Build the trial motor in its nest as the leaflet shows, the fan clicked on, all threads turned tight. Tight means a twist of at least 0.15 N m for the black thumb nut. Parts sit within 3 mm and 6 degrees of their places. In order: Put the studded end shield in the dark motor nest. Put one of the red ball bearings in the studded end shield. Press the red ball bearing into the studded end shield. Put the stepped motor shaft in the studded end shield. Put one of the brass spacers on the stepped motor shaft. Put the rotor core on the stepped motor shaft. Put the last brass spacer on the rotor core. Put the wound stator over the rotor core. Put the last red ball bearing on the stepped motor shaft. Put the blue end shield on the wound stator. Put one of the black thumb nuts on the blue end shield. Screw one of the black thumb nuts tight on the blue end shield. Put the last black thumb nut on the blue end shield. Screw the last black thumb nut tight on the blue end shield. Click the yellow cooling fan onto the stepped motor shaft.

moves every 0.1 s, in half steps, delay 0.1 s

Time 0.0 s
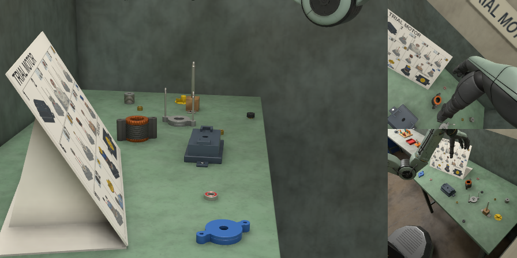C517 R483516537500600500401500487115t519487648i527625649m505626650r484626645e567516513

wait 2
Ri501500500m501500500r500488501
Ri502500500m502500500r500451492
Ri503500500m502500500r502430465
Rm502500500r503439438
Rr504471444
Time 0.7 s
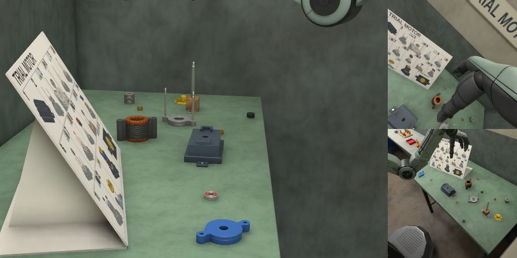C517 R482516537500600500401500487115t519487648i529625649m507626650r483577636e567516513

hold
hold
R501500503500502500500i500499500
R506500526500512500500t500504501i500494501m500496500r500500499
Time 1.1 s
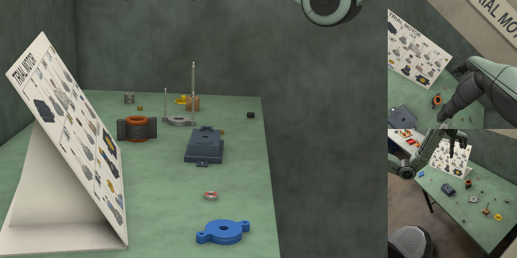C517 R482516537500600500401500487115t519487647i530625649m508626650r487548581e567516513

R512502550500524500500t500507501i500491501m500493500
R514504562500532500500t500510501i500489500m500490500
R515510565500534500500t500510500i500489500m500489500
R514516559500536500500t500510500i500490500m500489500
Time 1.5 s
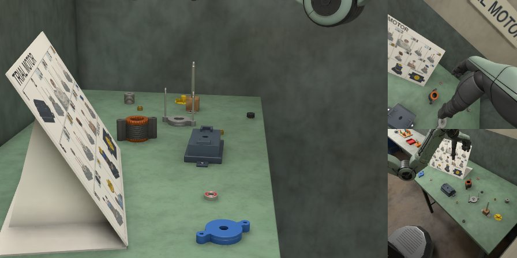C517 R484516546500600500400500503104t520494649i530615650m508619650r487548580e569516515

R512524554502536501500t500511500i500495500m500489500
R510532549502534501500t500506500i500496500m500495500
R511538547501536498500t500505500i501496500m500495500
R511546542501536498500t500504500i500498500m500498500
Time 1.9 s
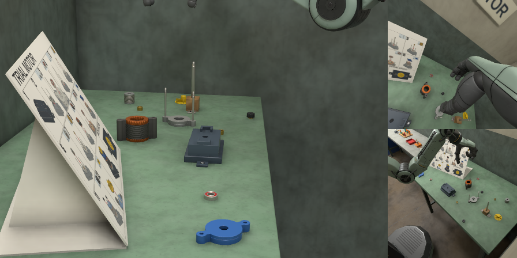C517 R487521558500600499405500530081t520506649i530606650m508606650r487548580e572519516

R510550537502534501500t501519499i500491500m500490499r500500497
R507558533502534501500t500501500i500499500m500498500r499500500
R507564529503536499500r500500501
R506566526503536499500
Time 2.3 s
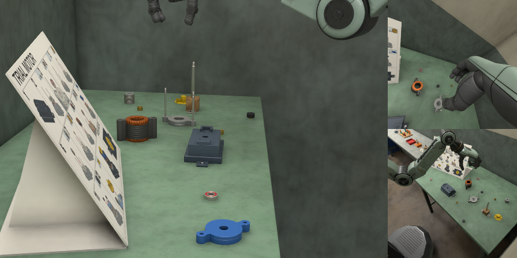C517 R489533567500600499416501554062t520518649i530599650m508599649r487548578e576523514

R505568525502536501500t500497500
R504568527502534501500
R506568526500534500500
R506566526500536500500
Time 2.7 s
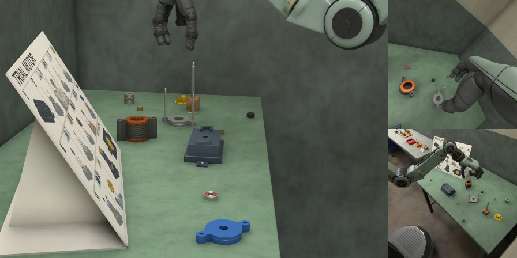C517 R490548573500600500434500575073t520510649i531602650m508602650r487548580e578526510

R505566525502536501500
R505568525503534499500
R506566526503534499500
R504556522502530501500
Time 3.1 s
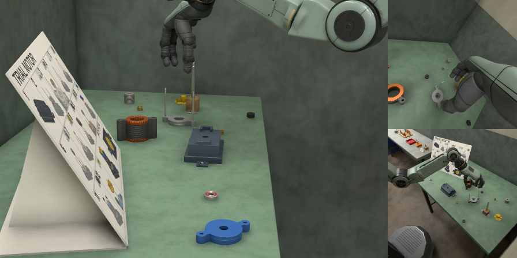C517 R492562579500600499456501590073t520510649i531602650m508602650r487548580e579527509

R502546517500524500500
R502524508500514500500
R502506501
R501500498
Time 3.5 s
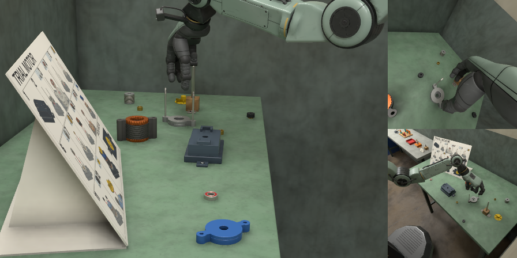C517 R493572583500600499473501596073t520510649i531602650m508602650r487548580e577525509

hold
R500504500
R496526503
R496550503
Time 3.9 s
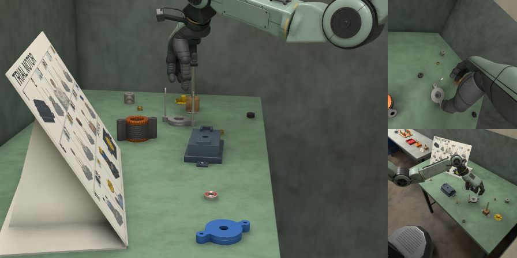C517 R493573583500600500473500596073t520510649i531602650m508602650r487548580e577526509

R499566502
R500572500502500501500
R500570500
R500564500
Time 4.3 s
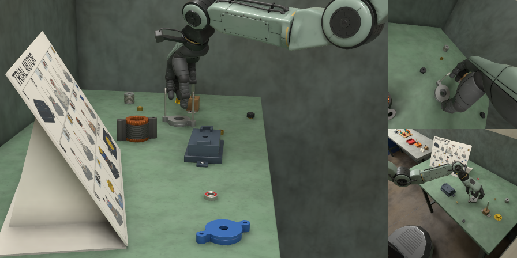C517 R492586584500600500473500596073t520510649i531602650m508602650r487548580e577526509

R500548500
R501532498
R501516498
R500504500
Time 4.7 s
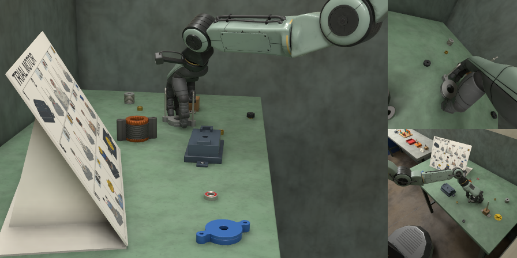C517 R492597584500600500473500596073t520510649i531602650m508602650r487548580e576525510

hold
hold
R501502498m501501500
R501500498t500502500i500499500m501499500
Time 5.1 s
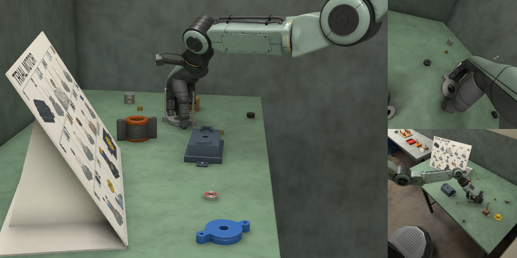C517 R492597584500600500473500596074t520510649i531602650m508602650r487548580e576525510

Rt500505500i500495500m500495500
hold
Rt500505500i500495500m500495500
Rt500505500i500495500m500495500
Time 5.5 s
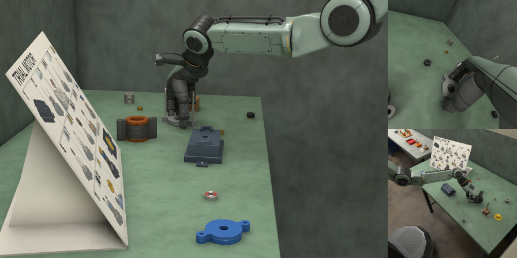C517 R492597584500600500473500596067t520513649i531599650m508598650r487548580e576525510

Ri500495500m500495500
Rt500504500i500495500m500495500
Rt500504500i500495500m500495500
Rt500504500i500495500m500495500
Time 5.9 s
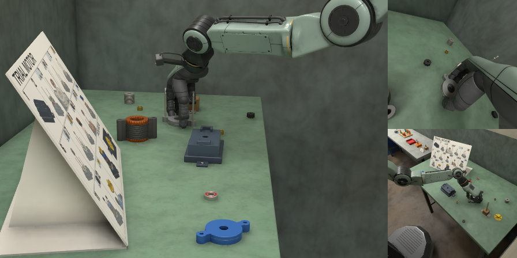C517 R492597584500600500473500596057t520517649i531593650m508593650r487548580e576525510

Rt500504500i500494500m500495500
Rt500501500i500499500m500499500
Rt500510499i499496499m500497499r500500498
Rt501520497i499492498m500493498r500500496
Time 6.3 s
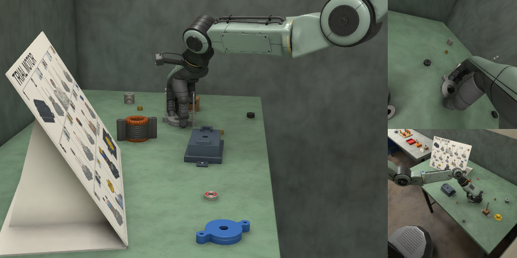C517 R492597584500600500473500596052t520518649i531589650m508589650r487548580e576525510

Rt502527495i499488498m500489497
Ri499488498r500500496
Rt502527495i499486498m499487497r500500497
Rr500500497
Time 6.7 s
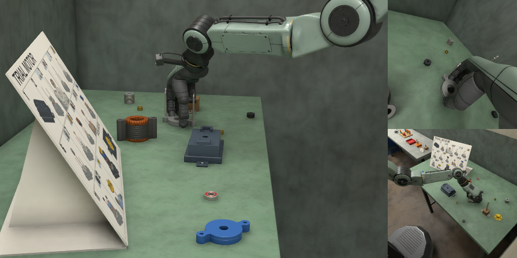C517 R492597584500600500473500596049t520520649i531589650m508588650r487548575e576525510

Rr500500497
Ri498486497m500488496r500501497
R501498498500498500500
R502480492500492500500r500501497
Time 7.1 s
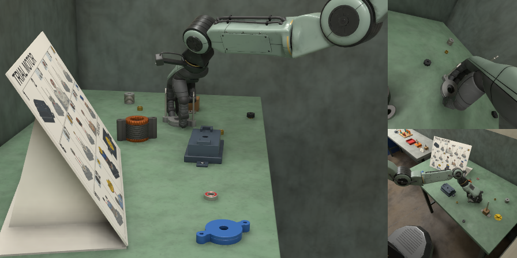C517 R492597584500600500473500596049t519520649i531589650m508588650r487549571e576525510

R505462482500482500500
R508460472500472500500
R511470467500466500500r499501498
R510476464500464500500
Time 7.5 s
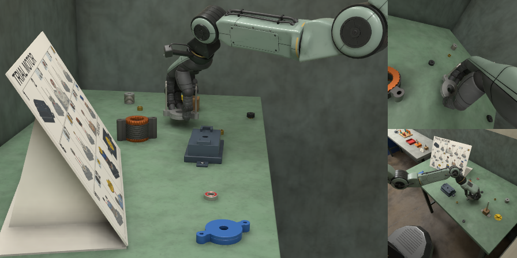C517 R494590579500600501458500591049t519520649i531588650m508587650r487550569e581530507

R510478464500464500500
R509478466498462499500t502527494r500501499
R509478466498462499500
R510478464499464502500
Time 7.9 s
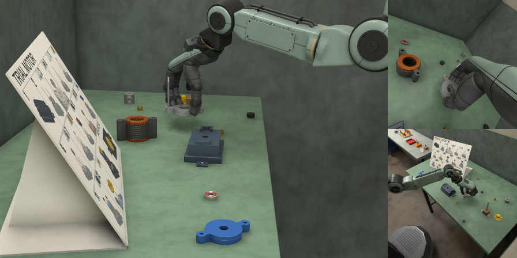C517 R496586571500600501434500575049t519520649i531588650m508587650r486551567e589535503

R510480464499464502500
R510482464498464499500
R510484464498464499500
R509486462498464499500
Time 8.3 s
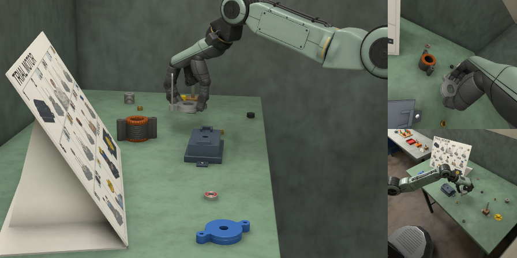C517 R498581563500600501416499554049t519520649i531588650m508587650r486551567e594538501

R509486462498462499500
R511490463498462499500
R511494463498464499500
R509494462497464501500
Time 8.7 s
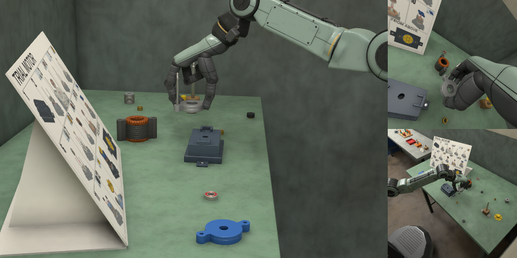C517 R500579555500600501404500528049t519520649i531588650m508587650r486551567e597539500

R509496462499464502500
R511498463500464500500
R512502461498464499500
R510504460498464499500
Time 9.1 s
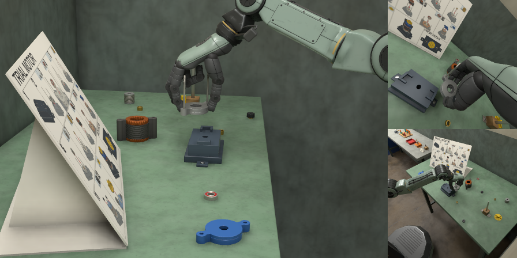C517 R503578547499600501400499500049t519520649i531588650m508587650r486551567e599540499

R510506460498464499500
R510506460498464499500
R510508460498464499500
R510508460498462499500
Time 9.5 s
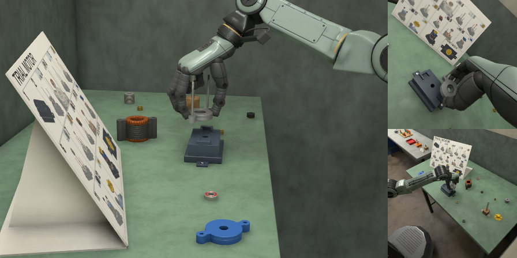C517 R505580538499600500404499472049t519520649i531588650m508587650r486551567e599540499

R512508461500462500500
R512506461500464500500
R510506464498468499500
R504504480498482499500
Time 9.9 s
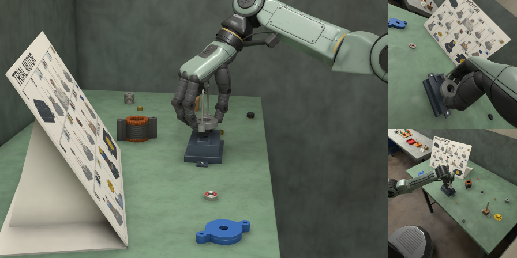C517 R507582529499600500416499446049t519520649i531588650m508587650r486551567e599540499

R501502494
hold
hold
R501506503
R501514503
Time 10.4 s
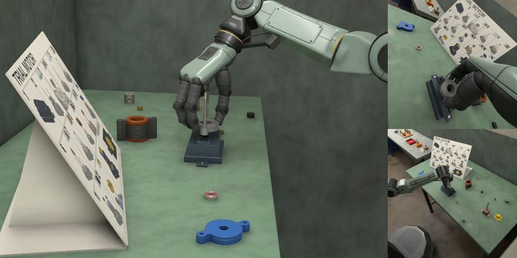C517 R508582527499600500418499442049t519520649i531588650m508587650r486551567e598540499

R499514502
R499510502
R500508500
R500506500
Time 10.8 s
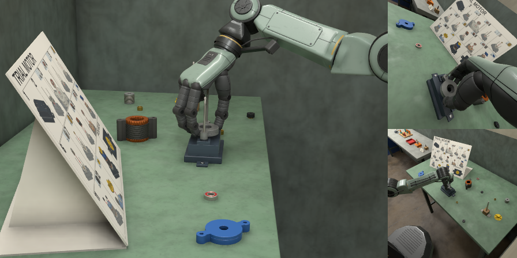C517 R508585528500600500418499442049t519520649i531588650m508587650r486551567e598540499

R501508498
R500508500
R500506500
hold
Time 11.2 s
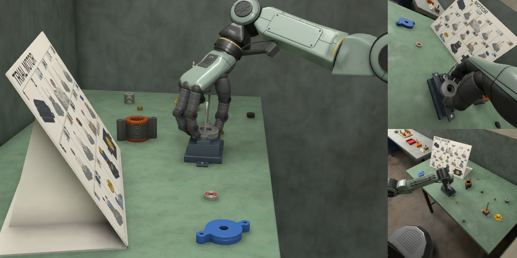C517 R508586528499600500418499442049t519520649i531588650m508587649r486551567e598540499

hold
R500506500t501514498i499493499m500494499
Rt500501500i500500501m500499500
Rt500499500i500501500m500501500
hold
Rt500499500i500501499m500501500
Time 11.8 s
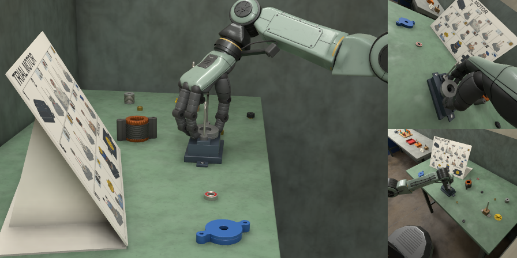C517 R507587528499600500418499442052t519518649i531590651m508589650r486551567e598540499

Rm500501500
Rt500496500i500505500m500505500r500500501
Ri500507500m500508500r500498506
Rt500498500i500507500m500506500r501497508
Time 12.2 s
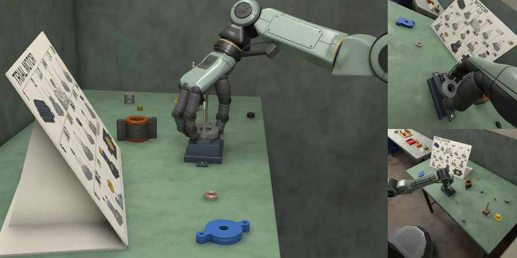C517 R508587528499600500418499443058t519516649i531593650m508592649r486551567e598540499

Rt500501500i500503500r501497508
R500490500i500499500r500499507
R500476500m500499500
R500458500
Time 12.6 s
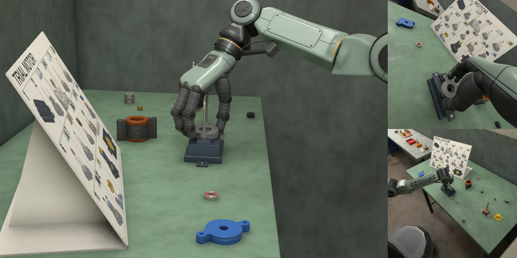C517 R508586528499600500418499442062t519516649i531597650m508597650r487548578e598540499

R500442500r500500501
R500434500r500500501
R500432500
R500434500
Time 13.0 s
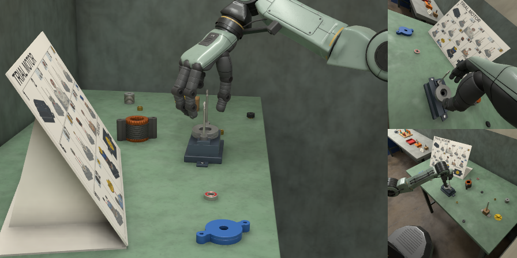C517 R508573528499600500418499443061t519516649i531596650m508596650r486548579e597539500

R500438500
R500454500
hold
R500498500
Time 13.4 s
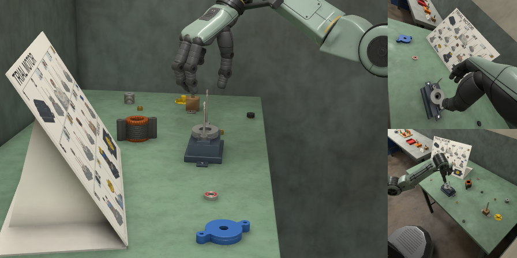C517 R508561528499600500418499443061t519516649i531596650m508596650r486548580e594537502

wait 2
Ri500501500
Rt500493501i498509501m499489496
Rt500483501i494519501m499466475
Rt500476499i492521500m500459453
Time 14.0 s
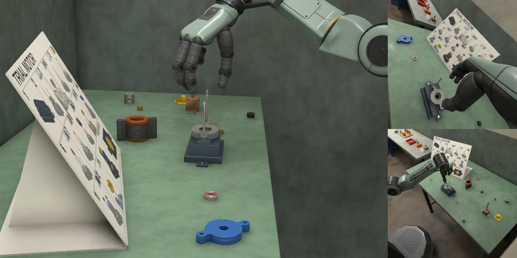C517 R508561528499600500418499443064t519512649i530602651m507589647r486548580e594537502

Rt501478498i493520497m500471449
Rm501490470
Rt500494499i497505498m501497489
Rm500500494
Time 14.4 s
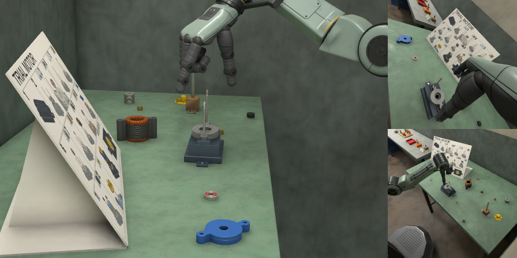C517 R508561528499600500418499443082t520487648i522625649m508553595r486548580e594537502

Rm500500495
hold
hold
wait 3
R499512477t500507502i499491502
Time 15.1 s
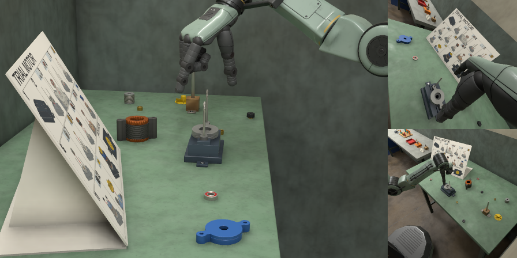C517 R508561528499600500418499443083t519487647i520625648m508552590r486548580e594537502

R498526453t500511502i499487502
R499536434500498500500t500513501i499486501
R499542422t500511500i500488500
R499546418t500508499i500490500
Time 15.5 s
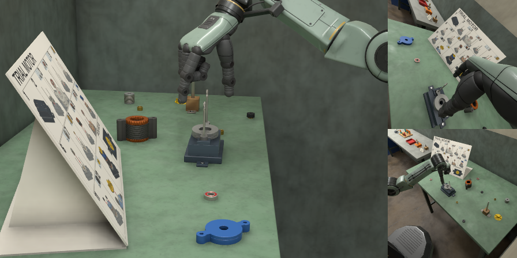C517 R508566519500600500418499442066t519497649i519612650m508552589r486548580e597540497

R499546418t500509499i500490494
R499546418t500508499i501489489
R499546418t500509494i502490484
R499546418499500502500t501511486i502491486
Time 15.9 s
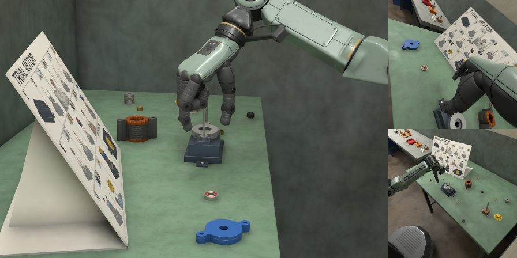C517 R507577501500600500419500442047t519509648i519597644m508552589r486548580e604544487

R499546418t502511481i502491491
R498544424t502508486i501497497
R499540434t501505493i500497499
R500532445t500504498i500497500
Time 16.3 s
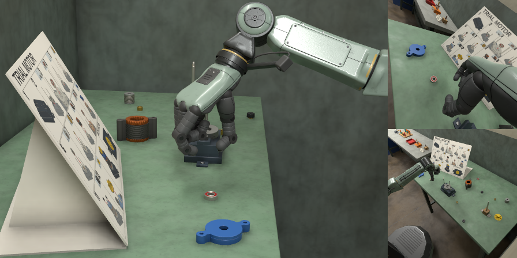C517 R507588481500600500419500442027t522523630i522586630m508552589r486548580e611546480

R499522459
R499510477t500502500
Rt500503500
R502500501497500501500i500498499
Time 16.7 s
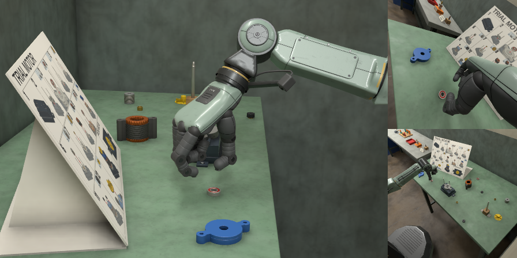C517 R507592474499600500419499442023t522526629i523583630m508552589r486548580e612547478

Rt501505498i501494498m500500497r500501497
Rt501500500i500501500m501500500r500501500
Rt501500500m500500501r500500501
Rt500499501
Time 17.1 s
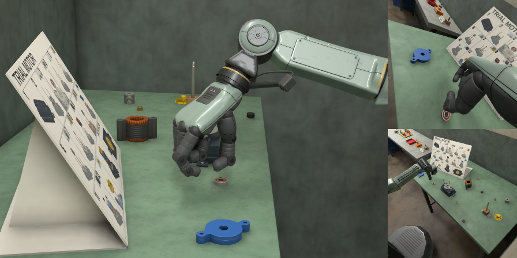C517 R507592474499600499419498442017t522530628i523580629m508552588r486549578e613547478

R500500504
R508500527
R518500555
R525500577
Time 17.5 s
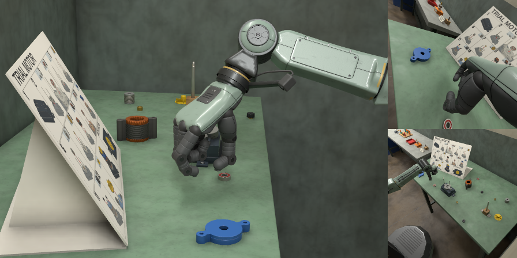C517 R507592476499600499419498442020t522529629i523584630m508552590r486548580e613547479

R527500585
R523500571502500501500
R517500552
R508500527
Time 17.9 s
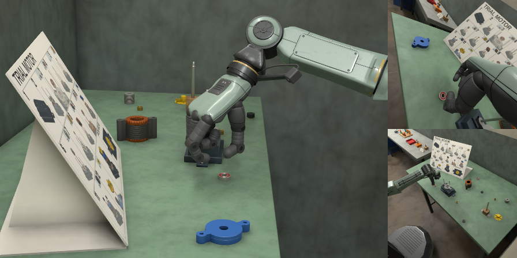C517 R513592493498600498419498442020t522529629i523584630m508552590r486548580e614547482

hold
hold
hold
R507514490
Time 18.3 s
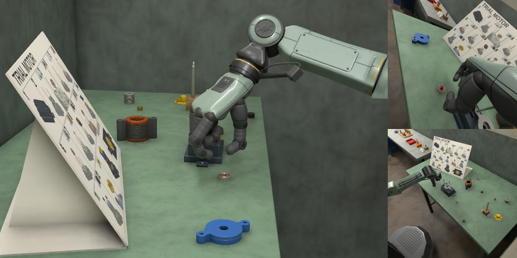C517 R514592496498600499419498442020t522529629i523584630m508552590r486548580e614547482

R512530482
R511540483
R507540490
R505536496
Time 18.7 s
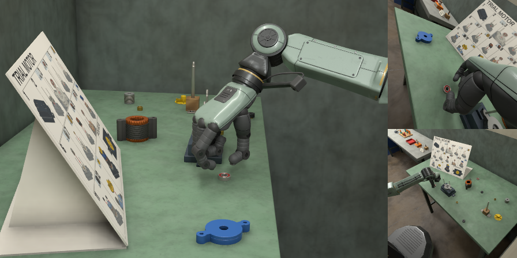C517 R516597494499600499419498442020t522529629i523584630m508552590r486548580e616547481

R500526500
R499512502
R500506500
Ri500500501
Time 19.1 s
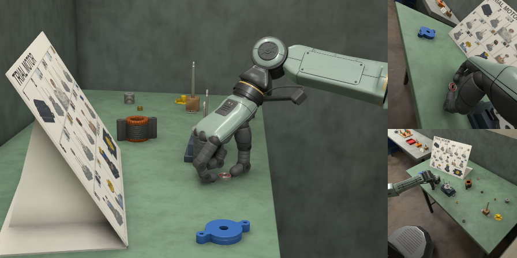C517 R516603493498600499419498442020t523529628i523584630m508552590r486548580e617547480

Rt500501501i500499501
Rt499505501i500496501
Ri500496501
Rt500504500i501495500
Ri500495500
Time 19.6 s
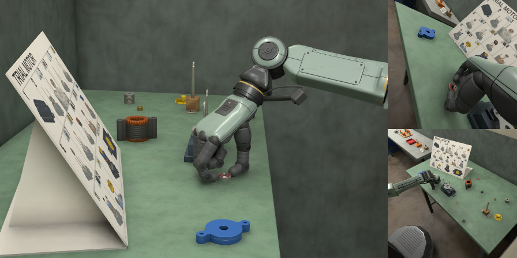C517 R516602493498600499419498442015t522532629i523581630m508552590r486548580e617547480

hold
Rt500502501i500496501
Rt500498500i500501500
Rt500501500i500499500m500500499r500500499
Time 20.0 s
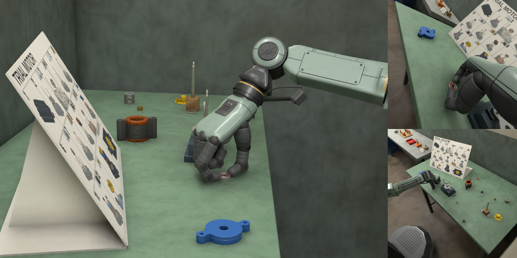C517 R516603493498600499419498442011t522534628i524576630m508552590r486548580e617547480

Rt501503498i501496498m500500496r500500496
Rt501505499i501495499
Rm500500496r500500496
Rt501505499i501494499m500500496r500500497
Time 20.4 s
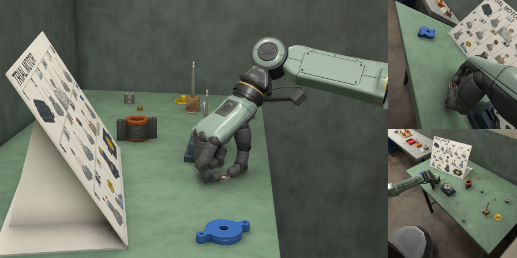C517 R516603493498600499419498442009t522535627i524576629m508552586r486549577e617547480

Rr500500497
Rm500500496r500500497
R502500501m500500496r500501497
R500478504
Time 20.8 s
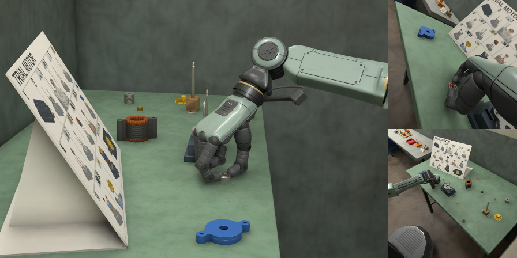C517 R516603493498600499419498442009t522536628i524575630m508552582r486549573e617547480

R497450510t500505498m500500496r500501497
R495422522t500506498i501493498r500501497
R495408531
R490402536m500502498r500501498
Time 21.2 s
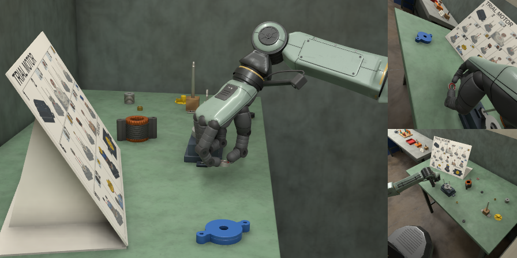C517 R516593496498600499419498442009t522536629i524575630m508552577r486550570e616547481

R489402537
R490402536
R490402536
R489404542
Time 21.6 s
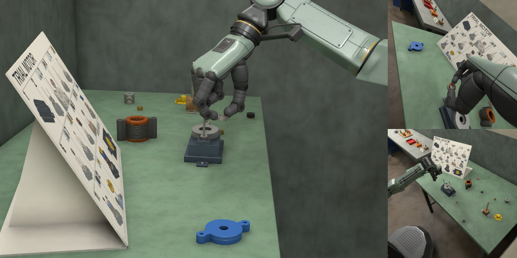C517 R514571503498600499419498442009t522536629i524574631m508554575r486551568e607545487

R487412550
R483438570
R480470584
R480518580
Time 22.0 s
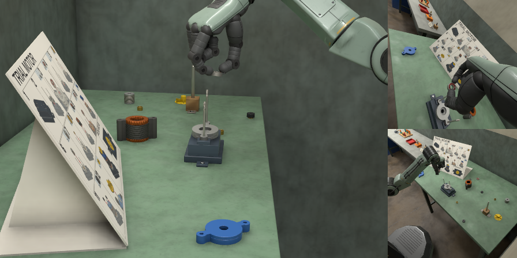C517 R511553515498600499419498442010t522536629i524574631m508554575r486551568e596540497

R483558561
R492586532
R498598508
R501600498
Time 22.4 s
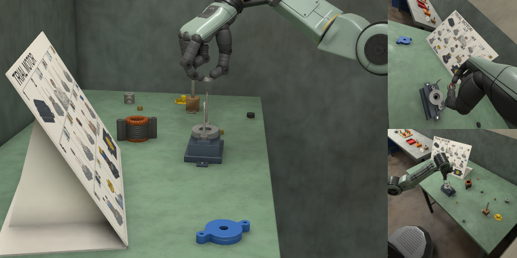C517 R507563528499600498419498442010t522536629i524574631m508554575r486551568e594537503

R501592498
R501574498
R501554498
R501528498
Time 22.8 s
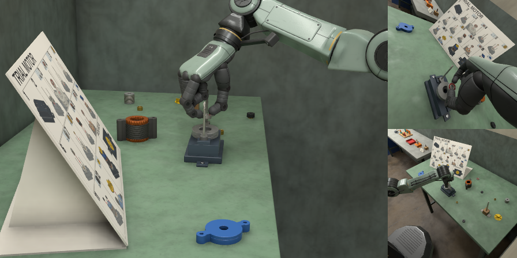C517 R507583528499600499419498442010t522536629i524574631m508554575r486551568e597539500

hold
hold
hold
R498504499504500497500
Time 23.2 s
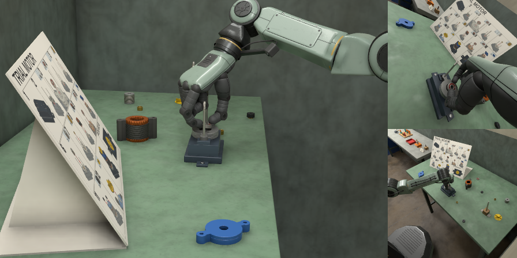C517 R507586528498600499419498442010t522536629i524574631m508554575r486551568e598540499

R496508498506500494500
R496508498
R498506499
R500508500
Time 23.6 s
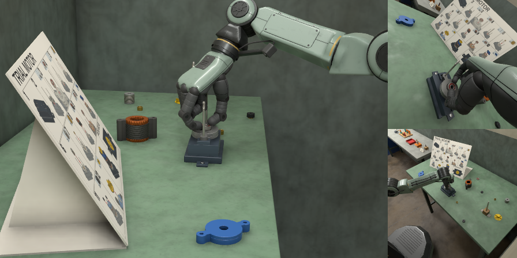C517 R507587528501600502419502442010t522536629i524574631m508554575r486551568e597539499

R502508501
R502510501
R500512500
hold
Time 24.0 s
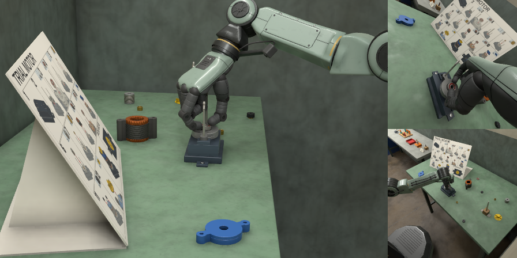C517 R507587528501600502419502442010t522536629i524574631m508554575r486551568e597539499

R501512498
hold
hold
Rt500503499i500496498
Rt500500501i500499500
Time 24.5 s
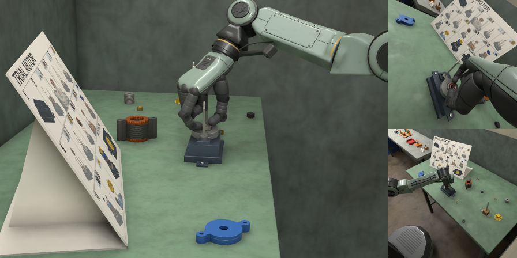C517 R507587528501600502419502442010t522536628i524575631m508554575r486551568e597539499

Rt500499500i500501500
hold
Rt500498500i500501500
Rt500498501i500501500
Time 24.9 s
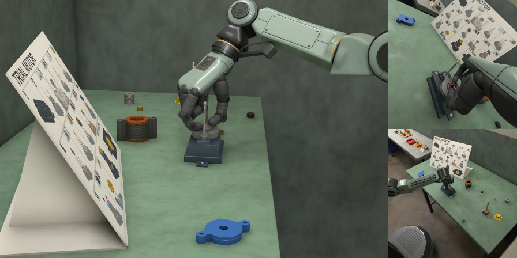C517 R507588528501600502419502442011t522535627i524576631m508554575r486551568e597540499

Rt500496501i500503500
hold
R500502500t500496501i500504501
R500496500i499503501
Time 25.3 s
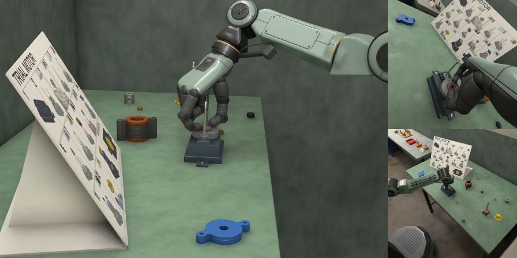C517 R507588528501600502419502442014t523533628i524577630m508554575r486551568e597540499

R500492500496500503500
R501488498493500510500t500501500m500499503r500499502
R501490498493500510500t500503500m500498508r500499506
Rm500498509r500499506
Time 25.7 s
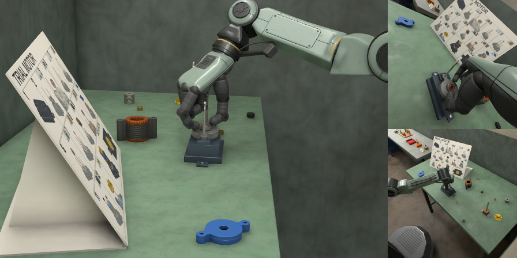C517 R507587528498600499419498442018t522530629i523580631m508554576r486551568e598540499

Rm500499509r500499507
R498500499m500500506r500499506
Rt500502500i500496500m500500505r500499506
Rt500504500i501495500
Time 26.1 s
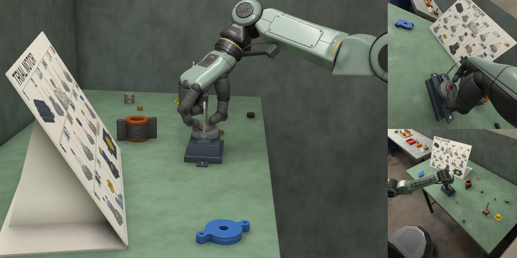C517 R507586528496600497419495442014t522533629i523580631m508552587r486549576e599540499

Ri501495500
Rt500503500i501495500
Rt500502500i500495500
Rt500502500i500495500
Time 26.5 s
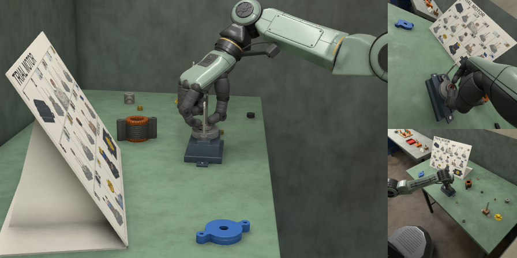C517 R507586528496600497419495442007t523537629i524574631m508552590r486548580e598540499

Rt500502500i500496500
Rt500503500i500500499
Rt500503500i500501500
Rt500504500
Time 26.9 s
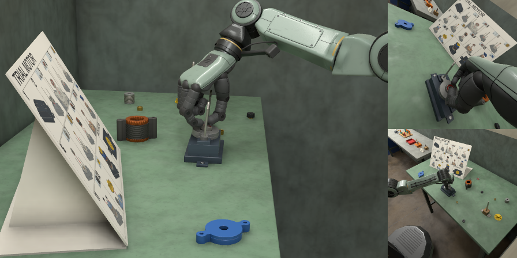C517 R507586528496600497419495442003t523539629i524570631m508552590r486548580e598540499

Rt500501500
Rt500501499i501497499m500500499r500500499
Rt500503498i501494498m500500497r500500496
Rt500506497i501493497m500500496
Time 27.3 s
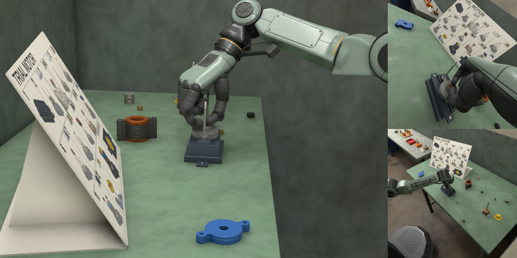C517 R507586528496600497419495442000t523542629i524571631m508552590r486548580e598540499

Rm500500496r500500496
Rt500504499i500495498m500500496r500500497
R502504501m500500496r500500497
R502506501t499497503i499502502m500499504r500500505
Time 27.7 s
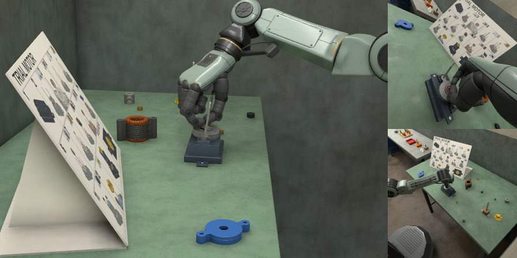C517 R506586528496600497419495442000t523548626i525566629m508552585r487548575e598540499

R502510501t499496503i499503502m500499505
R502514501t499495503i499503502m500499504
R503516499m500501502
R503518499t500495503
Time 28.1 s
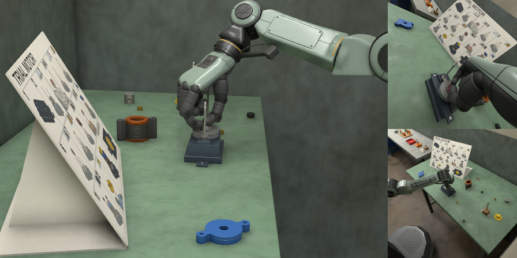C517 R506587528496600497419495442000t522547627i524569631m508551588r487548580e598540499

R503520499t500495504m500501502
R503524499t500494505m500501501
R503528499t500495503i500499499
R503532499498500499500t501498502i501496498m500500499r500500499
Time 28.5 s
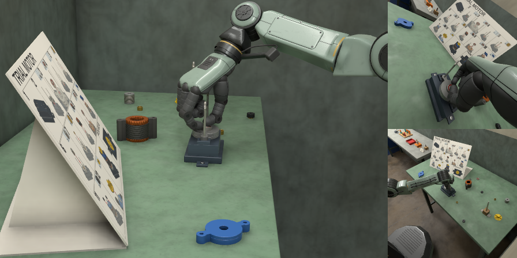C517 R506587528495600498419495442000t522547625i524570631m508552589r486548580e598540499

R503534499t501499502i501495498m500500496r500500496
R503536499
Rt500499504i501494498m500500496r500500496
Rt500499504m500500496r500500497
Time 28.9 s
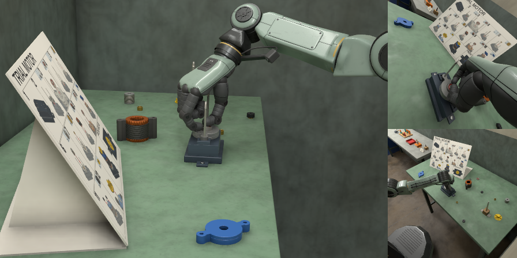C517 R506588528495600497419494442000t523549622i525570630m508552586r487549577e598540500

Ri501494498m500500496r500500497
Rt500500504i501493498m500500496r500500497
Rm500500496r500501497
hold
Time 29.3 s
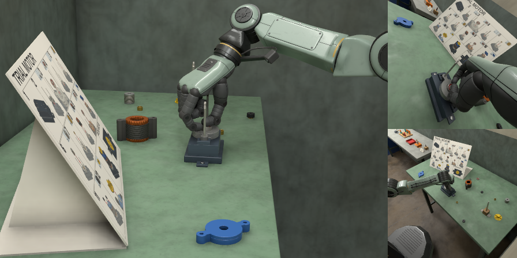C517 R506589528495600497419494442000t522550622i525569629m508552581r487549573e598540500

R505532498m500500497r500501497
R505536498
Rm500501498r500501497
hold
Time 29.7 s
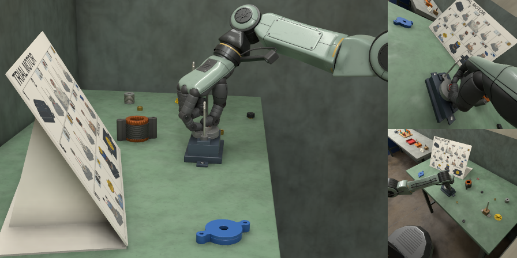C517 R506589528495600497419494442000t522551621i525569629m508553578r486550569e598540500

hold
R507516499
R507494499t501498504m500501499r500501500
R505470498t501494505i500498499m500500502r500500502
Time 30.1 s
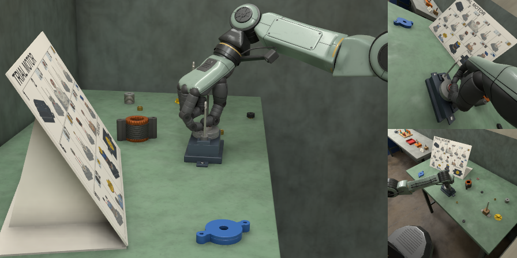C517 R506588528496600497419495442000t522551623i525568630m508554577r486551568e598540500

R504444500t500488505i499505500m500499508r500499506
R504424500t499486504i498512501m500500510r500496509
R501420498t499489502m500500506r500497508
R498432499m500500503r500499507
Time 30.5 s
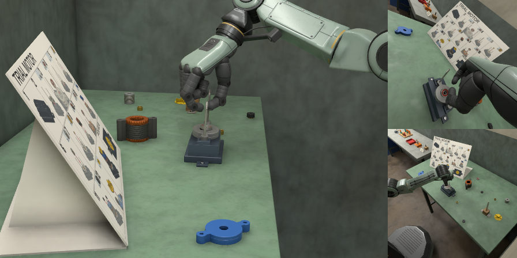C517 R507575528496600497418495442006t522538629i524575630m508553585r487548575e598540500

R497450501t500498500m500500503
R499474502m500499504r500501502
R500492500
hold
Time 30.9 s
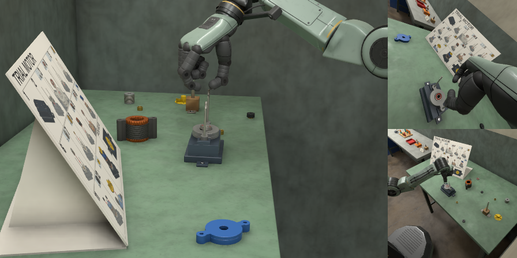C517 R507566528496600497419495442011t522535629i523578630m508553589r487548580e595538502

hold
hold
hold
hold
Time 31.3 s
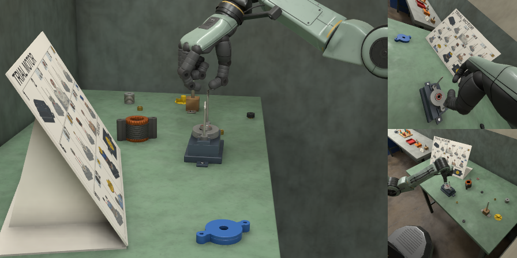C517 R507566528496600497419495442011t522535629i523578630m508552589r487548580e595538502

hold
hold
hold
R500526500t500503500i500497500
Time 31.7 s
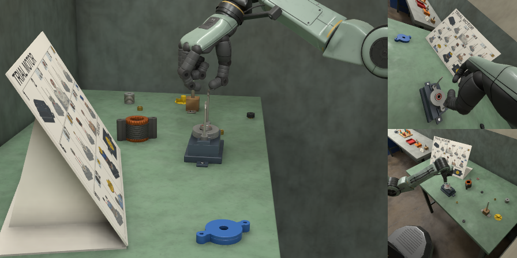C517 R507566528496600497419495442011t522535629i523578630m508552589r487548580e595538502

R502552501t500505500i500495500
R502566501
R501570503i500496500
R502562501i500498500
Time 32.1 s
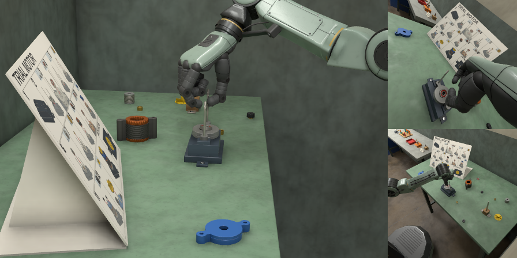C517 R507577528496600497419495442004t522539629i524574631m508552589r487548580e597539501

R502546501t500501500i500497500
R500524500t500502500i500496500
R500510500t500504500
R500504500t500499500i500499500
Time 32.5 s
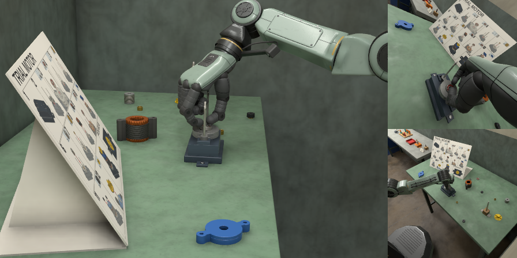C517 R507586528496600497419495442001t522541629i524570631m508552589r487548580e598540500

R501508498t500501499i500498499m500500499r500500499
R503512499t501502498i501496498m500500497r500500496
R502512501t501505498i501494497m500500496
R502516501m500500496r500500496
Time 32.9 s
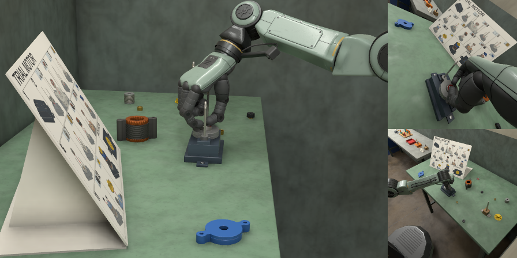C517 R507587528496600497419495442000t522543627i524570630m508552587r487548578e598540500

R503518499t500504499i501493497m500500496r500500497
R504520500m500500496r500500497
R504522502m500500496r500500497
R504524500m500500496r500501497
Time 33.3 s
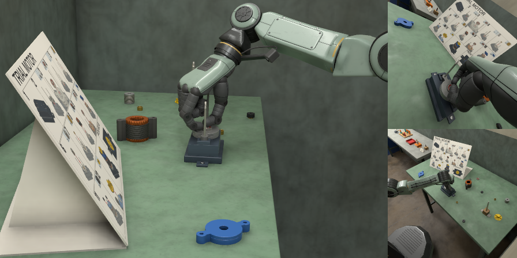C517 R506588528496600497419495442000t522548624i524569630m508552582r487548573e598540499

R504526500
R506528501m500500496r500501497
R506530501
Rm500501498r500501497
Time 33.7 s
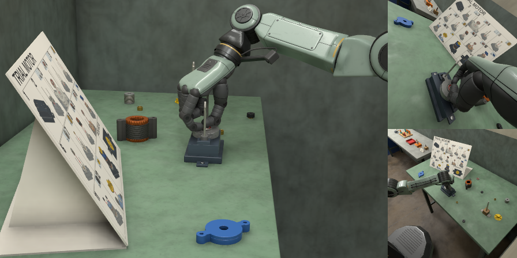C517 R506589528495600497419494442000t522550623i525569629m508552578r487550570e598540500

hold
hold
R508512502m500501499r500501499
R508492502
R506468501t500494504i500499500m500500502r500500502
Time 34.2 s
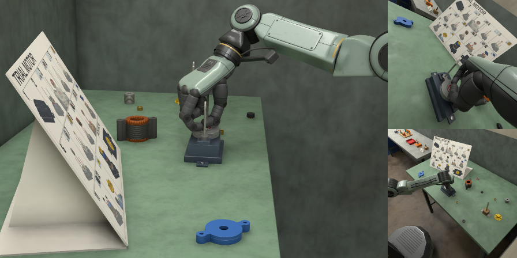C517 R506589528496600497419495442000t522550623i525568629m508553576r486551568e598540499

R505442503t500489505i499506501m500499507r500497507
R504422502t500487503i498512502m500497510r500499509
R501418498m500499510r500500508
R498432499500500500500m500500507r500500506
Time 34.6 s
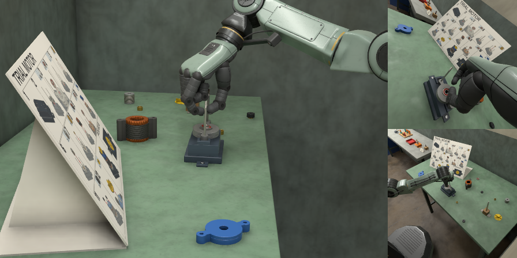C517 R507578529496600497418495442003t522540628i524573630m508552582r487549573e598539500

R497452501r500499504
R500474500
hold
hold
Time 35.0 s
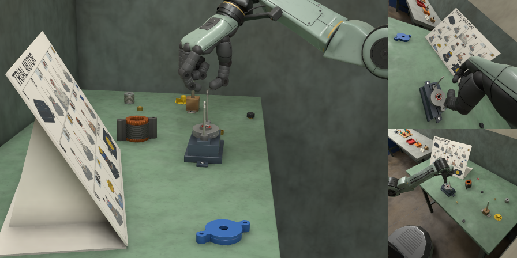C517 R507566528495600497418495442011t522535629i523578631m508552589r487549580e596538502

hold
hold
hold
hold
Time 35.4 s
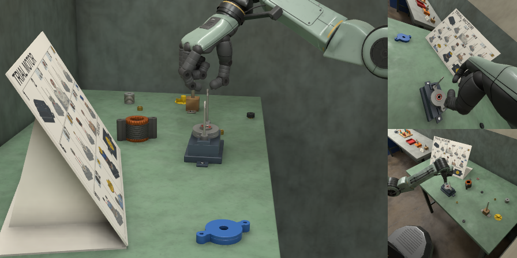C517 R507566528496600497418495442011t522535629i523578631m508552589r487549580e596538502

hold
R498524499t500503500i501496500
R498552499t500505500i501495500
R500568500i501495500
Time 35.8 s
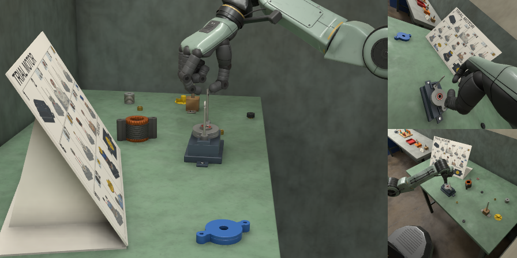C517 R507570528496600497418495442009t522536629i524576631m508552589r487549580e596538502

R500570500
R500562500i500499500
R500546500t500501500i500498500
R500524500t500497500i500499500
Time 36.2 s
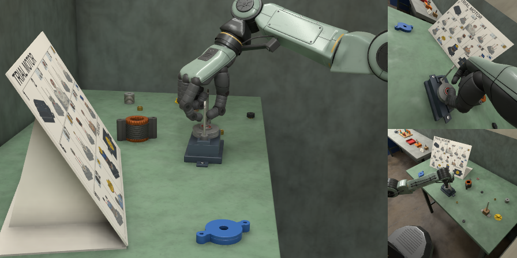C517 R507584528496600497419495442003t522540629i524572631m508552589r487549580e598540500

R501508498t500500499i500496499m500500499r500500499
R501504498t500501500i500499500m500500501r500499500
R500508500t500505500i500497500r500499500
R500510500r500500501
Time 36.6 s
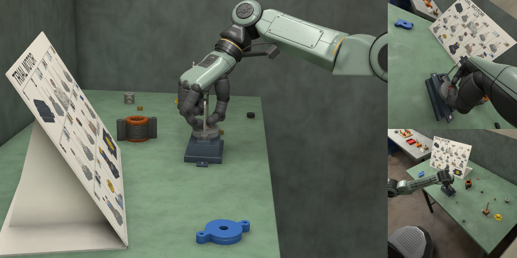C517 R507587528496600497419495442002t522540628i524570630m508552589r487548580e599540499

R500510500t500501500i500499500
R500514500t500501499i500497498m500500498r500501498
R500518500t500503499i501495497m500499496r500500496
R501520498t500504499i501494497
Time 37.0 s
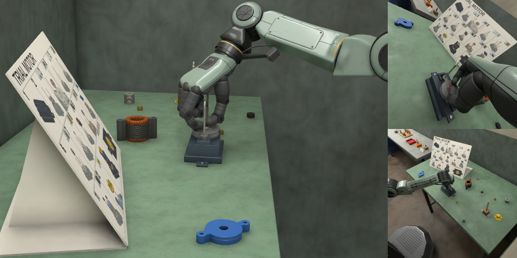C517 R507588528495600497418495442000t522543626i524569630m508552589r487549579e599540500

R501522498m500500496r500500496
R503526499m500500496r500500497
R504526500i501494498m500500496r500500497
R504528500m500500496r500501497
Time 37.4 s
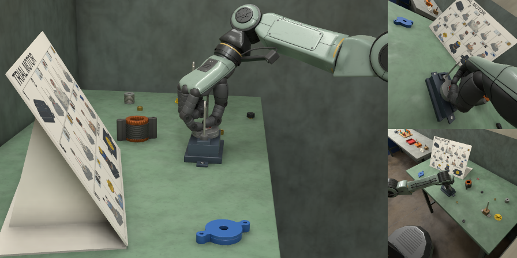C517 R506589528495600497419494442000t522548623i525568629m508552583r487548574e598540499

R504530500
Ri501495499m500500496r500501497
hold
Rm500501497r500501497
hold
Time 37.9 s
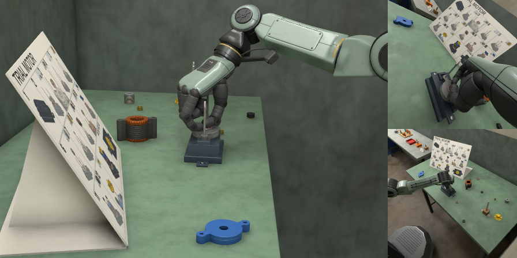C517 R506589528495600497418494442000t523549623i525567628m508552578r487550570e598540499

R506526501
R506512501m500502498r500501498
R506492501m500501499r500501499
R506468501t500495504i500499500m500500502r500500502
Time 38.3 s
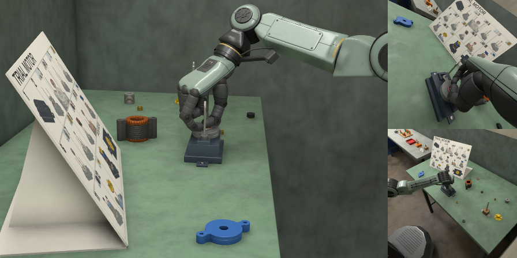C517 R506589528495600497418495442000t523549623i525567629m508553577r486551568e598540499

R504442502t500490504i499507501m500499507r500497507
R504424502t500488503i498512502m500498510r500498508
R500418500i498511502m500499509r500499507
R498432499m499500507r500500506
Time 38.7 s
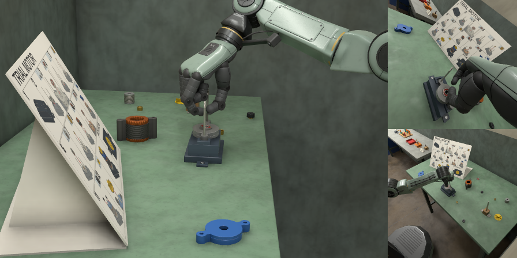C517 R507578528495600497418495442003t523540628i524572630m508552582r487549574e598539500

R498450499
R500474500
Rm500500501
hold
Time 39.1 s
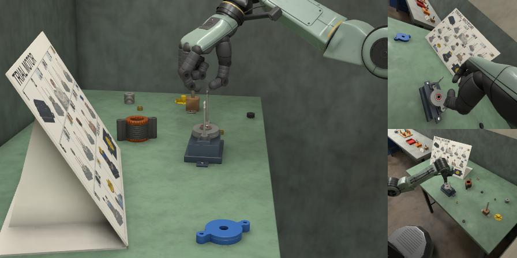C517 R507566528495600497418495442011t523535629i523578631m508552589r487549579e596538502

hold
R500500500
R500504500t500502500i501498499
R500526500t500505500i501494499
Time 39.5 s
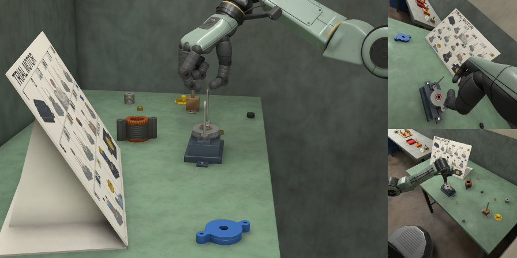C517 R507566528496600497419495442011t523535629i523578631m508552589r487549579e595538502

R500550500
R501564498i500496500
R501570498
R501562498
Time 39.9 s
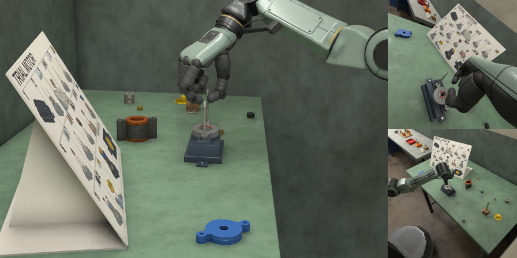C517 R507577528496600497419495442003t523540629i524572630m508552590r487549579e598539500

R500546500t500498499i500498499m500500499
R500524500t499498500i500499500m500501500
R500510500t500501500i501496500
R500504500t500504501i500497501m500500501
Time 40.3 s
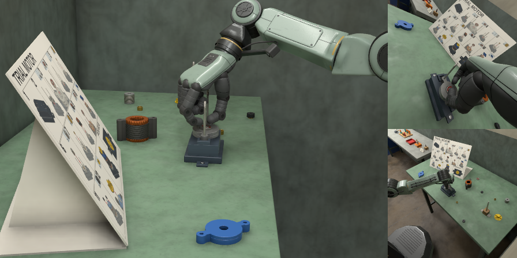C517 R507586528496600497419495442004t522539628i524571630m508552589r487549579e598540500

R500508500t500505500
R500510500t499500500
R500510500t500502499i501497499m500500499r500500499
R500514500t500504498i501494497m500500496r500500496
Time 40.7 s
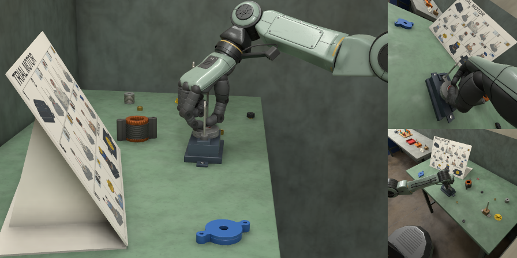C517 R507587528496600497419495442000t522543628i524569631m508552590r487549579e599540500

R500518500t500503499i501495497
R503520499m500500496r500500496
R503522499i501495498m500500496r500500497
R503524499t501501501m500500496r500500497
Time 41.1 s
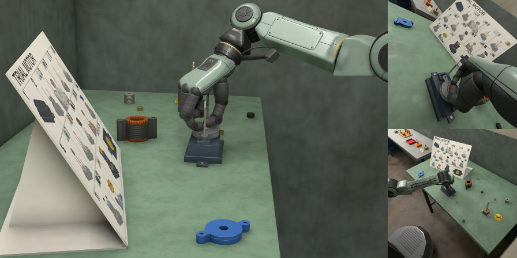C517 R506588528495600497418495442000t522546625i525568630m508552586r487549575e599540499

R504526500i501495498m500500496r500501497
R504528500
R504530500m500500496r500501497
hold
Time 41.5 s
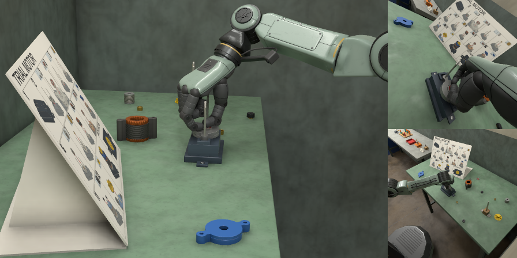C517 R506589528495600497419494442000t523548623i525567628m508552581r487550572e598540500

Ri500495499m500500497r500501497
Rm500501498
hold
R506526501
R506512501
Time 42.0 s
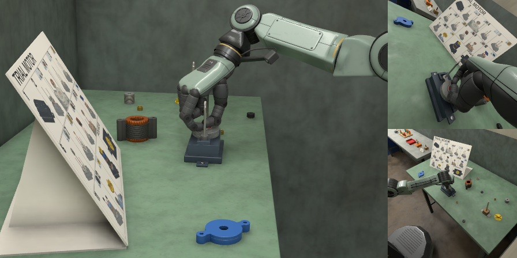C517 R506589528495600497419495442000t523548623i525567628m508553577r486551568e598540500

R506492501m500501499r500501499
R506468501t500496503i500499500m500500502r500500502
R504442502t499491504i499507501m500500503r500499506
R504424502t499488503i498512502m500497510r500497511
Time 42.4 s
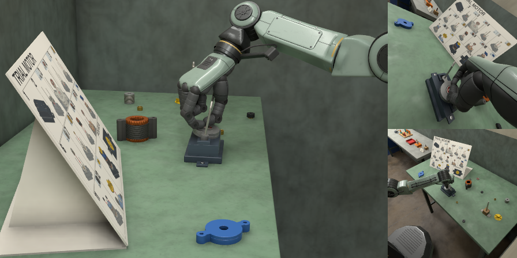C517 R506586528496600497419495442000t523547626i525565629m508554576r486551568e598540499

R500418500i498511501m500499510
R498430499m500499509r500499506
R498450499t500498500m500501505
R500476500i500501500
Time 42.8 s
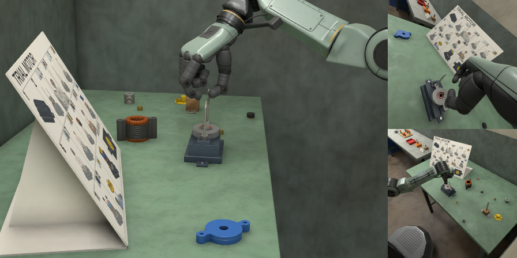C517 R507569528495600497418495442010t522536629i523577630m508552587r487548579e596539501

R500492500t500499500
hold
hold
hold
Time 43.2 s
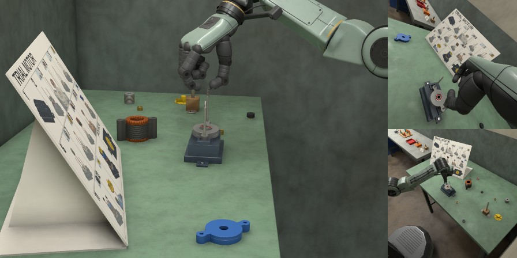C517 R507566528496600497418495442011t522535628i523578630m508552590r487549580e595538502

hold
R502524501t500501500i500499500
R503548504t500505500i500495500
R503564504
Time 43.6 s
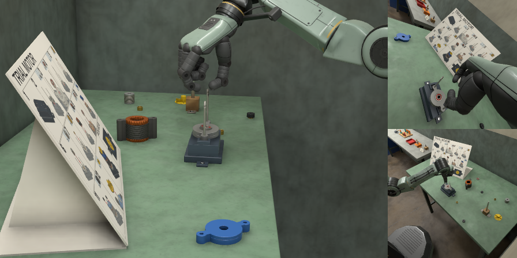C517 R507568528496600497419495442012t522535629i523578630m508552590r487549580e596538502

R501566503i500495500
R502558501i500497500
R502542501i500497500
R502522501t500501500i500495500
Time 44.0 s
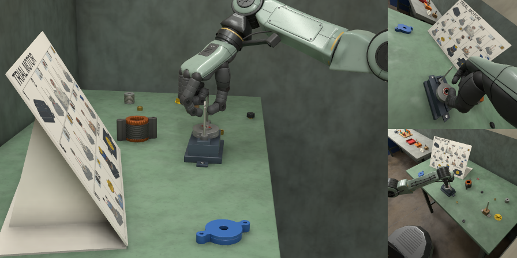C517 R507582529496600497419495442004t522540629i524573630m508552590r487549580e598539500

R502508501t500503500
R500504500t500504500i500497500
R500508500t500501500i500499500
R500510500t500501499i500498499m500500499r500500499
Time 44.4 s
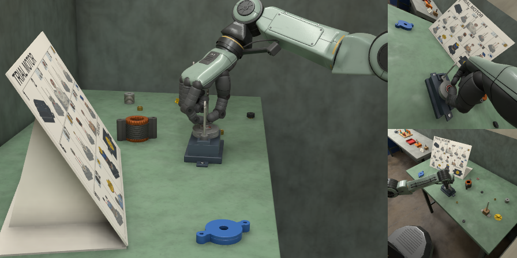C517 R507585529496600497419495442000t522542629i524568631m508552590r487549580e599540500

R500510500t500501500i500499500m499500500r500499500
R500508500t500501500m499500500r500499500
R500508500t500503499i500498499m500500499r500500499
R500512500t500501500i500501501m501500500r500501500
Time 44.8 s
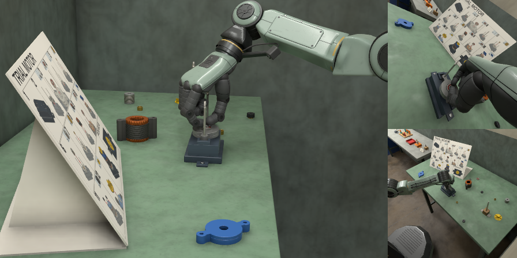C517 R507587529495600497418495442000t522543628i525567630m507552589r487548580e599540500

R501514498
Ri499502502m500500501r500500501
R500510496t500499502i499502502
R499510493i499503502
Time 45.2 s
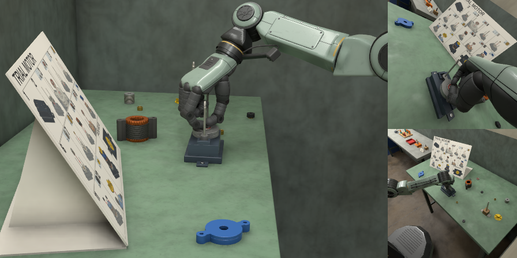C517 R507588529495600497418494442000t522545627i525567630m508552589r487549580e599540500

R500510491
R498510490
R498512490t501499502
R499514493i499503502
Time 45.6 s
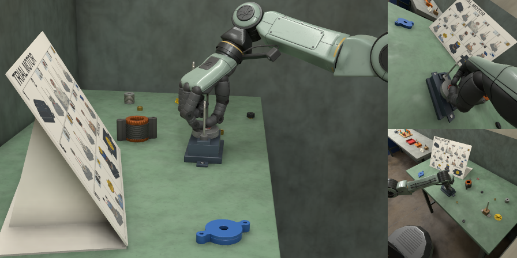C517 R507588528495600497418495442000t522545628i525568630m508552590r487548580e599540499

R501516494
Rt501498503
hold
hold
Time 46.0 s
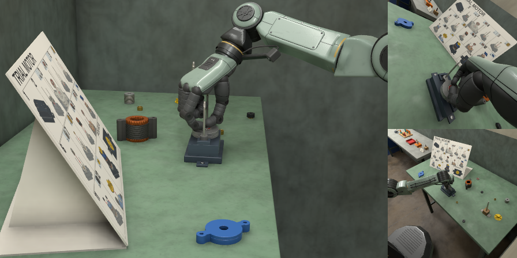C517 R507588528495600497418494442000t522545628i524568630m508552590r487548580e599540499

R502506496t502498503i499502502
R502496496t502495503i499505502
R501488498504500497500t502490502i499508501
R500482500507500495500t501486503i499510499
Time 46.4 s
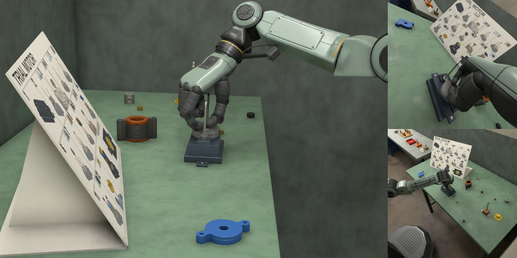C517 R507587527496600498419495442000t523543630i524572632m508552590r487548580e599540499

R500478500510500494500t499489499i499509498
R500478500510500494500t499491498i499508499
R499478502510500494500t499492497i499508499
R499480502510500494500t498491501i498509502
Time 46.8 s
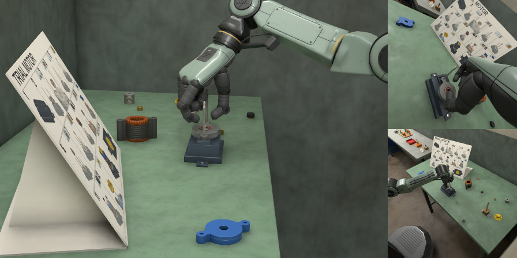C517 R507582528500600505418503442019t523529629i523583631m508552590r487548580e598540498

R499488502t497490508i497510508
Rt496493508
hold
Ri500501501
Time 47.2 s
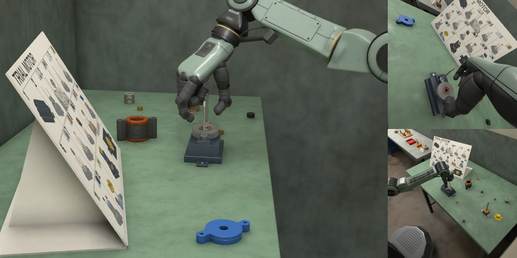C517 R507580528502600508418507442036t519518636i520594638m508552590r487548580e597540498

hold
Rt501500500
Rt502500500
hold
R501500498t500498503i499502503
R504504497502500501500t499497504i499502504
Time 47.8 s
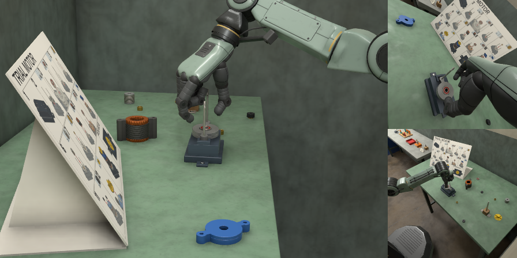C517 R507580528502600508418507442036t520518637i520595639m508552590r487548580e597540498

R505508496
R505516496
R503524499
R499526502
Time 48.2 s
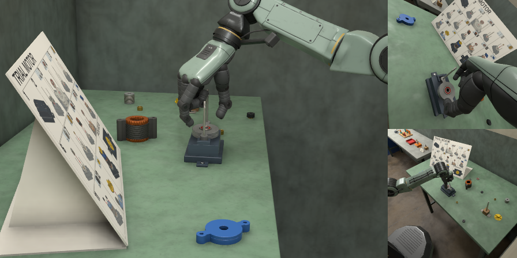C517 R508582528502600509418507442040t519515641i519597643m508552590r487548580e598540497

R499522502
R502518501
R502512501t501502496i501499497
R499508502t502505491i502496492
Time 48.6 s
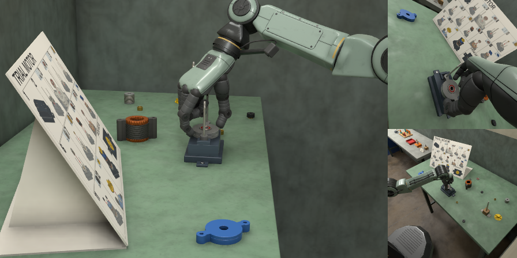C517 R508587528502600509419507442040t519515641i519597643m508552590r487548580e599541497

R499506502t502505491i502496492
R500504500t502505491i502496492
R500504500t499499503i501495495
Rt500501502i500498501
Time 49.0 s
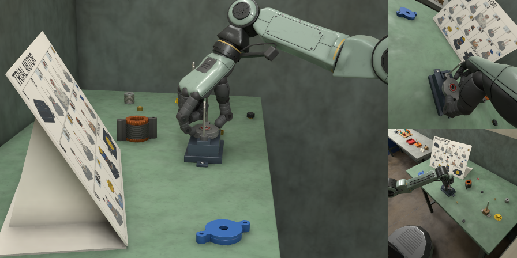C517 R508588528502600509418507442032t521521631i521592634m508552590r487548580e599541497

Rt499503502i499498503m500500498r500500498
Rt501506498m500500496r500500496
Rt501506497i500496498
Rt501506497i501494497m500500496r500500496
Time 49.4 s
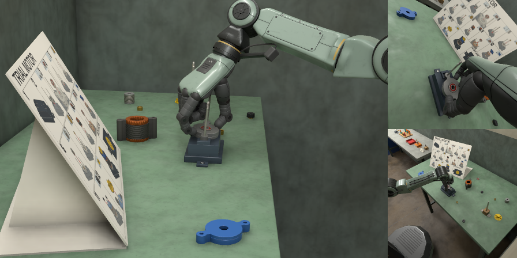C517 R508589528502600509418507442032t520521633i521591635m508552588r487548578e599541497

Rt501506498m500500496r500500497
Rm500500496r500500497
R499500497499500497500t500506499m500500496r500501497
R499500497500500496500t501507499i501494499
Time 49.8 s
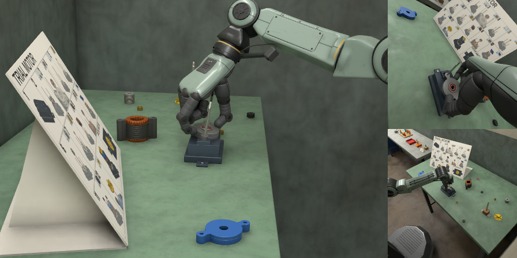C517 R508589528502600509419507442030t521522632i521590633m508552583r487548574e599541497

R498500495500500496500t501508498m500501497r500501498
R498500495497500496500t501509498i501493498r500501498
R499502497495500497500i501492498m500501497r500501497
R499502502491500500500
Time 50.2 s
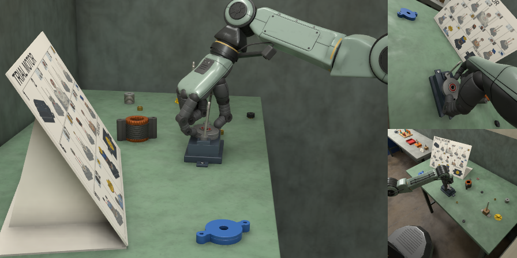C517 R508589527505599509419509442030t521522632i522590633m508553579r487550571e597540497

R501504503489500499500
R501504503491500500500t500510497m500500499r500501499
R500504500494500499500
R500506500
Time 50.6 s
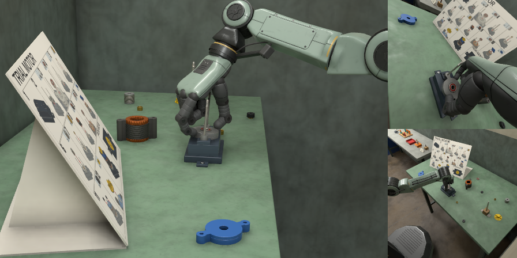C517 R508589528506600502419506442030t521522632i521590633m508554577r486551568e596539499

hold
R500504500499500502500
hold
hold
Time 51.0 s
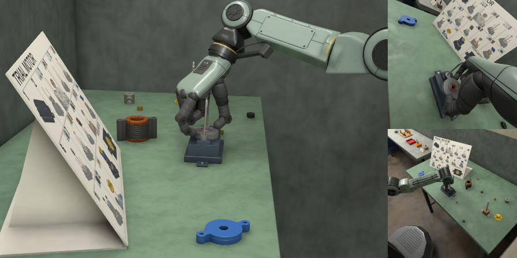C517 R508589528506600501419506442031t521522631i521590633m508554576r486551568e595539500

R500502500t500505499i500496499
R500500500t499500500i500499500
R500498500t500499501i500500501
R500496500t499499502i500501502
R502492501t498499503i500501503
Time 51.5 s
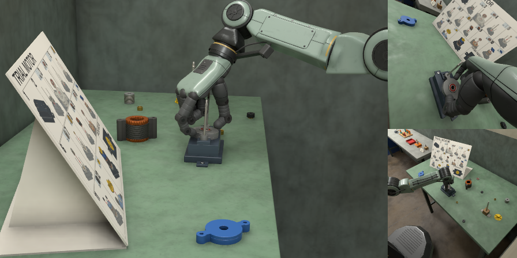C517 R508589528506600500419505442032t521521632i521591634m508554576r486551568e595539500

R502490501t499498504i499501504
R500488500t499496507i499503507
R498484499t501500501i500500497m500499513r500497512
R498470499t501503497i500500499
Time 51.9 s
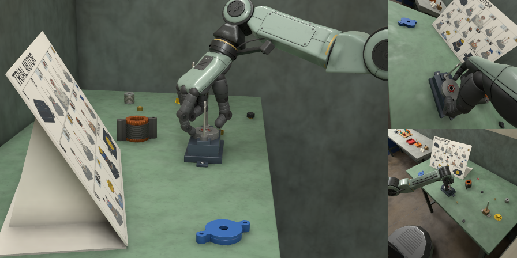C517 R508587528506600500419505442037t520518638i520594640m508554577r486551568e595539500

R500458500499500502500t501507494i500496497m500500509r500498508
R500442500498500508500t500501496i500500497m500500503r500500503
R499430502496500512500t500501500i500498498r500501500
R499432502496500512500t500497499i500502498m500500501r500500501
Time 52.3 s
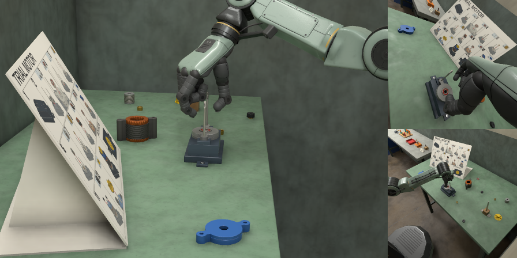C517 R507576528502600499419501442030t521523632i521591635m508552589r487548579e595538500

R499444502497502510500i500501499
R499468502497502505500
hold
hold
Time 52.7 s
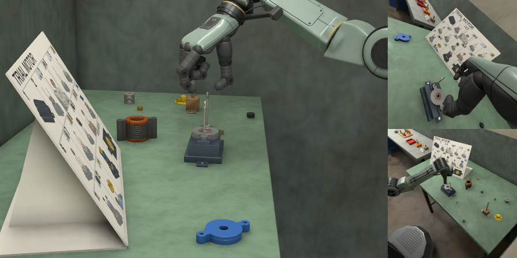C517 R507566528496600497418495443032t521521632i521592633m508552589r487548580e596538501

hold
R500524500t501502497i501498497
R500550500t501506497i501495497
R501568498t501509498i501492498
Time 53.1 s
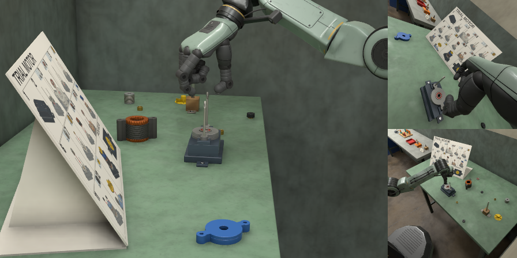C517 R507570528496600497418495442031t521522630i522590632m508552589r487548580e596538501

R501570498t501510499i501490499
R501560498i501489500
R500544500t501498500i501495500
R500526500t500498500i501495500
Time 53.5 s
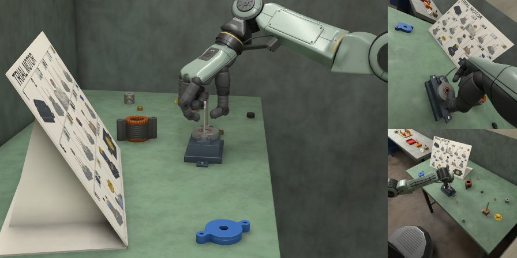C517 R507584528496600497418495442015t522532629i523579631m508552589r487548580e598540500

R500510500t499500500i501495500
R500504500t500503500
R503508499t500505500i500495500
R503510499t500505500i500495500
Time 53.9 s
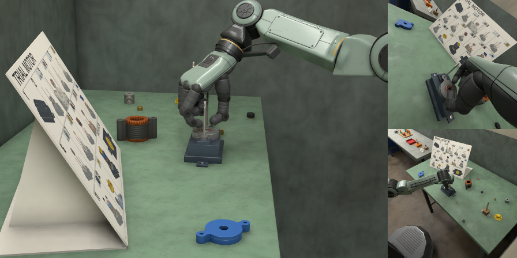C517 R507587528496600497418495442012t522532629i524574631m508552589r487548580e599540499

R500510500t500505500i500495500
R498510499t500504500
R500510500t500504500
R502514501t500504500
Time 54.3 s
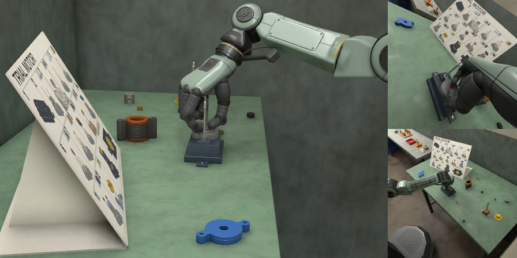C517 R507588528496600497418495443004t522537629i525568630m508552589r487548580e599540499

R502516501t500504500
R500520500t500504500
R501524498t500504500
R501526498i500501501
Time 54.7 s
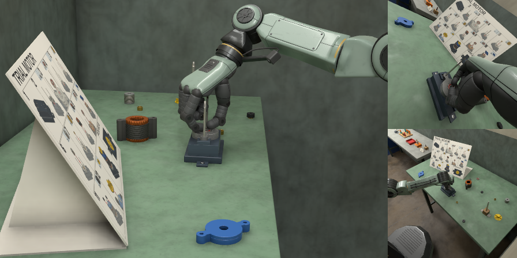C517 R507589528495600497418495443000t522542627i525568630m508552589r487548580e599540499

R501524498t500499501i500500501
Rt500501500i500497500m500500497r500500497
Rt501504499i501494498m500500496r500500496
Rt501505499
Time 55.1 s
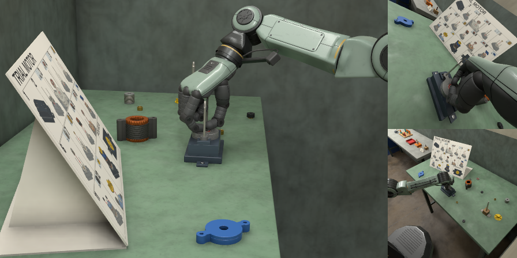C517 R507590528495600497418494443000t522544626i525566628m508553588r487548578e599540499

R503522499t501504500i501495500m500500496r500500496
R504516497m500500496
R504502497t500503501m500500496r500500497
R504484497m500500497r500500497
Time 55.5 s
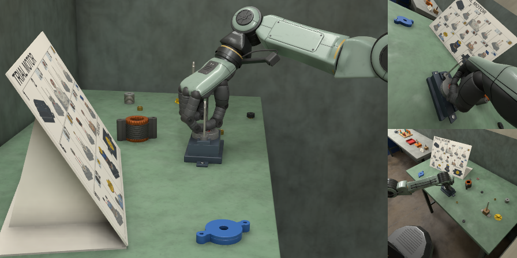C517 R507590528495600497418495443000t523547625i526562627m508553583r487548574e599540499

R503460499t500499501i499502501m500500501r500501500
R502438501t500492503i498510502m500500505r500500504
R500424500t500488502i498515502m500500507r500499507
R500420500t500489502i498513502m500500503r500500506
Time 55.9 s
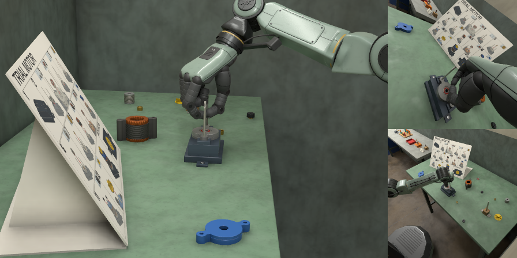C517 R507580528496600497418495443000t523543628i525568629m508552584r487549575e599540499

R500432500m500500503
R500450500m500500503
R500474500
R500492500
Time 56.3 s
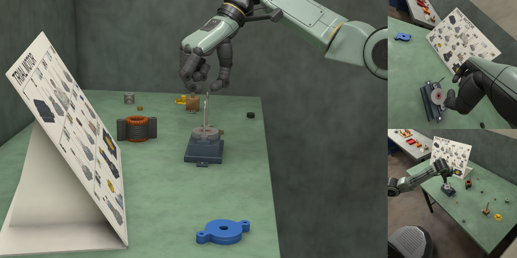C517 R507566528496600498418495443011t523535629i523578631m508552589r487549579e596539501

hold
hold
R496496469500490500500
R494490435500482500500
R492488414500476500500
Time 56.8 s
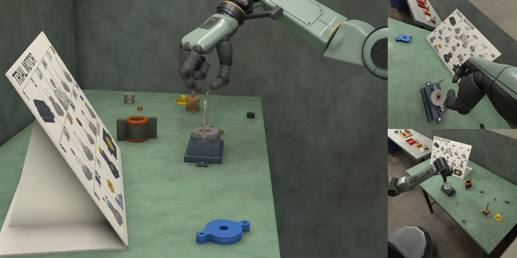C517 R507566525496600497420495440011t523535629i523578631m508552590r487549579e595538501

R491486402501472498500
R491486398501470498500
R489486397500470500500
R490484395498470499500
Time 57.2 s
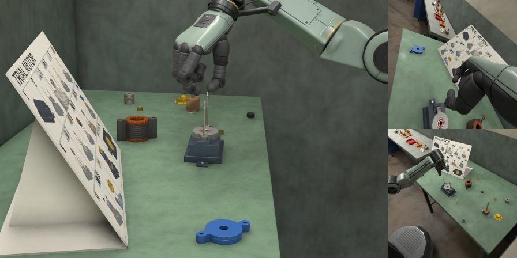C517 R505562502497600498436497423011t523535629i523578631m508552590r487549579e592539493

R490484395499470497500
R490484395501470498500
R490484395500470500500
R489484397500470500500
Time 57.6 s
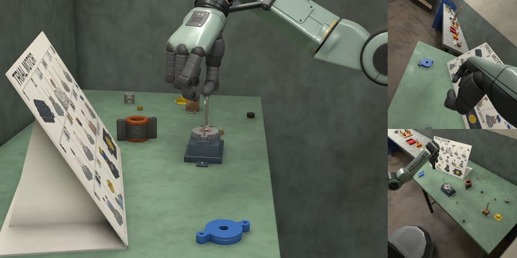C517 R503559482499600498453498412011t523535629i523578631m508552590r487549579e588538488

R489484397498470499500
R492486396498470499500
R490484395500470500500
R490484395500470500500
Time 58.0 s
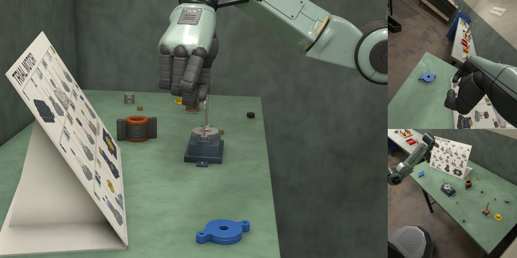C517 R501556459500600499474499403011t523535629i523578631m508552590r487549579e582536481

R489484397500470500500
R491486402500472500500
R492486409500474500500
R493488424500478500500
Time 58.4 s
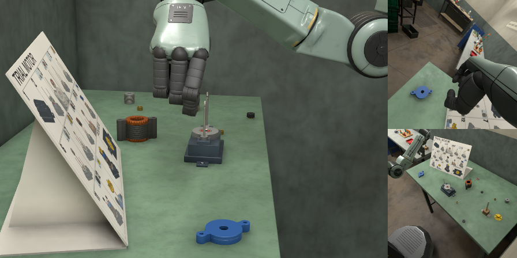C517 R500553436500600500497500400011t523535629i523578631m508552590r487549579e573531471

R496490444499484502500
R498494470497492501500
hold
hold
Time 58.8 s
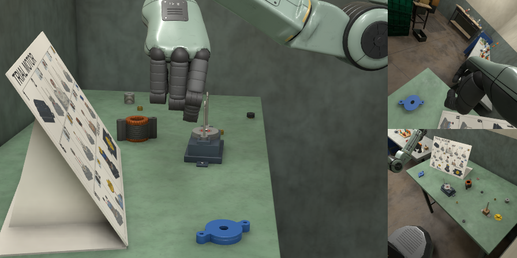C517 R499551423500600500510500400011t523535629i523578631m508552590r487549579e569527465

hold
hold
B500500497
B500500491
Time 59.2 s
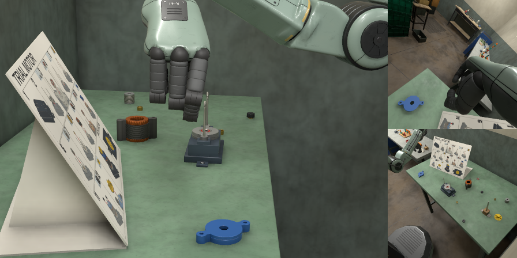C517 R499551423500600500509500400011t523535629i523578631m508552590r487549579e569527465

B500500483
B500500476
R498500504 B500500470
B500500465
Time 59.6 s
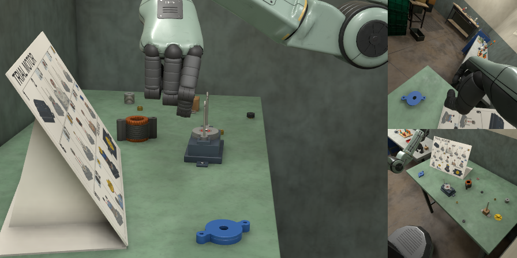C517 R496551430500600500505500400011t523535629i523578631m508552590r487549579e568527469

B500500459
B500500454
B500500449
B500500445
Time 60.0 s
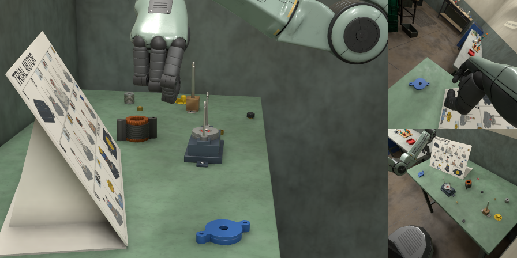C517 R492551450500600500492500400011t523535629i523578631m508552590r487549579e568527479

R501500503 B500500441
B500500438
B500500436
B500500434
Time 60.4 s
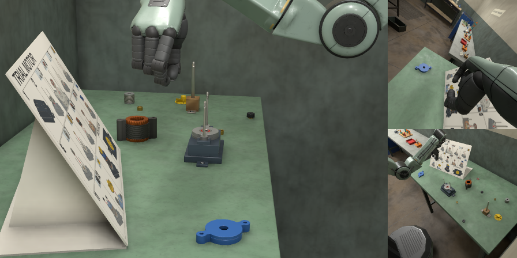C517 R489551479500600500475500403011t523535629i523578631m508552590r487549579e570527494

B500500433
B500500432
B500500432
B500500433
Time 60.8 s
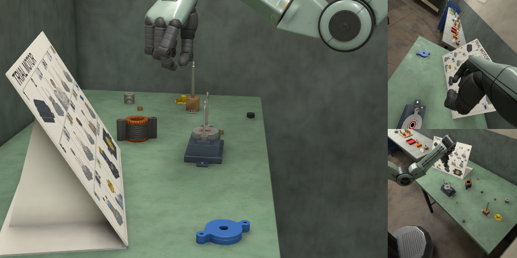C517 R494551516500600500453500412011t523535629i523578631m508552590r487549579e577527514

B500500435
B500500437
B500500440
B500500443
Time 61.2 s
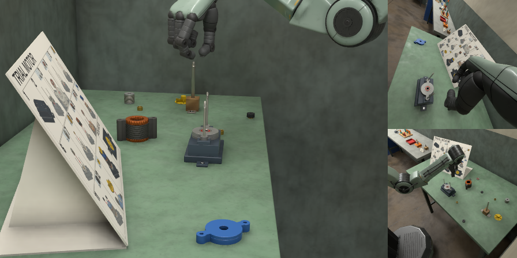C517 R504551543500600499438499421011t523535629i523578631m508552590r487549579e583527525

B500500447
B500500452
B500500457
R499500497 B500500462
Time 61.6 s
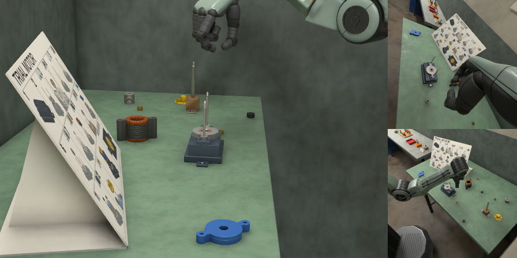C517 R516551566500600500426499432011t523535629i523578631m508552590r487549579e592527535

B500500468
B500500474
B500500481
R498500499 B500500488
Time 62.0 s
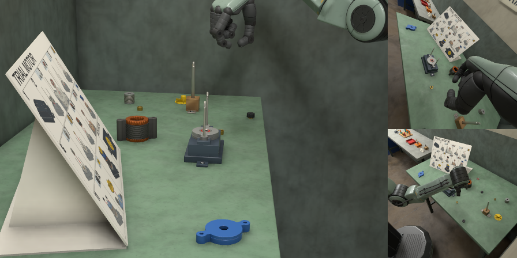C517 R526551579500600500420499440011t523535629i523578631m508552590r487549579e598527541

B500500494
B504500498
B514500500
R497500501 B526500501
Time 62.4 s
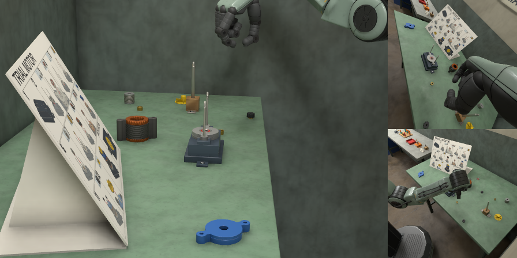C517 R528551582500600500418499442011t523535629i523578631m508552590r487549579e599527543

B538500501
B546500501
B552500501
B554500501
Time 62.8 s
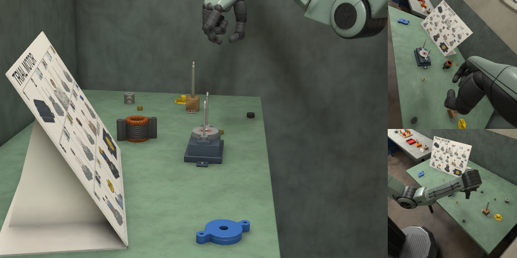C517 R519551594500600500418500442011t523535629i523578631m508552590r487549579e590527555

B554500500
B550500500
B543500500
B534500500
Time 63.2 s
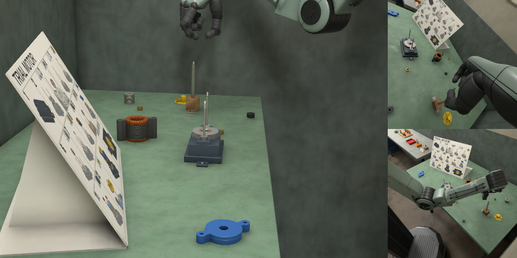C517 R504551613500600500419500442011t523535629i523578631m508552590r487549579e576527573

B523500500
B510500500
hold
hold
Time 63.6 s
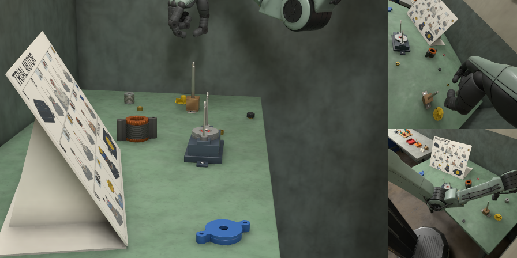C517 R497551622500600499419500442011t523535629i523578631m508552590r487549579e569527582

hold
hold
hold
hold
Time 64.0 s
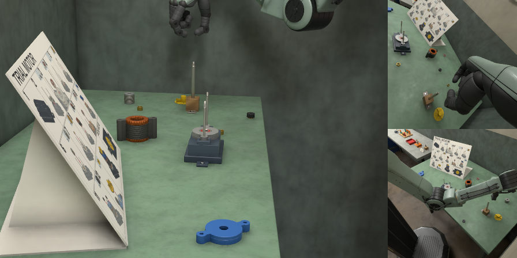C517 R498551621500600500419500442011t523535629i523578631m508552590r487549579e569527581

hold
R506518501
R511538506500502500500
R509552505
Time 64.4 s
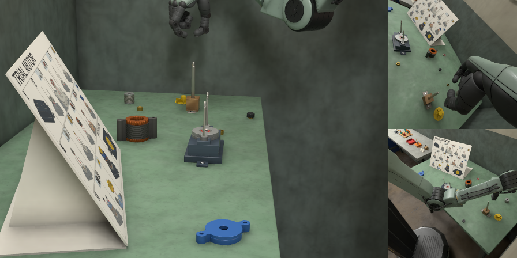C517 R498552621500600500419500442011t523535629i523578631m508552590r487549579e570527581

R504552502
R501546498
R501534498
R500518500
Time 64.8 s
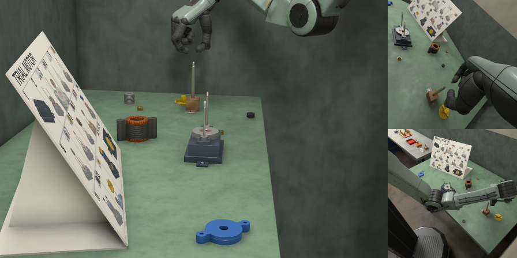C517 R499563622500600499418500443011t523535629i523578631m508552590r487549579e572530579

hold
hold
hold
R502516488
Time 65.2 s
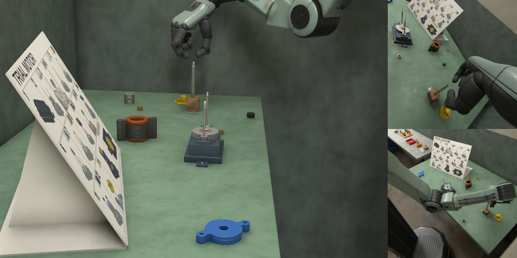C517 R499565622500600500418500443011t523535629i523578631m508552590r487549579e573530578

R504532480
R504546484
R501548494
R501542498
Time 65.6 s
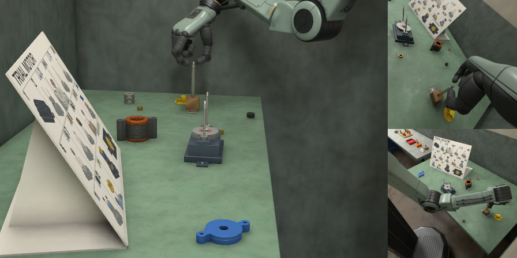C517 R500573619500600500418500443011t523535629i523578631m508552590r487549579e575533575

R500530500
R500514500503500499500
R500504500
hold
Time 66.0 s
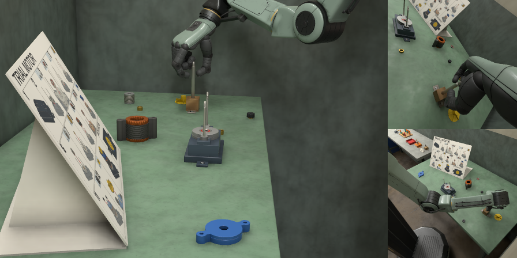C517 R500579619500600500418500443011t523535629i523578631m508552590r487549579e575533574

Rt499502500i500498500
Rt500505500i501495500
Ri501495500
Ri501495500
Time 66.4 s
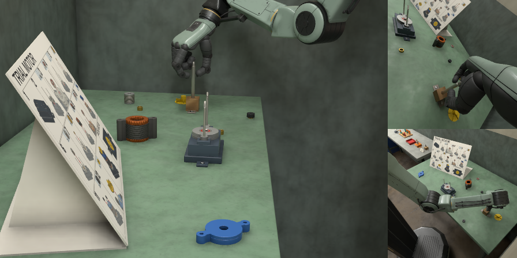C517 R500579619500600501418501443009t522536629i523576631m508552590r487549579e575533574

Ri500495500
Ri500495500
Rt500501500i501495500
Rt500503500i501495500
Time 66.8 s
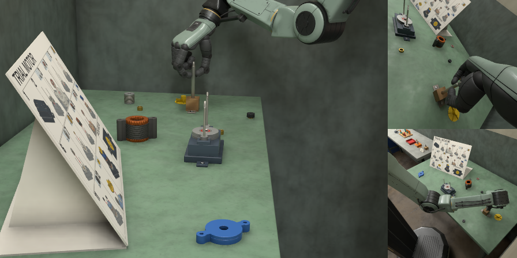C517 R500579619500600501418501443002t523540629i524570631m508552590r487549579e575533574

Rt500504500i501495500
Rt500501499i500499499
Rt501505496i501495496m500500498r500500499
Rt501511494i501490493m500499496r500500496
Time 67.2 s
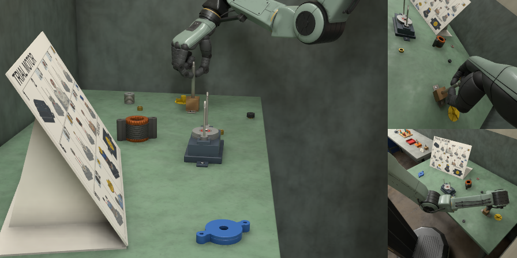C517 R500579619500600501418501443000t522541630i525566632m508552590r487549579e575533574

Rt502514493i503487492
Rm500500496r500500496
Rt501512495i502488494m500500496r500500497
Rt501508497i502492496m500500496r500500497
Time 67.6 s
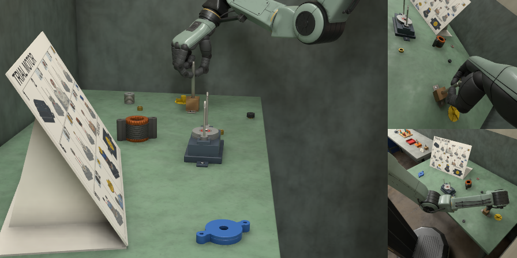C517 R500579619500600501418500443000t523542628i525566630m508552586r487549575e575533574

Rt500506498i501493497m500500496r500501497
R500494500m500500496r500501497
R499472497m500500496r500501497
R497448494m500500496r500501497
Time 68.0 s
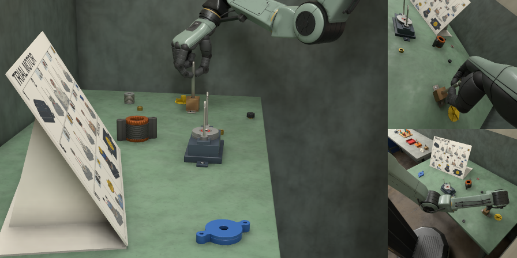C517 R500578619500600501418500443000t522542629i525566631m508552581r487550572e575533574

R484436478499500502500m500501497r500501497
R473434458t501507496i502492495
R459446437t501509496i502491495m500502499r500501499
R450460423497498501500t501510495i502489494
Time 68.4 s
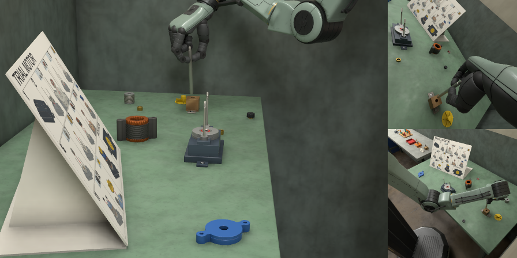C517 R497565614499600500418500443000t522542629i525566631m508553576r487551568e573533573

R455472415t501512495i502488493
R463476408t502513494i503487492
R477482404498500504500t502514493i503486491
R487486400
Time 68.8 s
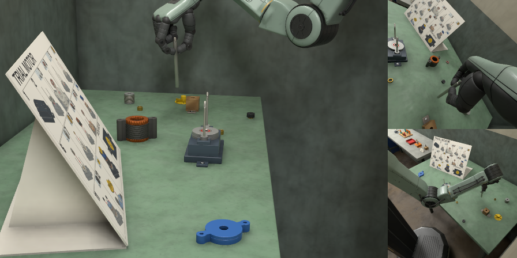C517 R487558595499600500418499442000t522543629i525566631m508554576r487551568e570535566

R497492399496500503500
R505498398
R511502399
R517504400496500503500
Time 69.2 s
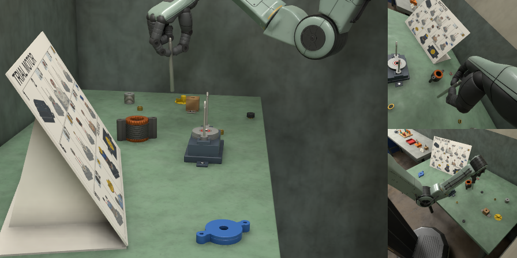C517 R486556573497600499418497442000t522543629i525566631m508554576r487551568e574540554

R526506400
R533510404
R540512408499500502500
R547514412496500503500
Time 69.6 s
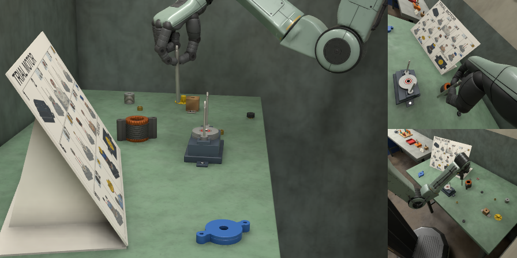C517 R492558551496600498418496443000t522543629i525566631m508554576r487551568e584545543

R553516422
R552516433496498503500
R543514448
R532512465
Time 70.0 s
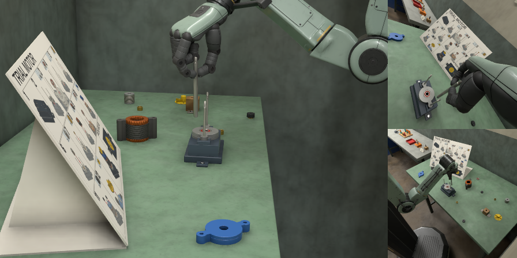C517 R503561533494600497419493442000t522543629i525566631m508554576r487551568e599548535

R517506482
hold
hold
R500500500
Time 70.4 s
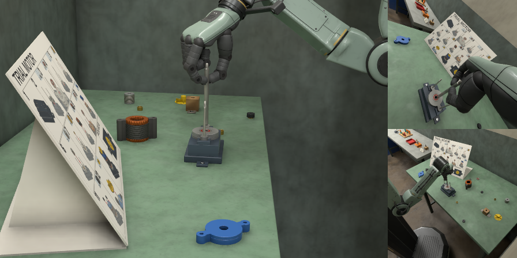C517 R507563528494600496419493442000t522543629i525566631m508554576r487551568e605548533

R501502498
R501510498
R501518498499500502500
R499516497
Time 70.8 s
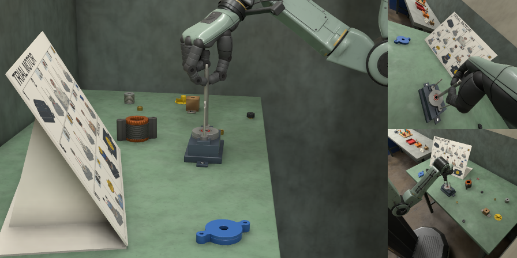C517 R507564528494600496419493442000t522543629i525566631m508554576r487551568e606548533

R501512498
R500510500
R500508500
R500504500
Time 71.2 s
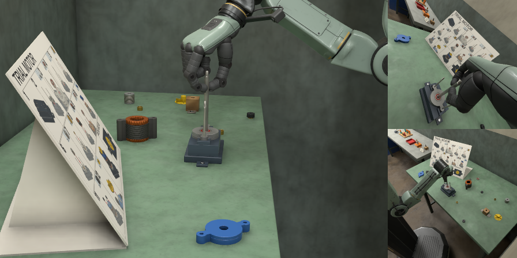C517 R507567528493600495419492442000t522543629i525566631m508554576r487551568e608548532

hold
R500500500
hold
R500502500
R500510500
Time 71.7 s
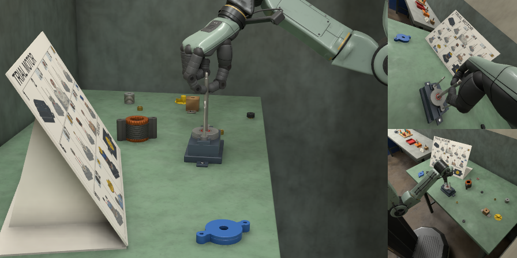C517 R507568528493600495419492442000t522543629i525566631m508554576r487551568e608548532

R500520500
R500524500
R502524501
R502522501
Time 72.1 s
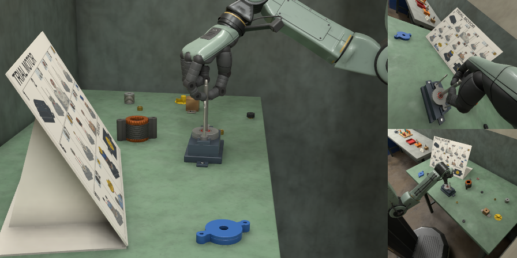C517 R507572528493600495419492442000t522543629i525566631m508554576r487551568e610548532

R500518500
R500512500
R500508500
hold
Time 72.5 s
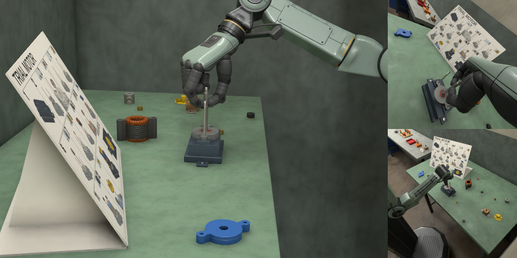C517 R507576528493600495419492442000t522543629i525566631m508554576r487551568e611548531

hold
R500502500t502510495i502489493
Rt501503499i501496498
Rt500499500i500501500
hold
Rt500499500
Rt500499500i500501500
Rt500497500i499503500
Rt500492501i499509499m500499504r500499503
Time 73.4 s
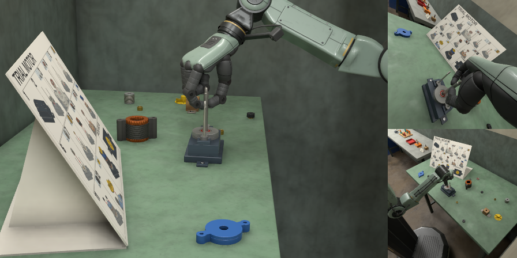C517 R507576528493600495419492442001t522541629i525568631m508554576r487551568e611548531

Rt500489502i498512499m500499507r500498507
Rt500494500m500500507r500497508
Rt500499499i499504500m500500507r500498508
Rt500502499m500500506
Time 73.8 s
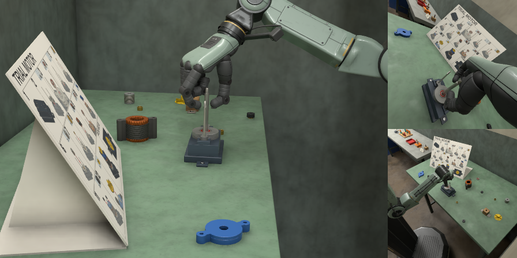C517 R507576528493600495419492442016t522531629i523579630m508553583r487549575e611548531

R500498500m499499505r500500503
R500486500
R500472500m500500502r500500501
R500458500m500500501
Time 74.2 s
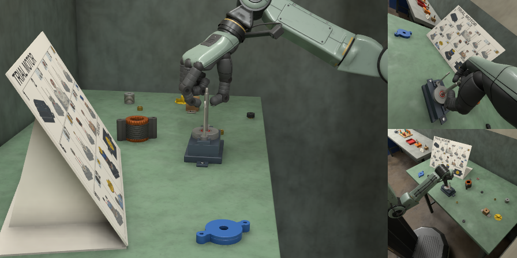C517 R507574528493600495419492442014t522533629i523579630m508552589r487548579e611548532

R500450500
R500448500
R500454500
R500472500
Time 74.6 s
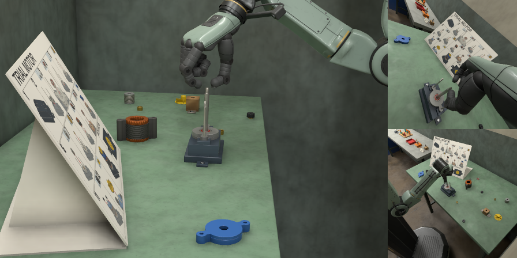C517 R507564528493600496419492442013t522533629i523579630m508553589r487548579e607548533

hold
hold
hold
hold
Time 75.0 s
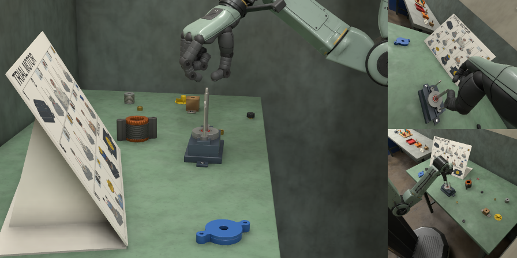C517 R507561528493600495419492442013t522533629i523579630m508553589r487548579e605548533

R504500527497500496500
R509502555497500494500
R516512576495500493500
R517524586494500490500
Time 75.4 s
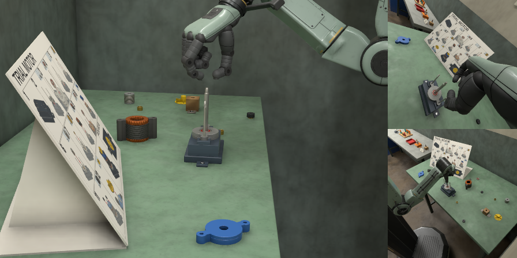C517 R509562536496600493419493442013t522533629i523579630m508553589r487548579e604548534

R518540585493500487500
R516556576493500487500
R513570568493500487500
R512578558494498490500
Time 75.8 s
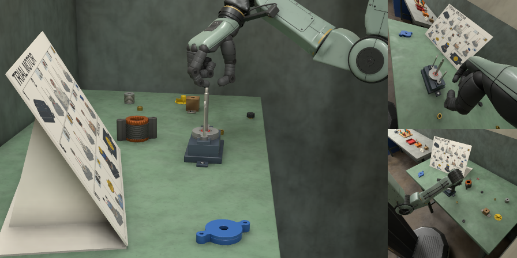C517 R513572553504599487418496443013t522533629i523579630m508553589r487548579e600548538

R511576551496500491500
R509568546496500491500
R506554535498500492500
R505538525
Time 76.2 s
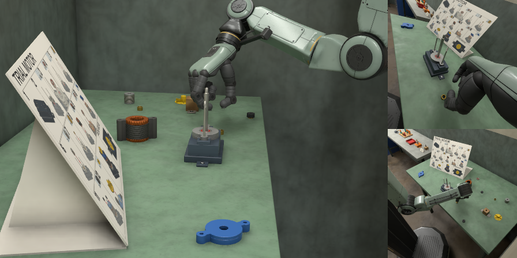C517 R515588564512598482418499442013t522533629i523579630m508553589r487548579e596547542

R504520514501500498500
R501506503
hold
hold
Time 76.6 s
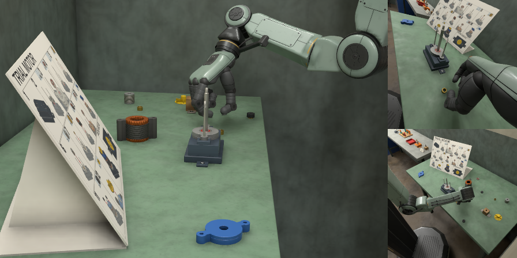C517 R516592566513597482418500442013t522533629i523579630m508553589r487548579e595547544

R506514492
R511528483
R511538483
R507542490
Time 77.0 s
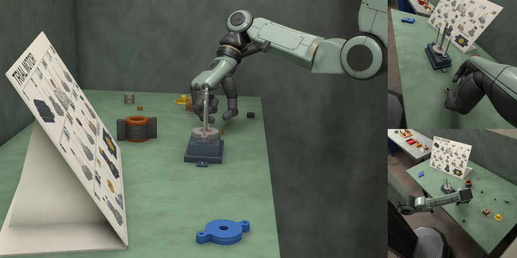C517 R517596564513597482418500442013t522533629i523579630m508553589r487548579e597547542

R504536497
R500526500
R500512500
hold
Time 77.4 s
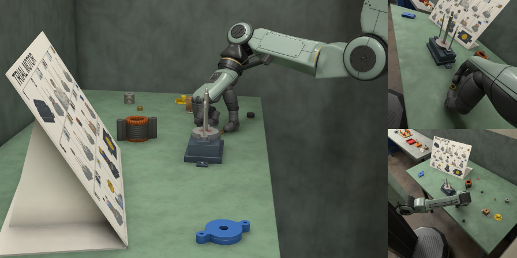C517 R518603564513597482418500442013t523533628i523579630m508553589r487548579e598548541

Rt500503500i500497500
Rt500504500i500496500
Ri500496500
Rt500503501i501496501
Ri501496501
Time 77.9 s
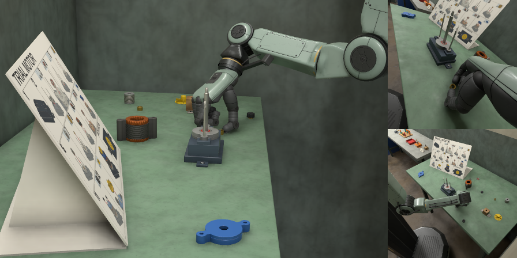C517 R518603563513597482418500442008t523537628i524576630m508552589r487548579e598548541

Ri501495500
Rt499502500i500495500
Rt500502500i500495500
Rt500499500i500499500
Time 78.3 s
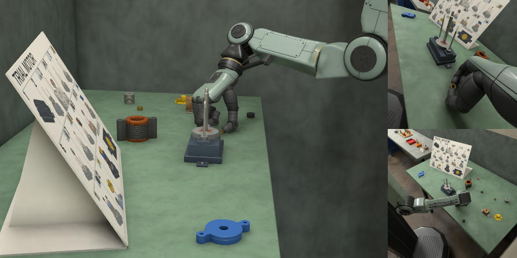C517 R518603564513598482418500442004t523539628i525571631m508552589r487548579e598548541

Rt500501499i500498498m500500498r500500498
Rt500502499i500497498m500500496r500500496
hold
Rt500504499i501496499m500500496r500500496
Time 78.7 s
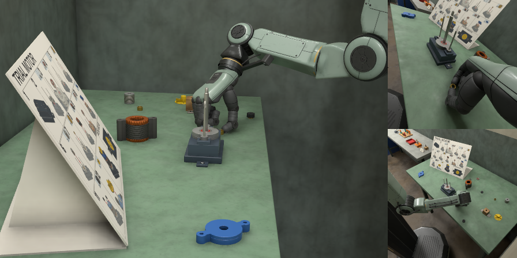C517 R518603563513597482418500442003t523539628i524570630m508553587r487548577e598548541

Rm500500496r500500497
Rm500500496r500500497
Rm500500496r500501497
Rm500500496r500501497
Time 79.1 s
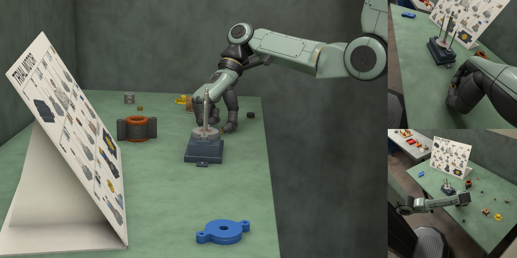C517 R518603563513597482418500442003t522539628i525569630m508553582r487548573e598548541

R499486497
R498460492m500500497r500501497
R492432480t500503500i500497499m500501498
R486412467t500502500m500501500r500501500
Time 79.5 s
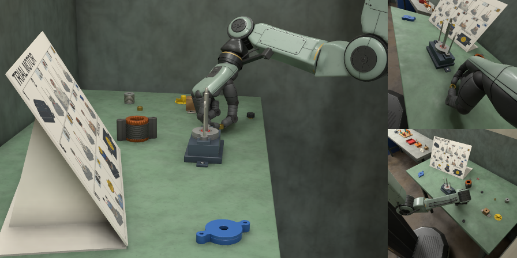C517 R517597562513598482418500442003t522539628i525569631m508553578r487550569e599548540

R483404459m500500502
R481402458t501503499
R480404453t501504498i501496498m501500500
R477412445m500501498r500501499
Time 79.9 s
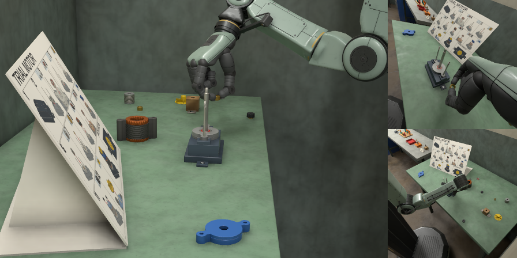C517 R514576553513598483418500442003t522539629i524569631m508553579r487551570e597548540

R472428433r500501498
R468452424t501505499i501495498
R469474427m500500499
R475490441
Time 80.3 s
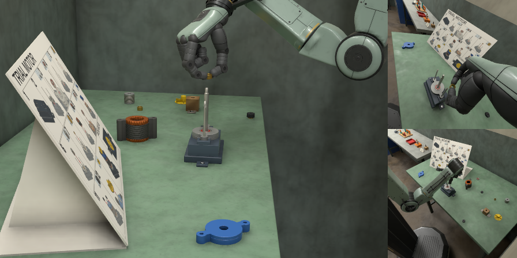C517 R508562538513598483418501442003t523539628i525569631m508554577r487552568e592547540

R484498462
hold
R499500497t500504499
Rt500502499i500497498m500500501r500500501
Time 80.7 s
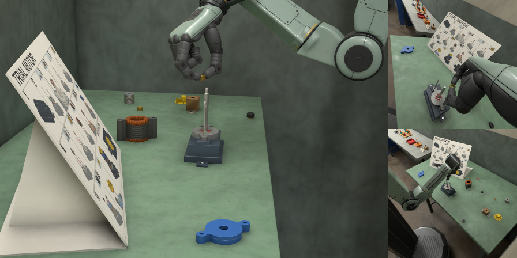C517 R505561531513598482418501442003t523540629i525569631m508554576r487552568e591547538

Rm500499503r500499503
R503504495m500499504
R510508485m500499504r500499503
R515512481
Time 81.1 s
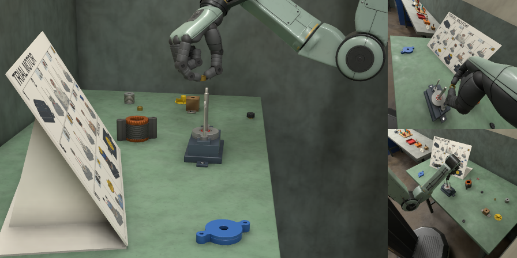C517 R506562530513597482418500442003t522539629i524569631m508553580r487550571e593547538

R512512486499500502500
R506512492
R501510498
R500510500
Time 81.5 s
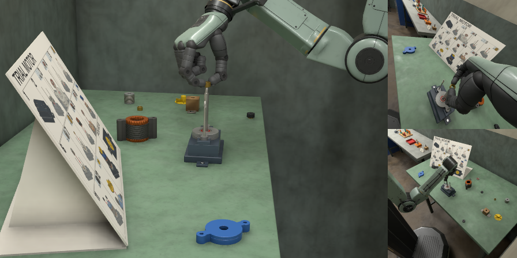C517 R508565528512597482418499442003t522539629i524569631m508553581r487550572e596548536

R500510500
R500506500
R500502500
hold
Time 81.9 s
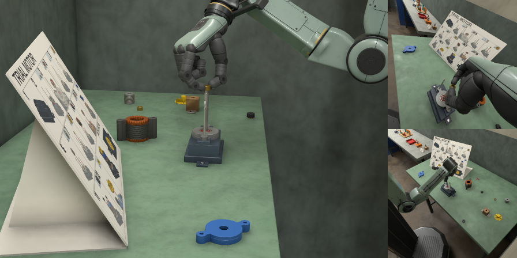C517 R507566528512597482418499442003t522539629i524569631m508553581r487550572e596548536

hold
R500508500
R500516500
R500526500
R500532500
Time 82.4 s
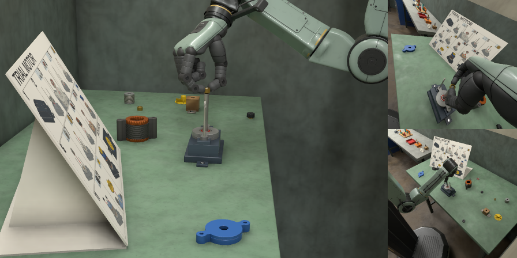C517 R507568528513597481418500442003t522539629i524569631m508553581r487550572e597548536

R500534500
R500534500
R502536501
R502536501
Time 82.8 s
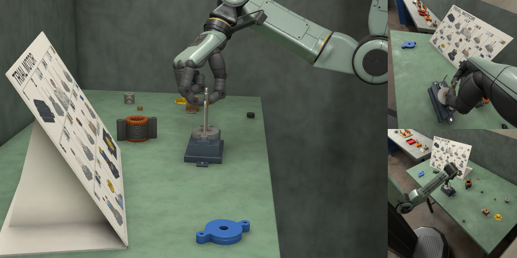C517 R507575528513597481418500442003t522539629i524569631m508553581r487550572e600548535

R500534500
R498534499
R500532500
R500528500
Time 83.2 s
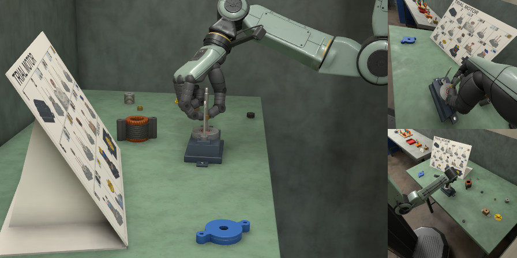C517 R507583528513597481418500442003t522539629i524569631m508553581r487550572e602548534

R500522500
R502514501
R502506501
hold
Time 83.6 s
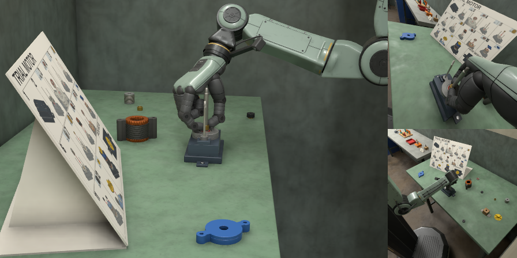C517 R507588528513597481418500442003t522539629i524569631m508553581r487550572e603548534

hold
Ri500498499m500500501r500499501
Rt500501500i500499500r500500501
Rt500499500i500501500m500500499r500501500
Rm500500499r500501499
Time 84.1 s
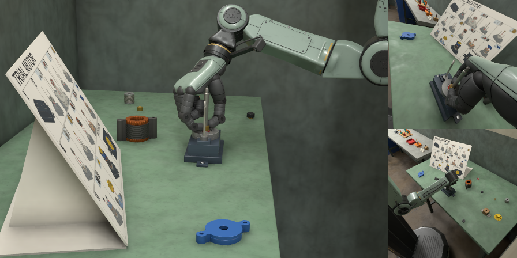C517 R507589528512597482418499442003t522539629i524570631m508552582r487550573e603548534

Rt500499500
Rt500499500i500501500
Rt500496500i499503500
Rt500494500i499508500m500500503r500499502
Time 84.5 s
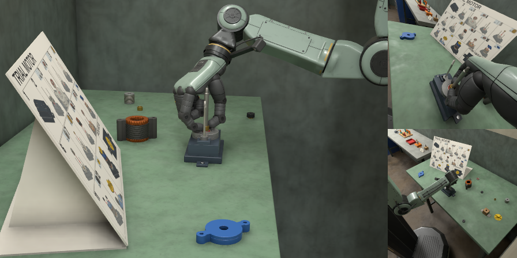C517 R507589528512597482418499442005t522537629i524571631m508552581r487551572e603548534

Rt500496500m500500506r500498505
Rt500499500i500504500m500500507r500499506
R500498500t500502500m500500505r500499505
R500484500m500500503
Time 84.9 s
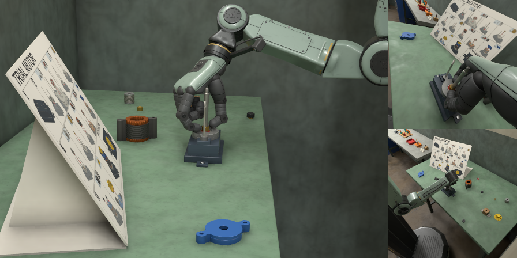C517 R507589528512597482418499442013t522533629i523578631m508552586r487549576e603548534

R500464500r500499502
R500446500
R500434500r500500501
R500430500
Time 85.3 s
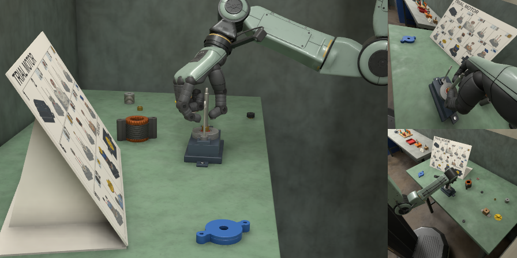C517 R507581528512598482418499442012t522534629i524578631m508552589r487548579e602548534

R498428499
R498432499
R500442500
R500466500
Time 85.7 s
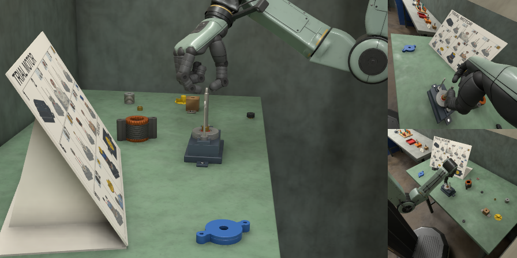C517 R507566528512598482418499442011t522535629i524578631m508552589r487548580e596548536

hold
R500500500
hold
R498502504500502500500t500498500i499502500
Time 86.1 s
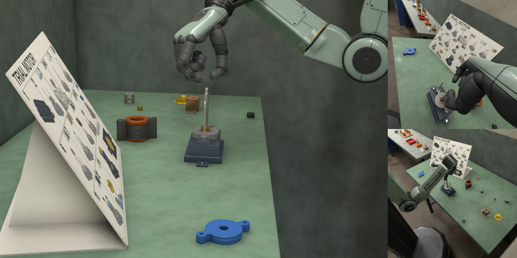C517 R507561528512598482418499442011t522535629i524578631m508552589r487548580e594547537

R489506526500510500500t500495500i499505500
R476512553500518500500t500491501i499508499
R468518573500524500500t500493500i499507499
R464522585498528499500
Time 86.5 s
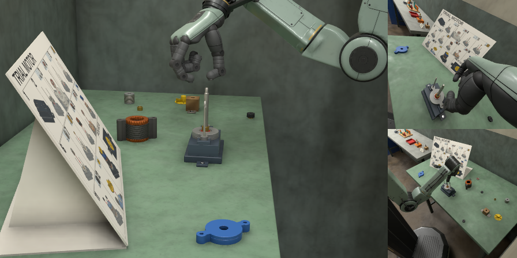C517 R504563535511597480413499450021t522528629i523584631m508552589r487548580e593547538

R461522590500530500500
R460522592502532501500
R459522589501532503500
R459522589501532503500
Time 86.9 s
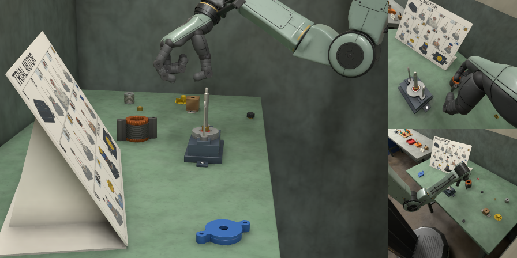C517 R495568555506597477404499471024t522526629i522587630m508552589r487548580e589546542

R461522590500530500500
R460522592502530501500
R458522591501532503500
R460520587501532503500
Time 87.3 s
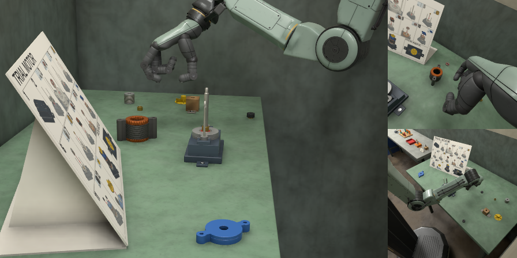C517 R485573575500597475400499494024t522526629i522587630m508552589r487548580e584544549

R462520588502532501500
R459522589502532501500
R459522589502532501500
R459522589503532504500
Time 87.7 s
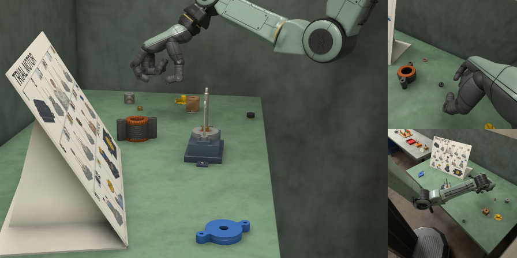C517 R476578594494597475402499518024t522526629i522587630m508552589r487548580e578541555

R459522589503532504500
R459520589502532501500
R459520589502532501500
R460522587503532504500
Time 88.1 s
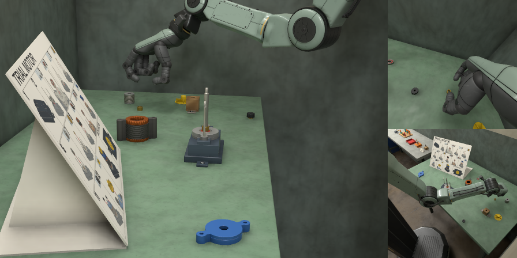C517 R467583614488597477409499540024t522526629i522587630m508552589r487548580e571536564

R462520584503530504500
R463518578504528502500
R469514563504524502500
R477512547502518501500
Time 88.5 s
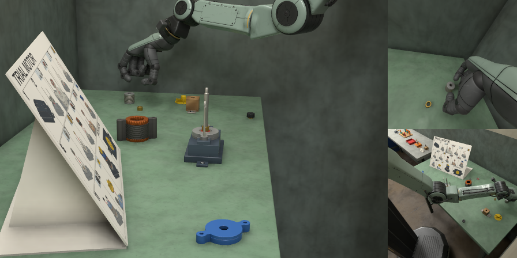C517 R459587632483596480419498559024t522526629i522587630m508552589r487548580e562528572

R489506526
R496500507
hold
hold
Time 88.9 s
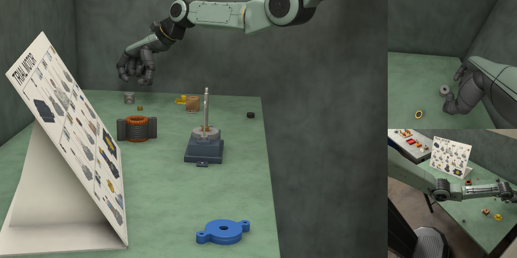C517 R456589637481596481423497563024t522526629i522587630m508552589r487548580e558523576

R489514492502502501500
R482530483
R485540485
R495542493
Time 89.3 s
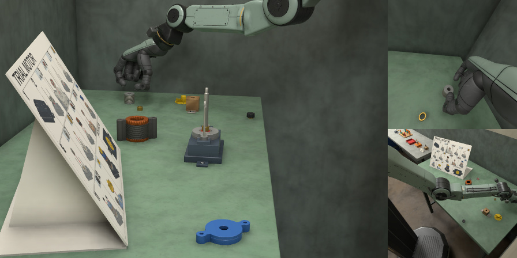C517 R454593635481597482423496564024t522526629i522587630m508552589r487548580e557523575

R499534497
R500524500
R499512502
hold
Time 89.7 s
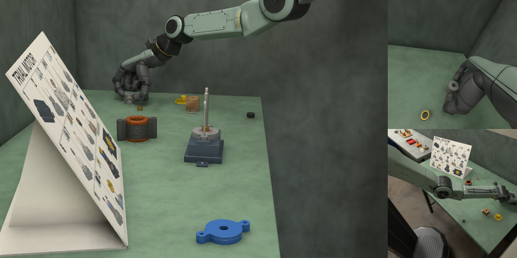C517 R454600634481597482423496564024t522526629i522587630m508552589r487548580e554521576

hold
Rt500502500i500498500
Rt500505500i501495500
hold
Ri501495500
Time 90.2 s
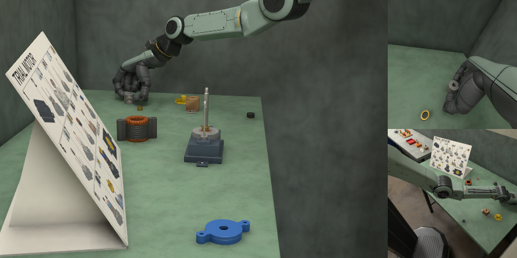C517 R454600634481597482423496564022t522528629i522585630m508552589r487548580e554521577

Rt500502500i500495500
Rt500497500
Rt500496500i500495501
Rt500498500i500500501
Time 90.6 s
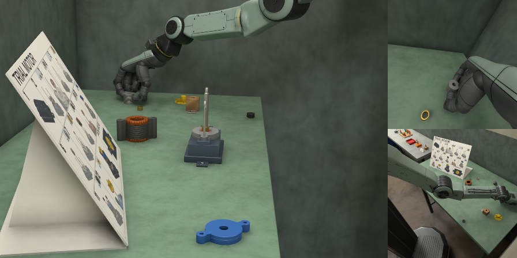C517 R454600634481597482423496564016t522531629i523579630m508552589r487548580e554521577

Rt500503499i500498499r500500499
Rt501507498i501496497m500500497r500500496
Rt500508498i501494497m500500496
Rr500500496
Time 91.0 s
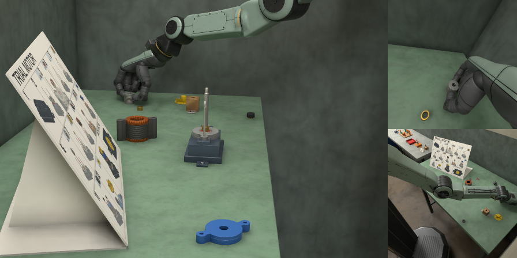C517 R454600634481597482423496564015t522531628i523577630m508552589r487548579e554521577

Rt500506498i501494498m500500496r500500497
Rm500500496r500500497
Ri501493498m500500496r500500497
Rm500500496r500501497
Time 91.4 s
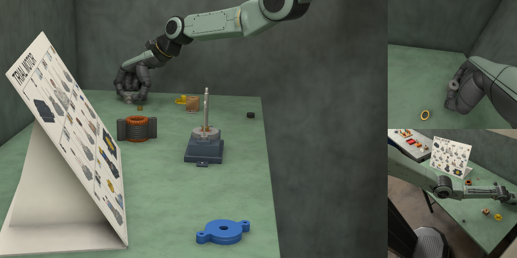C517 R454600634481597482423496564013t522533628i523577630m508552583r487548574e554521577

hold
R501496498m500500496r500501497
R504474493500496500500
R508450486500492500500
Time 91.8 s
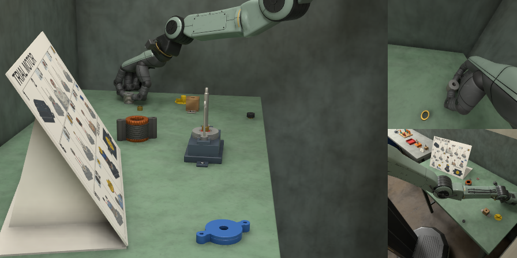C517 R454600634481597482423496564012t522533629i523577631m508552579r487549571e554521576

R514436474500486500500m500501498r500501498
R520434458500478500500
R524428451500474500500
R526422448498472499500
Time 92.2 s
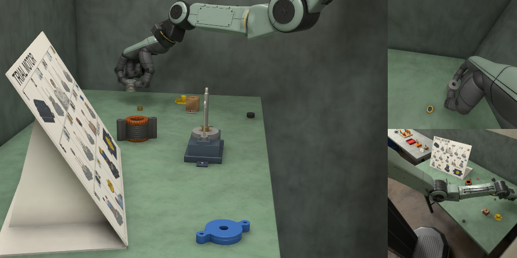C517 R457587628482597481417496556013t522534629i523577631m508553576r487550568e561527572

R526422443498470499500
R529426438498468499500
R532432431498468499500
R535440426498468499500
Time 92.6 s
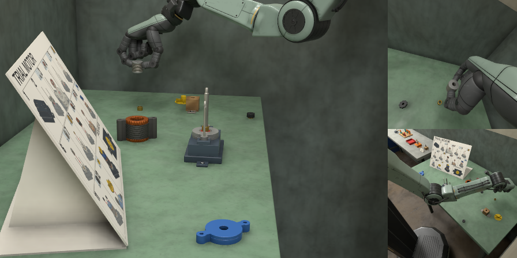C517 R464569614488597478406496534013t522534629i523577631m508553576r487551568e567533566

R539454419496466498500
R541464415496466498500
R541476411498468499500
R543486407498468499500
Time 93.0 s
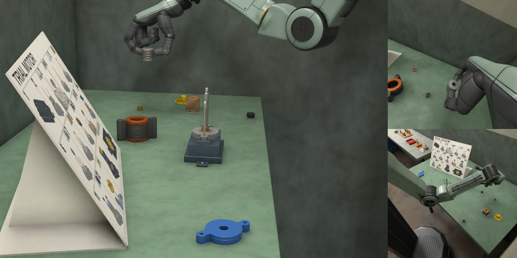C517 R472560599493597476401496514013t522534629i523577631m508553576r487551568e570536563

R544494405496468498500
R543498407496470498500
R543500407498470499500
R545500408498468499500
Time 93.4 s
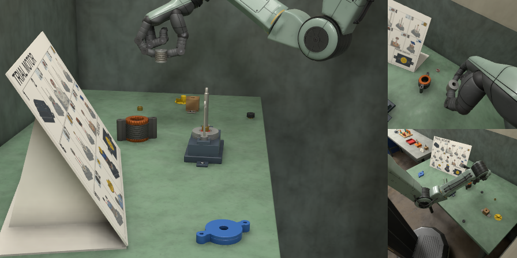C517 R481559578499597475400496491013t522534629i523577631m508553576r487551568e576540555

R545500408498468499500
R543500407498470499500
R543500407498470499500
R544500405496470498500
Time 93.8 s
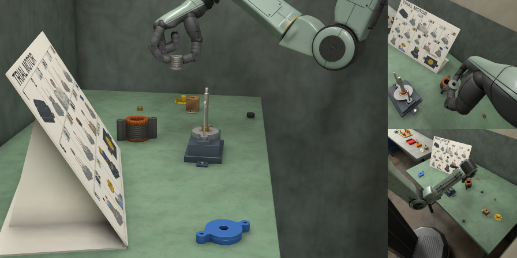C517 R492559558504597476405496469013t522534629i523577631m508553576r487551568e583544548

R542500409496472498500
R538498416498474499500
R532498431498476499500
R527500446498482499500
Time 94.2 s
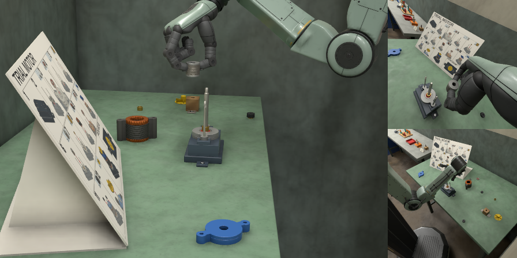C517 R501559539510597477413496450013t522534629i523577631m508553576r487551568e588546541

R515500467498490499500
R505500487
R501500498
hold
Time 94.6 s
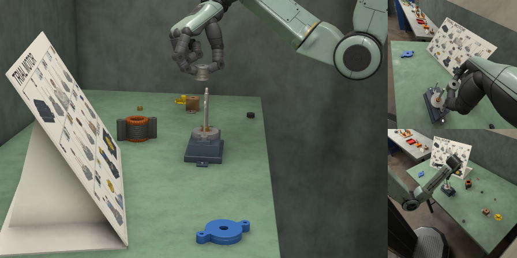C517 R505559531512597477418497443013t522534629i523577631m508553576r487551568e591547539

hold
R504502493497498501500
R511508483496498500500
R514512482496500498500
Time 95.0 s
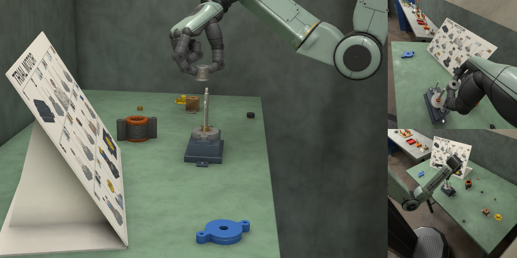C517 R505559531512596476418496442013t522534629i523577631m508553576r487551568e591547539

R511512488
R506512492
R502512496
R500508500
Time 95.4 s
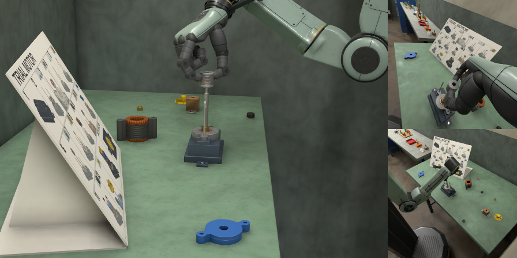C517 R508562528513596475418496442013t522534629i523577631m508553576r487551568e595547537

R500506500
R500504500
R500502500
hold
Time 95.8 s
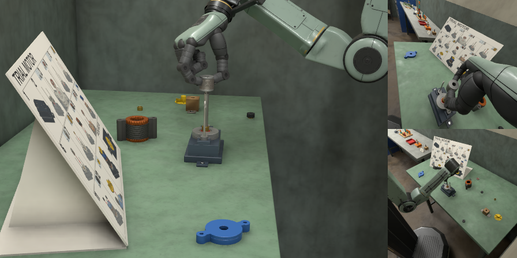C517 R508564528513596475418496442013t522534629i523577631m508553576r487551568e595548537

hold
R500506500
R500516500
R500524500
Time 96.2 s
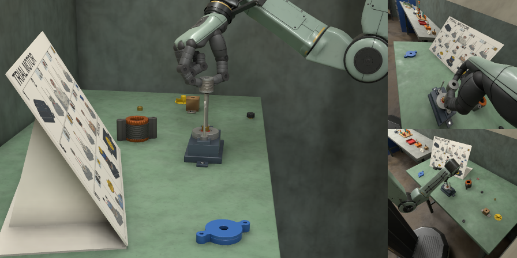C517 R508565528513596475418496442013t522534629i523577631m508553576r487551568e596548537

R502528501
R502532501
R500534500
R500534500
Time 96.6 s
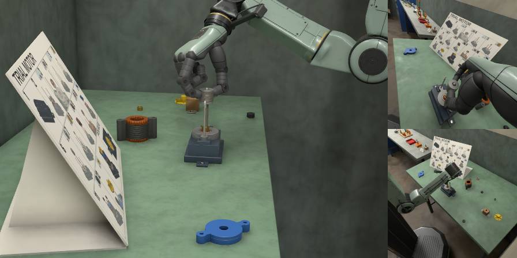C517 R508572528513596475418496442013t522534629i523577631m508553576r487551568e598548536

R500534500
R500534500
R500532500
R502526501
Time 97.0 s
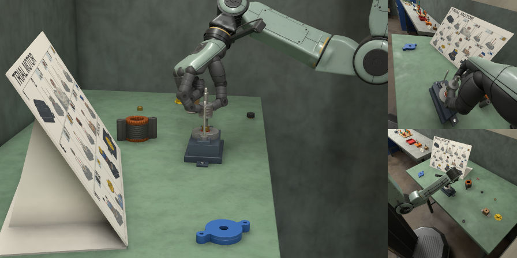C517 R508579528513596475419496442013t522534629i523577631m508553576r487551568e600548535

R502520501
R500514500
R500508500
R500504500
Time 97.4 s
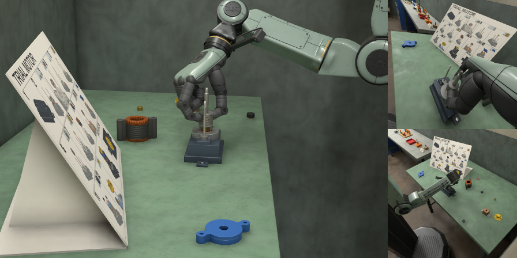C517 R508584528513596475418496442013t522534629i523577631m508553576r487551568e601548535

hold
hold
Rt500502499i501496498r500501500
Rt500500501i500499500r500500501
Rt500499500i500501500r500499500
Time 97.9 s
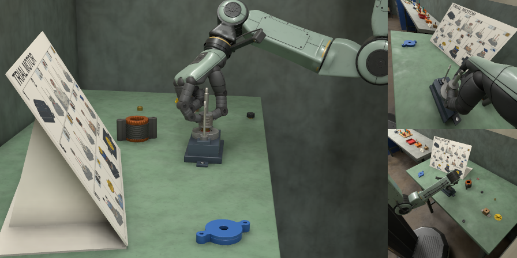C517 R508584528513596475418496442013t522534629i523578631m508553576r487551568e601548535

Rr500499500
Rt500499500i500501500
Rt500498500i500501500
Rt500494501i499505499m500500501
Rt500492501i499507499m500499506r500499505
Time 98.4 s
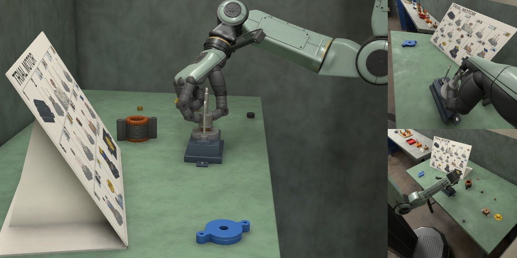C517 R508584528513596475418496442016t522531629i523580631m508553576r487550568e601548535

Rt500496500i499505500m500499507r500499506
Rt500500499i500501500m500500507r500499507
R500488500m500500507r500499507
R500468500t500502499m500500507
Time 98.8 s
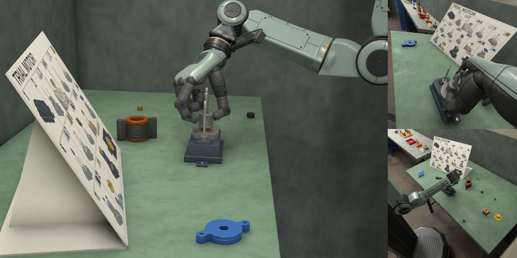C517 R508584528513596475418496442024t522526629i522585630m508553583r487549575e601548535

R500448500t500501500r500500504
R500430500
R500422500
R500424500498500499500
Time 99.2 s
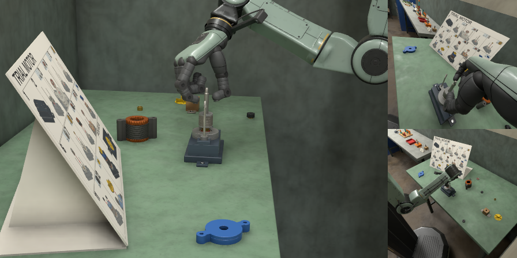C517 R508571528512596475418495442022t522527629i523585630m508552589r487549579e599548536

R498444499
R500476500
hold
hold
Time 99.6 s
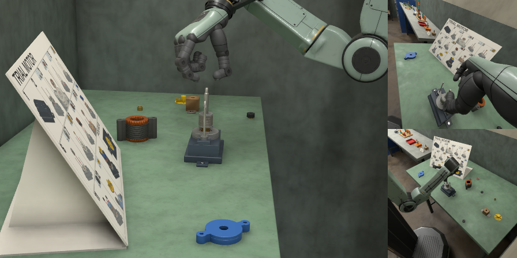C517 R508561528512596474418495443022t522527629i523585630m508552589r487549580e595547537

R486508526500506500500t500502500i500498500
R473518556502514501500t500505500i500495500
R467526575503518499500
R462528584503520499500i500496500
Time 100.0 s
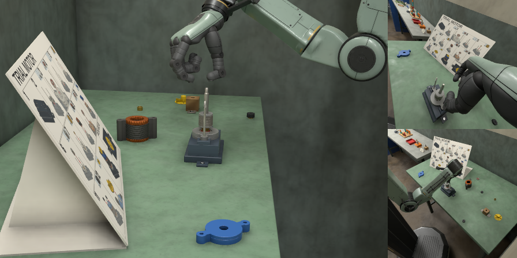C517 R504564536511596474415496448018t522530629i523582630m508552589r487549580e593547539

R459528589502522501500t500502500
R458530591503524499500i500499500
R458530591504524500500t500499499i500498499
R458530591504522500500t500499500i500500501
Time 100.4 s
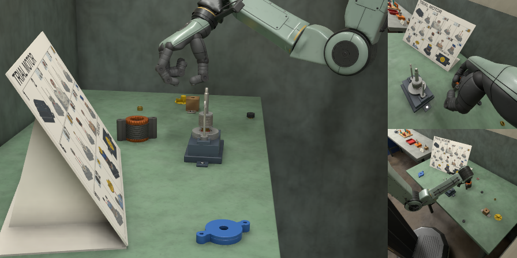C517 R494571555507596473407497463013t522533629i523579630m508552589r487549580e588546544

R458532591504522500500t500501500i500500501
R457530593504524500500t500501500i500501500
R458528591504524500500
R458530591504524500500
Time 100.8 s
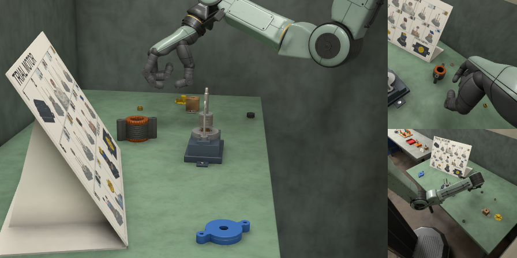C517 R485577575504596474402498479013t522533629i523579631m508552589r487549580e581543552

R456530590504524500500
R456530590504522500500
R457530593504522500500
R458530591504524500500
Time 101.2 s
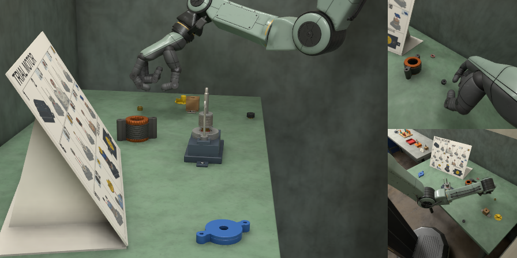C517 R475584595500597475400499496013t522533628i523579630m508552589r487549580e573538561

R458528587504524500500
R462526580504520500500
R468520564504516500500
R476516549504514500500
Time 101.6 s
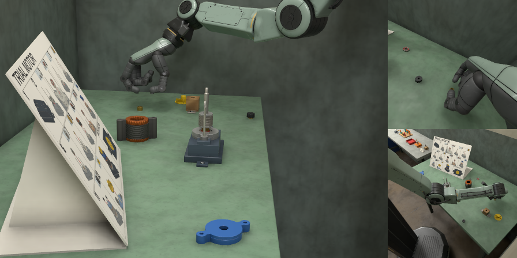C517 R466590614498597476401500512013t522533628i523579630m508552589r487549580e564530571

R488508527
R495502509502504501500
hold
hold
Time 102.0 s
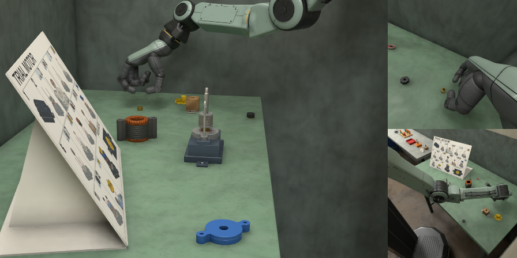C517 R464592619496597478401500517013t522533628i523579630m508552589r487549580e560526575

R498514487
R498530478
R498540478
R499542486
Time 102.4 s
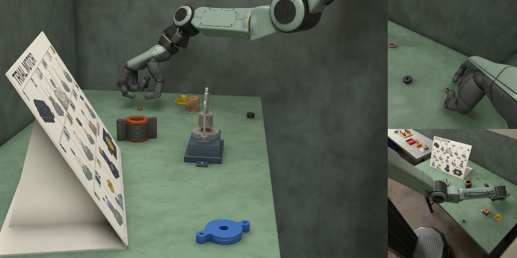C517 R463597615496597478401500517013t522533628i523579630m508552589r487549580e561527573

R499534493
R500524500
R500512500
R500504500
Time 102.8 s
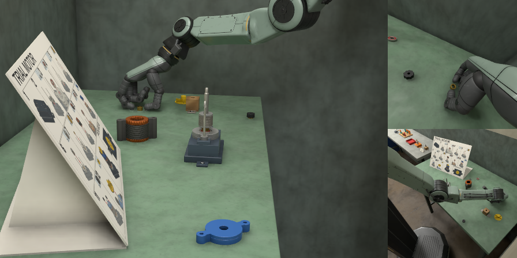C517 R463603615496597478401500517013t523533628i523579630m508552589r487549580e560526573

hold
Rt500501501i500499501
Rt500504501i501496501
hold
Ri500495500
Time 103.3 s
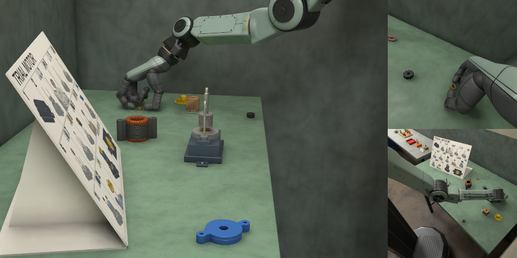C517 R463602615496597478401500517010t523536628i524577631m508552589r487549580e560526573

Rt500502500i500495500
Ri500495500
Rt499502500i500495500
Rt499502500i500495500
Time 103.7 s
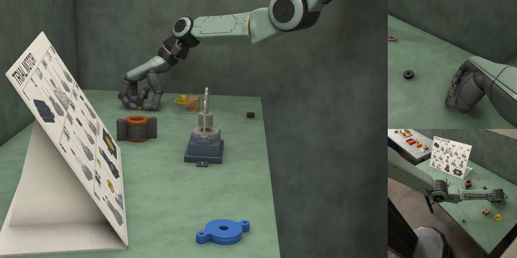C517 R463603615496597478401500517004t523538628i524571631m508552589r487549580e560526573

Rt500499500i500499500
Rt500501499i500498498m500500498r500500498
Rt501502499i501497498m500500496r500500496
Rt500503499
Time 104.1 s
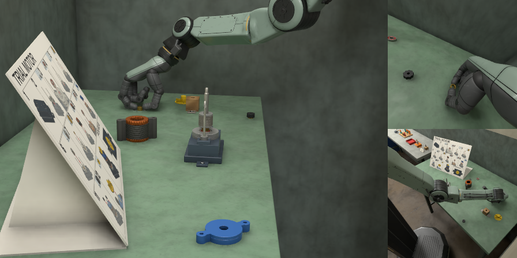C517 R463603615496597478401500517004t523538628i524570630m508553588r487549579e560526573

Rt500504500i500496499m500500496r500500496
Ri500496499m500500496r500500497
Rm500500496r500500497
R501500498500498500500m500500496r500501497
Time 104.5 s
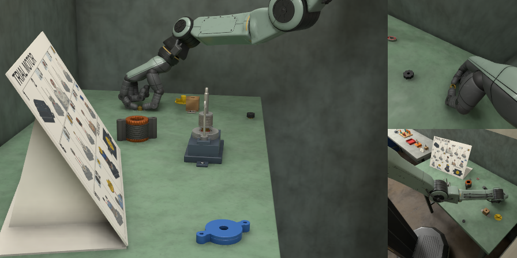C517 R463603615496597478401500517003t522539628i524569630m508553582r487549573e560526573

R505480491500496500500
R510458481500494500500m500500496r500501497
R519446460500488500500i501497499m500501497
R526442443500484500500i501496498r500501498
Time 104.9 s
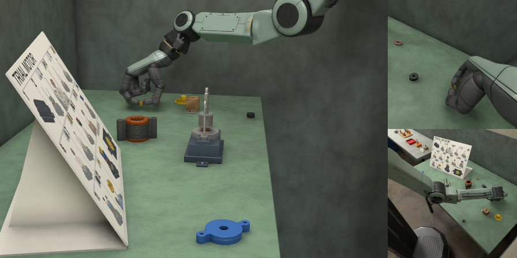C517 R465597612497598478401500513003t522539628i524569631m508553578r487550570e562529571

R530442435498482499500t501504498
R534440432498480499500m500500499r500501498
R533440429498478499500
R533440429498476499500
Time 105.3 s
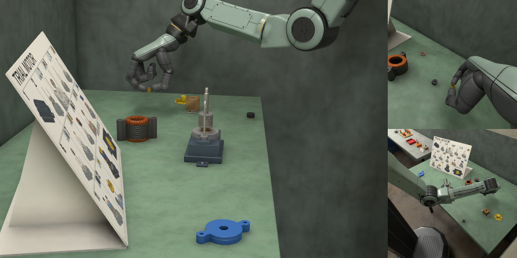C517 R472584597499598479400499500003t523539628i525569631m508554577r487551568e570536563

R534442428498476499500
R537446422496478498500
R538452420496478498500
R539456419498476499500
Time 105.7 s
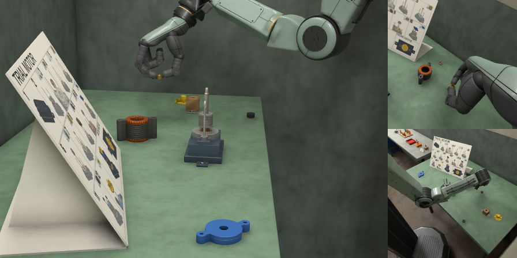C517 R480571581503598479401499483003t523539628i525569631m508553576r487551568e575540556

R541464415499476497500
R541470415497476496500
R540476413496476498500
R541482411498476499500
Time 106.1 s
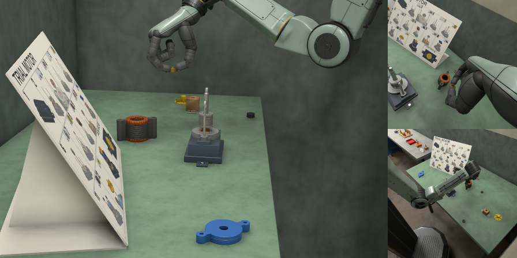C517 R489564563507598480406500466003t523539628i525569631m508553576r487551568e579543550

R544488410498478499500
R545494408498478499500
R542498413498478499500
R537500422498480499500
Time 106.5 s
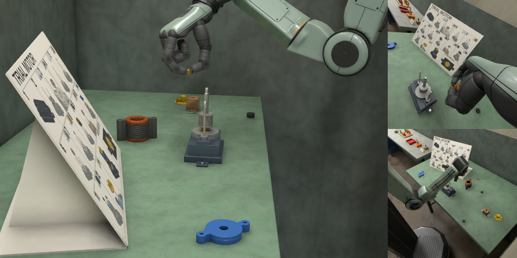C517 R499561543510598482413500451003t523539628i525569631m508553576r487551568e586545543

R529500436496486498500
R521500452496490498500
R512500473498492499500t500503499m500501499r500501500
Rt500501500i500498499m500500501r500500501
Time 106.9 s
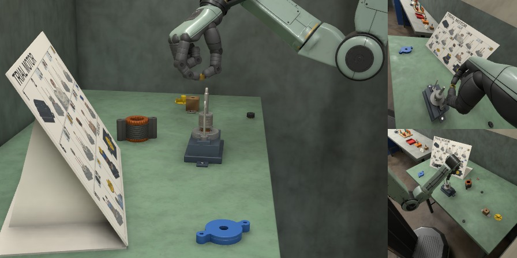C517 R505561531512598482418500443003t523539628i525569631m508553576r487551568e591547538

Rm500500503r500499503
R500500500m500499504r500499504
Rm500499504r500499503
R506504492498500499500
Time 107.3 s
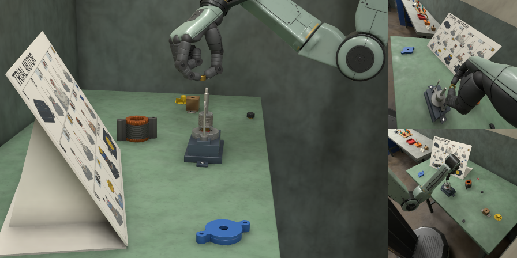C517 R505561530513597482419500442004t523539629i524569631m508553579r487550571e592547538

R513510484497500501500
R513514484497500501500
R509514491m500500501r500500501
R504512497
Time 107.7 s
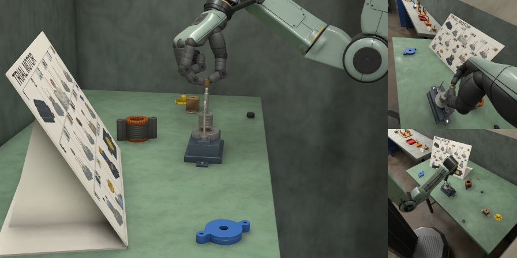C517 R507564528513597480419499442003t523538629i524569631m508553581r487550572e595547537

R500510500
R500508500
R500508500
hold
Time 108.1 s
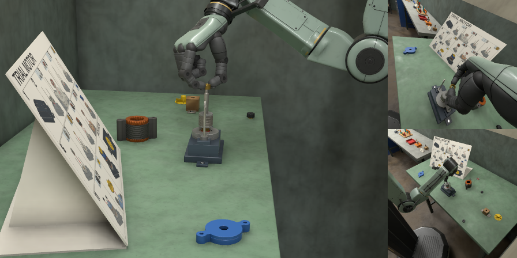C517 R508566527513597480419499442003t523538629i524569631m508552582r487550572e596548536

hold
R500500500
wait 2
R500508500
R502516501
R502526501
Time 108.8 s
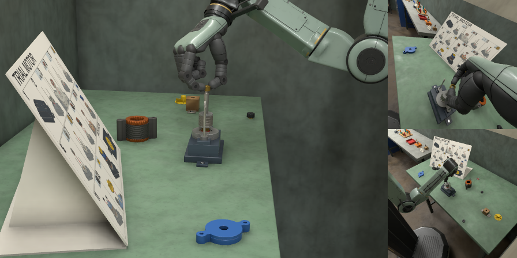C517 R507567527513597480419499442003t523538629i524569631m508552582r487550572e597548536

R500534500
R500538500
R500536500
R500528500
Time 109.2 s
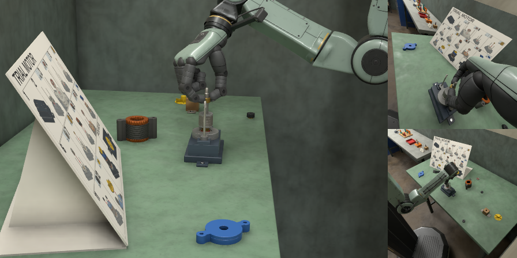C517 R508574528513597480419499442003t523538629i524569631m508552582r487550572e599548535

R500518500
R500510500
hold
hold
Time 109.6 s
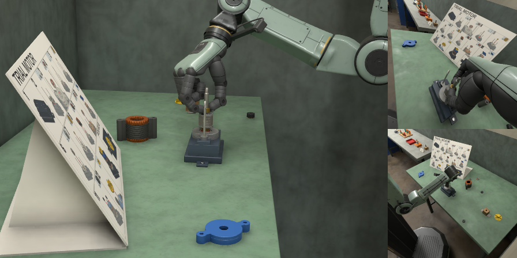C517 R508579528513597480419499442003t523538629i524569631m508552582r487550572e601548535

hold
Rt500501500i500499500
Rt500499500i500501500
hold
Rt500499500
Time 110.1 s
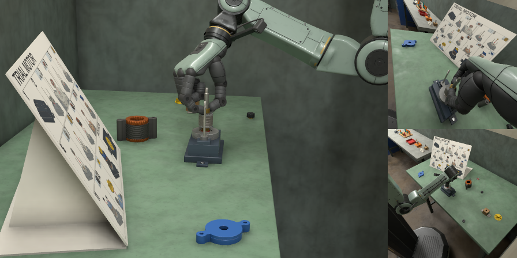C517 R508579528513597480419499442004t523538629i524570631m508552582r487550572e601548535

Rt500499500i500501500
Rt500497500i499503500
Rt500495500i499507500m500500502r500500502
Rt500496500m500500504r500499504
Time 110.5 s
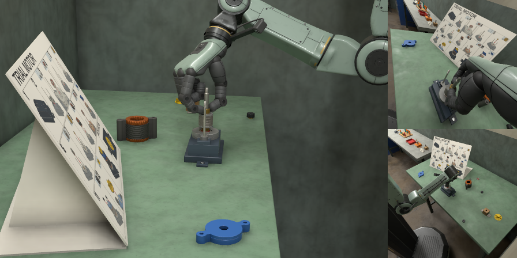C517 R508579528513597480419499442007t523536629i524571631m508553582r487550572e601548535

Rt500499500m500500506r500499505
R500498500t500502500r500499504
R500486500m500500503r500499503
R500472500m500500502
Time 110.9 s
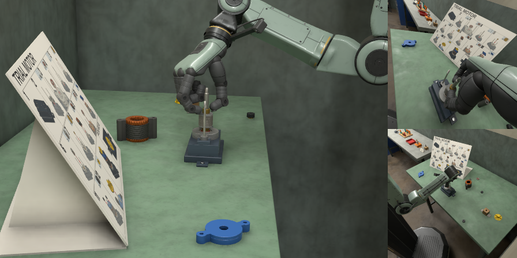C517 R508579528513597480419499442012t522533629i523578631m508552588r487549577e601548535

R500456500
R500444500r500500501
R502440501
R500444500
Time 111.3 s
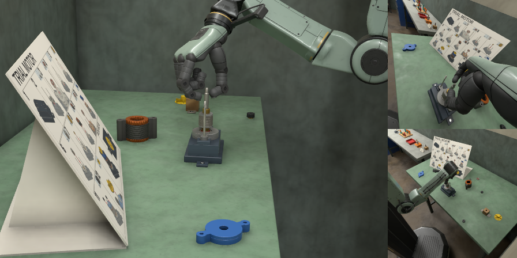C517 R508569528512597480419499442011t522535629i523578631m508552589r487548579e598548536

R500464500
hold
hold
hold
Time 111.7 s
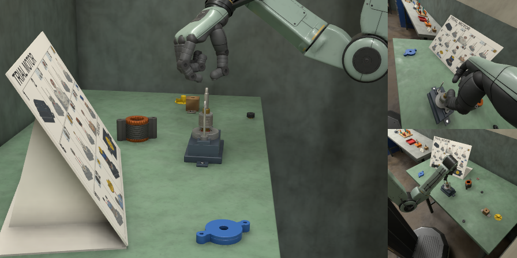C517 R508561528512597480419499442011t523535629i523578631m508552589r487548580e594547537

hold
Rt500498503i500504504m499500503
Rt500487513i498516514m499502519
Rt501469520i502533519m498523546
Rt499461516i507540513m499552555
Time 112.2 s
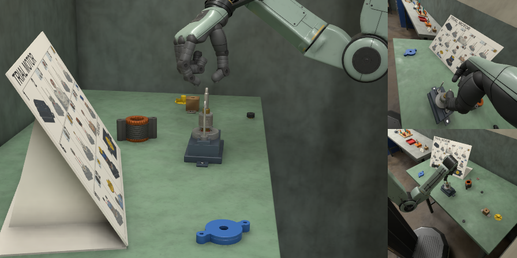C517 R508562528513597480419499442024t523528637i522588642m507552601r487548580e594547537

Rt498468506i508529503m501564539
Rt497482499i506513499m502545516
Rt498492498i502503499m502528501
Ri501504499
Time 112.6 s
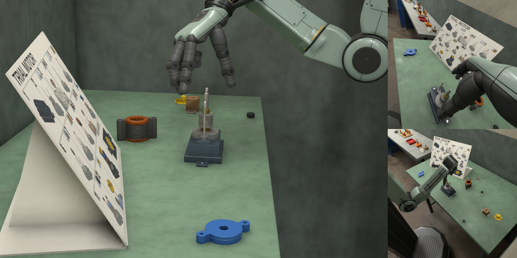C517 R508562528513597480419499442110t521490648i530623650m508616651r487548580e594547537

hold
R500500500500502500500t500501500i500497500m500500499
R485494510502512501500t500504501i500493501m500495500
R470488522504524502500t500507501i501492500m500491500
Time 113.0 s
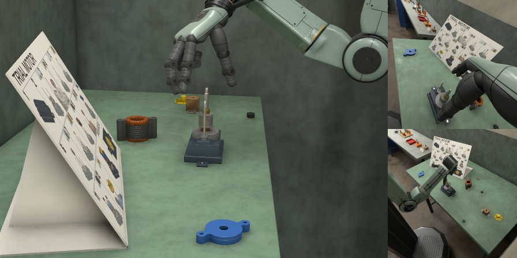C517 R507561528512597480418499443115t520489648i530621651m508624650r487548580e595547537

R460488528505532503500t499509501i501493499m500490501
R458490532507534504500t499511500m500489500
R459494530507534504500t500511500i500495499m500489500
R459498530507536504500t500510500i500493500m500489500
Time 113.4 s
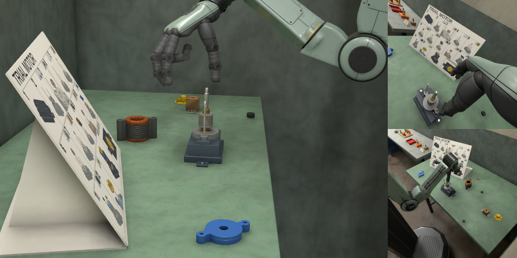C517 R498559534506598482407499464092t519500649i531611650m508612650r487548580e592547537

R460502528508536502500t500504500i500497500m500495500
R461508527508534502500t500503500i500496500m500496500
R461514527508534502500t500503500i500497500
R463518528509534500500
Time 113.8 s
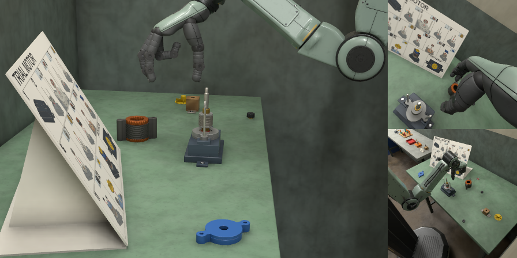C517 R489560541501599486400499490078t520507649i531606650m508604650r487548580e591547537

R464522526509534500500t500501500i500501500m500498500
R464528524509536500500t500499500i500501500m500500499
R465532522509536500500t500499500m500500499
R465536522507534499500t500504500i500498500m500498500r500500499
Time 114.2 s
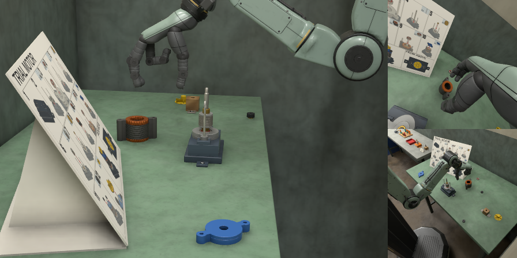C517 R480567547498600493402500520076t520508649i531605650m508602649r487548580e588546536

R464540524508534498500t500508500i500496500m500497500r500500496
R465542522508534498500t500507500m500497500
R469538520507532499500t500498500i500500499m500502501r500500501
R473534517505530498500i500501500
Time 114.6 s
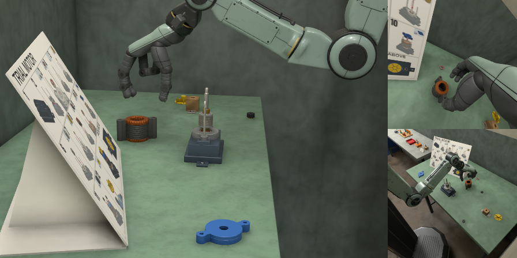C517 R473574552499600498409500542066t520515649i531601650m508599649r487548576e584546535

R484522512505520498500i500501500m500503500
hold
hold
hold
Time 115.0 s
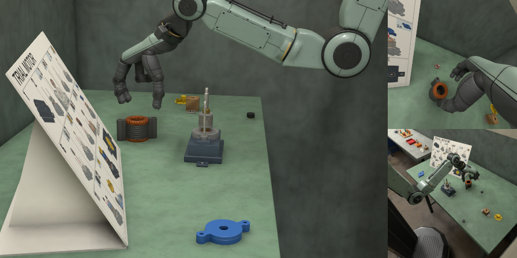C517 R470578554500600500415500552073t519510649i531603650m508603650r487548579e581545535

R494516490500502500500
R490534481498506499500
R491546484498506499500
R494546490
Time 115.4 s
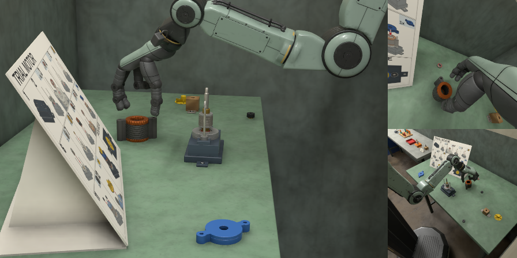C517 R469583552500600500416500554073t519510649i531603650m508603650r487548579e580545534

R500540496
R503528499
R500514500
hold
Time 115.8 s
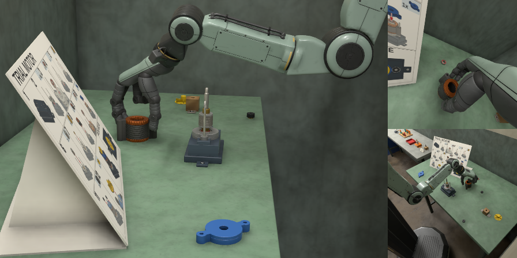C517 R469590551500600500416500555073t519510649i531603650m508603650r487548579e581545534

hold
Rt500501500i500499500m500498500
Rt500504500i500495500m500495500
hold
Rt500504500i500496500m500495500
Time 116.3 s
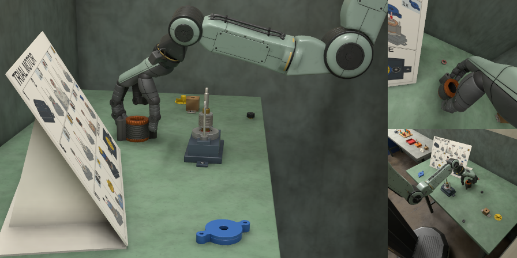C517 R468591551500600500416500555071t520511649i531601650m508601650r487548579e581545534

Rt500504500i500495500m500495500
Ri500495500m500495500
Rt500503500i500495500m500495500
Rt500504500i500495500m500495500
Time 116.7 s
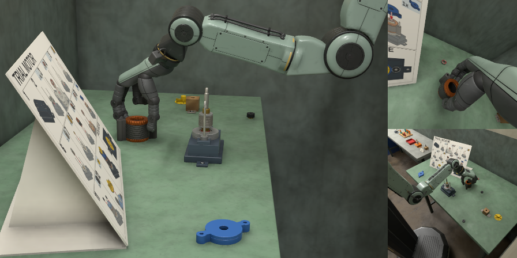C517 R468591551500600500416500555060t520516649i531595650m508595650r487548579e581545534

Rt500504500i500495500m500495500
Rt500504500i500499500m500501500
Rt500501500i500499500m500499500
Rt501512498i499494499m500494499r500500499
Rt501524495i499487498m500488497r500500496
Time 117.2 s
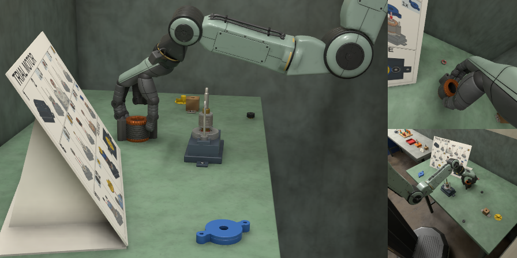C517 R468590551500600500416500555053t520519649i531592650m508591650r487548579e581545534

Rt502532492i498483496m500485495
Rr500500496
Rt502532492i498482496m499484495r500500497
Rr500500497
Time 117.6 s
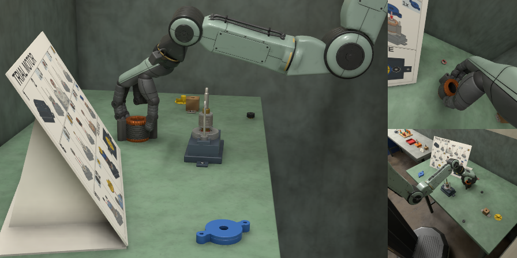C517 R468591551500600500416500555049t519522649i531590650m508590649r487548575e581545534

Rt503532492r500501497
Rr500501497
R503494499
R506474497502496501500r500501497
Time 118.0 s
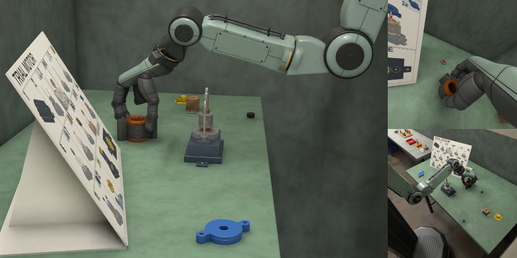C517 R468591551500600500416500555049t519522649i531590650m507589649r487549571e581545534

R510448494502488501500
R517434489500478500500
R526430485500470500500m500484496r500502498
R532430483500466500500
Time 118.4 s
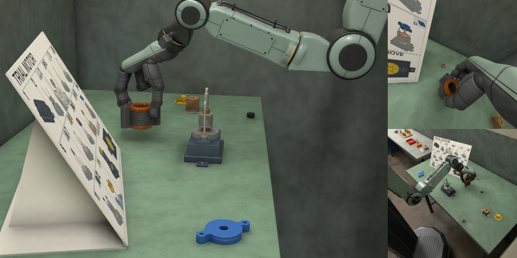C517 R471580549500600500410500544049t519522649i531590650m507589649r487550568e583545534

R532432483498464499500
R529434484498466499500
R529434484498466499500
R531438480500464500500
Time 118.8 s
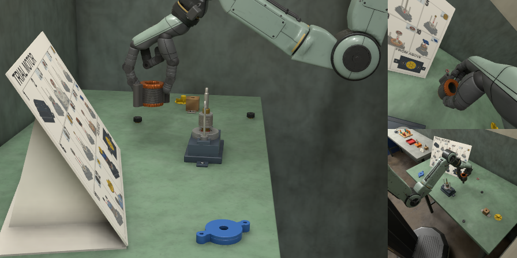C517 R478566545500600500402500519049t520522649i531590650m508589650r487552567e586546535

R531440480500464500500
R534446479499466497500
R536452479499466497500
R540464476498466499500
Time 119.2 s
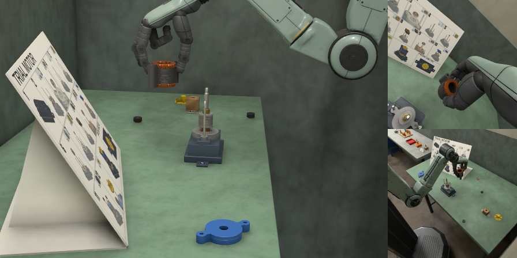C517 R485554541500600500400500493049t520522649i531590650m508589650r487552567e585546536

R544472473498464499500
R549480472499464497500
R550488470499466497500
R553498469498466499500
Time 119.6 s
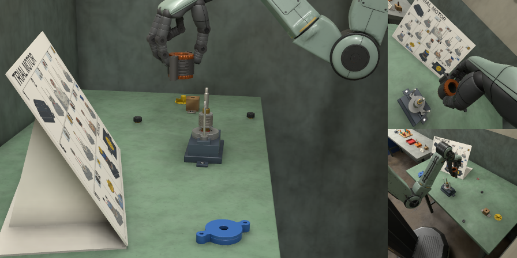C517 R495549535500600500406500467049t520522649i531590650m508589650r487552567e587546537

R554504467498466499500
R550508470499470497500
R537508477501478498500
R521506486498488499500
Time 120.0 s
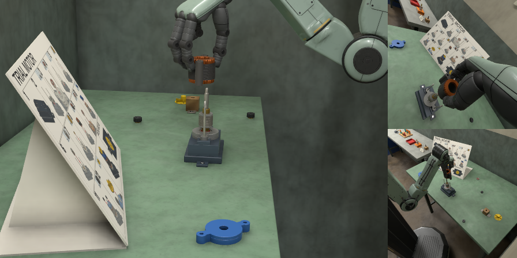C517 R506550528500600500416500445049t520522649i531590650m508589650r487552567e593547536

R507500495498496499500
hold
hold
R499512502
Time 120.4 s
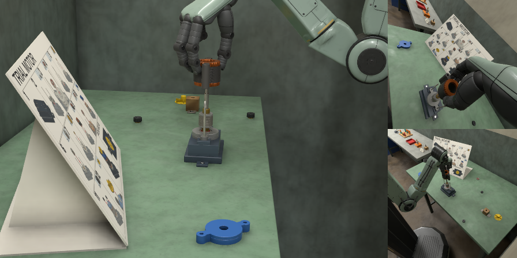C517 R508551527500600500418500443049t520522649i531590650m508589650r487552567e595548535

R501526503
R502528501
R500520500
R500512500
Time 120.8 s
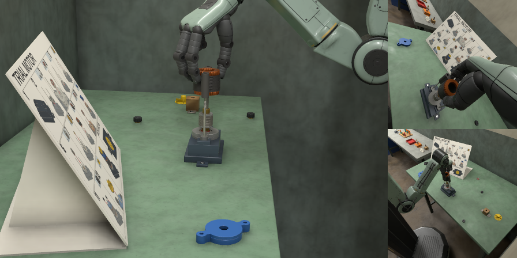C517 R508557528501600500418500443049t520522649i531590650m508589650r487552567e598548534

R500508500
R503506499
R503504499
R500502500
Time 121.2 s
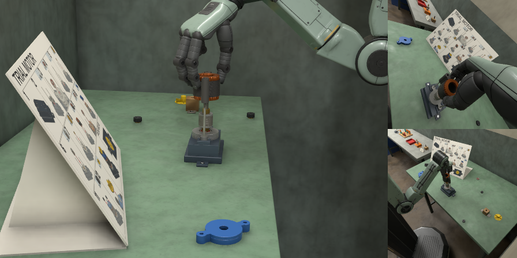C517 R508559528501600500418500443049t520522649i531590650m508589650r487552567e600548534

hold
R500496500
hold
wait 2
R500504500
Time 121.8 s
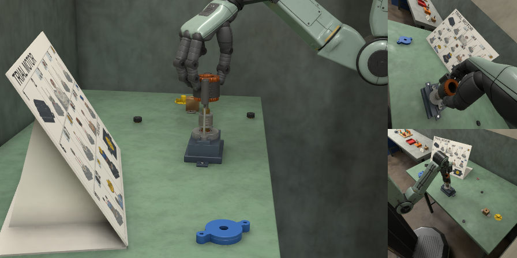C517 R508559528501600500418500443049t520522649i531590650m508589650r487552567e600548534

R500510500
R502510501
R502508501
R500506500
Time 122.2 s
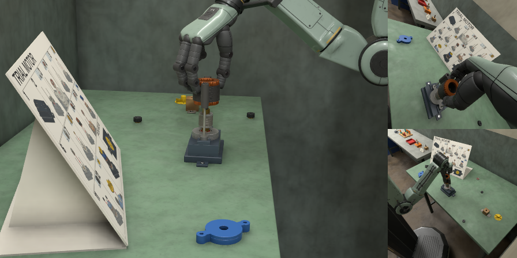C517 R508562528500600500418500443049t520522649i531590650m508589650r487552567e602548534

R501506498
hold
hold
hold
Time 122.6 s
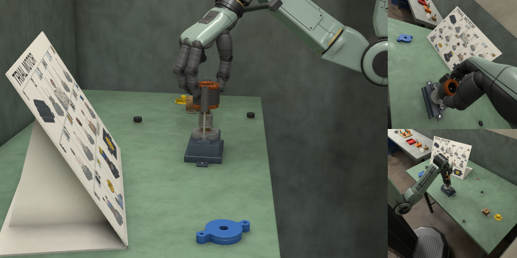C517 R508563528501600500418500443049t520522649i531590650m508589650r487552567e603548533

R500506500
R500514500
R502516501t501532492m500484495
R500512500
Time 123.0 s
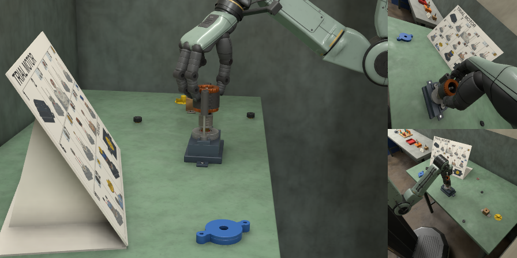C517 R508566527501600500418500443049t520522649i531590650m508589650r487552567e604548533

R500508500
R500506500502498501500
R500506500
R500506500
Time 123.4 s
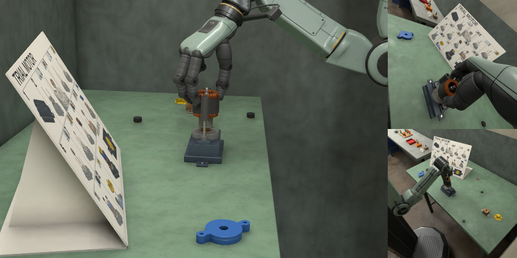C517 R508568528500600501419501442049t519521649i531589650m508589650r487552567e605548533

hold
hold
hold
R502508501
R502518501
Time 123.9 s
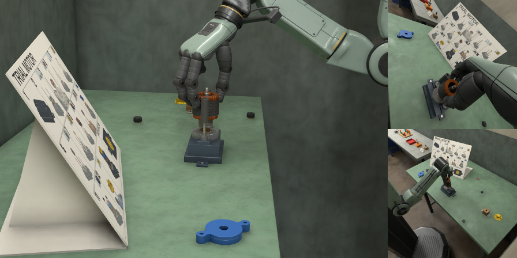C517 R508569528500600501419501442049t519521649i531589650m508589650r487552567e605548533

R500522500
R500520500
R500516500
R500512500
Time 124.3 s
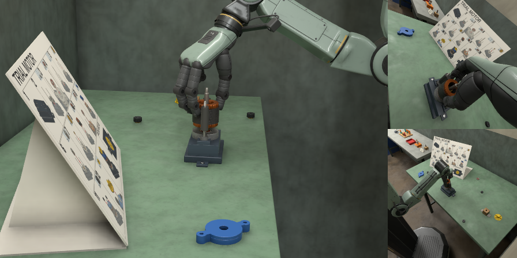C517 R508574528500600501419501442049t519521649i531589650m508589650r487552567e608548532

R500510500
R500508500
hold
hold
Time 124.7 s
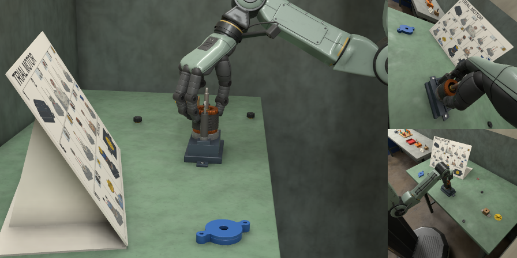C517 R508577528500600501419500442049t519521649i531589650m508589650r487552567e609548532

R500502500t501517497i499491499m500492498
Rt501500500i500499500m500499500
Rt500499500i500501500m500501500
hold
Rt499500500i500501500m500501500
Ri500501500m500501500
Rt500496500i500505500m500505500r500500501
Rt501495500i500506500m500506500r500498505
Rt501497500i500504500m500504500r500498506
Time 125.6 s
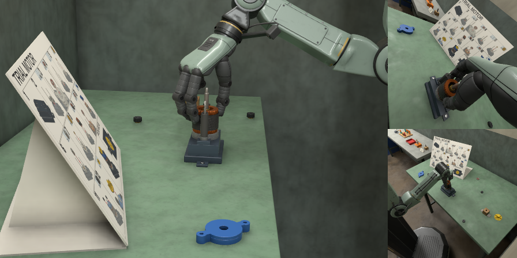C517 R508577528500600501419500442055t519518649i531593650m508592650r487552567e609548532

Rt501500500i500501500r500499506
R500490500t500502500i500499500r500499507
R500472500m500499500r500499506
R500450500r500498505
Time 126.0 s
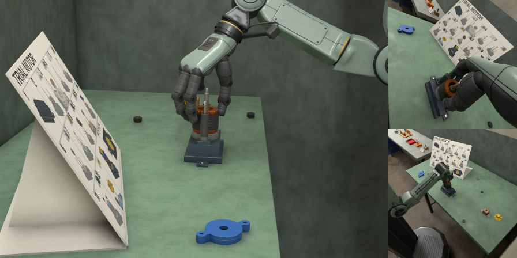C517 R508577528500600501419501442062t520516649i531596650m508596650r487550575e609548532

R500434500r500499502
R500428500
R500430500
R499448502
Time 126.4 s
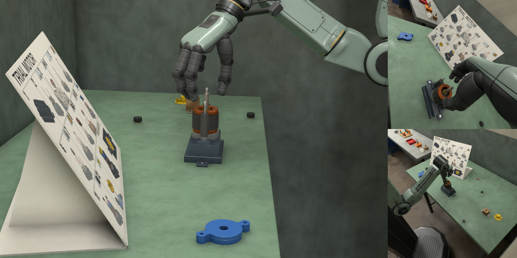C517 R508564528500600501419500442060t520517649i531596650m508595650r487548579e603548533

R500476500
hold
hold
hold
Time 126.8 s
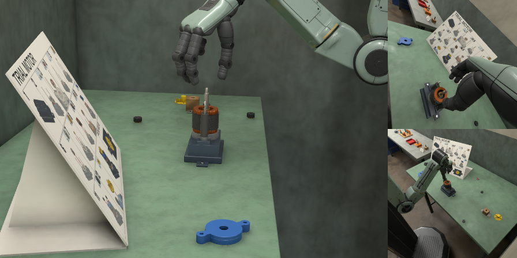C517 R508557528500600501419500442060t520517649i531596650m508595650r487548579e599548534

Rt500499500i499501500m500499499
Rt499493501i497509502m499487494
Rt500483501i494519501m499469477
Rt500475499i493521500m499461455
Rt501478498i493519497m501473450
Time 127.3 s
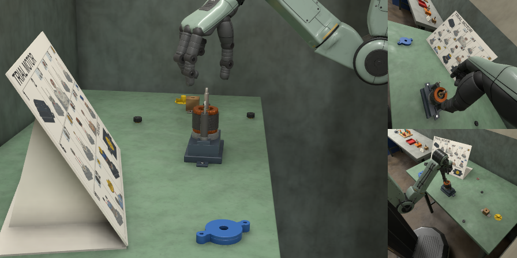C517 R508557528500600501419501442067t519505650i527610652m507572635r487548579e599548534

Ri494511497m501488465
Rm501497488
Rm500499495
hold
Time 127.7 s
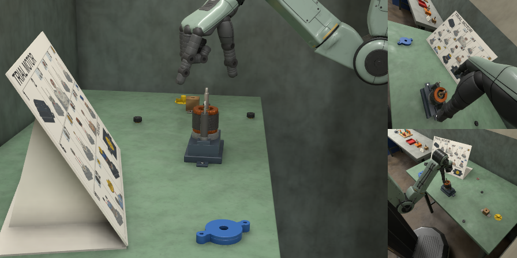C517 R508557528500600501419500442082t520488648i520625649m508552593r487548579e599548534

R486500506500502500500t500507501i500497501
R462500516500504500500t500510501i500493502
R438502528500506500500t500513501i500490502
R418504535499508502500t500511500i500489501
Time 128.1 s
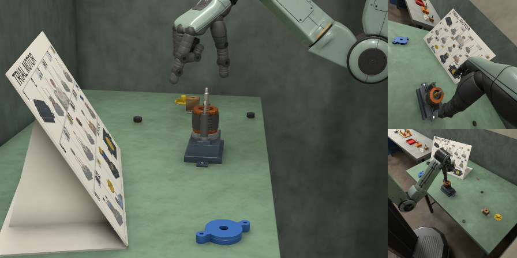C517 R503557530500600501417501444071t520496649i520620650m508552590r487548579e595548535

R409506540499508502500t499511500i500490500
R407512539499508502500t500510499i500491499
R410520538499510502500t500510494i500491499
R411526539501510503500t501511487i500491494
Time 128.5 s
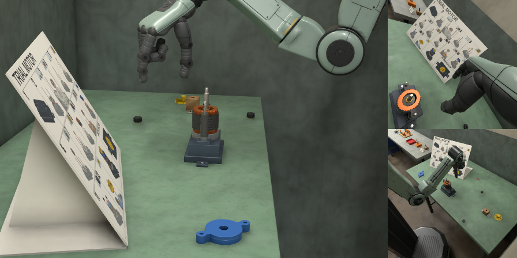C517 R482559538500600499414500449051t520509648i520606650m508552590r487548579e580544539

R411534539501510503500t501510484i500490489
R412542537501510503500i501490484
R418550535501510503500t501506492i502491486
R421556533501508503500t501507495i502491491
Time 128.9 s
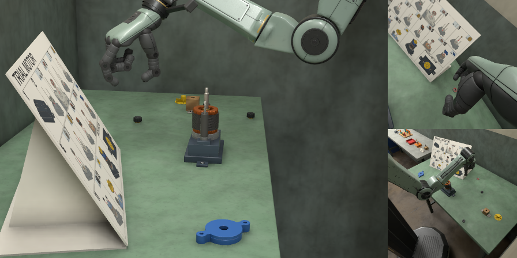C517 R463567546500600499411500455032t521521632i521592636m508552590r487548579e567539543

R427560531501508503500i500500501m500500499
R429562530502510505500t501510497i500496501m500500497r500500498
R433562528502510505500t500497500i501497499m501500500r500500501
R439560524501508503500t500499501i500499497m500500501r500500501
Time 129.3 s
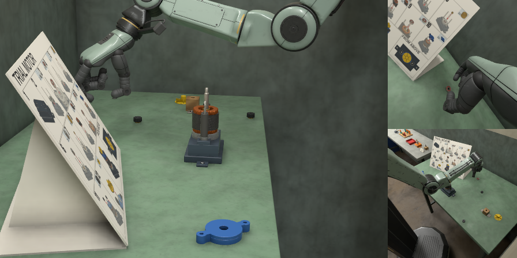C517 R447581553500600499408499461020t522530628i522587633m508552588r487548578e557533547

R448552522501506503500t500499501i500500498
R458542519501506503500t500499500i500497499
R473530513t501506498i502489497m500500497r500500497
R488514505t500501500i500499500m501500500r499500500
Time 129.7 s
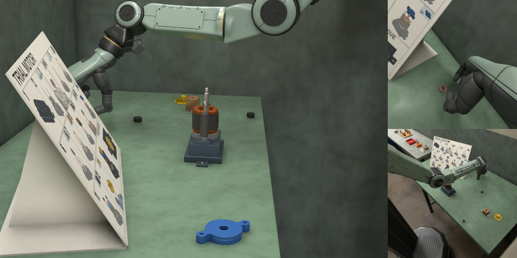C517 R436591557500600498406499465021t522528629i523584630m508552590r487548580e546525550

Rm500500501r500500501
R500498500501500503500m500500502
hold
R502506496
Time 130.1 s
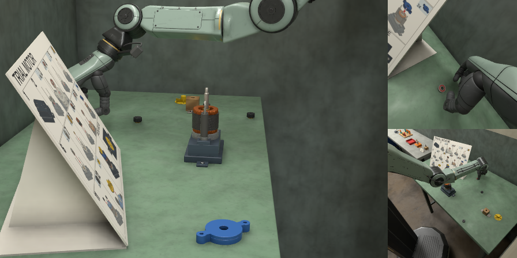C517 R435592558499600499406498465019t522530629i523584630m508552590r487548580e545524550

R503520486
R506532480
R505540482
R503540490
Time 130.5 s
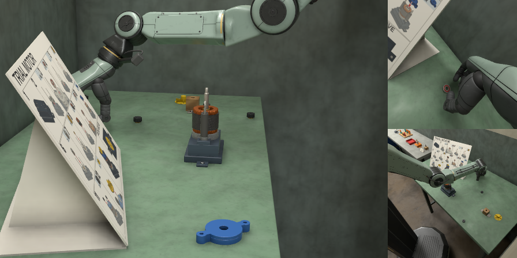C517 R436597555499600499406498465019t522529629i523584630m508552590r487548580e545525549

R502532496
R500520500
R500508500
hold
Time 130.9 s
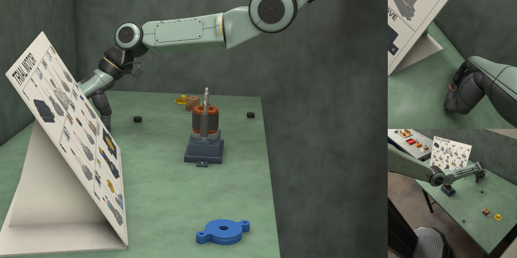C517 R436602554498600499406498465019t522530628i523583630m508552590r487548580e544524549

Ri500500501
Rt500502501i500498501
Rt500505501i500496501
Rt500505500i500496500
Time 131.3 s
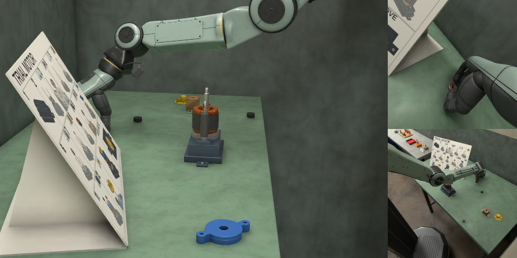C517 R436602554498600499406498465017t522531629i523582630m508552590r487548580e544524549

Ri501495500
Ri501495500
hold
Rt500502501i500496501
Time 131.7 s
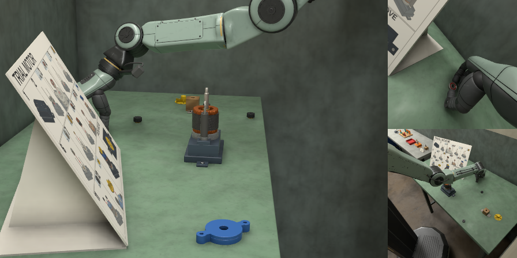C517 R436603554498600499406498465011t522534628i524577630m508552590r487548580e544524549

Rt500499500i500499500m500500499r500500499
Rt500502499i500498499m500500497r500500497
Rt501504498i501496498m500499496r500500496
Rm500500496
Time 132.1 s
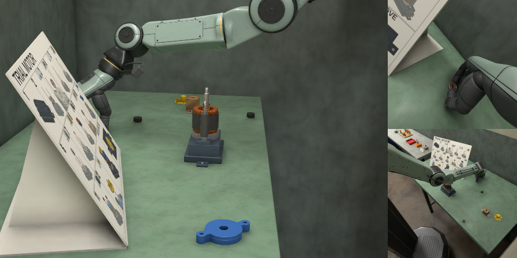C517 R436603554498600499406498465010t522535628i524576630m508552588r487548578e544524549

Rt501505499i501494499m500500496r500500496
Rt500505499m500500496
Rm500500496r500500497
Rt500506498m500500496r500501497
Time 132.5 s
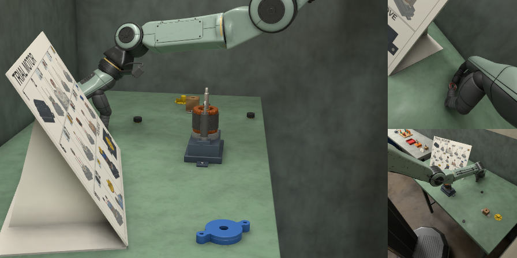C517 R436603554498600499406498465009t523536628i524575630m508552583r487548574e544524549

R505496498
R514474496i501494498m500500496r500501497
R522452493502498501500
R536444488502496501500t501506498i501493497m500501497r500501497
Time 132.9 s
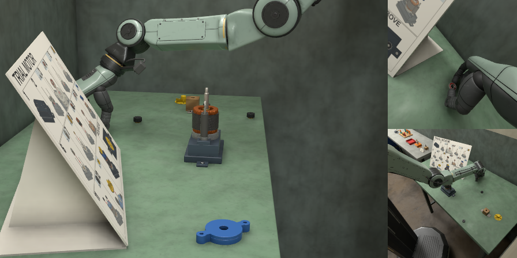C517 R438599553498600499406498465008t522536628i524575631m508552578r487549571e547526548

R547444484500494500500
R554440484498492499500
R558434481498492499500m500501499r499502499
R563432479499492497500
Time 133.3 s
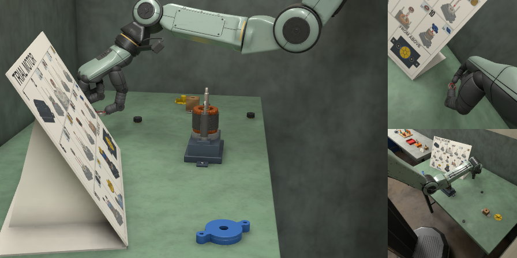C517 R448586550497600499408497461009t523536628i524575630m508553576r487550568e557534546

R570430476499490497500
R575434474499490497500
R579442474499490497500
R585450473499490497500
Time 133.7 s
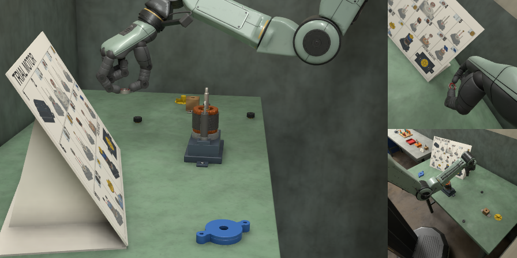C517 R464571545497600499411497455009t523536628i524575630m508554575r486552568e568540543

R588458470499490497500
R592468468499490497500
R595476467499490497500
R594486469499490497500
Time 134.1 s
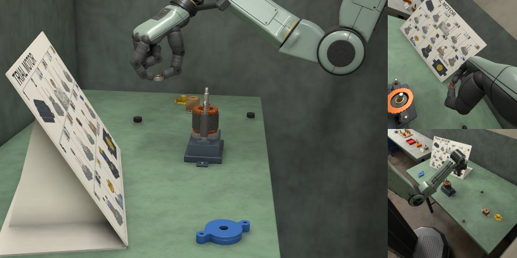C517 R483563538497600499414497449009t523536628i524575630m508554575r486552568e581544540

R588494470499490497500
R575498474499492497500
R558500481499494497500
R536500488
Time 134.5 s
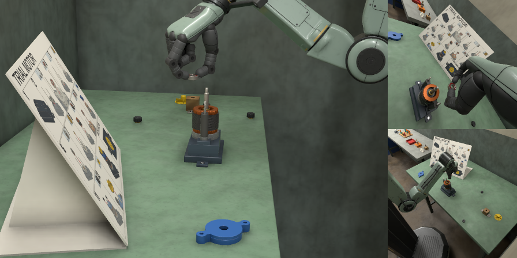C517 R501561533497600499417497444009t523536628i524575630m508554575r486552568e595548536

R516500495498498499500
hold
R500502500
R500500500499500497500
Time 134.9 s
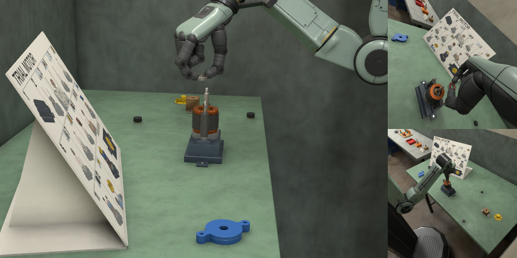C517 R504561532497600499418497443009t523536628i524575630m508554575r486552568e600548535

hold
R500500500
R504504493503500499500
R513508484505500498500
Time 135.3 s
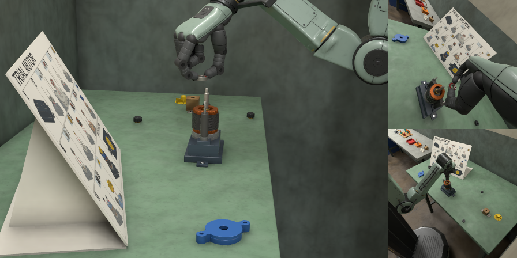C517 R504561531498600499418498443009t523536628i524575630m508554575r486552568e599548535

R517510482505500498500
R512512486504500497500
R506512494
R501512498
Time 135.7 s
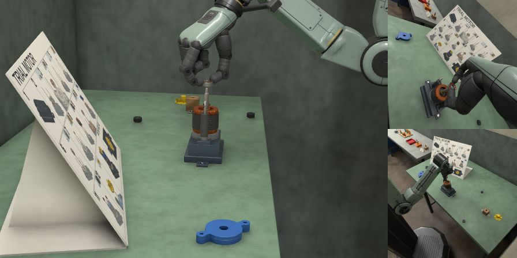C517 R507564528500600502418501443009t523536628i524575630m508554575r486552568e602548534

R500510500
R500508500
R500506500
hold
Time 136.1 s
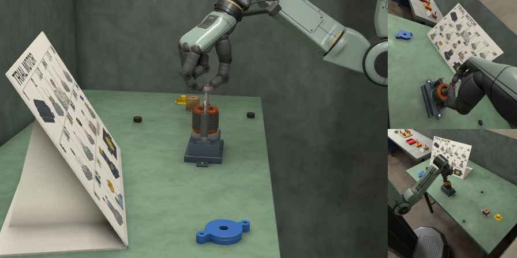C517 R507566528500600502418501443009t523536628i524575630m508554575r486552568e603548533

R500500500
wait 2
R500504500
R500510500
R500512500
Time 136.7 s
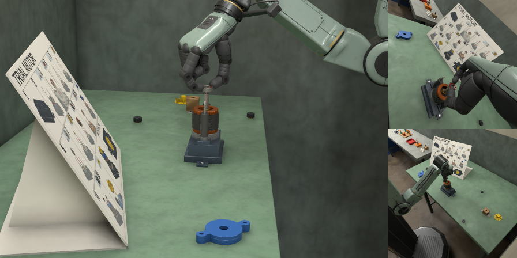C517 R507566528500600502418501443009t523536628i524575630m508554575r486552568e604548533

R500510500502500501500
R500506500
hold
hold
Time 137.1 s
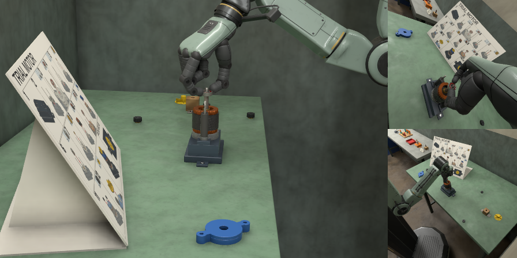C517 R507569528500600503418501443009t523536628i524575630m508554575r486552568e605548533

R499512502
R499524502
R500528500
R500526500
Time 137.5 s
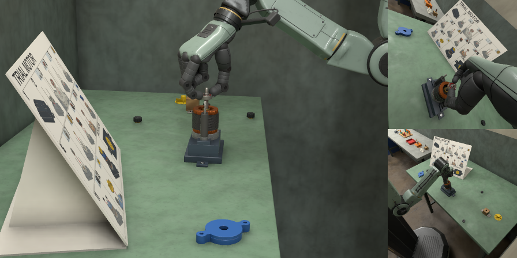C517 R507571528500600503418502443009t523536628i524575630m508554575r486552568e606548533

R500518500
R499512502
hold
hold
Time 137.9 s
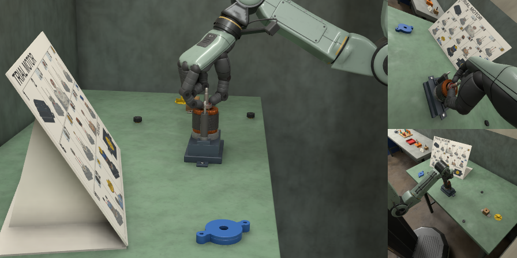C517 R507576528500600503418502443009t523536628i524575630m508554575r486552568e608548532

hold
Rt500503499i501496498
Rt500500499i500499500
Rt500499500i500501500
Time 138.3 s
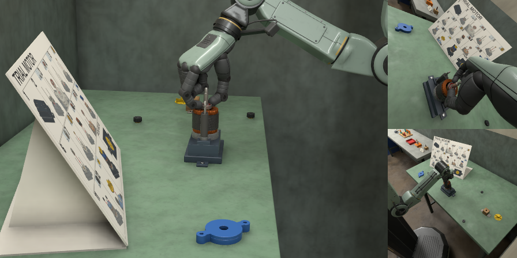C517 R507576528500600503418501443009t523536628i524575630m508554575r486552568e608548532

hold
Rt500498500i500502500
Ri500502500
Rt500495500i499505500m500500501r500500501
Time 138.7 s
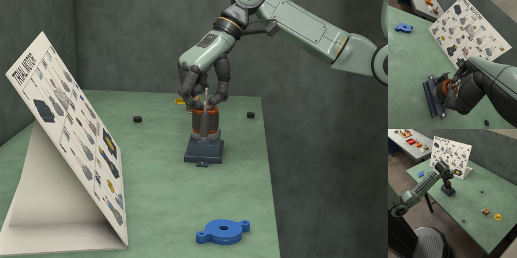C517 R507576528500600503418501443011t523535628i524576631m508554575r486552568e608548532

Ri499506500m500499506r500498505
Rm500498509r500499506
Rm500498509r500499506
R501488498m500500507r501499506
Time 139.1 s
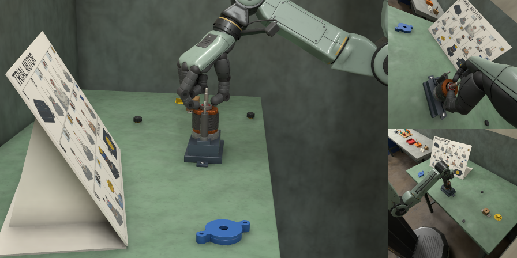C517 R507576528500600503418501443018t523530628i523582631m508553581r486551572e608548532

R501466498m500501505r501498505
R500444500r501498504
R499432502m500500502
R500444500
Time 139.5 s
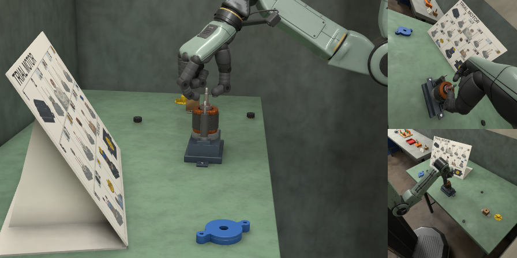C517 R507569528499600503418501443019t523530628i523582631m508553588r487549578e605548533

R500474500r500500501
hold
R500500500
hold
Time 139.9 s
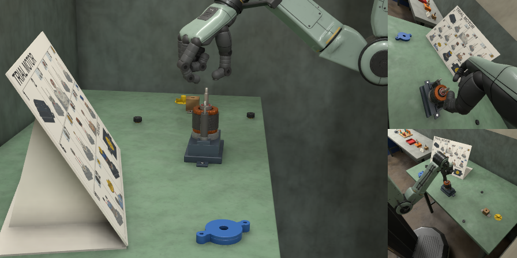C517 R507562528500600503418501443018t523530628i523582631m508552589r487548580e601548534

R500514500498500499500t500499501i500501500
R500540500497500501500
R500554500495500502500t500499500
R500556500495500502500
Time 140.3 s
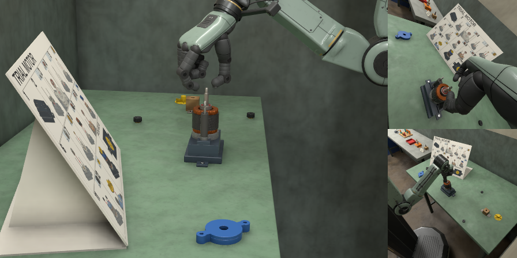C517 R507567528500600501418501443020t522529629i523583631m508552589r487548580e603548533

R499546502496500503500
R500532500
R500518500
hold
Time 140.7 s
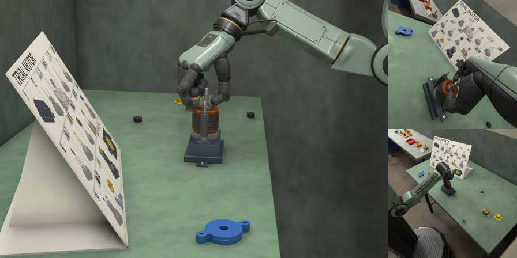C517 R507576528499600499418498442020t522529628i523583631m508552589r487548580e608548532

hold
Rt500502500i500498500
Rt500505500i500495500
hold
Ri501495500
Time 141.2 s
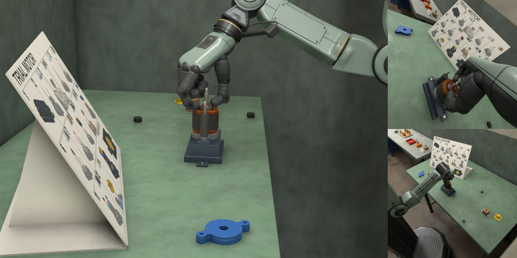C517 R507576528499600499418498443016t523532629i523580630m508552589r487548580e608548532

Rt500502500i501495500
hold
Rt500502500i500495500
Rt500499500i500499500
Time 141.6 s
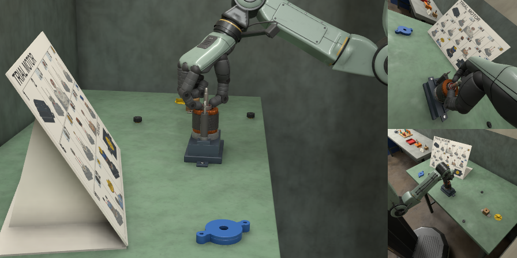C517 R507576528499600499418498443011t522534629i524575630m508552589r487548580e608548532

Rt500502499i500498499m500500497r500500497
Rm500500496r500500496
Rt500504499i500496499
Rm500500496r500500496
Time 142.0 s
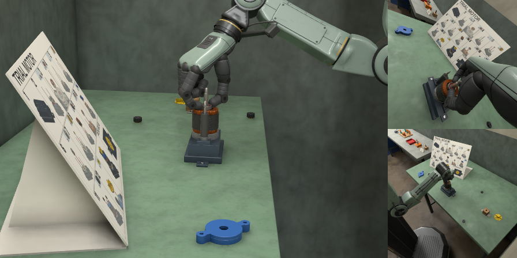C517 R507576528499600499418498443009t522535628i524575630m508552586r487549577e608548532

Rt500503499m500500496
Rm500500496r500500497
Ri501496498m500500496r500500497
Rt500502499i501497498m500500498
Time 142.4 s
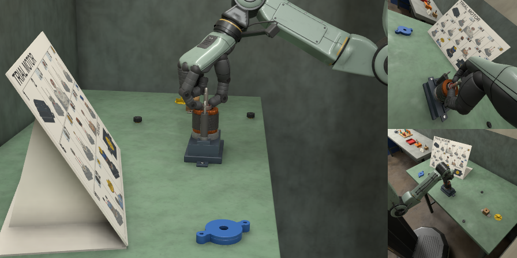C517 R507576528499600499418498443009t522536628i524574631m508552582r487549573e608548532

Rt500501500i500499500m500500501r500500501
Rt500499500i500500501
Ri500501500m500500502
Rt500498500i500501500
Ri500501500
Rt500496500i499503500
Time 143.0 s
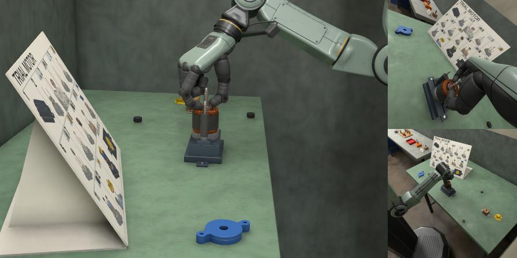C517 R507576528499600499418498443011t522534629i524576631m508552582r487549573e608548532

Rt500492500i498509500m500500502r500500502
Rt500493500i498510500m500500505r500500504
Rt500498500i499509500m500500506r500500505
R500496500t500502500i499506500
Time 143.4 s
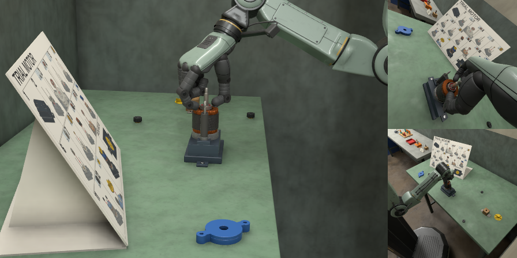C517 R507576528499600499418498442023t522526629i523584630m508552586r487548576e608548532

R500476500r500500502
R500452500503500499500i500498500m500500501r500500501
R500434500505500498500i501496500m500500501
R500432500506500497500r500500501
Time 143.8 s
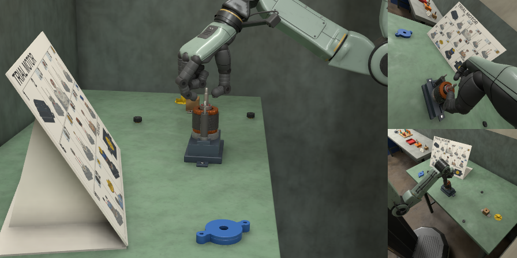C517 R507569528499600500418499443022t522529629i522587630m508552589r487548579e606548533

R500456500i500498500
hold
hold
hold
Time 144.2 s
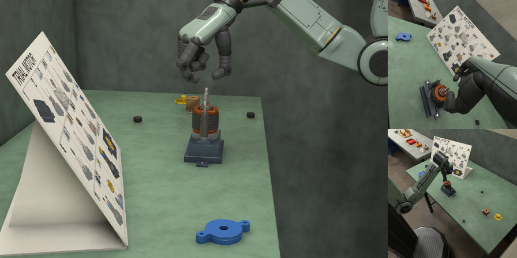C517 R507561528500600502418502443020t522529629i523584630m508552589r487548580e601548534

R500526500497500501500
R500552500496500503500
R500558500496500503500
R500552500496500503500
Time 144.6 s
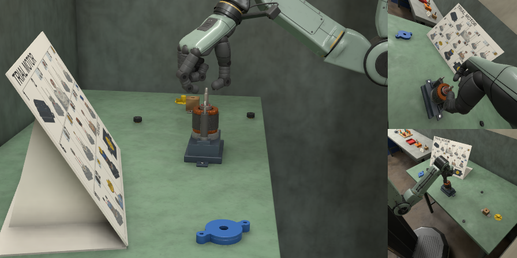C517 R507569528500600501418500442020t522529629i523584630m508552589r487548580e604548533

R500540500
R500526500
hold
R502504501
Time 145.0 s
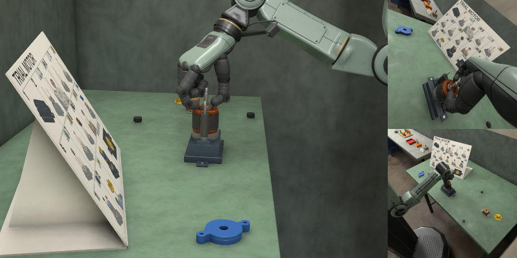C517 R507576528499600499418498442020t522529629i523584630m508552589r487548580e608548532

hold
R500500500t500502500i501497500
Rt500504500i501495500
hold
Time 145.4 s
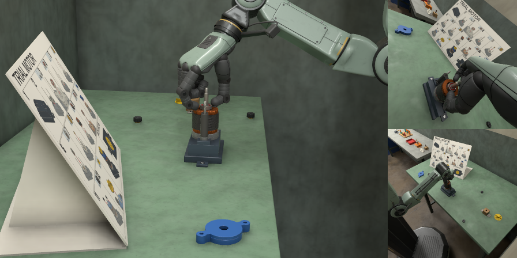C517 R507576528498600499418498442018t522530629i523582630m508552589r487548580e608548532

Rt500503500i500495500
Rt500502500i500496500
Rt500502500i500496500
Rt500502500i501496500
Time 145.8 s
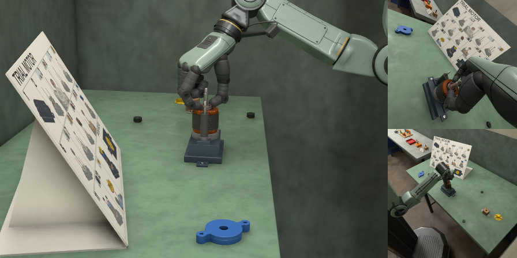C517 R507576528499600499418498442012t523534629i523577630m508552589r487548580e608548532

Rt500499500i500500501
Rt500501499i500499499m500500499r500500499
Rt500503498i500498498m500500496r500500496
Rt500503499
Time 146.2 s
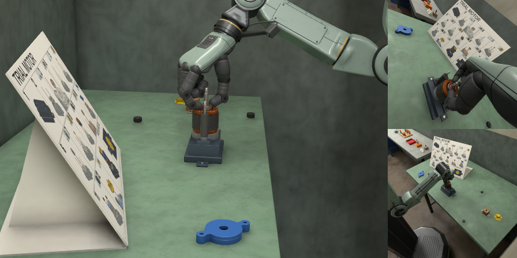C517 R507576528499600499418498442010t522535628i524575630m508552588r487548578e608548532

Rt500503499i500496499m500500496r500500496
Rm500500496r500500497
Rm500500496r500500497
Rm500500496r500500497
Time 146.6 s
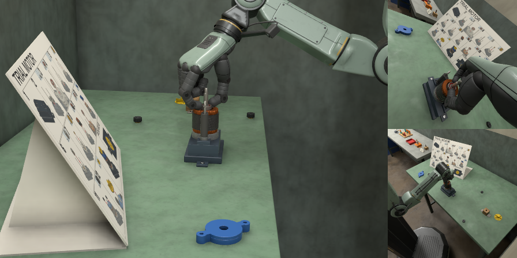C517 R507576528499600499418498442009t522536628i524575630m508552583r487549574e608548532

Rt500501500i500498500m500500499r500500499
Rt500499500i500500499m500500502r500500502
Ri500501500m500500503
Rt500499500
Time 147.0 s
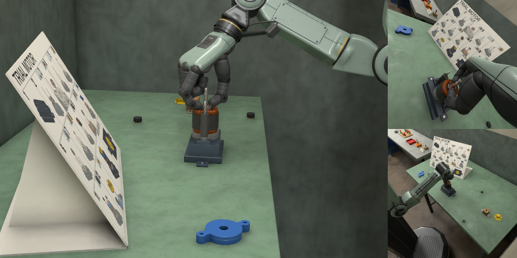C517 R507576528499600499418498442010t522535628i524575630m508552582r487548574e608548532

Rt500499500i500501500
Rt500498500i500501500
Rt500494502i499506500
Rt500493500i499507500m500500503r500500502
Rt500496500m500500504r500500504
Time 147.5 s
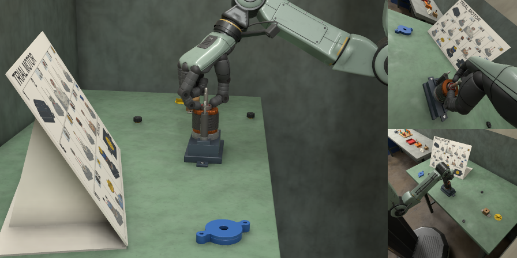C517 R507576528499600499418498442016t522531629i523579630m508552584r487549575e608548532

Rm500500505
R500488500t500501500r500500503
R500464500
R500442500503500499500
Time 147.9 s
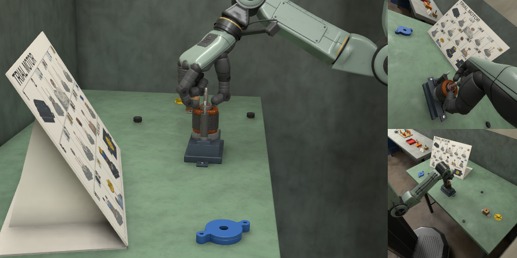C517 R507574528499600499418498442020t522529629i523583630m508552589r487548579e608548532

R500430500506500497500
R500442500
R500472500
R502494501501500498500
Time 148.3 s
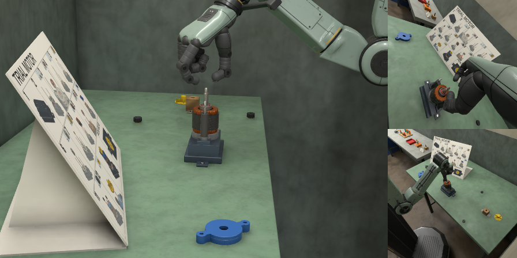C517 R507562528500600502418501443020t522529629i523583630m508552589r487548579e602548534

hold
hold
Rt500499501i500502502m500500501
Rt500493510i500510512m499501514
Rt501478519i501525520m498516540
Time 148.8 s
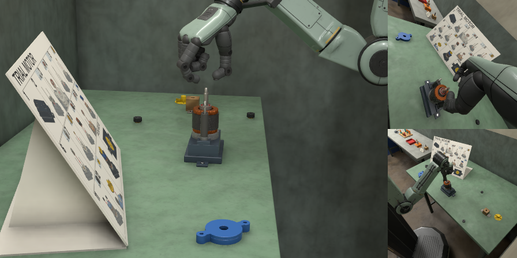C517 R507562528500600503418502443020t522529629i523584631m508552589r487548579e601548534

Rt501466518i505535516m499551556
Rt498467508m501567544
Rt496479500i507512500m502551519
Ri505505498m502530502
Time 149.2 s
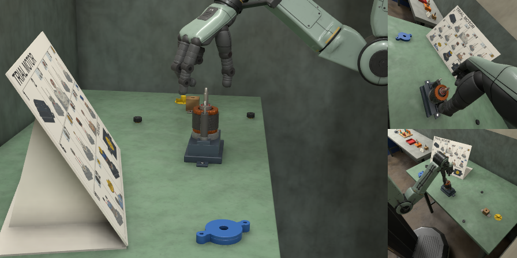C517 R507562528500600503418502443092t523496649i526620650m507596647r487548579e601548534

Ri503504499
hold
Rm500502500
hold
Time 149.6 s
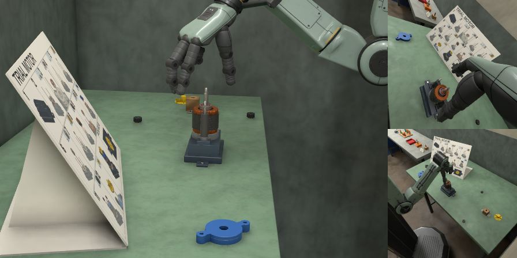C517 R507562528500600503418502443115t519487648i531626649m508625649r487548579e601548534

hold
R502508471500508500500t500507501i500496501m500495500
R504516441500518500500t500511501i500493501m500492500
R507520422499524502500t500513501i500491501m500489501
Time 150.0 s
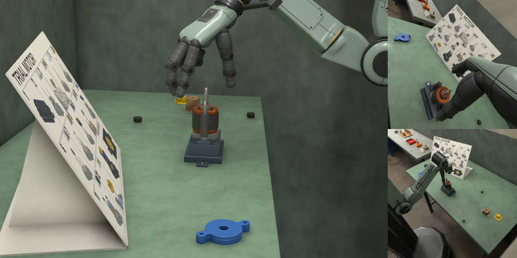C517 R507563522501600503414502448109t519494649i531621650m508621649r487548579e604548533

R507520415499526502500t500512500i500490500m500489500
R507522415499526502500t500511500i500490500m500489500
R509524416497526501500t500504500i500490500m500489500
R509524416497524501500t500504500i500491500m500495500
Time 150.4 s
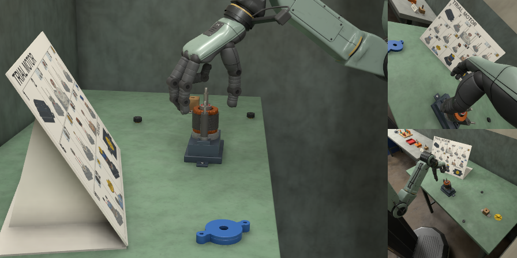C517 R509568506501600502407502464084t519506649i531610650m508609650r487548579e610548532

R506522417499524502500t500503500i500497500m500495500
R507524415497526501500t500503500i500497500
R508524413497526501500t500503500i500500499r500500499
R507524411497528501500t500499500i500501500r499500500
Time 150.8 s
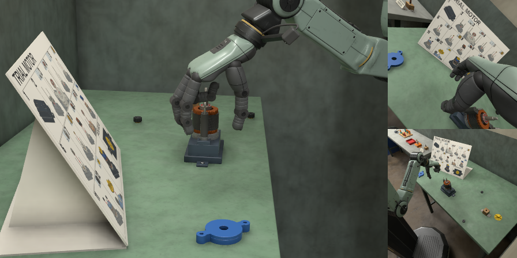C517 R511573487501600502401501483075t519509649i531604650m508603650r487548579e610548533

R507524406497530501500t500499500i500500499m500501500
R507526402497530501500t500499500i500499500m499500500r500500501
R508528400498530499500m500499500
R508528400498530499500t500501500m500499500
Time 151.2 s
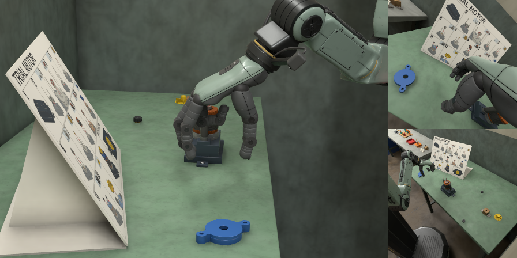C517 R512579466500600501400500506075t519509649i531603650m508603650r486548580e603548527

R509526403499528502500
R508524409499528502500
R507520424498524499500
R505514439498518499500
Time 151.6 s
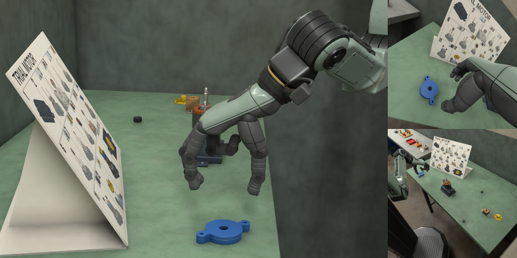C517 R514584445500600501404499528074t519510649i531603650m508602650r487548580e594545512

R502508462498510499500
hold
R500500500
hold
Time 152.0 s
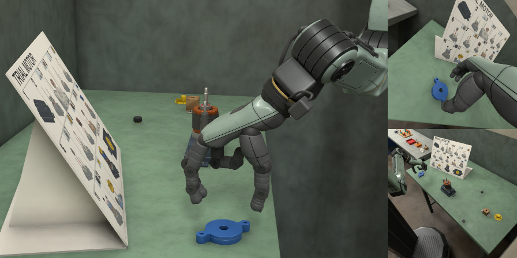C517 R515586439500600500406500534074t519510649i531603650m508602650r487548580e591543504

hold
R497510494
R495526484
R495536484
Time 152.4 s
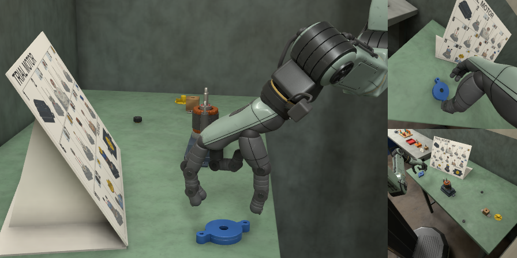C517 R514588438500600500406500534074t519510649i531603650m508602650r487548580e591543504

R496540486499502502500
R498536492
R499528497
R500516500
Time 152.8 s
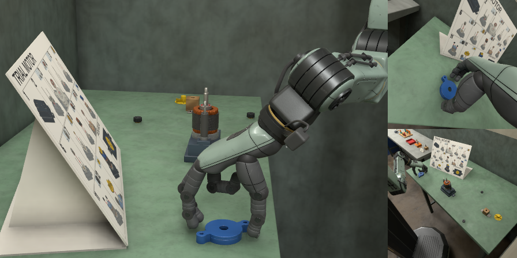C517 R514596435500600500406500535074t519510649i531603650m508602650r487548580e590542502

hold
Rm500501500
Rt500502500i500497500m500498500
Rt500505500i500495500m500495500
Ri500495500
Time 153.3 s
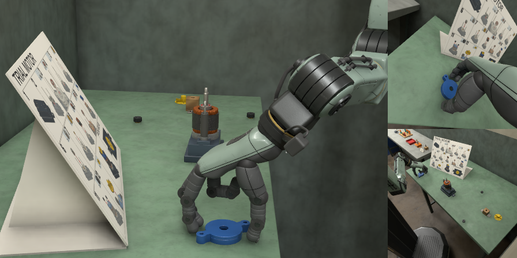C517 R514597435499600500406500535072t519510649i531601650m508602650r487548580e590542502

Ri500495500m500495500
Rt500504500i500495500m500495500
Rt500504500i500495500m500495500
Rt500504500i500495500m500495500
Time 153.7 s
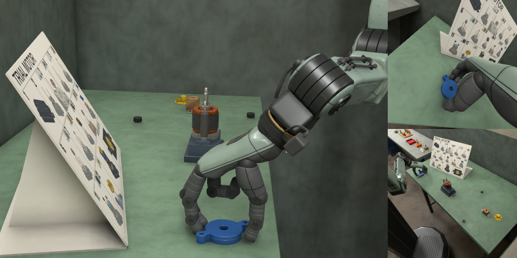C517 R514597435500600500406500535062t519514649i531595650m508595650r487548580e590542502

Rt500504500i500495500m500495500
Rt500505500i500495500m500495500
Ri500495500m500495500
Rt500501500i500495500m500495500
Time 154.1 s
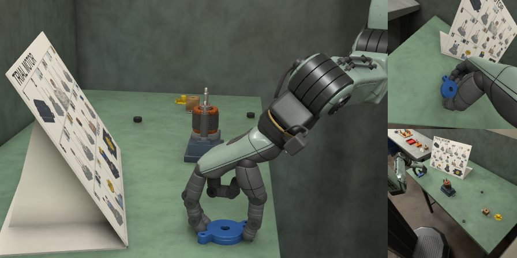C517 R514597435500600500406500535053t519517649i531589650m508589650r487548580e590542502

Rt500507499i500498499m500498499r500500499
Rt501518498i499494499m500494498r500500497
Rt502528495i499490498m500491497r500500496
Ri499489498m500489497
Rt502527495i499486498m500487497r500500496
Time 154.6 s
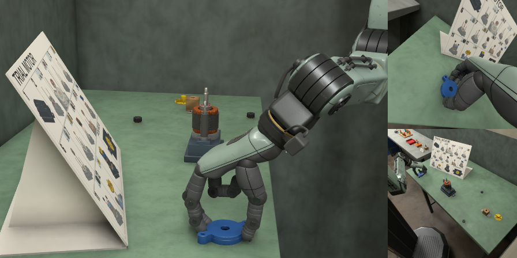C517 R514597435500600500406500535049t519520649i531588650m508588650r487548577e590542502

Ri498486497
Rm500487496r500500497
Rr500501497
R503494504500498500500
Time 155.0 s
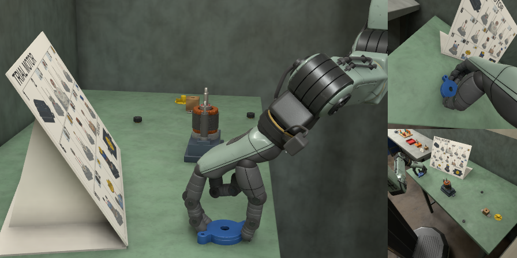C517 R514597435500600500406500535049t519519649i531588650m508587650r487549573e590542502

R505472512500496500500r500501497
R507450524500492500500
R514440546500484500500r500501497
R519438562500480500500
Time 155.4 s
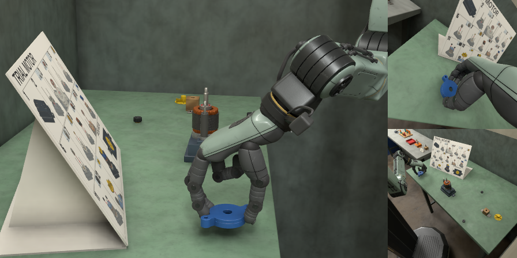C517 R515590439500600499405500530049t519519649i531588650m508587650r487550570e591543505

R521436570500478500500
R524436574500476500500r500501499
R523436576502474501500
R521434575503474499500
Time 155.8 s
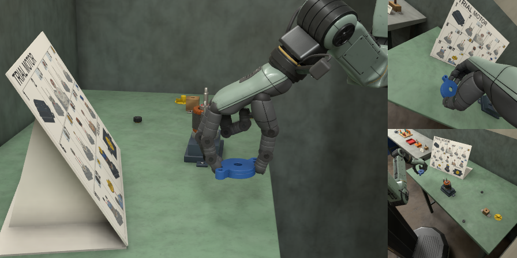C517 R520576455499600499401500512049t519519649i531588650m508587650r487551568e599547519

R519436578501474498500
R516442581500474500500
R507450585500474500500
R501458587501474498500
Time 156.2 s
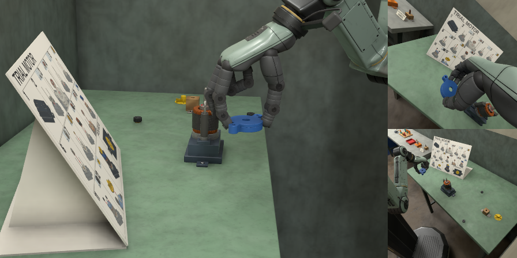C517 R523562472499600499400499492049t519519649i531588650m508587650r487551567e607548530

R495468581503476499500
R490476574502478501500
R486484572500480500500
R483490570500480500500
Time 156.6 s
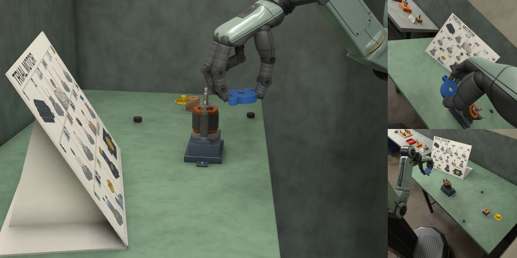C517 R522556490500600499404500474049t519519649i531588650m508587650r487551567e612548534

R478494570502480501500
R474498570502482501500
R471504571502482501500
R471508571503480499500
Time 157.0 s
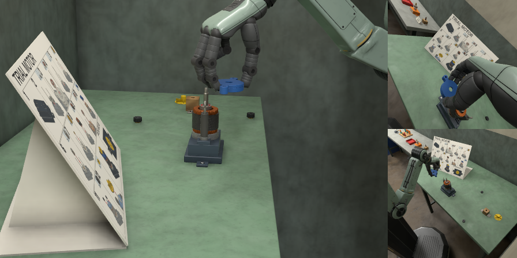C517 R516555508500600499409499458049t519519649i531588650m508587650r487551567e611548532

R468510573501480498500
R466508577500480500500
R471508566502484501500
R478506550502488501500
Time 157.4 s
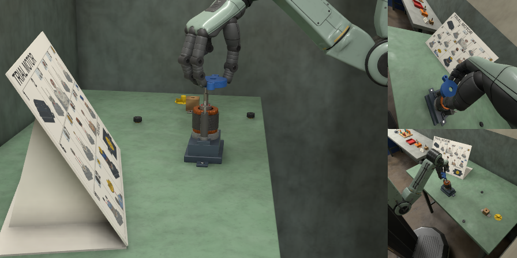C517 R510557522500600498416499446049t519519649i531587650m508587650r487551567e604548533

R488504527
R495500509501498498500
hold
R501498498502500501500
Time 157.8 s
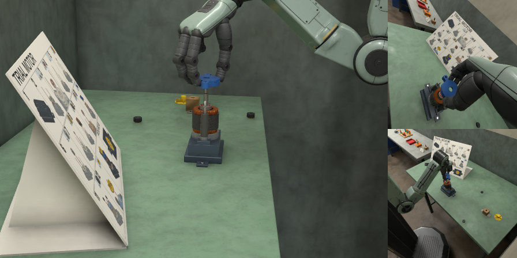C517 R507558527501600499419500442049t519519649i531588650m508587650r487551567e599548534

hold
R500500500
R500512500
R502526501
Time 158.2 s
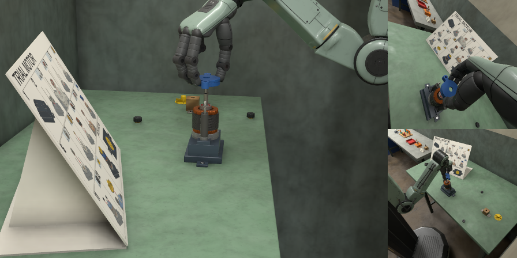C517 R507558527500600499419500442049t519519649i531588650m508587650r487551567e599548534

R502528501
R501522503
R499516502
R500512500
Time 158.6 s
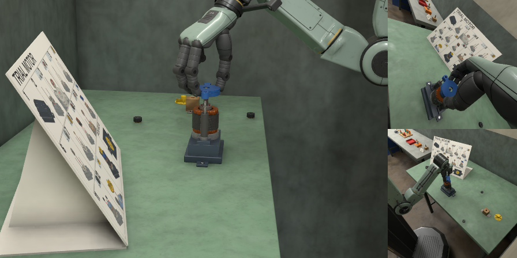C517 R507563527500600499419500442049t519519649i531588650m508587650r487551567e602548534

R500510500
R500508500
R500504500
hold
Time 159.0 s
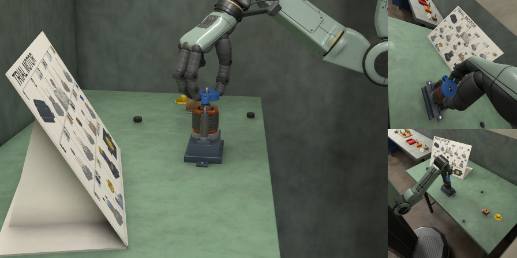C517 R507566527500600499419500442049t519519649i531587650m508587650r487551567e603548533

hold
R499502502
R499504502
R500506500
R500508500
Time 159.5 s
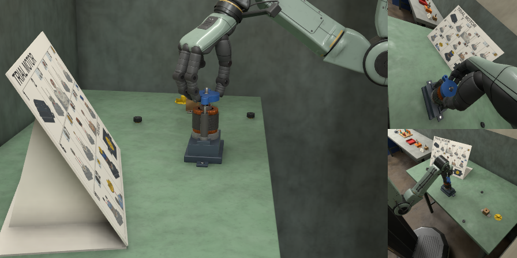C517 R507566527500600499419500442049t519519649i531587650m508587650r487551567e604548533

R500510500
R501510498
R501506498
hold
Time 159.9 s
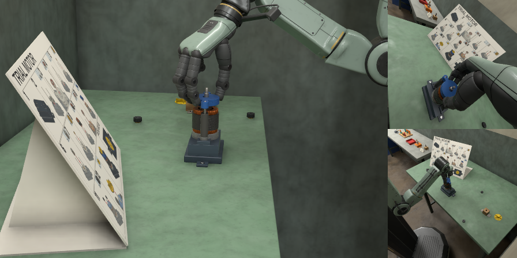C517 R507568527500600499419500442049t519519649i531587650m508587649r487551567e605548533

hold
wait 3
R500500500
R500496500
R500496500
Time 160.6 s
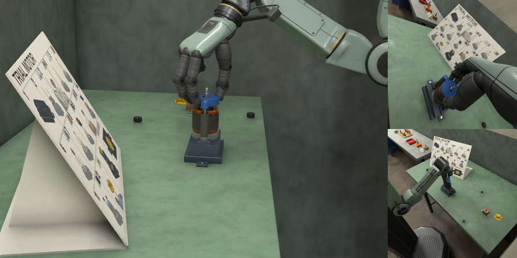C517 R507568527500600499419500442049t519519649i531587650m508587649r487551567e605548533

hold
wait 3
R500502500
R500504500
R500504500
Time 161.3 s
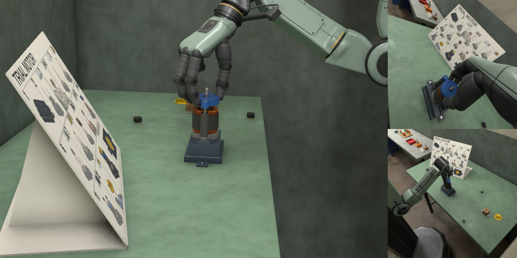C517 R507568527500600499419500442049t519519649i531587650m508587649r487551567e605548533

hold
R498502499500498500500
R499502497500496500500
R501502498500500500500t503528495m499488497
R503502499500504500500
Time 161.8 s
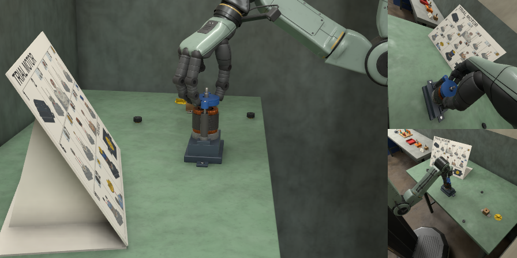C517 R507568527500600500419500441049t519519649i531587650m508587649r487551567e604548533

R502502501
R502500501500500500500
R501500503500496500500
hold
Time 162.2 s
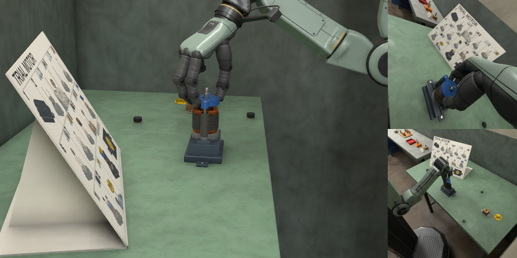C517 R508568527500600500418500442049t520519649i531588650m507587650r487551567e605548533

R497500501500502500500
R497500501500506500500
R498498499500502500500
R498498499500498500500
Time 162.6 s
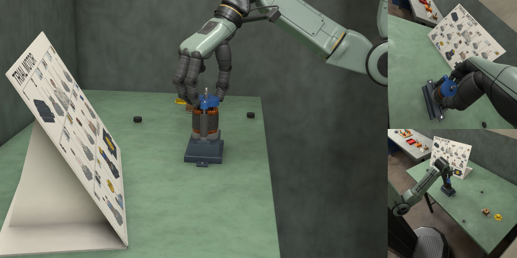C517 R507569527500600499418500442049t520519649i531588650m507587650r487551567e605548533

hold
R500500500
hold
R500498500
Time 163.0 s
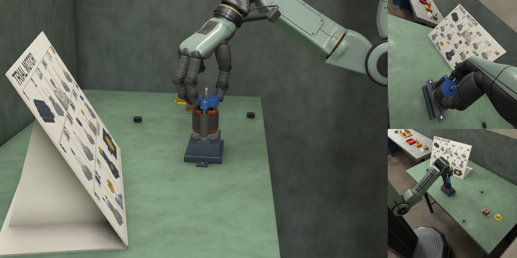C517 R507569527500600499419500442049t520519649i531588650m507587650r487551567e605548533

R500500500
Rt501527494
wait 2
R500502500
R500506500
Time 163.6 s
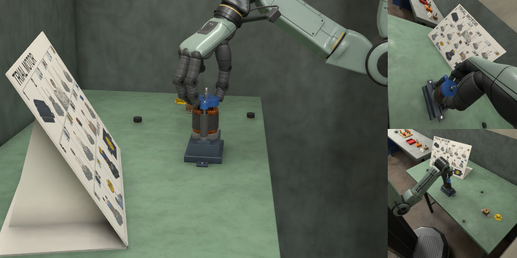C517 R507569527500600499419500442049t520519649i531588650m507587650r487551567e605548533

R500508500
R500506500
hold
hold
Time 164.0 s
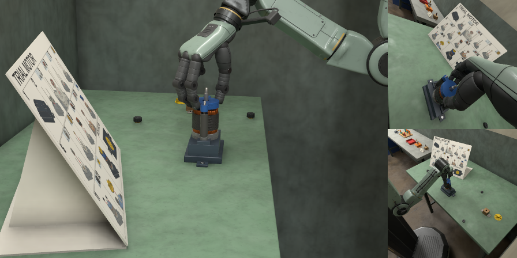C517 R507570527500600499419500442049t520520649i531588650m507587650r487551567e606548533

hold
R500502500
R500506500t500520496i499490498m501491497
Rt500507499i500497499m500497499
Rt500499500i500501500m500501500
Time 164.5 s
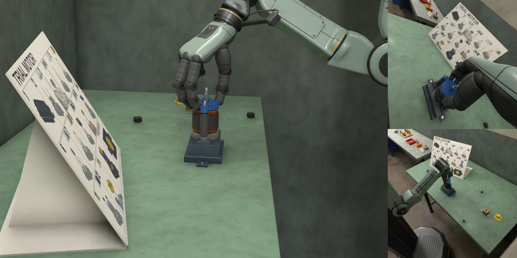C517 R507571527500600499419500442049t520519649i531588650m507587650r487551567e606548533

hold
Ri500501500m500501500
Rt500499500i500501500m500501500
Rt500498500i500503500m500503500
Rt500496500i500506500m500508500r500499503
Rt500498500i500505500m500506500r500497507
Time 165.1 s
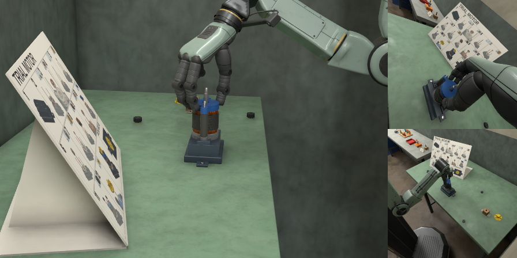C517 R507571527500600499419500442056t520516649i531591650m507591650r487551567e606548533

Rt500501500r500498509
R500498500m501500500r500498508
R500478500r500500505
R500454500r500500503
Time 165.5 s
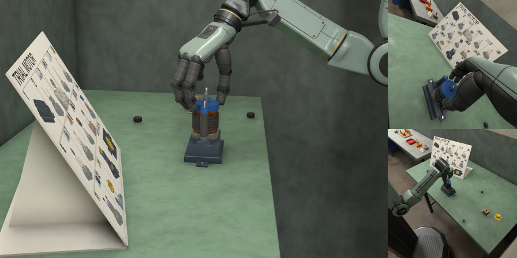C517 R507570527500600499419500442061t520516649i531595650m508596650r487548577e606548533

R500436500
R500432500r500500501
R500458500
R500486500
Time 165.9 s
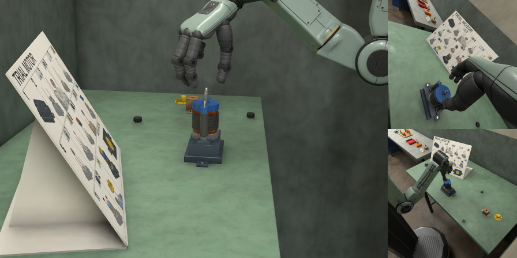C517 R507557527499600500419499442060t520516649i531595650m508596650r487549579e600548534

hold
hold
R483512523500498500500t500502500i500499500m500498500
R466522547500494500500t500505500i500495500m500494500
R452530565500492500500t500509500i500492500m500491500
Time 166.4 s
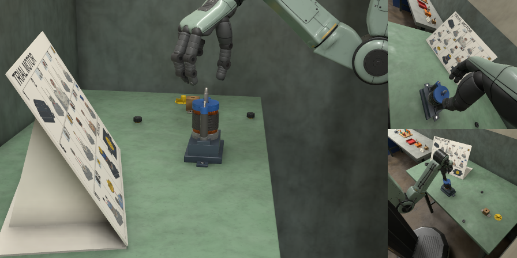C517 R506558529500600500419500441060t520516649i531595650m508595650r487549579e597548535

R445536573500492500500t500511500i500489500m500490500
R443536576500492500500t500510500i500494500m500495500
R442536578502490501500t500503500i500496500m500495500
R443536576502490501500t500503500i500497500
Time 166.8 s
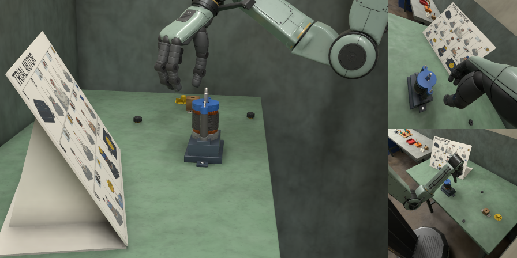C517 R495565544501600499423500436038t520527649i531585650m508585650r487549579e586546541

R443538576502492501500t500504499m500496499
R442536578502492501500t500501500i500499500m500499500
R442536578502492501500t500503499i500499500m500498499
R446534575502492501500t500499500m500501500
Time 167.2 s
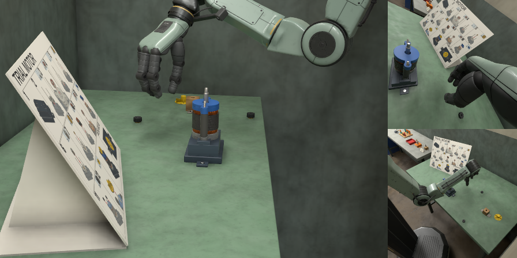C517 R482573561501600499428500431032t520531648i531582650m508581650r487549579e573541550

R448532572501492503500
R451530567503492504500
R455528560504492502500
R460526553502494501500
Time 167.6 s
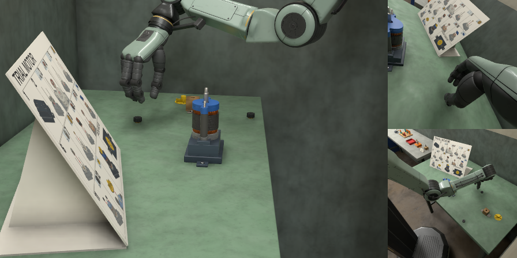C517 R470581577500600499433499426032t520531648i531581650m508582649r487549579e560532561

R465522545502496501500
R477514531502496501500
R491504513
hold
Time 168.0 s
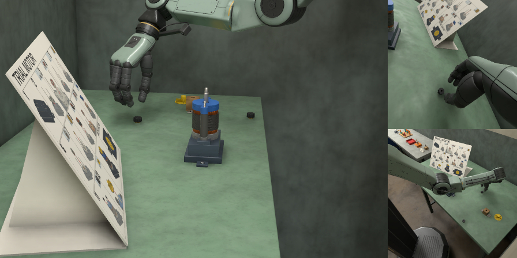C517 R462586587501600499436500423032t520530648i531581650m508582649r487549579e550522569

hold
hold
R506516494
R512532490
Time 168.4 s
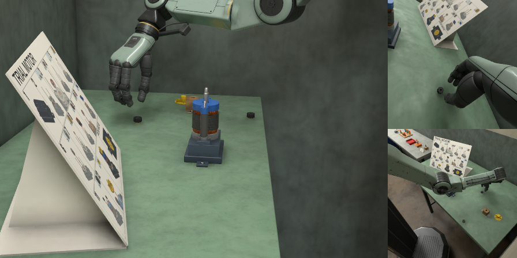C517 R462586587500600500436500423032t520530648i531581650m508582649r487549579e550522569

R513540489
R509540491
R505534496
R503524499
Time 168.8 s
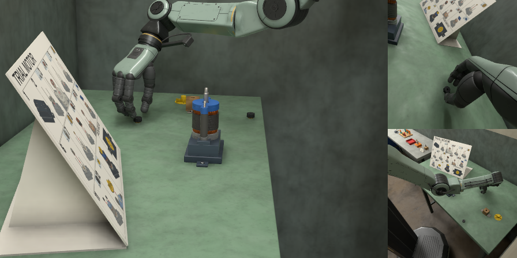C517 R465595585500600500436500423032t520530648i531581650m508582649r487549579e552524567

R500512500
R500504500
hold
Rt499501500i500499500m500499500
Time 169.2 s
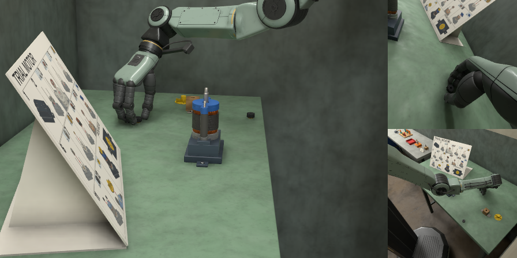C517 R465597585500600500436500423032t520530648i531581650m508582649r487549579e552524567

Rt499504500i500496500m500496500
Ri500496500
Rt500504500i500496500m500496500
Rt500504500i500496500m500496500
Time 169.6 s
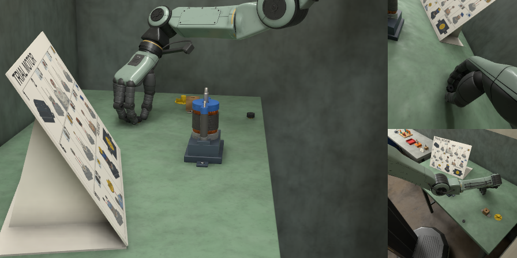C517 R465597585500600500436500423026t519533648i531578650m508579649r487549579e552524567

Ri500496500m500496500
Rt500503500i500496500m500496500
Rt500503500i500495500m500496500
Rt500504500i500495500m500496500
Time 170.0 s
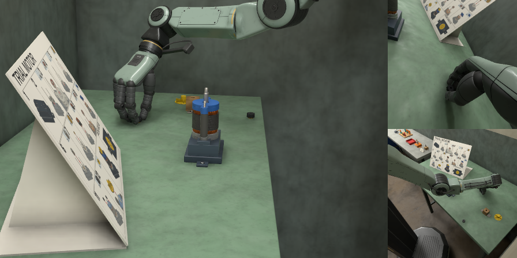C517 R465597585500600500436500423018t519537648i531573650m508574650r487549579e552524567

Rt500499500i499500500m500496500
Ri500501500m500495500
Rt501503499i499497499m500500499
Rt501510498i499494499m500499499r500500498
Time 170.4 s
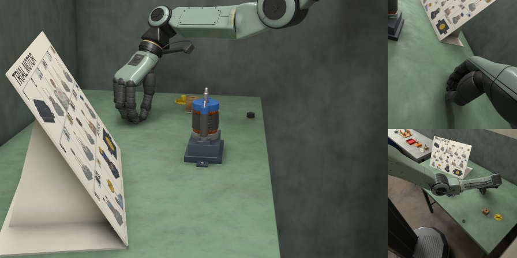C517 R465597585500600500436500423016t519536649i531573650m508570650r487549579e552524567

Rt501512498m500499499r500500496
Rt501509498
Rt501509497i499495498m499496498r500500496
Rt502510497i499493498m499495498r500500497
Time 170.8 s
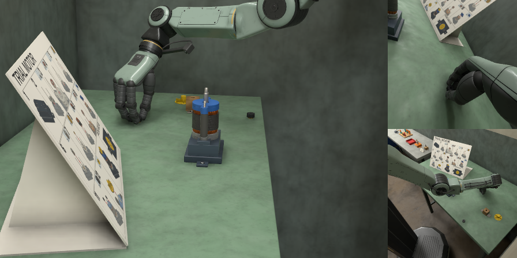C517 R465597585500600500436500423014t519539649i531571651m508571650r487549576e552524567

Rr500500497
Rt502511497r500501497
R501496498r500501497
R506476492
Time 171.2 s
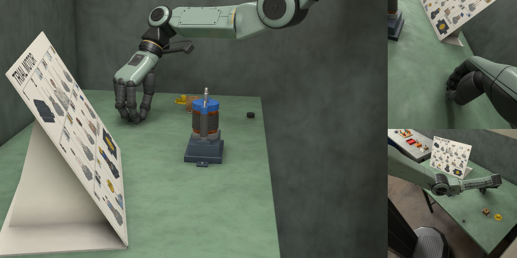C517 R465597585500600500436500423013t519539648i531571650m508570649r487549572e552524567

R511454483r500501497
R519446469500502500500i499493497
R526446455t502513497i499492497m500495498
R533444447t502515496i499491497m500494498r500502499
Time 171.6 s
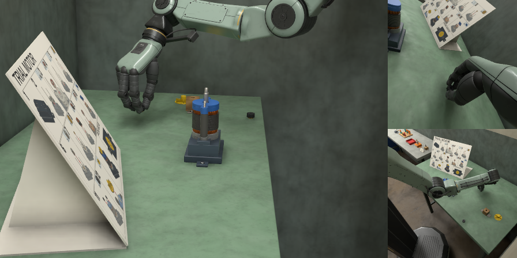C517 R468587580500600500435500424013t519539648i531571650m508570649r487550568e557528564

R536436442
R538432437
R539432435m500494497
R540434433
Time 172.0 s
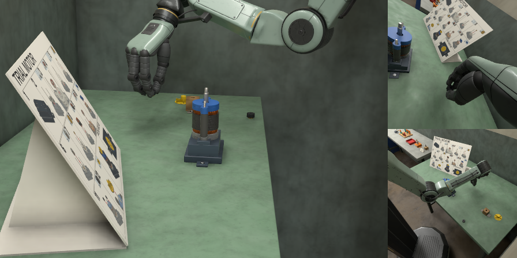C517 R476573567499600501435500424012t518539648i532571650m508570650r487552568e565536556

R542438430
R544446426
R547456421
R551466418
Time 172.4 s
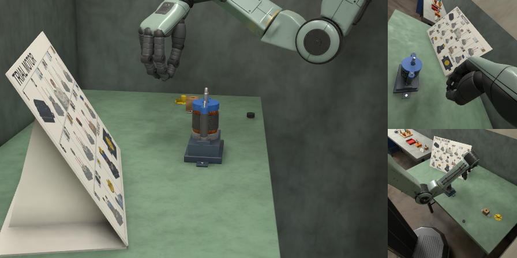C517 R486560552499600501435500424012t518539648i532570650m508570649r487552568e572540549

R552476415498502499500
R553486413
R554496411
R550502415
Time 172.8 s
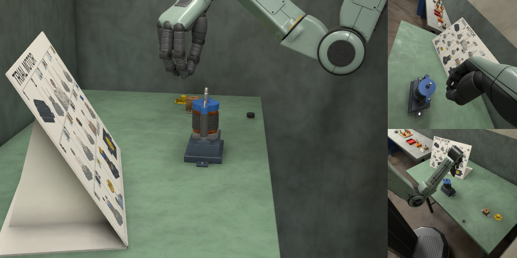C517 R498556533499600501434500424012t518539648i532570650m508570649r487552568e582545541

R546508423
R537518440
R522532467
R508532489498500499500t503512497i498492497m500495498
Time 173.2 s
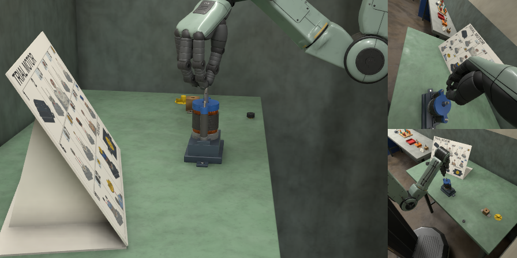C517 R507558518500600501435500424012t518539648i532570650m508570649r487552568e593547535

R501518498t503510497i498493497m500496498
Rt503510498i498493498
Ri498494498
Rm499497499
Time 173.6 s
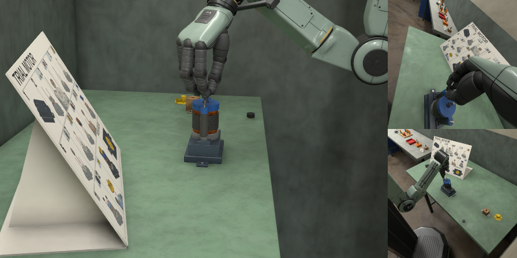C517 R507562518500600500434500424013t519538649i531571650m509570649r487552568e597548534

R499502502
R498508504
R496512503
R499510502
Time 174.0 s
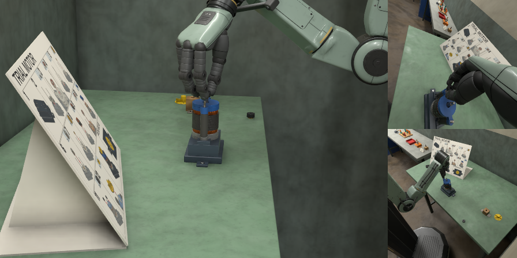C517 R507563518500600500435500424013t520539649i531571650m508570649r487552568e597548534

R500508500
R500508500t502511496i499492497
R500506500
hold
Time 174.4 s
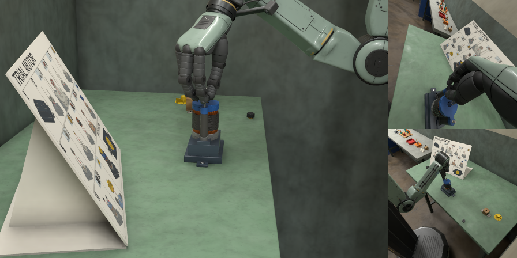C517 R507565518500600500435500424013t519539649i531571650m508570649r487552568e598548534

Rt502512497m500496498
hold
hold
R500502500t502513496i498492497m500496498
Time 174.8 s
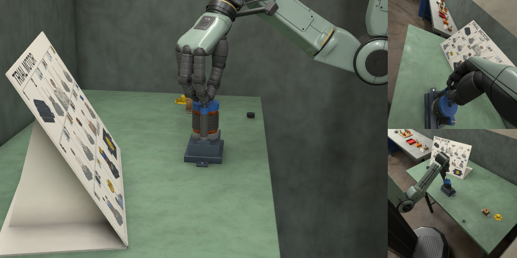C517 R507565518500600500434500424013t519539648i531571650m508570649r487552568e598548534

R500506500
R500508500
R500508500
hold
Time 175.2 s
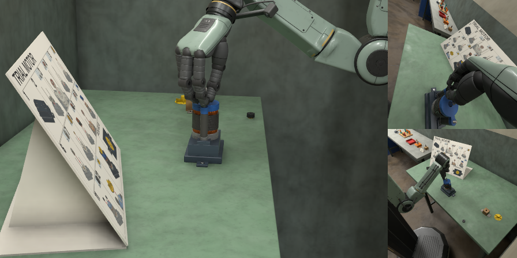C517 R507566518500600500435500424012t519539648i531571650m508570649r487552568e598548534

R500502500
hold
hold
R500500500501534498500
R500500500502566496500t502511497i499492498m500497499
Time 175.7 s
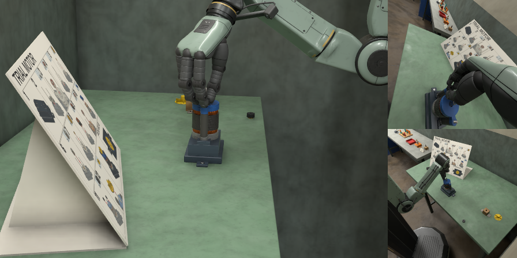C517 R507567518500600500432500427012t519539648i531571650m508570649r487552568e599548534

R502500501503574499500
R502500501502572501500
R500500500502568501500t502510498
R500500500502566501500
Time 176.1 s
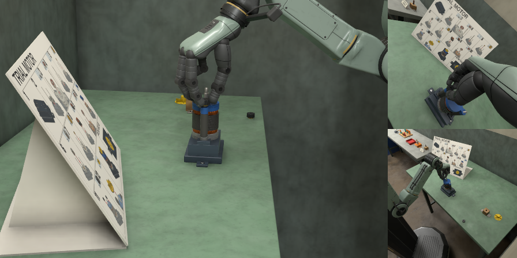C517 R507567518502600500404502474012t519539648i531571650m508570649r487552568e609548532

R500500500500566500500
R500502500500568500500m500497499
R500502500500568500500
R500500500500568500500
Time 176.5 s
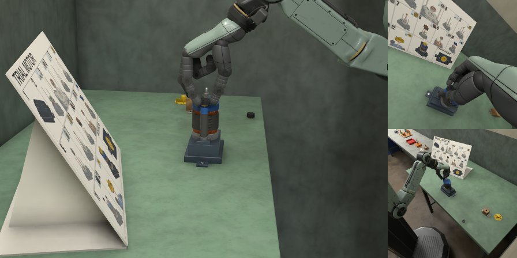C517 R507567518502600499403502524013t518538649i531570650m508570649r487552568e611548533

R500500500501572498500
R498502499501578498500
R498502499501578498500t503507498i499495498m500498499
R498500499501556498500t501502500i500499500m500499500
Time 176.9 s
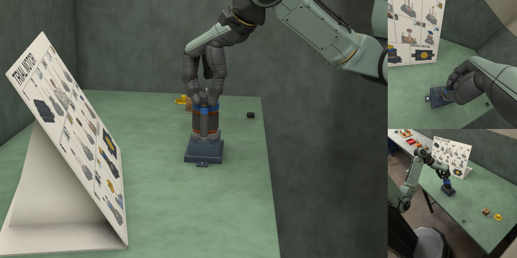C517 R507567518501600498431502573012t518538649i531570650m508570649r487552568e603548530

Rt501500500i500501500m500501500
R500500500498474499500t500499500i500501500
R500502500498434499500i500502500m500501500
R500500500498420499500t501499500m500501500
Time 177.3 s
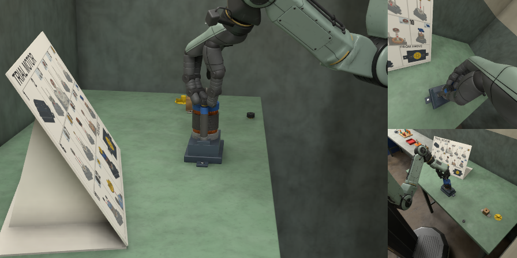C517 R507567518502600498433502574016t518537649i531571650m508572649r487552568e599548528

R500500500500424500500t500497500i500504500m500504500
R499500502499428502500m500504500
R500500500499430502500t500499500r500500501
R500500500499430502500t501501500i500502500r500498505
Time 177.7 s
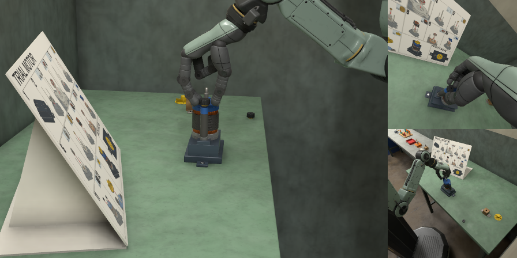C517 R507567518503600500403503526022t518534649i531575650m508575649r487552568e609548532

R499498502499432502500m500501500r500499506
R501498503499434502500i499501500r500499506
R500500500498432499500r500499506
R500500500498430499500t501500500r500498505
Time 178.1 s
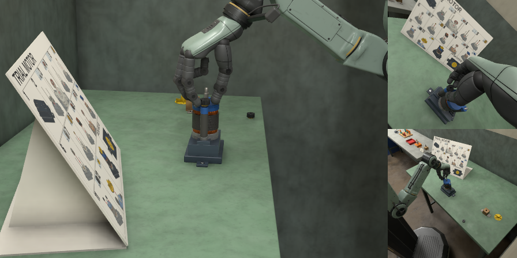C517 R507567518502600501403503474022t519535649i531577650m508576649r487551574e611548532

R499500502500430500500r500498504
R499500502500434500500t501503500i500498500m500499500
R499500502498452499500t500506500i500495500m500496500
Ri500495500r500500501
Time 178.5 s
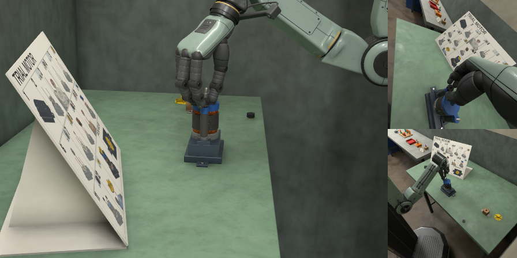C517 R507567518501600502428502430020t519536649i530576650m508576649r487548579e602548533

R500500500501524498500t500505500i500495500m500496500
R501500498501558498500t500500499i500500499m500496500
R503500499500572500500m500496500
R500500500501572503500t501503499i500498499m500501500
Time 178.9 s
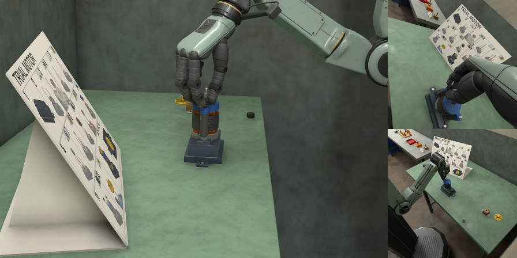C517 R507567518503600501414503449015t519538649i531573650m508572650r487548580e603548533

R500500500502570501500t501508499i499495500m500499499r500500499
R500500500500568500500t502512498i499493499m500497498r500500496
R500500500499568502500t502513497i499493498m500495498
R500500500502568501500r500500496
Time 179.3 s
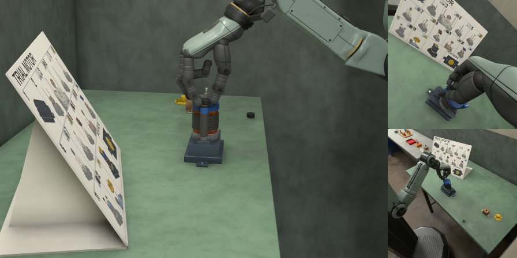C517 R507567518503600499400503500013t518539649i531572650m508571649r487549577e611548532

R498500499502566501500m500497499r500500497
R498500499500568500500t503512497r500500497
R498500499500574500500r500500497
R498500499501578498500r500501497
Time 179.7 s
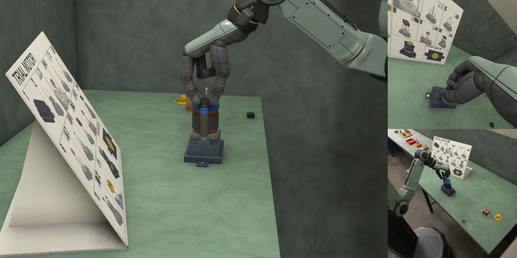C517 R507567518502600498413503550013t517539649i531572650m509571649r487549573e608548532

R496500498501574498500t503509498i499496499m500498499r500500498
R496500500501554498500t501503500i500499500m500499500r500500501
Rt500499500i500501500m500501500
R499500502501474498500r500500502
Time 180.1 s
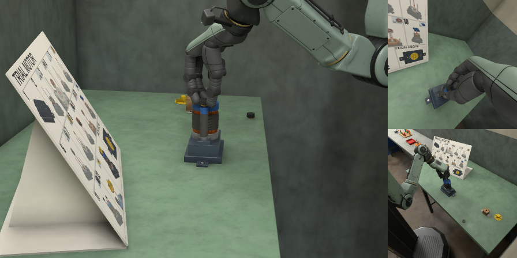C517 R507567518501600498445502583014t517538649i531572650m509571650r487549572e598548527

R500502500500434500500i500502500m500501500
R500500500498420499500t501500500i500502500m500502500
R502500501500422500500t501498500i500504500m500504500
R500500500499428502500t500496500m500505500
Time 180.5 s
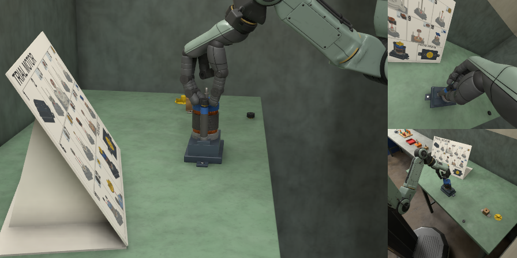C517 R507567518503600499414503550018t517537649i531574650m509573650r487549573e605548531

R500500500499430502500t500497499m500503500
R500500500500430500500t501499499r500500503
R500500500500432500500t501501500r500499505
R499500502497432501500t502501500
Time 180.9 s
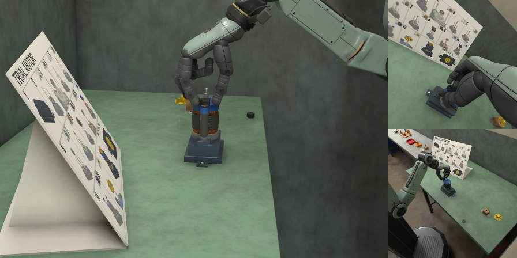C517 R507567518503600501400503499024t518534649i531577650m509577650r487549575e611548533

R499500502497432501500t501501500i499500500r500500503
R499500502500432500500t501501500
R500500500500430500500r500500501
R500500500498434499500t500502500i500498500m500498500r500500501
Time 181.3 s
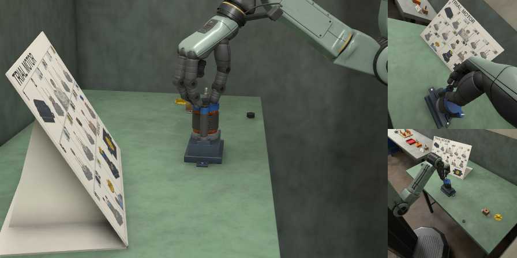C517 R507567518502600502414503449023t519535649i531577650m509577650r487548579e607548532

R499500502498452499500t500505500i500495500m500495500
Rt500505500i500495500
R500500500501522498500t500505500i500495500m500495500
R503500499501558498500t500500499i500500499m500495500
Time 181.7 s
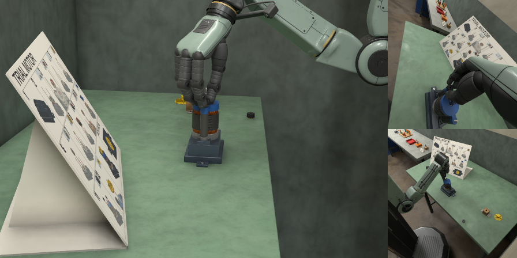C517 R507567518502600502426503433015t519538649i531573651m509572650r487548580e601548533

R503500499500574500500m500495500
R500500500500574500500t502505499i500497499m499499499
R500500500500570500500t502510498i499494499m499498498r500500498
R501500498502568501500t502514497i499493499m499497498r500500496
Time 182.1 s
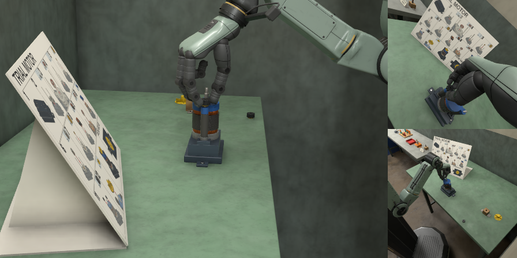C517 R507567518503600500403503474015t518538649i531573650m508570650r487548580e608548532

R501500498502568501500
R501500498502568501500t503512497i499494498r500500496
R498500499502568501500r500500497
R498500499500568500500t504511497i499493498m500496498r500500497
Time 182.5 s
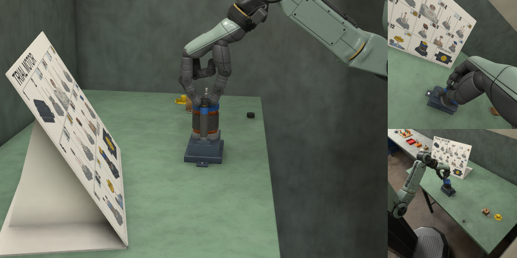C517 R507567518503600499403503525012t517540649i531572650m508570649r487548575e611548533

R498500499500572500500r500501497
R498500499500578500500
R496500498501576498500t503508498i499496499m500498499r500500498
R496500500501556498500t501502500i500499500m500499500r500499501
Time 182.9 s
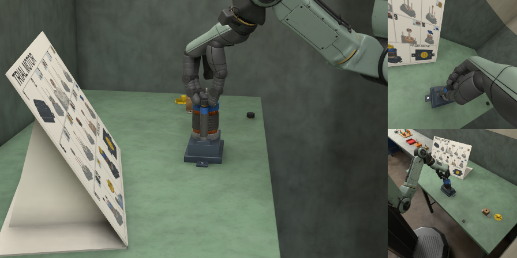C517 R507567518501600497431503573012t517539649i531571650m508569649r487549571e603548530

Rt501500500i500501500m500501500r500499502
R497500501501474498500t501500500m500501500
R500500500501434498500t501500500i500502500m500502500
R502500501500420500500t501500500i500502500
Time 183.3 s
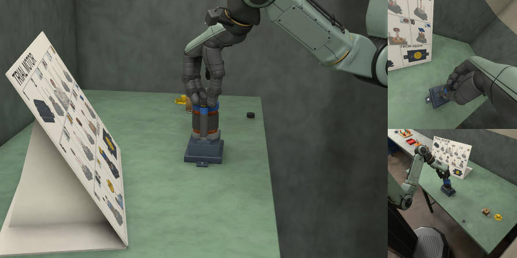C517 R507567518503600498432503573015t516537649i532572650m508571649r487548573e599548528

R502500501499424502500t501498499i500504500m500504500
R500500500499430502500t500497499
R500500500499432502500t500498500m500503500r500500501
R500500500499432502500t501500500m500502500r500500503
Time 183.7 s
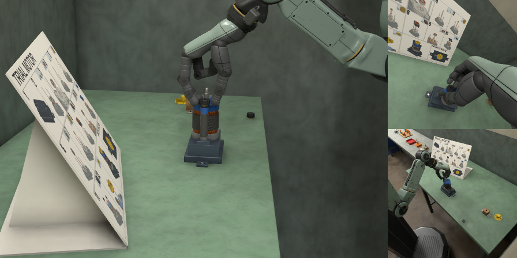C517 R507567518503600500403503526021t517535648i532576650m508574649r487548573e609548532

R499500502499432502500t502501500i499501500r500500505
R501500503500432500500r500500505
R500500500500432500500
R498500499500432500500
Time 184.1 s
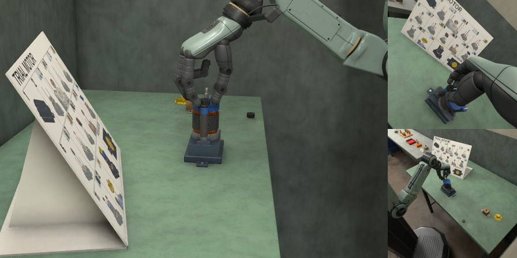C517 R507567518502600501404503474022t519535648i531577650m508576649r487548578e610548532

R499500502498430499500r500500501
R501500503498434499500t501501500i500498500m500499500
R499500502500452500500t501504500i500495500m500496500
R500500500501478498500i500495500
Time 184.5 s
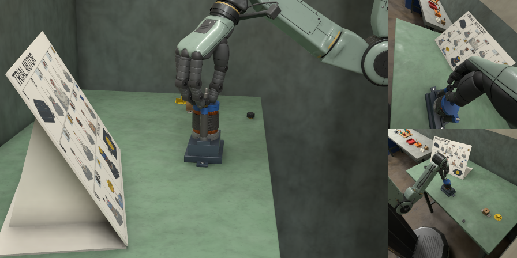C517 R507567518501600502428502431021t519536648i531576650m508576649r487548580e602548533

R500500500499522497500t500504501i500494500m500496501
R503500499500560500500t500499500i500499499m500496500
R503500499500574500500m500496500
R502500501500572500500m500498500
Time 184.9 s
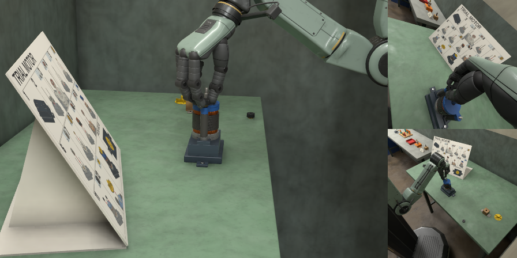C517 R507567518503600501414503449015t519538649i531573650m508571650r487548580e604548533

R500500500502570501500t501506499i499496500m500498499
R500500500502568501500t501511498i499494499m500497498r500501497
R500500500500568500500t501513497i499493498m500495497r500500496
R500500500500568500500i499494498
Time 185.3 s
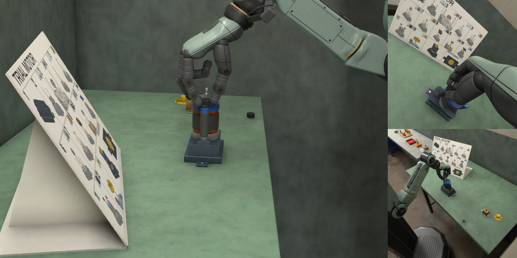C517 R507567518503600500400503500013t519539649i531572650m508570650r487549578e611548532

R500500500502566501500r500500497
R498500499502568501500t503511497r500500497
R498500499500574500500r500500497
R498500499500578500500m500496499r500500497
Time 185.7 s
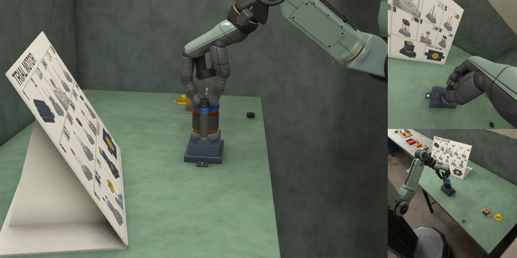C517 R507567518502600498414503550012t518539649i531571650m508570649r487549574e608548532

R498500499501572498500r500501497
R497498501501544498500
Rr500501497
hold
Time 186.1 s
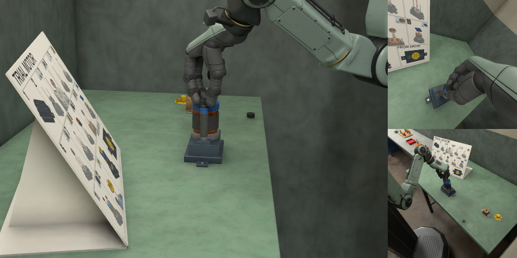C517 R507567518501600498442502581012t518539649i531571650m508570650r487549571e598548528

hold
R498500499500508500500t503508498i499496499m500497499r500501499
R498500499500512500500t501502500i500499500m500499500r500500501
R497500501500476500500t500499500i500501500m500501500
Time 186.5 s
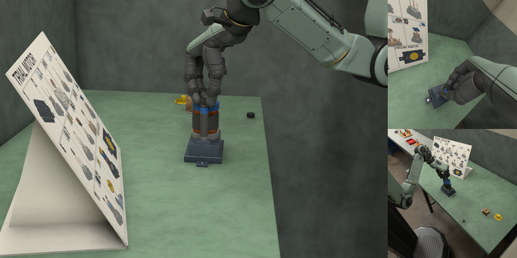C517 R507567518501600498445502583013t518539649i531572650m508570650r487550568e597548527

R497502501498436499500
R502500501498420499500t500500499i500501500m500501500
R502500501500424500500t500500499i500502500m500502500
R500500500499428502500t500498500i500504500m500504500
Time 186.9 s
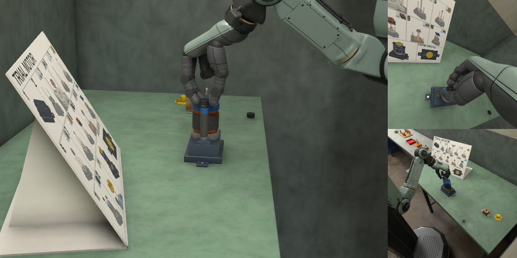C517 R507567518503600499414503551016t518537649i531573650m508571650r487550570e604548531

R500500500499430502500t500497500
R502500501499432502500i500502500
R502500501499432502500t500499500m500502500r500499502
R500500500500432500500t501501500m500502500r500499506
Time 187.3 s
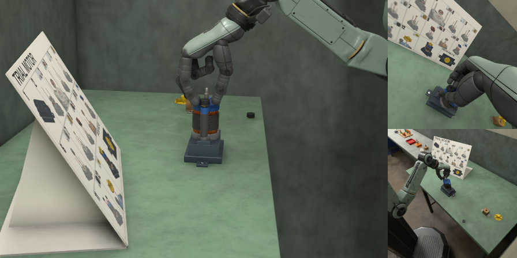C517 R507567518503600500400503501023t518534648i531576650m508575650r487550570e611548533

R499500502500434500500r500499507
R499502502498432499500r500500507
R500500500498430499500
R500500500500432500500t500501500i500498500m500498500r500500503
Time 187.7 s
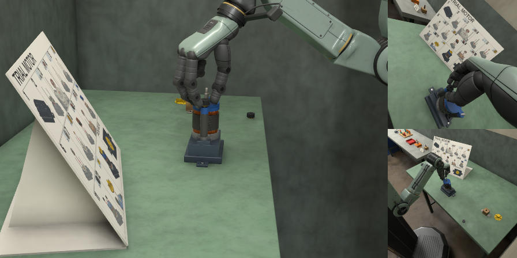C517 R507567518502600501413503451022t519535648i531576650m508577650r487549578e607548532

R499500502500450500500t500505500i500495500m500495500
R499500502500474500500m500495500
R500500500499518497500t500504500i500499500m500494500
R503500499499558497500t500499500m500494500
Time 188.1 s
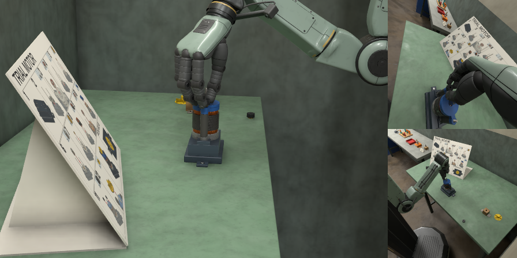C517 R507567518501600502431502428016t519538649i531574650m508572650r487548580e599548533

R503500499500574500500i500501500m500494500
R503500499502572501500t501504499i499497499m500499499
R502500501502570501500t501508498i499495498m500498497r500500498
R500500500500568500500t502512497i499493498m499496496r500500496
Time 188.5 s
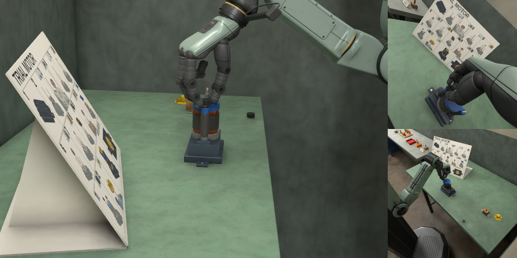C517 R507567518503600501404503473015t518538649i531573650m508570651r487548580e608548532

R500500500499568502500
R499498497502568501500i499495499m500496499r500500496
R499498497502566501500m500498500r500500497
R496500498502568501500r500500497
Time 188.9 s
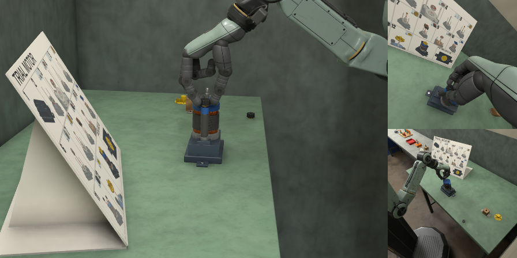C517 R507567518503600499403503524013t518539648i531572650m508568649r487549575e611548533

R496500498500574500500r500500497
R498500499500578500500
R496500498501576498500t503508498i499496499r500500498
R496498498501556498500t501503500i500499500m500499500r500500501
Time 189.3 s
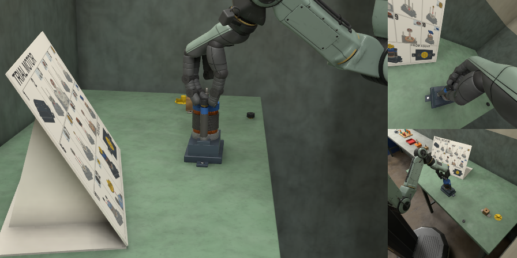C517 R507567518501600497431503572012t518539648i531572650m508568649r487549572e603548530

R496498498501528498500t500499500i500501500m500501500
R498500499501480498500
R500500500500438500500t501500500i500501500m500501500
R502500501500420500500t501499500i500502500m500501500
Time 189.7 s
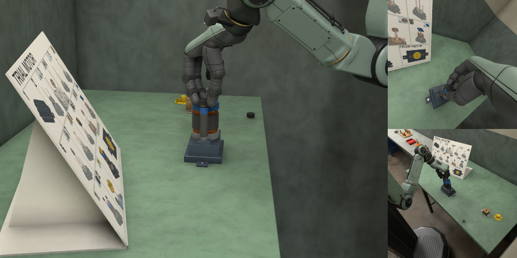C517 R507567518502600498434503575016t517537649i531573650m508570649r487549573e598548528

R500500500500422500500t501498500i500503500m500503500
R498500499499428502500i500503500m500504500
R498500499499432502500
R502500501499432502500t501501500m500504500r500500503
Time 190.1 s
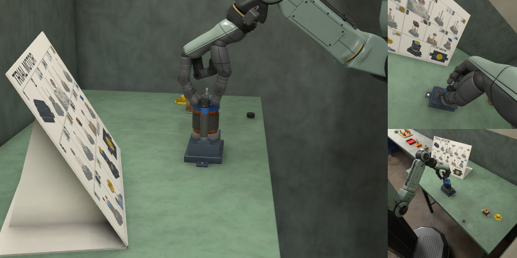C517 R507567518503600500404503526021t518535649i531576650m508573650r487549573e609548532

R501500503499432502500t501501500r500500505
R501500503500434500500r500500505
R500500500500434500500t501500500r500500504
R500502500500432500500
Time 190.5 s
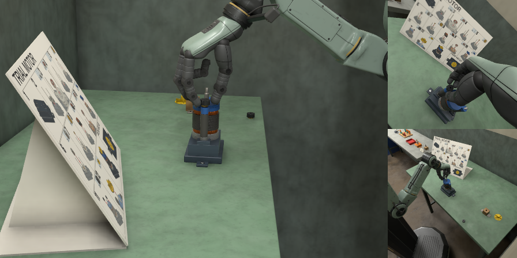C517 R507567518502600501403503475022t519536649i531577650m508576649r487548578e611548532

R499500502498430499500
R499500502498432499500t500502500i500498500m501499500r500500501
R499500502500450500500t500505500i500495500m501496500
R500500500501474498500t500505500i500495500m500496500
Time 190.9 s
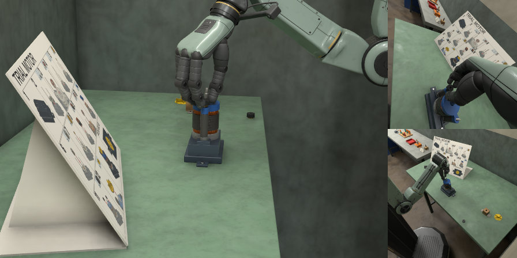C517 R507567518501600502427502431020t519536649i531576650m508576650r487548579e602548533

R503500499501518498500t500505500i500499500m500495500
R503500499501558498500t500500499m500495500
R503500499500572500500
R500500500499574502500t502504499i499496499m500500499
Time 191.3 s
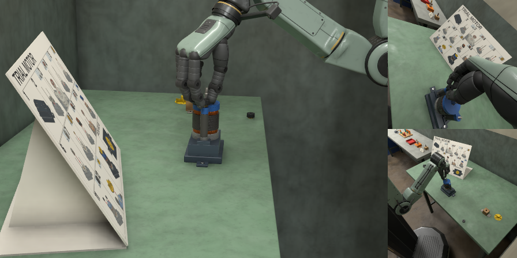C517 R507567518503600502415503448015t518538649i531575650m508571650r487548580e603548533

R500500500500570500500t502509498i499494498m499498498r500500498
R501500498500568500500t502513497i499493498m499496497r500500496
R501500498502568501500
R500500500502568501500i499495499m500496499r500500496
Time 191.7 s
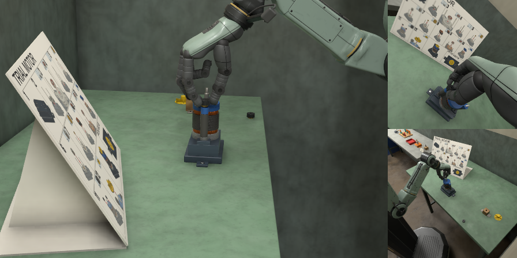C517 R507567518503600500400503498013t518540648i531572650m508570649r487549577e611548532

R498500499502568501500m500497499r500500497
R498500499500568500500r500500497
R498500499500572500500r500500497
R497500501500578500500
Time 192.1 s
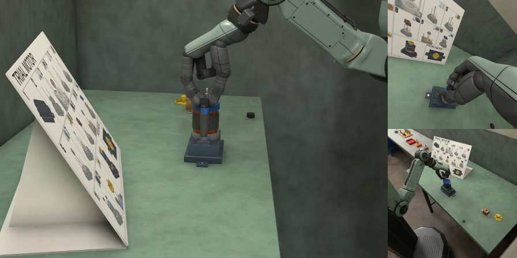C517 R507567518502600498412503548012t517540648i531572650m508570649r487549573e608548532

R496500500501578498500t503508498i499496499m500498499r500500498
R496500500503558499500t501503500i500499500m500499500r500500501
R497500501503528499500t501500500i500501500m500501500
R497500501501478498500t501500500
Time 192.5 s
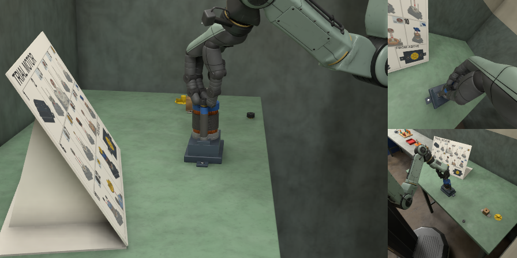C517 R507567518501600498445502583013t517538649i531572650m508570649r487548572e598548527

R499500502499436497500t501500500i500502500m500501500
R501500503500420500500t501500499i500502500m500502500
R500500500499424502500t500499499i500504500m500504500
R500500500499428502500t500499499i500503500m500503500
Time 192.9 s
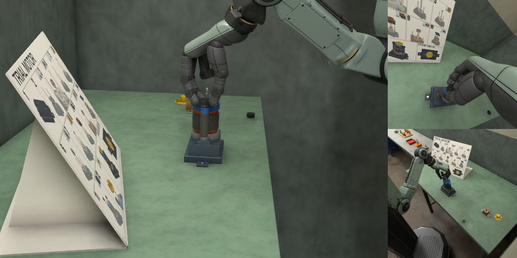C517 R507567518503600499414503551017t518537649i531574650m508572649r487549573e605548531

R500500500499430502500t500498500
R500500500500432500500t500499500
R500500500500432500500t501500500m500501500r500500502
R499500502499432502500m500502501r500500505
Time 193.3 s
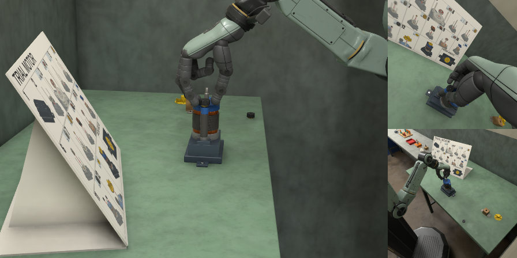C517 R507567518503600501400503501021t518535648i531577650m508574649r487549573e611548533

R499500502497432501500r500500505
R500500500498432499500r500500504
R500500500500430500500t501500501m500501500r500500503
R499500502500432500500i500497500m500498500
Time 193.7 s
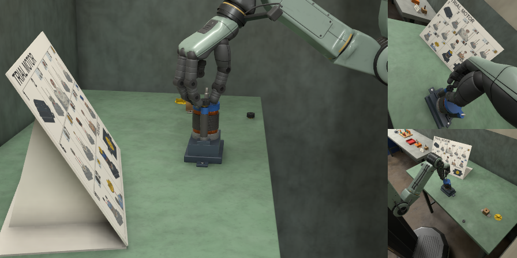C517 R507567518502600501413503450022t518535648i531577650m508576650r487548578e607548532

R501500503500450500500t501504501i500494500m500495500
R502500501499476497500t500506500i500494500
R500500500499518497500t500506500i500498500m500495500
R500500500500556500500t500502499m500495500
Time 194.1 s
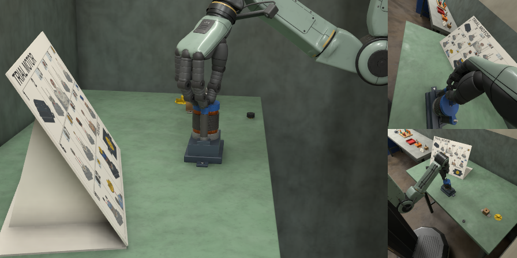C517 R507567518502600502430503428015t519538649i531573651m508572650r487548580e599548533

R503500499500574500500m500495500
R503500499500574500500t501505499i499496499m500499499
R500500500502570501500t502509498i499494498m500498498r500500498
R500500500502568501500t502513497i499492498m500496497r500500496
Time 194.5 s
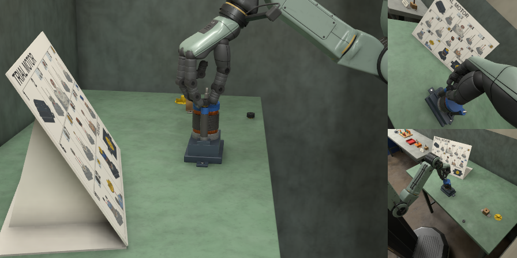C517 R507567518503600500404503473013t518539649i531573651m508570650r487548580e608548532

R500500500500568500500
R500500500500566500500r500500496
R498500499502566501500t503512497r500500497
R498500499502568501500r500500497
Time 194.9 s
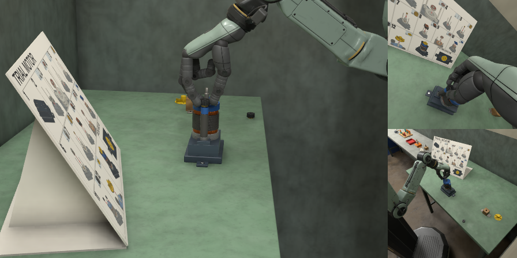C517 R507567518503600499403503524012t518540649i532572651m508569649r487549575e611548533

R498500499500572500500r500500497
R498500499500578500500
R496500498501576498500t503509498i499496499m500497499r500500498
R496500500501556498500t501503499i500499499m500499499r500500501
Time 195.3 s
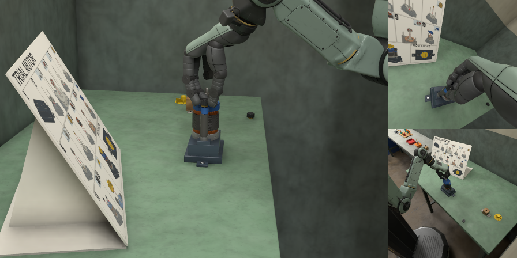C517 R507567518501600498431502572012t518539649i532571650m508569649r487549572e603548530

R497498501501528498500t500499500i500501500m500501500
R497500501501480498500
R500500500498436499500t501500500i500501500m500501500
R502500501498420499500t501500500i500502500m500502500
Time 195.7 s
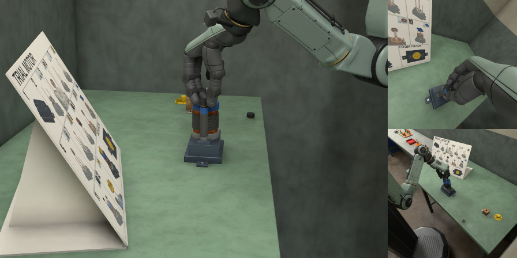C517 R507567518502600499434502575015t517537649i532572650m508570650r487549573e598548528

R502500501500422500500t501498500i500504500m500503500
R500500500499428502500t501496499i500505500m500505500r500500502
R498500499499430502500t501498499i499503500r500500505
R500500500500430500500t501500500r500500505
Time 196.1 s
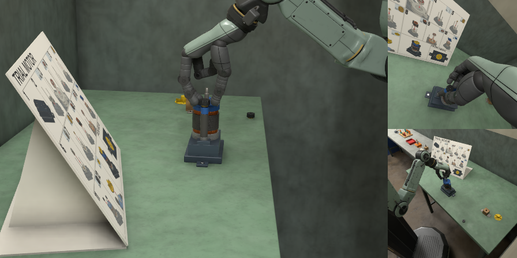C517 R507567518503600500404503527022t519534649i532577650m508575650r487548574e609548532

R502500501500432500500r500500504
R499500502497434501500m500501500r500500503
R499502502497432501500
R500500500500430500500
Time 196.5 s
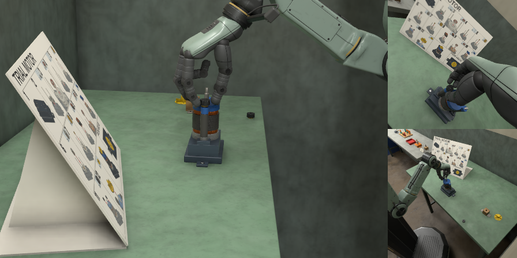C517 R507567518503600501403503475023t519535649i531577650m508576650r487548579e610548532

R500500500500430500500
R499500502498434499500t500503499i500497499m500499500
R499500502498450499500t500507499i500494499m500495500
R500500500500474500500t500506500i500494500
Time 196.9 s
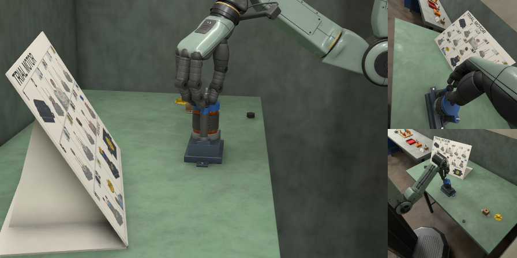C517 R507567518501600502427502431021t519536649i531576650m508576650r487548580e602548533

R500500500501518498500i500499500m500495500
R502500501501558498500t500498500i500502500m500495500
R503500499500574500500m500495500
R501500498499572502500t501502499i500499500m500500499
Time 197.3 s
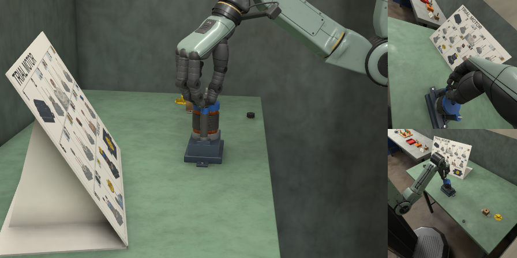C517 R507567518503600502414503448016t519538649i531575650m508571650r487548580e603548533

R500500500500570500500t501508499i499496500m500499499r500500499
R500500500500568500500t501512498i499495499m500497498r500500497
R501500498502566501500t502513497i499495498m500495498r500500496
R499500497502568501500i499495498
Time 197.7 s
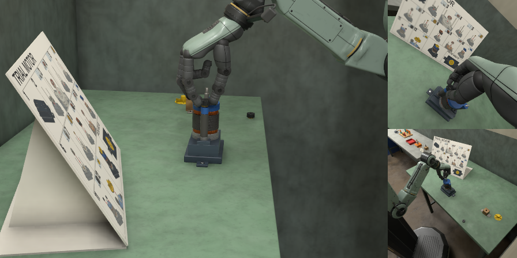C517 R507567518503600500400503498013t518540649i531573650m508570650r487548578e611548532

R498500499500568500500r500500497
R498500499500568500500r500500497
R496500498502572501500r500500497
R496500498502578501500r500500497
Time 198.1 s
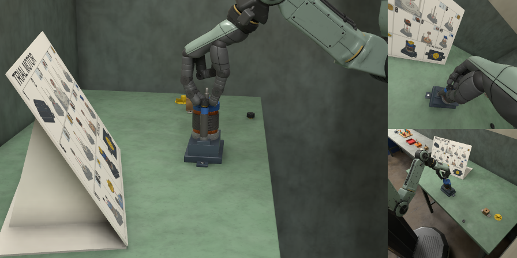C517 R507567518502600498416503554012t518540649i531573650m508570649r487548573e606548531

R496500500501576498500r500501497
R496500500501548498500
Rt504512497r500501497
hold
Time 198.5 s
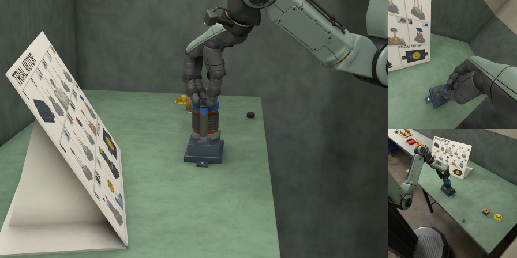C517 R507567518501600498441503581012t517540649i531573650m508570649r487549571e599548528

R499500502500500500500
Rr499502499
hold
R496500500500502500500t503509498i499497499m500498499r500501499
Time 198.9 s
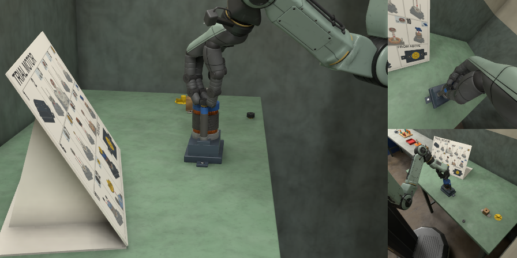C517 R507567518501600498441503581012t518540649i531573650m508570649r486551568e598548528

R497500501500510500500t501503500i500499500m500499500r501499500
R497500501500512500500t500499500i500501500m500501500r501498501
R497500501500478500500
R497502501500436500500i500501500m500501500
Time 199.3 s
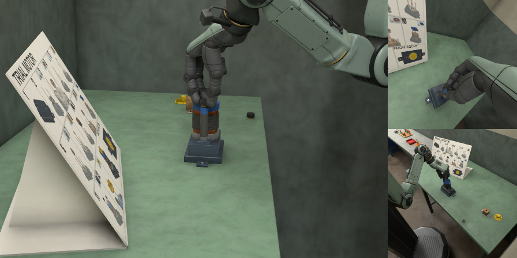C517 R507567518501600498444503582015t517538649i531573650m508570649r487550568e597548527

R500500500500420500500t501500500i500502500m500502500
R502500501500424500500t501499499i500504500m500503500
R499500502499428502500t500498499i500503500m500504500
R498500499499430502500i500501500
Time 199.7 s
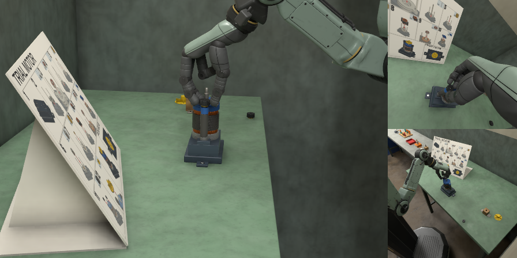C517 R507567518503600499408503539019t518536649i531576650m508573649r487550569e607548532

R500500500500432500500i500499500m500502500r500500501
R502500501500434500500t501500500r500499505
R502500501499434502500m500501500r500499507
R499500502499432502500r500499507
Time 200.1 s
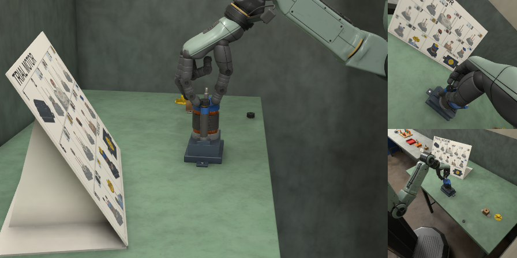C517 R507567518503600501401503488022t518535648i531576650m508575649r487549572e611548532

R497500501498430499500i500501500r500500506
R500500500498430499500
R500500500500434500500t501502500i500499500m500499500
R499500502500450500500t501505500i500496500m500496500
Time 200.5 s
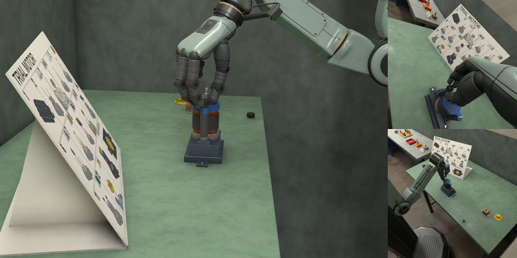C517 R507567518501600501420502440022t519535648i531577650m508576649r487548579e605548532

R499500502501474498500
R502500501501518498500t500504500i500496500m500496500
R503500499498558499500t500499500i500501500m500496500
R503500499500574500500i500501500m500496500
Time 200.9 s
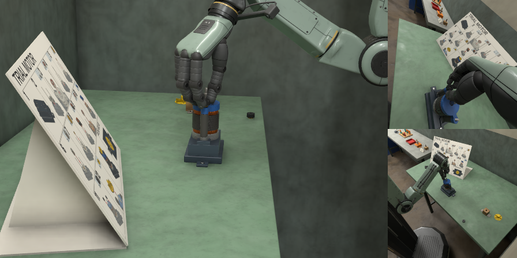C517 R507567518502600502423503437015t519539649i531574650m508572650r487549579e601548533

R500500500500572500500t501503499i500498499m500500499
R500500500500570500500t501507498i499495499m499498498r499500498
R500500500502568501500t501511498i499494499m499497498r500500496
R501500498502568501500t502511498
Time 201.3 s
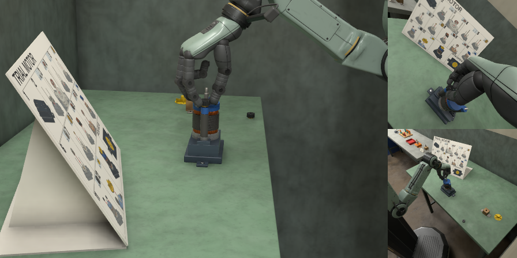C517 R507567518503600500401503486014t518539648i531573650m508571649r487549578e610548532

R499500497502568501500r500500497
R498500499500566500500i499495498m500497499r500500497
R497500501500566500500r500500497
R498500499500572500500r500501497
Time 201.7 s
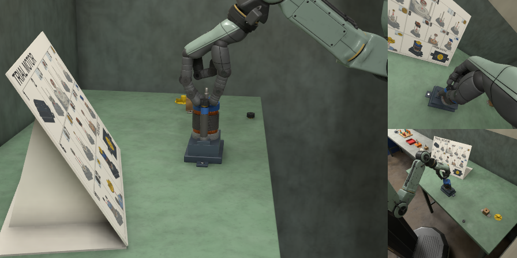C517 R507567518503600498407503536012t518540649i531572650m508570649r487549574e610548533

R498500499501578498500m500498500r500501497
R496500500501578498500t503508498i499497499m500499500r500500498
R496500500503558499500t501503500i500499500r500499500
R497500501503528499500t501500500i500501500m500500499r500499502
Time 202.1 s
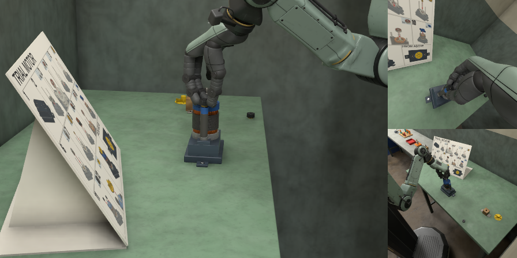C517 R507567518501600497440503580013t517539649i531572649m508570649r487549570e600548528

R497500501501478498500t500499500m500501500
R500502500499436497500i500502500
R502500501500420500500t501500500m500502500
R502500501499424502500t501498500i500503500m500504500
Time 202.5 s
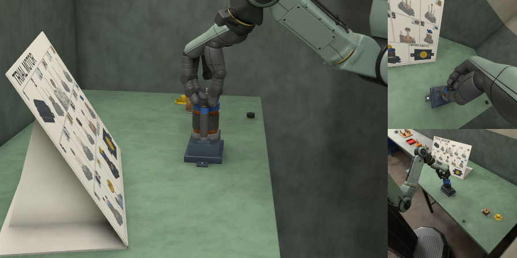C517 R507567518503600499423503563017t517537649i531574650m508571649r487548572e602548529

R500500500499428502500t501498499i500502500
R498500499500430500500i500501500r500500501
R500500500500432500500m500502500r500500504
R499500502499432502500t501500500r500500505
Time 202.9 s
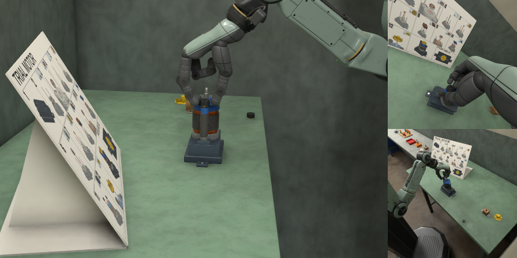C517 R507567518503600500401503514021t518535648i531576650m508575649r487548573e610548533

R501500503497432501500i500501500r500500505
R502500501498432499500m500501501
R500500500500432500500r500500502
R497500501500430500500
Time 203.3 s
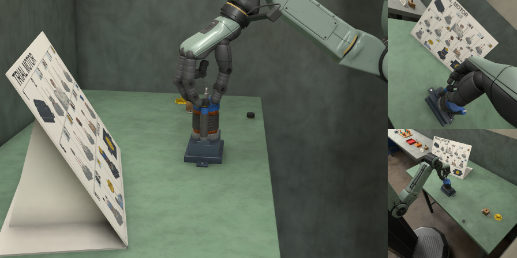C517 R507567518502600501407503463022t519535648i531577650m508576650r487548579e609548532

R499500502500432500500t501501500i500499500m500499500r500500501
R499500502498450499500t501505500i500496500m500495500
R500500500499476497500
R500500500501518498500t500504500i500496500m500495500
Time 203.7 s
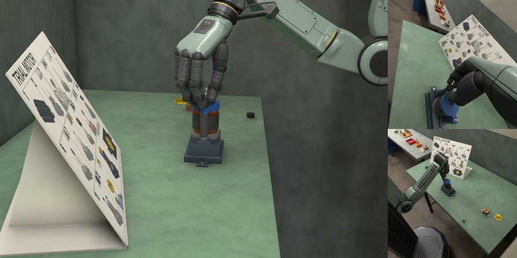C517 R507567518501600502431502428018t520537648i531575650m508574650r487548580e600548533

R503500499500556500500t500499500i500501500m500495500
R503500499500572500500m501495500
R502500501500572500500t500501500i500499500m500499500
R500500500500570500500t501505499i499497499m500498498r500500499
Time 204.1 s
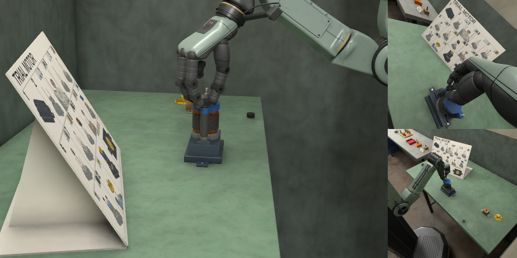C517 R507567518503600501408503460016t519537649i531575650m508570651r487548580e606548532

R500500500502568501500t501509498i499495499m499496497r500500497
R501500498502568501500t502511497i499495498m500495497r500500496
R501500498502568501500t502511497i499496499m500497499
R498500499502568501500i499495499r500500497
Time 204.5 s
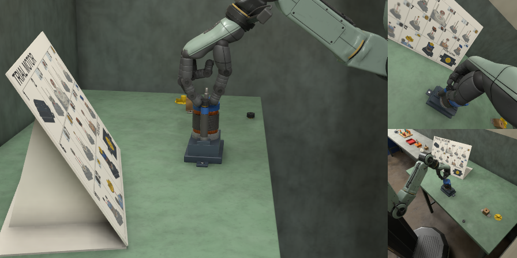C517 R507567518503600500401503511012t518539648i531573649m508568649r487548576e611548533

R498500499500568500500r500500497
R498500499500572500500r500500497
R498500499500578500500t503510498r500501497
R496500498501578498500t502507498i500497499m500498499r500500498
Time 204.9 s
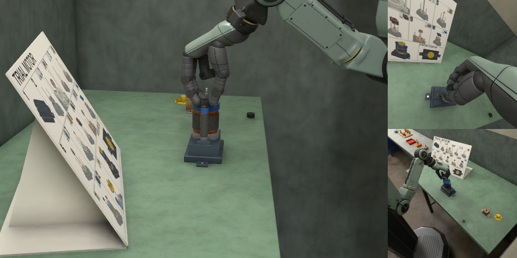C517 R507567518502600498420503560012t518539648i530572650m508569649r487548573e606548531

R496500498501558498500t501503500i500499500m500499500r500500501
R496498498501528498500t501500500i500501500m500501500
R497498501501480498500t501499500
R500500500500438500500i500502500m500501500
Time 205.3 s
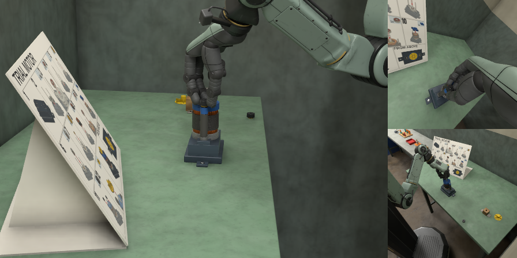C517 R507567518502600498443503582015t517538649i531573650m508569650r487549573e597548527

R502500501500420500500t501499500i500502500m500502500
R500500500500422500500t500498499i500503500m500503500
R498500499499428502500m500503500
R500500500499432502500t500499500
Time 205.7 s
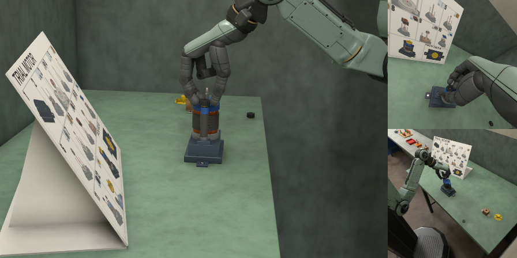C517 R507567518503600499408503539019t518536648i531576650m508572649r487549573e607548532

R502500501499432502500t501501500m500504500r500500503
R501500503499434502500r500500505
R501500503500434500500t501501500r500500505
R500500500500432500500
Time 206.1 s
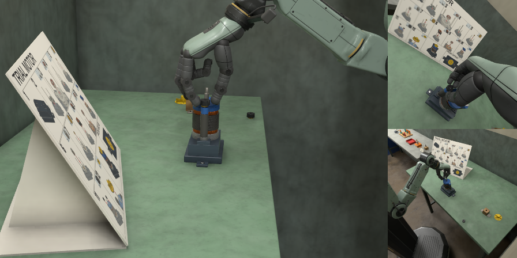C517 R507567518502600501401503488021t518536648i531576650m508576649r487548577e611548532

R498502499500430500500r500500502
R499502502498430499500
R499500502498434499500i500499500m500499500
R499498502500450500500t501504500i500495500m500496500
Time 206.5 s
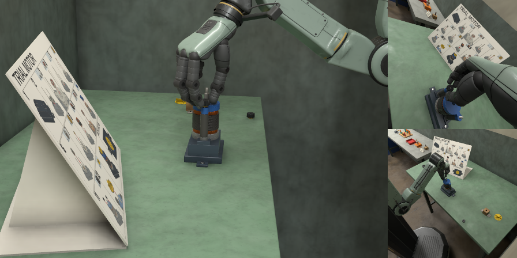C517 R507567518502600501420502440021t519536648i531576650m508576650r487548580e605548532

R500500500501474498500
R501500498501518498500i500495500m500496500
R503500499501558498500t500498500i500501499m500496500
R504500500500574500500m500496500
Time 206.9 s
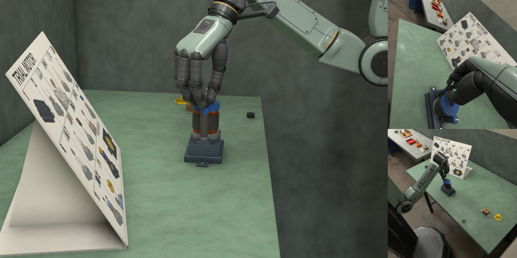C517 R507567518502600502423503437015t519538649i531573650m508572650r487548580e600548533

R502500501499572502500i500502500m500499500
R500500500500570500500t501504499i499496500m500499499
R500502500500568500500t501508498i499494499m500497498r500500497
R500500500502568501500t501511498i499493499m500496498r500500496
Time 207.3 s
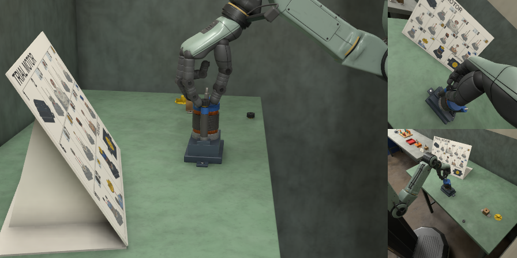C517 R507567518503600500401503486015t519538648i531573650m508571650r487548580e610548532

R500500500502568501500
R500500500502566501500r500500497
R498500499500566500500i499495498r500500497
R498500499500572500500r500500497
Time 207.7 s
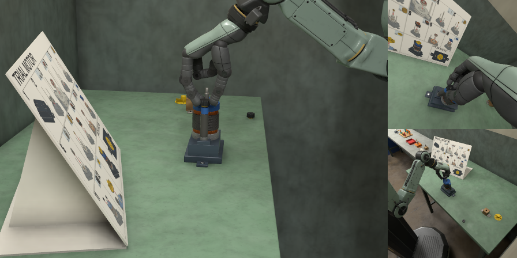C517 R507567518502600499407503536013t518539648i531572650m508570649r487549575e610548533

R498500499500578500500t503509498r500500497
R498500499501576498500t502507498i499496499
R497500501501556498500t501502500i500499500m500499500r500500501
R497500501501528498500t500499500i500501500m500501500
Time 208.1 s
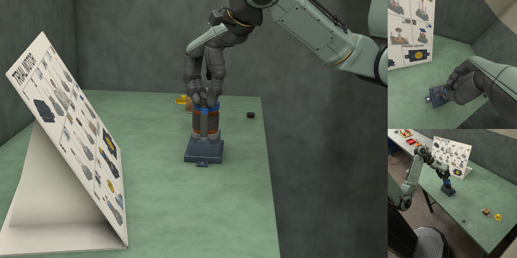C517 R507567518501600498440502580013t518539648i531572650m508570649r487549572e600548529

R497500501500480500500
R499500502500436500500t501500500i500502500m500501500
R502500501500420500500t501500500m500502500
R500500500500422500500t500499499i500503500m500503500
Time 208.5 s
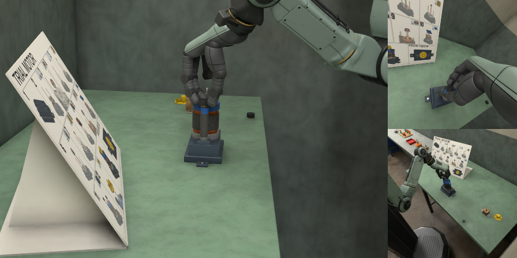C517 R507567518502600499423502564017t519536649i531573650m508571649r487549573e602548529

R500500500500428500500t500498499
R500500500500430500500t500499500
R500500500497430501500i500501500m500502500r500500502
R500500500497432501500i500501500m500502500r500500504
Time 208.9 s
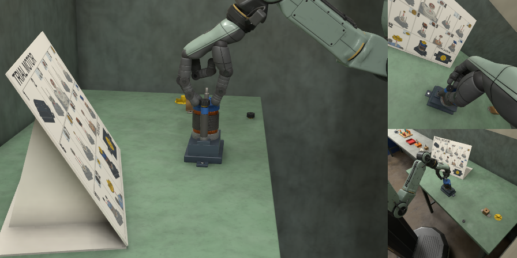C517 R507567518503600500401503514021t518535648i531576650m508574649r487549574e610548533

R499500502499434502500t501501500m500502500r500500505
R499500502500432500500
R500500500500430500500r500500502
R500500500498430499500r500500501
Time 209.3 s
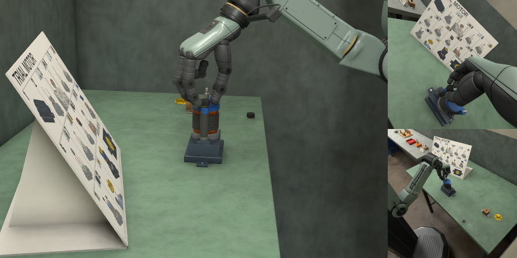C517 R507567518502600502407503463022t519535649i531576650m508576649r487549579e609548532

R499500502498432499500t500502500i500499500m500499500r500500501
R499498502500450500500t500505500i500496500m500496500
R500500500500476500500
R500500500499518497500t500504500i500495500m500496500
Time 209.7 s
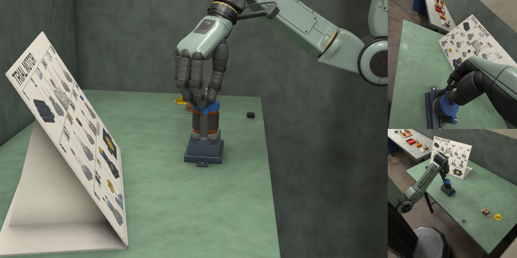C517 R507567518501600502431502427017t519538649i531575650m508574649r487549580e600548533

R502500501499556497500t500499500i500501500m500496500
R503500499500572500500i500501500m500496501
R501500498501574503500t501501500i499498500m500501501
R500500500502570501500t501506499i499496499m500499499r500500499
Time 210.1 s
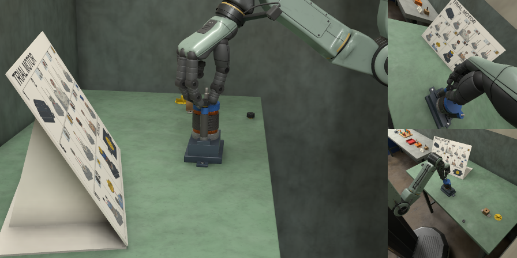C517 R507567518503600501408503460016t519537649i531575650m508571651r487549580e606548532

R500500500500568500500t502510498i499494499m500497498r500500497
R500500500500568500500t502512497i499494498m500495497r500500496
R500500500502566501500
R500500500502566501500i499494498r500500497
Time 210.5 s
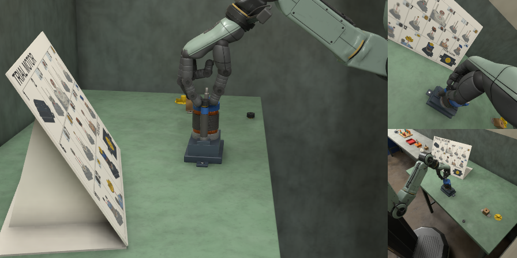C517 R507567518503600499401503511013t518539649i531572650m508571649r487549576e611548533

R498500499500568500500t502511497r500500497
R498500499500572500500r500500497
R498500499500578500500r500501497
R498498499501576498500r500501497
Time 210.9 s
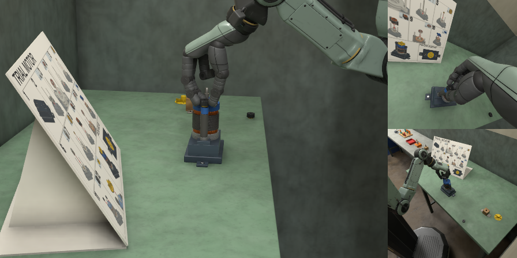C517 R507567518502600498421503561013t518539649i531572650m508570649r487549573e606548531

R497498501501548498500
Rm499496499r500501497
hold
hold
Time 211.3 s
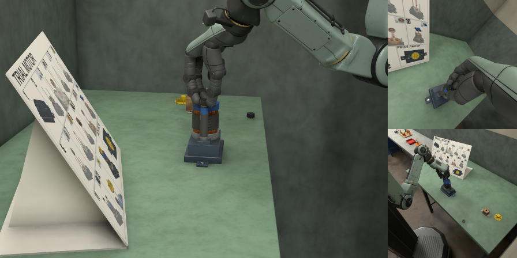C517 R507567518501600498442502581013t517539649i531572650m508570649r487550569e598548528

R497500501500508500500t503509498i499496499m500498499r500501499
R497500501500512500500t501503500i500499500m500499500r500500501
R498500499500478500500t500499500i500501500m500501500
R500500500501436498500m500501500
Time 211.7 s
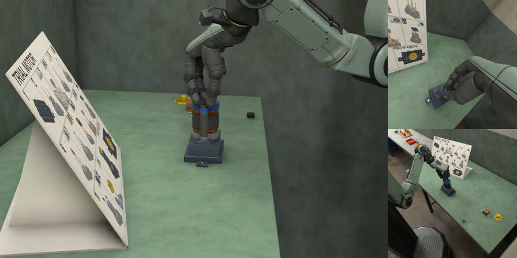C517 R507567518501600498444502583014t517538649i531572650m508570650r487551569e597548527

R501500503500420500500i500501500m500502500
R501500503497424501500t500500499i500502500
R500500500499428502500t500498499i500503500m500503500
R500500500500430500500i500503500m500503500
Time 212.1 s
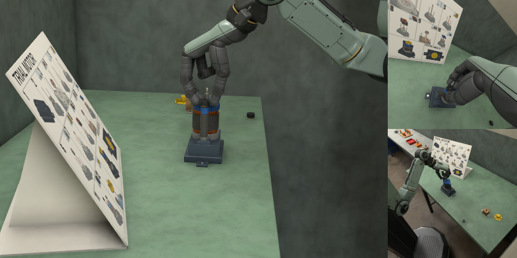C517 R507567518503600499408503539017t518537649i531574650m508572650r487550569e607548532

R500502500500432500500t500498500
R500500500499432502500t501500500m500502500r500499503
R502500501497432501500m500502500r500499506
R502500501498432499500r500499507
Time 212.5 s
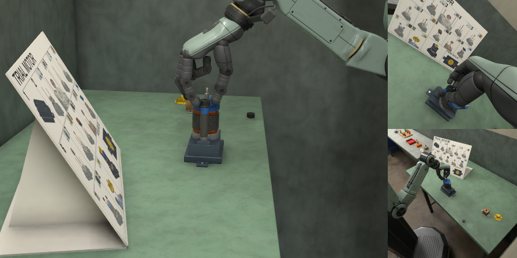C517 R507567518503600501401503488022t518535648i531576650m508575650r487550571e611548532

R499500502500432500500t501501500r500499506
R497500501500430500500r500499504
R500500500498432499500i500498500m501499500r500499503
R500500500498450499500t501504500i500495500m501495500r500500502
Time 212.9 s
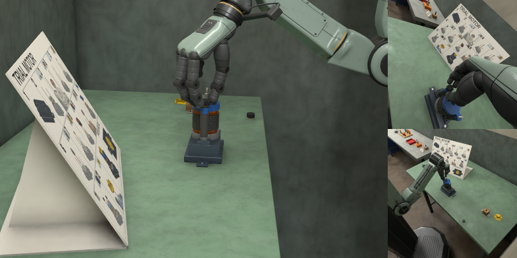C517 R507567518502600502420502439022t519535648i531576650m508576650r487548578e605548532

R501500503500474500500i500495500
R502500501501518498500t501504500i500494500m500495500
R501500498501558498500t500504500i500499499m500495500
R503500499500574500500t500499500m500498500
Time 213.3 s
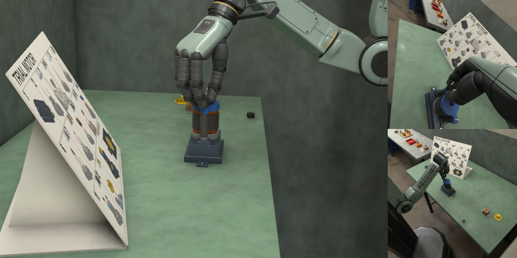C517 R507567518502600502423503436015t519538649i532573651m509572650r487548580e601548533

R502500501500574500500t501504499i499497499r500500499
R502500501500570500500t502507498i499494499m499497498r500500497
R500500500502568501500t502510497i499492498m499495497r500500496
R500500500502568501500
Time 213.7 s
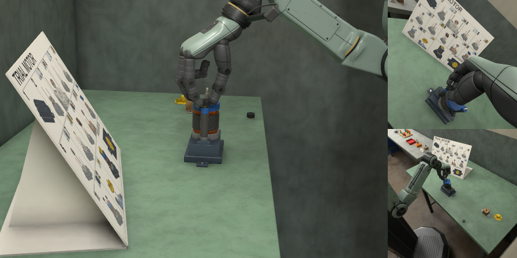C517 R507567518503600500401503486013t519539648i531572650m508570650r487548578e610548532

R500500500499566502500t502510497r500500496
R500500500500566500500m500497499
R498500499500568500500r500500497
R498500499500572500500r500501497
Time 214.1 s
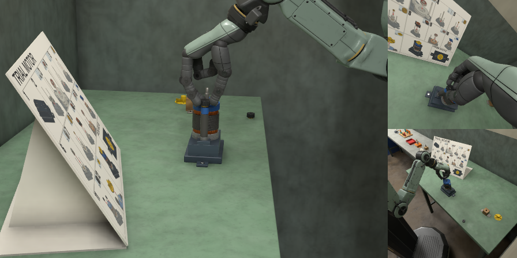C517 R507567518503600499407503536012t519539648i532571650m508569649r487549574e610548533

R498500499501578498500
R498500499501576498500t502508498i499496499m500498499r500500498
R498500499501556498500t501503500i500499500m500499500r500499501
R498498499501528498500t501500500i500501500m500501500r500499502
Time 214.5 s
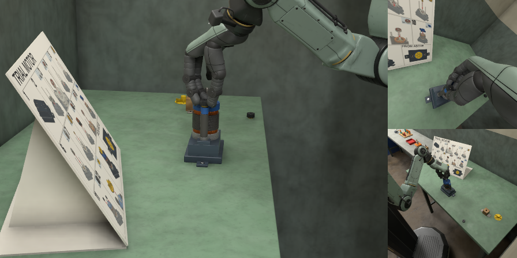C517 R507567518501600498440503580012t518539648i532571650m508569649r487549571e600548529

R497500501501480498500t500499500
R497502501500436500500i500501500m500501500
R500500500500420500500t501499500i500502500m500502500
R502498501500422500500t501499500i500503500m500503500
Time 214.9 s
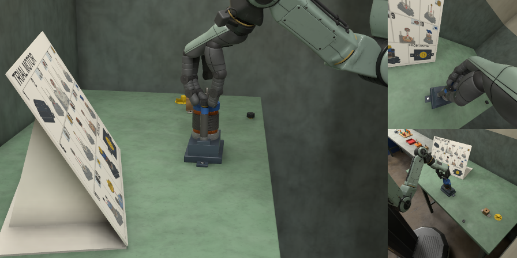C517 R507567518502600499423503564016t518536649i532572650m508571649r487548573e602548529

R500500500497428501500t500498500
R500500500497430501500t500499500i500502500m500502500r500500501
R500500500499432502500i499502500m500503500r500500504
R500500500499432502500t501501500r500500505
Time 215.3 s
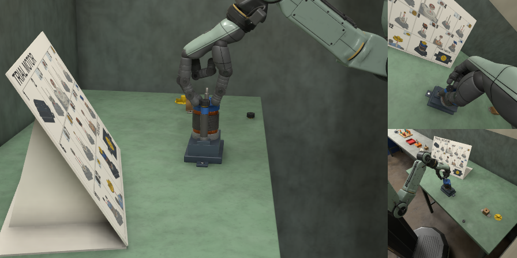C517 R507567518503600500401503514020t518535649i532575650m508573649r487548573e610548533

R502500501500432500500m500503501r500500505
R499500502500432500500
R499500502498432499500
R499500502498430499500r500500501
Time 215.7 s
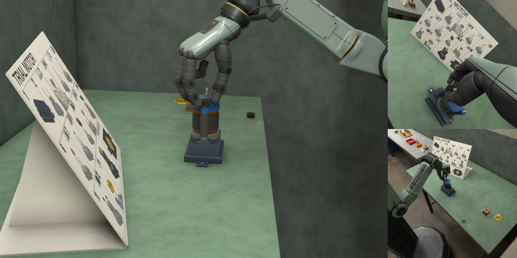C517 R507567518502600502407503462022t519536649i531576650m508577650r487548579e609548532

R499500502500432500500t500502500i500499500m500498500
R500500500500450500500t500505500i500495500m500495500
R500500500498476499500m500494500
R500500500498518499500t500504500i500495500m500494500
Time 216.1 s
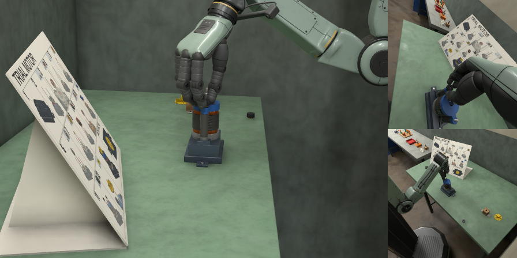C517 R507567518501600502431502427017t519538649i531574650m508574650r487548580e600548533

R502500501501556498500t500499500i499500500m500494500
R503500499501574498500m500494500
R503500499500574500500t501504499i499496499m500498499
R502500501502570501500t502509498i500494499m500498498r500501497
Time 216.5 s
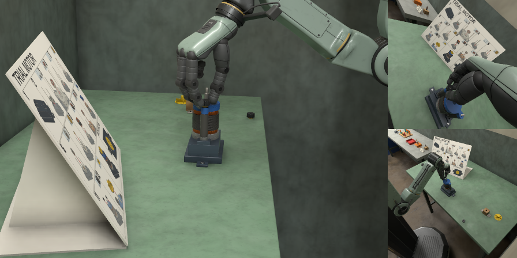C517 R507567518503600501408503461015t519537649i530574650m508569651r487548580e606548532

R500500500502568501500t502513497i500493498m500496497r500500496
R500500500501568503500i499494498
R500500500500566500500i499494498r500500497
R498500499500566500500r500500497
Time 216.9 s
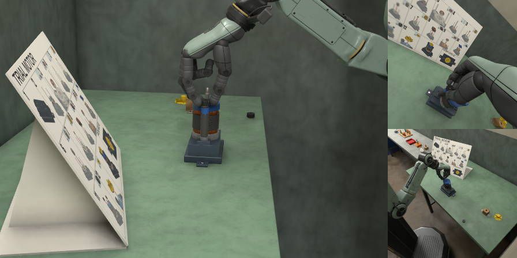C517 R507567518503600499401503512012t518539649i531572650m508569650r487548576e612548533

R498500499502568501500r500500497
R498500499502572501500r500500497
R498500499501578498500t503512497r500501497
R496500498501578498500t502509498i499495499m500497499r500500498
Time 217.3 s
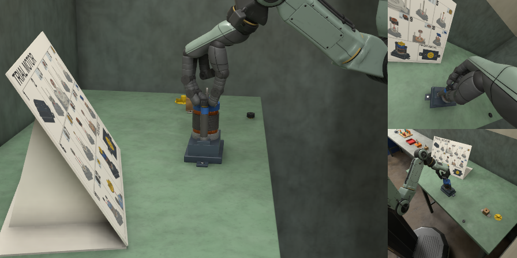C517 R507567518501600498421502561012t518539649i532572650m508569650r487549572e606548531

R496500498501556498500t501503500i500498500m500499500r500500501
R498500499501526498500t501500500i500501500m500501500
R497500501500480500500t501500500
R500500500500438500500t501500500i500502500m500501500
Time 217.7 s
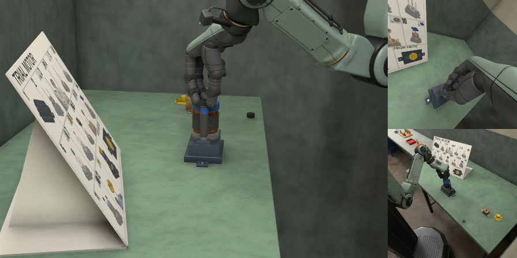C517 R507567518501600498443502582015t517537649i532572650m508570650r487549572e597548527

R500500500500420500500t501499500i500502500m500501500
R500500500500422500500t500498499i500504500m500504500
R500500500500428500500t500496499i500504500m500505500
R500500500500432500500
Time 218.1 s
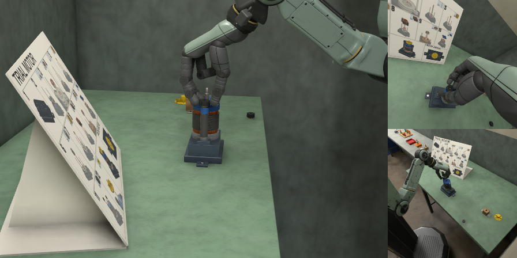C517 R507567518503600499408503539019t518535649i532575650m508572650r487549572e607548532

R500500500499432502500t500499500m500504500r500499504
R500500500497432501500t501502501i499500500r500499505
R501500503498434499500t501502501r500500505
R499500502500434500500t501502500r500500503
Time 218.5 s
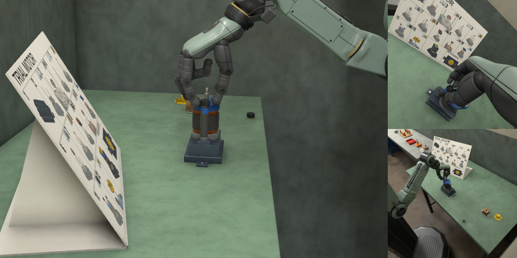C517 R507567518503600500401503488024t519534649i531577650m508577650r487548577e611548532

R500502500500432500500r500500502
R500502500500430500500
R499500502500432500500t500503500i500497500m500498500r500500501
R499500502498450499500t500505500i500494500m500494500
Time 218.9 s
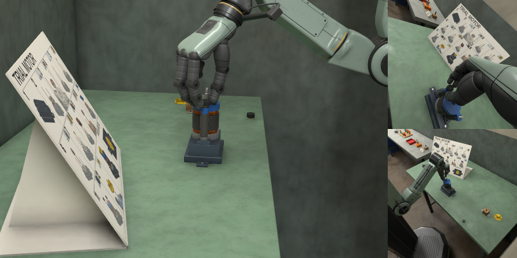C517 R507567518502600502420502440022t519536649i531577650m508577650r487548579e605548532

R500500500498474499500t500505500i500494500
R502500501501518498500t500503500i500499500m500494500
R503500499501558498500t500500499m500494499
R503500499500574500500m500494500
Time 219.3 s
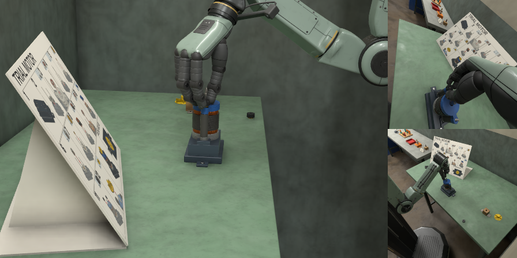C517 R507567518502600502423503437015t519539649i531574651m508571650r487548579e601548533

R502500501500572500500t501505499i499495499m500499499
R502500501500568500500t502510498i499493498m500498498r500501498
R501500498502568501500t502514497i499492498m499496497r500500496
R501500498502568501500
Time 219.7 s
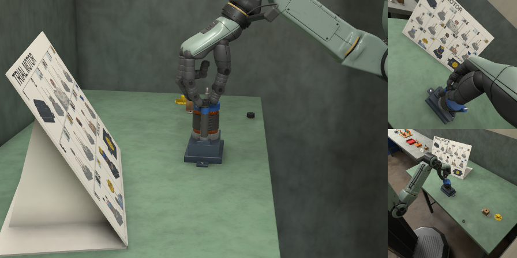C517 R507567518503600500401503485013t518539649i531573650m509570650r487549578e610548532

R498500499502568501500r500500496
R498500499500568500500t504512497r500500497
R496500498500568500500r500500497
R496500498502572501500r500501497
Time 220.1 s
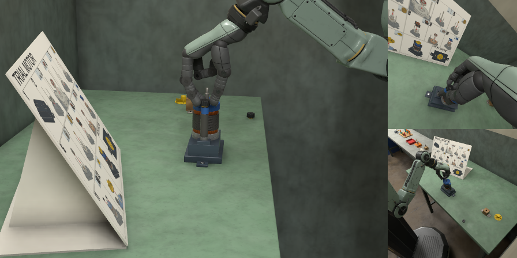C517 R507567518503600498407503536012t517539649i531572650m508569649r487548574e610548533

R498500499503578499500
R498500499501576498500t503509498i499495499m500498499r500500498
R496500498500556500500t501503500i500498500m500499500r500499501
R496498498500528500500t500499500i500501500m500501500
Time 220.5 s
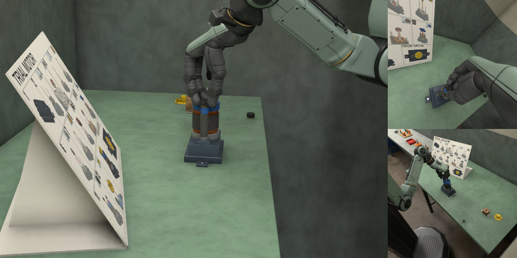C517 R507567518501600498440502580012t517539649i531572651m508569649r487549571e600548529

R497500501501480498500
R497502501501436498500i500502500m500501500r500500501
R500500500500420500500t501500500i500502500m500501500
R502500501500424500500t501498500i500504500m500504500
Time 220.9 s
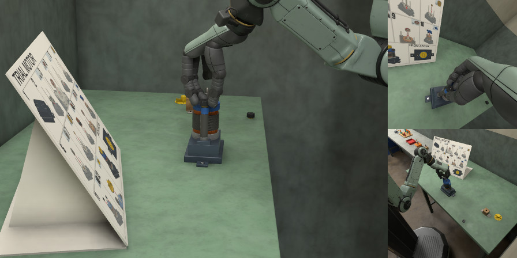C517 R507567518502600499423503563016t517536649i531573651m508570650r487548573e602548529

R500500500500428500500t500496500i500504500m500505500
R500500500499430502500
R500500500499432502500t501500499m500503500r500500503
R500500500500434500500i500500499r500500505
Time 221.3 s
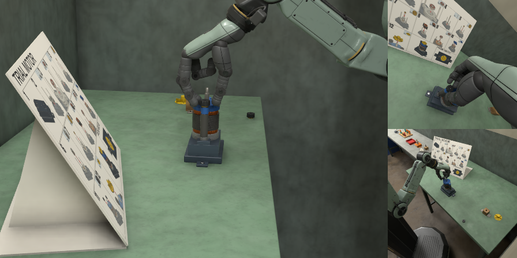C517 R507567518503600500401503513024t517533649i531578651m508575650r487548573e611548533

R502500501498434499500r500500505
R499500502498432499500t501501500r500500504
R499500502500430500500i500499500
R499500502500430500500
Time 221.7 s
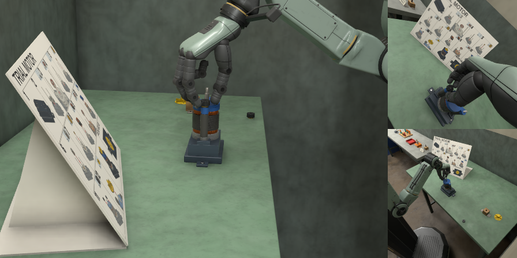C517 R507567518503600501407503463023t519535648i531577650m508576650r487548579e609548532

R500500500498434499500t501501500m501499500
R500500500498450499500t501504500i500496500m501496500
R499500502500474500500i500495500
R500500500500518500500t500504500m500495500
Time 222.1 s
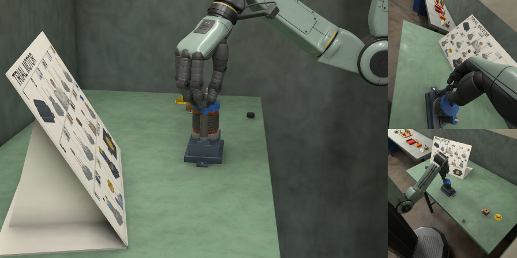C517 R507567518501600502431502427018t520537648i531575650m509574650r487548579e600548533

R503500499501558498500t500499500i499500500m500495500
R503500499500574500500m500495500
R502500501500572500500t501502500i499498500m500499500
R502500501500570500500t501506499i500495499m499498498r500500499
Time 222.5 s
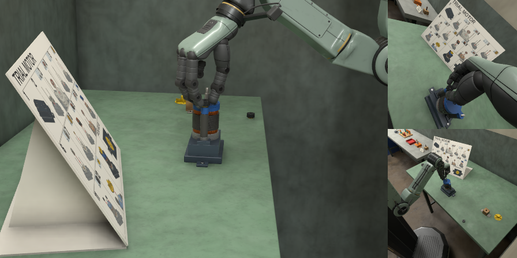C517 R507567518503600501408503461017t519537649i531574650m509571651r487548579e606548532

R500500500500568500500t501510497i499494498m499496497r500500496
R500500500502568501500t502511497i499494498m499496498
R500500500502568501500t502511497r500500496
R500500500502566501500r500500497
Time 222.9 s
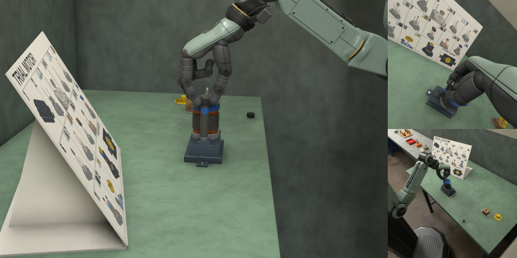C517 R507567518503600500401503512013t519539648i531572650m508569649r487548576e611548533

R498500499500566500500i499494498r500500497
R498500499500572500500r500500497
R498500499500578500500r500501497
R498500499501576498500
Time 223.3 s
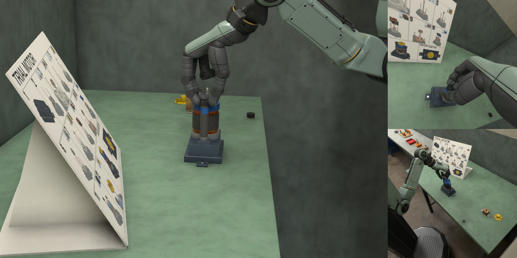C517 R507567518502600498421502561012t518539648i531572650m508569649r487548572e606548531

R498498499501548498500r500501497
hold
R497500501
Rr499502499
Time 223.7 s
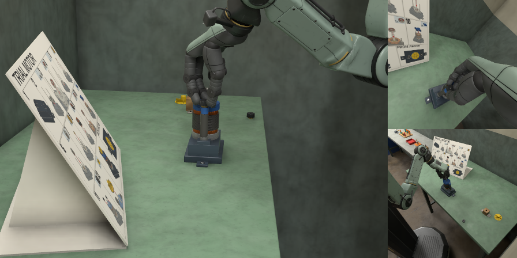C517 R507567518501600498442502581012t518539648i531572650m508569649r487550569e598548528

R497500501500500500500t502508498i499496499m500498499r500501499
R497500501500508500500t501503500i500499500m500499500r500500501
R497500501498510499500t500499500i500501500m500501500r501499501
R497500501498476499500
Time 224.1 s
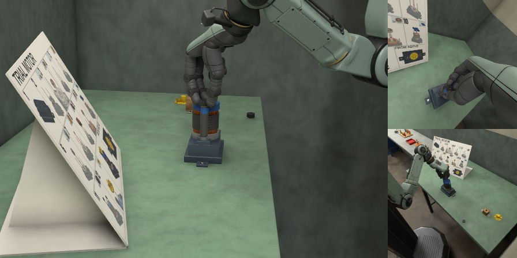C517 R507567518501600498445502583014t517538649i531572650m508569649r487550568e598548527

R498500499500438500500i500501500m500501500
R502500501500422500500t501500500i500502500m500502500
R502500501500424500500t500498500i500503500m500503500
R500500500500428500500m500503500
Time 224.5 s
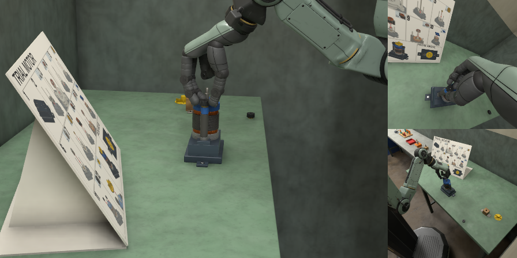C517 R507567518503600499414503552017t518536649i531574650m508571649r487550569e605548531

R500500500499430502500
R500500500499430502500t501501500i500501500m500503500r500499505
R502500501497432501500r499499507
R501500503498434499500m501502500r499499507
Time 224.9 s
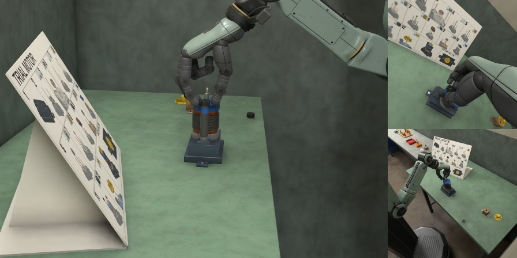C517 R507567518503600501400503500021t518535649i531576650m508575649r487549571e611548533

R499500502500434500500t501500500r500499506
R498502499500432500500m500501500r500500504
R500502500500430500500
R501500503498432499500t500502500i500499500m500499500
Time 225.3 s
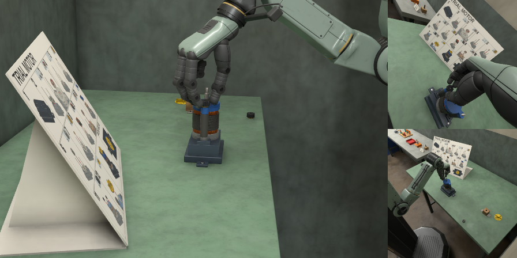C517 R507567518502600502413503451022t519536649i531576650m508576649r487548579e607548532

R501498503498450499500t500505500i500496500m500496500r500500501
R499500502500474500500t500505500
R500500500501518498500t500505500i500495500m500496500
R501500498501558498500t500499500i499500500m500496501
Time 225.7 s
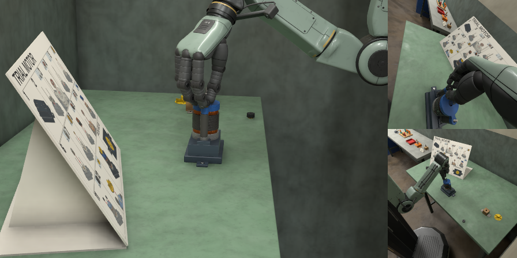C517 R507567518501600502431502428016t519539649i531574650m508573649r487548580e599548533

R503500499500574500500m500496501
R502500501499572502500t501500499m500498500
R500502500500570500500t501507498i500496499r500500499
R500502500500568500500t501511498i500494499m500497498r500500497
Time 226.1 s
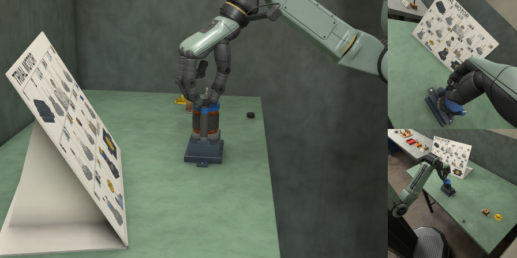C517 R507567518503600500404503473016t519538649i530575650m508571651r487548580e609548532

R500500500502566501500t502513497i500493498m500496497r500500496
R501500498502568501500
R498500499500568500500r500500497
R496500498500568500500t504511497r500500497
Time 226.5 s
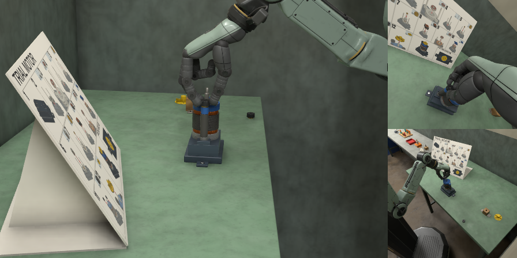C517 R507567518503600499403503524012t517540648i532572650m508570649r487549576e611548533

R496500498502572501500r500500497
R498500499503578499500m500497499r500500497
R498498499501578498500t503509498i499496499m500498500
R496498500501558498500t501503500i500499500m500499500r500500501
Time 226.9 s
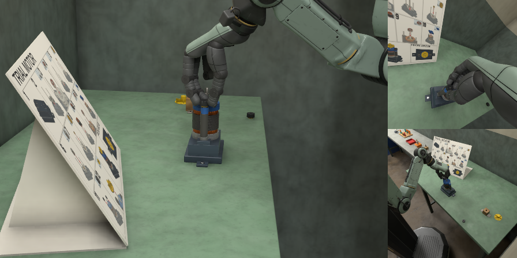C517 R507567518501600498431502572012t517540649i532572650m508570649r487549572e603548530

R496500500501528498500t500499500i500501500m500500499
R497500501500480500500m500501500
R499500502500436500500t501500500i500502500m500501500
R502498501500420500500t501500500m500502500
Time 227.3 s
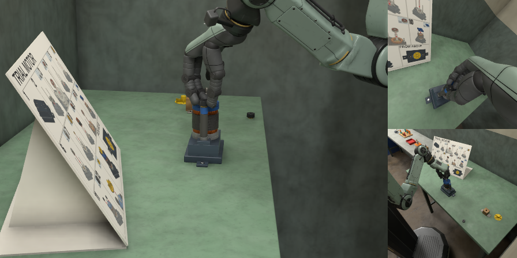C517 R507567518502600498434503575016t517537649i532573650m508571649r487549574e599548528

R500500500500424500500t501499499i500503500m500504499
R499500502500428500500t500498499
R500500500499430502500m500502500
R500500500499432502500
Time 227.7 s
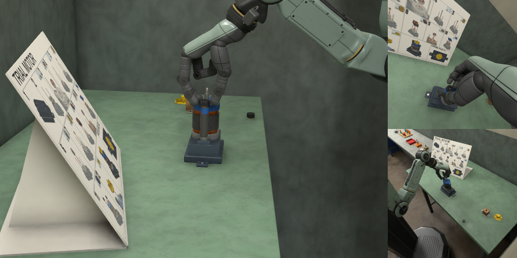C517 R507567518503600500404503526021t518536648i532576650m508574648r487549574e609548532

R502500501499432502500m500501501r500500502
R502500501500432500500t501501500r500500504
R500500500500432500500i499500500m500502501r500500505
R497502501498432499500t502501500
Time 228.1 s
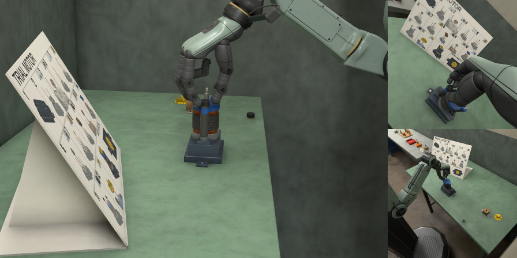C517 R507567518502600501403503475021t518535648i532576650m508575649r487548576e611548532

R499500502498430499500r500500502
R499500502500432500500i500499500m500498500r500500501
R500500500500450500500t500504500i500495500m500495500
R500500500499476497500m500495500
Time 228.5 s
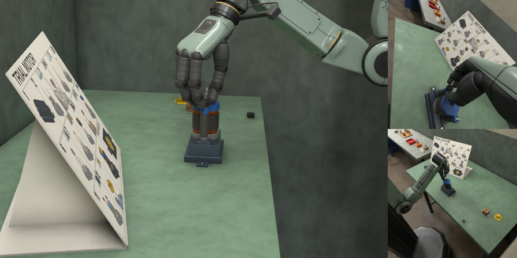C517 R507567518501600502428502431021t519536648i531576650m508575650r487548579e602548533

R500500500499518497500i500495500m500495500
R502500501500556500500t500498500i500500499m500495500
R503500499500574500500i500501500m500495500
R502500501500574500500t501503499i499497499m500499499
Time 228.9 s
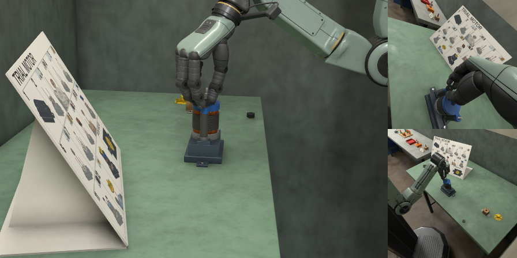C517 R507567518502600501415503448016t519537648i531573650m508571651r487548579e603548533

R502500501502570501500t501508498i499495499m499497497r500500498
R500500500502568501500t501512498i499493499m499496497r500500496
R500500500500568500500
R500500500500566500500t502510498r500500496
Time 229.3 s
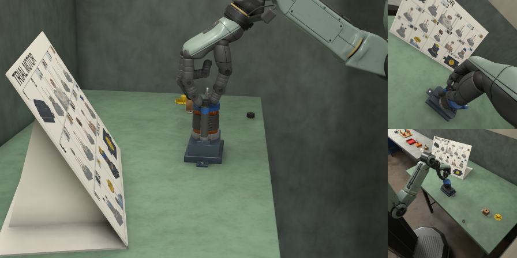C517 R507567518503600499400503505012t518539648i531571650m508569649r487549576e611548533

R500500500502566501500i499495498r500500497
R498500499502568501500r500500497
R498500499500572500500t503509497r500501497
R498500499500578500500
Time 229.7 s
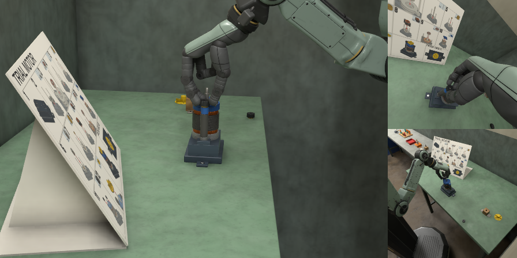C517 R507567518502600499413502549012t517539648i531571650m508569649r487549573e608548532

R498500499501576498500t503507498i499496498m500498499r500500498
R496500498501556498500t501503500i500499500m500499500r500499500
R496500500501528498500t500500501i500501500m500501500r500499502
R497500501499480497500
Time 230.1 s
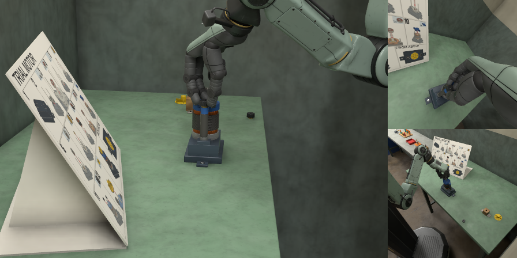C517 R507567518501600498445502583013t517538648i531571650m508569649r487549571e598548527

R500500500499436497500t501500500i500502500m500501500
R502500501500420500500t501500499m500502500
R500500500499422502500t500498499i500504500m500504500
R500500500499428502500t500497499
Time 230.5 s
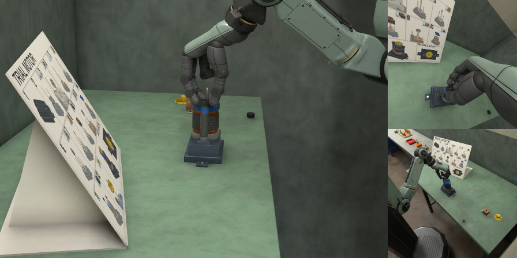C517 R507567518503600499414503551016t518537649i531574650m508571649r487548573e605548531

R500500500499430502500i500502500
R500500500500432500500t501500500i500501500m500503500r500500503
R499500502498434499500r500500505
R499500502497432501500t502502500r500500505
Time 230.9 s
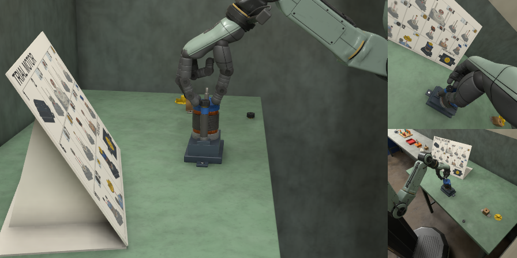C517 R507567518503600501400503501022t518534648i531576650m508575649r487548574e611548533

R500500500499432502500r500500504
R500500500500432500500m501501500
R499500502498430499500m501501500
R499500502498432499500i500499500m500500501
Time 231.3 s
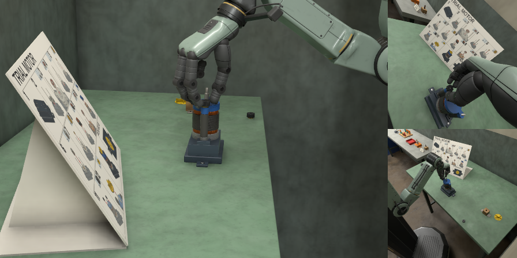C517 R507567518502600502413503451022t519536648i531576650m508576649r487548579e607548532

R499500502500450500500t500504501i500495500m500496501
R502500501501476498500
R503500499501518498500i499495500m500495500
R503500499500556500500t500501500i499500500m500494500
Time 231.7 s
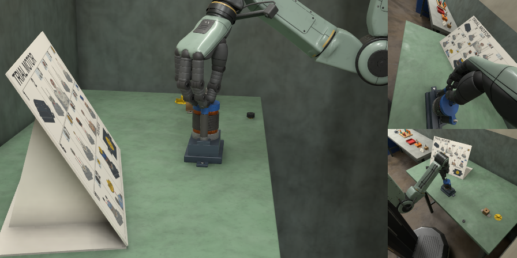C517 R507567518502600502430503428016t519538649i531574650m508573650r487548579e599548533

R503500499500572500500m500494500
R502500501500574500500t501503499i500498499m500499499
R500502500500572500500t501507498i500495499m500498498r500500499
R500500500500568500500t501511497i499493498m500496497r500500497
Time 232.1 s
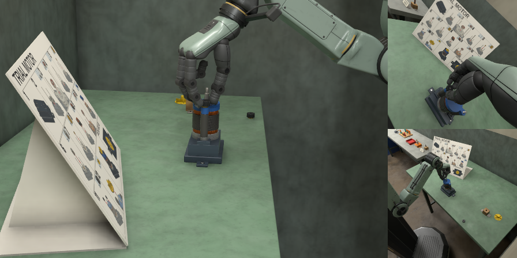C517 R507567518503600500402503479014t519538649i531573650m508571650r487548579e610548532

R500498500502568501500t502513497m500495498r500500496
R500500500502568501500t502512497
R500500500502566501500m499496498r500500497
R498500499500568500500i499494498r500500497
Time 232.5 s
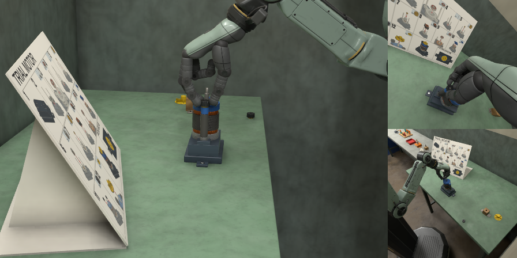C517 R507567518503600499405503530012t518540649i531572650m508570650r487548575e610548533

R498500499500572500500r500500497
R497500501500578500500r500501497
R497498501500576500500r500501497
R498498499501546498500
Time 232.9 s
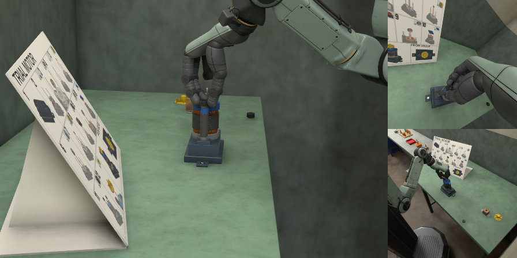C517 R507567518501600498431503572012t518539649i531572650m508570649r487549572e603548530

R497500501501516498500r500501497
hold
hold
Rt503509498i499496499m500497499r500501499
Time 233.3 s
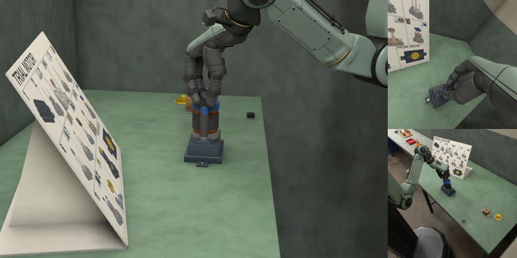C517 R507567518501600498442502581012t518539649i531572650m508570649r487550568e598548528

Rt501503500i500499500m500499500r500500501
Rt500499500i500501500m500501500
hold
Ri500501500m500501500
Rt500500499i500502500m500502500
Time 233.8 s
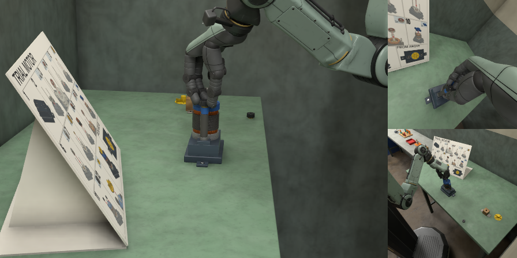C517 R507567518501600498442503581016t517537649i531573650m508571649r487550569e598548528

Rt500498500i500504500m500504500
Rt501497500m500504500
Rt501497500i500502500
hold
R501500498500494500500t501500500m500502500r500499504
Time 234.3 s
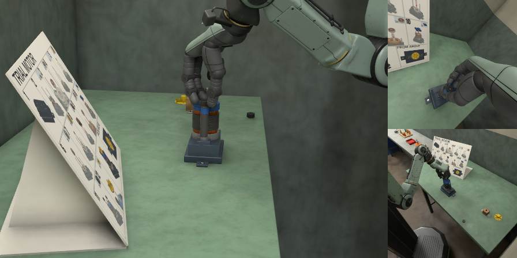C517 R507567518502600498441503581023t518534649i531576650m508575649r487550569e598548528

R501500498503462504500t501501500i500501500r500499507
R502502501506430506500t501502500r500499507
R506502501504420505500r500499506
R504500500501426503500
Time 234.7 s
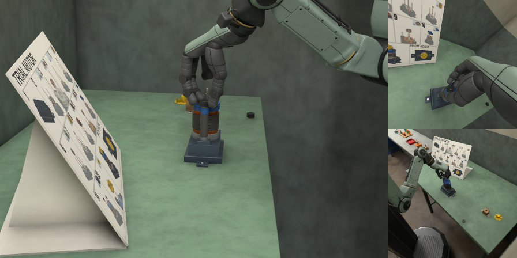C517 R507567518500600500422500562024t519534649i531577650m508577649r487549575e605548531

R500498500499432502500
R499500502499434502500r500500501
R499500502499436502500
R502500501499436502500r500500501
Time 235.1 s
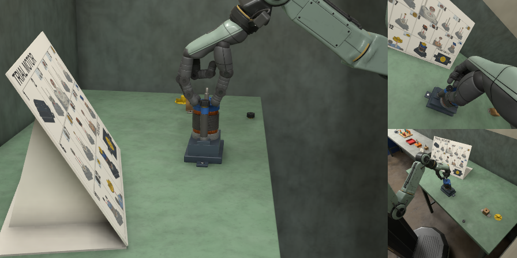C517 R507567518499600501401499513023t519535649i531577650m508577649r487548579e614548533

R502500501499438502500
R499500502499460502500
R499500502500484500500
R500500500
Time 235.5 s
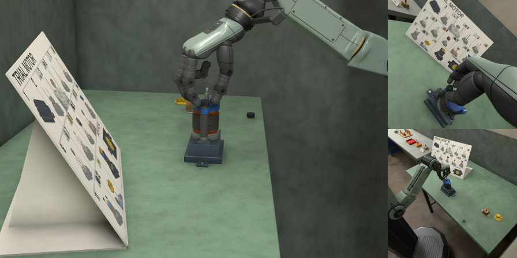C517 R507567518498600500404498472023t519535649i531577650m508577649r487548580e613548532

hold
Rt501502500i500499500
Rt501505500i500496500m500496500
Rt500506500i500495500
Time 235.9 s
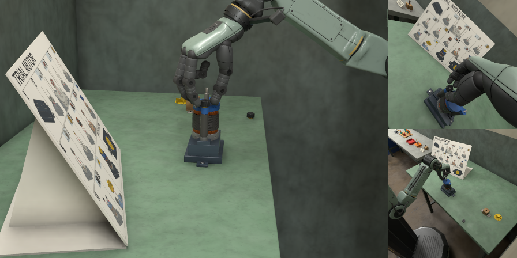C517 R507567518498600500405498470022t519535649i531577650m508577649r487548580e613548532

Rt500505500i500495500m500496500
Rt500500499i500495500m500496500
Rt500500499i499500500m500496500
Rm500496500
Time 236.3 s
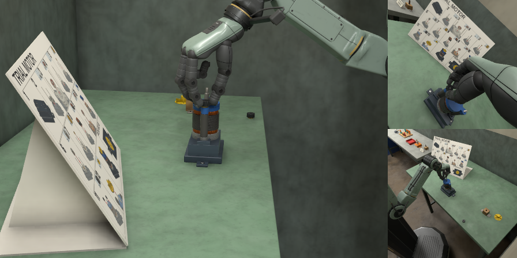C517 R507567518498600500404498470015t519538649i532573650m508572649r487548580e613548532

Rm500496500
Rt501508498i499494499m500498499r500500499
Rt502516495i499490497m500495497r500500497
R500500500500502500500t502519494i499489496m500494496r500500496
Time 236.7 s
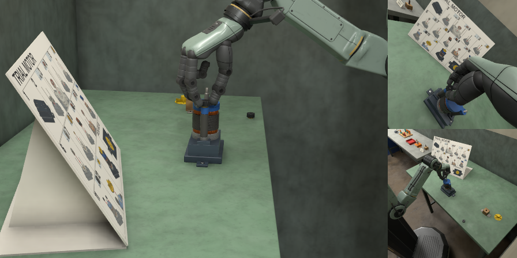C517 R507567518498600500404498470013t519538648i530573650m508569650r487548579e613548532

R500500500500522500500t502517495i499490497
R501500498500548500500t502517495i498490497m500494497r500500496
R501500498500560500500t502520494i498489497m500493498
R501500498500562500500t504522493i497488496m499492497r500500497
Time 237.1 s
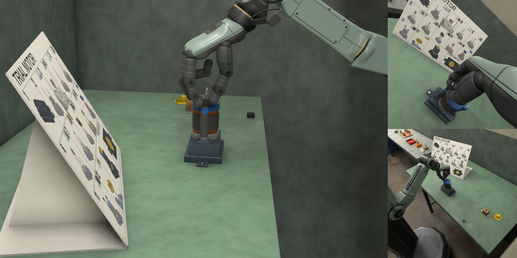C517 R507567518498600500400498494011t518540648i531571650m508568649r487548574e614548533

R499500497500564500500t504524492i497487496m499491496r500501497
R498500499500564500500i497487495r500501497
R498500499500550500500r500501497
R498500499500524500500t505524492r500501497
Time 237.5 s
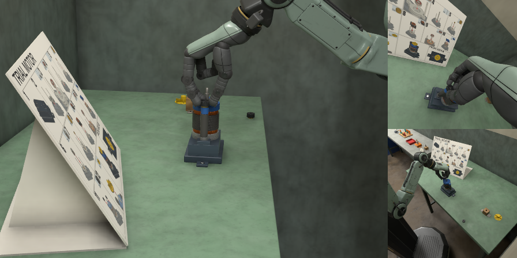C517 R507567518498600500408498540010t518540648i531571650m507568649r487549571e612548533

hold
hold
R498500499501530498500r500502499
R498500499501562498500
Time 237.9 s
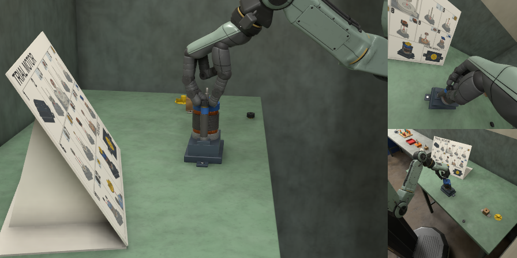C517 R507567518498600500412498548010t518540648i531571650m507568649r487550568e611548533

R496500498500572500500
R496500500500568500500
R497500501501544498500
Rt507524491
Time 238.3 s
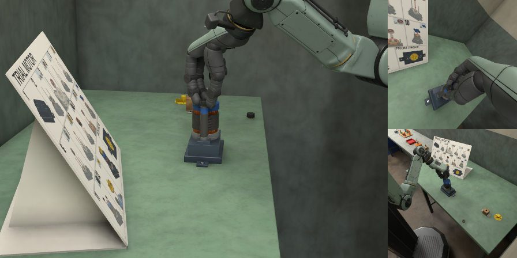C517 R507567518498600501446498584010t517540648i531571650m507568649r487552567e599548528

hold
hold
Rt503512497i499493498m500496498
R498500499500500500500t499500500i500499500m500499500
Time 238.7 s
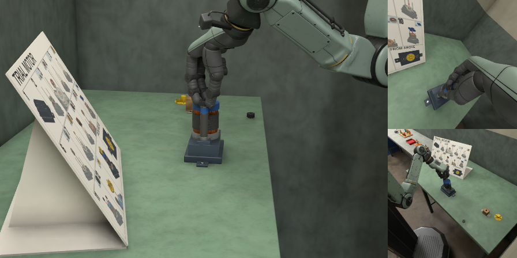C517 R507567518499600502449498586010t518540648i531571650m507568649r487552567e597548527

Rt499499500i500501500m500501500
Rm500501500
Rt500500499i500501500m500501500
Ri500501500m500502500
Rt501497500i500504500m500505500
Rt501496500m500506500
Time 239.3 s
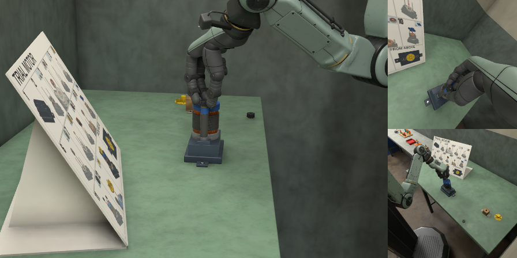C517 R507567518499600502449498586015t517537648i531573650m507569649r487552567e597548527

Rm500505500
Rt501499500m500503500r500499503
R502500501500480500500t501501501r500499506
R501500503500444500500i499501500r500499506
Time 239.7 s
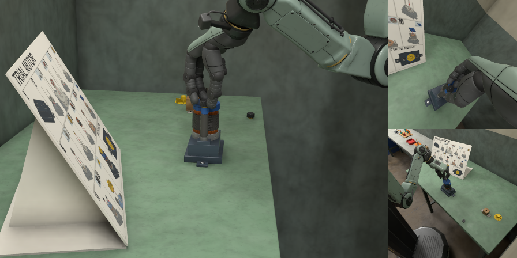C517 R507567518499600502449498586023t518534648i531576650m507576649r487552568e597548526

R501500503500424500500m501501501r500499507
R504500502500422500500t501501500r500499506
R502500501499424502500r500498505
R500498500499430502500
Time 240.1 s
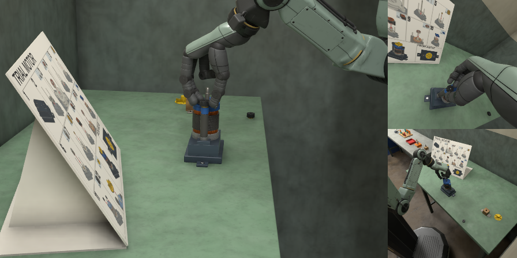C517 R507567518500600501414499551023t519535649i530577650m508577650r487550577e608548532

R500498500499434502500
R501500503499436502500
R501500503499436502500
R501500503500438500500
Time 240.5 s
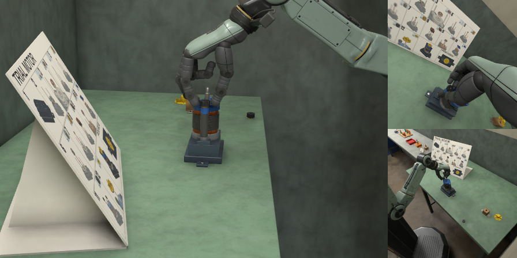C517 R507567518498600501400498502023t519535649i530577650m508577650r487548579e615548533

R499500502500458500500
hold
R500500500498498499500
hold
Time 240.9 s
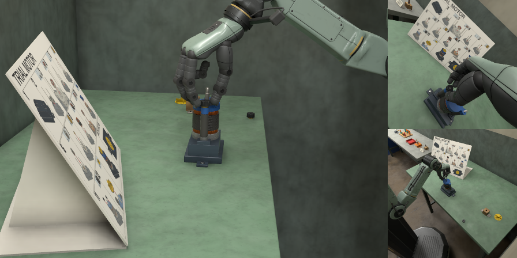C517 R507567518498600500404498471023t519535649i530577650m508577650r487548579e613548532

hold
R500500500t500502500i500498500m500498500
Rt500505500i500495500m500495500
Rt500506500i500494500m500494500
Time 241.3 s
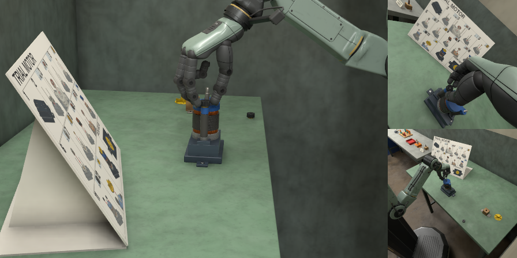C517 R507567518498600499404498471021t519536649i530576650m508576650r487548579e613548532

Rt500503500i500494500m500494500
Rt500500499i500499500m500494500
Rt500504499i500497499m500498499
Rt501515496i499492497m499495497r500500498
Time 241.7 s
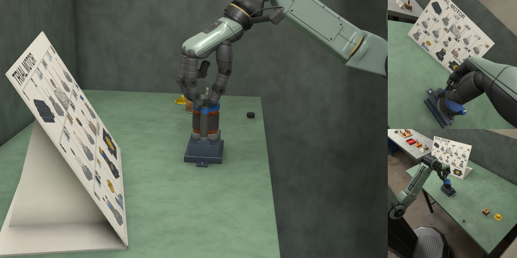C517 R507567518498600499404498471015t519537649i531573651m509570651r487548579e613548532

Rt502522494i498489497m499493496r500500496
Ri498490497
R500500500500520500500r500500496
R498500499500548500500t503518494i498489496m500493497r500500497
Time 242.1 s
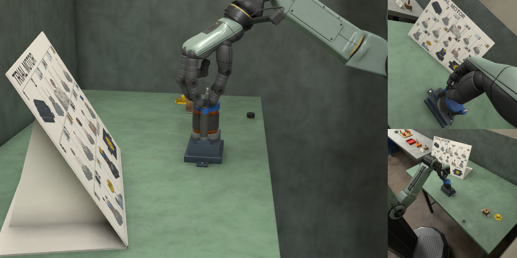C517 R507567518499600499404498473012t519540649i531573651m508570650r487548576e613548532

R499500497500560500500t503520494i498488496m500492497r500500497
R499500497502562501500t504522492i498488496m499491496r500501497
R498500499502564501500t505525491i498487495m499490495r500501497
R498500499500566500500t506526490i498487495m499489494r500501497
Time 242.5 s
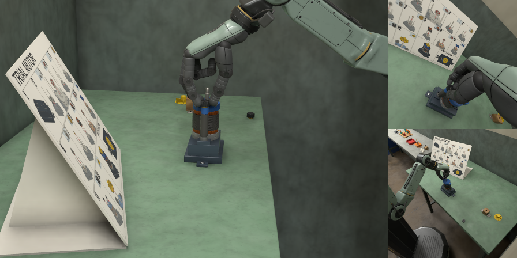C517 R507567518499600500402498517011t517540649i531571650m508569650r487549572e615548533

R498500499500550500500m500490495r500501497
R497498501500524500500t507526491
R497498501
Rt508526491r499502499
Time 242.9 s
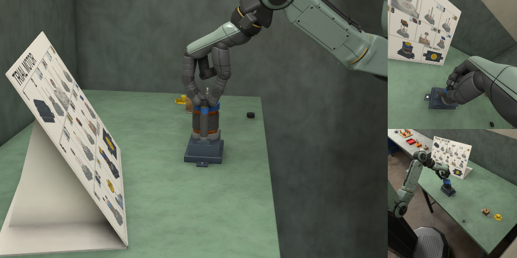C517 R507567518498600500411498546010t516541648i532571650m508569649r487550568e611548533

hold
R498500499500516500500
R496500498500546500500
R496500498501566498500
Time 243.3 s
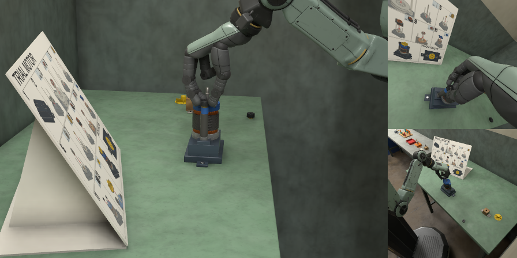C517 R507567518498600500416498554010t517541649i532571650m508569649r486552567e609548532

R496500498501572498500
R496500498500556500500
R496498500500528500500t509526490i496487495
hold
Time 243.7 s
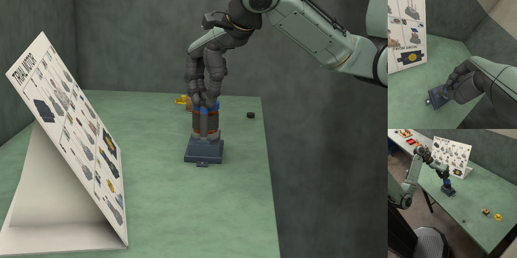C517 R507567518498600501448498585010t517541648i532571650m508569649r486552567e598548527

R499500502501500498500
hold
R498500499
Rt504513496i499492498m500495498
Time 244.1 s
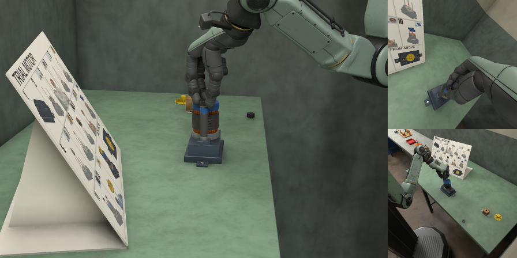C517 R507567518499600502449498586010t518541648i531572650m508569649r486552567e597548527

Rt499500500i500499500m500499500
Rt500499500i500501500m500501500
hold
Rt501501500i500502500m500501500
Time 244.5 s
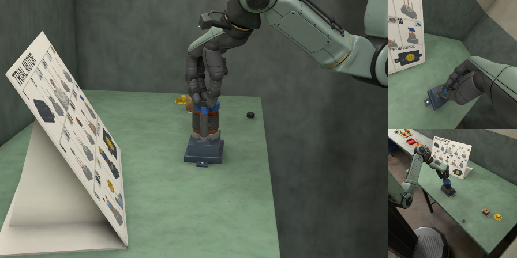C517 R507567518499600502449498586014t517538649i531573650m508570649r486552567e597548527

Rt501500500m500502500
Rt501496500i500505500m500506500r500500501
Rt502497499i500503500m500507500r500498505
Rt502497499m500506500r500499506
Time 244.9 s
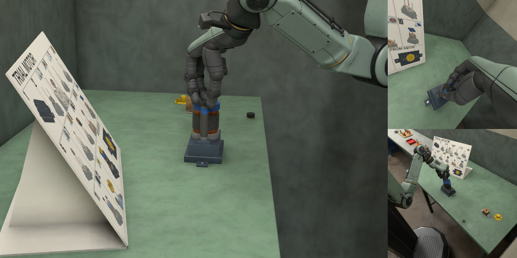C517 R507567518499600502449498586020t518536649i531576650m508574649r486552568e597548526

Rt501500500m500502501r500499506
R500500500500480500500r501499506
R502500501500444500500m500499500r501498505
R503500504500424500500r501498505
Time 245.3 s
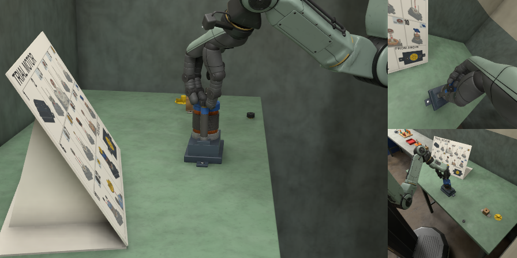C517 R507567517499600502439498579024t519535649i531577650m508578650r486550576e598548527

R503500504500422500500
R502500501499424502500
R500500500499430502500
R500500500499434502500
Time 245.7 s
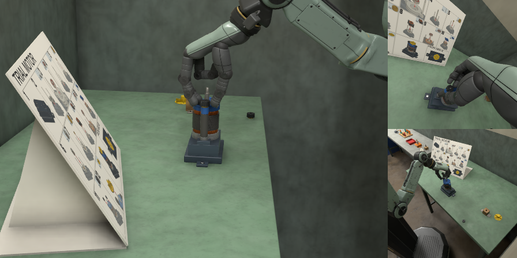C517 R507567518499600501405499532023t519535649i531577650m508577650r487548580e611548533

R502500501499434502500
R501498503499436502500
R499498502498438499500
R499500502498458499500
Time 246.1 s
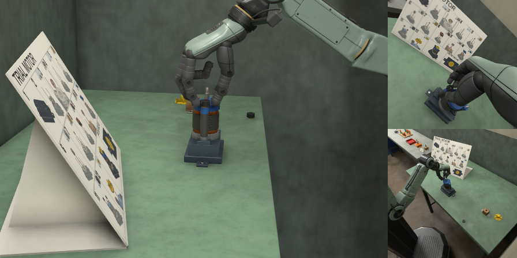C517 R507567518498600500401498483023t519535649i531577650m508577650r487548580e615548533

R499500502499484502500
hold
hold
hold
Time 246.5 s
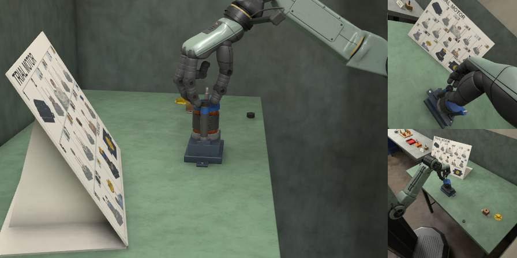C517 R507567518498600499404498471023t519535649i531577650m508577650r487548580e613548532

Rt500501500i500498500m500499500
Rt500505500i500494500m500496500
Ri500494500m500495500
Rt500505500i500493500m500495500
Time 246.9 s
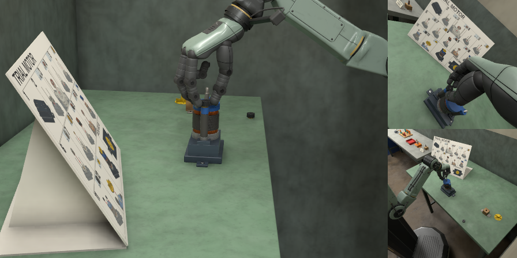C517 R507567518498600499404498471018t519537649i531574651m508575650r487548580e613548532

Rt501500500i500499499m500495500
Rm500495500
Ri499499499m500495500
Rt501510497i499492498m500498498r500500499
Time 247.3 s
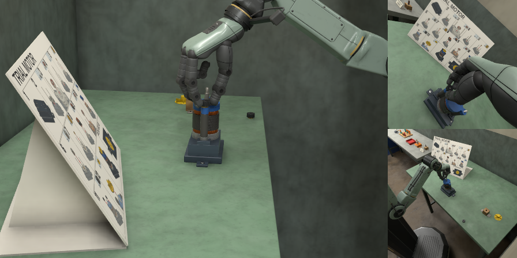C517 R507567518498600499404498471015t519537649i531573650m508570650r487548580e613548532

Rt501519495i498488498m500495497r500500496
Rt502521494i498488497m500494496
R500500500500502500500r500500496
R500500500501522498500m499493497r500500497
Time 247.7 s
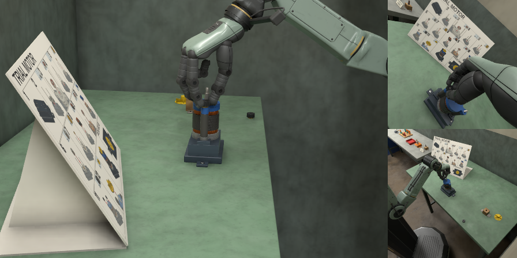C517 R507567518498600499404498471011t518540649i532572651m508569649r487548576e613548532

R501500498501546498500i497488496r500500497
R501500498500560500500r500500497
R501500498500564500500t505521493i497487495m500492496r500501497
R498500499500564500500t506524492i497486495m500491496r500501497
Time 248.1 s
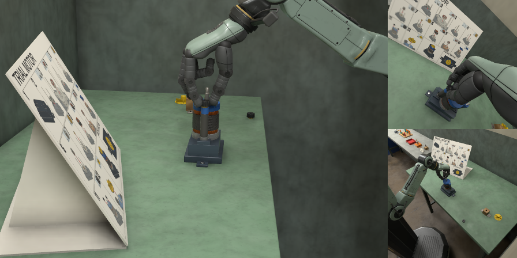C517 R507567518498600500400498506011t517540649i531571651m508569650r487548572e615548533

R498500499500564500500t507526491i497485495m499489495r500501497
R498500499502550501500r499501497
R498500499502524501500
Rt509526491i498487495r500501498
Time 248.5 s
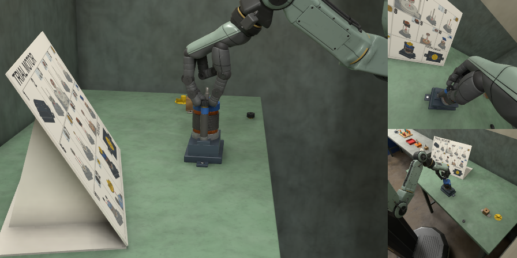C517 R507567518498600501411498545010t515540648i531569651m507569649r486550569e611548533

hold
hold
R498500499499530497500
R498500499498562499500
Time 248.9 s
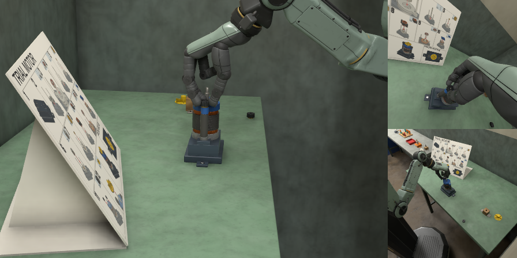C517 R507567518498600501412498548009t515540648i532569650m507568649r487551567e610548533

R498500499500574500500t510526491i496487495r499501500
R498500499501570498500
R498500499501544498500t512526491
hold
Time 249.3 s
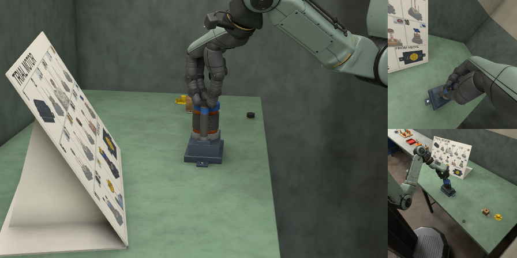C517 R507567518499600501446498584009t514541648i531569650m507568649r486552567e599548528

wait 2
Rt510520493i498490496m500493496
Rt503507499i499497499m500497499
Rt500499500i500501500m500501500
hold
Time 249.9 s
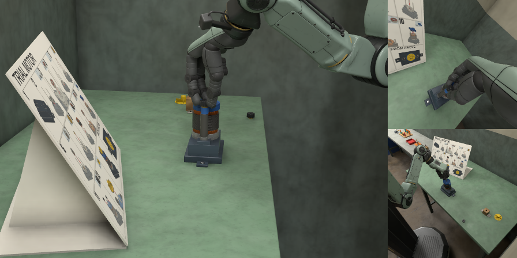C517 R507567518499600502448498586010t515540648i532569650m507569649r486552567e597548527

Rt501499500i500501500
Ri500501500m500501500
R500500500t501498500i500503500m500503500
Rt503495500i500508500m500507500r500499503
Rt505495500i499507499m501508500r500499506
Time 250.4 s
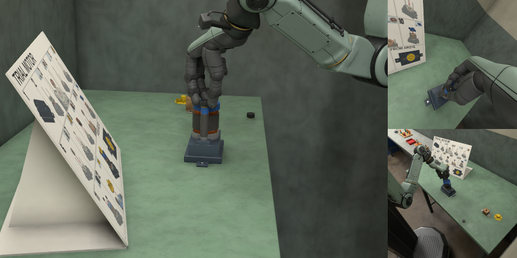C517 R507567518499600501448498586015t514537649i532572650m507571649r486552567e597548527

Rt504498500i499504499r501499506
R500500500500494500500t503501500i499500500m501501500r501499507
R500500500500464500500r500499506
R501500503500432500500r500498505
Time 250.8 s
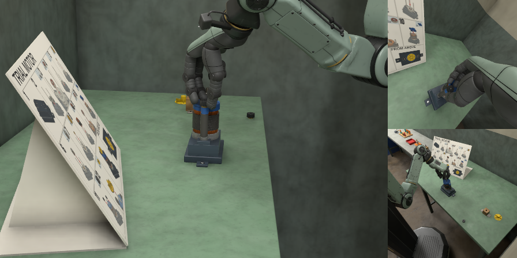C517 R507567518499600501447498585025t519534649i531578650m508578649r487550574e597548527

R503498504499420502500r500499503
R504498502499422502500
R502500501499426502500r500500501
R500500500499432502500
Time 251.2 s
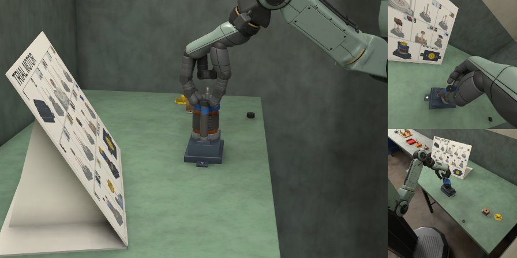C517 R507567518499600501411499545023t519535649i531577650m508577649r487549579e610548533

R500500500499436502500
R499500502499436502500
R501498503499436502500
R499498502499446502500
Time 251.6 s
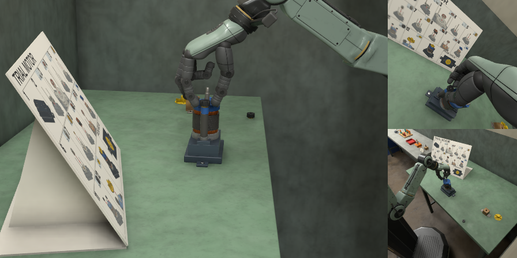C517 R507567518499600500400499495023t519535649i531577650m508577649r487549580e615548533

R499500502500470500500
hold
R500500500
hold
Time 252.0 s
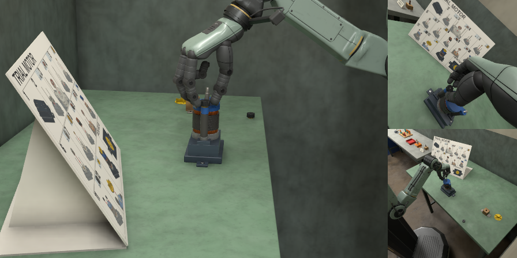C517 R507567518498600500405498470023t519535649i531577650m508577649r487549580e613548532

Rt500502500i500497500m500498501
Rt500505500i500494500m500496501
Rm500496500
Rt500504500i500494500m500494500
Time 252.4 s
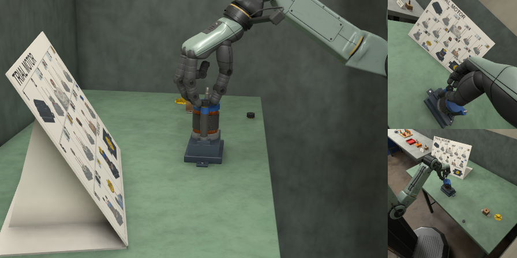C517 R507567518498600500404498470019t519537649i531575650m508576650r487549580e613548532

Rt500499500i500499500m500494500
Rm500495500
Rt500504499i499496499m500499499
Rt501515496i499491497m500496497r500500498
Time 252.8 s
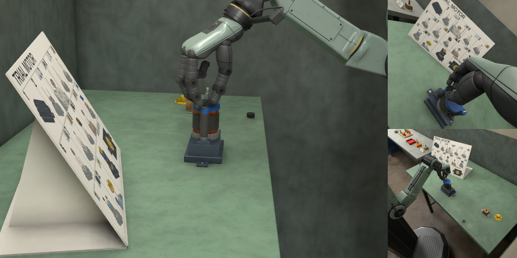C517 R507567518498600500404498471016t519536649i531572651m508570651r487549580e612548532

Rt502522494i498488497m500493496r500500496
Rt502520494
R500500500500510500500i498489496r500500496
R500500500500534500500m499492497r500500497
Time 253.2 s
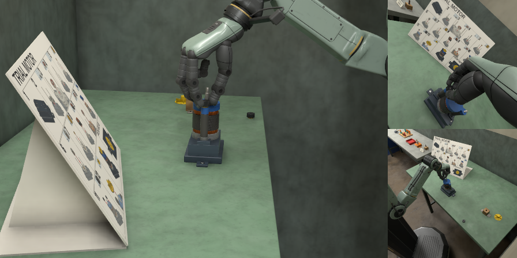C517 R507567518498600500404498472012t519539649i531571651m508570649r487549576e613548532

R501500498500554500500t502521493i498488495m499491496r500500497
R501500498500562500500t504524491i497487495m499490495r500501497
R500500500500564500500t506525491m499489495r500501497
R500500500500564500500t509524491r500501497
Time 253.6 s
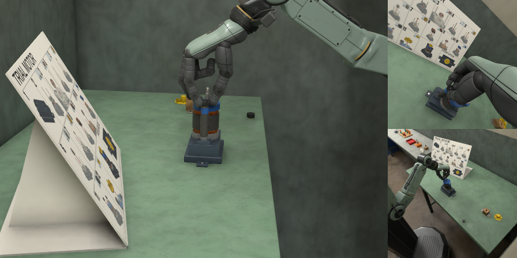C517 R507567518499600500401499512010t515541648i532569650m508570650r487549572e615548533

R498498499502562501500t509516495i498491497m500491496r500501497
R497498501502538501500t510516495r500501497
R499498502500512500500t510519494i497490497m500490496r500501498
Rt511523492i497489496m499489495r500501499
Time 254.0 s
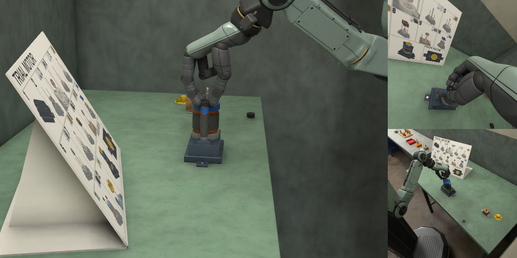C517 R507567518498600501411498545010t515540648i532569650m509570650r486551568e611548533

Rt511525491i497488495m499488494
R500500500500506500500t512525491
R500500500500534500500
R498500499501564498500
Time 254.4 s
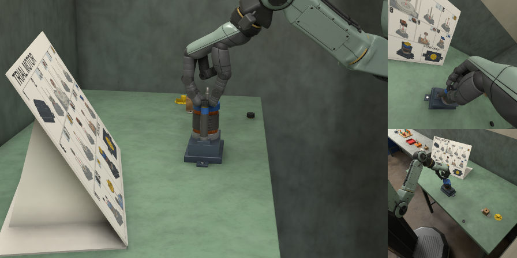C517 R507567518498600501413498549010t515540648i532569650m509570649r486551568e610548533

R498498499501568498500
R498498499500540500500t513525491
hold
Rt515525491i496488496m498487494
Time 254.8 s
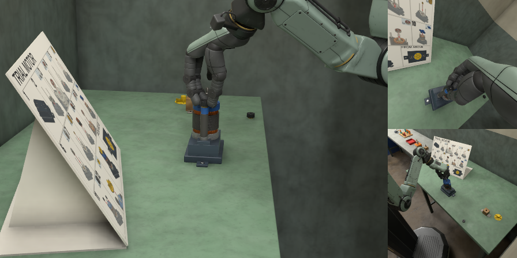C517 R507567518498600501437498577010t514540648i532568649m509570649r486551568e601548529

hold
hold
Rt514523492i497488495m500489495
Rt507511497i499495498m500495498
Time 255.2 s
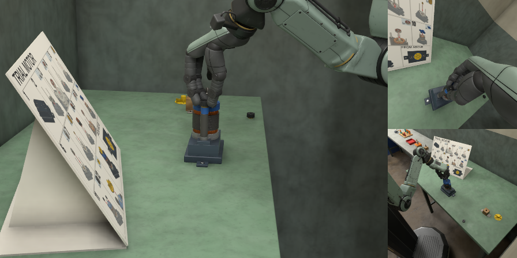C517 R507567518499600501436498577010t515540648i531569650m507570649r486551568e601548529

Rt501500500i501500500m501500500
Rt500499500i500501500m500501500
Ri500501500
Rt501500500i499502500m499501500
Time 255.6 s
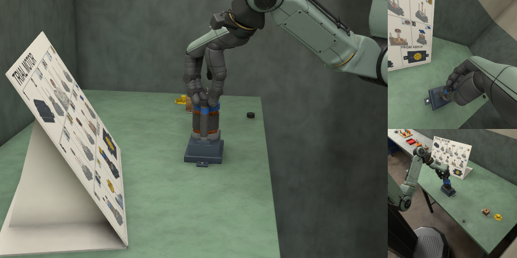C517 R507567518499600501437498577014t513538648i532570650m508572650r486551568e601548529

Rt502499500i500502500m499502500
Rt503496500i499507500m500505500r500499502
Rt505495500i499508500r500498506
Rt505497500i499505500r500499506
Rt503500501i500501500r500499507
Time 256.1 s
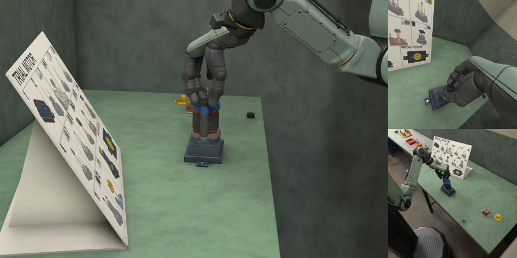C517 R507567518499600501437498577022t516535648i531576650m508576650r487550570e601548529

R500500500500476500500r500499506
R502500501500444500500r500499505
R504500502500426500500t500501500
R503500504500428500500
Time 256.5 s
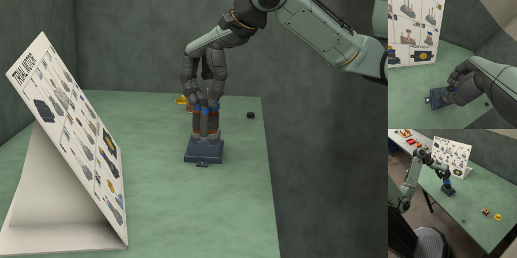C517 R507567518499600501423498563024t519534649i531577650m508577650r487549578e605548531

R501500503499432502500r500500501
R500500500499434502500
R500500500499436502500
R500498500499436502500
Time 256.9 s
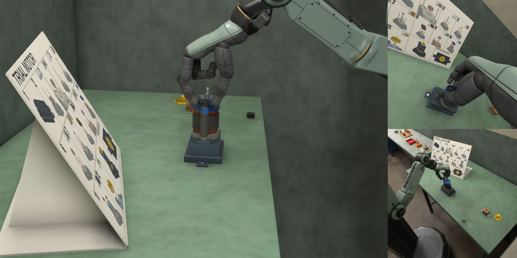C517 R507567518499600501401499515023t519535649i531577650m508577650r487549580e614548533

R501498503500438500500
R499500502500456500500
R499500502500480500500
R500500500
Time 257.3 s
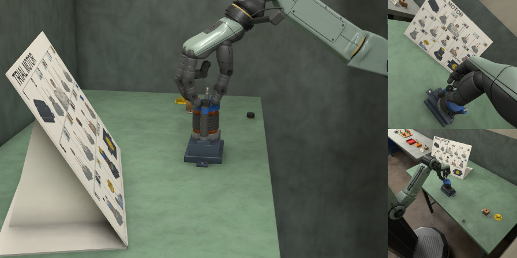C517 R507567518498600500404498473023t519535649i531577650m508577650r487549580e613548532

hold
Rt500501500i500499500
Rt500505500i500496500m500496500
Rt500506500i500495500m500495500
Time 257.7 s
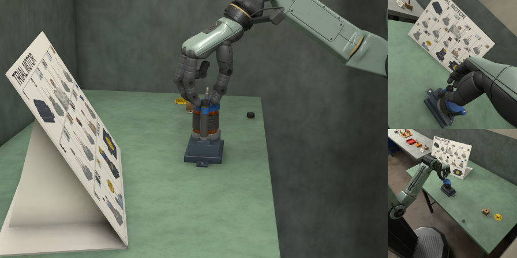C517 R507567518498600500404498471023t519535649i531577650m508577650r487549580e613548532

Rt500506500i500495500m500495500
Rt500500499i500494500m500495500
Rt500500499i500499500m500495500
Rt500503499i499498499m500499499
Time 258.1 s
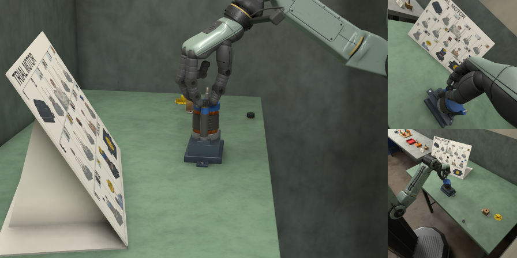C517 R507567518498600500404498471015t519538649i531573651m508571650r487549580e613548532

Rt502519495i498492497m500495497r500500498
Rt504531489i497486495m499490494r500500496
Rm499489495
Rt504527490i498486495r500500496
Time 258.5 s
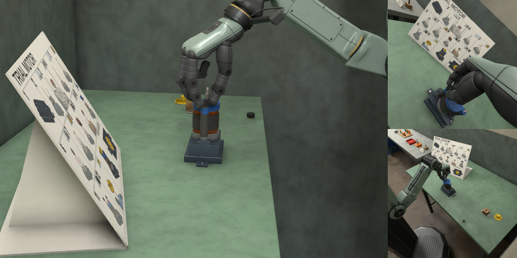C517 R507567518498600500404498471012t519540648i531572650m508570649r487549578e613548532

R498500499500516500500t505530489i497483494m500488494r500500497
R498500499500542500500t506533486i497482493m500486493r500500497
R500500500500560500500t507537484i496481492m500485492r500501497
R500500500499564502500r500501497
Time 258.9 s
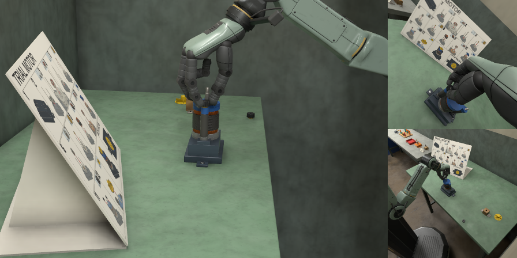C517 R507567518499600500401499485010t516540648i531571650m508569649r487549574e614548533

R498500499500564500500i496482493m499484492r500501497
R498500499500564500500t511536484r500501497
R498498499500554500500t513535486i497484494r500501497
R499498502500530500500t515528490i497489496m498486494
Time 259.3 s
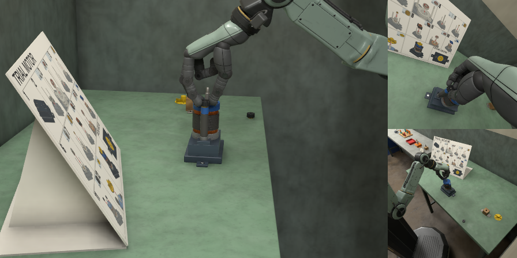C517 R507567518498600500406498533008t511542647i531568649m509570649r487550570e613548533

Rt518531488i497489495m498484492r500501498
Rt519534486i496487495m499482491
Rt520536484i496485493m500481490
R499500502501514498500
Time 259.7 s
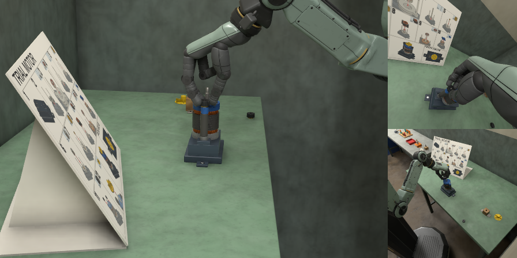C517 R507567518498600501411498545007t510543647i531568649m507571650r486551567e610548533

R500500500501544498500t520536484
R500500500500570500500t521536484m497480490
R500498500500560500500
R498498499500530500500t523536483i496483493
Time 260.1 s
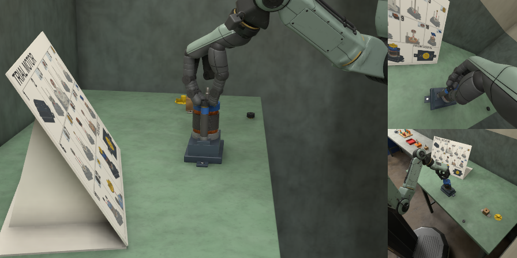C517 R507567518498600501432498573008t511543647i531569649m511570649r486551567e602548529

hold
R499498497
Rt524536484i496481492m496482490
Rt513518494i497490496m498490495
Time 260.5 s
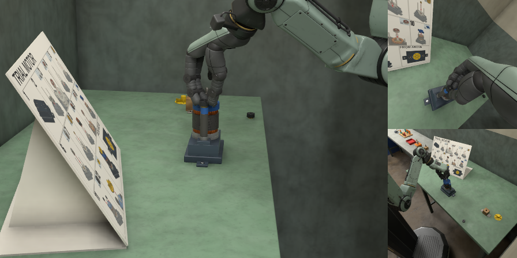C517 R507567518498600502437498578007t511544647i532570650m511569649r486551567e601548529

Rt499500500i499500500m501501500
Rt499499500m502503501
Rt500499500i499500500m501502500
Rt501499500m501501500
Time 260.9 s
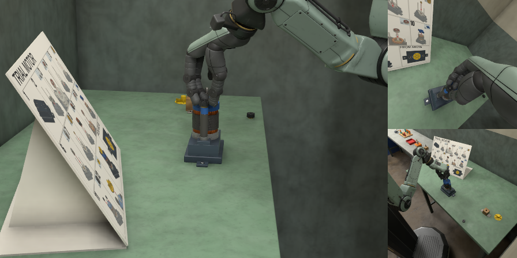C517 R507567518498600502437498578009t510542647i532571650m510569649r486551567e601548529

Ri500501500m501502500
Rt502495500i500505499m501506500r500500501
Rt507493501i499507499m500509500r500498506
Rt510493501m498508500r500497509
Rt508497501i499502500m498503500r500498509
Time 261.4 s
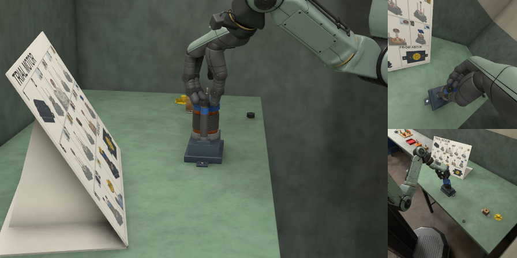C517 R507567518498600502437498578019t512537647i531576649m511575649r487551568e601548529

R500500500501482498500t504500501i500499501m498499501r500499507
R502500501499450497500
R502500501498428499500
R503500504499426502500t500501500r500500501
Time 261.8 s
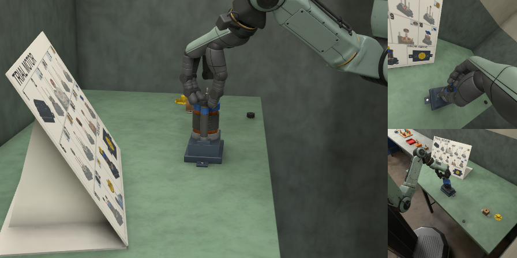C517 R507567518500600501425499566024t519534649i531578650m509578650r487548579e604548530

R501500503499430502500
R500500500499434502500
R500500500499436502500
R500500500499436502500
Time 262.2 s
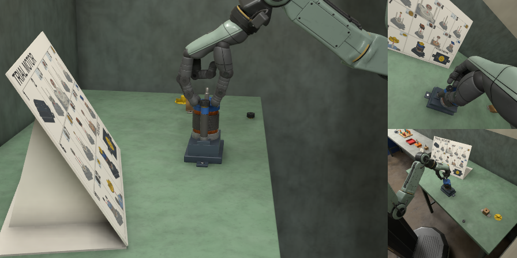C517 R507567518499600501402499518023t519535649i531577650m508577650r487548579e614548533

R501498503499438502500
R501498503499450502500
R499500502500474500500
hold
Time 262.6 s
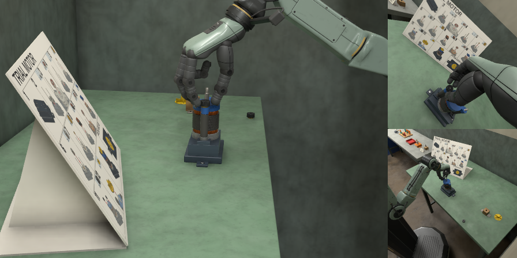C517 R507567518498600500404498473023t519535649i531577650m508577650r487548579e613548532

hold
hold
Rt500504500i500496500m500496500
Rt500506500i500494500m500494500
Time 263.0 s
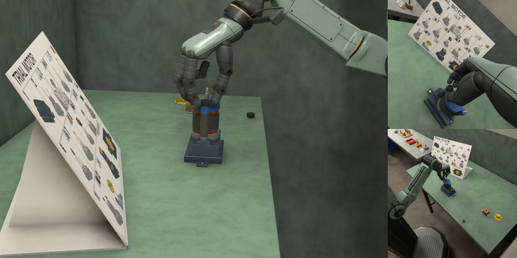C517 R507567518498600500404498470023t519535649i531577650m508577650r487548579e613548532

Ri500494500
Rt500501500i500494500m500494500
Ri500499499m500494499
Rt500503499i499497499m500499499
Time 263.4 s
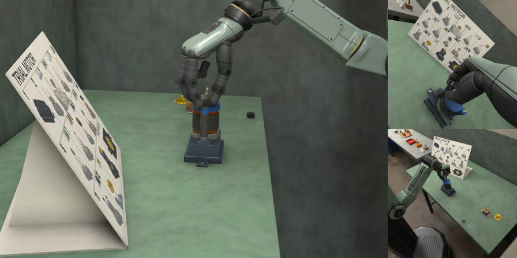C517 R507567518498600500404498471015t519538649i531573651m508571650r487548579e613548532

Rt501516495i498492497m499495497r500500499
Rt503528491i497486496m499490495r500500496
R500500500500512500500t503529490i497485495m499488495
R500500500500538500500r500500496
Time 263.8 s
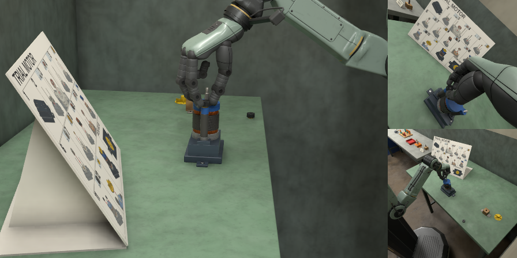C517 R507567518498600500404498471012t519540649i531572650m508569649r487548578e613548532

R501500498500556500500i497484494r500500497
R498500499500562500500t506526490r500500497
R500500500500564500500m499488494r500501497
R500500500500566500500t511527490r500501497
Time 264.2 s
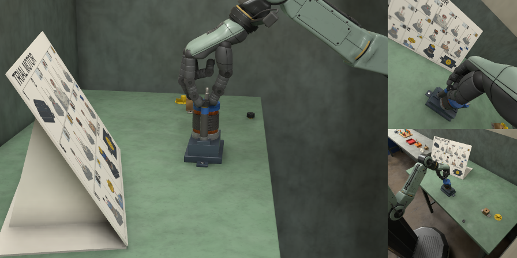C517 R507567518499600500400499507010t514541648i531570650m508570650r487548573e615548533

R500498500500560500500t513526491i498486495r500501497
R498498499500536500500t514529489i497484494m500487494r500501497
Rt515532487i496483493m499485493
Rt516536484i495482492m499483491r500501498
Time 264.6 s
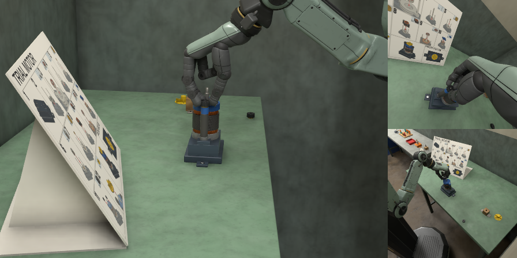C517 R507567518498600500411498545008t512542648i532569650m508569649r487550570e611548533

Rt517536484r500502498
R499498502500508500500t518536484m500484491
R499498502500536500500
R498500499501566498500
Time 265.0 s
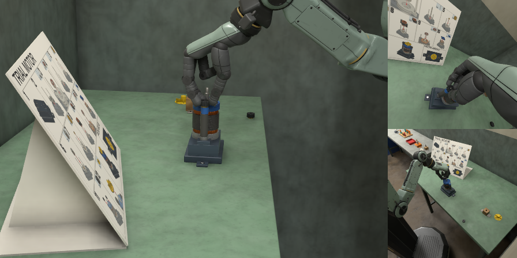C517 R507567518498600500412498547008t512542647i531569650m508569649r486552567e610548533

R498498499501566498500t520536484m498483491
R500498500501538498500
Rt524536484m499482491
R500498500500502500500t523534484i495479491m501489494
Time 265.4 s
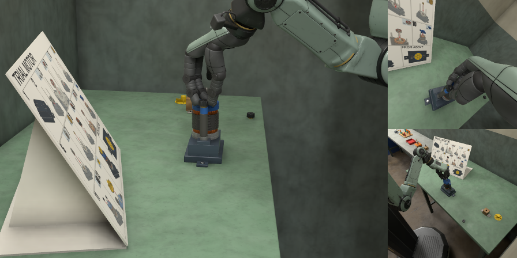C517 R507567518499600501437498577004t510544647i531570650m506565648r486552567e601548529

hold
Rt522534484i495476490
hold
Rt514521493i498485495m500494497
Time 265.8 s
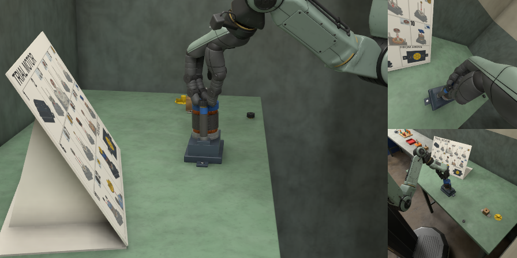C517 R507567518498600501437498578005t512544647i530572651m507565647r486552567e601548529

Rt502504499i499497499m500499500
Rt497499500i500499499m500506503
Rt498499499i499499499m500506502
Rt500499500i500499500m500505502
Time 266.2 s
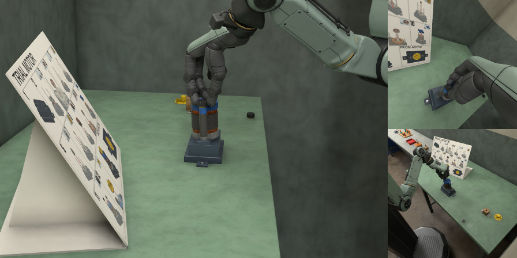C517 R507567518499600501437498578005t512544647i531574651m507561646r486552567e601548529

Rt501499500i499500500m500505502
Rt501496500i499502499m500509502
Rt504491501i499506499m501516503r500498505
Rt507489501i500506499m501517503r500498506
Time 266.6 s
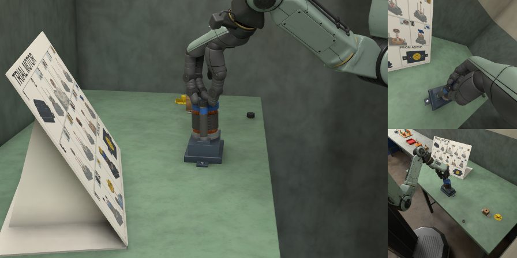C517 R507567518499600501437498578013t512540647i530576650m507568647r487552567e600548528

Rt509491501i501502499m501512502r500499506
Rt505497501i501499500m500502501r500499507
Rt501502501m500498500r500499506
Rm500497500r500498505
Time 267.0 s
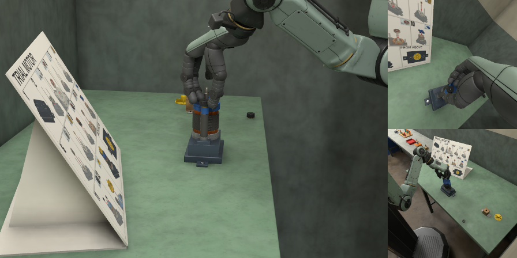C517 R507567518499600501437498578031t520530648i531580650m508581650r487550576e600548528

hold
R500494500
R500478500
R500462500
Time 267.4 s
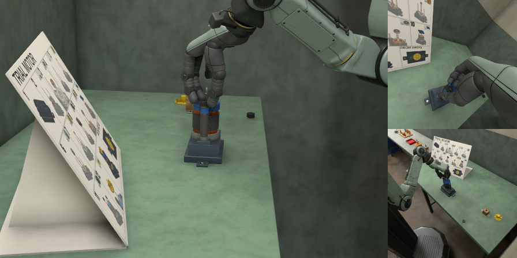C517 R507566518499600501437498578027t519533649i531579650m508579650r487548579e600548528

R500452500
R500456500
R500476500
hold
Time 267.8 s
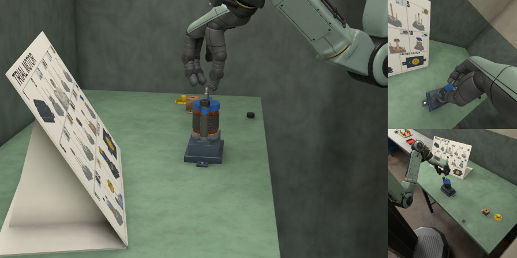C517 R507557518498600501437498578027t519533649i531579650m508579650r487548579e596548526

hold
R510496524500488500500t500499500
R520492552500476500500t500497500i500503500m500503500
R527490569500470500500
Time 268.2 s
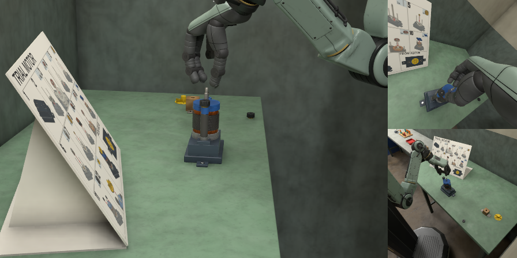C517 R508556521499600501432498574027t519533649i531579650m508579650r487548579e597548527

R529490577500468500500i500502500m500502500
R528490574500468500500
R526494566500470500500
R523498562500472500500
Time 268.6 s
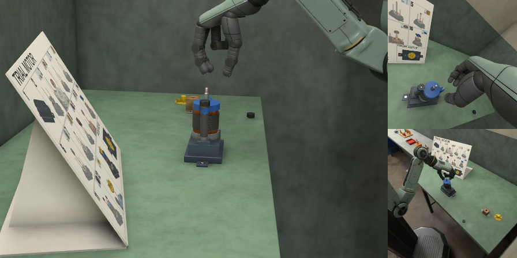C517 R514554537499600500417499555032t519530649i531582650m508582650r487548579e609548532

R523500560502474501500
R522502557502474501500
R523506555502474501500
R521508554500476500500
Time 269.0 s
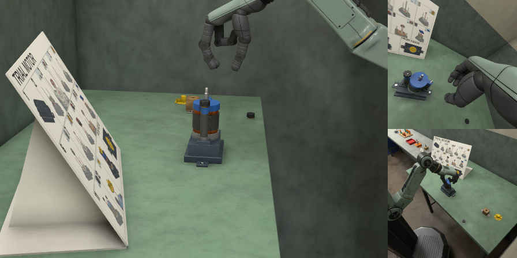C517 R519554550499600500407499537032t519530649i531582650m508582650r487548579e617548531

R519510553501476498500
R519514553503474499500
R520518556500472500500
R523522558500470500500
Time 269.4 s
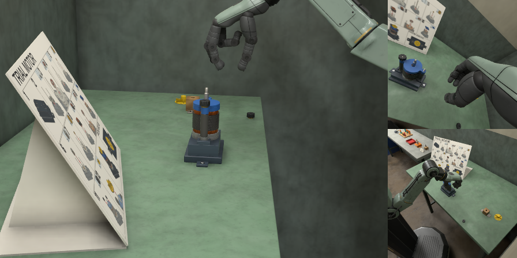C517 R523557562499600500402499517032t519530649i531582650m508582650r487548579e617548528

R524528561501470498500
R523534562501468498500
R522538564501466498500
R522544564503466499500
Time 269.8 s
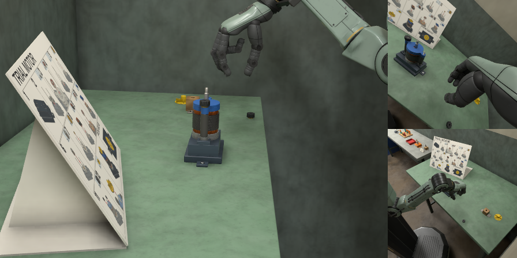C517 R528564576499600499400499493032t519530649i531582650m508582650r487548579e612548529

R523548562501466498500
R523548562501466498500
R523548562501466498500
R522550561501466498500
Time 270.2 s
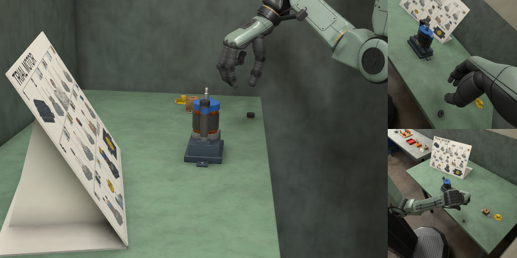C517 R534576591500600499407499464032t519530649i531582650m508582650r487548579e604548539

R523548560503468499500
R520542552503472499500
R515532540501478498500
R508518523501486498500
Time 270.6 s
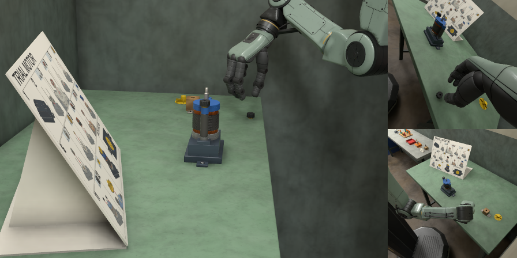C517 R538584602500600500416499446032t519530649i531582650m508582650r487548579e600547548

R502506508
hold
hold
R506514492
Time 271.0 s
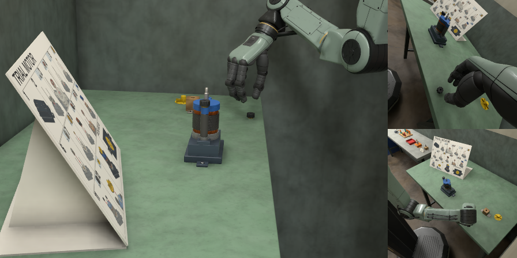C517 R539586604500600500418500443032t519530649i531582650m508582650r487548579e599546551

R512532486
R510540485
R507540488
R504532493
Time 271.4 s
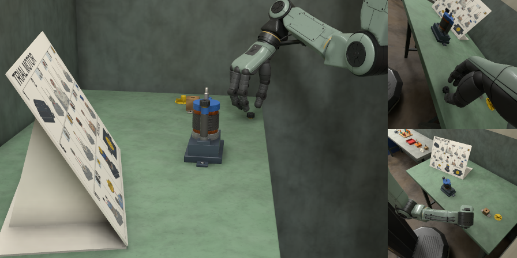C517 R541593601500600500418500443032t519530649i531582650m508582650r487548579e601547548

R501524498
R500514500
hold
hold
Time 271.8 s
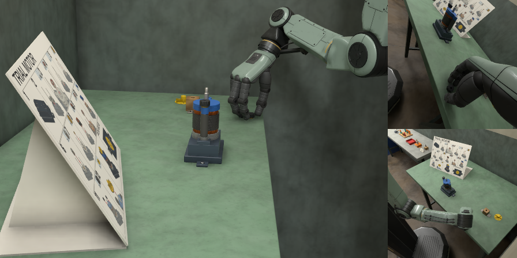C517 R541597601500600500418500443032t519530649i531582650m508582650r487548579e602547546

Rt500505500i500496500m500496500
Rt500507500i500494500m500495500
Ri500494500m500495500
Rt500506500i500494500m500495500
Rt500506500i500494500m500495500
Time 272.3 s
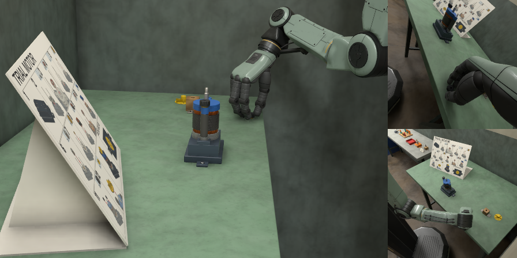C517 R541597601500600500418500443021t519536649i531576650m508577650r487548579e602547546

Rt500506500i500494500m500495500
Rt500501500i500498500m500495500
Rt501505498i499497499m500498499
Rt501511496i499495498m500497498r500501498
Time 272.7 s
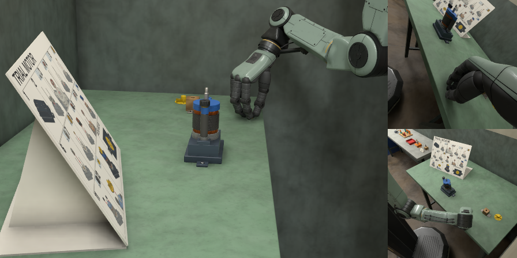C517 R541597601500600500418500443015t519538650i531572651m508572651r487548579e602547546

Rt502518494i499492497m500495497r500500496
Rt502518495m499494497
Rt502516495i498491497m499493497r500500497
Rr500500497
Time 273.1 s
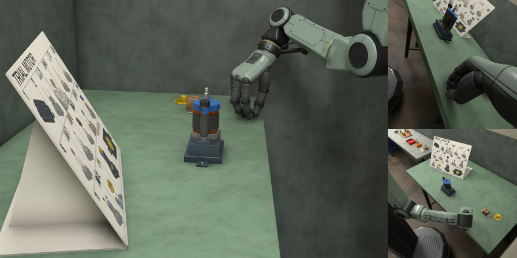C517 R541597601500600500418500443012t519541648i532572650m508572650r487548576e602547546

Rr500500497
Rr500501497
R499486497r500501497
R494464490
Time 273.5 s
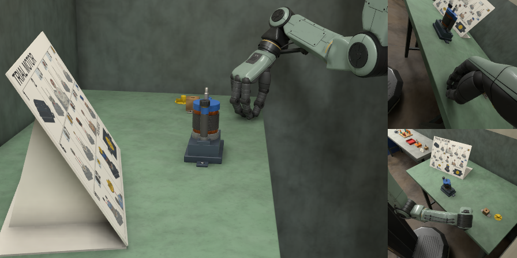C517 R541597601500600500418500443012t519541648i531572650m508572650r487549572e602547546

R486444475r500501497
R478434456
R471430444
R469428440t501515496r500502498
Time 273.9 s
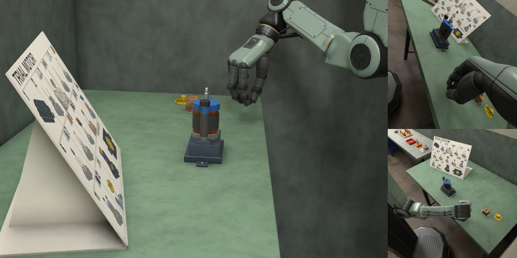C517 R537584594500600501418501443012t519541648i531572650m508572649r487550569e602548544

R468430437
R466434436
R466438432497498501500
R462446427497494501500
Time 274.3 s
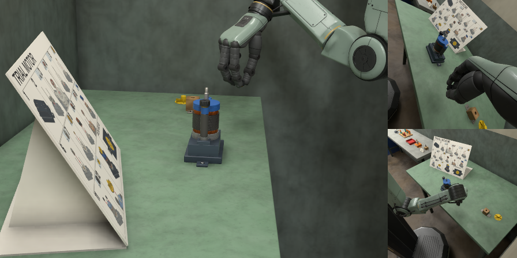C517 R530569580501600501418501443012t519541649i531572650m508572650r486552567e602548541

R460456422499492502500
R456468417499490502500
R455480415497486501500
R455492415497484501500
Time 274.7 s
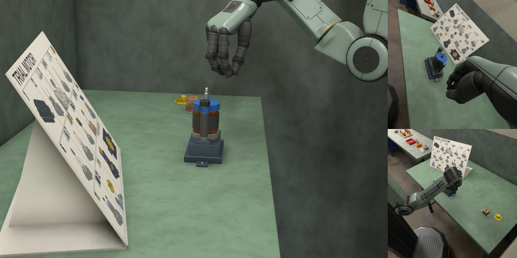C517 R521560562500600501422501437012t519541649i531572650m508572650r486552567e600548540

R456502417497484501500
R458510421497484501500
R465512434499484502500
R473510449499488502500
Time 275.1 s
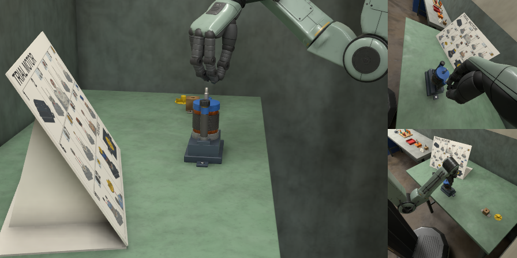C517 R512561542501600501431501427012t519541649i531572650m508572650r486552567e596548538

R483508468497492501500
R493504487
R498500499499500502500
hold
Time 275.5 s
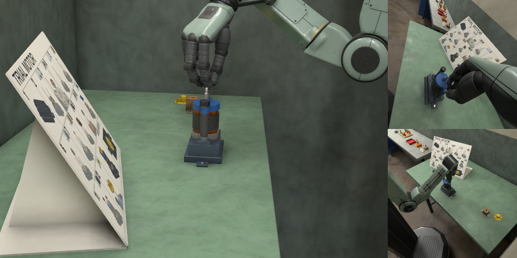C517 R509562538501600500434501425012t519541649i531572650m508572650r486552567e595547538

hold
R499508502
R499514502
R499514502
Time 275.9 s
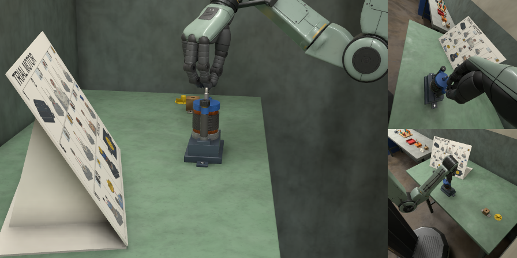C517 R509563538500600500434500425012t519541649i531572650m508572650r486552567e595547537

R500510500
R500508500
R500506500
R500506500
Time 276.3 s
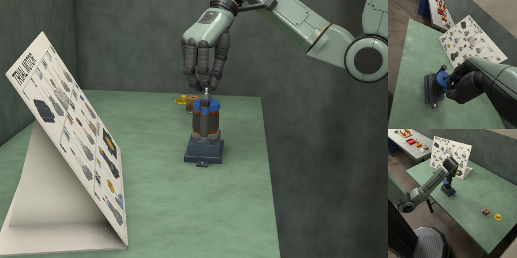C517 R509565538500600500434500425012t518541649i531571650m508572649r486552567e596548537

hold
hold
R502500501
R503496499
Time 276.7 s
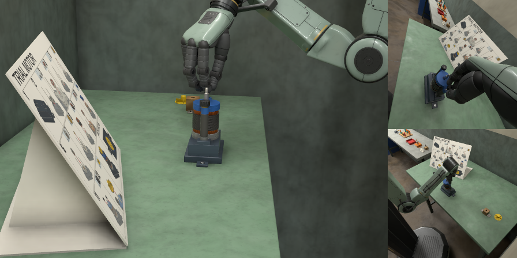C517 R509564538500600500434500425012t518541649i531571650m507572649r486552567e596548537

R500496500
hold
hold
hold
R501500498t503515495i498490497m500494498
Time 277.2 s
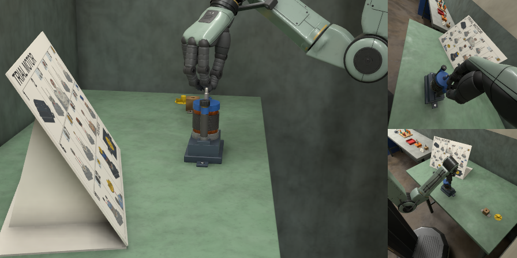C517 R509564538500600500434500425012t518541649i531571650m507572649r486552567e596548537

R501502498
R500506500
R500508500
hold
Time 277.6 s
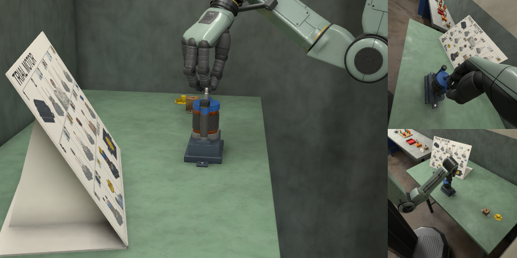C517 R509564538500600500434500425012t519541649i531572650m508572650r486552567e596548537

hold
R500500500
R500498500
R500498500
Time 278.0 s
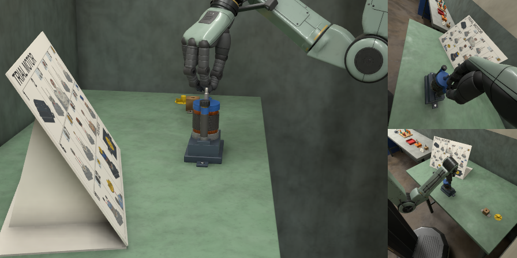C517 R509564538500600500434500425012t519541649i531572650m508572650r486552567e596548537

R499498497
R499502497
R500508500
hold
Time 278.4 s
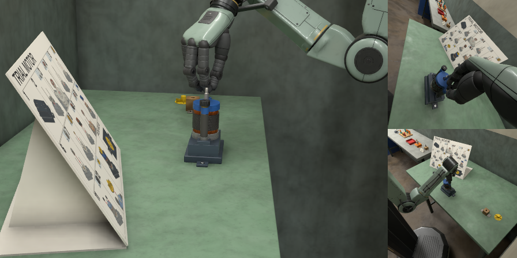C517 R509565538500600500434500425012t519541649i531572650m508572650r486552567e596548537

hold
hold
R500504500
R500508500
R500508500
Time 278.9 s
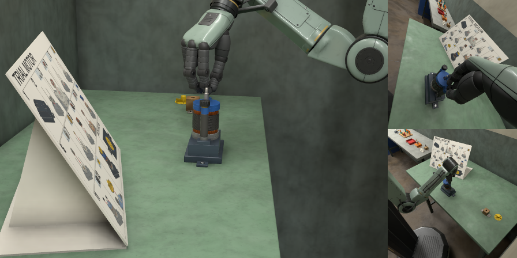C517 R509565538500600500434500425012t519541649i531572650m508572650r486552567e597548537

R500508500
hold
hold
R500502500501536498500
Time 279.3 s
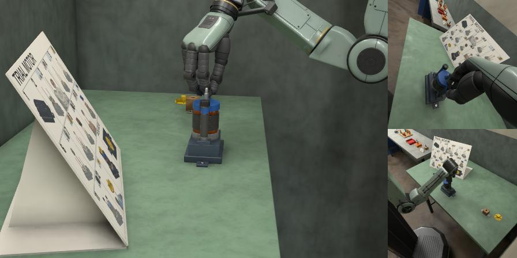C517 R509567538500600500434500425012t519540649i531571650m508571649r486552567e597548537

R498502499502572496500t502513497i499491497m500496499
R500500500503580499500t502512497
R500500500502576501500i498492497m500497499
R500502500500574500500t502511497
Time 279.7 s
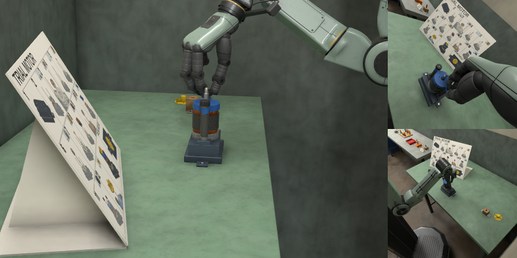C517 R509567538502600501409502458012t519540649i531571650m508572650r486552567e606548533

R500502500500570500500
R499502502502566501500
R500500500502566501500i499493498
R500500500502566501500
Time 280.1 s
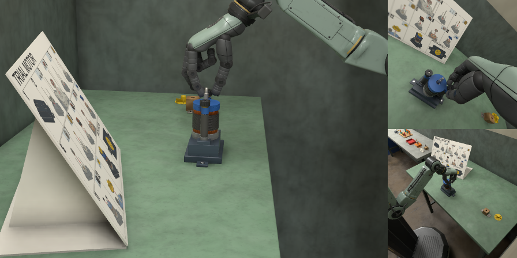C517 R509567538502600500400502509012t519540649i531571650m508571650r486552567e614548532

R499502502502566501500
R499502502500568500500t502511497
R500500500500572500500
R499500502501572498500t501508498i499494498m500498499
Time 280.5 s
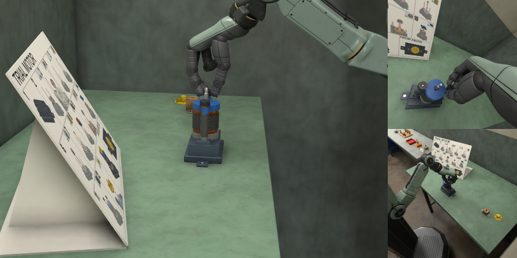C517 R509567538501600499418501557012t519540649i531571650m508571650r486552567e612548533

R497502501499554497500t500503499i500498499m500499499
R497502501499526497500t501500500i500501500m500501500
R499500502499482497500t501500500
R500500500498442499500t501500500i500502500m500501500
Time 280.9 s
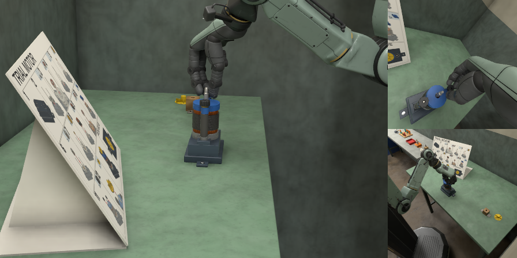C517 R509567538501600498446502584014t518538649i531571650m508572649r486552567e603548531

R502500501500426500500t501500500i500502500m500502500
R502500501499426502500t500497500i500504500m500504500
R500500500499430502500t500496499i500504500m500504500
R500500500499432502500m500502500
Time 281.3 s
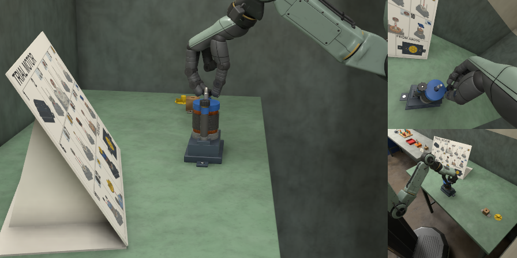C517 R509567538503600499413503549018t519537649i531574650m508574649r486552567e612548532

R500500500499432502500t500499500r500498505
R499500502500434500500r500496508
R499500502500434500500t500501500i499500500r500497509
R500500500499432502500r500499507
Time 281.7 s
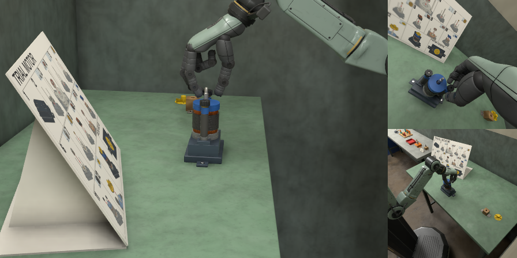C517 R509567538503600501400503500023t519534649i531577650m508576649r487550571e613548532

R500500500500430500500r500500505
R499500502498424499500
R499500502498424499500t500501500i500498500r500500502
R499500502500444500500t500505500i500495500m501496500
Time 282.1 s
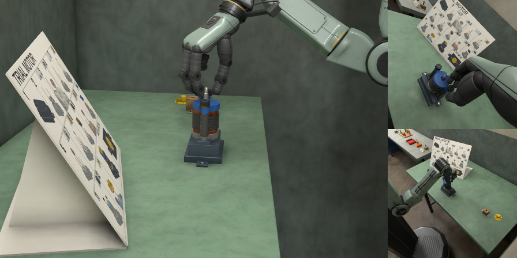C517 R509567538502600502415502448023t519535649i530577650m508576649r487548579e604548534

R500500500501470498500i500495500
R501500498499516497500t500505500i500494500m500496500
R501498498498558499500t500499500i500499500m500496501
R503498499500576500500m500496501
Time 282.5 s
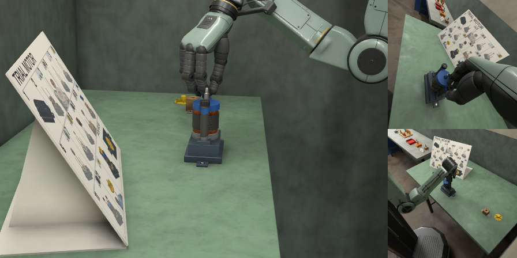C517 R509567538502600502427503432016t519538649i531573650m508573649r487548580e599548536

R502500501502576501500t502503499i500497499m500500499
R500500500502572501500t502507499i500495499m500498498r500500499
R500500500500568500500t502511497i499493498m499497497r500500496
R500500500500568500500t501512497m499495498
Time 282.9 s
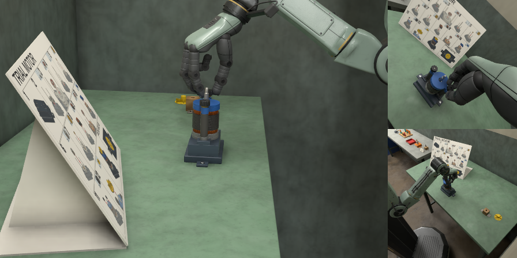C517 R509567538503600501402503481015t519538649i531572650m508572650r487548580e610548532

R500500500502568501500r500500496
R500500500502566501500r500500497
R500500500502568501500r500500497
R499500502500570500500t503510497i499494498r500500497
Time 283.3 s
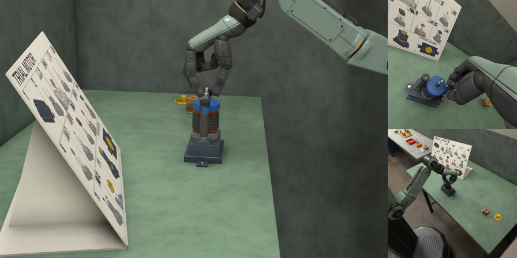C517 R509567538503600499405503531013t518539648i531571650m508572650r487549575e614548532

R499500502500572500500r500501497
R500500500500572500500t502509498i499495499
R498498499500556500500t500504499i499498499m500499499r500499500
R500500500501532498500t499500500i499500500m500501500r500499502
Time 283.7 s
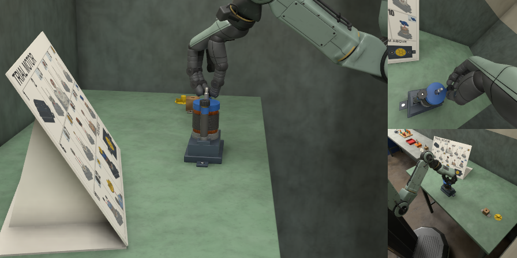C517 R509567538501600498435502576013t518539648i531571650m508571649r487549571e607548532

R500500500501490498500t500499500i500501500
R500500500501448498500i500501500m500501500
R502500501500428500500t501499500i500502500m500501500
R502500501499428502500t500498500i500503500m500503500
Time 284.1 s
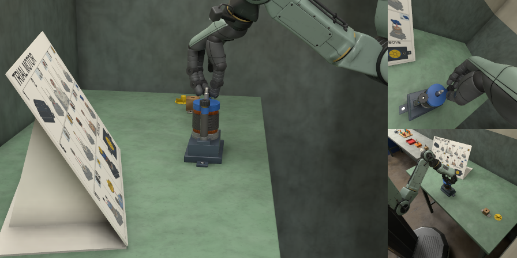C517 R509567538502600499432502573016t517537649i531572650m508573650r487548573e607548532

R501500503499430502500t500497500i500503500m500503500
R500500500500432500500t500499500i500503500r500500501
R500498500500432500500t501500500r500500504
R500500500497432501500t502501500r500500505
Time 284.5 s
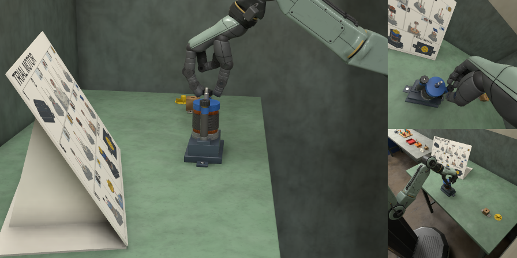C517 R509567538503600500404503528022t517535649i531576650m508576650r487548573e614548532

R499500502497434501500
R499500502500434500500t501500500r500500503
R500500500500430500500m501501500
R500500500500426500500
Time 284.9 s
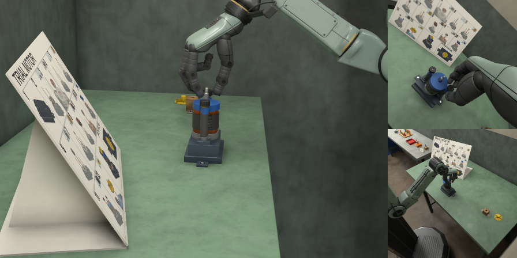C517 R509567538503600501405503470022t519536649i531577650m508576650r487548579e608548532

R499500502500422500500t500501500i500498500m501500500
R499500502498438499500t500504500i500495500m500496500
R499500502499462497500t500505500i500494500
R502500501501506498500t500502500i500494500m500495500
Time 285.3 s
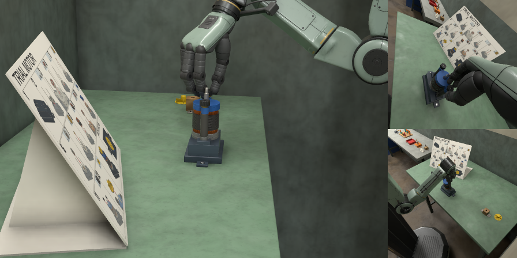C517 R509567538501600502428502430020t519537649i531575650m509576650r487548579e599548536

R501500498500552500500t500499500i500498499m500495500
R503500499500576500500m500495500
R503500499500578500500t501502499i499497499m499500500
R502500501500572500500t501507498i499495499m499498498r500500499
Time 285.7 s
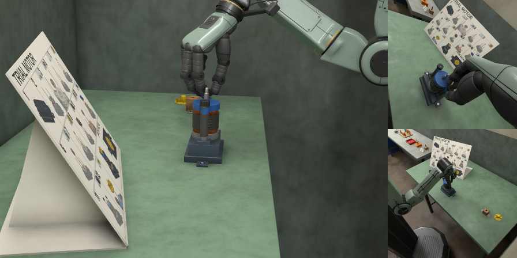C517 R509567538503600501412503452016t519537649i531572650m509572651r487548579e605548533

R502500501500568500500t501510498i499493499m499496498r500500497
R500500500502568501500t501511497i499493498m500494497r500500496
R500500500502568501500m500495498
R500500500502568501500r500500497
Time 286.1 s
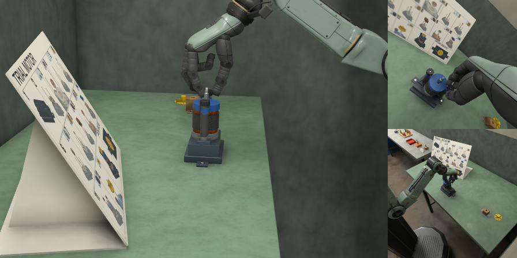C517 R509567538503600500401503510013t519539648i531570650m508571650r487548576e614548532

R499500502500568500500r500500497
R499500502500568500500r500500497
R500500500500570500500r500501497
R500500500500572500500t502510498r500501497
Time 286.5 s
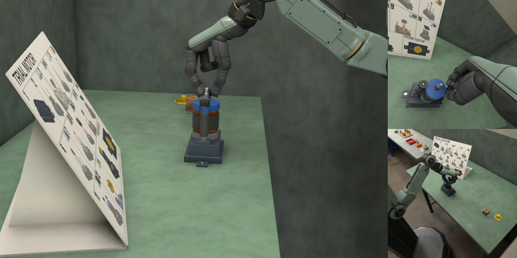C517 R509567538502600498415503553013t518539648i531570650m508571650r487548573e612548532

R500500500501560498500t501505499i499497499m500498499r500500499
R500500500501540498500t500499500i500501500m500499500r500499502
R500500500501500498500m500501500
R500500500500456500500t500499500i500501500
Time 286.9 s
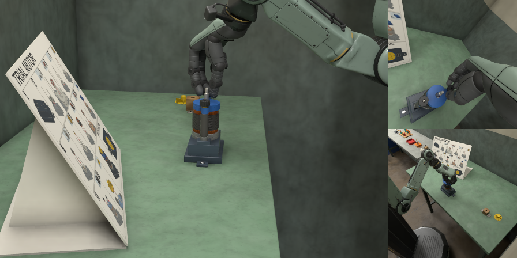C517 R509567538501600498446503584014t518538649i531570650m508572650r487549571e603548531

R502500501500430500500i500501500m500501500
R502500501500426500500t500499500i500502500m500502500
R500500500499430502500t500497500i500503500m500503500
R500500500499432502500t500498500
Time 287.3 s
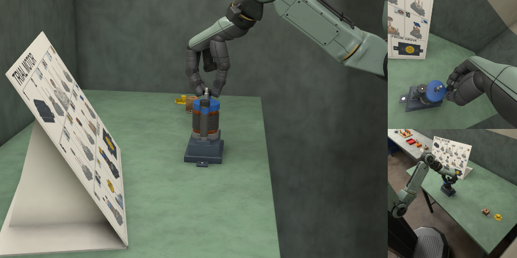C517 R509567538503600499416503554017t518537649i532573650m508573650r487548573e611548532

R500498500499432502500
R500498500499432502500t501501500i500503500m500501500r500500503
R500500500500432500500m500501500r500500505
R499500502500432500500r500500505
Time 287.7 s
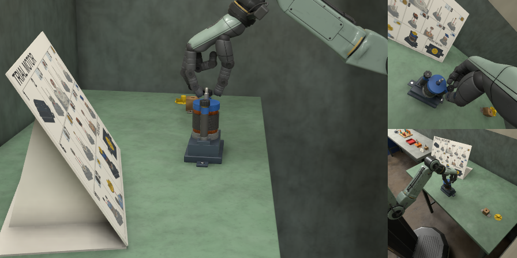C517 R509567538503600500400503505021t518535649i531575650m508576650r487548574e614548532

R499500502500430500500i499500500
R500500500498426499500r500500502
R500500500498424499500
R499500502500436500500t500503500i500496500m500497500
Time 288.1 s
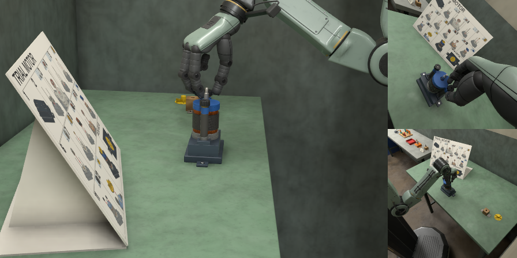C517 R509567538502600502412503452022t519536649i531577650m508576650r487548579e605548533

R499500502500458500500t500505500i500494500m500495500
R502500501499496497500i500494500
R502500501499542497500t500499500i500493500m500495500
R501500498500572500500t500501500i500497499m500499500
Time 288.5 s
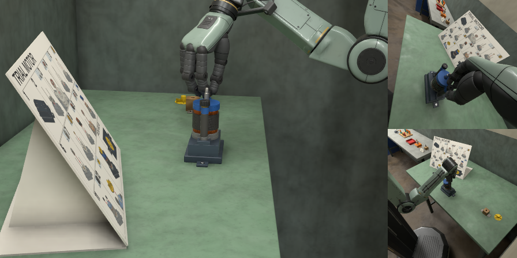C517 R509567538502600502430503429015t519538649i531573651m508572650r487548579e598548536

R503500499500578500500t502505499i499496498m500499499
R502500501502574501500t502511497i499496498m500498498r500501497
R499500502502570501500t502512497i499495498m500495497r500500496
R500500500502568501500
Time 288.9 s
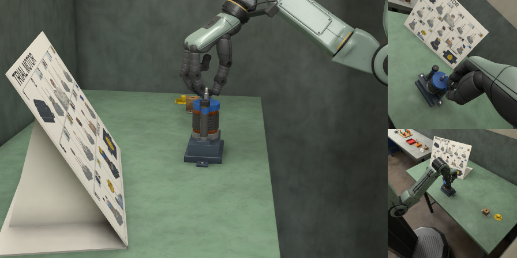C517 R509567538503600501403503476014t519539649i531571650m508572650r487548579e609548532

R500498500501568503500t501510497m500495498r500500497
R499498502501566503500r500500497
R499500502500566500500r500500497
R500498500500568500500r500501497
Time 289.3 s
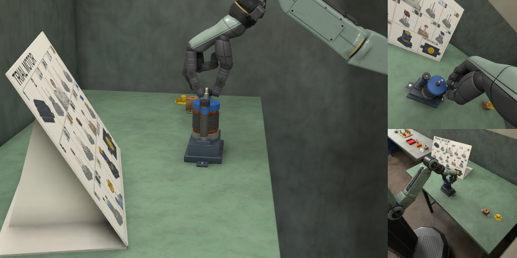C517 R509567538502600499405502532013t519539648i531571650m508572649r487548574e614548532

R499498502500572500500r500501497
R499498502501574498500
R500498500501560498500r500501497
R500498500500530500500
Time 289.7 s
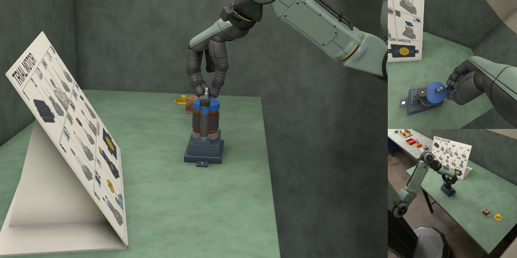C517 R509567538502600498431503572013t519539648i531571650m508572649r487549571e608548532

hold
Rt502510498r500502499
hold
R499498502501504498500t501506499i499497499m500497499r500501500
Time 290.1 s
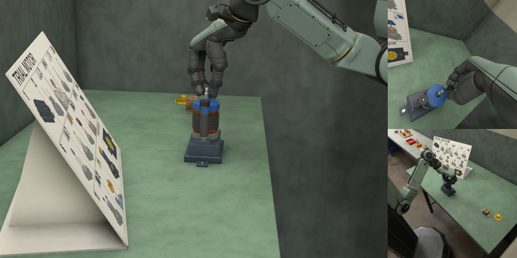C517 R509567538501600498441503581013t519539648i531571650m508572650r486551568e605548531

R499500502501514498500t500501500i500499500m500499500r500499501
R500500500500502500500t500500499i500501500m500501500
R500500500500464500500t500500499r500499500
R502500501500434500500t500499500i500502500m500501500
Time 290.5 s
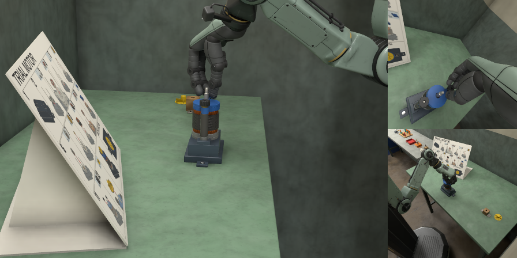C517 R509567538502600498444503583015t519538649i532571650m508573650r487551569e603548531

R502498501499426502500t500499500m500502500
R502498501499428502500t500498500i500503500m500504500
R500500500500432500500
R500502500500434500500t500499500m500501500
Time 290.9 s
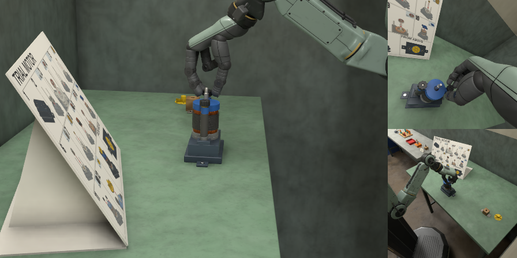C517 R509567538503600499410503544019t519537649i532574650m508575650r487551568e613548532

R500500500499432502500i500502500r500499502
R502500501499432502500r500499506
R499500502500434500500i499501500m500501500r500499506
R499500502500432500500m500501500r500499507
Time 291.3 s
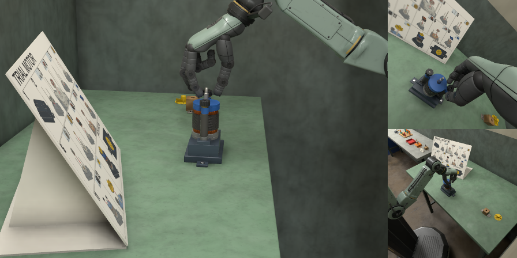C517 R509567538502600501400503494022t519535649i532576650m508576650r487550571e613548531

R500500500498428499500r500499506
R500500500498424499500
R499500502500430500500t501503500i500497500m500497500r500500503
R499500502500452500500t501505500i500495500m500495500
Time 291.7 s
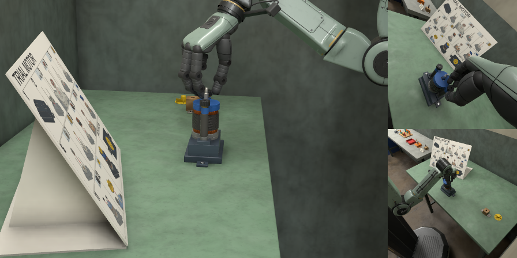C517 R509567538501600502422502438022t519535649i531577650m508577650r487548579e600548535

R500500500499486497500i500494500m500495500
R503500499499534497500t500499500i500494500m500495500
R503500499501570498500t500499500i500499500m500495500
R503500499500578500500t500502500i500497499m500499500
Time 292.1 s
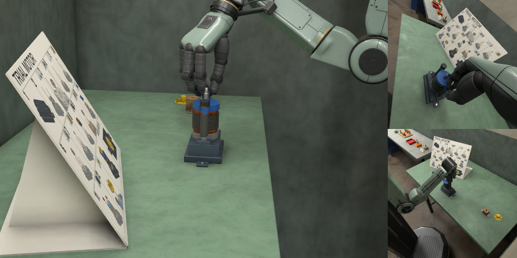C517 R509567538502600502424503435016t519538649i531573651m508572650r487549580e600548535

R502500501502574501500t501507499i499496499m500498499r500500499
R502502501502570501500t501510497i499494498m499496497r500500496
R502502501500568500500t501511497i499494498m499494497
R502500501500568500500i499494498r500500496
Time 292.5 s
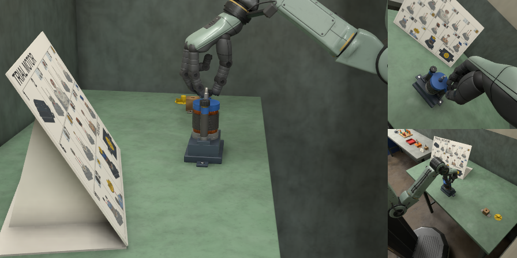C517 R509567538503600500401503485014t519539649i531571650m508572650r487549579e611548532

R500500500502568501500r500500497
R500500500502568501500r500500497
R500500500500568500500r500500497
R500500500500570500500r500501497
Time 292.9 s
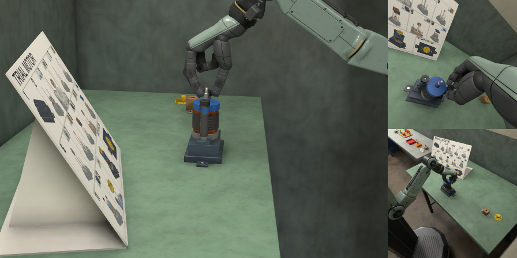C517 R509567538503600499407503537013t519539649i531571650m508572650r487549574e614548532

R500500500500572500500
R500500500501568498500t501506499i499496499m500497499
R500500500501548498500t500502500i500499500m500499500r500499501
R500500500500518500500t500499500i500501500m500501500
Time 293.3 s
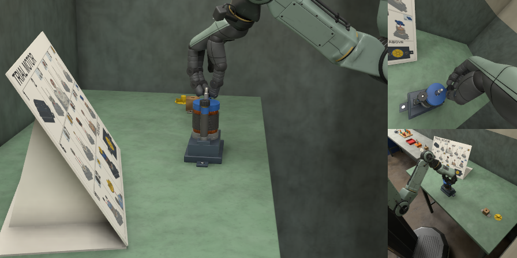C517 R509567538501600498438503579013t519539649i531571650m508572650r487550571e606548532

R502500501500472500500
R502500501501438498500t501499500i500501500m500501500
R502500501500426500500i500501500m500501500
R500500500499426502500t500497500i500503500m500504500
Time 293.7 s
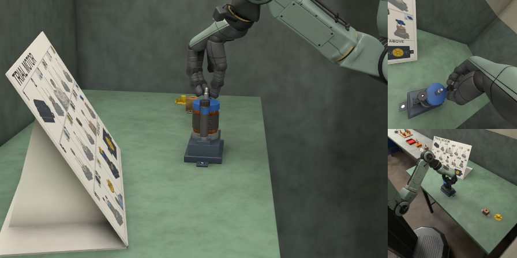C517 R509567538503600498428503570016t519537649i532573651m508573650r487548572e608548532

R500500500499430502500i500503500
R500498500499432502500
R500498500499432502500t500500499i499502500r500500504
R499500502500432500500t500501500r500500505
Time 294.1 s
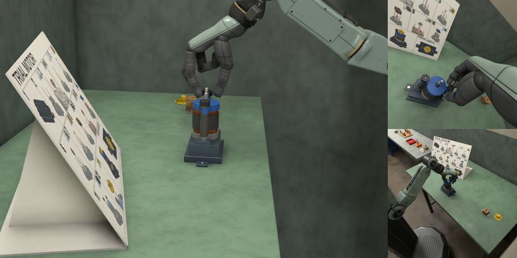C517 R509567538503600500403503523022t519535649i532576651m508577650r487548572e614548532

R499500502500434500500r500500506
R499498502499432502500i500500499
R500500500499428502500
R499500502500424500500r500500501
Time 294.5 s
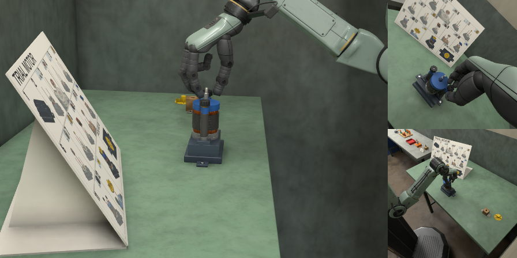C517 R509567538502600501404503471022t519536649i531577650m508577650r487548578e609548532

R499500502499428497500t501503500i500498500m500498500r500500501
R499500502498448499500t501506500i500496501m500495500
Ri500496500m500495500
R501500498501524498500t500501500i500495500m500495500
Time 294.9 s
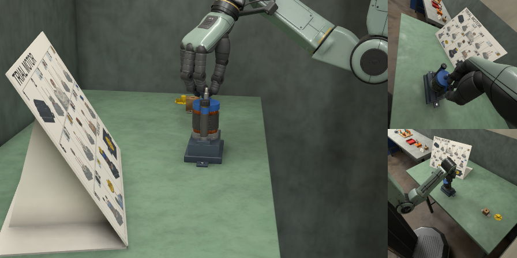C517 R509567538501600502430502429018t519538649i531575650m508575650r487548580e598548536

R501500498501564498500i500499500m500494500
R501500498500578500500t500503499i500499499m500499499
R500500500500576500500t501508498i499498499m500498498r500500499
R502500501500570500500t502512497i499496499m500497498r500500496
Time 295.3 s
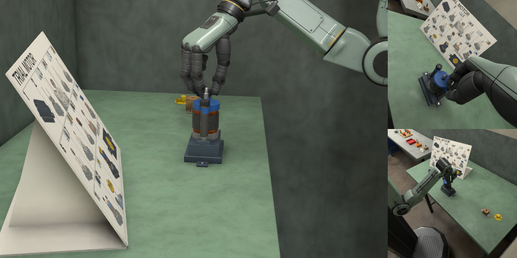C517 R509567538503600501407503464015t519538649i531573650m508572650r487548580e608548532

R500498500501568503500t503513497i499495499m500495498
R498498499501568503500r500500496
R499500497502568501500r500500497
R498500499502568501500r500500497
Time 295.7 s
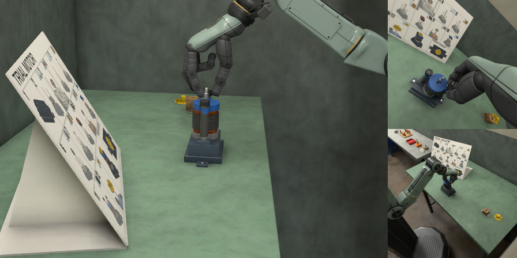C517 R509567538503600499400503509013t519540649i531572650m508571650r487548576e614548532

R498500499500568500500i499494498r500501497
R498500499500570500500r500501497
R498498499501574498500
R498498499501570498500t502509498i499496499m500497499r500500498
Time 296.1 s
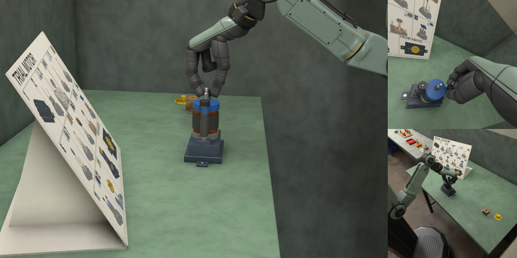C517 R509567538502600498418503557013t519540649i531572650m508571650r487549572e612548532

R498500499503552499500t501503499i500499499m500499499r500500501
R498498499500526500500t500499500i500501500m500501500
R499498502500484500500
R499500502501444498500i500501500m500501500
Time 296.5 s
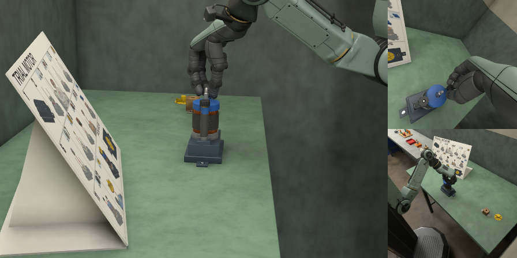C517 R509567538501600498445502584015t518539649i531573650m508572650r487549571e604548531

R500500500500428500500t501500500i500501500m500501500
R500500500500428500500t500498500i500503500m500503500
R502500501500430500500t500496499i500504500m500504500
R502500501499432502500i500502500
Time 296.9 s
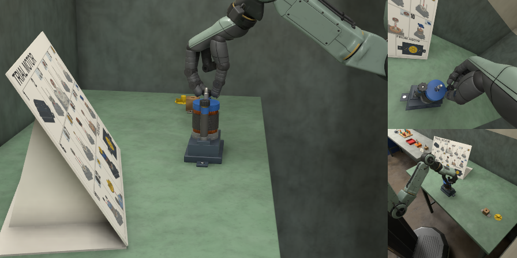C517 R509567538503600499413503549018t519537649i531574650m508574650r487549572e612548532

R500500500499432502500t500498500r500499503
R500500500500432500500t500500501r500499505
R499500502500434500500t500501500r500499506
R499500502500434500500
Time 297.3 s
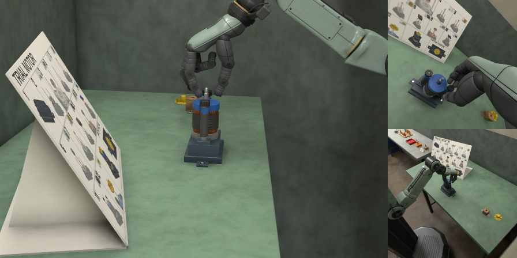C517 R509567538503600501400503499024t519534649i531577650m508577650r487548575e613548532

R499500502498430499500r500500503
R500500500498424499500
R502500501500424500500t500501500i500499500m500498500
R501500503500442500500t500505500i500495500m500495500
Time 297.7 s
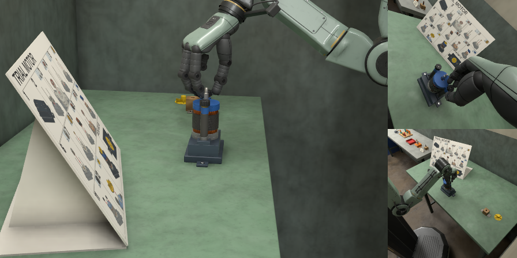C517 R509567538502600502415503448022t519535649i531577650m508577650r487548579e604548534

R499500502499470497500m500495500
R501500498499516497500t500505500i500495500m500494500
R501500498500558500500t500499500i499500500m500494500
R503500499500576500500t501501500i499499500m500499500
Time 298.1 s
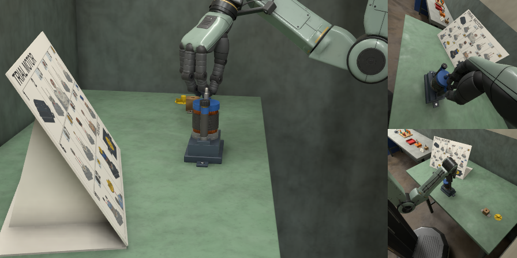C517 R509567538502600502427503432015t519538649i531573650m508572650r487548579e599548536

R503500499500576500500t502506498i499497499m500498498r500500499
R500502500500572500500t502510497i499495498m500496497r500500497
R500500500502570501500t502512497i499494498m500494497r500500496
R500500500502568501500
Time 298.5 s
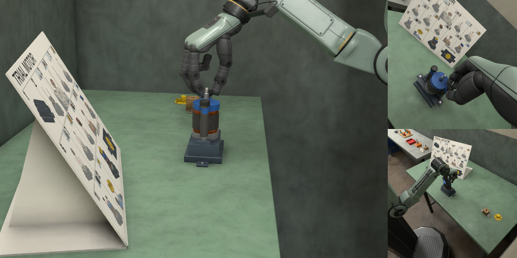C517 R509567538503600500402503480014t519539649i531572650m508571650r487548578e610548532

R501500498502568501500r500500497
R500500500502568501500r500500497
R498500499500568500500t502510497r500500497
R498500499500568500500r500501497
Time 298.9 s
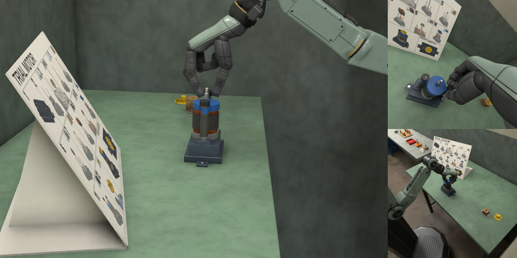C517 R509567538503600499405503532013t519539649i531572650m508571650r487548574e614548532

R498500499500572500500r500501497
R498500499500572500500t501509498i500496499m500496498
R498500499501556498500t501504499i500498499m500498499r500499500
R498500499501532498500t501500500i500501500m500501500r500499502
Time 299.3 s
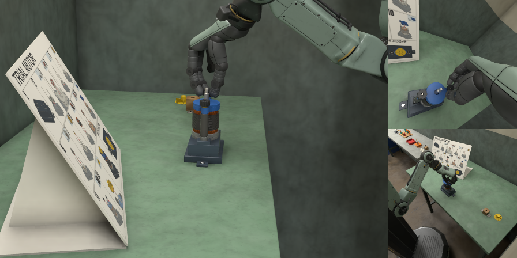C517 R509567538501600498435503576013t519539648i531572650m508571650r487549570e607548532

R500500500501490498500t501500500
R500500500500450500500t501499500i500501500m500501500
R500500500500430500500i500501500m500501500
R502500501500426500500t500498500i500503500m500502500
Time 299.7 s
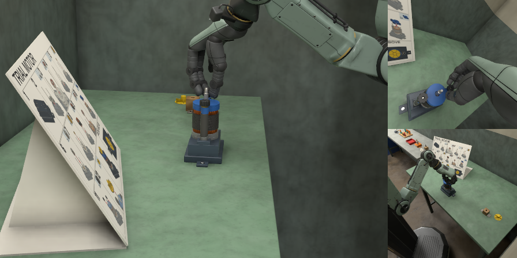C517 R509567538502600498432502573016t519538649i531573650m508573650r487548572e607548532

R500500500500428500500t500497500m500503500
R500500500500432500500t500498500i499502500
R500500500499434502500i500501500m500502500r500500502
R500500500497434501500t500501500r500500505
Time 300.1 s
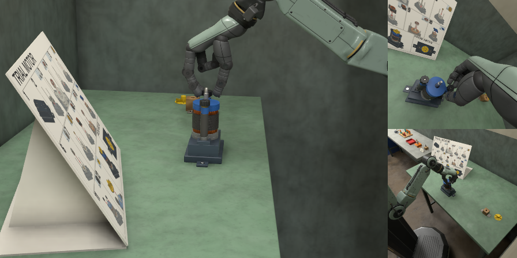C517 R509567538503600500404503527022t519535649i531576650m508575650r487548572e614548532

R502500501498434499500r500500505
R499500502500432500500r500500505
R499500502500430500500
R499500502500426500500
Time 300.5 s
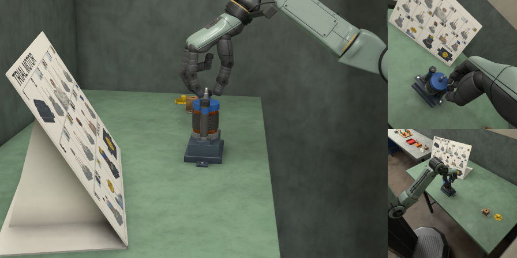C517 R509567538503600501403503477021t519536649i531576650m508576650r487548578e610548532

R500500500498424499500t500501500i500499500m500499500
R502500501498438499500t500505500i500496500m500495500
R501500503501462498500t500505500i500495500
R500500500501506498500t500505500i500495500m500494500
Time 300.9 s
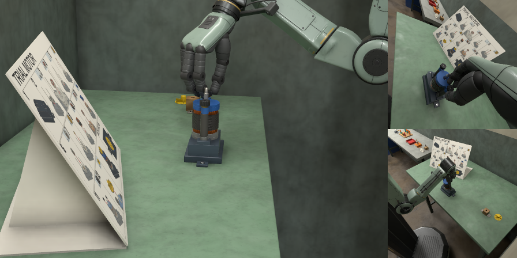C517 R509567538501600502430502428017t519538649i531574650m508574650r487548579e597548536

R501500498498552499500t500501499i500499499m500498499
R503500499500576500500t501506498i499498499m500498498r500500499
R503500499500576500500t502510497i499497499m499497498r500500496
R500500500500572500500t502511497i499496499m499495498
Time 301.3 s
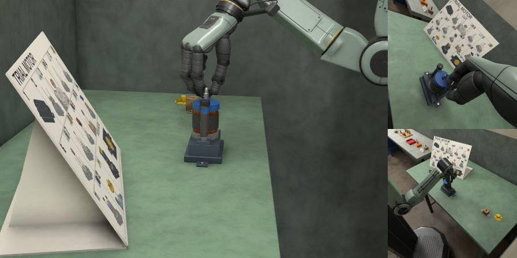C517 R509567538503600501412503453015t519539649i531573650m509573650r487548579e605548533

R498500499502568501500r500500496
R498500499502568501500i499495498m500495498r500500497
R500498500502568501500i499496499r500500497
R500498500502568501500r500501497
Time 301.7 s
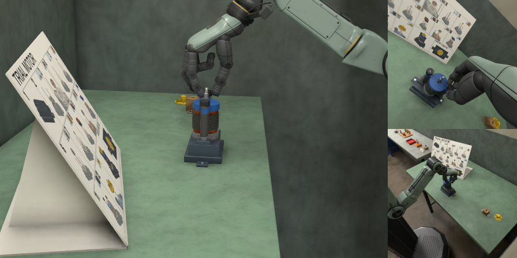C517 R509567538503600500400503504013t519540648i531572650m508572650r487548574e613548532

R498500499500568500500
R498500499500568500500r500501497
R498500499500570500500
R498500499500572500500r500501497
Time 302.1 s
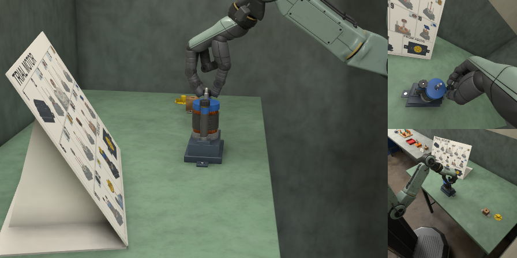C517 R509567538502600498415503553013t519540648i531572650m508572650r487549571e612548532

R498498499500554500500
R498498499501524498500
R499498502501506498500r500502499
hold
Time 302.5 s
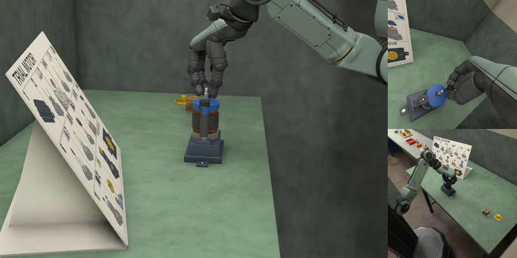C517 R509567537501600498441502581013t518540648i531572650m508572650r487550568e605548531

Rt503509498m500497499
Rt502509498
R500500500500506500500t501504499i500498499m500498499
R500500500500514500500t499500500i500501500m500500499
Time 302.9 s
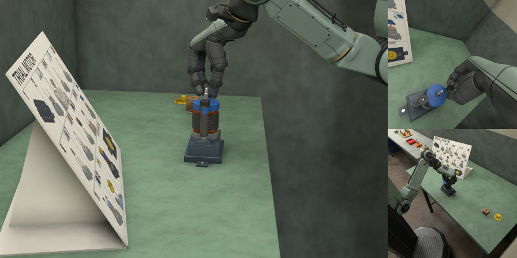C517 R509567538502600498441502581013t519540649i531572650m508572650r487552567e605548531

R500500500500494500500t500499500m500501500
R500500500500456500500i500501500
R500500500500432500500t501499500i500501500m500501500
R502500501500428500500i500502500m500502500
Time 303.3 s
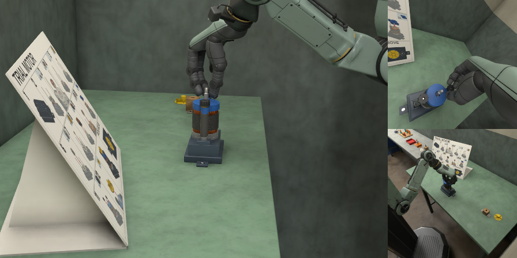C517 R509567538502600498434502575016t518538649i531573650m508573650r487552567e607548532

R502500501500428500500t500498499i500503500m500503500
R500500500500430500500
R500500500499432502500t500499500r500498504
R500500500499434502500m500501500r500497507
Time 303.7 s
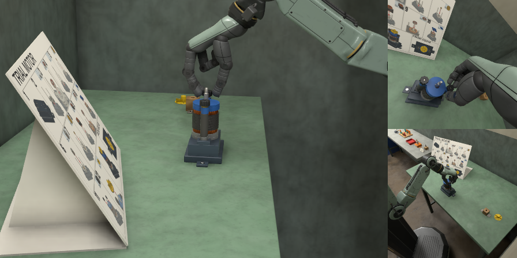C517 R509567538503600500405503530020t519536648i531576650m508576650r487552567e614548532

R502500501500434500500r500497508
R499500502498434499500r500499507
R499500502498430499500r500499505
R500500500500426500500
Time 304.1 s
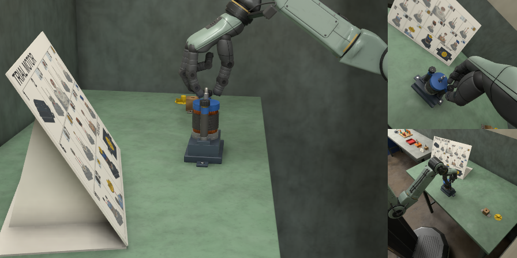C517 R509567538503600501402503479021t519536649i531577650m508576650r487549576e610548532

R500500500500424500500r500500502
R499500502498434499500t500504500i500497500m500497500
R499500502499456497500t500505500i500495500m500495500
R502500501501496498500t500505500i500495500
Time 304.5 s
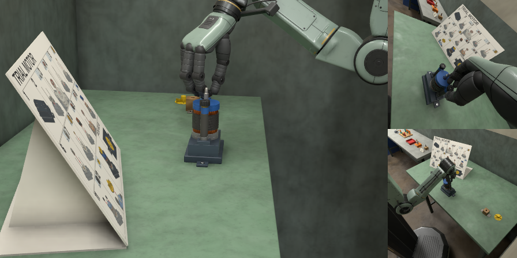C517 R509567538501600502427502432020t519537649i531576650m508576650r487548579e599548536

R501500498500544500500t500499500i500495500m500495500
R501500498500574500500t500501500i500499500m500499500
R503500499500578500500t501506498i499498499m500499499
R502500501500572500500t502511497i499498499m500497498r500500497
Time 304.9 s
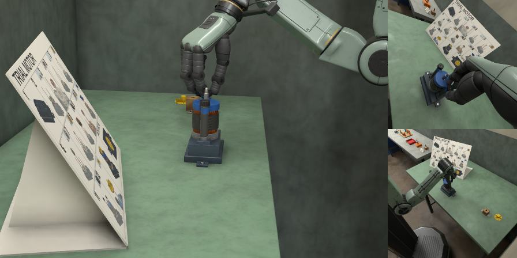C517 R509567538502600501413503450015t518537649i531572650m508572650r487549579e604548534

R500500500500568500500t502512496i499496498m500494497
R500500500502568501500t502511497r500500496
R500500500502568501500r500500497
R500500500502568501500r500500497
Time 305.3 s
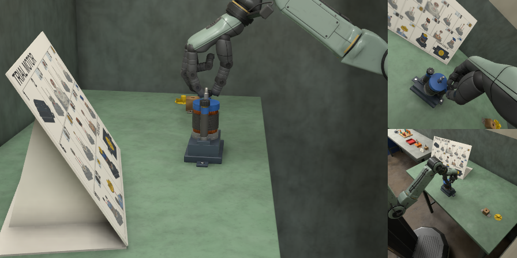C517 R509567538503600500400503501013t519540648i531572650m508572650r487549576e613548532

R498500499500568500500t502510498i499495499r500500497
R500500500500568500500r500501497
R500500500500570500500
R498500499500572500500r500501497
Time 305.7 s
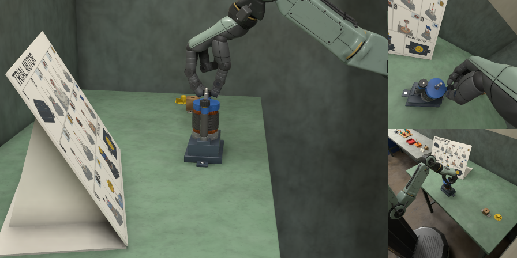C517 R509567538502600499414503551013t519540649i531572650m508572649r487549572e612548532

R498500499500564500500t501505498i499497499m500497499r500500499
R499500502501544498500t500501500i500499500m500499500r500499501
R499500502501510498500t500499500i500501500m500501500
R500500500501464498500
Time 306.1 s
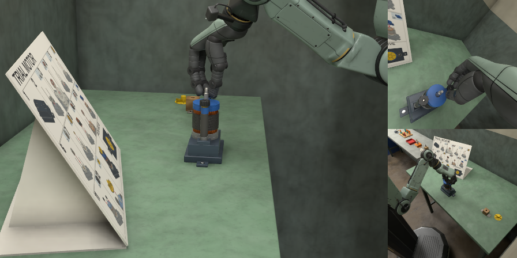C517 R509567538501600498445502584014t519539649i531572650m508572650r487549571e604548531

R500500500500434500500t501500500i500502500m500502500
R502500501500426500500t500499500i500502500
R502500501500428500500t500497500i500503500m500503500
R500500500499432502500
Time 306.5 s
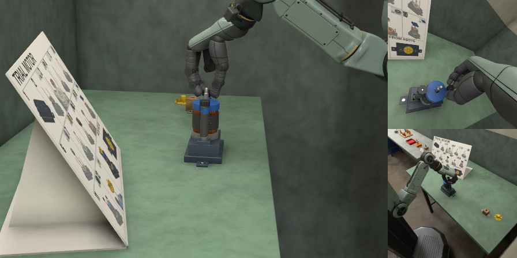C517 R509567538503600499417503556018t520537649i531574650m508574650r487549572e611548532

R500500500499432502500r500500501
R500500500499432502500r500500504
R501500503498432499500r500500506
R499500502498434499500
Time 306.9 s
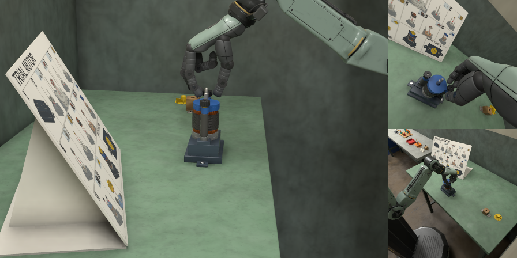C517 R509567538503600501400503507022t519535649i531576650m508576650r487549573e614548532

R497500501500432500500t500501500r500500504
R500500500500428500500
R500498500498424499500
R499500502498430499500t500504500i500497500m500497500
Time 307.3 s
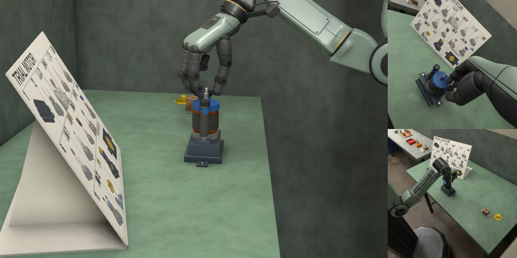C517 R509567538502600502410503456022t520536649i531576650m508576650r487549579e606548533

R499500502500452500500t500506500i500495500m500495500
R502500501500486500500t500506500i500495500
R502500501499534497500t500501499i500494500m500495500
R501500498499570497500t500503499i499498500m500499500
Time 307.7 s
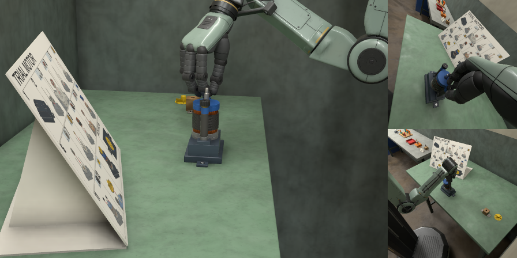C517 R509567538501600502431502428015t520539650i531573650m508573650r487549580e598548536

R501500498500578500500t501507498i499497499m500497499r500500499
R502500501502574501500t502512497i499497498m499496498r500500496
R502500501502570501500t502514496i499495498m499495497
R500500500502568501500t502512497r500500496
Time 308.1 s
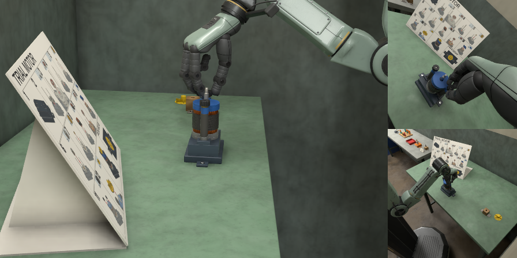C517 R509567538503600501404503473014t519540649i531572650m508573650r487549578e609548532

R500500500502566501500i499494498m500495498r500500497
R500498500501566503500r500500497
R498500499499568502500r500501497
R498500499500568500500
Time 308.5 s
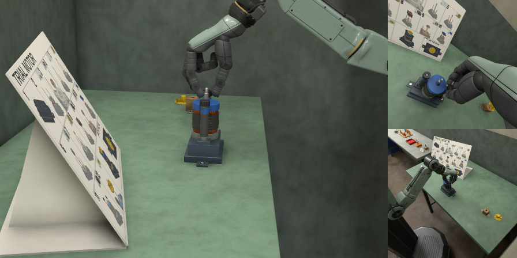C517 R509567538503600500403503524013t519540649i531572650m508572650r487549574e615548532

R498498499501570498500r500501497
R498500499501572498500
R499500502500568500500t502508498i499496499m500496499
R499498502500548500500t500502500i500499500m500499500r500500501
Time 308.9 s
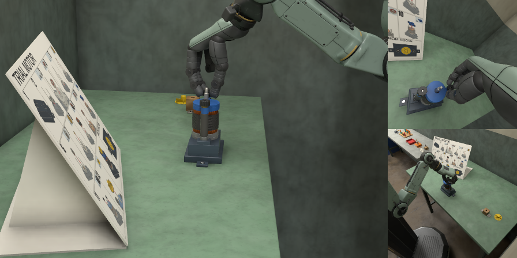C517 R509567538502600498429503570013t519540649i531572650m508572650r487550570e608548532

R500498500501518498500t500499500i500501500m500501500r500500502
R500500500501474498500
R500500500498438499500i500501500m500501500
R502500501498426499500t501500500i500502500m500501500
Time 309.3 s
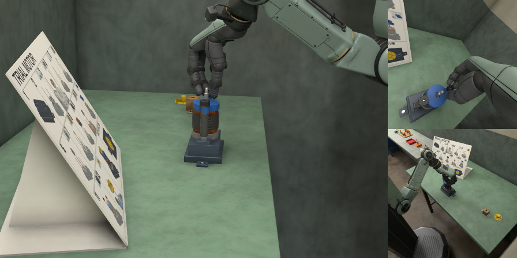C517 R509567538502600498438502579016t518538649i531573650m508573650r487550571e605548532

R502500501500428500500t500497500i500504500m500505500
R500500500499430502500t500496500i500504500
R500500500499432502500i500502500m500503500r500499501
R499500502499432502500t500499500m500500499r500499504
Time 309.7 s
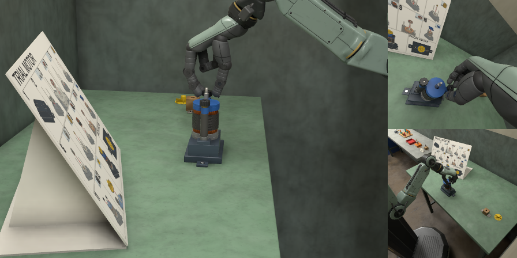C517 R509567538503600499406503535022t519536649i531576650m508577650r487550572e614548532

R501500503500432500500i499500500m500499500r500499506
R500500500500434500500r500499506
R500500500500434500500t500501499
R499500502500428500500r500500502
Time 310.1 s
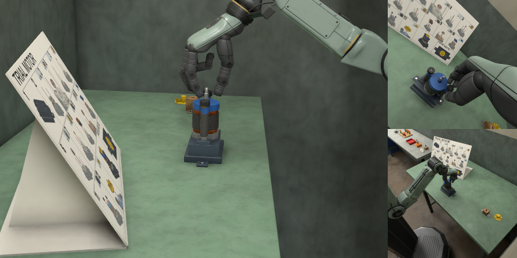C517 R509567538503600501401503484023t519535649i531577650m508577650r487548577e611548532

R499500502498424499500
R499500502498428499500t500502500i500497500m500497500
R499500502498448499500t500504500i500494500m500494500
hold
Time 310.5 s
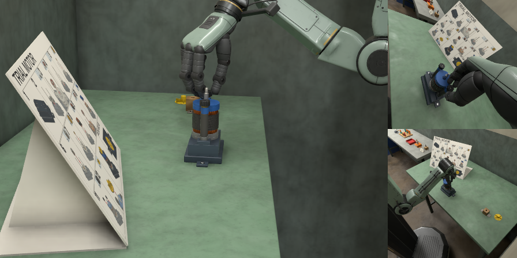C517 R509567538501600502424502435022t519536648i531577650m508576650r487548579e600548535

R503500499501524498500t500504500i500494500m500494500
R503500499501564498500t500499500i500499499m500494499
R503500499500578500500t501503499i500497499m500498499
R503500499500574500500t502507498i499496498m500497497r500500498
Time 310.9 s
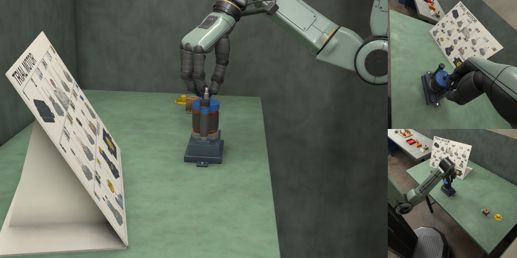C517 R509567538503600502417503445015t518538649i531572651m508571651r487548579e602548534

R502500501500570500500t502512497i499495498m500496497r500500496
R500500500502568501500t502510497
R501500498502568501500i499495499m499495498r500500496
R501498498501568503500r500500497
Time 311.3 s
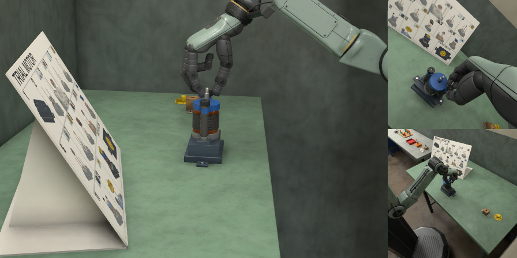C517 R509567538504600500400504496013t519539648i531571649m509571650r487548576e612548532

R498498499502568501500r500500497
R498500499500568500500t503509498r500501497
R498500499500570500500
R498498499500574500500r500501497
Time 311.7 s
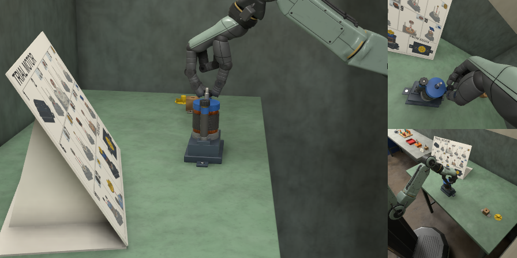C517 R509567538502600498411503546013t518539648i531571650m508570649r487549572e613548532

R498500499501572498500t502508498i499497499m500497499
R498500499501552498500t501502500i500499500m500499500r500499500
R498498499501526498500t500499500i500501500m500501500r500499502
R500500500501482498500
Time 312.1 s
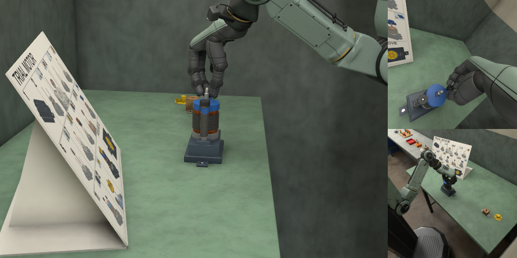C517 R509567538501600498443503582013t518539648i531571650m508571650r487550570e604548531

R500500500500444500500t500499500i500501500m500501500
R502500501500428500500i500501500m500501500
R502500501500428500500t500498500i500503500m500503500
R500500500499430502500
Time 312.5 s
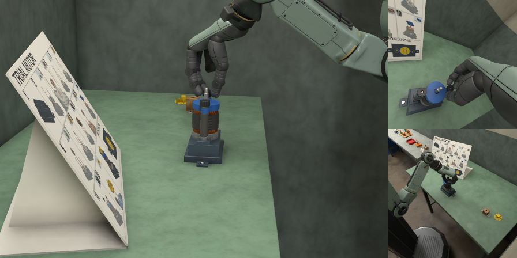C517 R509567538503600499421503561017t518537649i531573650m508572650r487549572e610548532

R501500498499432502500t500499500
R500498500500432500500t501501500i500502500m500502500r500500503
R500500500500432500500t501501500r500500505
R499500502499434502500t501500500r500500506
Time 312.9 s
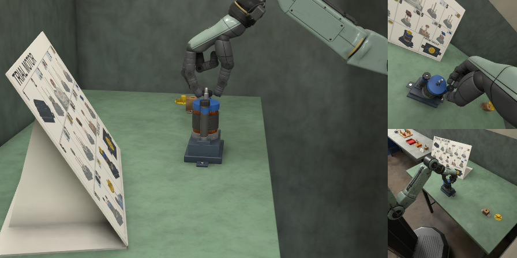C517 R509567538503600500401503512021t518535648i531576650m508575650r487549572e614548532

R499500502499434502500r500500505
R500500500500428500500
R500500500501424498500m501501500
R499500502499426497500t500501500i500497500m501499500r500500501
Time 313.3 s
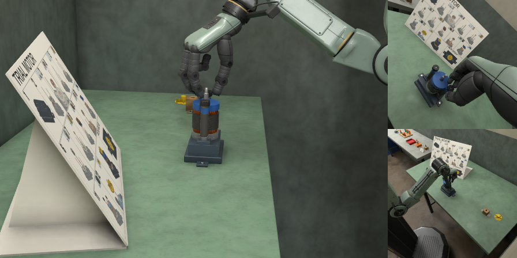C517 R509567538502600502408502461022t519536648i531577650m508576650r487549579e607548533

R501500503498444499500t500504500i500494500m500495500
R501500503498468499500i500494500m500495500
R501500498499514497500t500504500i500493499m500495500
R501500498501558498500t500499500i499497499m500499500
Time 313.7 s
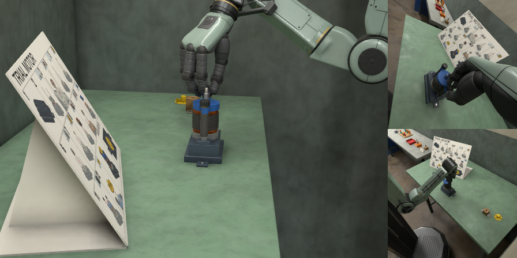C517 R509567538501600502432502427016t519538649i531573651m508573650r487549580e597548536

R503500499500578500500t501504499i499497499m500499499r500500499
R502500501500576500500t502509498i499496499m500497498r500500496
R502500501502572501500t502511497i499495498m500495497
R500500500502570501500r500500496
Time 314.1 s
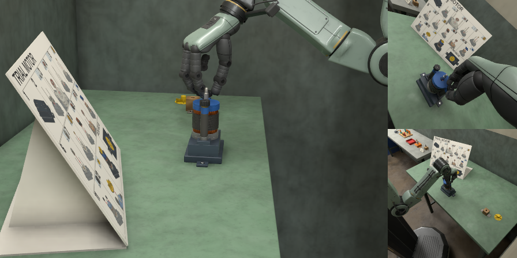C517 R509567538503600500405503468014t519539649i531571650m508573650r487549578e608548532

R500500500502568501500i499494498m499494498r500500497
R500498500502568501500r500500497
R500498500502566501500r500500497
R500500500500566500500r500501497
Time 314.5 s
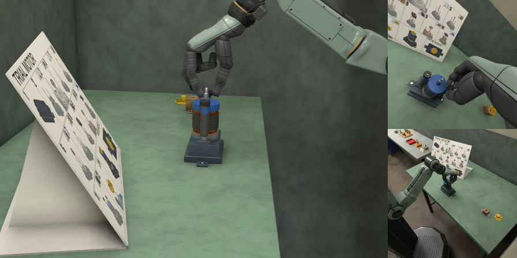C517 R509567538503600500402503520013t519540648i531571650m508572650r487549574e614548532

R500500500500570500500
R500500500500572500500r500501497
R500500500500572500500
R500498500500548500500
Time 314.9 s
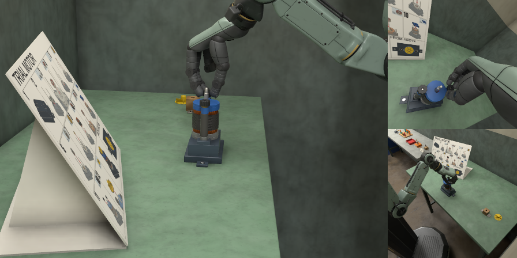C517 R509567538502600498425503566013t519539648i531571650m508572650r487550570e609548532

R500498500501518498500r500501498
Rt502508498i499495499m500496499
Rt502507499i499496499r500502499
R500500500500500500500t501506499m500497499r500501500
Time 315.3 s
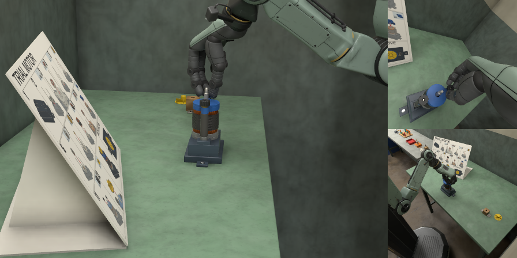C517 R509567538502600498442503581013t519539648i532571650m508572650r487551568e604548531

R500500500500508500500t500503499i499498499m500499499
R500500500500514500500t500500499i500500499m500500499r500499500
R500500500500488500500i500501500m500501500
R500500500500450500500t500499500i500501500m500501500r500499500
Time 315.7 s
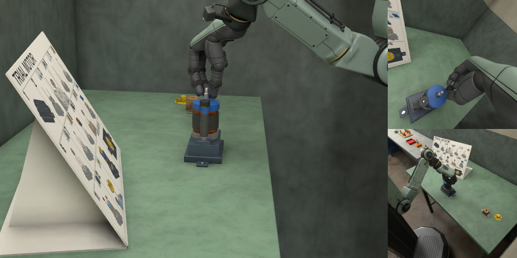C517 R509567538502600498445503583015t519538648i531571650m508573650r487551568e604548531

R502498501500428500500i500501500m500501500
R502498501499426502500t500498500i500502500m500503500
R502500501499430502500t500498500i500503500
R500500500500432500500
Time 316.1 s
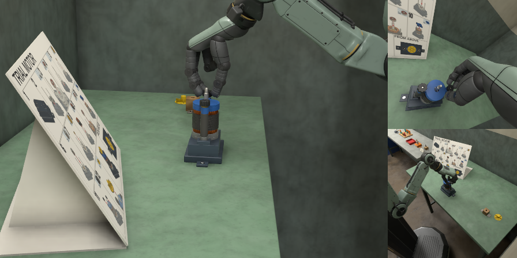C517 R509567538503600499411503546019t519536648i532574650m508575650r487551568e613548532

R500500500499432502500t501500500i500502500m500501500r500499502
R500500500499434502500i500502500r500499506
R499500502500434500500i499501500r500498507
R499500502500432500500r500499507
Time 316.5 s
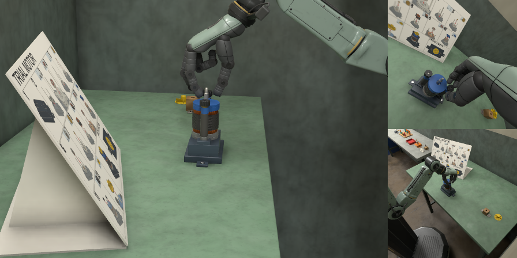C517 R509567538503600500400503502021t520536648i532576650m508576650r487550570e614548531

R500500500498430499500r500499506
R500500500498426499500
R499500502500424500500i500498500r500500503
R501500503500438500500t500503500i500495500m500496500
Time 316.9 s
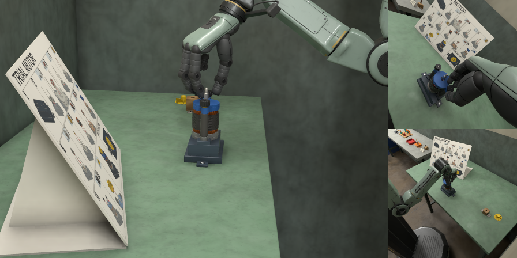C517 R509567538502600502413503450021t520536648i531577650m508576650r487548578e604548533

R502500501498462499500t500504500i500494500m500495500
R500500500499506497500i500494499
R500500500501552498500t500501500i500499499m500495500
R503500499500576500500t500499500m500495500
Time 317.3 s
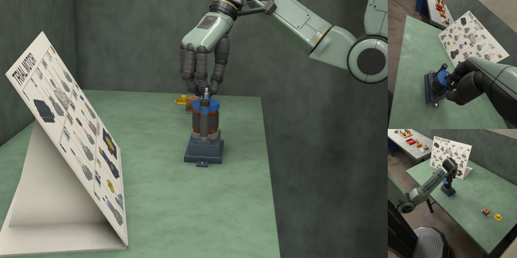C517 R509567538502600502429502430015t520538649i531573651m508572650r487548580e598548536

R503500499500576500500t500502500i499498500m500499500
R502500501500572500500t501506499i499495499m500498498r500500499
R500500500502568501500t501511497i499494499m500497497r500500496
R500500500502568501500t502511497i499494498m500495497
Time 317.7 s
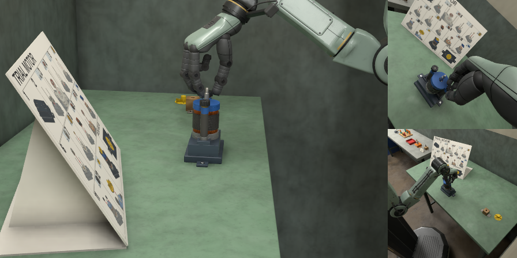C517 R509567538503600500402503478015t519538649i531572650m508571650r487548579e610548532

R500500500502568501500t502511497i499494498r500500496
R500500500502566501500r500500497
R498500499500566500500r500500497
R498500499500570500500r500500497
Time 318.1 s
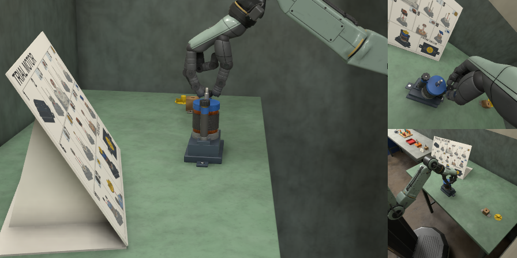C517 R509567538503600499404503529013t519539648i531571650m508571649r487548575e614548532

R498500499500572500500r500501497
R498500499500572500500m500496499r500501497
R498500499501560498500t501505499i500497499m500498499r500500499
R498500499501540498500t501500500i500501500m500500499r500499502
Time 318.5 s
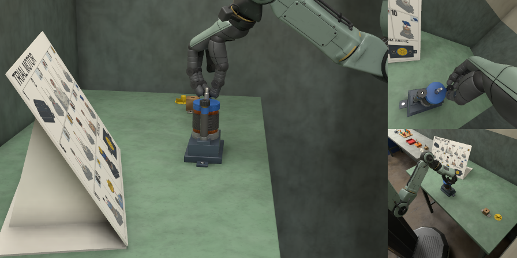C517 R509567538501600498433502574013t519539649i531571650m508571649r487549571e607548532

R498500499501500498500t500499500m500501500
R500500500498456499500
R502500501498430499500t501499500i500501500m500501500
R502500501500426500500t500498500i500502500m500502500
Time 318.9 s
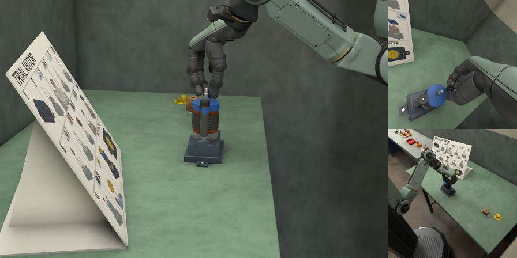C517 R509567538502600498434503575016t518537649i531572650m508572650r487548573e607548532

R500500500500430500500t500497500i500503500m500503500
R500500500499432502500t500499500
R500500500499432502500
R500500500499432502500i500501500m500501500r500500503
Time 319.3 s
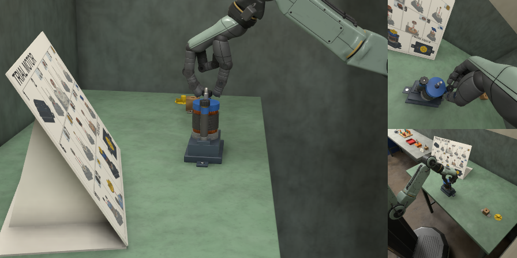C517 R509567538503600499405503530021t519535649i531575650m508575650r487548573e614548532

R500500500500432500500m500501500r500500505
R500500500500434500500t501500500m500501500r500500505
R499500502500432500500m500501500r500500504
R499500502498426499500
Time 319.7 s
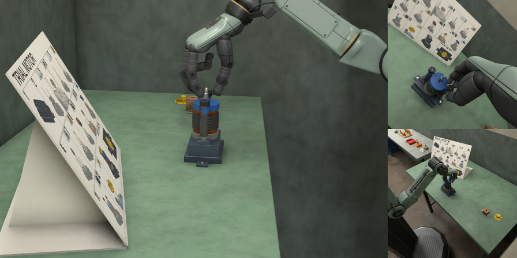C517 R509567538502600501402503479022t519535649i531576650m508576650r487548577e611548532

R499500502498422499500
R501500503500434500500t500504500i500496500m500496500r500500501
R502500501501458498500t500505500i500494500m500495500
R501500498499498497500t500505500m500495500
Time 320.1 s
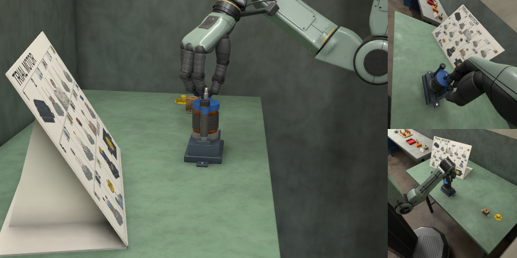C517 R509567538501600502427502431021t520536649i531576650m508576650r487548579e599548536

R501500498498544499500t500505500i499499500m500499500
R503500499500572500500t500504499i499498499m500499499
R503500499500576500500t502508498i499496499m500498499r500501497
R500500500500572500500t503510497i499493498m500495498r500500496
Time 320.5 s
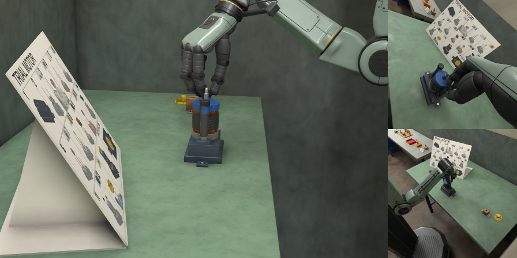C517 R509567538502600501413503450015t518539649i531573650m508573650r487548580e604548534

R498500499502570501500i499494498
R500500500502570501500t503511497i499493498m500494498r500500497
R500500500502568501500t502511497r500500497
R500500500502568501500r500500497
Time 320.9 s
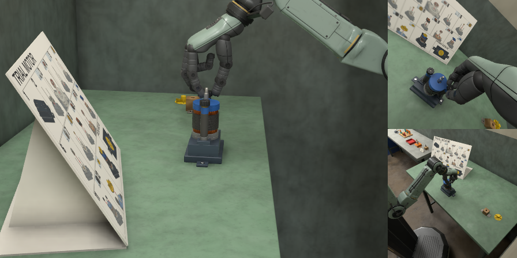C517 R509567538503600500400503501013t519540649i531572650m508572650r487548576e613548532

R500500500500566500500r500500497
R498500499500568500500r500501497
R498500499500572500500
R498500499500572500500t503511497r500501497
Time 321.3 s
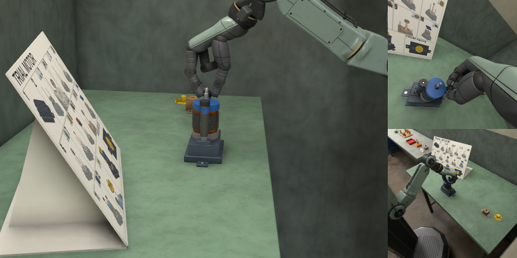C517 R509567538503600499414503551013t519540649i531571650m509571650r487549572e612548532

R498500499500564500500t502506498i499497499m500498499r500500499
R498498499501544498500t500501500i500499500m500499500r500499501
R498498499501508498500t500499500i500501500m500501500
R500500500500464500500i500501500
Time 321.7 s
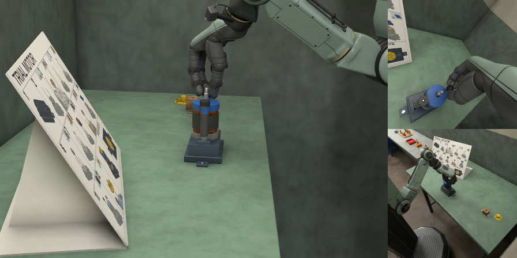C517 R509567538501600498445502584014t519539649i531572650m509572650r487549570e604548531

R502500501500434500500t501500500i500502500m500501500
R502500501500426500500t500499500m500501500
R500500500500428500500t500496500i500504500m500504500
R500500500500432500500
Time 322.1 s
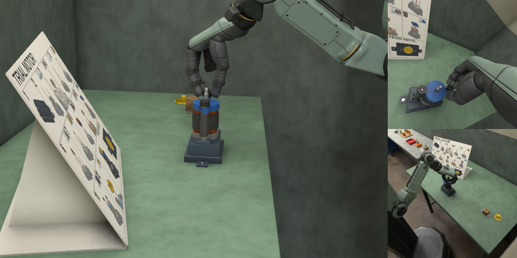C517 R509567538502600499417503556017t519537649i532574651m509573650r487549571e611548532

R500500500499432502500t500498500r500500501
R500500500497432501500t500501500r500500504
R502500501498434499500t501501500r500500506
R499500502500434500500r500500506
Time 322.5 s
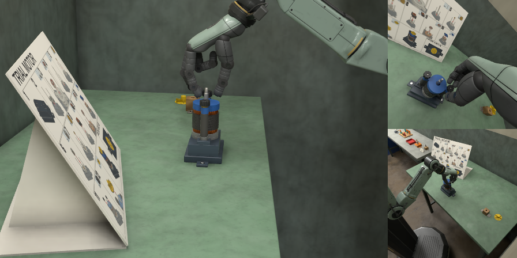C517 R509567538503600500400503507023t519534649i531577651m509577650r487548573e614548532

R499500502500432500500r500500504
R500500500500428500500
R500500500500424500500r500500501
R499500502498430499500t500504500i499495500m500497500r500500501
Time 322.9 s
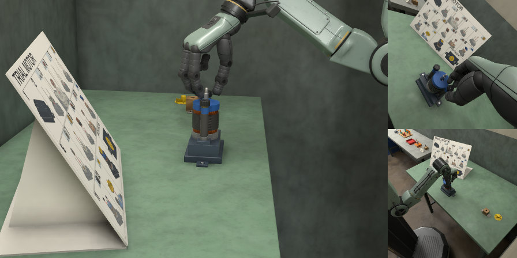C517 R509567538502600502410503456023t519535649i531577651m509577650r487548579e606548533

R499500502498452499500t500506500i499493500m500495500
R499500502499488497500t500506500i499493500m500495500
R502500501501534498500t500501500i500495500m500495500
R503500499500568500500t500502499i500496499m500499500
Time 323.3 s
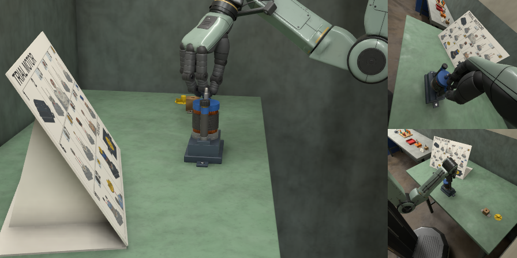C517 R509567538502600502431502428015t520538649i531573651m509573650r487548579e597548536

R503500499500578500500t501507498i499495498m499498499
R502502501500574500500t502511497i499494498m499496498r500500497
R500500500502570501500t503513497i499493498m499494497r500500496
R500500500502568501500
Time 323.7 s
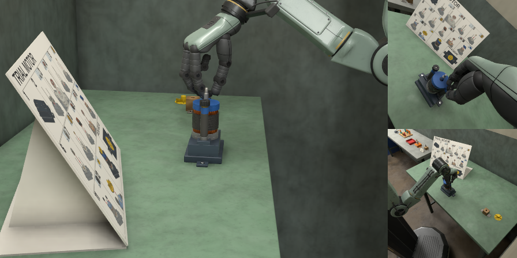C517 R509567538503600500404503473013t519539649i531571651m508572650r487548579e609548532

R500500500500566500500m500495498r500500497
R500500500500566500500r500500497
R500500500502568501500i498492497r500500497
R500500500502568501500m500496498r500501497
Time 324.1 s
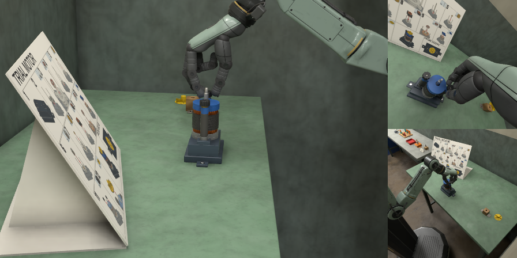C517 R509567538503600499403503524012t519540649i532571651m508571650r487548574e614548532

R498500499500570500500r500501497
R498500499500572500500
R500500500500568500500t502508498i499495499m500497499
R500500500501548498500t501502500i500499500m500499500r500500501
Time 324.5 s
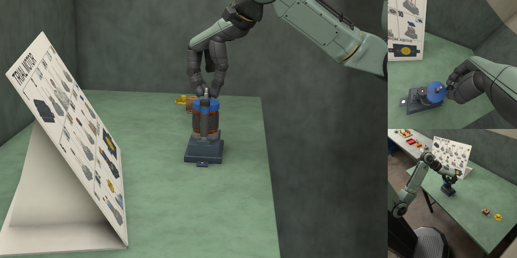C517 R509567538501600498429502570012t519540649i532571651m508571649r487549571e609548532

R498500499501518498500t500499500i500501500m500501500
R499500502501474498500
R499500502498438499500t500499500i500501500m500501500
R502500501498426499500i500501500m500501500
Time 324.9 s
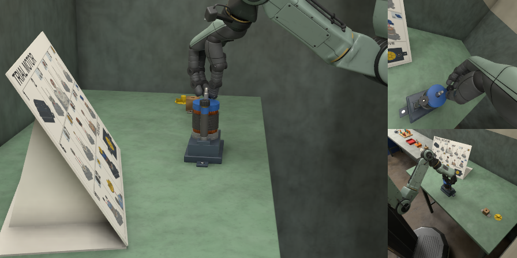C517 R509567538502600499438502579015t519538649i532572651m508572650r487549571e605548532

R502500501500426500500t500497500i500504500m500504500
R500500500499430502500t500496499i499506499m500505500r500499503
R500500500499432502500t501498499r500499506
R500498500499432502500i499502499m500501500r500499506
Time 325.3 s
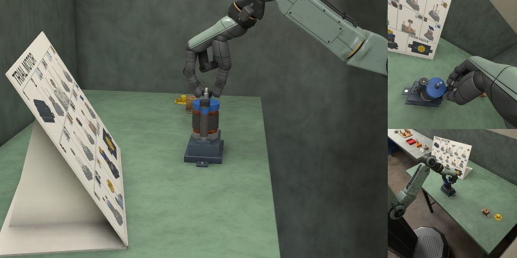C517 R509567538503600499406503535021t519535649i532576651m508576650r487549572e613548532

R500500500499434502500i500499500r500500505
R499500502499434502500t500501500
R499500502500432500500i500499500
R500500500500428500500
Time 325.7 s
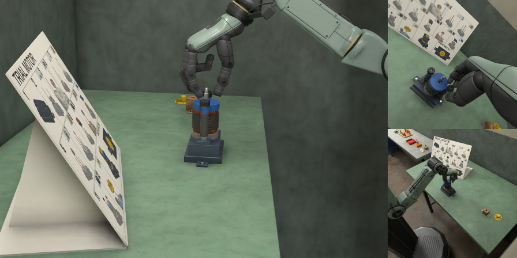C517 R509567538502600501401502484023t520535648i531577650m508577650r487548579e612548532

R500500500498424499500
R501500503498428499500t500501500i500498500m500498500
R499500502500448500500t500504500i500495500m500495500
R500500500501478498500
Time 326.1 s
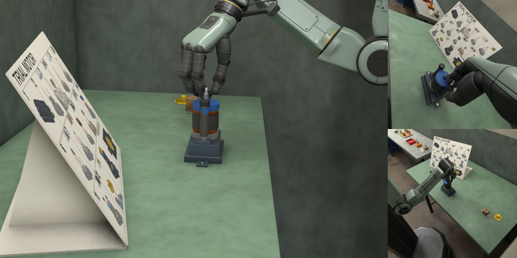C517 R509567538501600502424502435022t520536648i531576650m508577650r487548579e600548535

R503500499499524497500t500504500i500495500m500495500
R501500498498564499500t500499500i499500500m500495500
R503500499500578500500t500501500i499499500m500499500
R503500499502576501500t501505499i499498499m500499499
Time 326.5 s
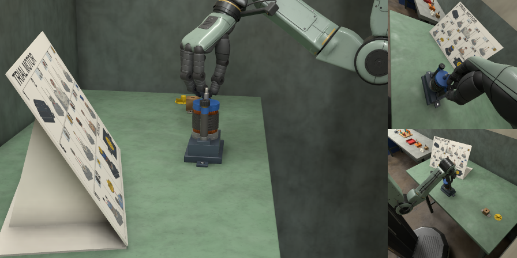C517 R509567538502600501417503445015t519538649i531572650m508572650r487548579e603548534

R500500500502570501500t502510498i500496499m500497498r500500497
R500500500500568500500t502511497i499495498m500495497
R500500500500568500500r500500496
R500500500502568501500t502511497i499495499m500494498r500500497
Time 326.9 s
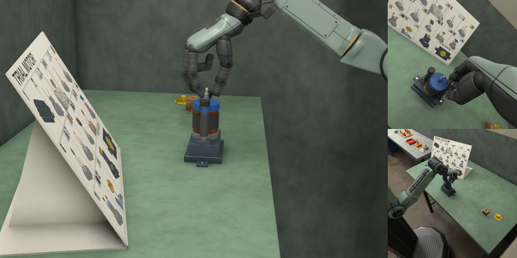C517 R509567538503600500400503496014t519539649i531572650m508572650r487549577e613548532

R500498500502568501500r500500497
R500498500502568501500m500495498r500500497
R498500499500570500500i499494498r500501497
R497500501500572500500
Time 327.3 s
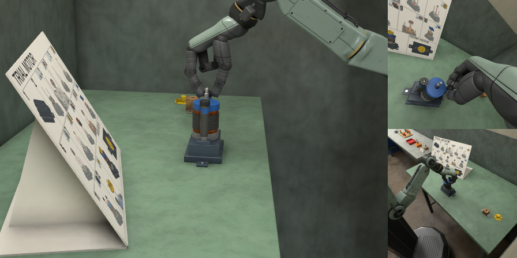C517 R509567538502600499411503546013t519539649i531572650m508572650r487549573e613548532

R500500500500568500500r500501497
R500498500500542500500
R498498499501514498500r500501497
hold
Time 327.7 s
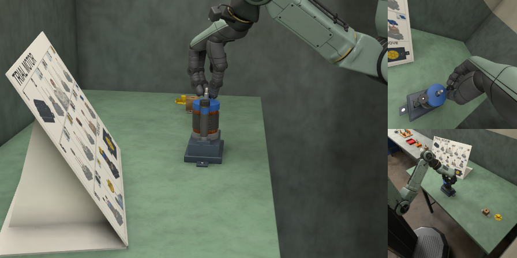C517 R509567538501600498441502581013t519539649i531571650m508572650r487550570e605548532

hold
R499500502500510500500t502508498i499496499m499496499r500501499
R499500502500512500500t501503500i500499500m500499500r500500501
R500498500500480500500t499500500i500501500m500501500
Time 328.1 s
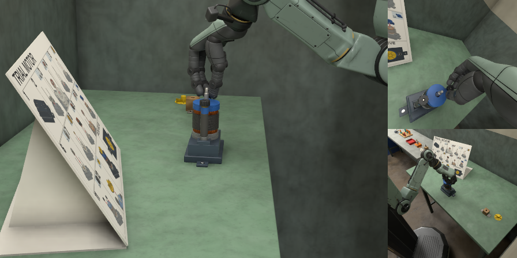C517 R509567538501600498444502583013t519539649i531571650m508571650r487551568e604548531

R500500500498444499500t500499500r500499501
R502500501500428500500i500501500m500501500
R502498501499428502500t500499500i500501500m500502500
R500500500499430502500t500497500i500503500m500504500
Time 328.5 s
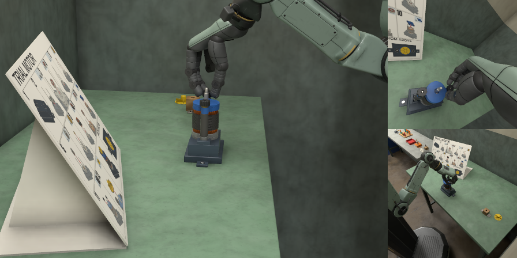C517 R509567538503600499420503560017t519537649i531573650m508573650r487550569e610548532

R500500500500432500500t500498500
R500500500500434500500i500503500
R502500501499434502500r500499505
R502500501499434502500i500501500r500499507
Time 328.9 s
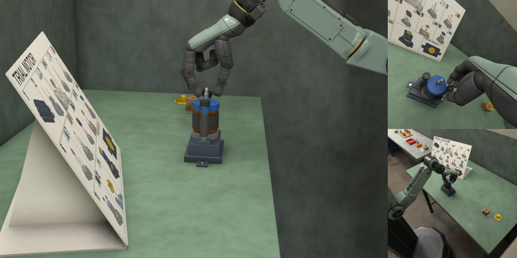C517 R509567538503600500401503512022t519535649i531576650m508576650r487550569e614548532

R500500500500432500500r500499507
R499502502501428498500r500499506
R499502502498424499500t501500500
R499500502498424499500t501503500i500498500m500499500r500500503
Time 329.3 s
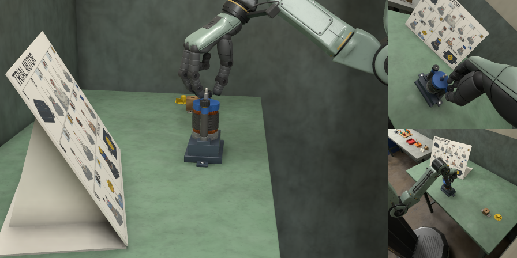C517 R509567538502600502408503461022t519535649i531577650m508577650r487549577e607548533

R500500500501444498500t501506500i500494500m500495500
R500500500501470498500t500506500
R501500498498516499500t500503500i500494500m500495500
R501500498498558499500i499498499m500499499
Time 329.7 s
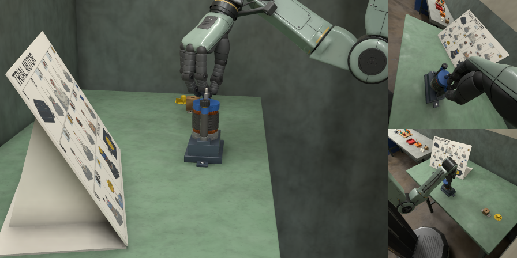C517 R509567538501600502432503427015t520539649i531573651m508573650r487549580e597548536

R503500499500576500500t501506498i499497499m500499499r500500499
R502500501500576500500t502511497i499496498m500497498r500500497
R500500500500572500500t502512496i499494498m500495498r500500496
R500500500502568501500t502511497
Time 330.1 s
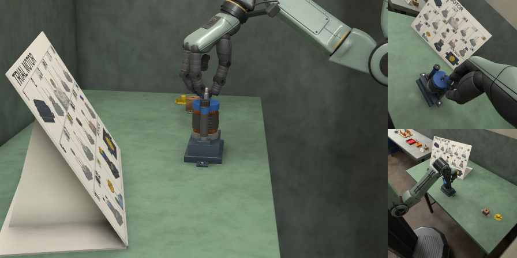C517 R509567538503600500405503468014t519540649i531572650m508573650r487549579e608548532

R500498500502568501500r500500497
R500498500502568501500r500500497
R498500499502566501500r500500497
R498500499500566500500t503511497r500501497
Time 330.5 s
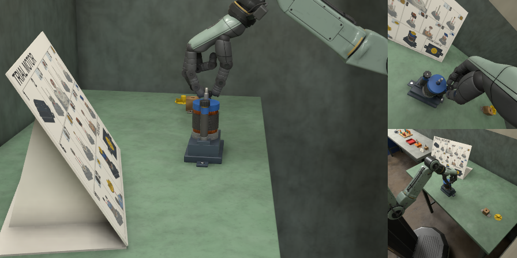C517 R509567538503600500402503520013t519540649i531572650m508572649r487549574e614548532

R500498500500570500500r500501497
R500498500500572500500
R498500499500572500500t502509498r500500498
R497498501501556498500t501504499i499498499m500498499r500500499
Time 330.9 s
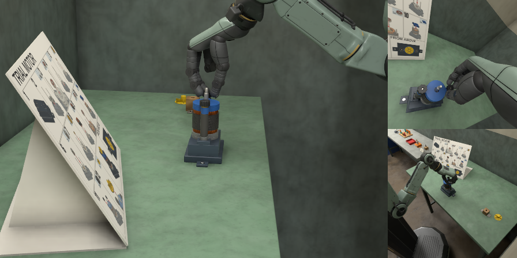C517 R509567538502600498425502566013t519540649i531572650m508572649r487550571e610548532

R499498502501534498500t500499500i500501500m500501500r500500501
R500500500501492498500r500500502
R500500500500448500500t501500500i500501500m500501500
R502500501498428499500t501500500i500502500m500501500
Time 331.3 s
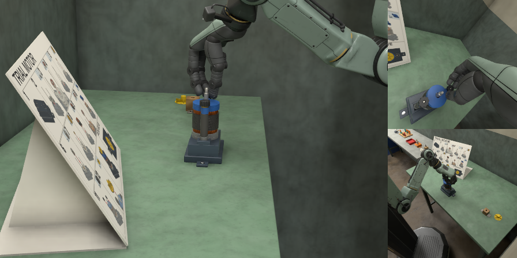C517 R509567538502600498442502581016t518538649i531573650m508573650r487550571e604548531

R502498501500428500500t500498500i500503500m500503500
R500500500499430502500t500497500i500503500m500504500
R500502500499432502500t500498500m500502500
R500500500500434500500r500499504
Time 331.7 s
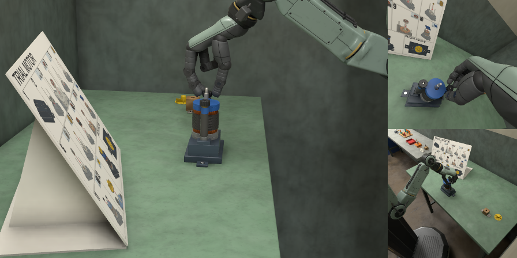C517 R509567538503600499406503533022t519535649i531576650m508576650r487550572e614548532

R502500501500434500500r500499506
R501500503499432502500r500499506
R499500502498432499500r500500504
R500500500498430499500
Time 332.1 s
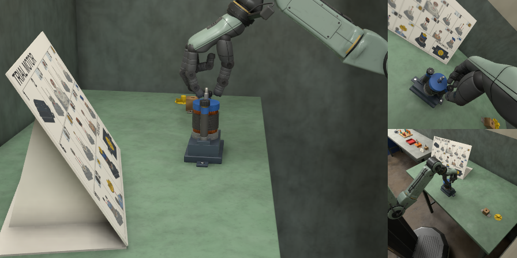C517 R509567538502600501401502489022t519535649i531576650m508576650r487548577e612548531

R500500500500426500500
R499500502500424500500t501502500i499499500r500500501
R499500502499438497500t501506500i499495500m500496500
R500500500499462497500t500506500
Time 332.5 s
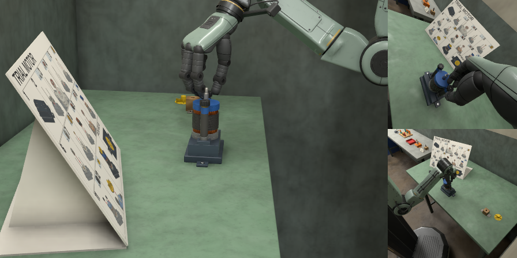C517 R509567538501600502421502438022t519535649i531576650m508576650r487549579e601548535

R500500500500506500500t500506500i500494500m500495500
R501500498500552500500t500500499i500500499m500495500
R503500499500576500500i500500499m500495500
R503500499500576500500t501507498i500497499m500499499
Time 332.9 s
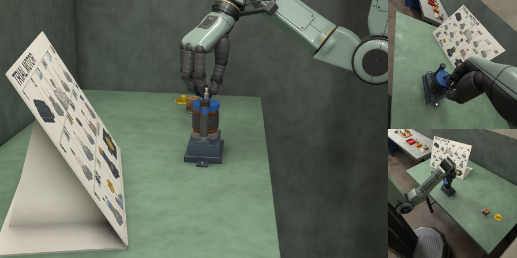C517 R509567538502600502420503440015t519538650i531573651m509572650r487548580e601548535

R500500500500572500500t502511498i499494499m499498498r500500498
R500502500500568500500t502514497i499493499m499495497r500500496
R500500500502568501500t503514497
R500500500502568501500t504513497i499494498r500500496
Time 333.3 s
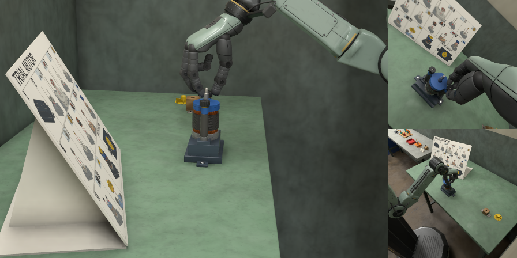C517 R509567538503600500400503491013t518540649i531571650m508572650r487549578e612548532

R498502499502568501500r500500497
R498502499500568500500i499493498m500495498r500500497
R498502499500568500500r500501497
R498502499500570500500
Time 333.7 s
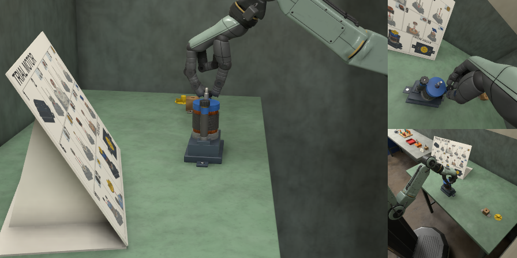C517 R509567538502600499409503541012t517540649i531571650m508572650r487549573e614548532

R498500499501574498500t505512497r500501497
R497500501501562498500t503506499i499497499m500498499r500500499
R499502502501540498500t501500500i500501500m500499500r500499501
R500502500501500498500t501500500m500501500r500499502
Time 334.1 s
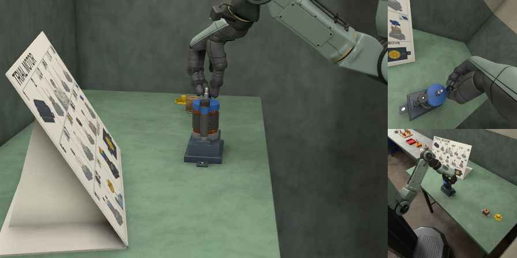C517 R509567538501600498441502581013t516539649i532570650m508572650r487550570e605548531

R502502501499456497500t502500500i500502500
R502500501498430499500t501500500i500502500m500501500
R502500501500426500500t501499500i500502500m500502500
R500500500500430500500t500495499i500505500m500505500r500500501
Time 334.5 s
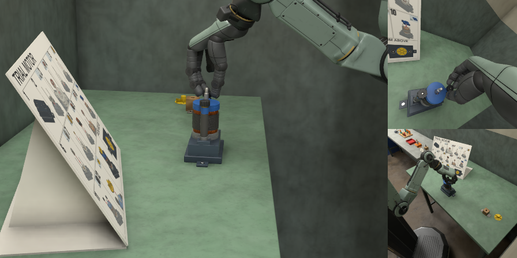C517 R509567538503600499420503559016t517538649i532573650m508574650r487549572e611548532

R500500500499432502500t501497499i499504500r500500504
R500500500499432502500m500502500r500500506
R500500500500432500500t502501500i499500500m500499500
R499500502500434500500m500499500r500500503
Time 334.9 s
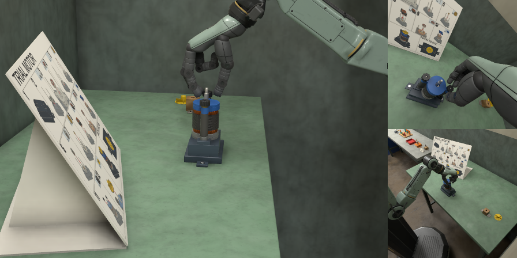C517 R509567538503600500402503517024t518535649i531577650m508578650r487549576e614548532

R499500502497434501500r500500502
R500500500498430499500
R500500500500426500500
R499500502500424500500
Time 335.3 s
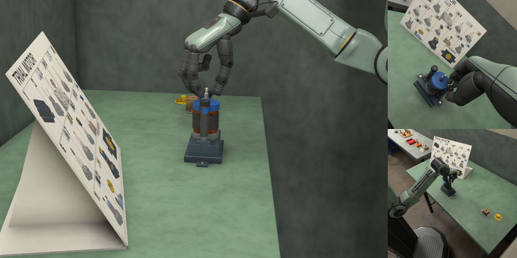C517 R509567538502600501406503466022t519536649i531576650m508577650r487549579e608548532

R499500502500434500500t500504500i500496500m500496500
R499500502499456497500t500505500i500494500m500495500
R502500501499496497500t500505500m500495500
R500500500500544500500t500499500i500499500m500495500
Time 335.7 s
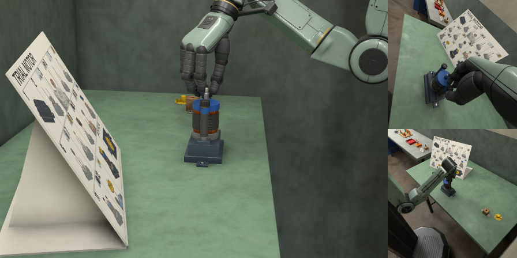C517 R509567538501600502432502427017t520538649i531574650m508574650r487549580e597548536

R503500499500574500500m500495500
R503500499500578500500t501506499i500496499m500499499
R501500498500572500500t501510498i499494499m499497498r500500497
R500502500500568500500t501513497i499493498m499495497r500500496
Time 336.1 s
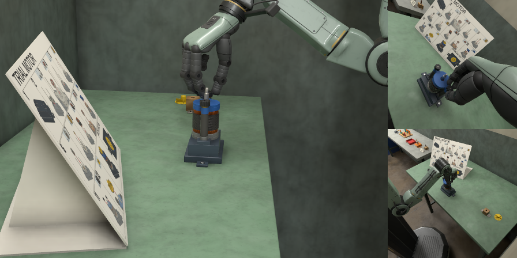C517 R509567538503600501407503463016t519537649i531572650m509572651r487549580e607548533

R500500500502568501500
R500500500502568501500t504511497r500500497
R500500500502568501500r500500497
R499500502502568501500t507511497r500500497
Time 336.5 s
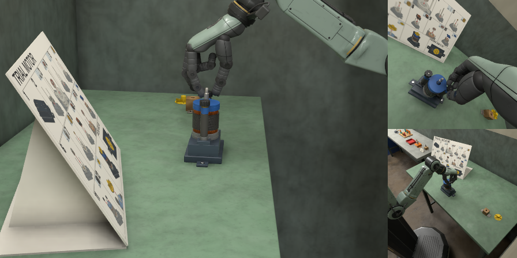C517 R509567538503600499401503514012t515539649i531570650m508572650r487549575e614548532

R499500502500568500500r500501497
R500500500500570500500r500501497
R498500499500574500500
R497500501500560500500t508510498r500501497
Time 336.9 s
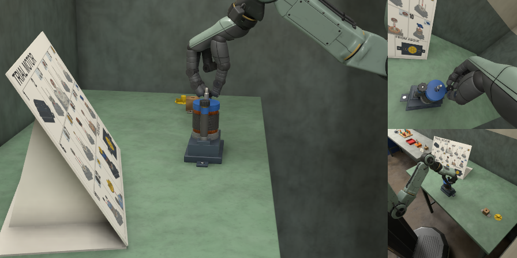C517 R509567538502600498421502562012t516540648i531570650m508571650r487549571e611548532

R499500502501530498500
hold
Rt510511497r500501498
hold
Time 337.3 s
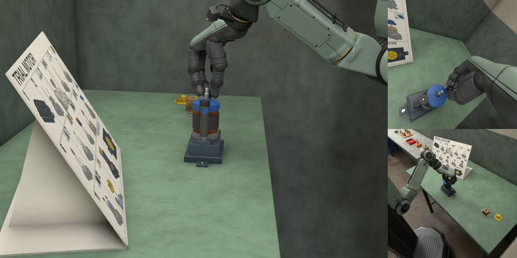C517 R509567538501600498441502581012t515540648i531570650m508571650r487550569e605548531

R500500500500502500500t506506499i499498499m500497499r500501500
Rt500501500i500499500m500499500r500499501
Rt500499500i500501500m500501500
hold
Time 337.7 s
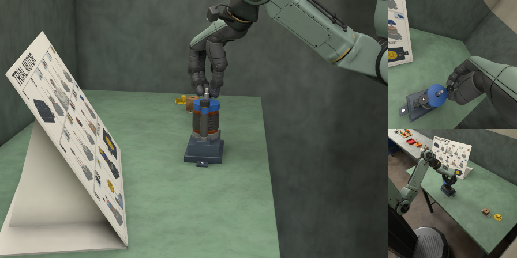C517 R509567538501600498441502581013t515539648i531570650m508572650r487551568e605548531

Rt501499500i500501500m500501500
Rt501499500i500501500m500501500
Rt501495500i500505500m500505500
Rt503495500i499507500r500499505
Rt504498500m500503500r500499506
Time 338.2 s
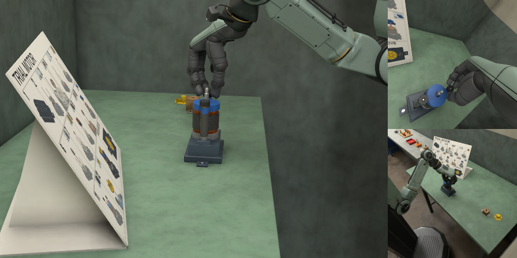C517 R509567538501600498441502581020t515535648i531574650m508576650r487550568e605548531

Ri499502500r500498508
R500500500500486500500r500499506
R499500502500456500500t501501500i500499500r500500505
R502500501498434499500r500500503
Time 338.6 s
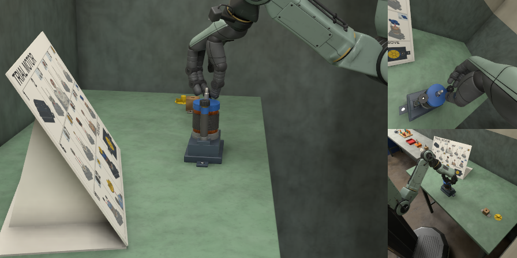C517 R509567538502600498434502575024t519534648i530577650m508577650r487548577e606548532

R502498501500428500500
R502498501499430502500
R500500500499432502500
R498500499499434502500
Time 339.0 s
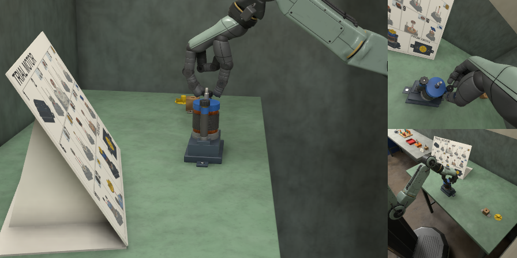C517 R509567538503600499405503532023t519535648i531577650m508577650r487548580e613548532

R500500500500434500500
R499500502500434500500
R501500503498432504500
R502500501497430505500
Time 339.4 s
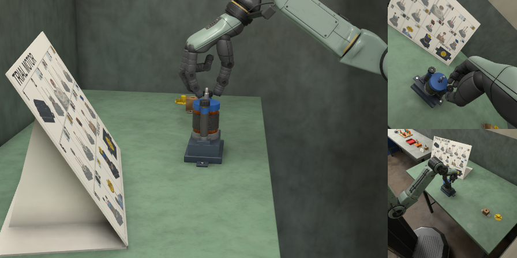C517 R509567538502600501402503481023t519535648i531577650m508577650r487548580e612548532

R502500501496428507500
R501500503498424504500
R499500502499432502500
R497500501498460499500
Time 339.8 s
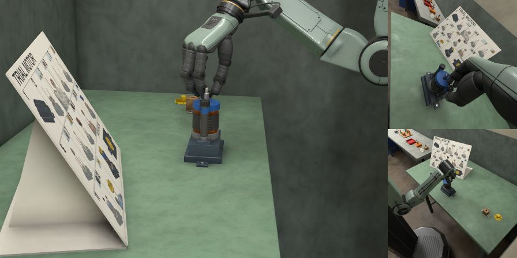C517 R509567538498600500427498432023t519535648i531577650m508577650r487548580e603548534

hold
hold
R503500499
hold
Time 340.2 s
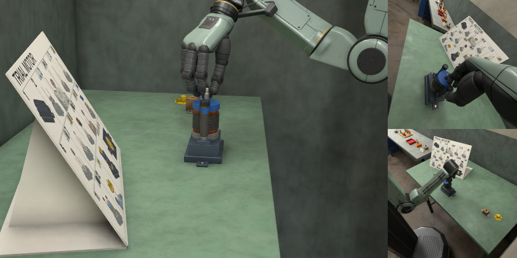C517 R509567538498600499435498424023t519535648i531577650m508577650r487548580e598548537

hold
Rt500502500i500498500m500497500
Rt500504500i500495500m500494500
Rt500504500
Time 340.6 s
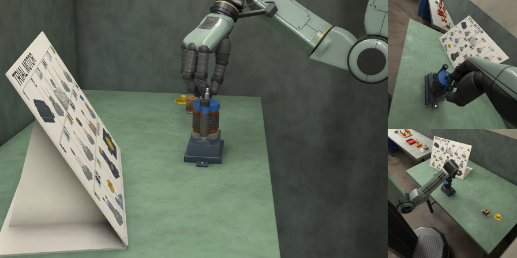C517 R509567538499600499434498425021t519536648i531576650m508576650r487548580e598548537

Rt500504500i500495500m500494500
Rt500499500m500494500
Rt501506498i500496499m500496498r500500499
Rt502516495i499493497m500493496r500500497
Rt503525491i498489495m499490493r500500496
R502500501500510500500t503525492i498489496m499490495
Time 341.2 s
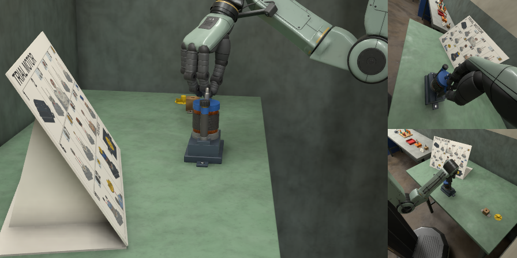C517 R509567538499600499434498425013t519538648i531571650m508570650r487548578e598548537

R500500500500542500500t503524492i498488496m499490495r500500496
R501498498500572500500m500490496
R501498498502578501500r500500497
R498498499502572501500t508523492m500489495r500501497
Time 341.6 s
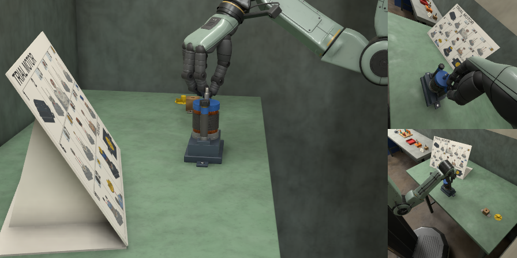C517 R509567538499600499415499447010t516541648i532570649m507570649r487548574e606548533

R498500499500566500500
R500498500499544502500t510523492m499488494r500501497
R500498500
R500498500502504501500t513523492r500501498
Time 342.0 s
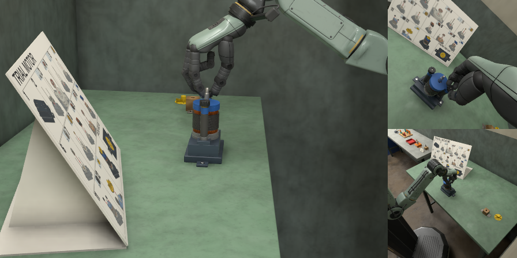C517 R509567538499600499401498490009t513541647i532569649m508570650r487549570e615548531

hold
Rt514523492i497490496r500502499
R499498502500502500500
R499498502500522500500
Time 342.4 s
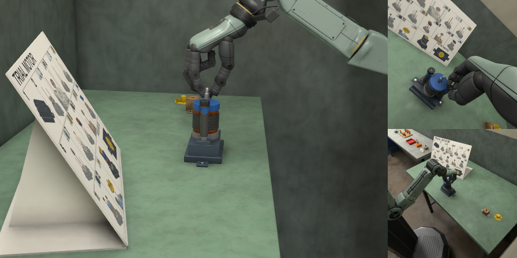C517 R509567538498600500400498491009t513541647i532569649m507570649r487550568e616548531

R498498499500548500500t515523492m500489495r499501499
R498498499500560500500
R500498500500554500500
R500498500500530500500
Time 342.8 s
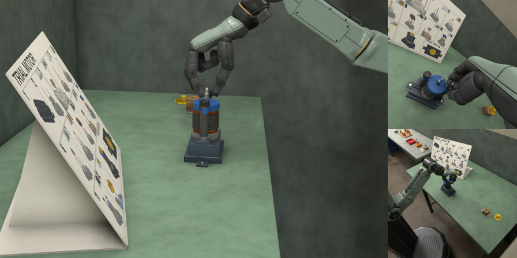C517 R509567538498600500402498520009t514541647i532569649m507569649r486552567e618548532

Rt516524492i497489496
hold
hold
Rt510515496i498493497m500493497
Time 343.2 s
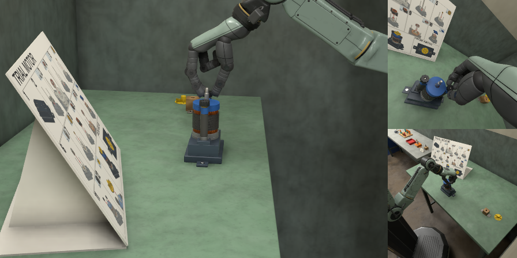C517 R509567538498600500405498532009t515541648i532570649m507570649r486552567e618548532

Rt501502499i499498499m500499499
Rt499500500i500501500m500501500
Rt499500500
Rt501500500i500501500m500501500
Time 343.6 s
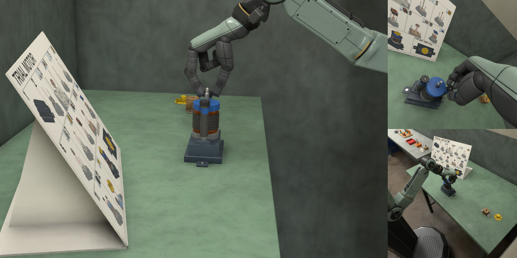C517 R509567538498600500405498532014t513538648i532571650m507571650r486552567e618548532

R500500500t501500500i500501500
Rt501497500i500504500m500504500
Rt502496499i500505500
hold
Rt502499500m500502500r500498503
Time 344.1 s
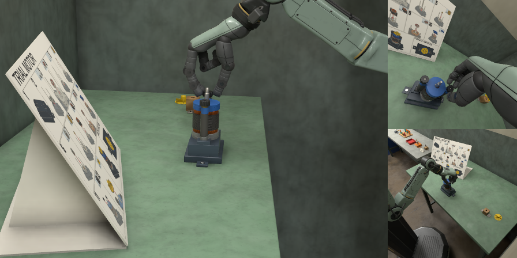C517 R509567538498600500405498533020t515536648i532575649m507575650r486552567e617548532

R500500500500490500500t503500501i499501500r500499506
R500500500500466500500r500499506
R502500501500446500500t503500501m501501500r501499507
R501500503500438500500r501499506
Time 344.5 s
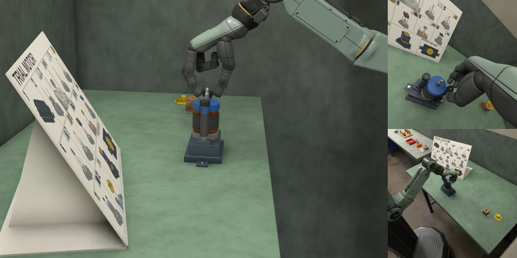C517 R509567538499600500401499516022t518535648i531577649m508576650r486551573e618548532

R499500502500436500500r500498505
R499500502500434500500r500499503
R499500502500432500500
R499500502500428500500
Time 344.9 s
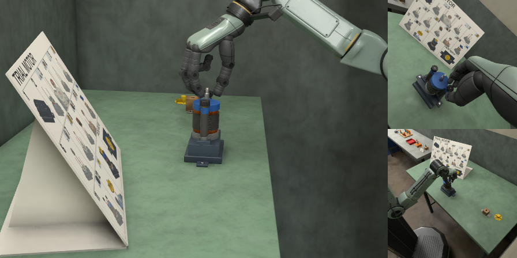C517 R509567538498600500406498467023t519535649i531577649m508577650r486549579e612548531

R499500502498422499500
R499500502498434499500
R499500502498466499500
hold
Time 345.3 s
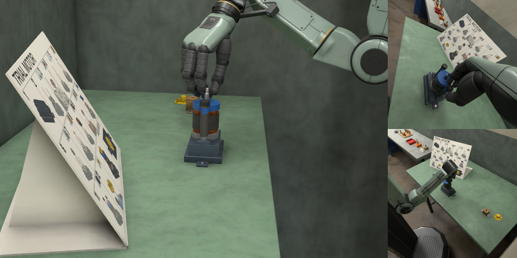C517 R509567538498600499433497425023t519535649i531577649m508577650r487549579e599548536

R501500498501500498500
hold
R500500500
R500500500t500504500i500498501m500497500
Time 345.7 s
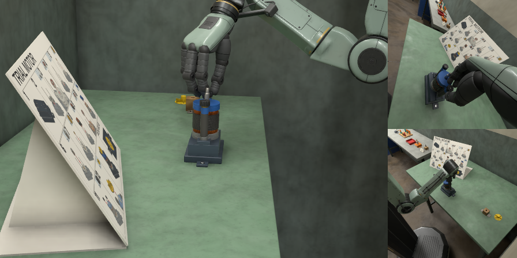C517 R509567538499600499434498425023t519535649i531577649m508577650r487549579e598548537

Rt500506500i500497501m500495500
Ri500496500
Rt500501500i500494500m500495500
Ri500494500m500498500
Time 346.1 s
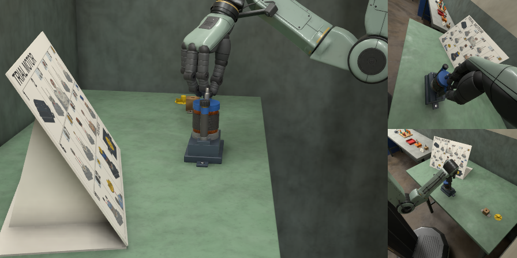C517 R509567538499600499434498425016t519538649i531574650m508573650r487549579e598548537

Rt501507498i499497499m500498499
Rt503522493i498492496m499492496r500500498
Rt504534487i497486494m499486493r500500496
R500500500500516500500t504528490i498488495m499489495
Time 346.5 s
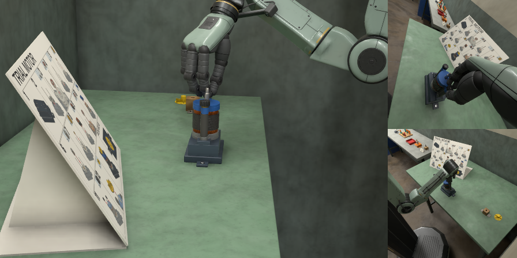C517 R509567538499600499434498425012t519540648i531572650m508571649r487549578e598548536

R499500497500548500500t504526490r500500497
R499498497500574500500r500500497
R501498498500576500500t508529488i497487495m499487494r500500497
R500500500501570503500t510532487i497486495m499484493r500501497
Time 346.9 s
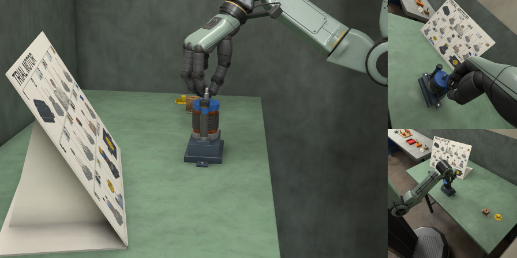C517 R509567538499600499408499462010t514542648i531570649m508572650r487549573e609549532

R500498500501564503500t510525491i497489497m499486494r500501497
R500498500502540501500t512527489i497487495m499486493r500501497
Rt515530488i497486495m499483492r500501497
R497498501500502500500t516534485i496485493m499482490r500501497
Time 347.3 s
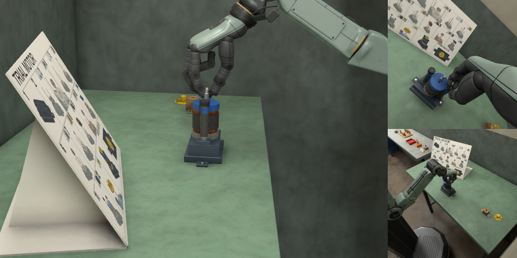C517 R509568538498600500400498491008t511543647i531569649m508572650r487550570e616548531

Rt517534485m499482491
R499498502t518534485r500501499
hold
R499498502500506500500
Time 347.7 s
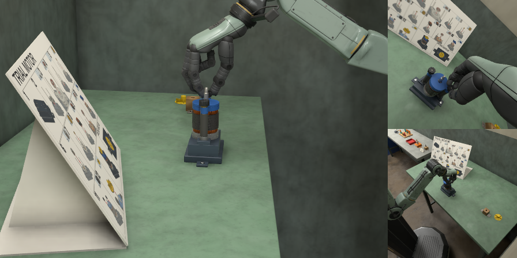C517 R509567538498600500400498491008t511543647i531569649m507571649r487551568e616548531

R499498502500528500500
R499498502500550500500t520534485i497484494
R500498500500562500500
R500498500502550501500
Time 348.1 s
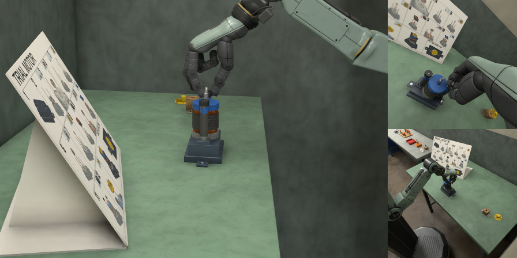C517 R509568538498600500401498516008t512543647i532569649m507571649r487552568e618548531

R499498502502524501500t521534484i495484493
R499498502
hold
Rt523535484
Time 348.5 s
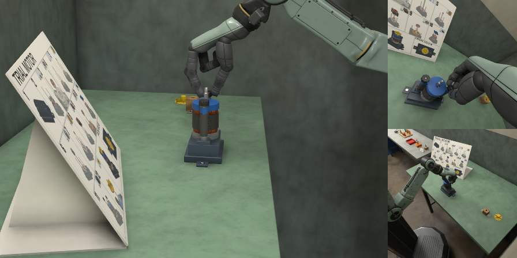C517 R509567538498600501405498532008t512543647i531569649m507571649r487552568e618548532

Rt512518495i498491497m500491496
Rt499500500i500499500m500499500
Ri500501500m500501500
Rt500500499
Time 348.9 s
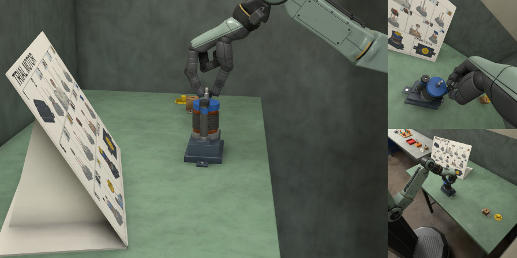C517 R509567538498600501405498532010t510541648i532569649m507572650r487552568e618548532

Ri500501500m500501500
Rt502501500i500501500m500502500
Rt502497500i500505500m500505500r500500501
Rt506495501i499507500r500498505
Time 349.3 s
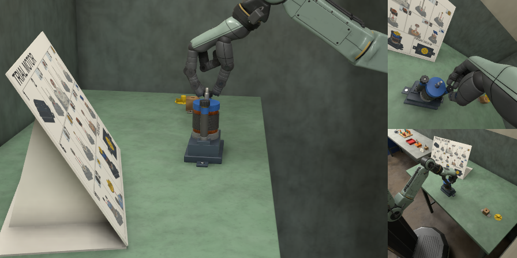C517 R509567538498600501405498532014t510539647i532572650m507573650r487552568e618548532

Rt509494501m501503500r500499506
Rt507497501i500502500r500499506
R500502500500486500500r500499506
R500502500500462500500t501501500i500499500r500499505
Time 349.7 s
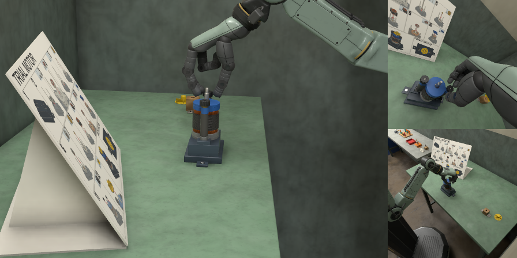C517 R509567538498600501405498531024t519534648i531578650m508577649r487550574e618548532

R502500501498444499500r500499504
R502498501500436500500
R499500502500434500500
R497500501500434500500
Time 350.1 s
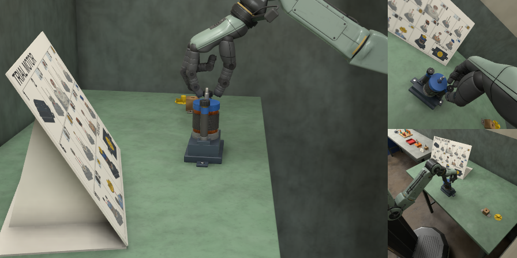C517 R509567538498600500401498489023t519535648i531577650m508577649r487549579e617548531

R499500502500432500500r500500501
R499500502498426499500
R499500502499422497500
R499498502500440500500
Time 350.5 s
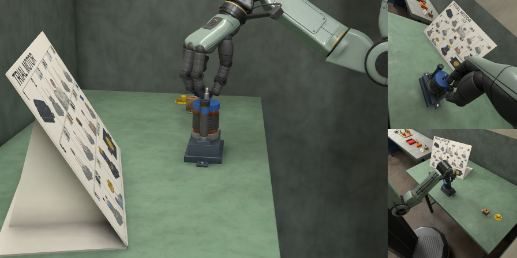C517 R509567538498600499421498439023t519535648i531577650m508577649r487549580e606548533

R499500502498472499500
hold
hold
R501498498
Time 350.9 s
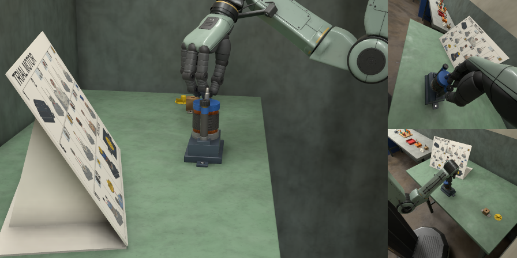C517 R509567538498600498435498424023t519535648i531577650m508577649r487549580e598548537

Ri500501500
Rt500503500i500497500m500497500
R500500500t500504500i500496500m500496500
Rt500504500m500496500
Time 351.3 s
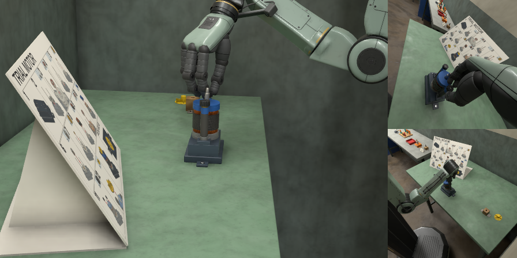C517 R509567538499600498434498425020t519536648i531576650m508576650r487549580e598548537

Rt500501500i500496500m500496500
Rt500499500i500501500m500496500
Ri500501500m500495500
Rt501508498i499496499m500497499r500500499
Rt502519494i499490497m499493496r500500496
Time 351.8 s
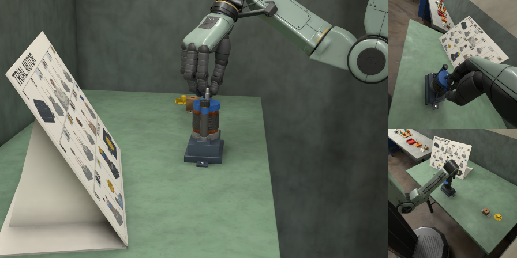C517 R509567538499600498434498425017t519537649i531574650m508571650r487549580e598548537

Rt502518495
Rt502518494m499493496r500500496
R500500500502522501500t502521493i498490497m500491496r500500497
R501500498502558501500t503524491i497488496m500490495r500500497
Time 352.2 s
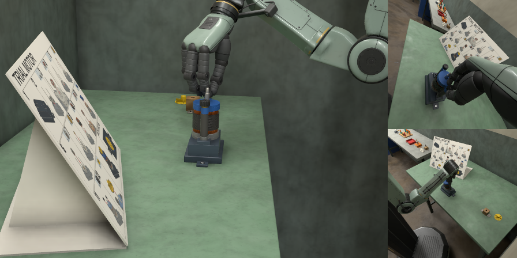C517 R509567538499600498433498426012t519540648i531572649m507570649r487549575e598548537

R501498498500576500500t503525491m500490495r500500497
R501498498500574500500t505528489i497487495m499488494r500501497
R498500499500570500500t508529489i498486495m499486494r500501497
R497498501501560503500t510524491i498489496m499487494r500501497
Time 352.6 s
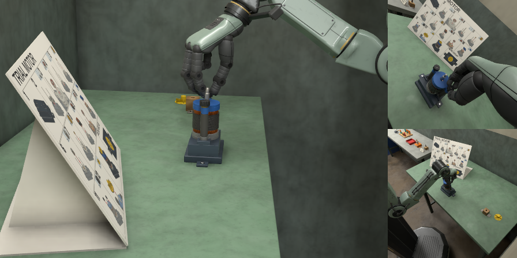C517 R509567538499600499404499471010t513541647i531570649m508571649r487549572e610548532

R499498502501532503500t513527490i498489496m500485494r500501497
R499498502502510501500t516531488i497488495m499483492
Rt517533486i496487495m499482491r500501498
Rr500501499
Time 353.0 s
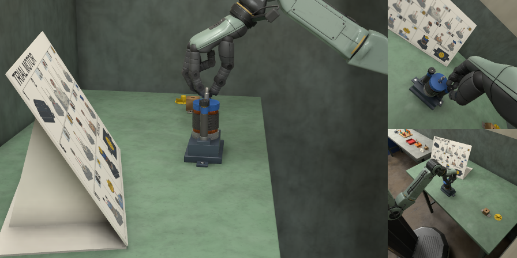C517 R509567538498600500400498491008t511542647i532568649m507571649r487551568e616548531

Rt518533486
R499498502500508500500t519533486i497486494
R499500502500532500500
R499500502500554500500
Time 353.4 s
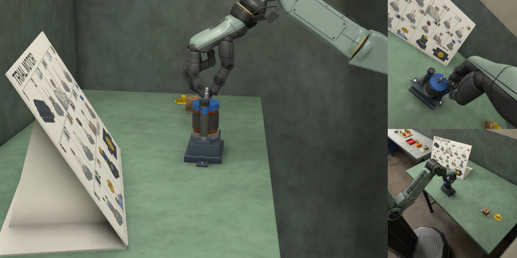C517 R509567538498600500400498496008t511543647i532569649m507571649r487551567e616548531

R500500500498562499500t520533486i495483493m500486493
R499500497500546500500
Rt520531486i494479491m500491496
R500502496501506498500t519528487i495476490
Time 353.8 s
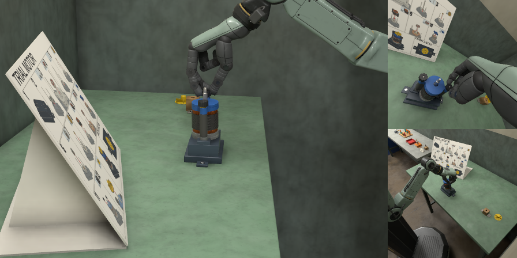C517 R509567538497600501405497532002t513546646i531574650m507560645r487551567e618548532

hold
R499502497
Rt516525489i496478491m500496497
Rt509512497i498490497m500498499
Rt501500500i500501500m500501500
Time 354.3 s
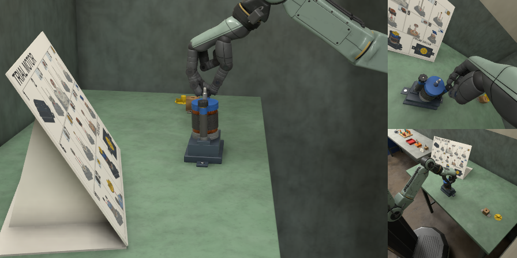C517 R509567538497600501406497533002t513546646i531574650m507560645r487551567e618548532

Rt500499500
Ri500501500m500501500
Rt501500500m500501500
Rt501499500i500501500m500503501
R502502496498498499500t502494500i499505499m500510501r500499502
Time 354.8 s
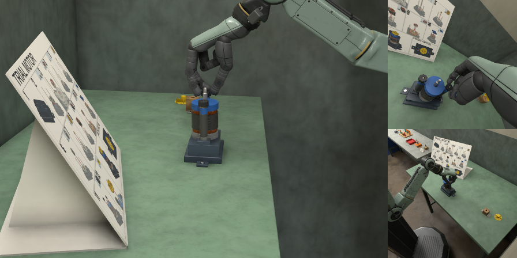C517 R509567538498600501406497534006t512544647i532576651m507561645r487551567e618548532

Rt505489501i499507499m501517504r500498506
R499502497t506490502i499506499m501520505r500499506
Rt505495502i500501500m501516504r500499507
R500490500i500497500m500504501r500499506
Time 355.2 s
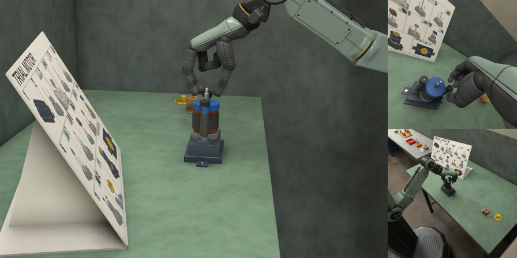C517 R509567538498600501406498533029t518534648i531583650m508579649r487550573e618548532

R502472501i500496500m500497500r500499505
R502456501r500499503
R500450500
R500462500r500500501
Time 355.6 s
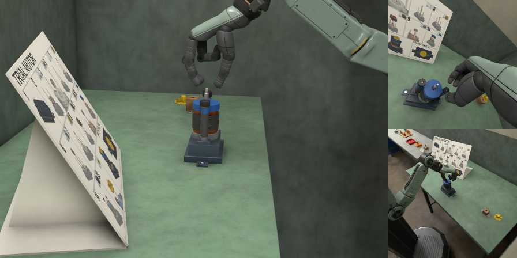C517 R509560538498600501406498533027t519533649i531579650m508579649r487548579e615548532

hold
R500498500
hold
Rt500499500i500501500m500501500
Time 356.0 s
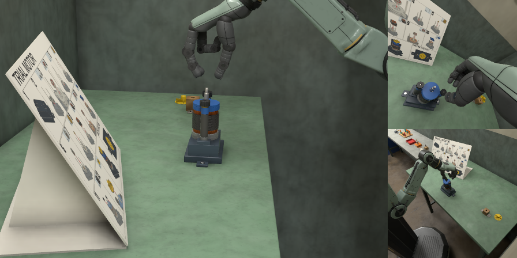C517 R509557538498600501406498533026t519533649i531579650m508579649r487549580e611548532

R497506519501498498500
R493512546499496497500
R489518571498494499500
R488520586500492500500
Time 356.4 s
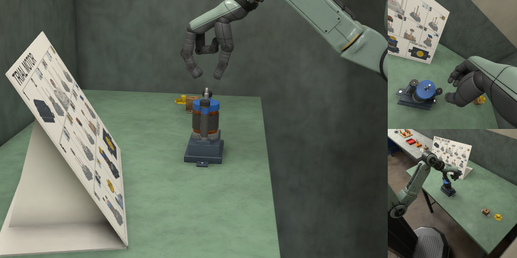C517 R508558544499600500405499531028t519532649i531580650m508580649r487549580e611548532

R487524593501490498500
R486524594501490498500
R486524594501492498500
R486524594501492498500
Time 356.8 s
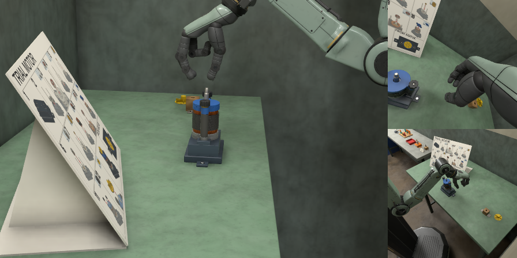C517 R505564565501600500403501523028t519532649i531580650m508580649r487549580e605548533

R488522595501492498500
R488522595501492498500
R486524594501490498500
R486524594501490498500
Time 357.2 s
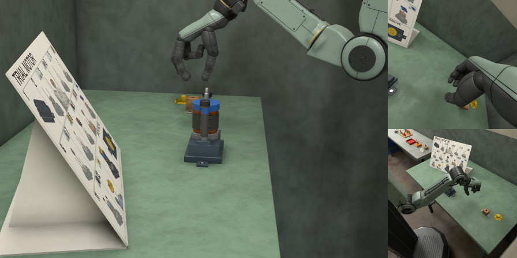C517 R502569586502600499401502517028t519532649i531580650m508580649r487549580e596547540

R486524594501492498500
R486524594501492498500
R488522595501492498500
R489522594501492498500
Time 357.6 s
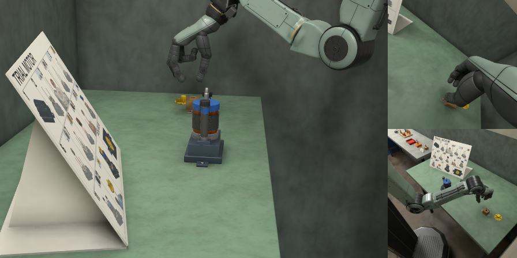C517 R499575607504600499401504509028t519532649i531580650m508580649r487549580e587544552

R487522593503492499500
R486522594503492499500
R486522590501492498500
R488522586501492498500
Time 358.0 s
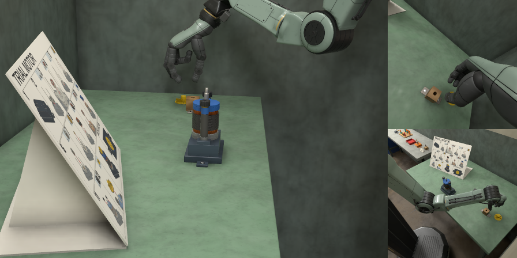C517 R496580628506600499400506503028t519532649i531580650m508580649r487549580e579538566

R489518571503492499500
R491512554503494499500
R496506532
R498502512
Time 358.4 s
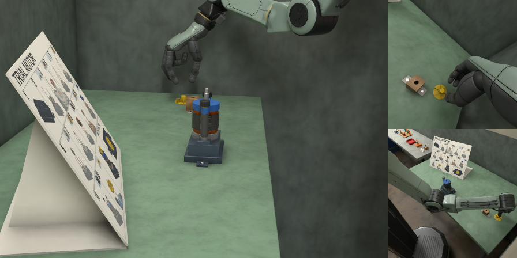C517 R494583643507600500400507497028t519532649i531580650m508580649r487549580e572529579

hold
hold
R500506496500514500500
R500514491500528500500
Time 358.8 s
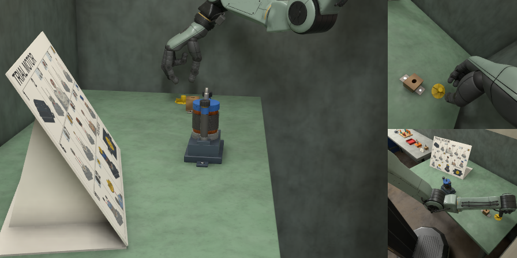C517 R493584643507600500400507499028t519532649i531580650m508580649r487549580e572528581

R501516489500532500500
R500514491502532501500
R500516491502532501500
R501518489500532500500
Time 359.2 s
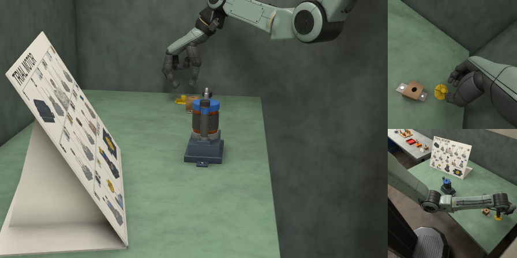C517 R494587641506600498403507523028t519532649i531580650m508580649r487549580e574533574

R502518492500532500500
R502522492501530498500
R500526496501518498500
R499528497
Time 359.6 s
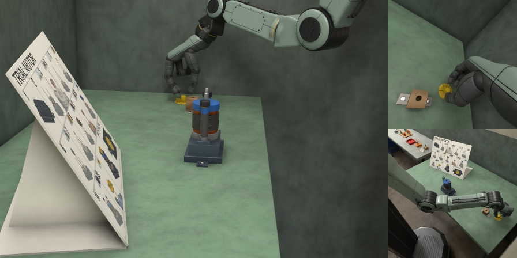C517 R494592639507600497411507545028t519532649i531580650m508580649r487549580e577536568

R500518500
hold
hold
Rt501503500i500499500m500499500
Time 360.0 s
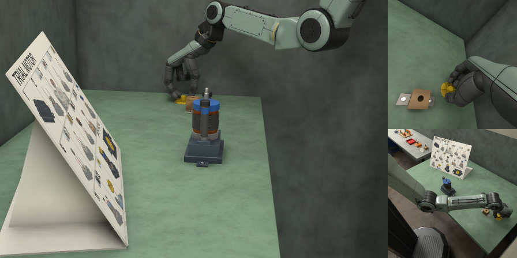C517 R494595639507600497411507545028t519532649i531580650m508580649r487549580e577537568

Rt501506500i500496500m500496500
hold
Rt500505500i500496500m500496500
Rt500505500i500496500m500496500
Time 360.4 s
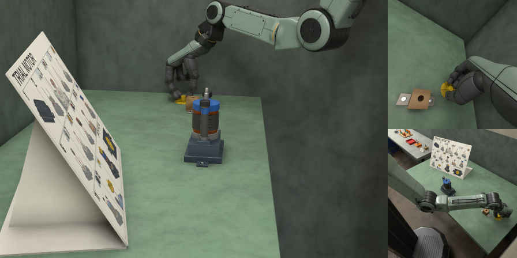C517 R494595639507600497411507545019t520538649i531576650m508576649r487549580e577537568

Ri500496500m500496500
Rt500505500i500495500m500496500
Rt500505500i500495500m500496500
Rt500505500i500495500m500496500
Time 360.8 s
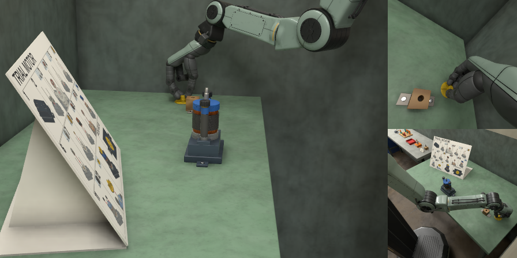C517 R494595639507600497411507545010t520542649i531571650m508572650r487549580e577537568

Rt500500499i500495500m500501500
Rt500505498i500498499m500498499
Rt501511496i499497498m500496498r500500497
Rr500500496
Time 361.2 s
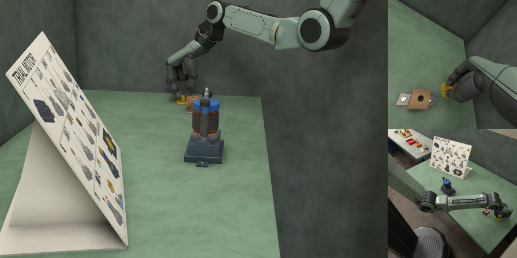C517 R494595639507600497411507545008t519543649i531569650m508571650r487549580e577537568

hold
Rt501508498r500500497
Ri499496499r500500497
Rr500500497
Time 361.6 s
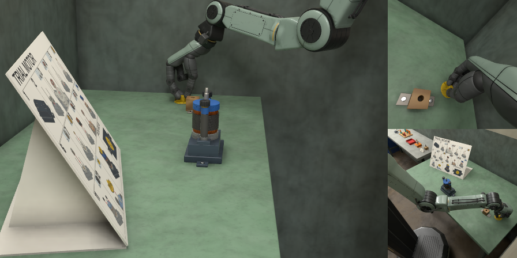C517 R494595639507600497411507545006t519545648i531570650m508571650r487549575e577537568

R500496500r500501497
R499474493500496500500r500501497
R500448482500492500500
R504428463500486500500t501509497r500501497
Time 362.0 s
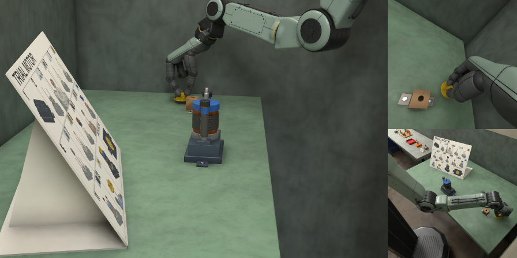C517 R494591638507600497410507543006t519545649i531569650m508571650r487550571e577537567

R505420448500478500500t502510497i499495498m499495498r500501497
R505416439498474499500t502512496
R504416437498474499500i499494498m499494497r500501498
R505422432498472499500
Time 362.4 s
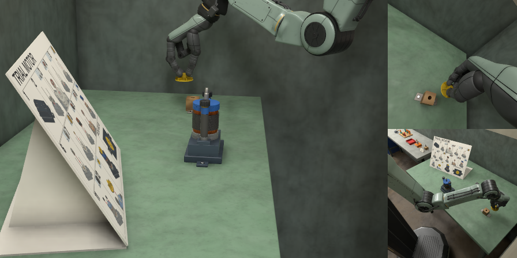C517 R495573627506600499404506528006t520545648i530570650m508571650r487551568e578538564

R506428426498472499500
R508436418496472498500
R508448409496470498500
R507462402498470499500
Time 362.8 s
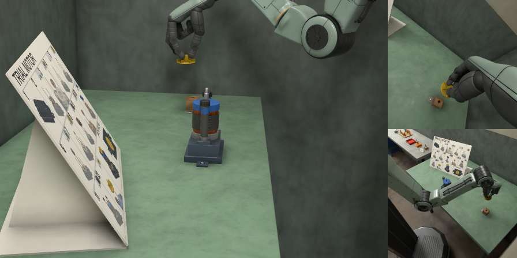C517 R497558610507600501401507508005t520546648i531570650m507570649r487551567e578540561

R509476398498470499500
R508488396496472498500
R508494396496474498500
R509498394498474499500
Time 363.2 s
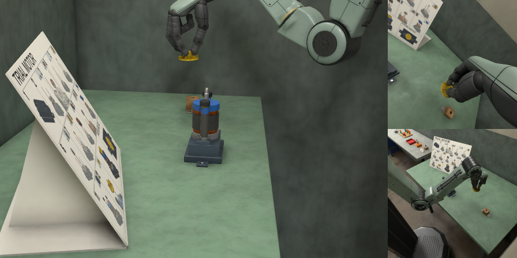C517 R498553588507600502401507487005t520546648i531570650m507570649r487551567e580542554

R509502394498472499500
R509502394498472499500
R509500394498474499500
R509500394498474499500
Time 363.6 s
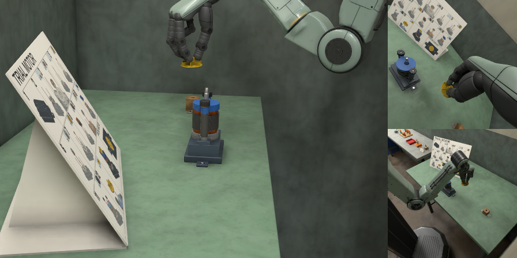C517 R501553565506600504406507467005t520546648i531570650m507570649r487551567e584545546

R508500396498474499500
R508502400498476499500
R508502409498478499500
R506500429498482499500
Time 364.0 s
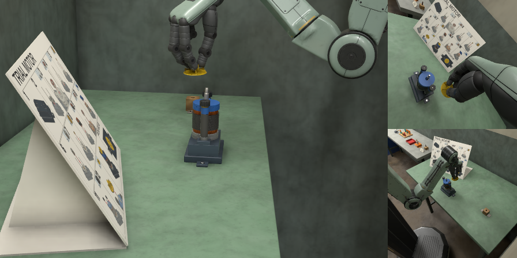C517 R503553543506600505414508450005t520546648i531570650m507570649r487551567e587546540

R505500448497486501500
R503500472
R502500492498498499500t501507498i499495498m501497499
hold
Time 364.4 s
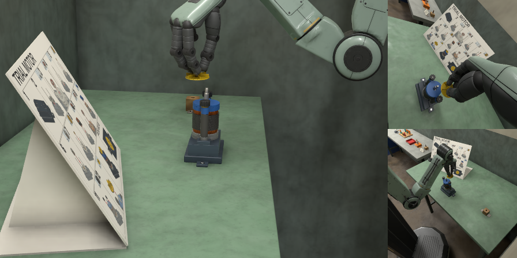C517 R504553534505600505418507443005t520546648i531570650m507570649r487551567e589546537

hold
R508506489496500503500
R519512476495500504500
R526514473
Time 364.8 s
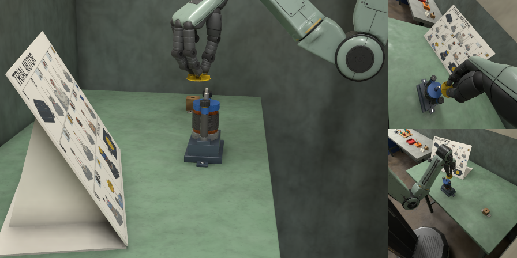C517 R505554532505600504418506443006t520545648i531569649m508570649r487551567e590547537

R522514476498500504500
R512514486
R504514497
R499512502
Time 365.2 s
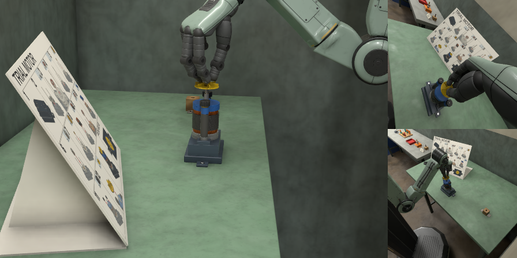C517 R509557528503600503418504443006t520545648i531569649m508570649r487551567e598548534

R500510500
hold
hold
hold
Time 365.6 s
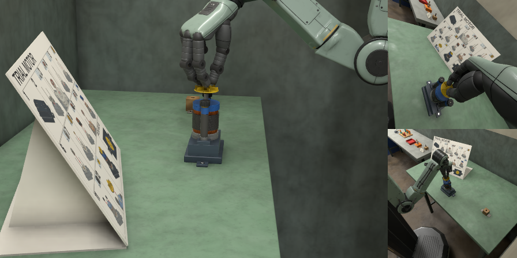C517 R509559528503600503418504443006t520545648i531569649m508570649r487551567e599548534

R500504500
R500508500
R500510500
R500510500
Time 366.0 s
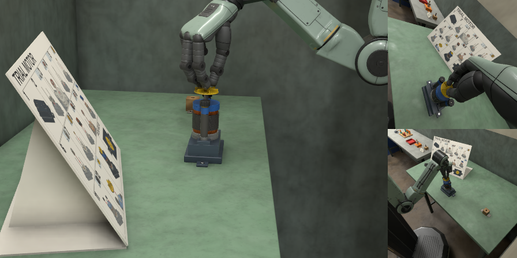C517 R509560528503600502418504443006t520545648i531569649m508570649r487551567e600548534

R500512500
R500518500t501509497i499495498m499496498
R500522500t501511496i499494498m499495498
R500526500t501513496i499495499
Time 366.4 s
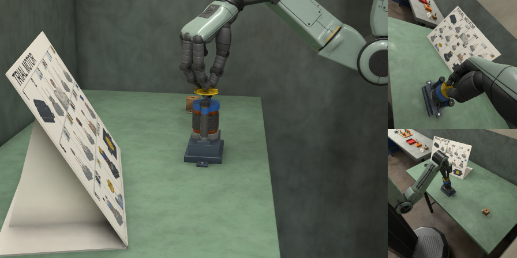C517 R509560528502600502418503443005t519545648i531569649m508570649r487551567e600548534

R499530502
R499532502
hold
R500532500499500497500
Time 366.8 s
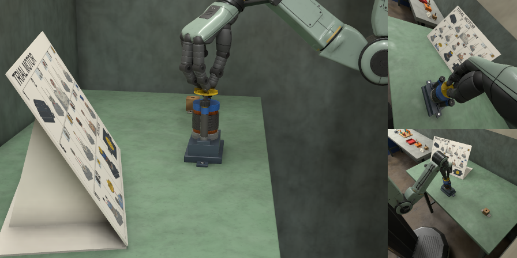C517 R509561528501600503418503443005t519545648i531568650m507569648r487551567e601548534

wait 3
R500534500
hold
hold
R500526500t502510498i499497499m500497500
R500518500t502508498i499498499
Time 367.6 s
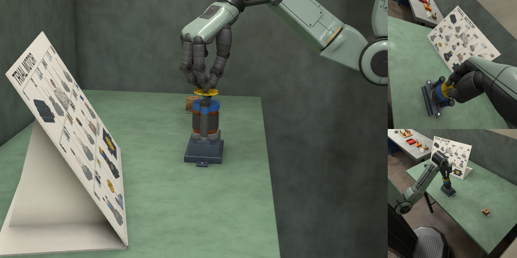C517 R509561528501600503418503443005t518545648i531568650m507569648r487551567e601548534

R499510502t502507498m501498500
R499506502t502505499i500498500m501498500r500500501
R500502500i500498500m500498500r500500502
R500500500t501504499
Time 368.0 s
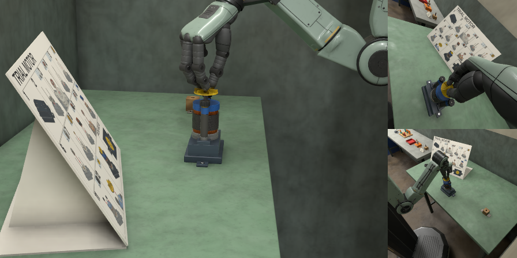C517 R508560528502600503418503443006t519545648i530569650m508570649r487551567e600548534

R500500500m500498500r500499502
R500498500i499499499r500499502
Rr500499502
Rt500504499m500498499r500499502
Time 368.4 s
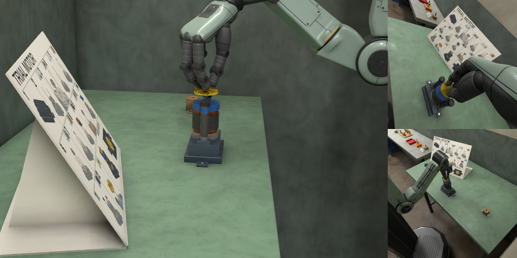C517 R509560528503600502418504443006t519545648i531570650m508571650r487551570e600548534

hold
Rr500500501
Rr500500501
R500502500
R500506500t500503499m500499499
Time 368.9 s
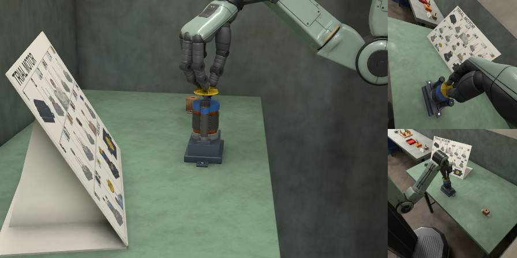C517 R509560528503600502418504443007t519544649i530570650m508571650r487550572e600548534

Rt500501500i500499500m500499500
Rt500499500i500501500m500501500r500500499
hold
Rt500499500i500502500m500502500
Rt500498500i500502500
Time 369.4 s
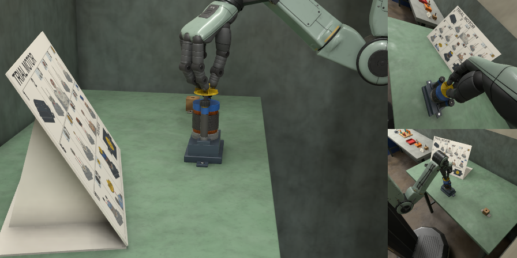C517 R508560528502600502418503443009t520544649i531571650m508571649r487550571e600548534

Rt500496500i500504500m500504501
Rt500490500i500507500m500509501r500500503
Rt500488500m500511501r500499505
Rt500488500m501511501r500499506
Rt500495500i500501500m501509501r500499505
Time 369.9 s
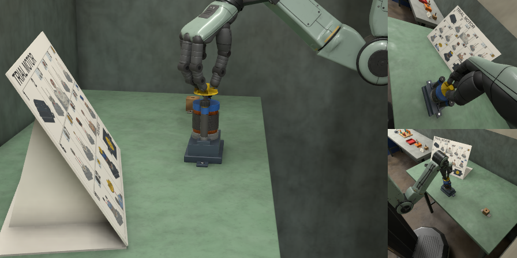C517 R509560528503600502418503443022t520536648i531578650m508576649r487549574e600548534

Rt500501500
R500498500m500498500r500500502
R500480500t500503500m500495500
R500462500m500494500
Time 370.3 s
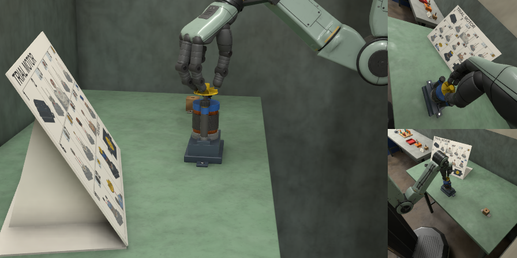C517 R509561528503600502418504443030t520532648i531579650m509584650r487548579e600548534

R490446502
R478440502
R471448503
R471464503
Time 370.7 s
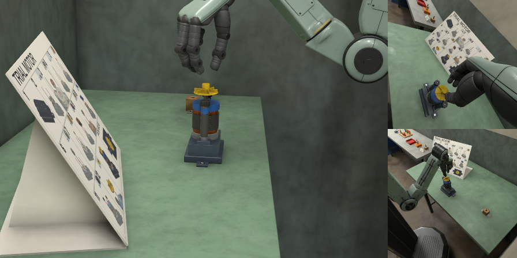C517 R506550528502600502418503443026t520533648i531579650m509579650r487548579e591547536

R481480501
hold
hold
hold
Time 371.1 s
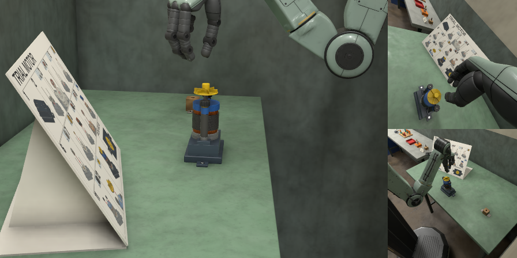C517 R502545528503600502418504443026t520534648i531579650m509579650r487548579e584545537

hold
hold
hold
hold
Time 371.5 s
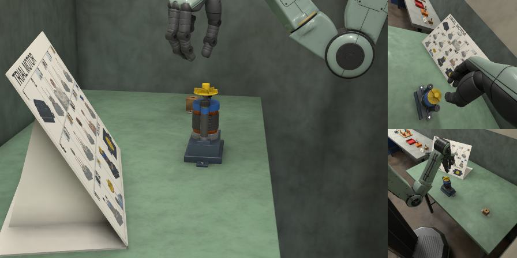C517 R502545528503600502418504443026t520534648i531579650m509579650r487548579e584545537

hold
hold
hold
hold
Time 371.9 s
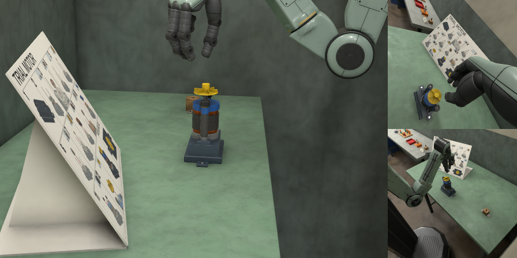C517 R502545528503600502418504443026t520534648i531579650m509579650r487548579e584545537

hold
hold
hold
hold
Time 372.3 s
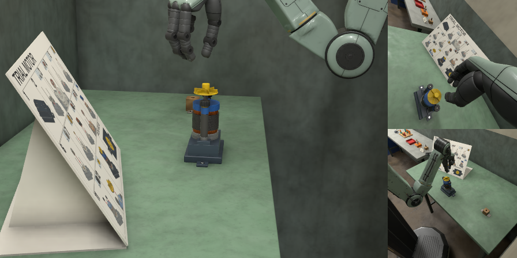C517 R502545528503600502418504443026t520534648i531579650m509579650r487548579e584545537

done
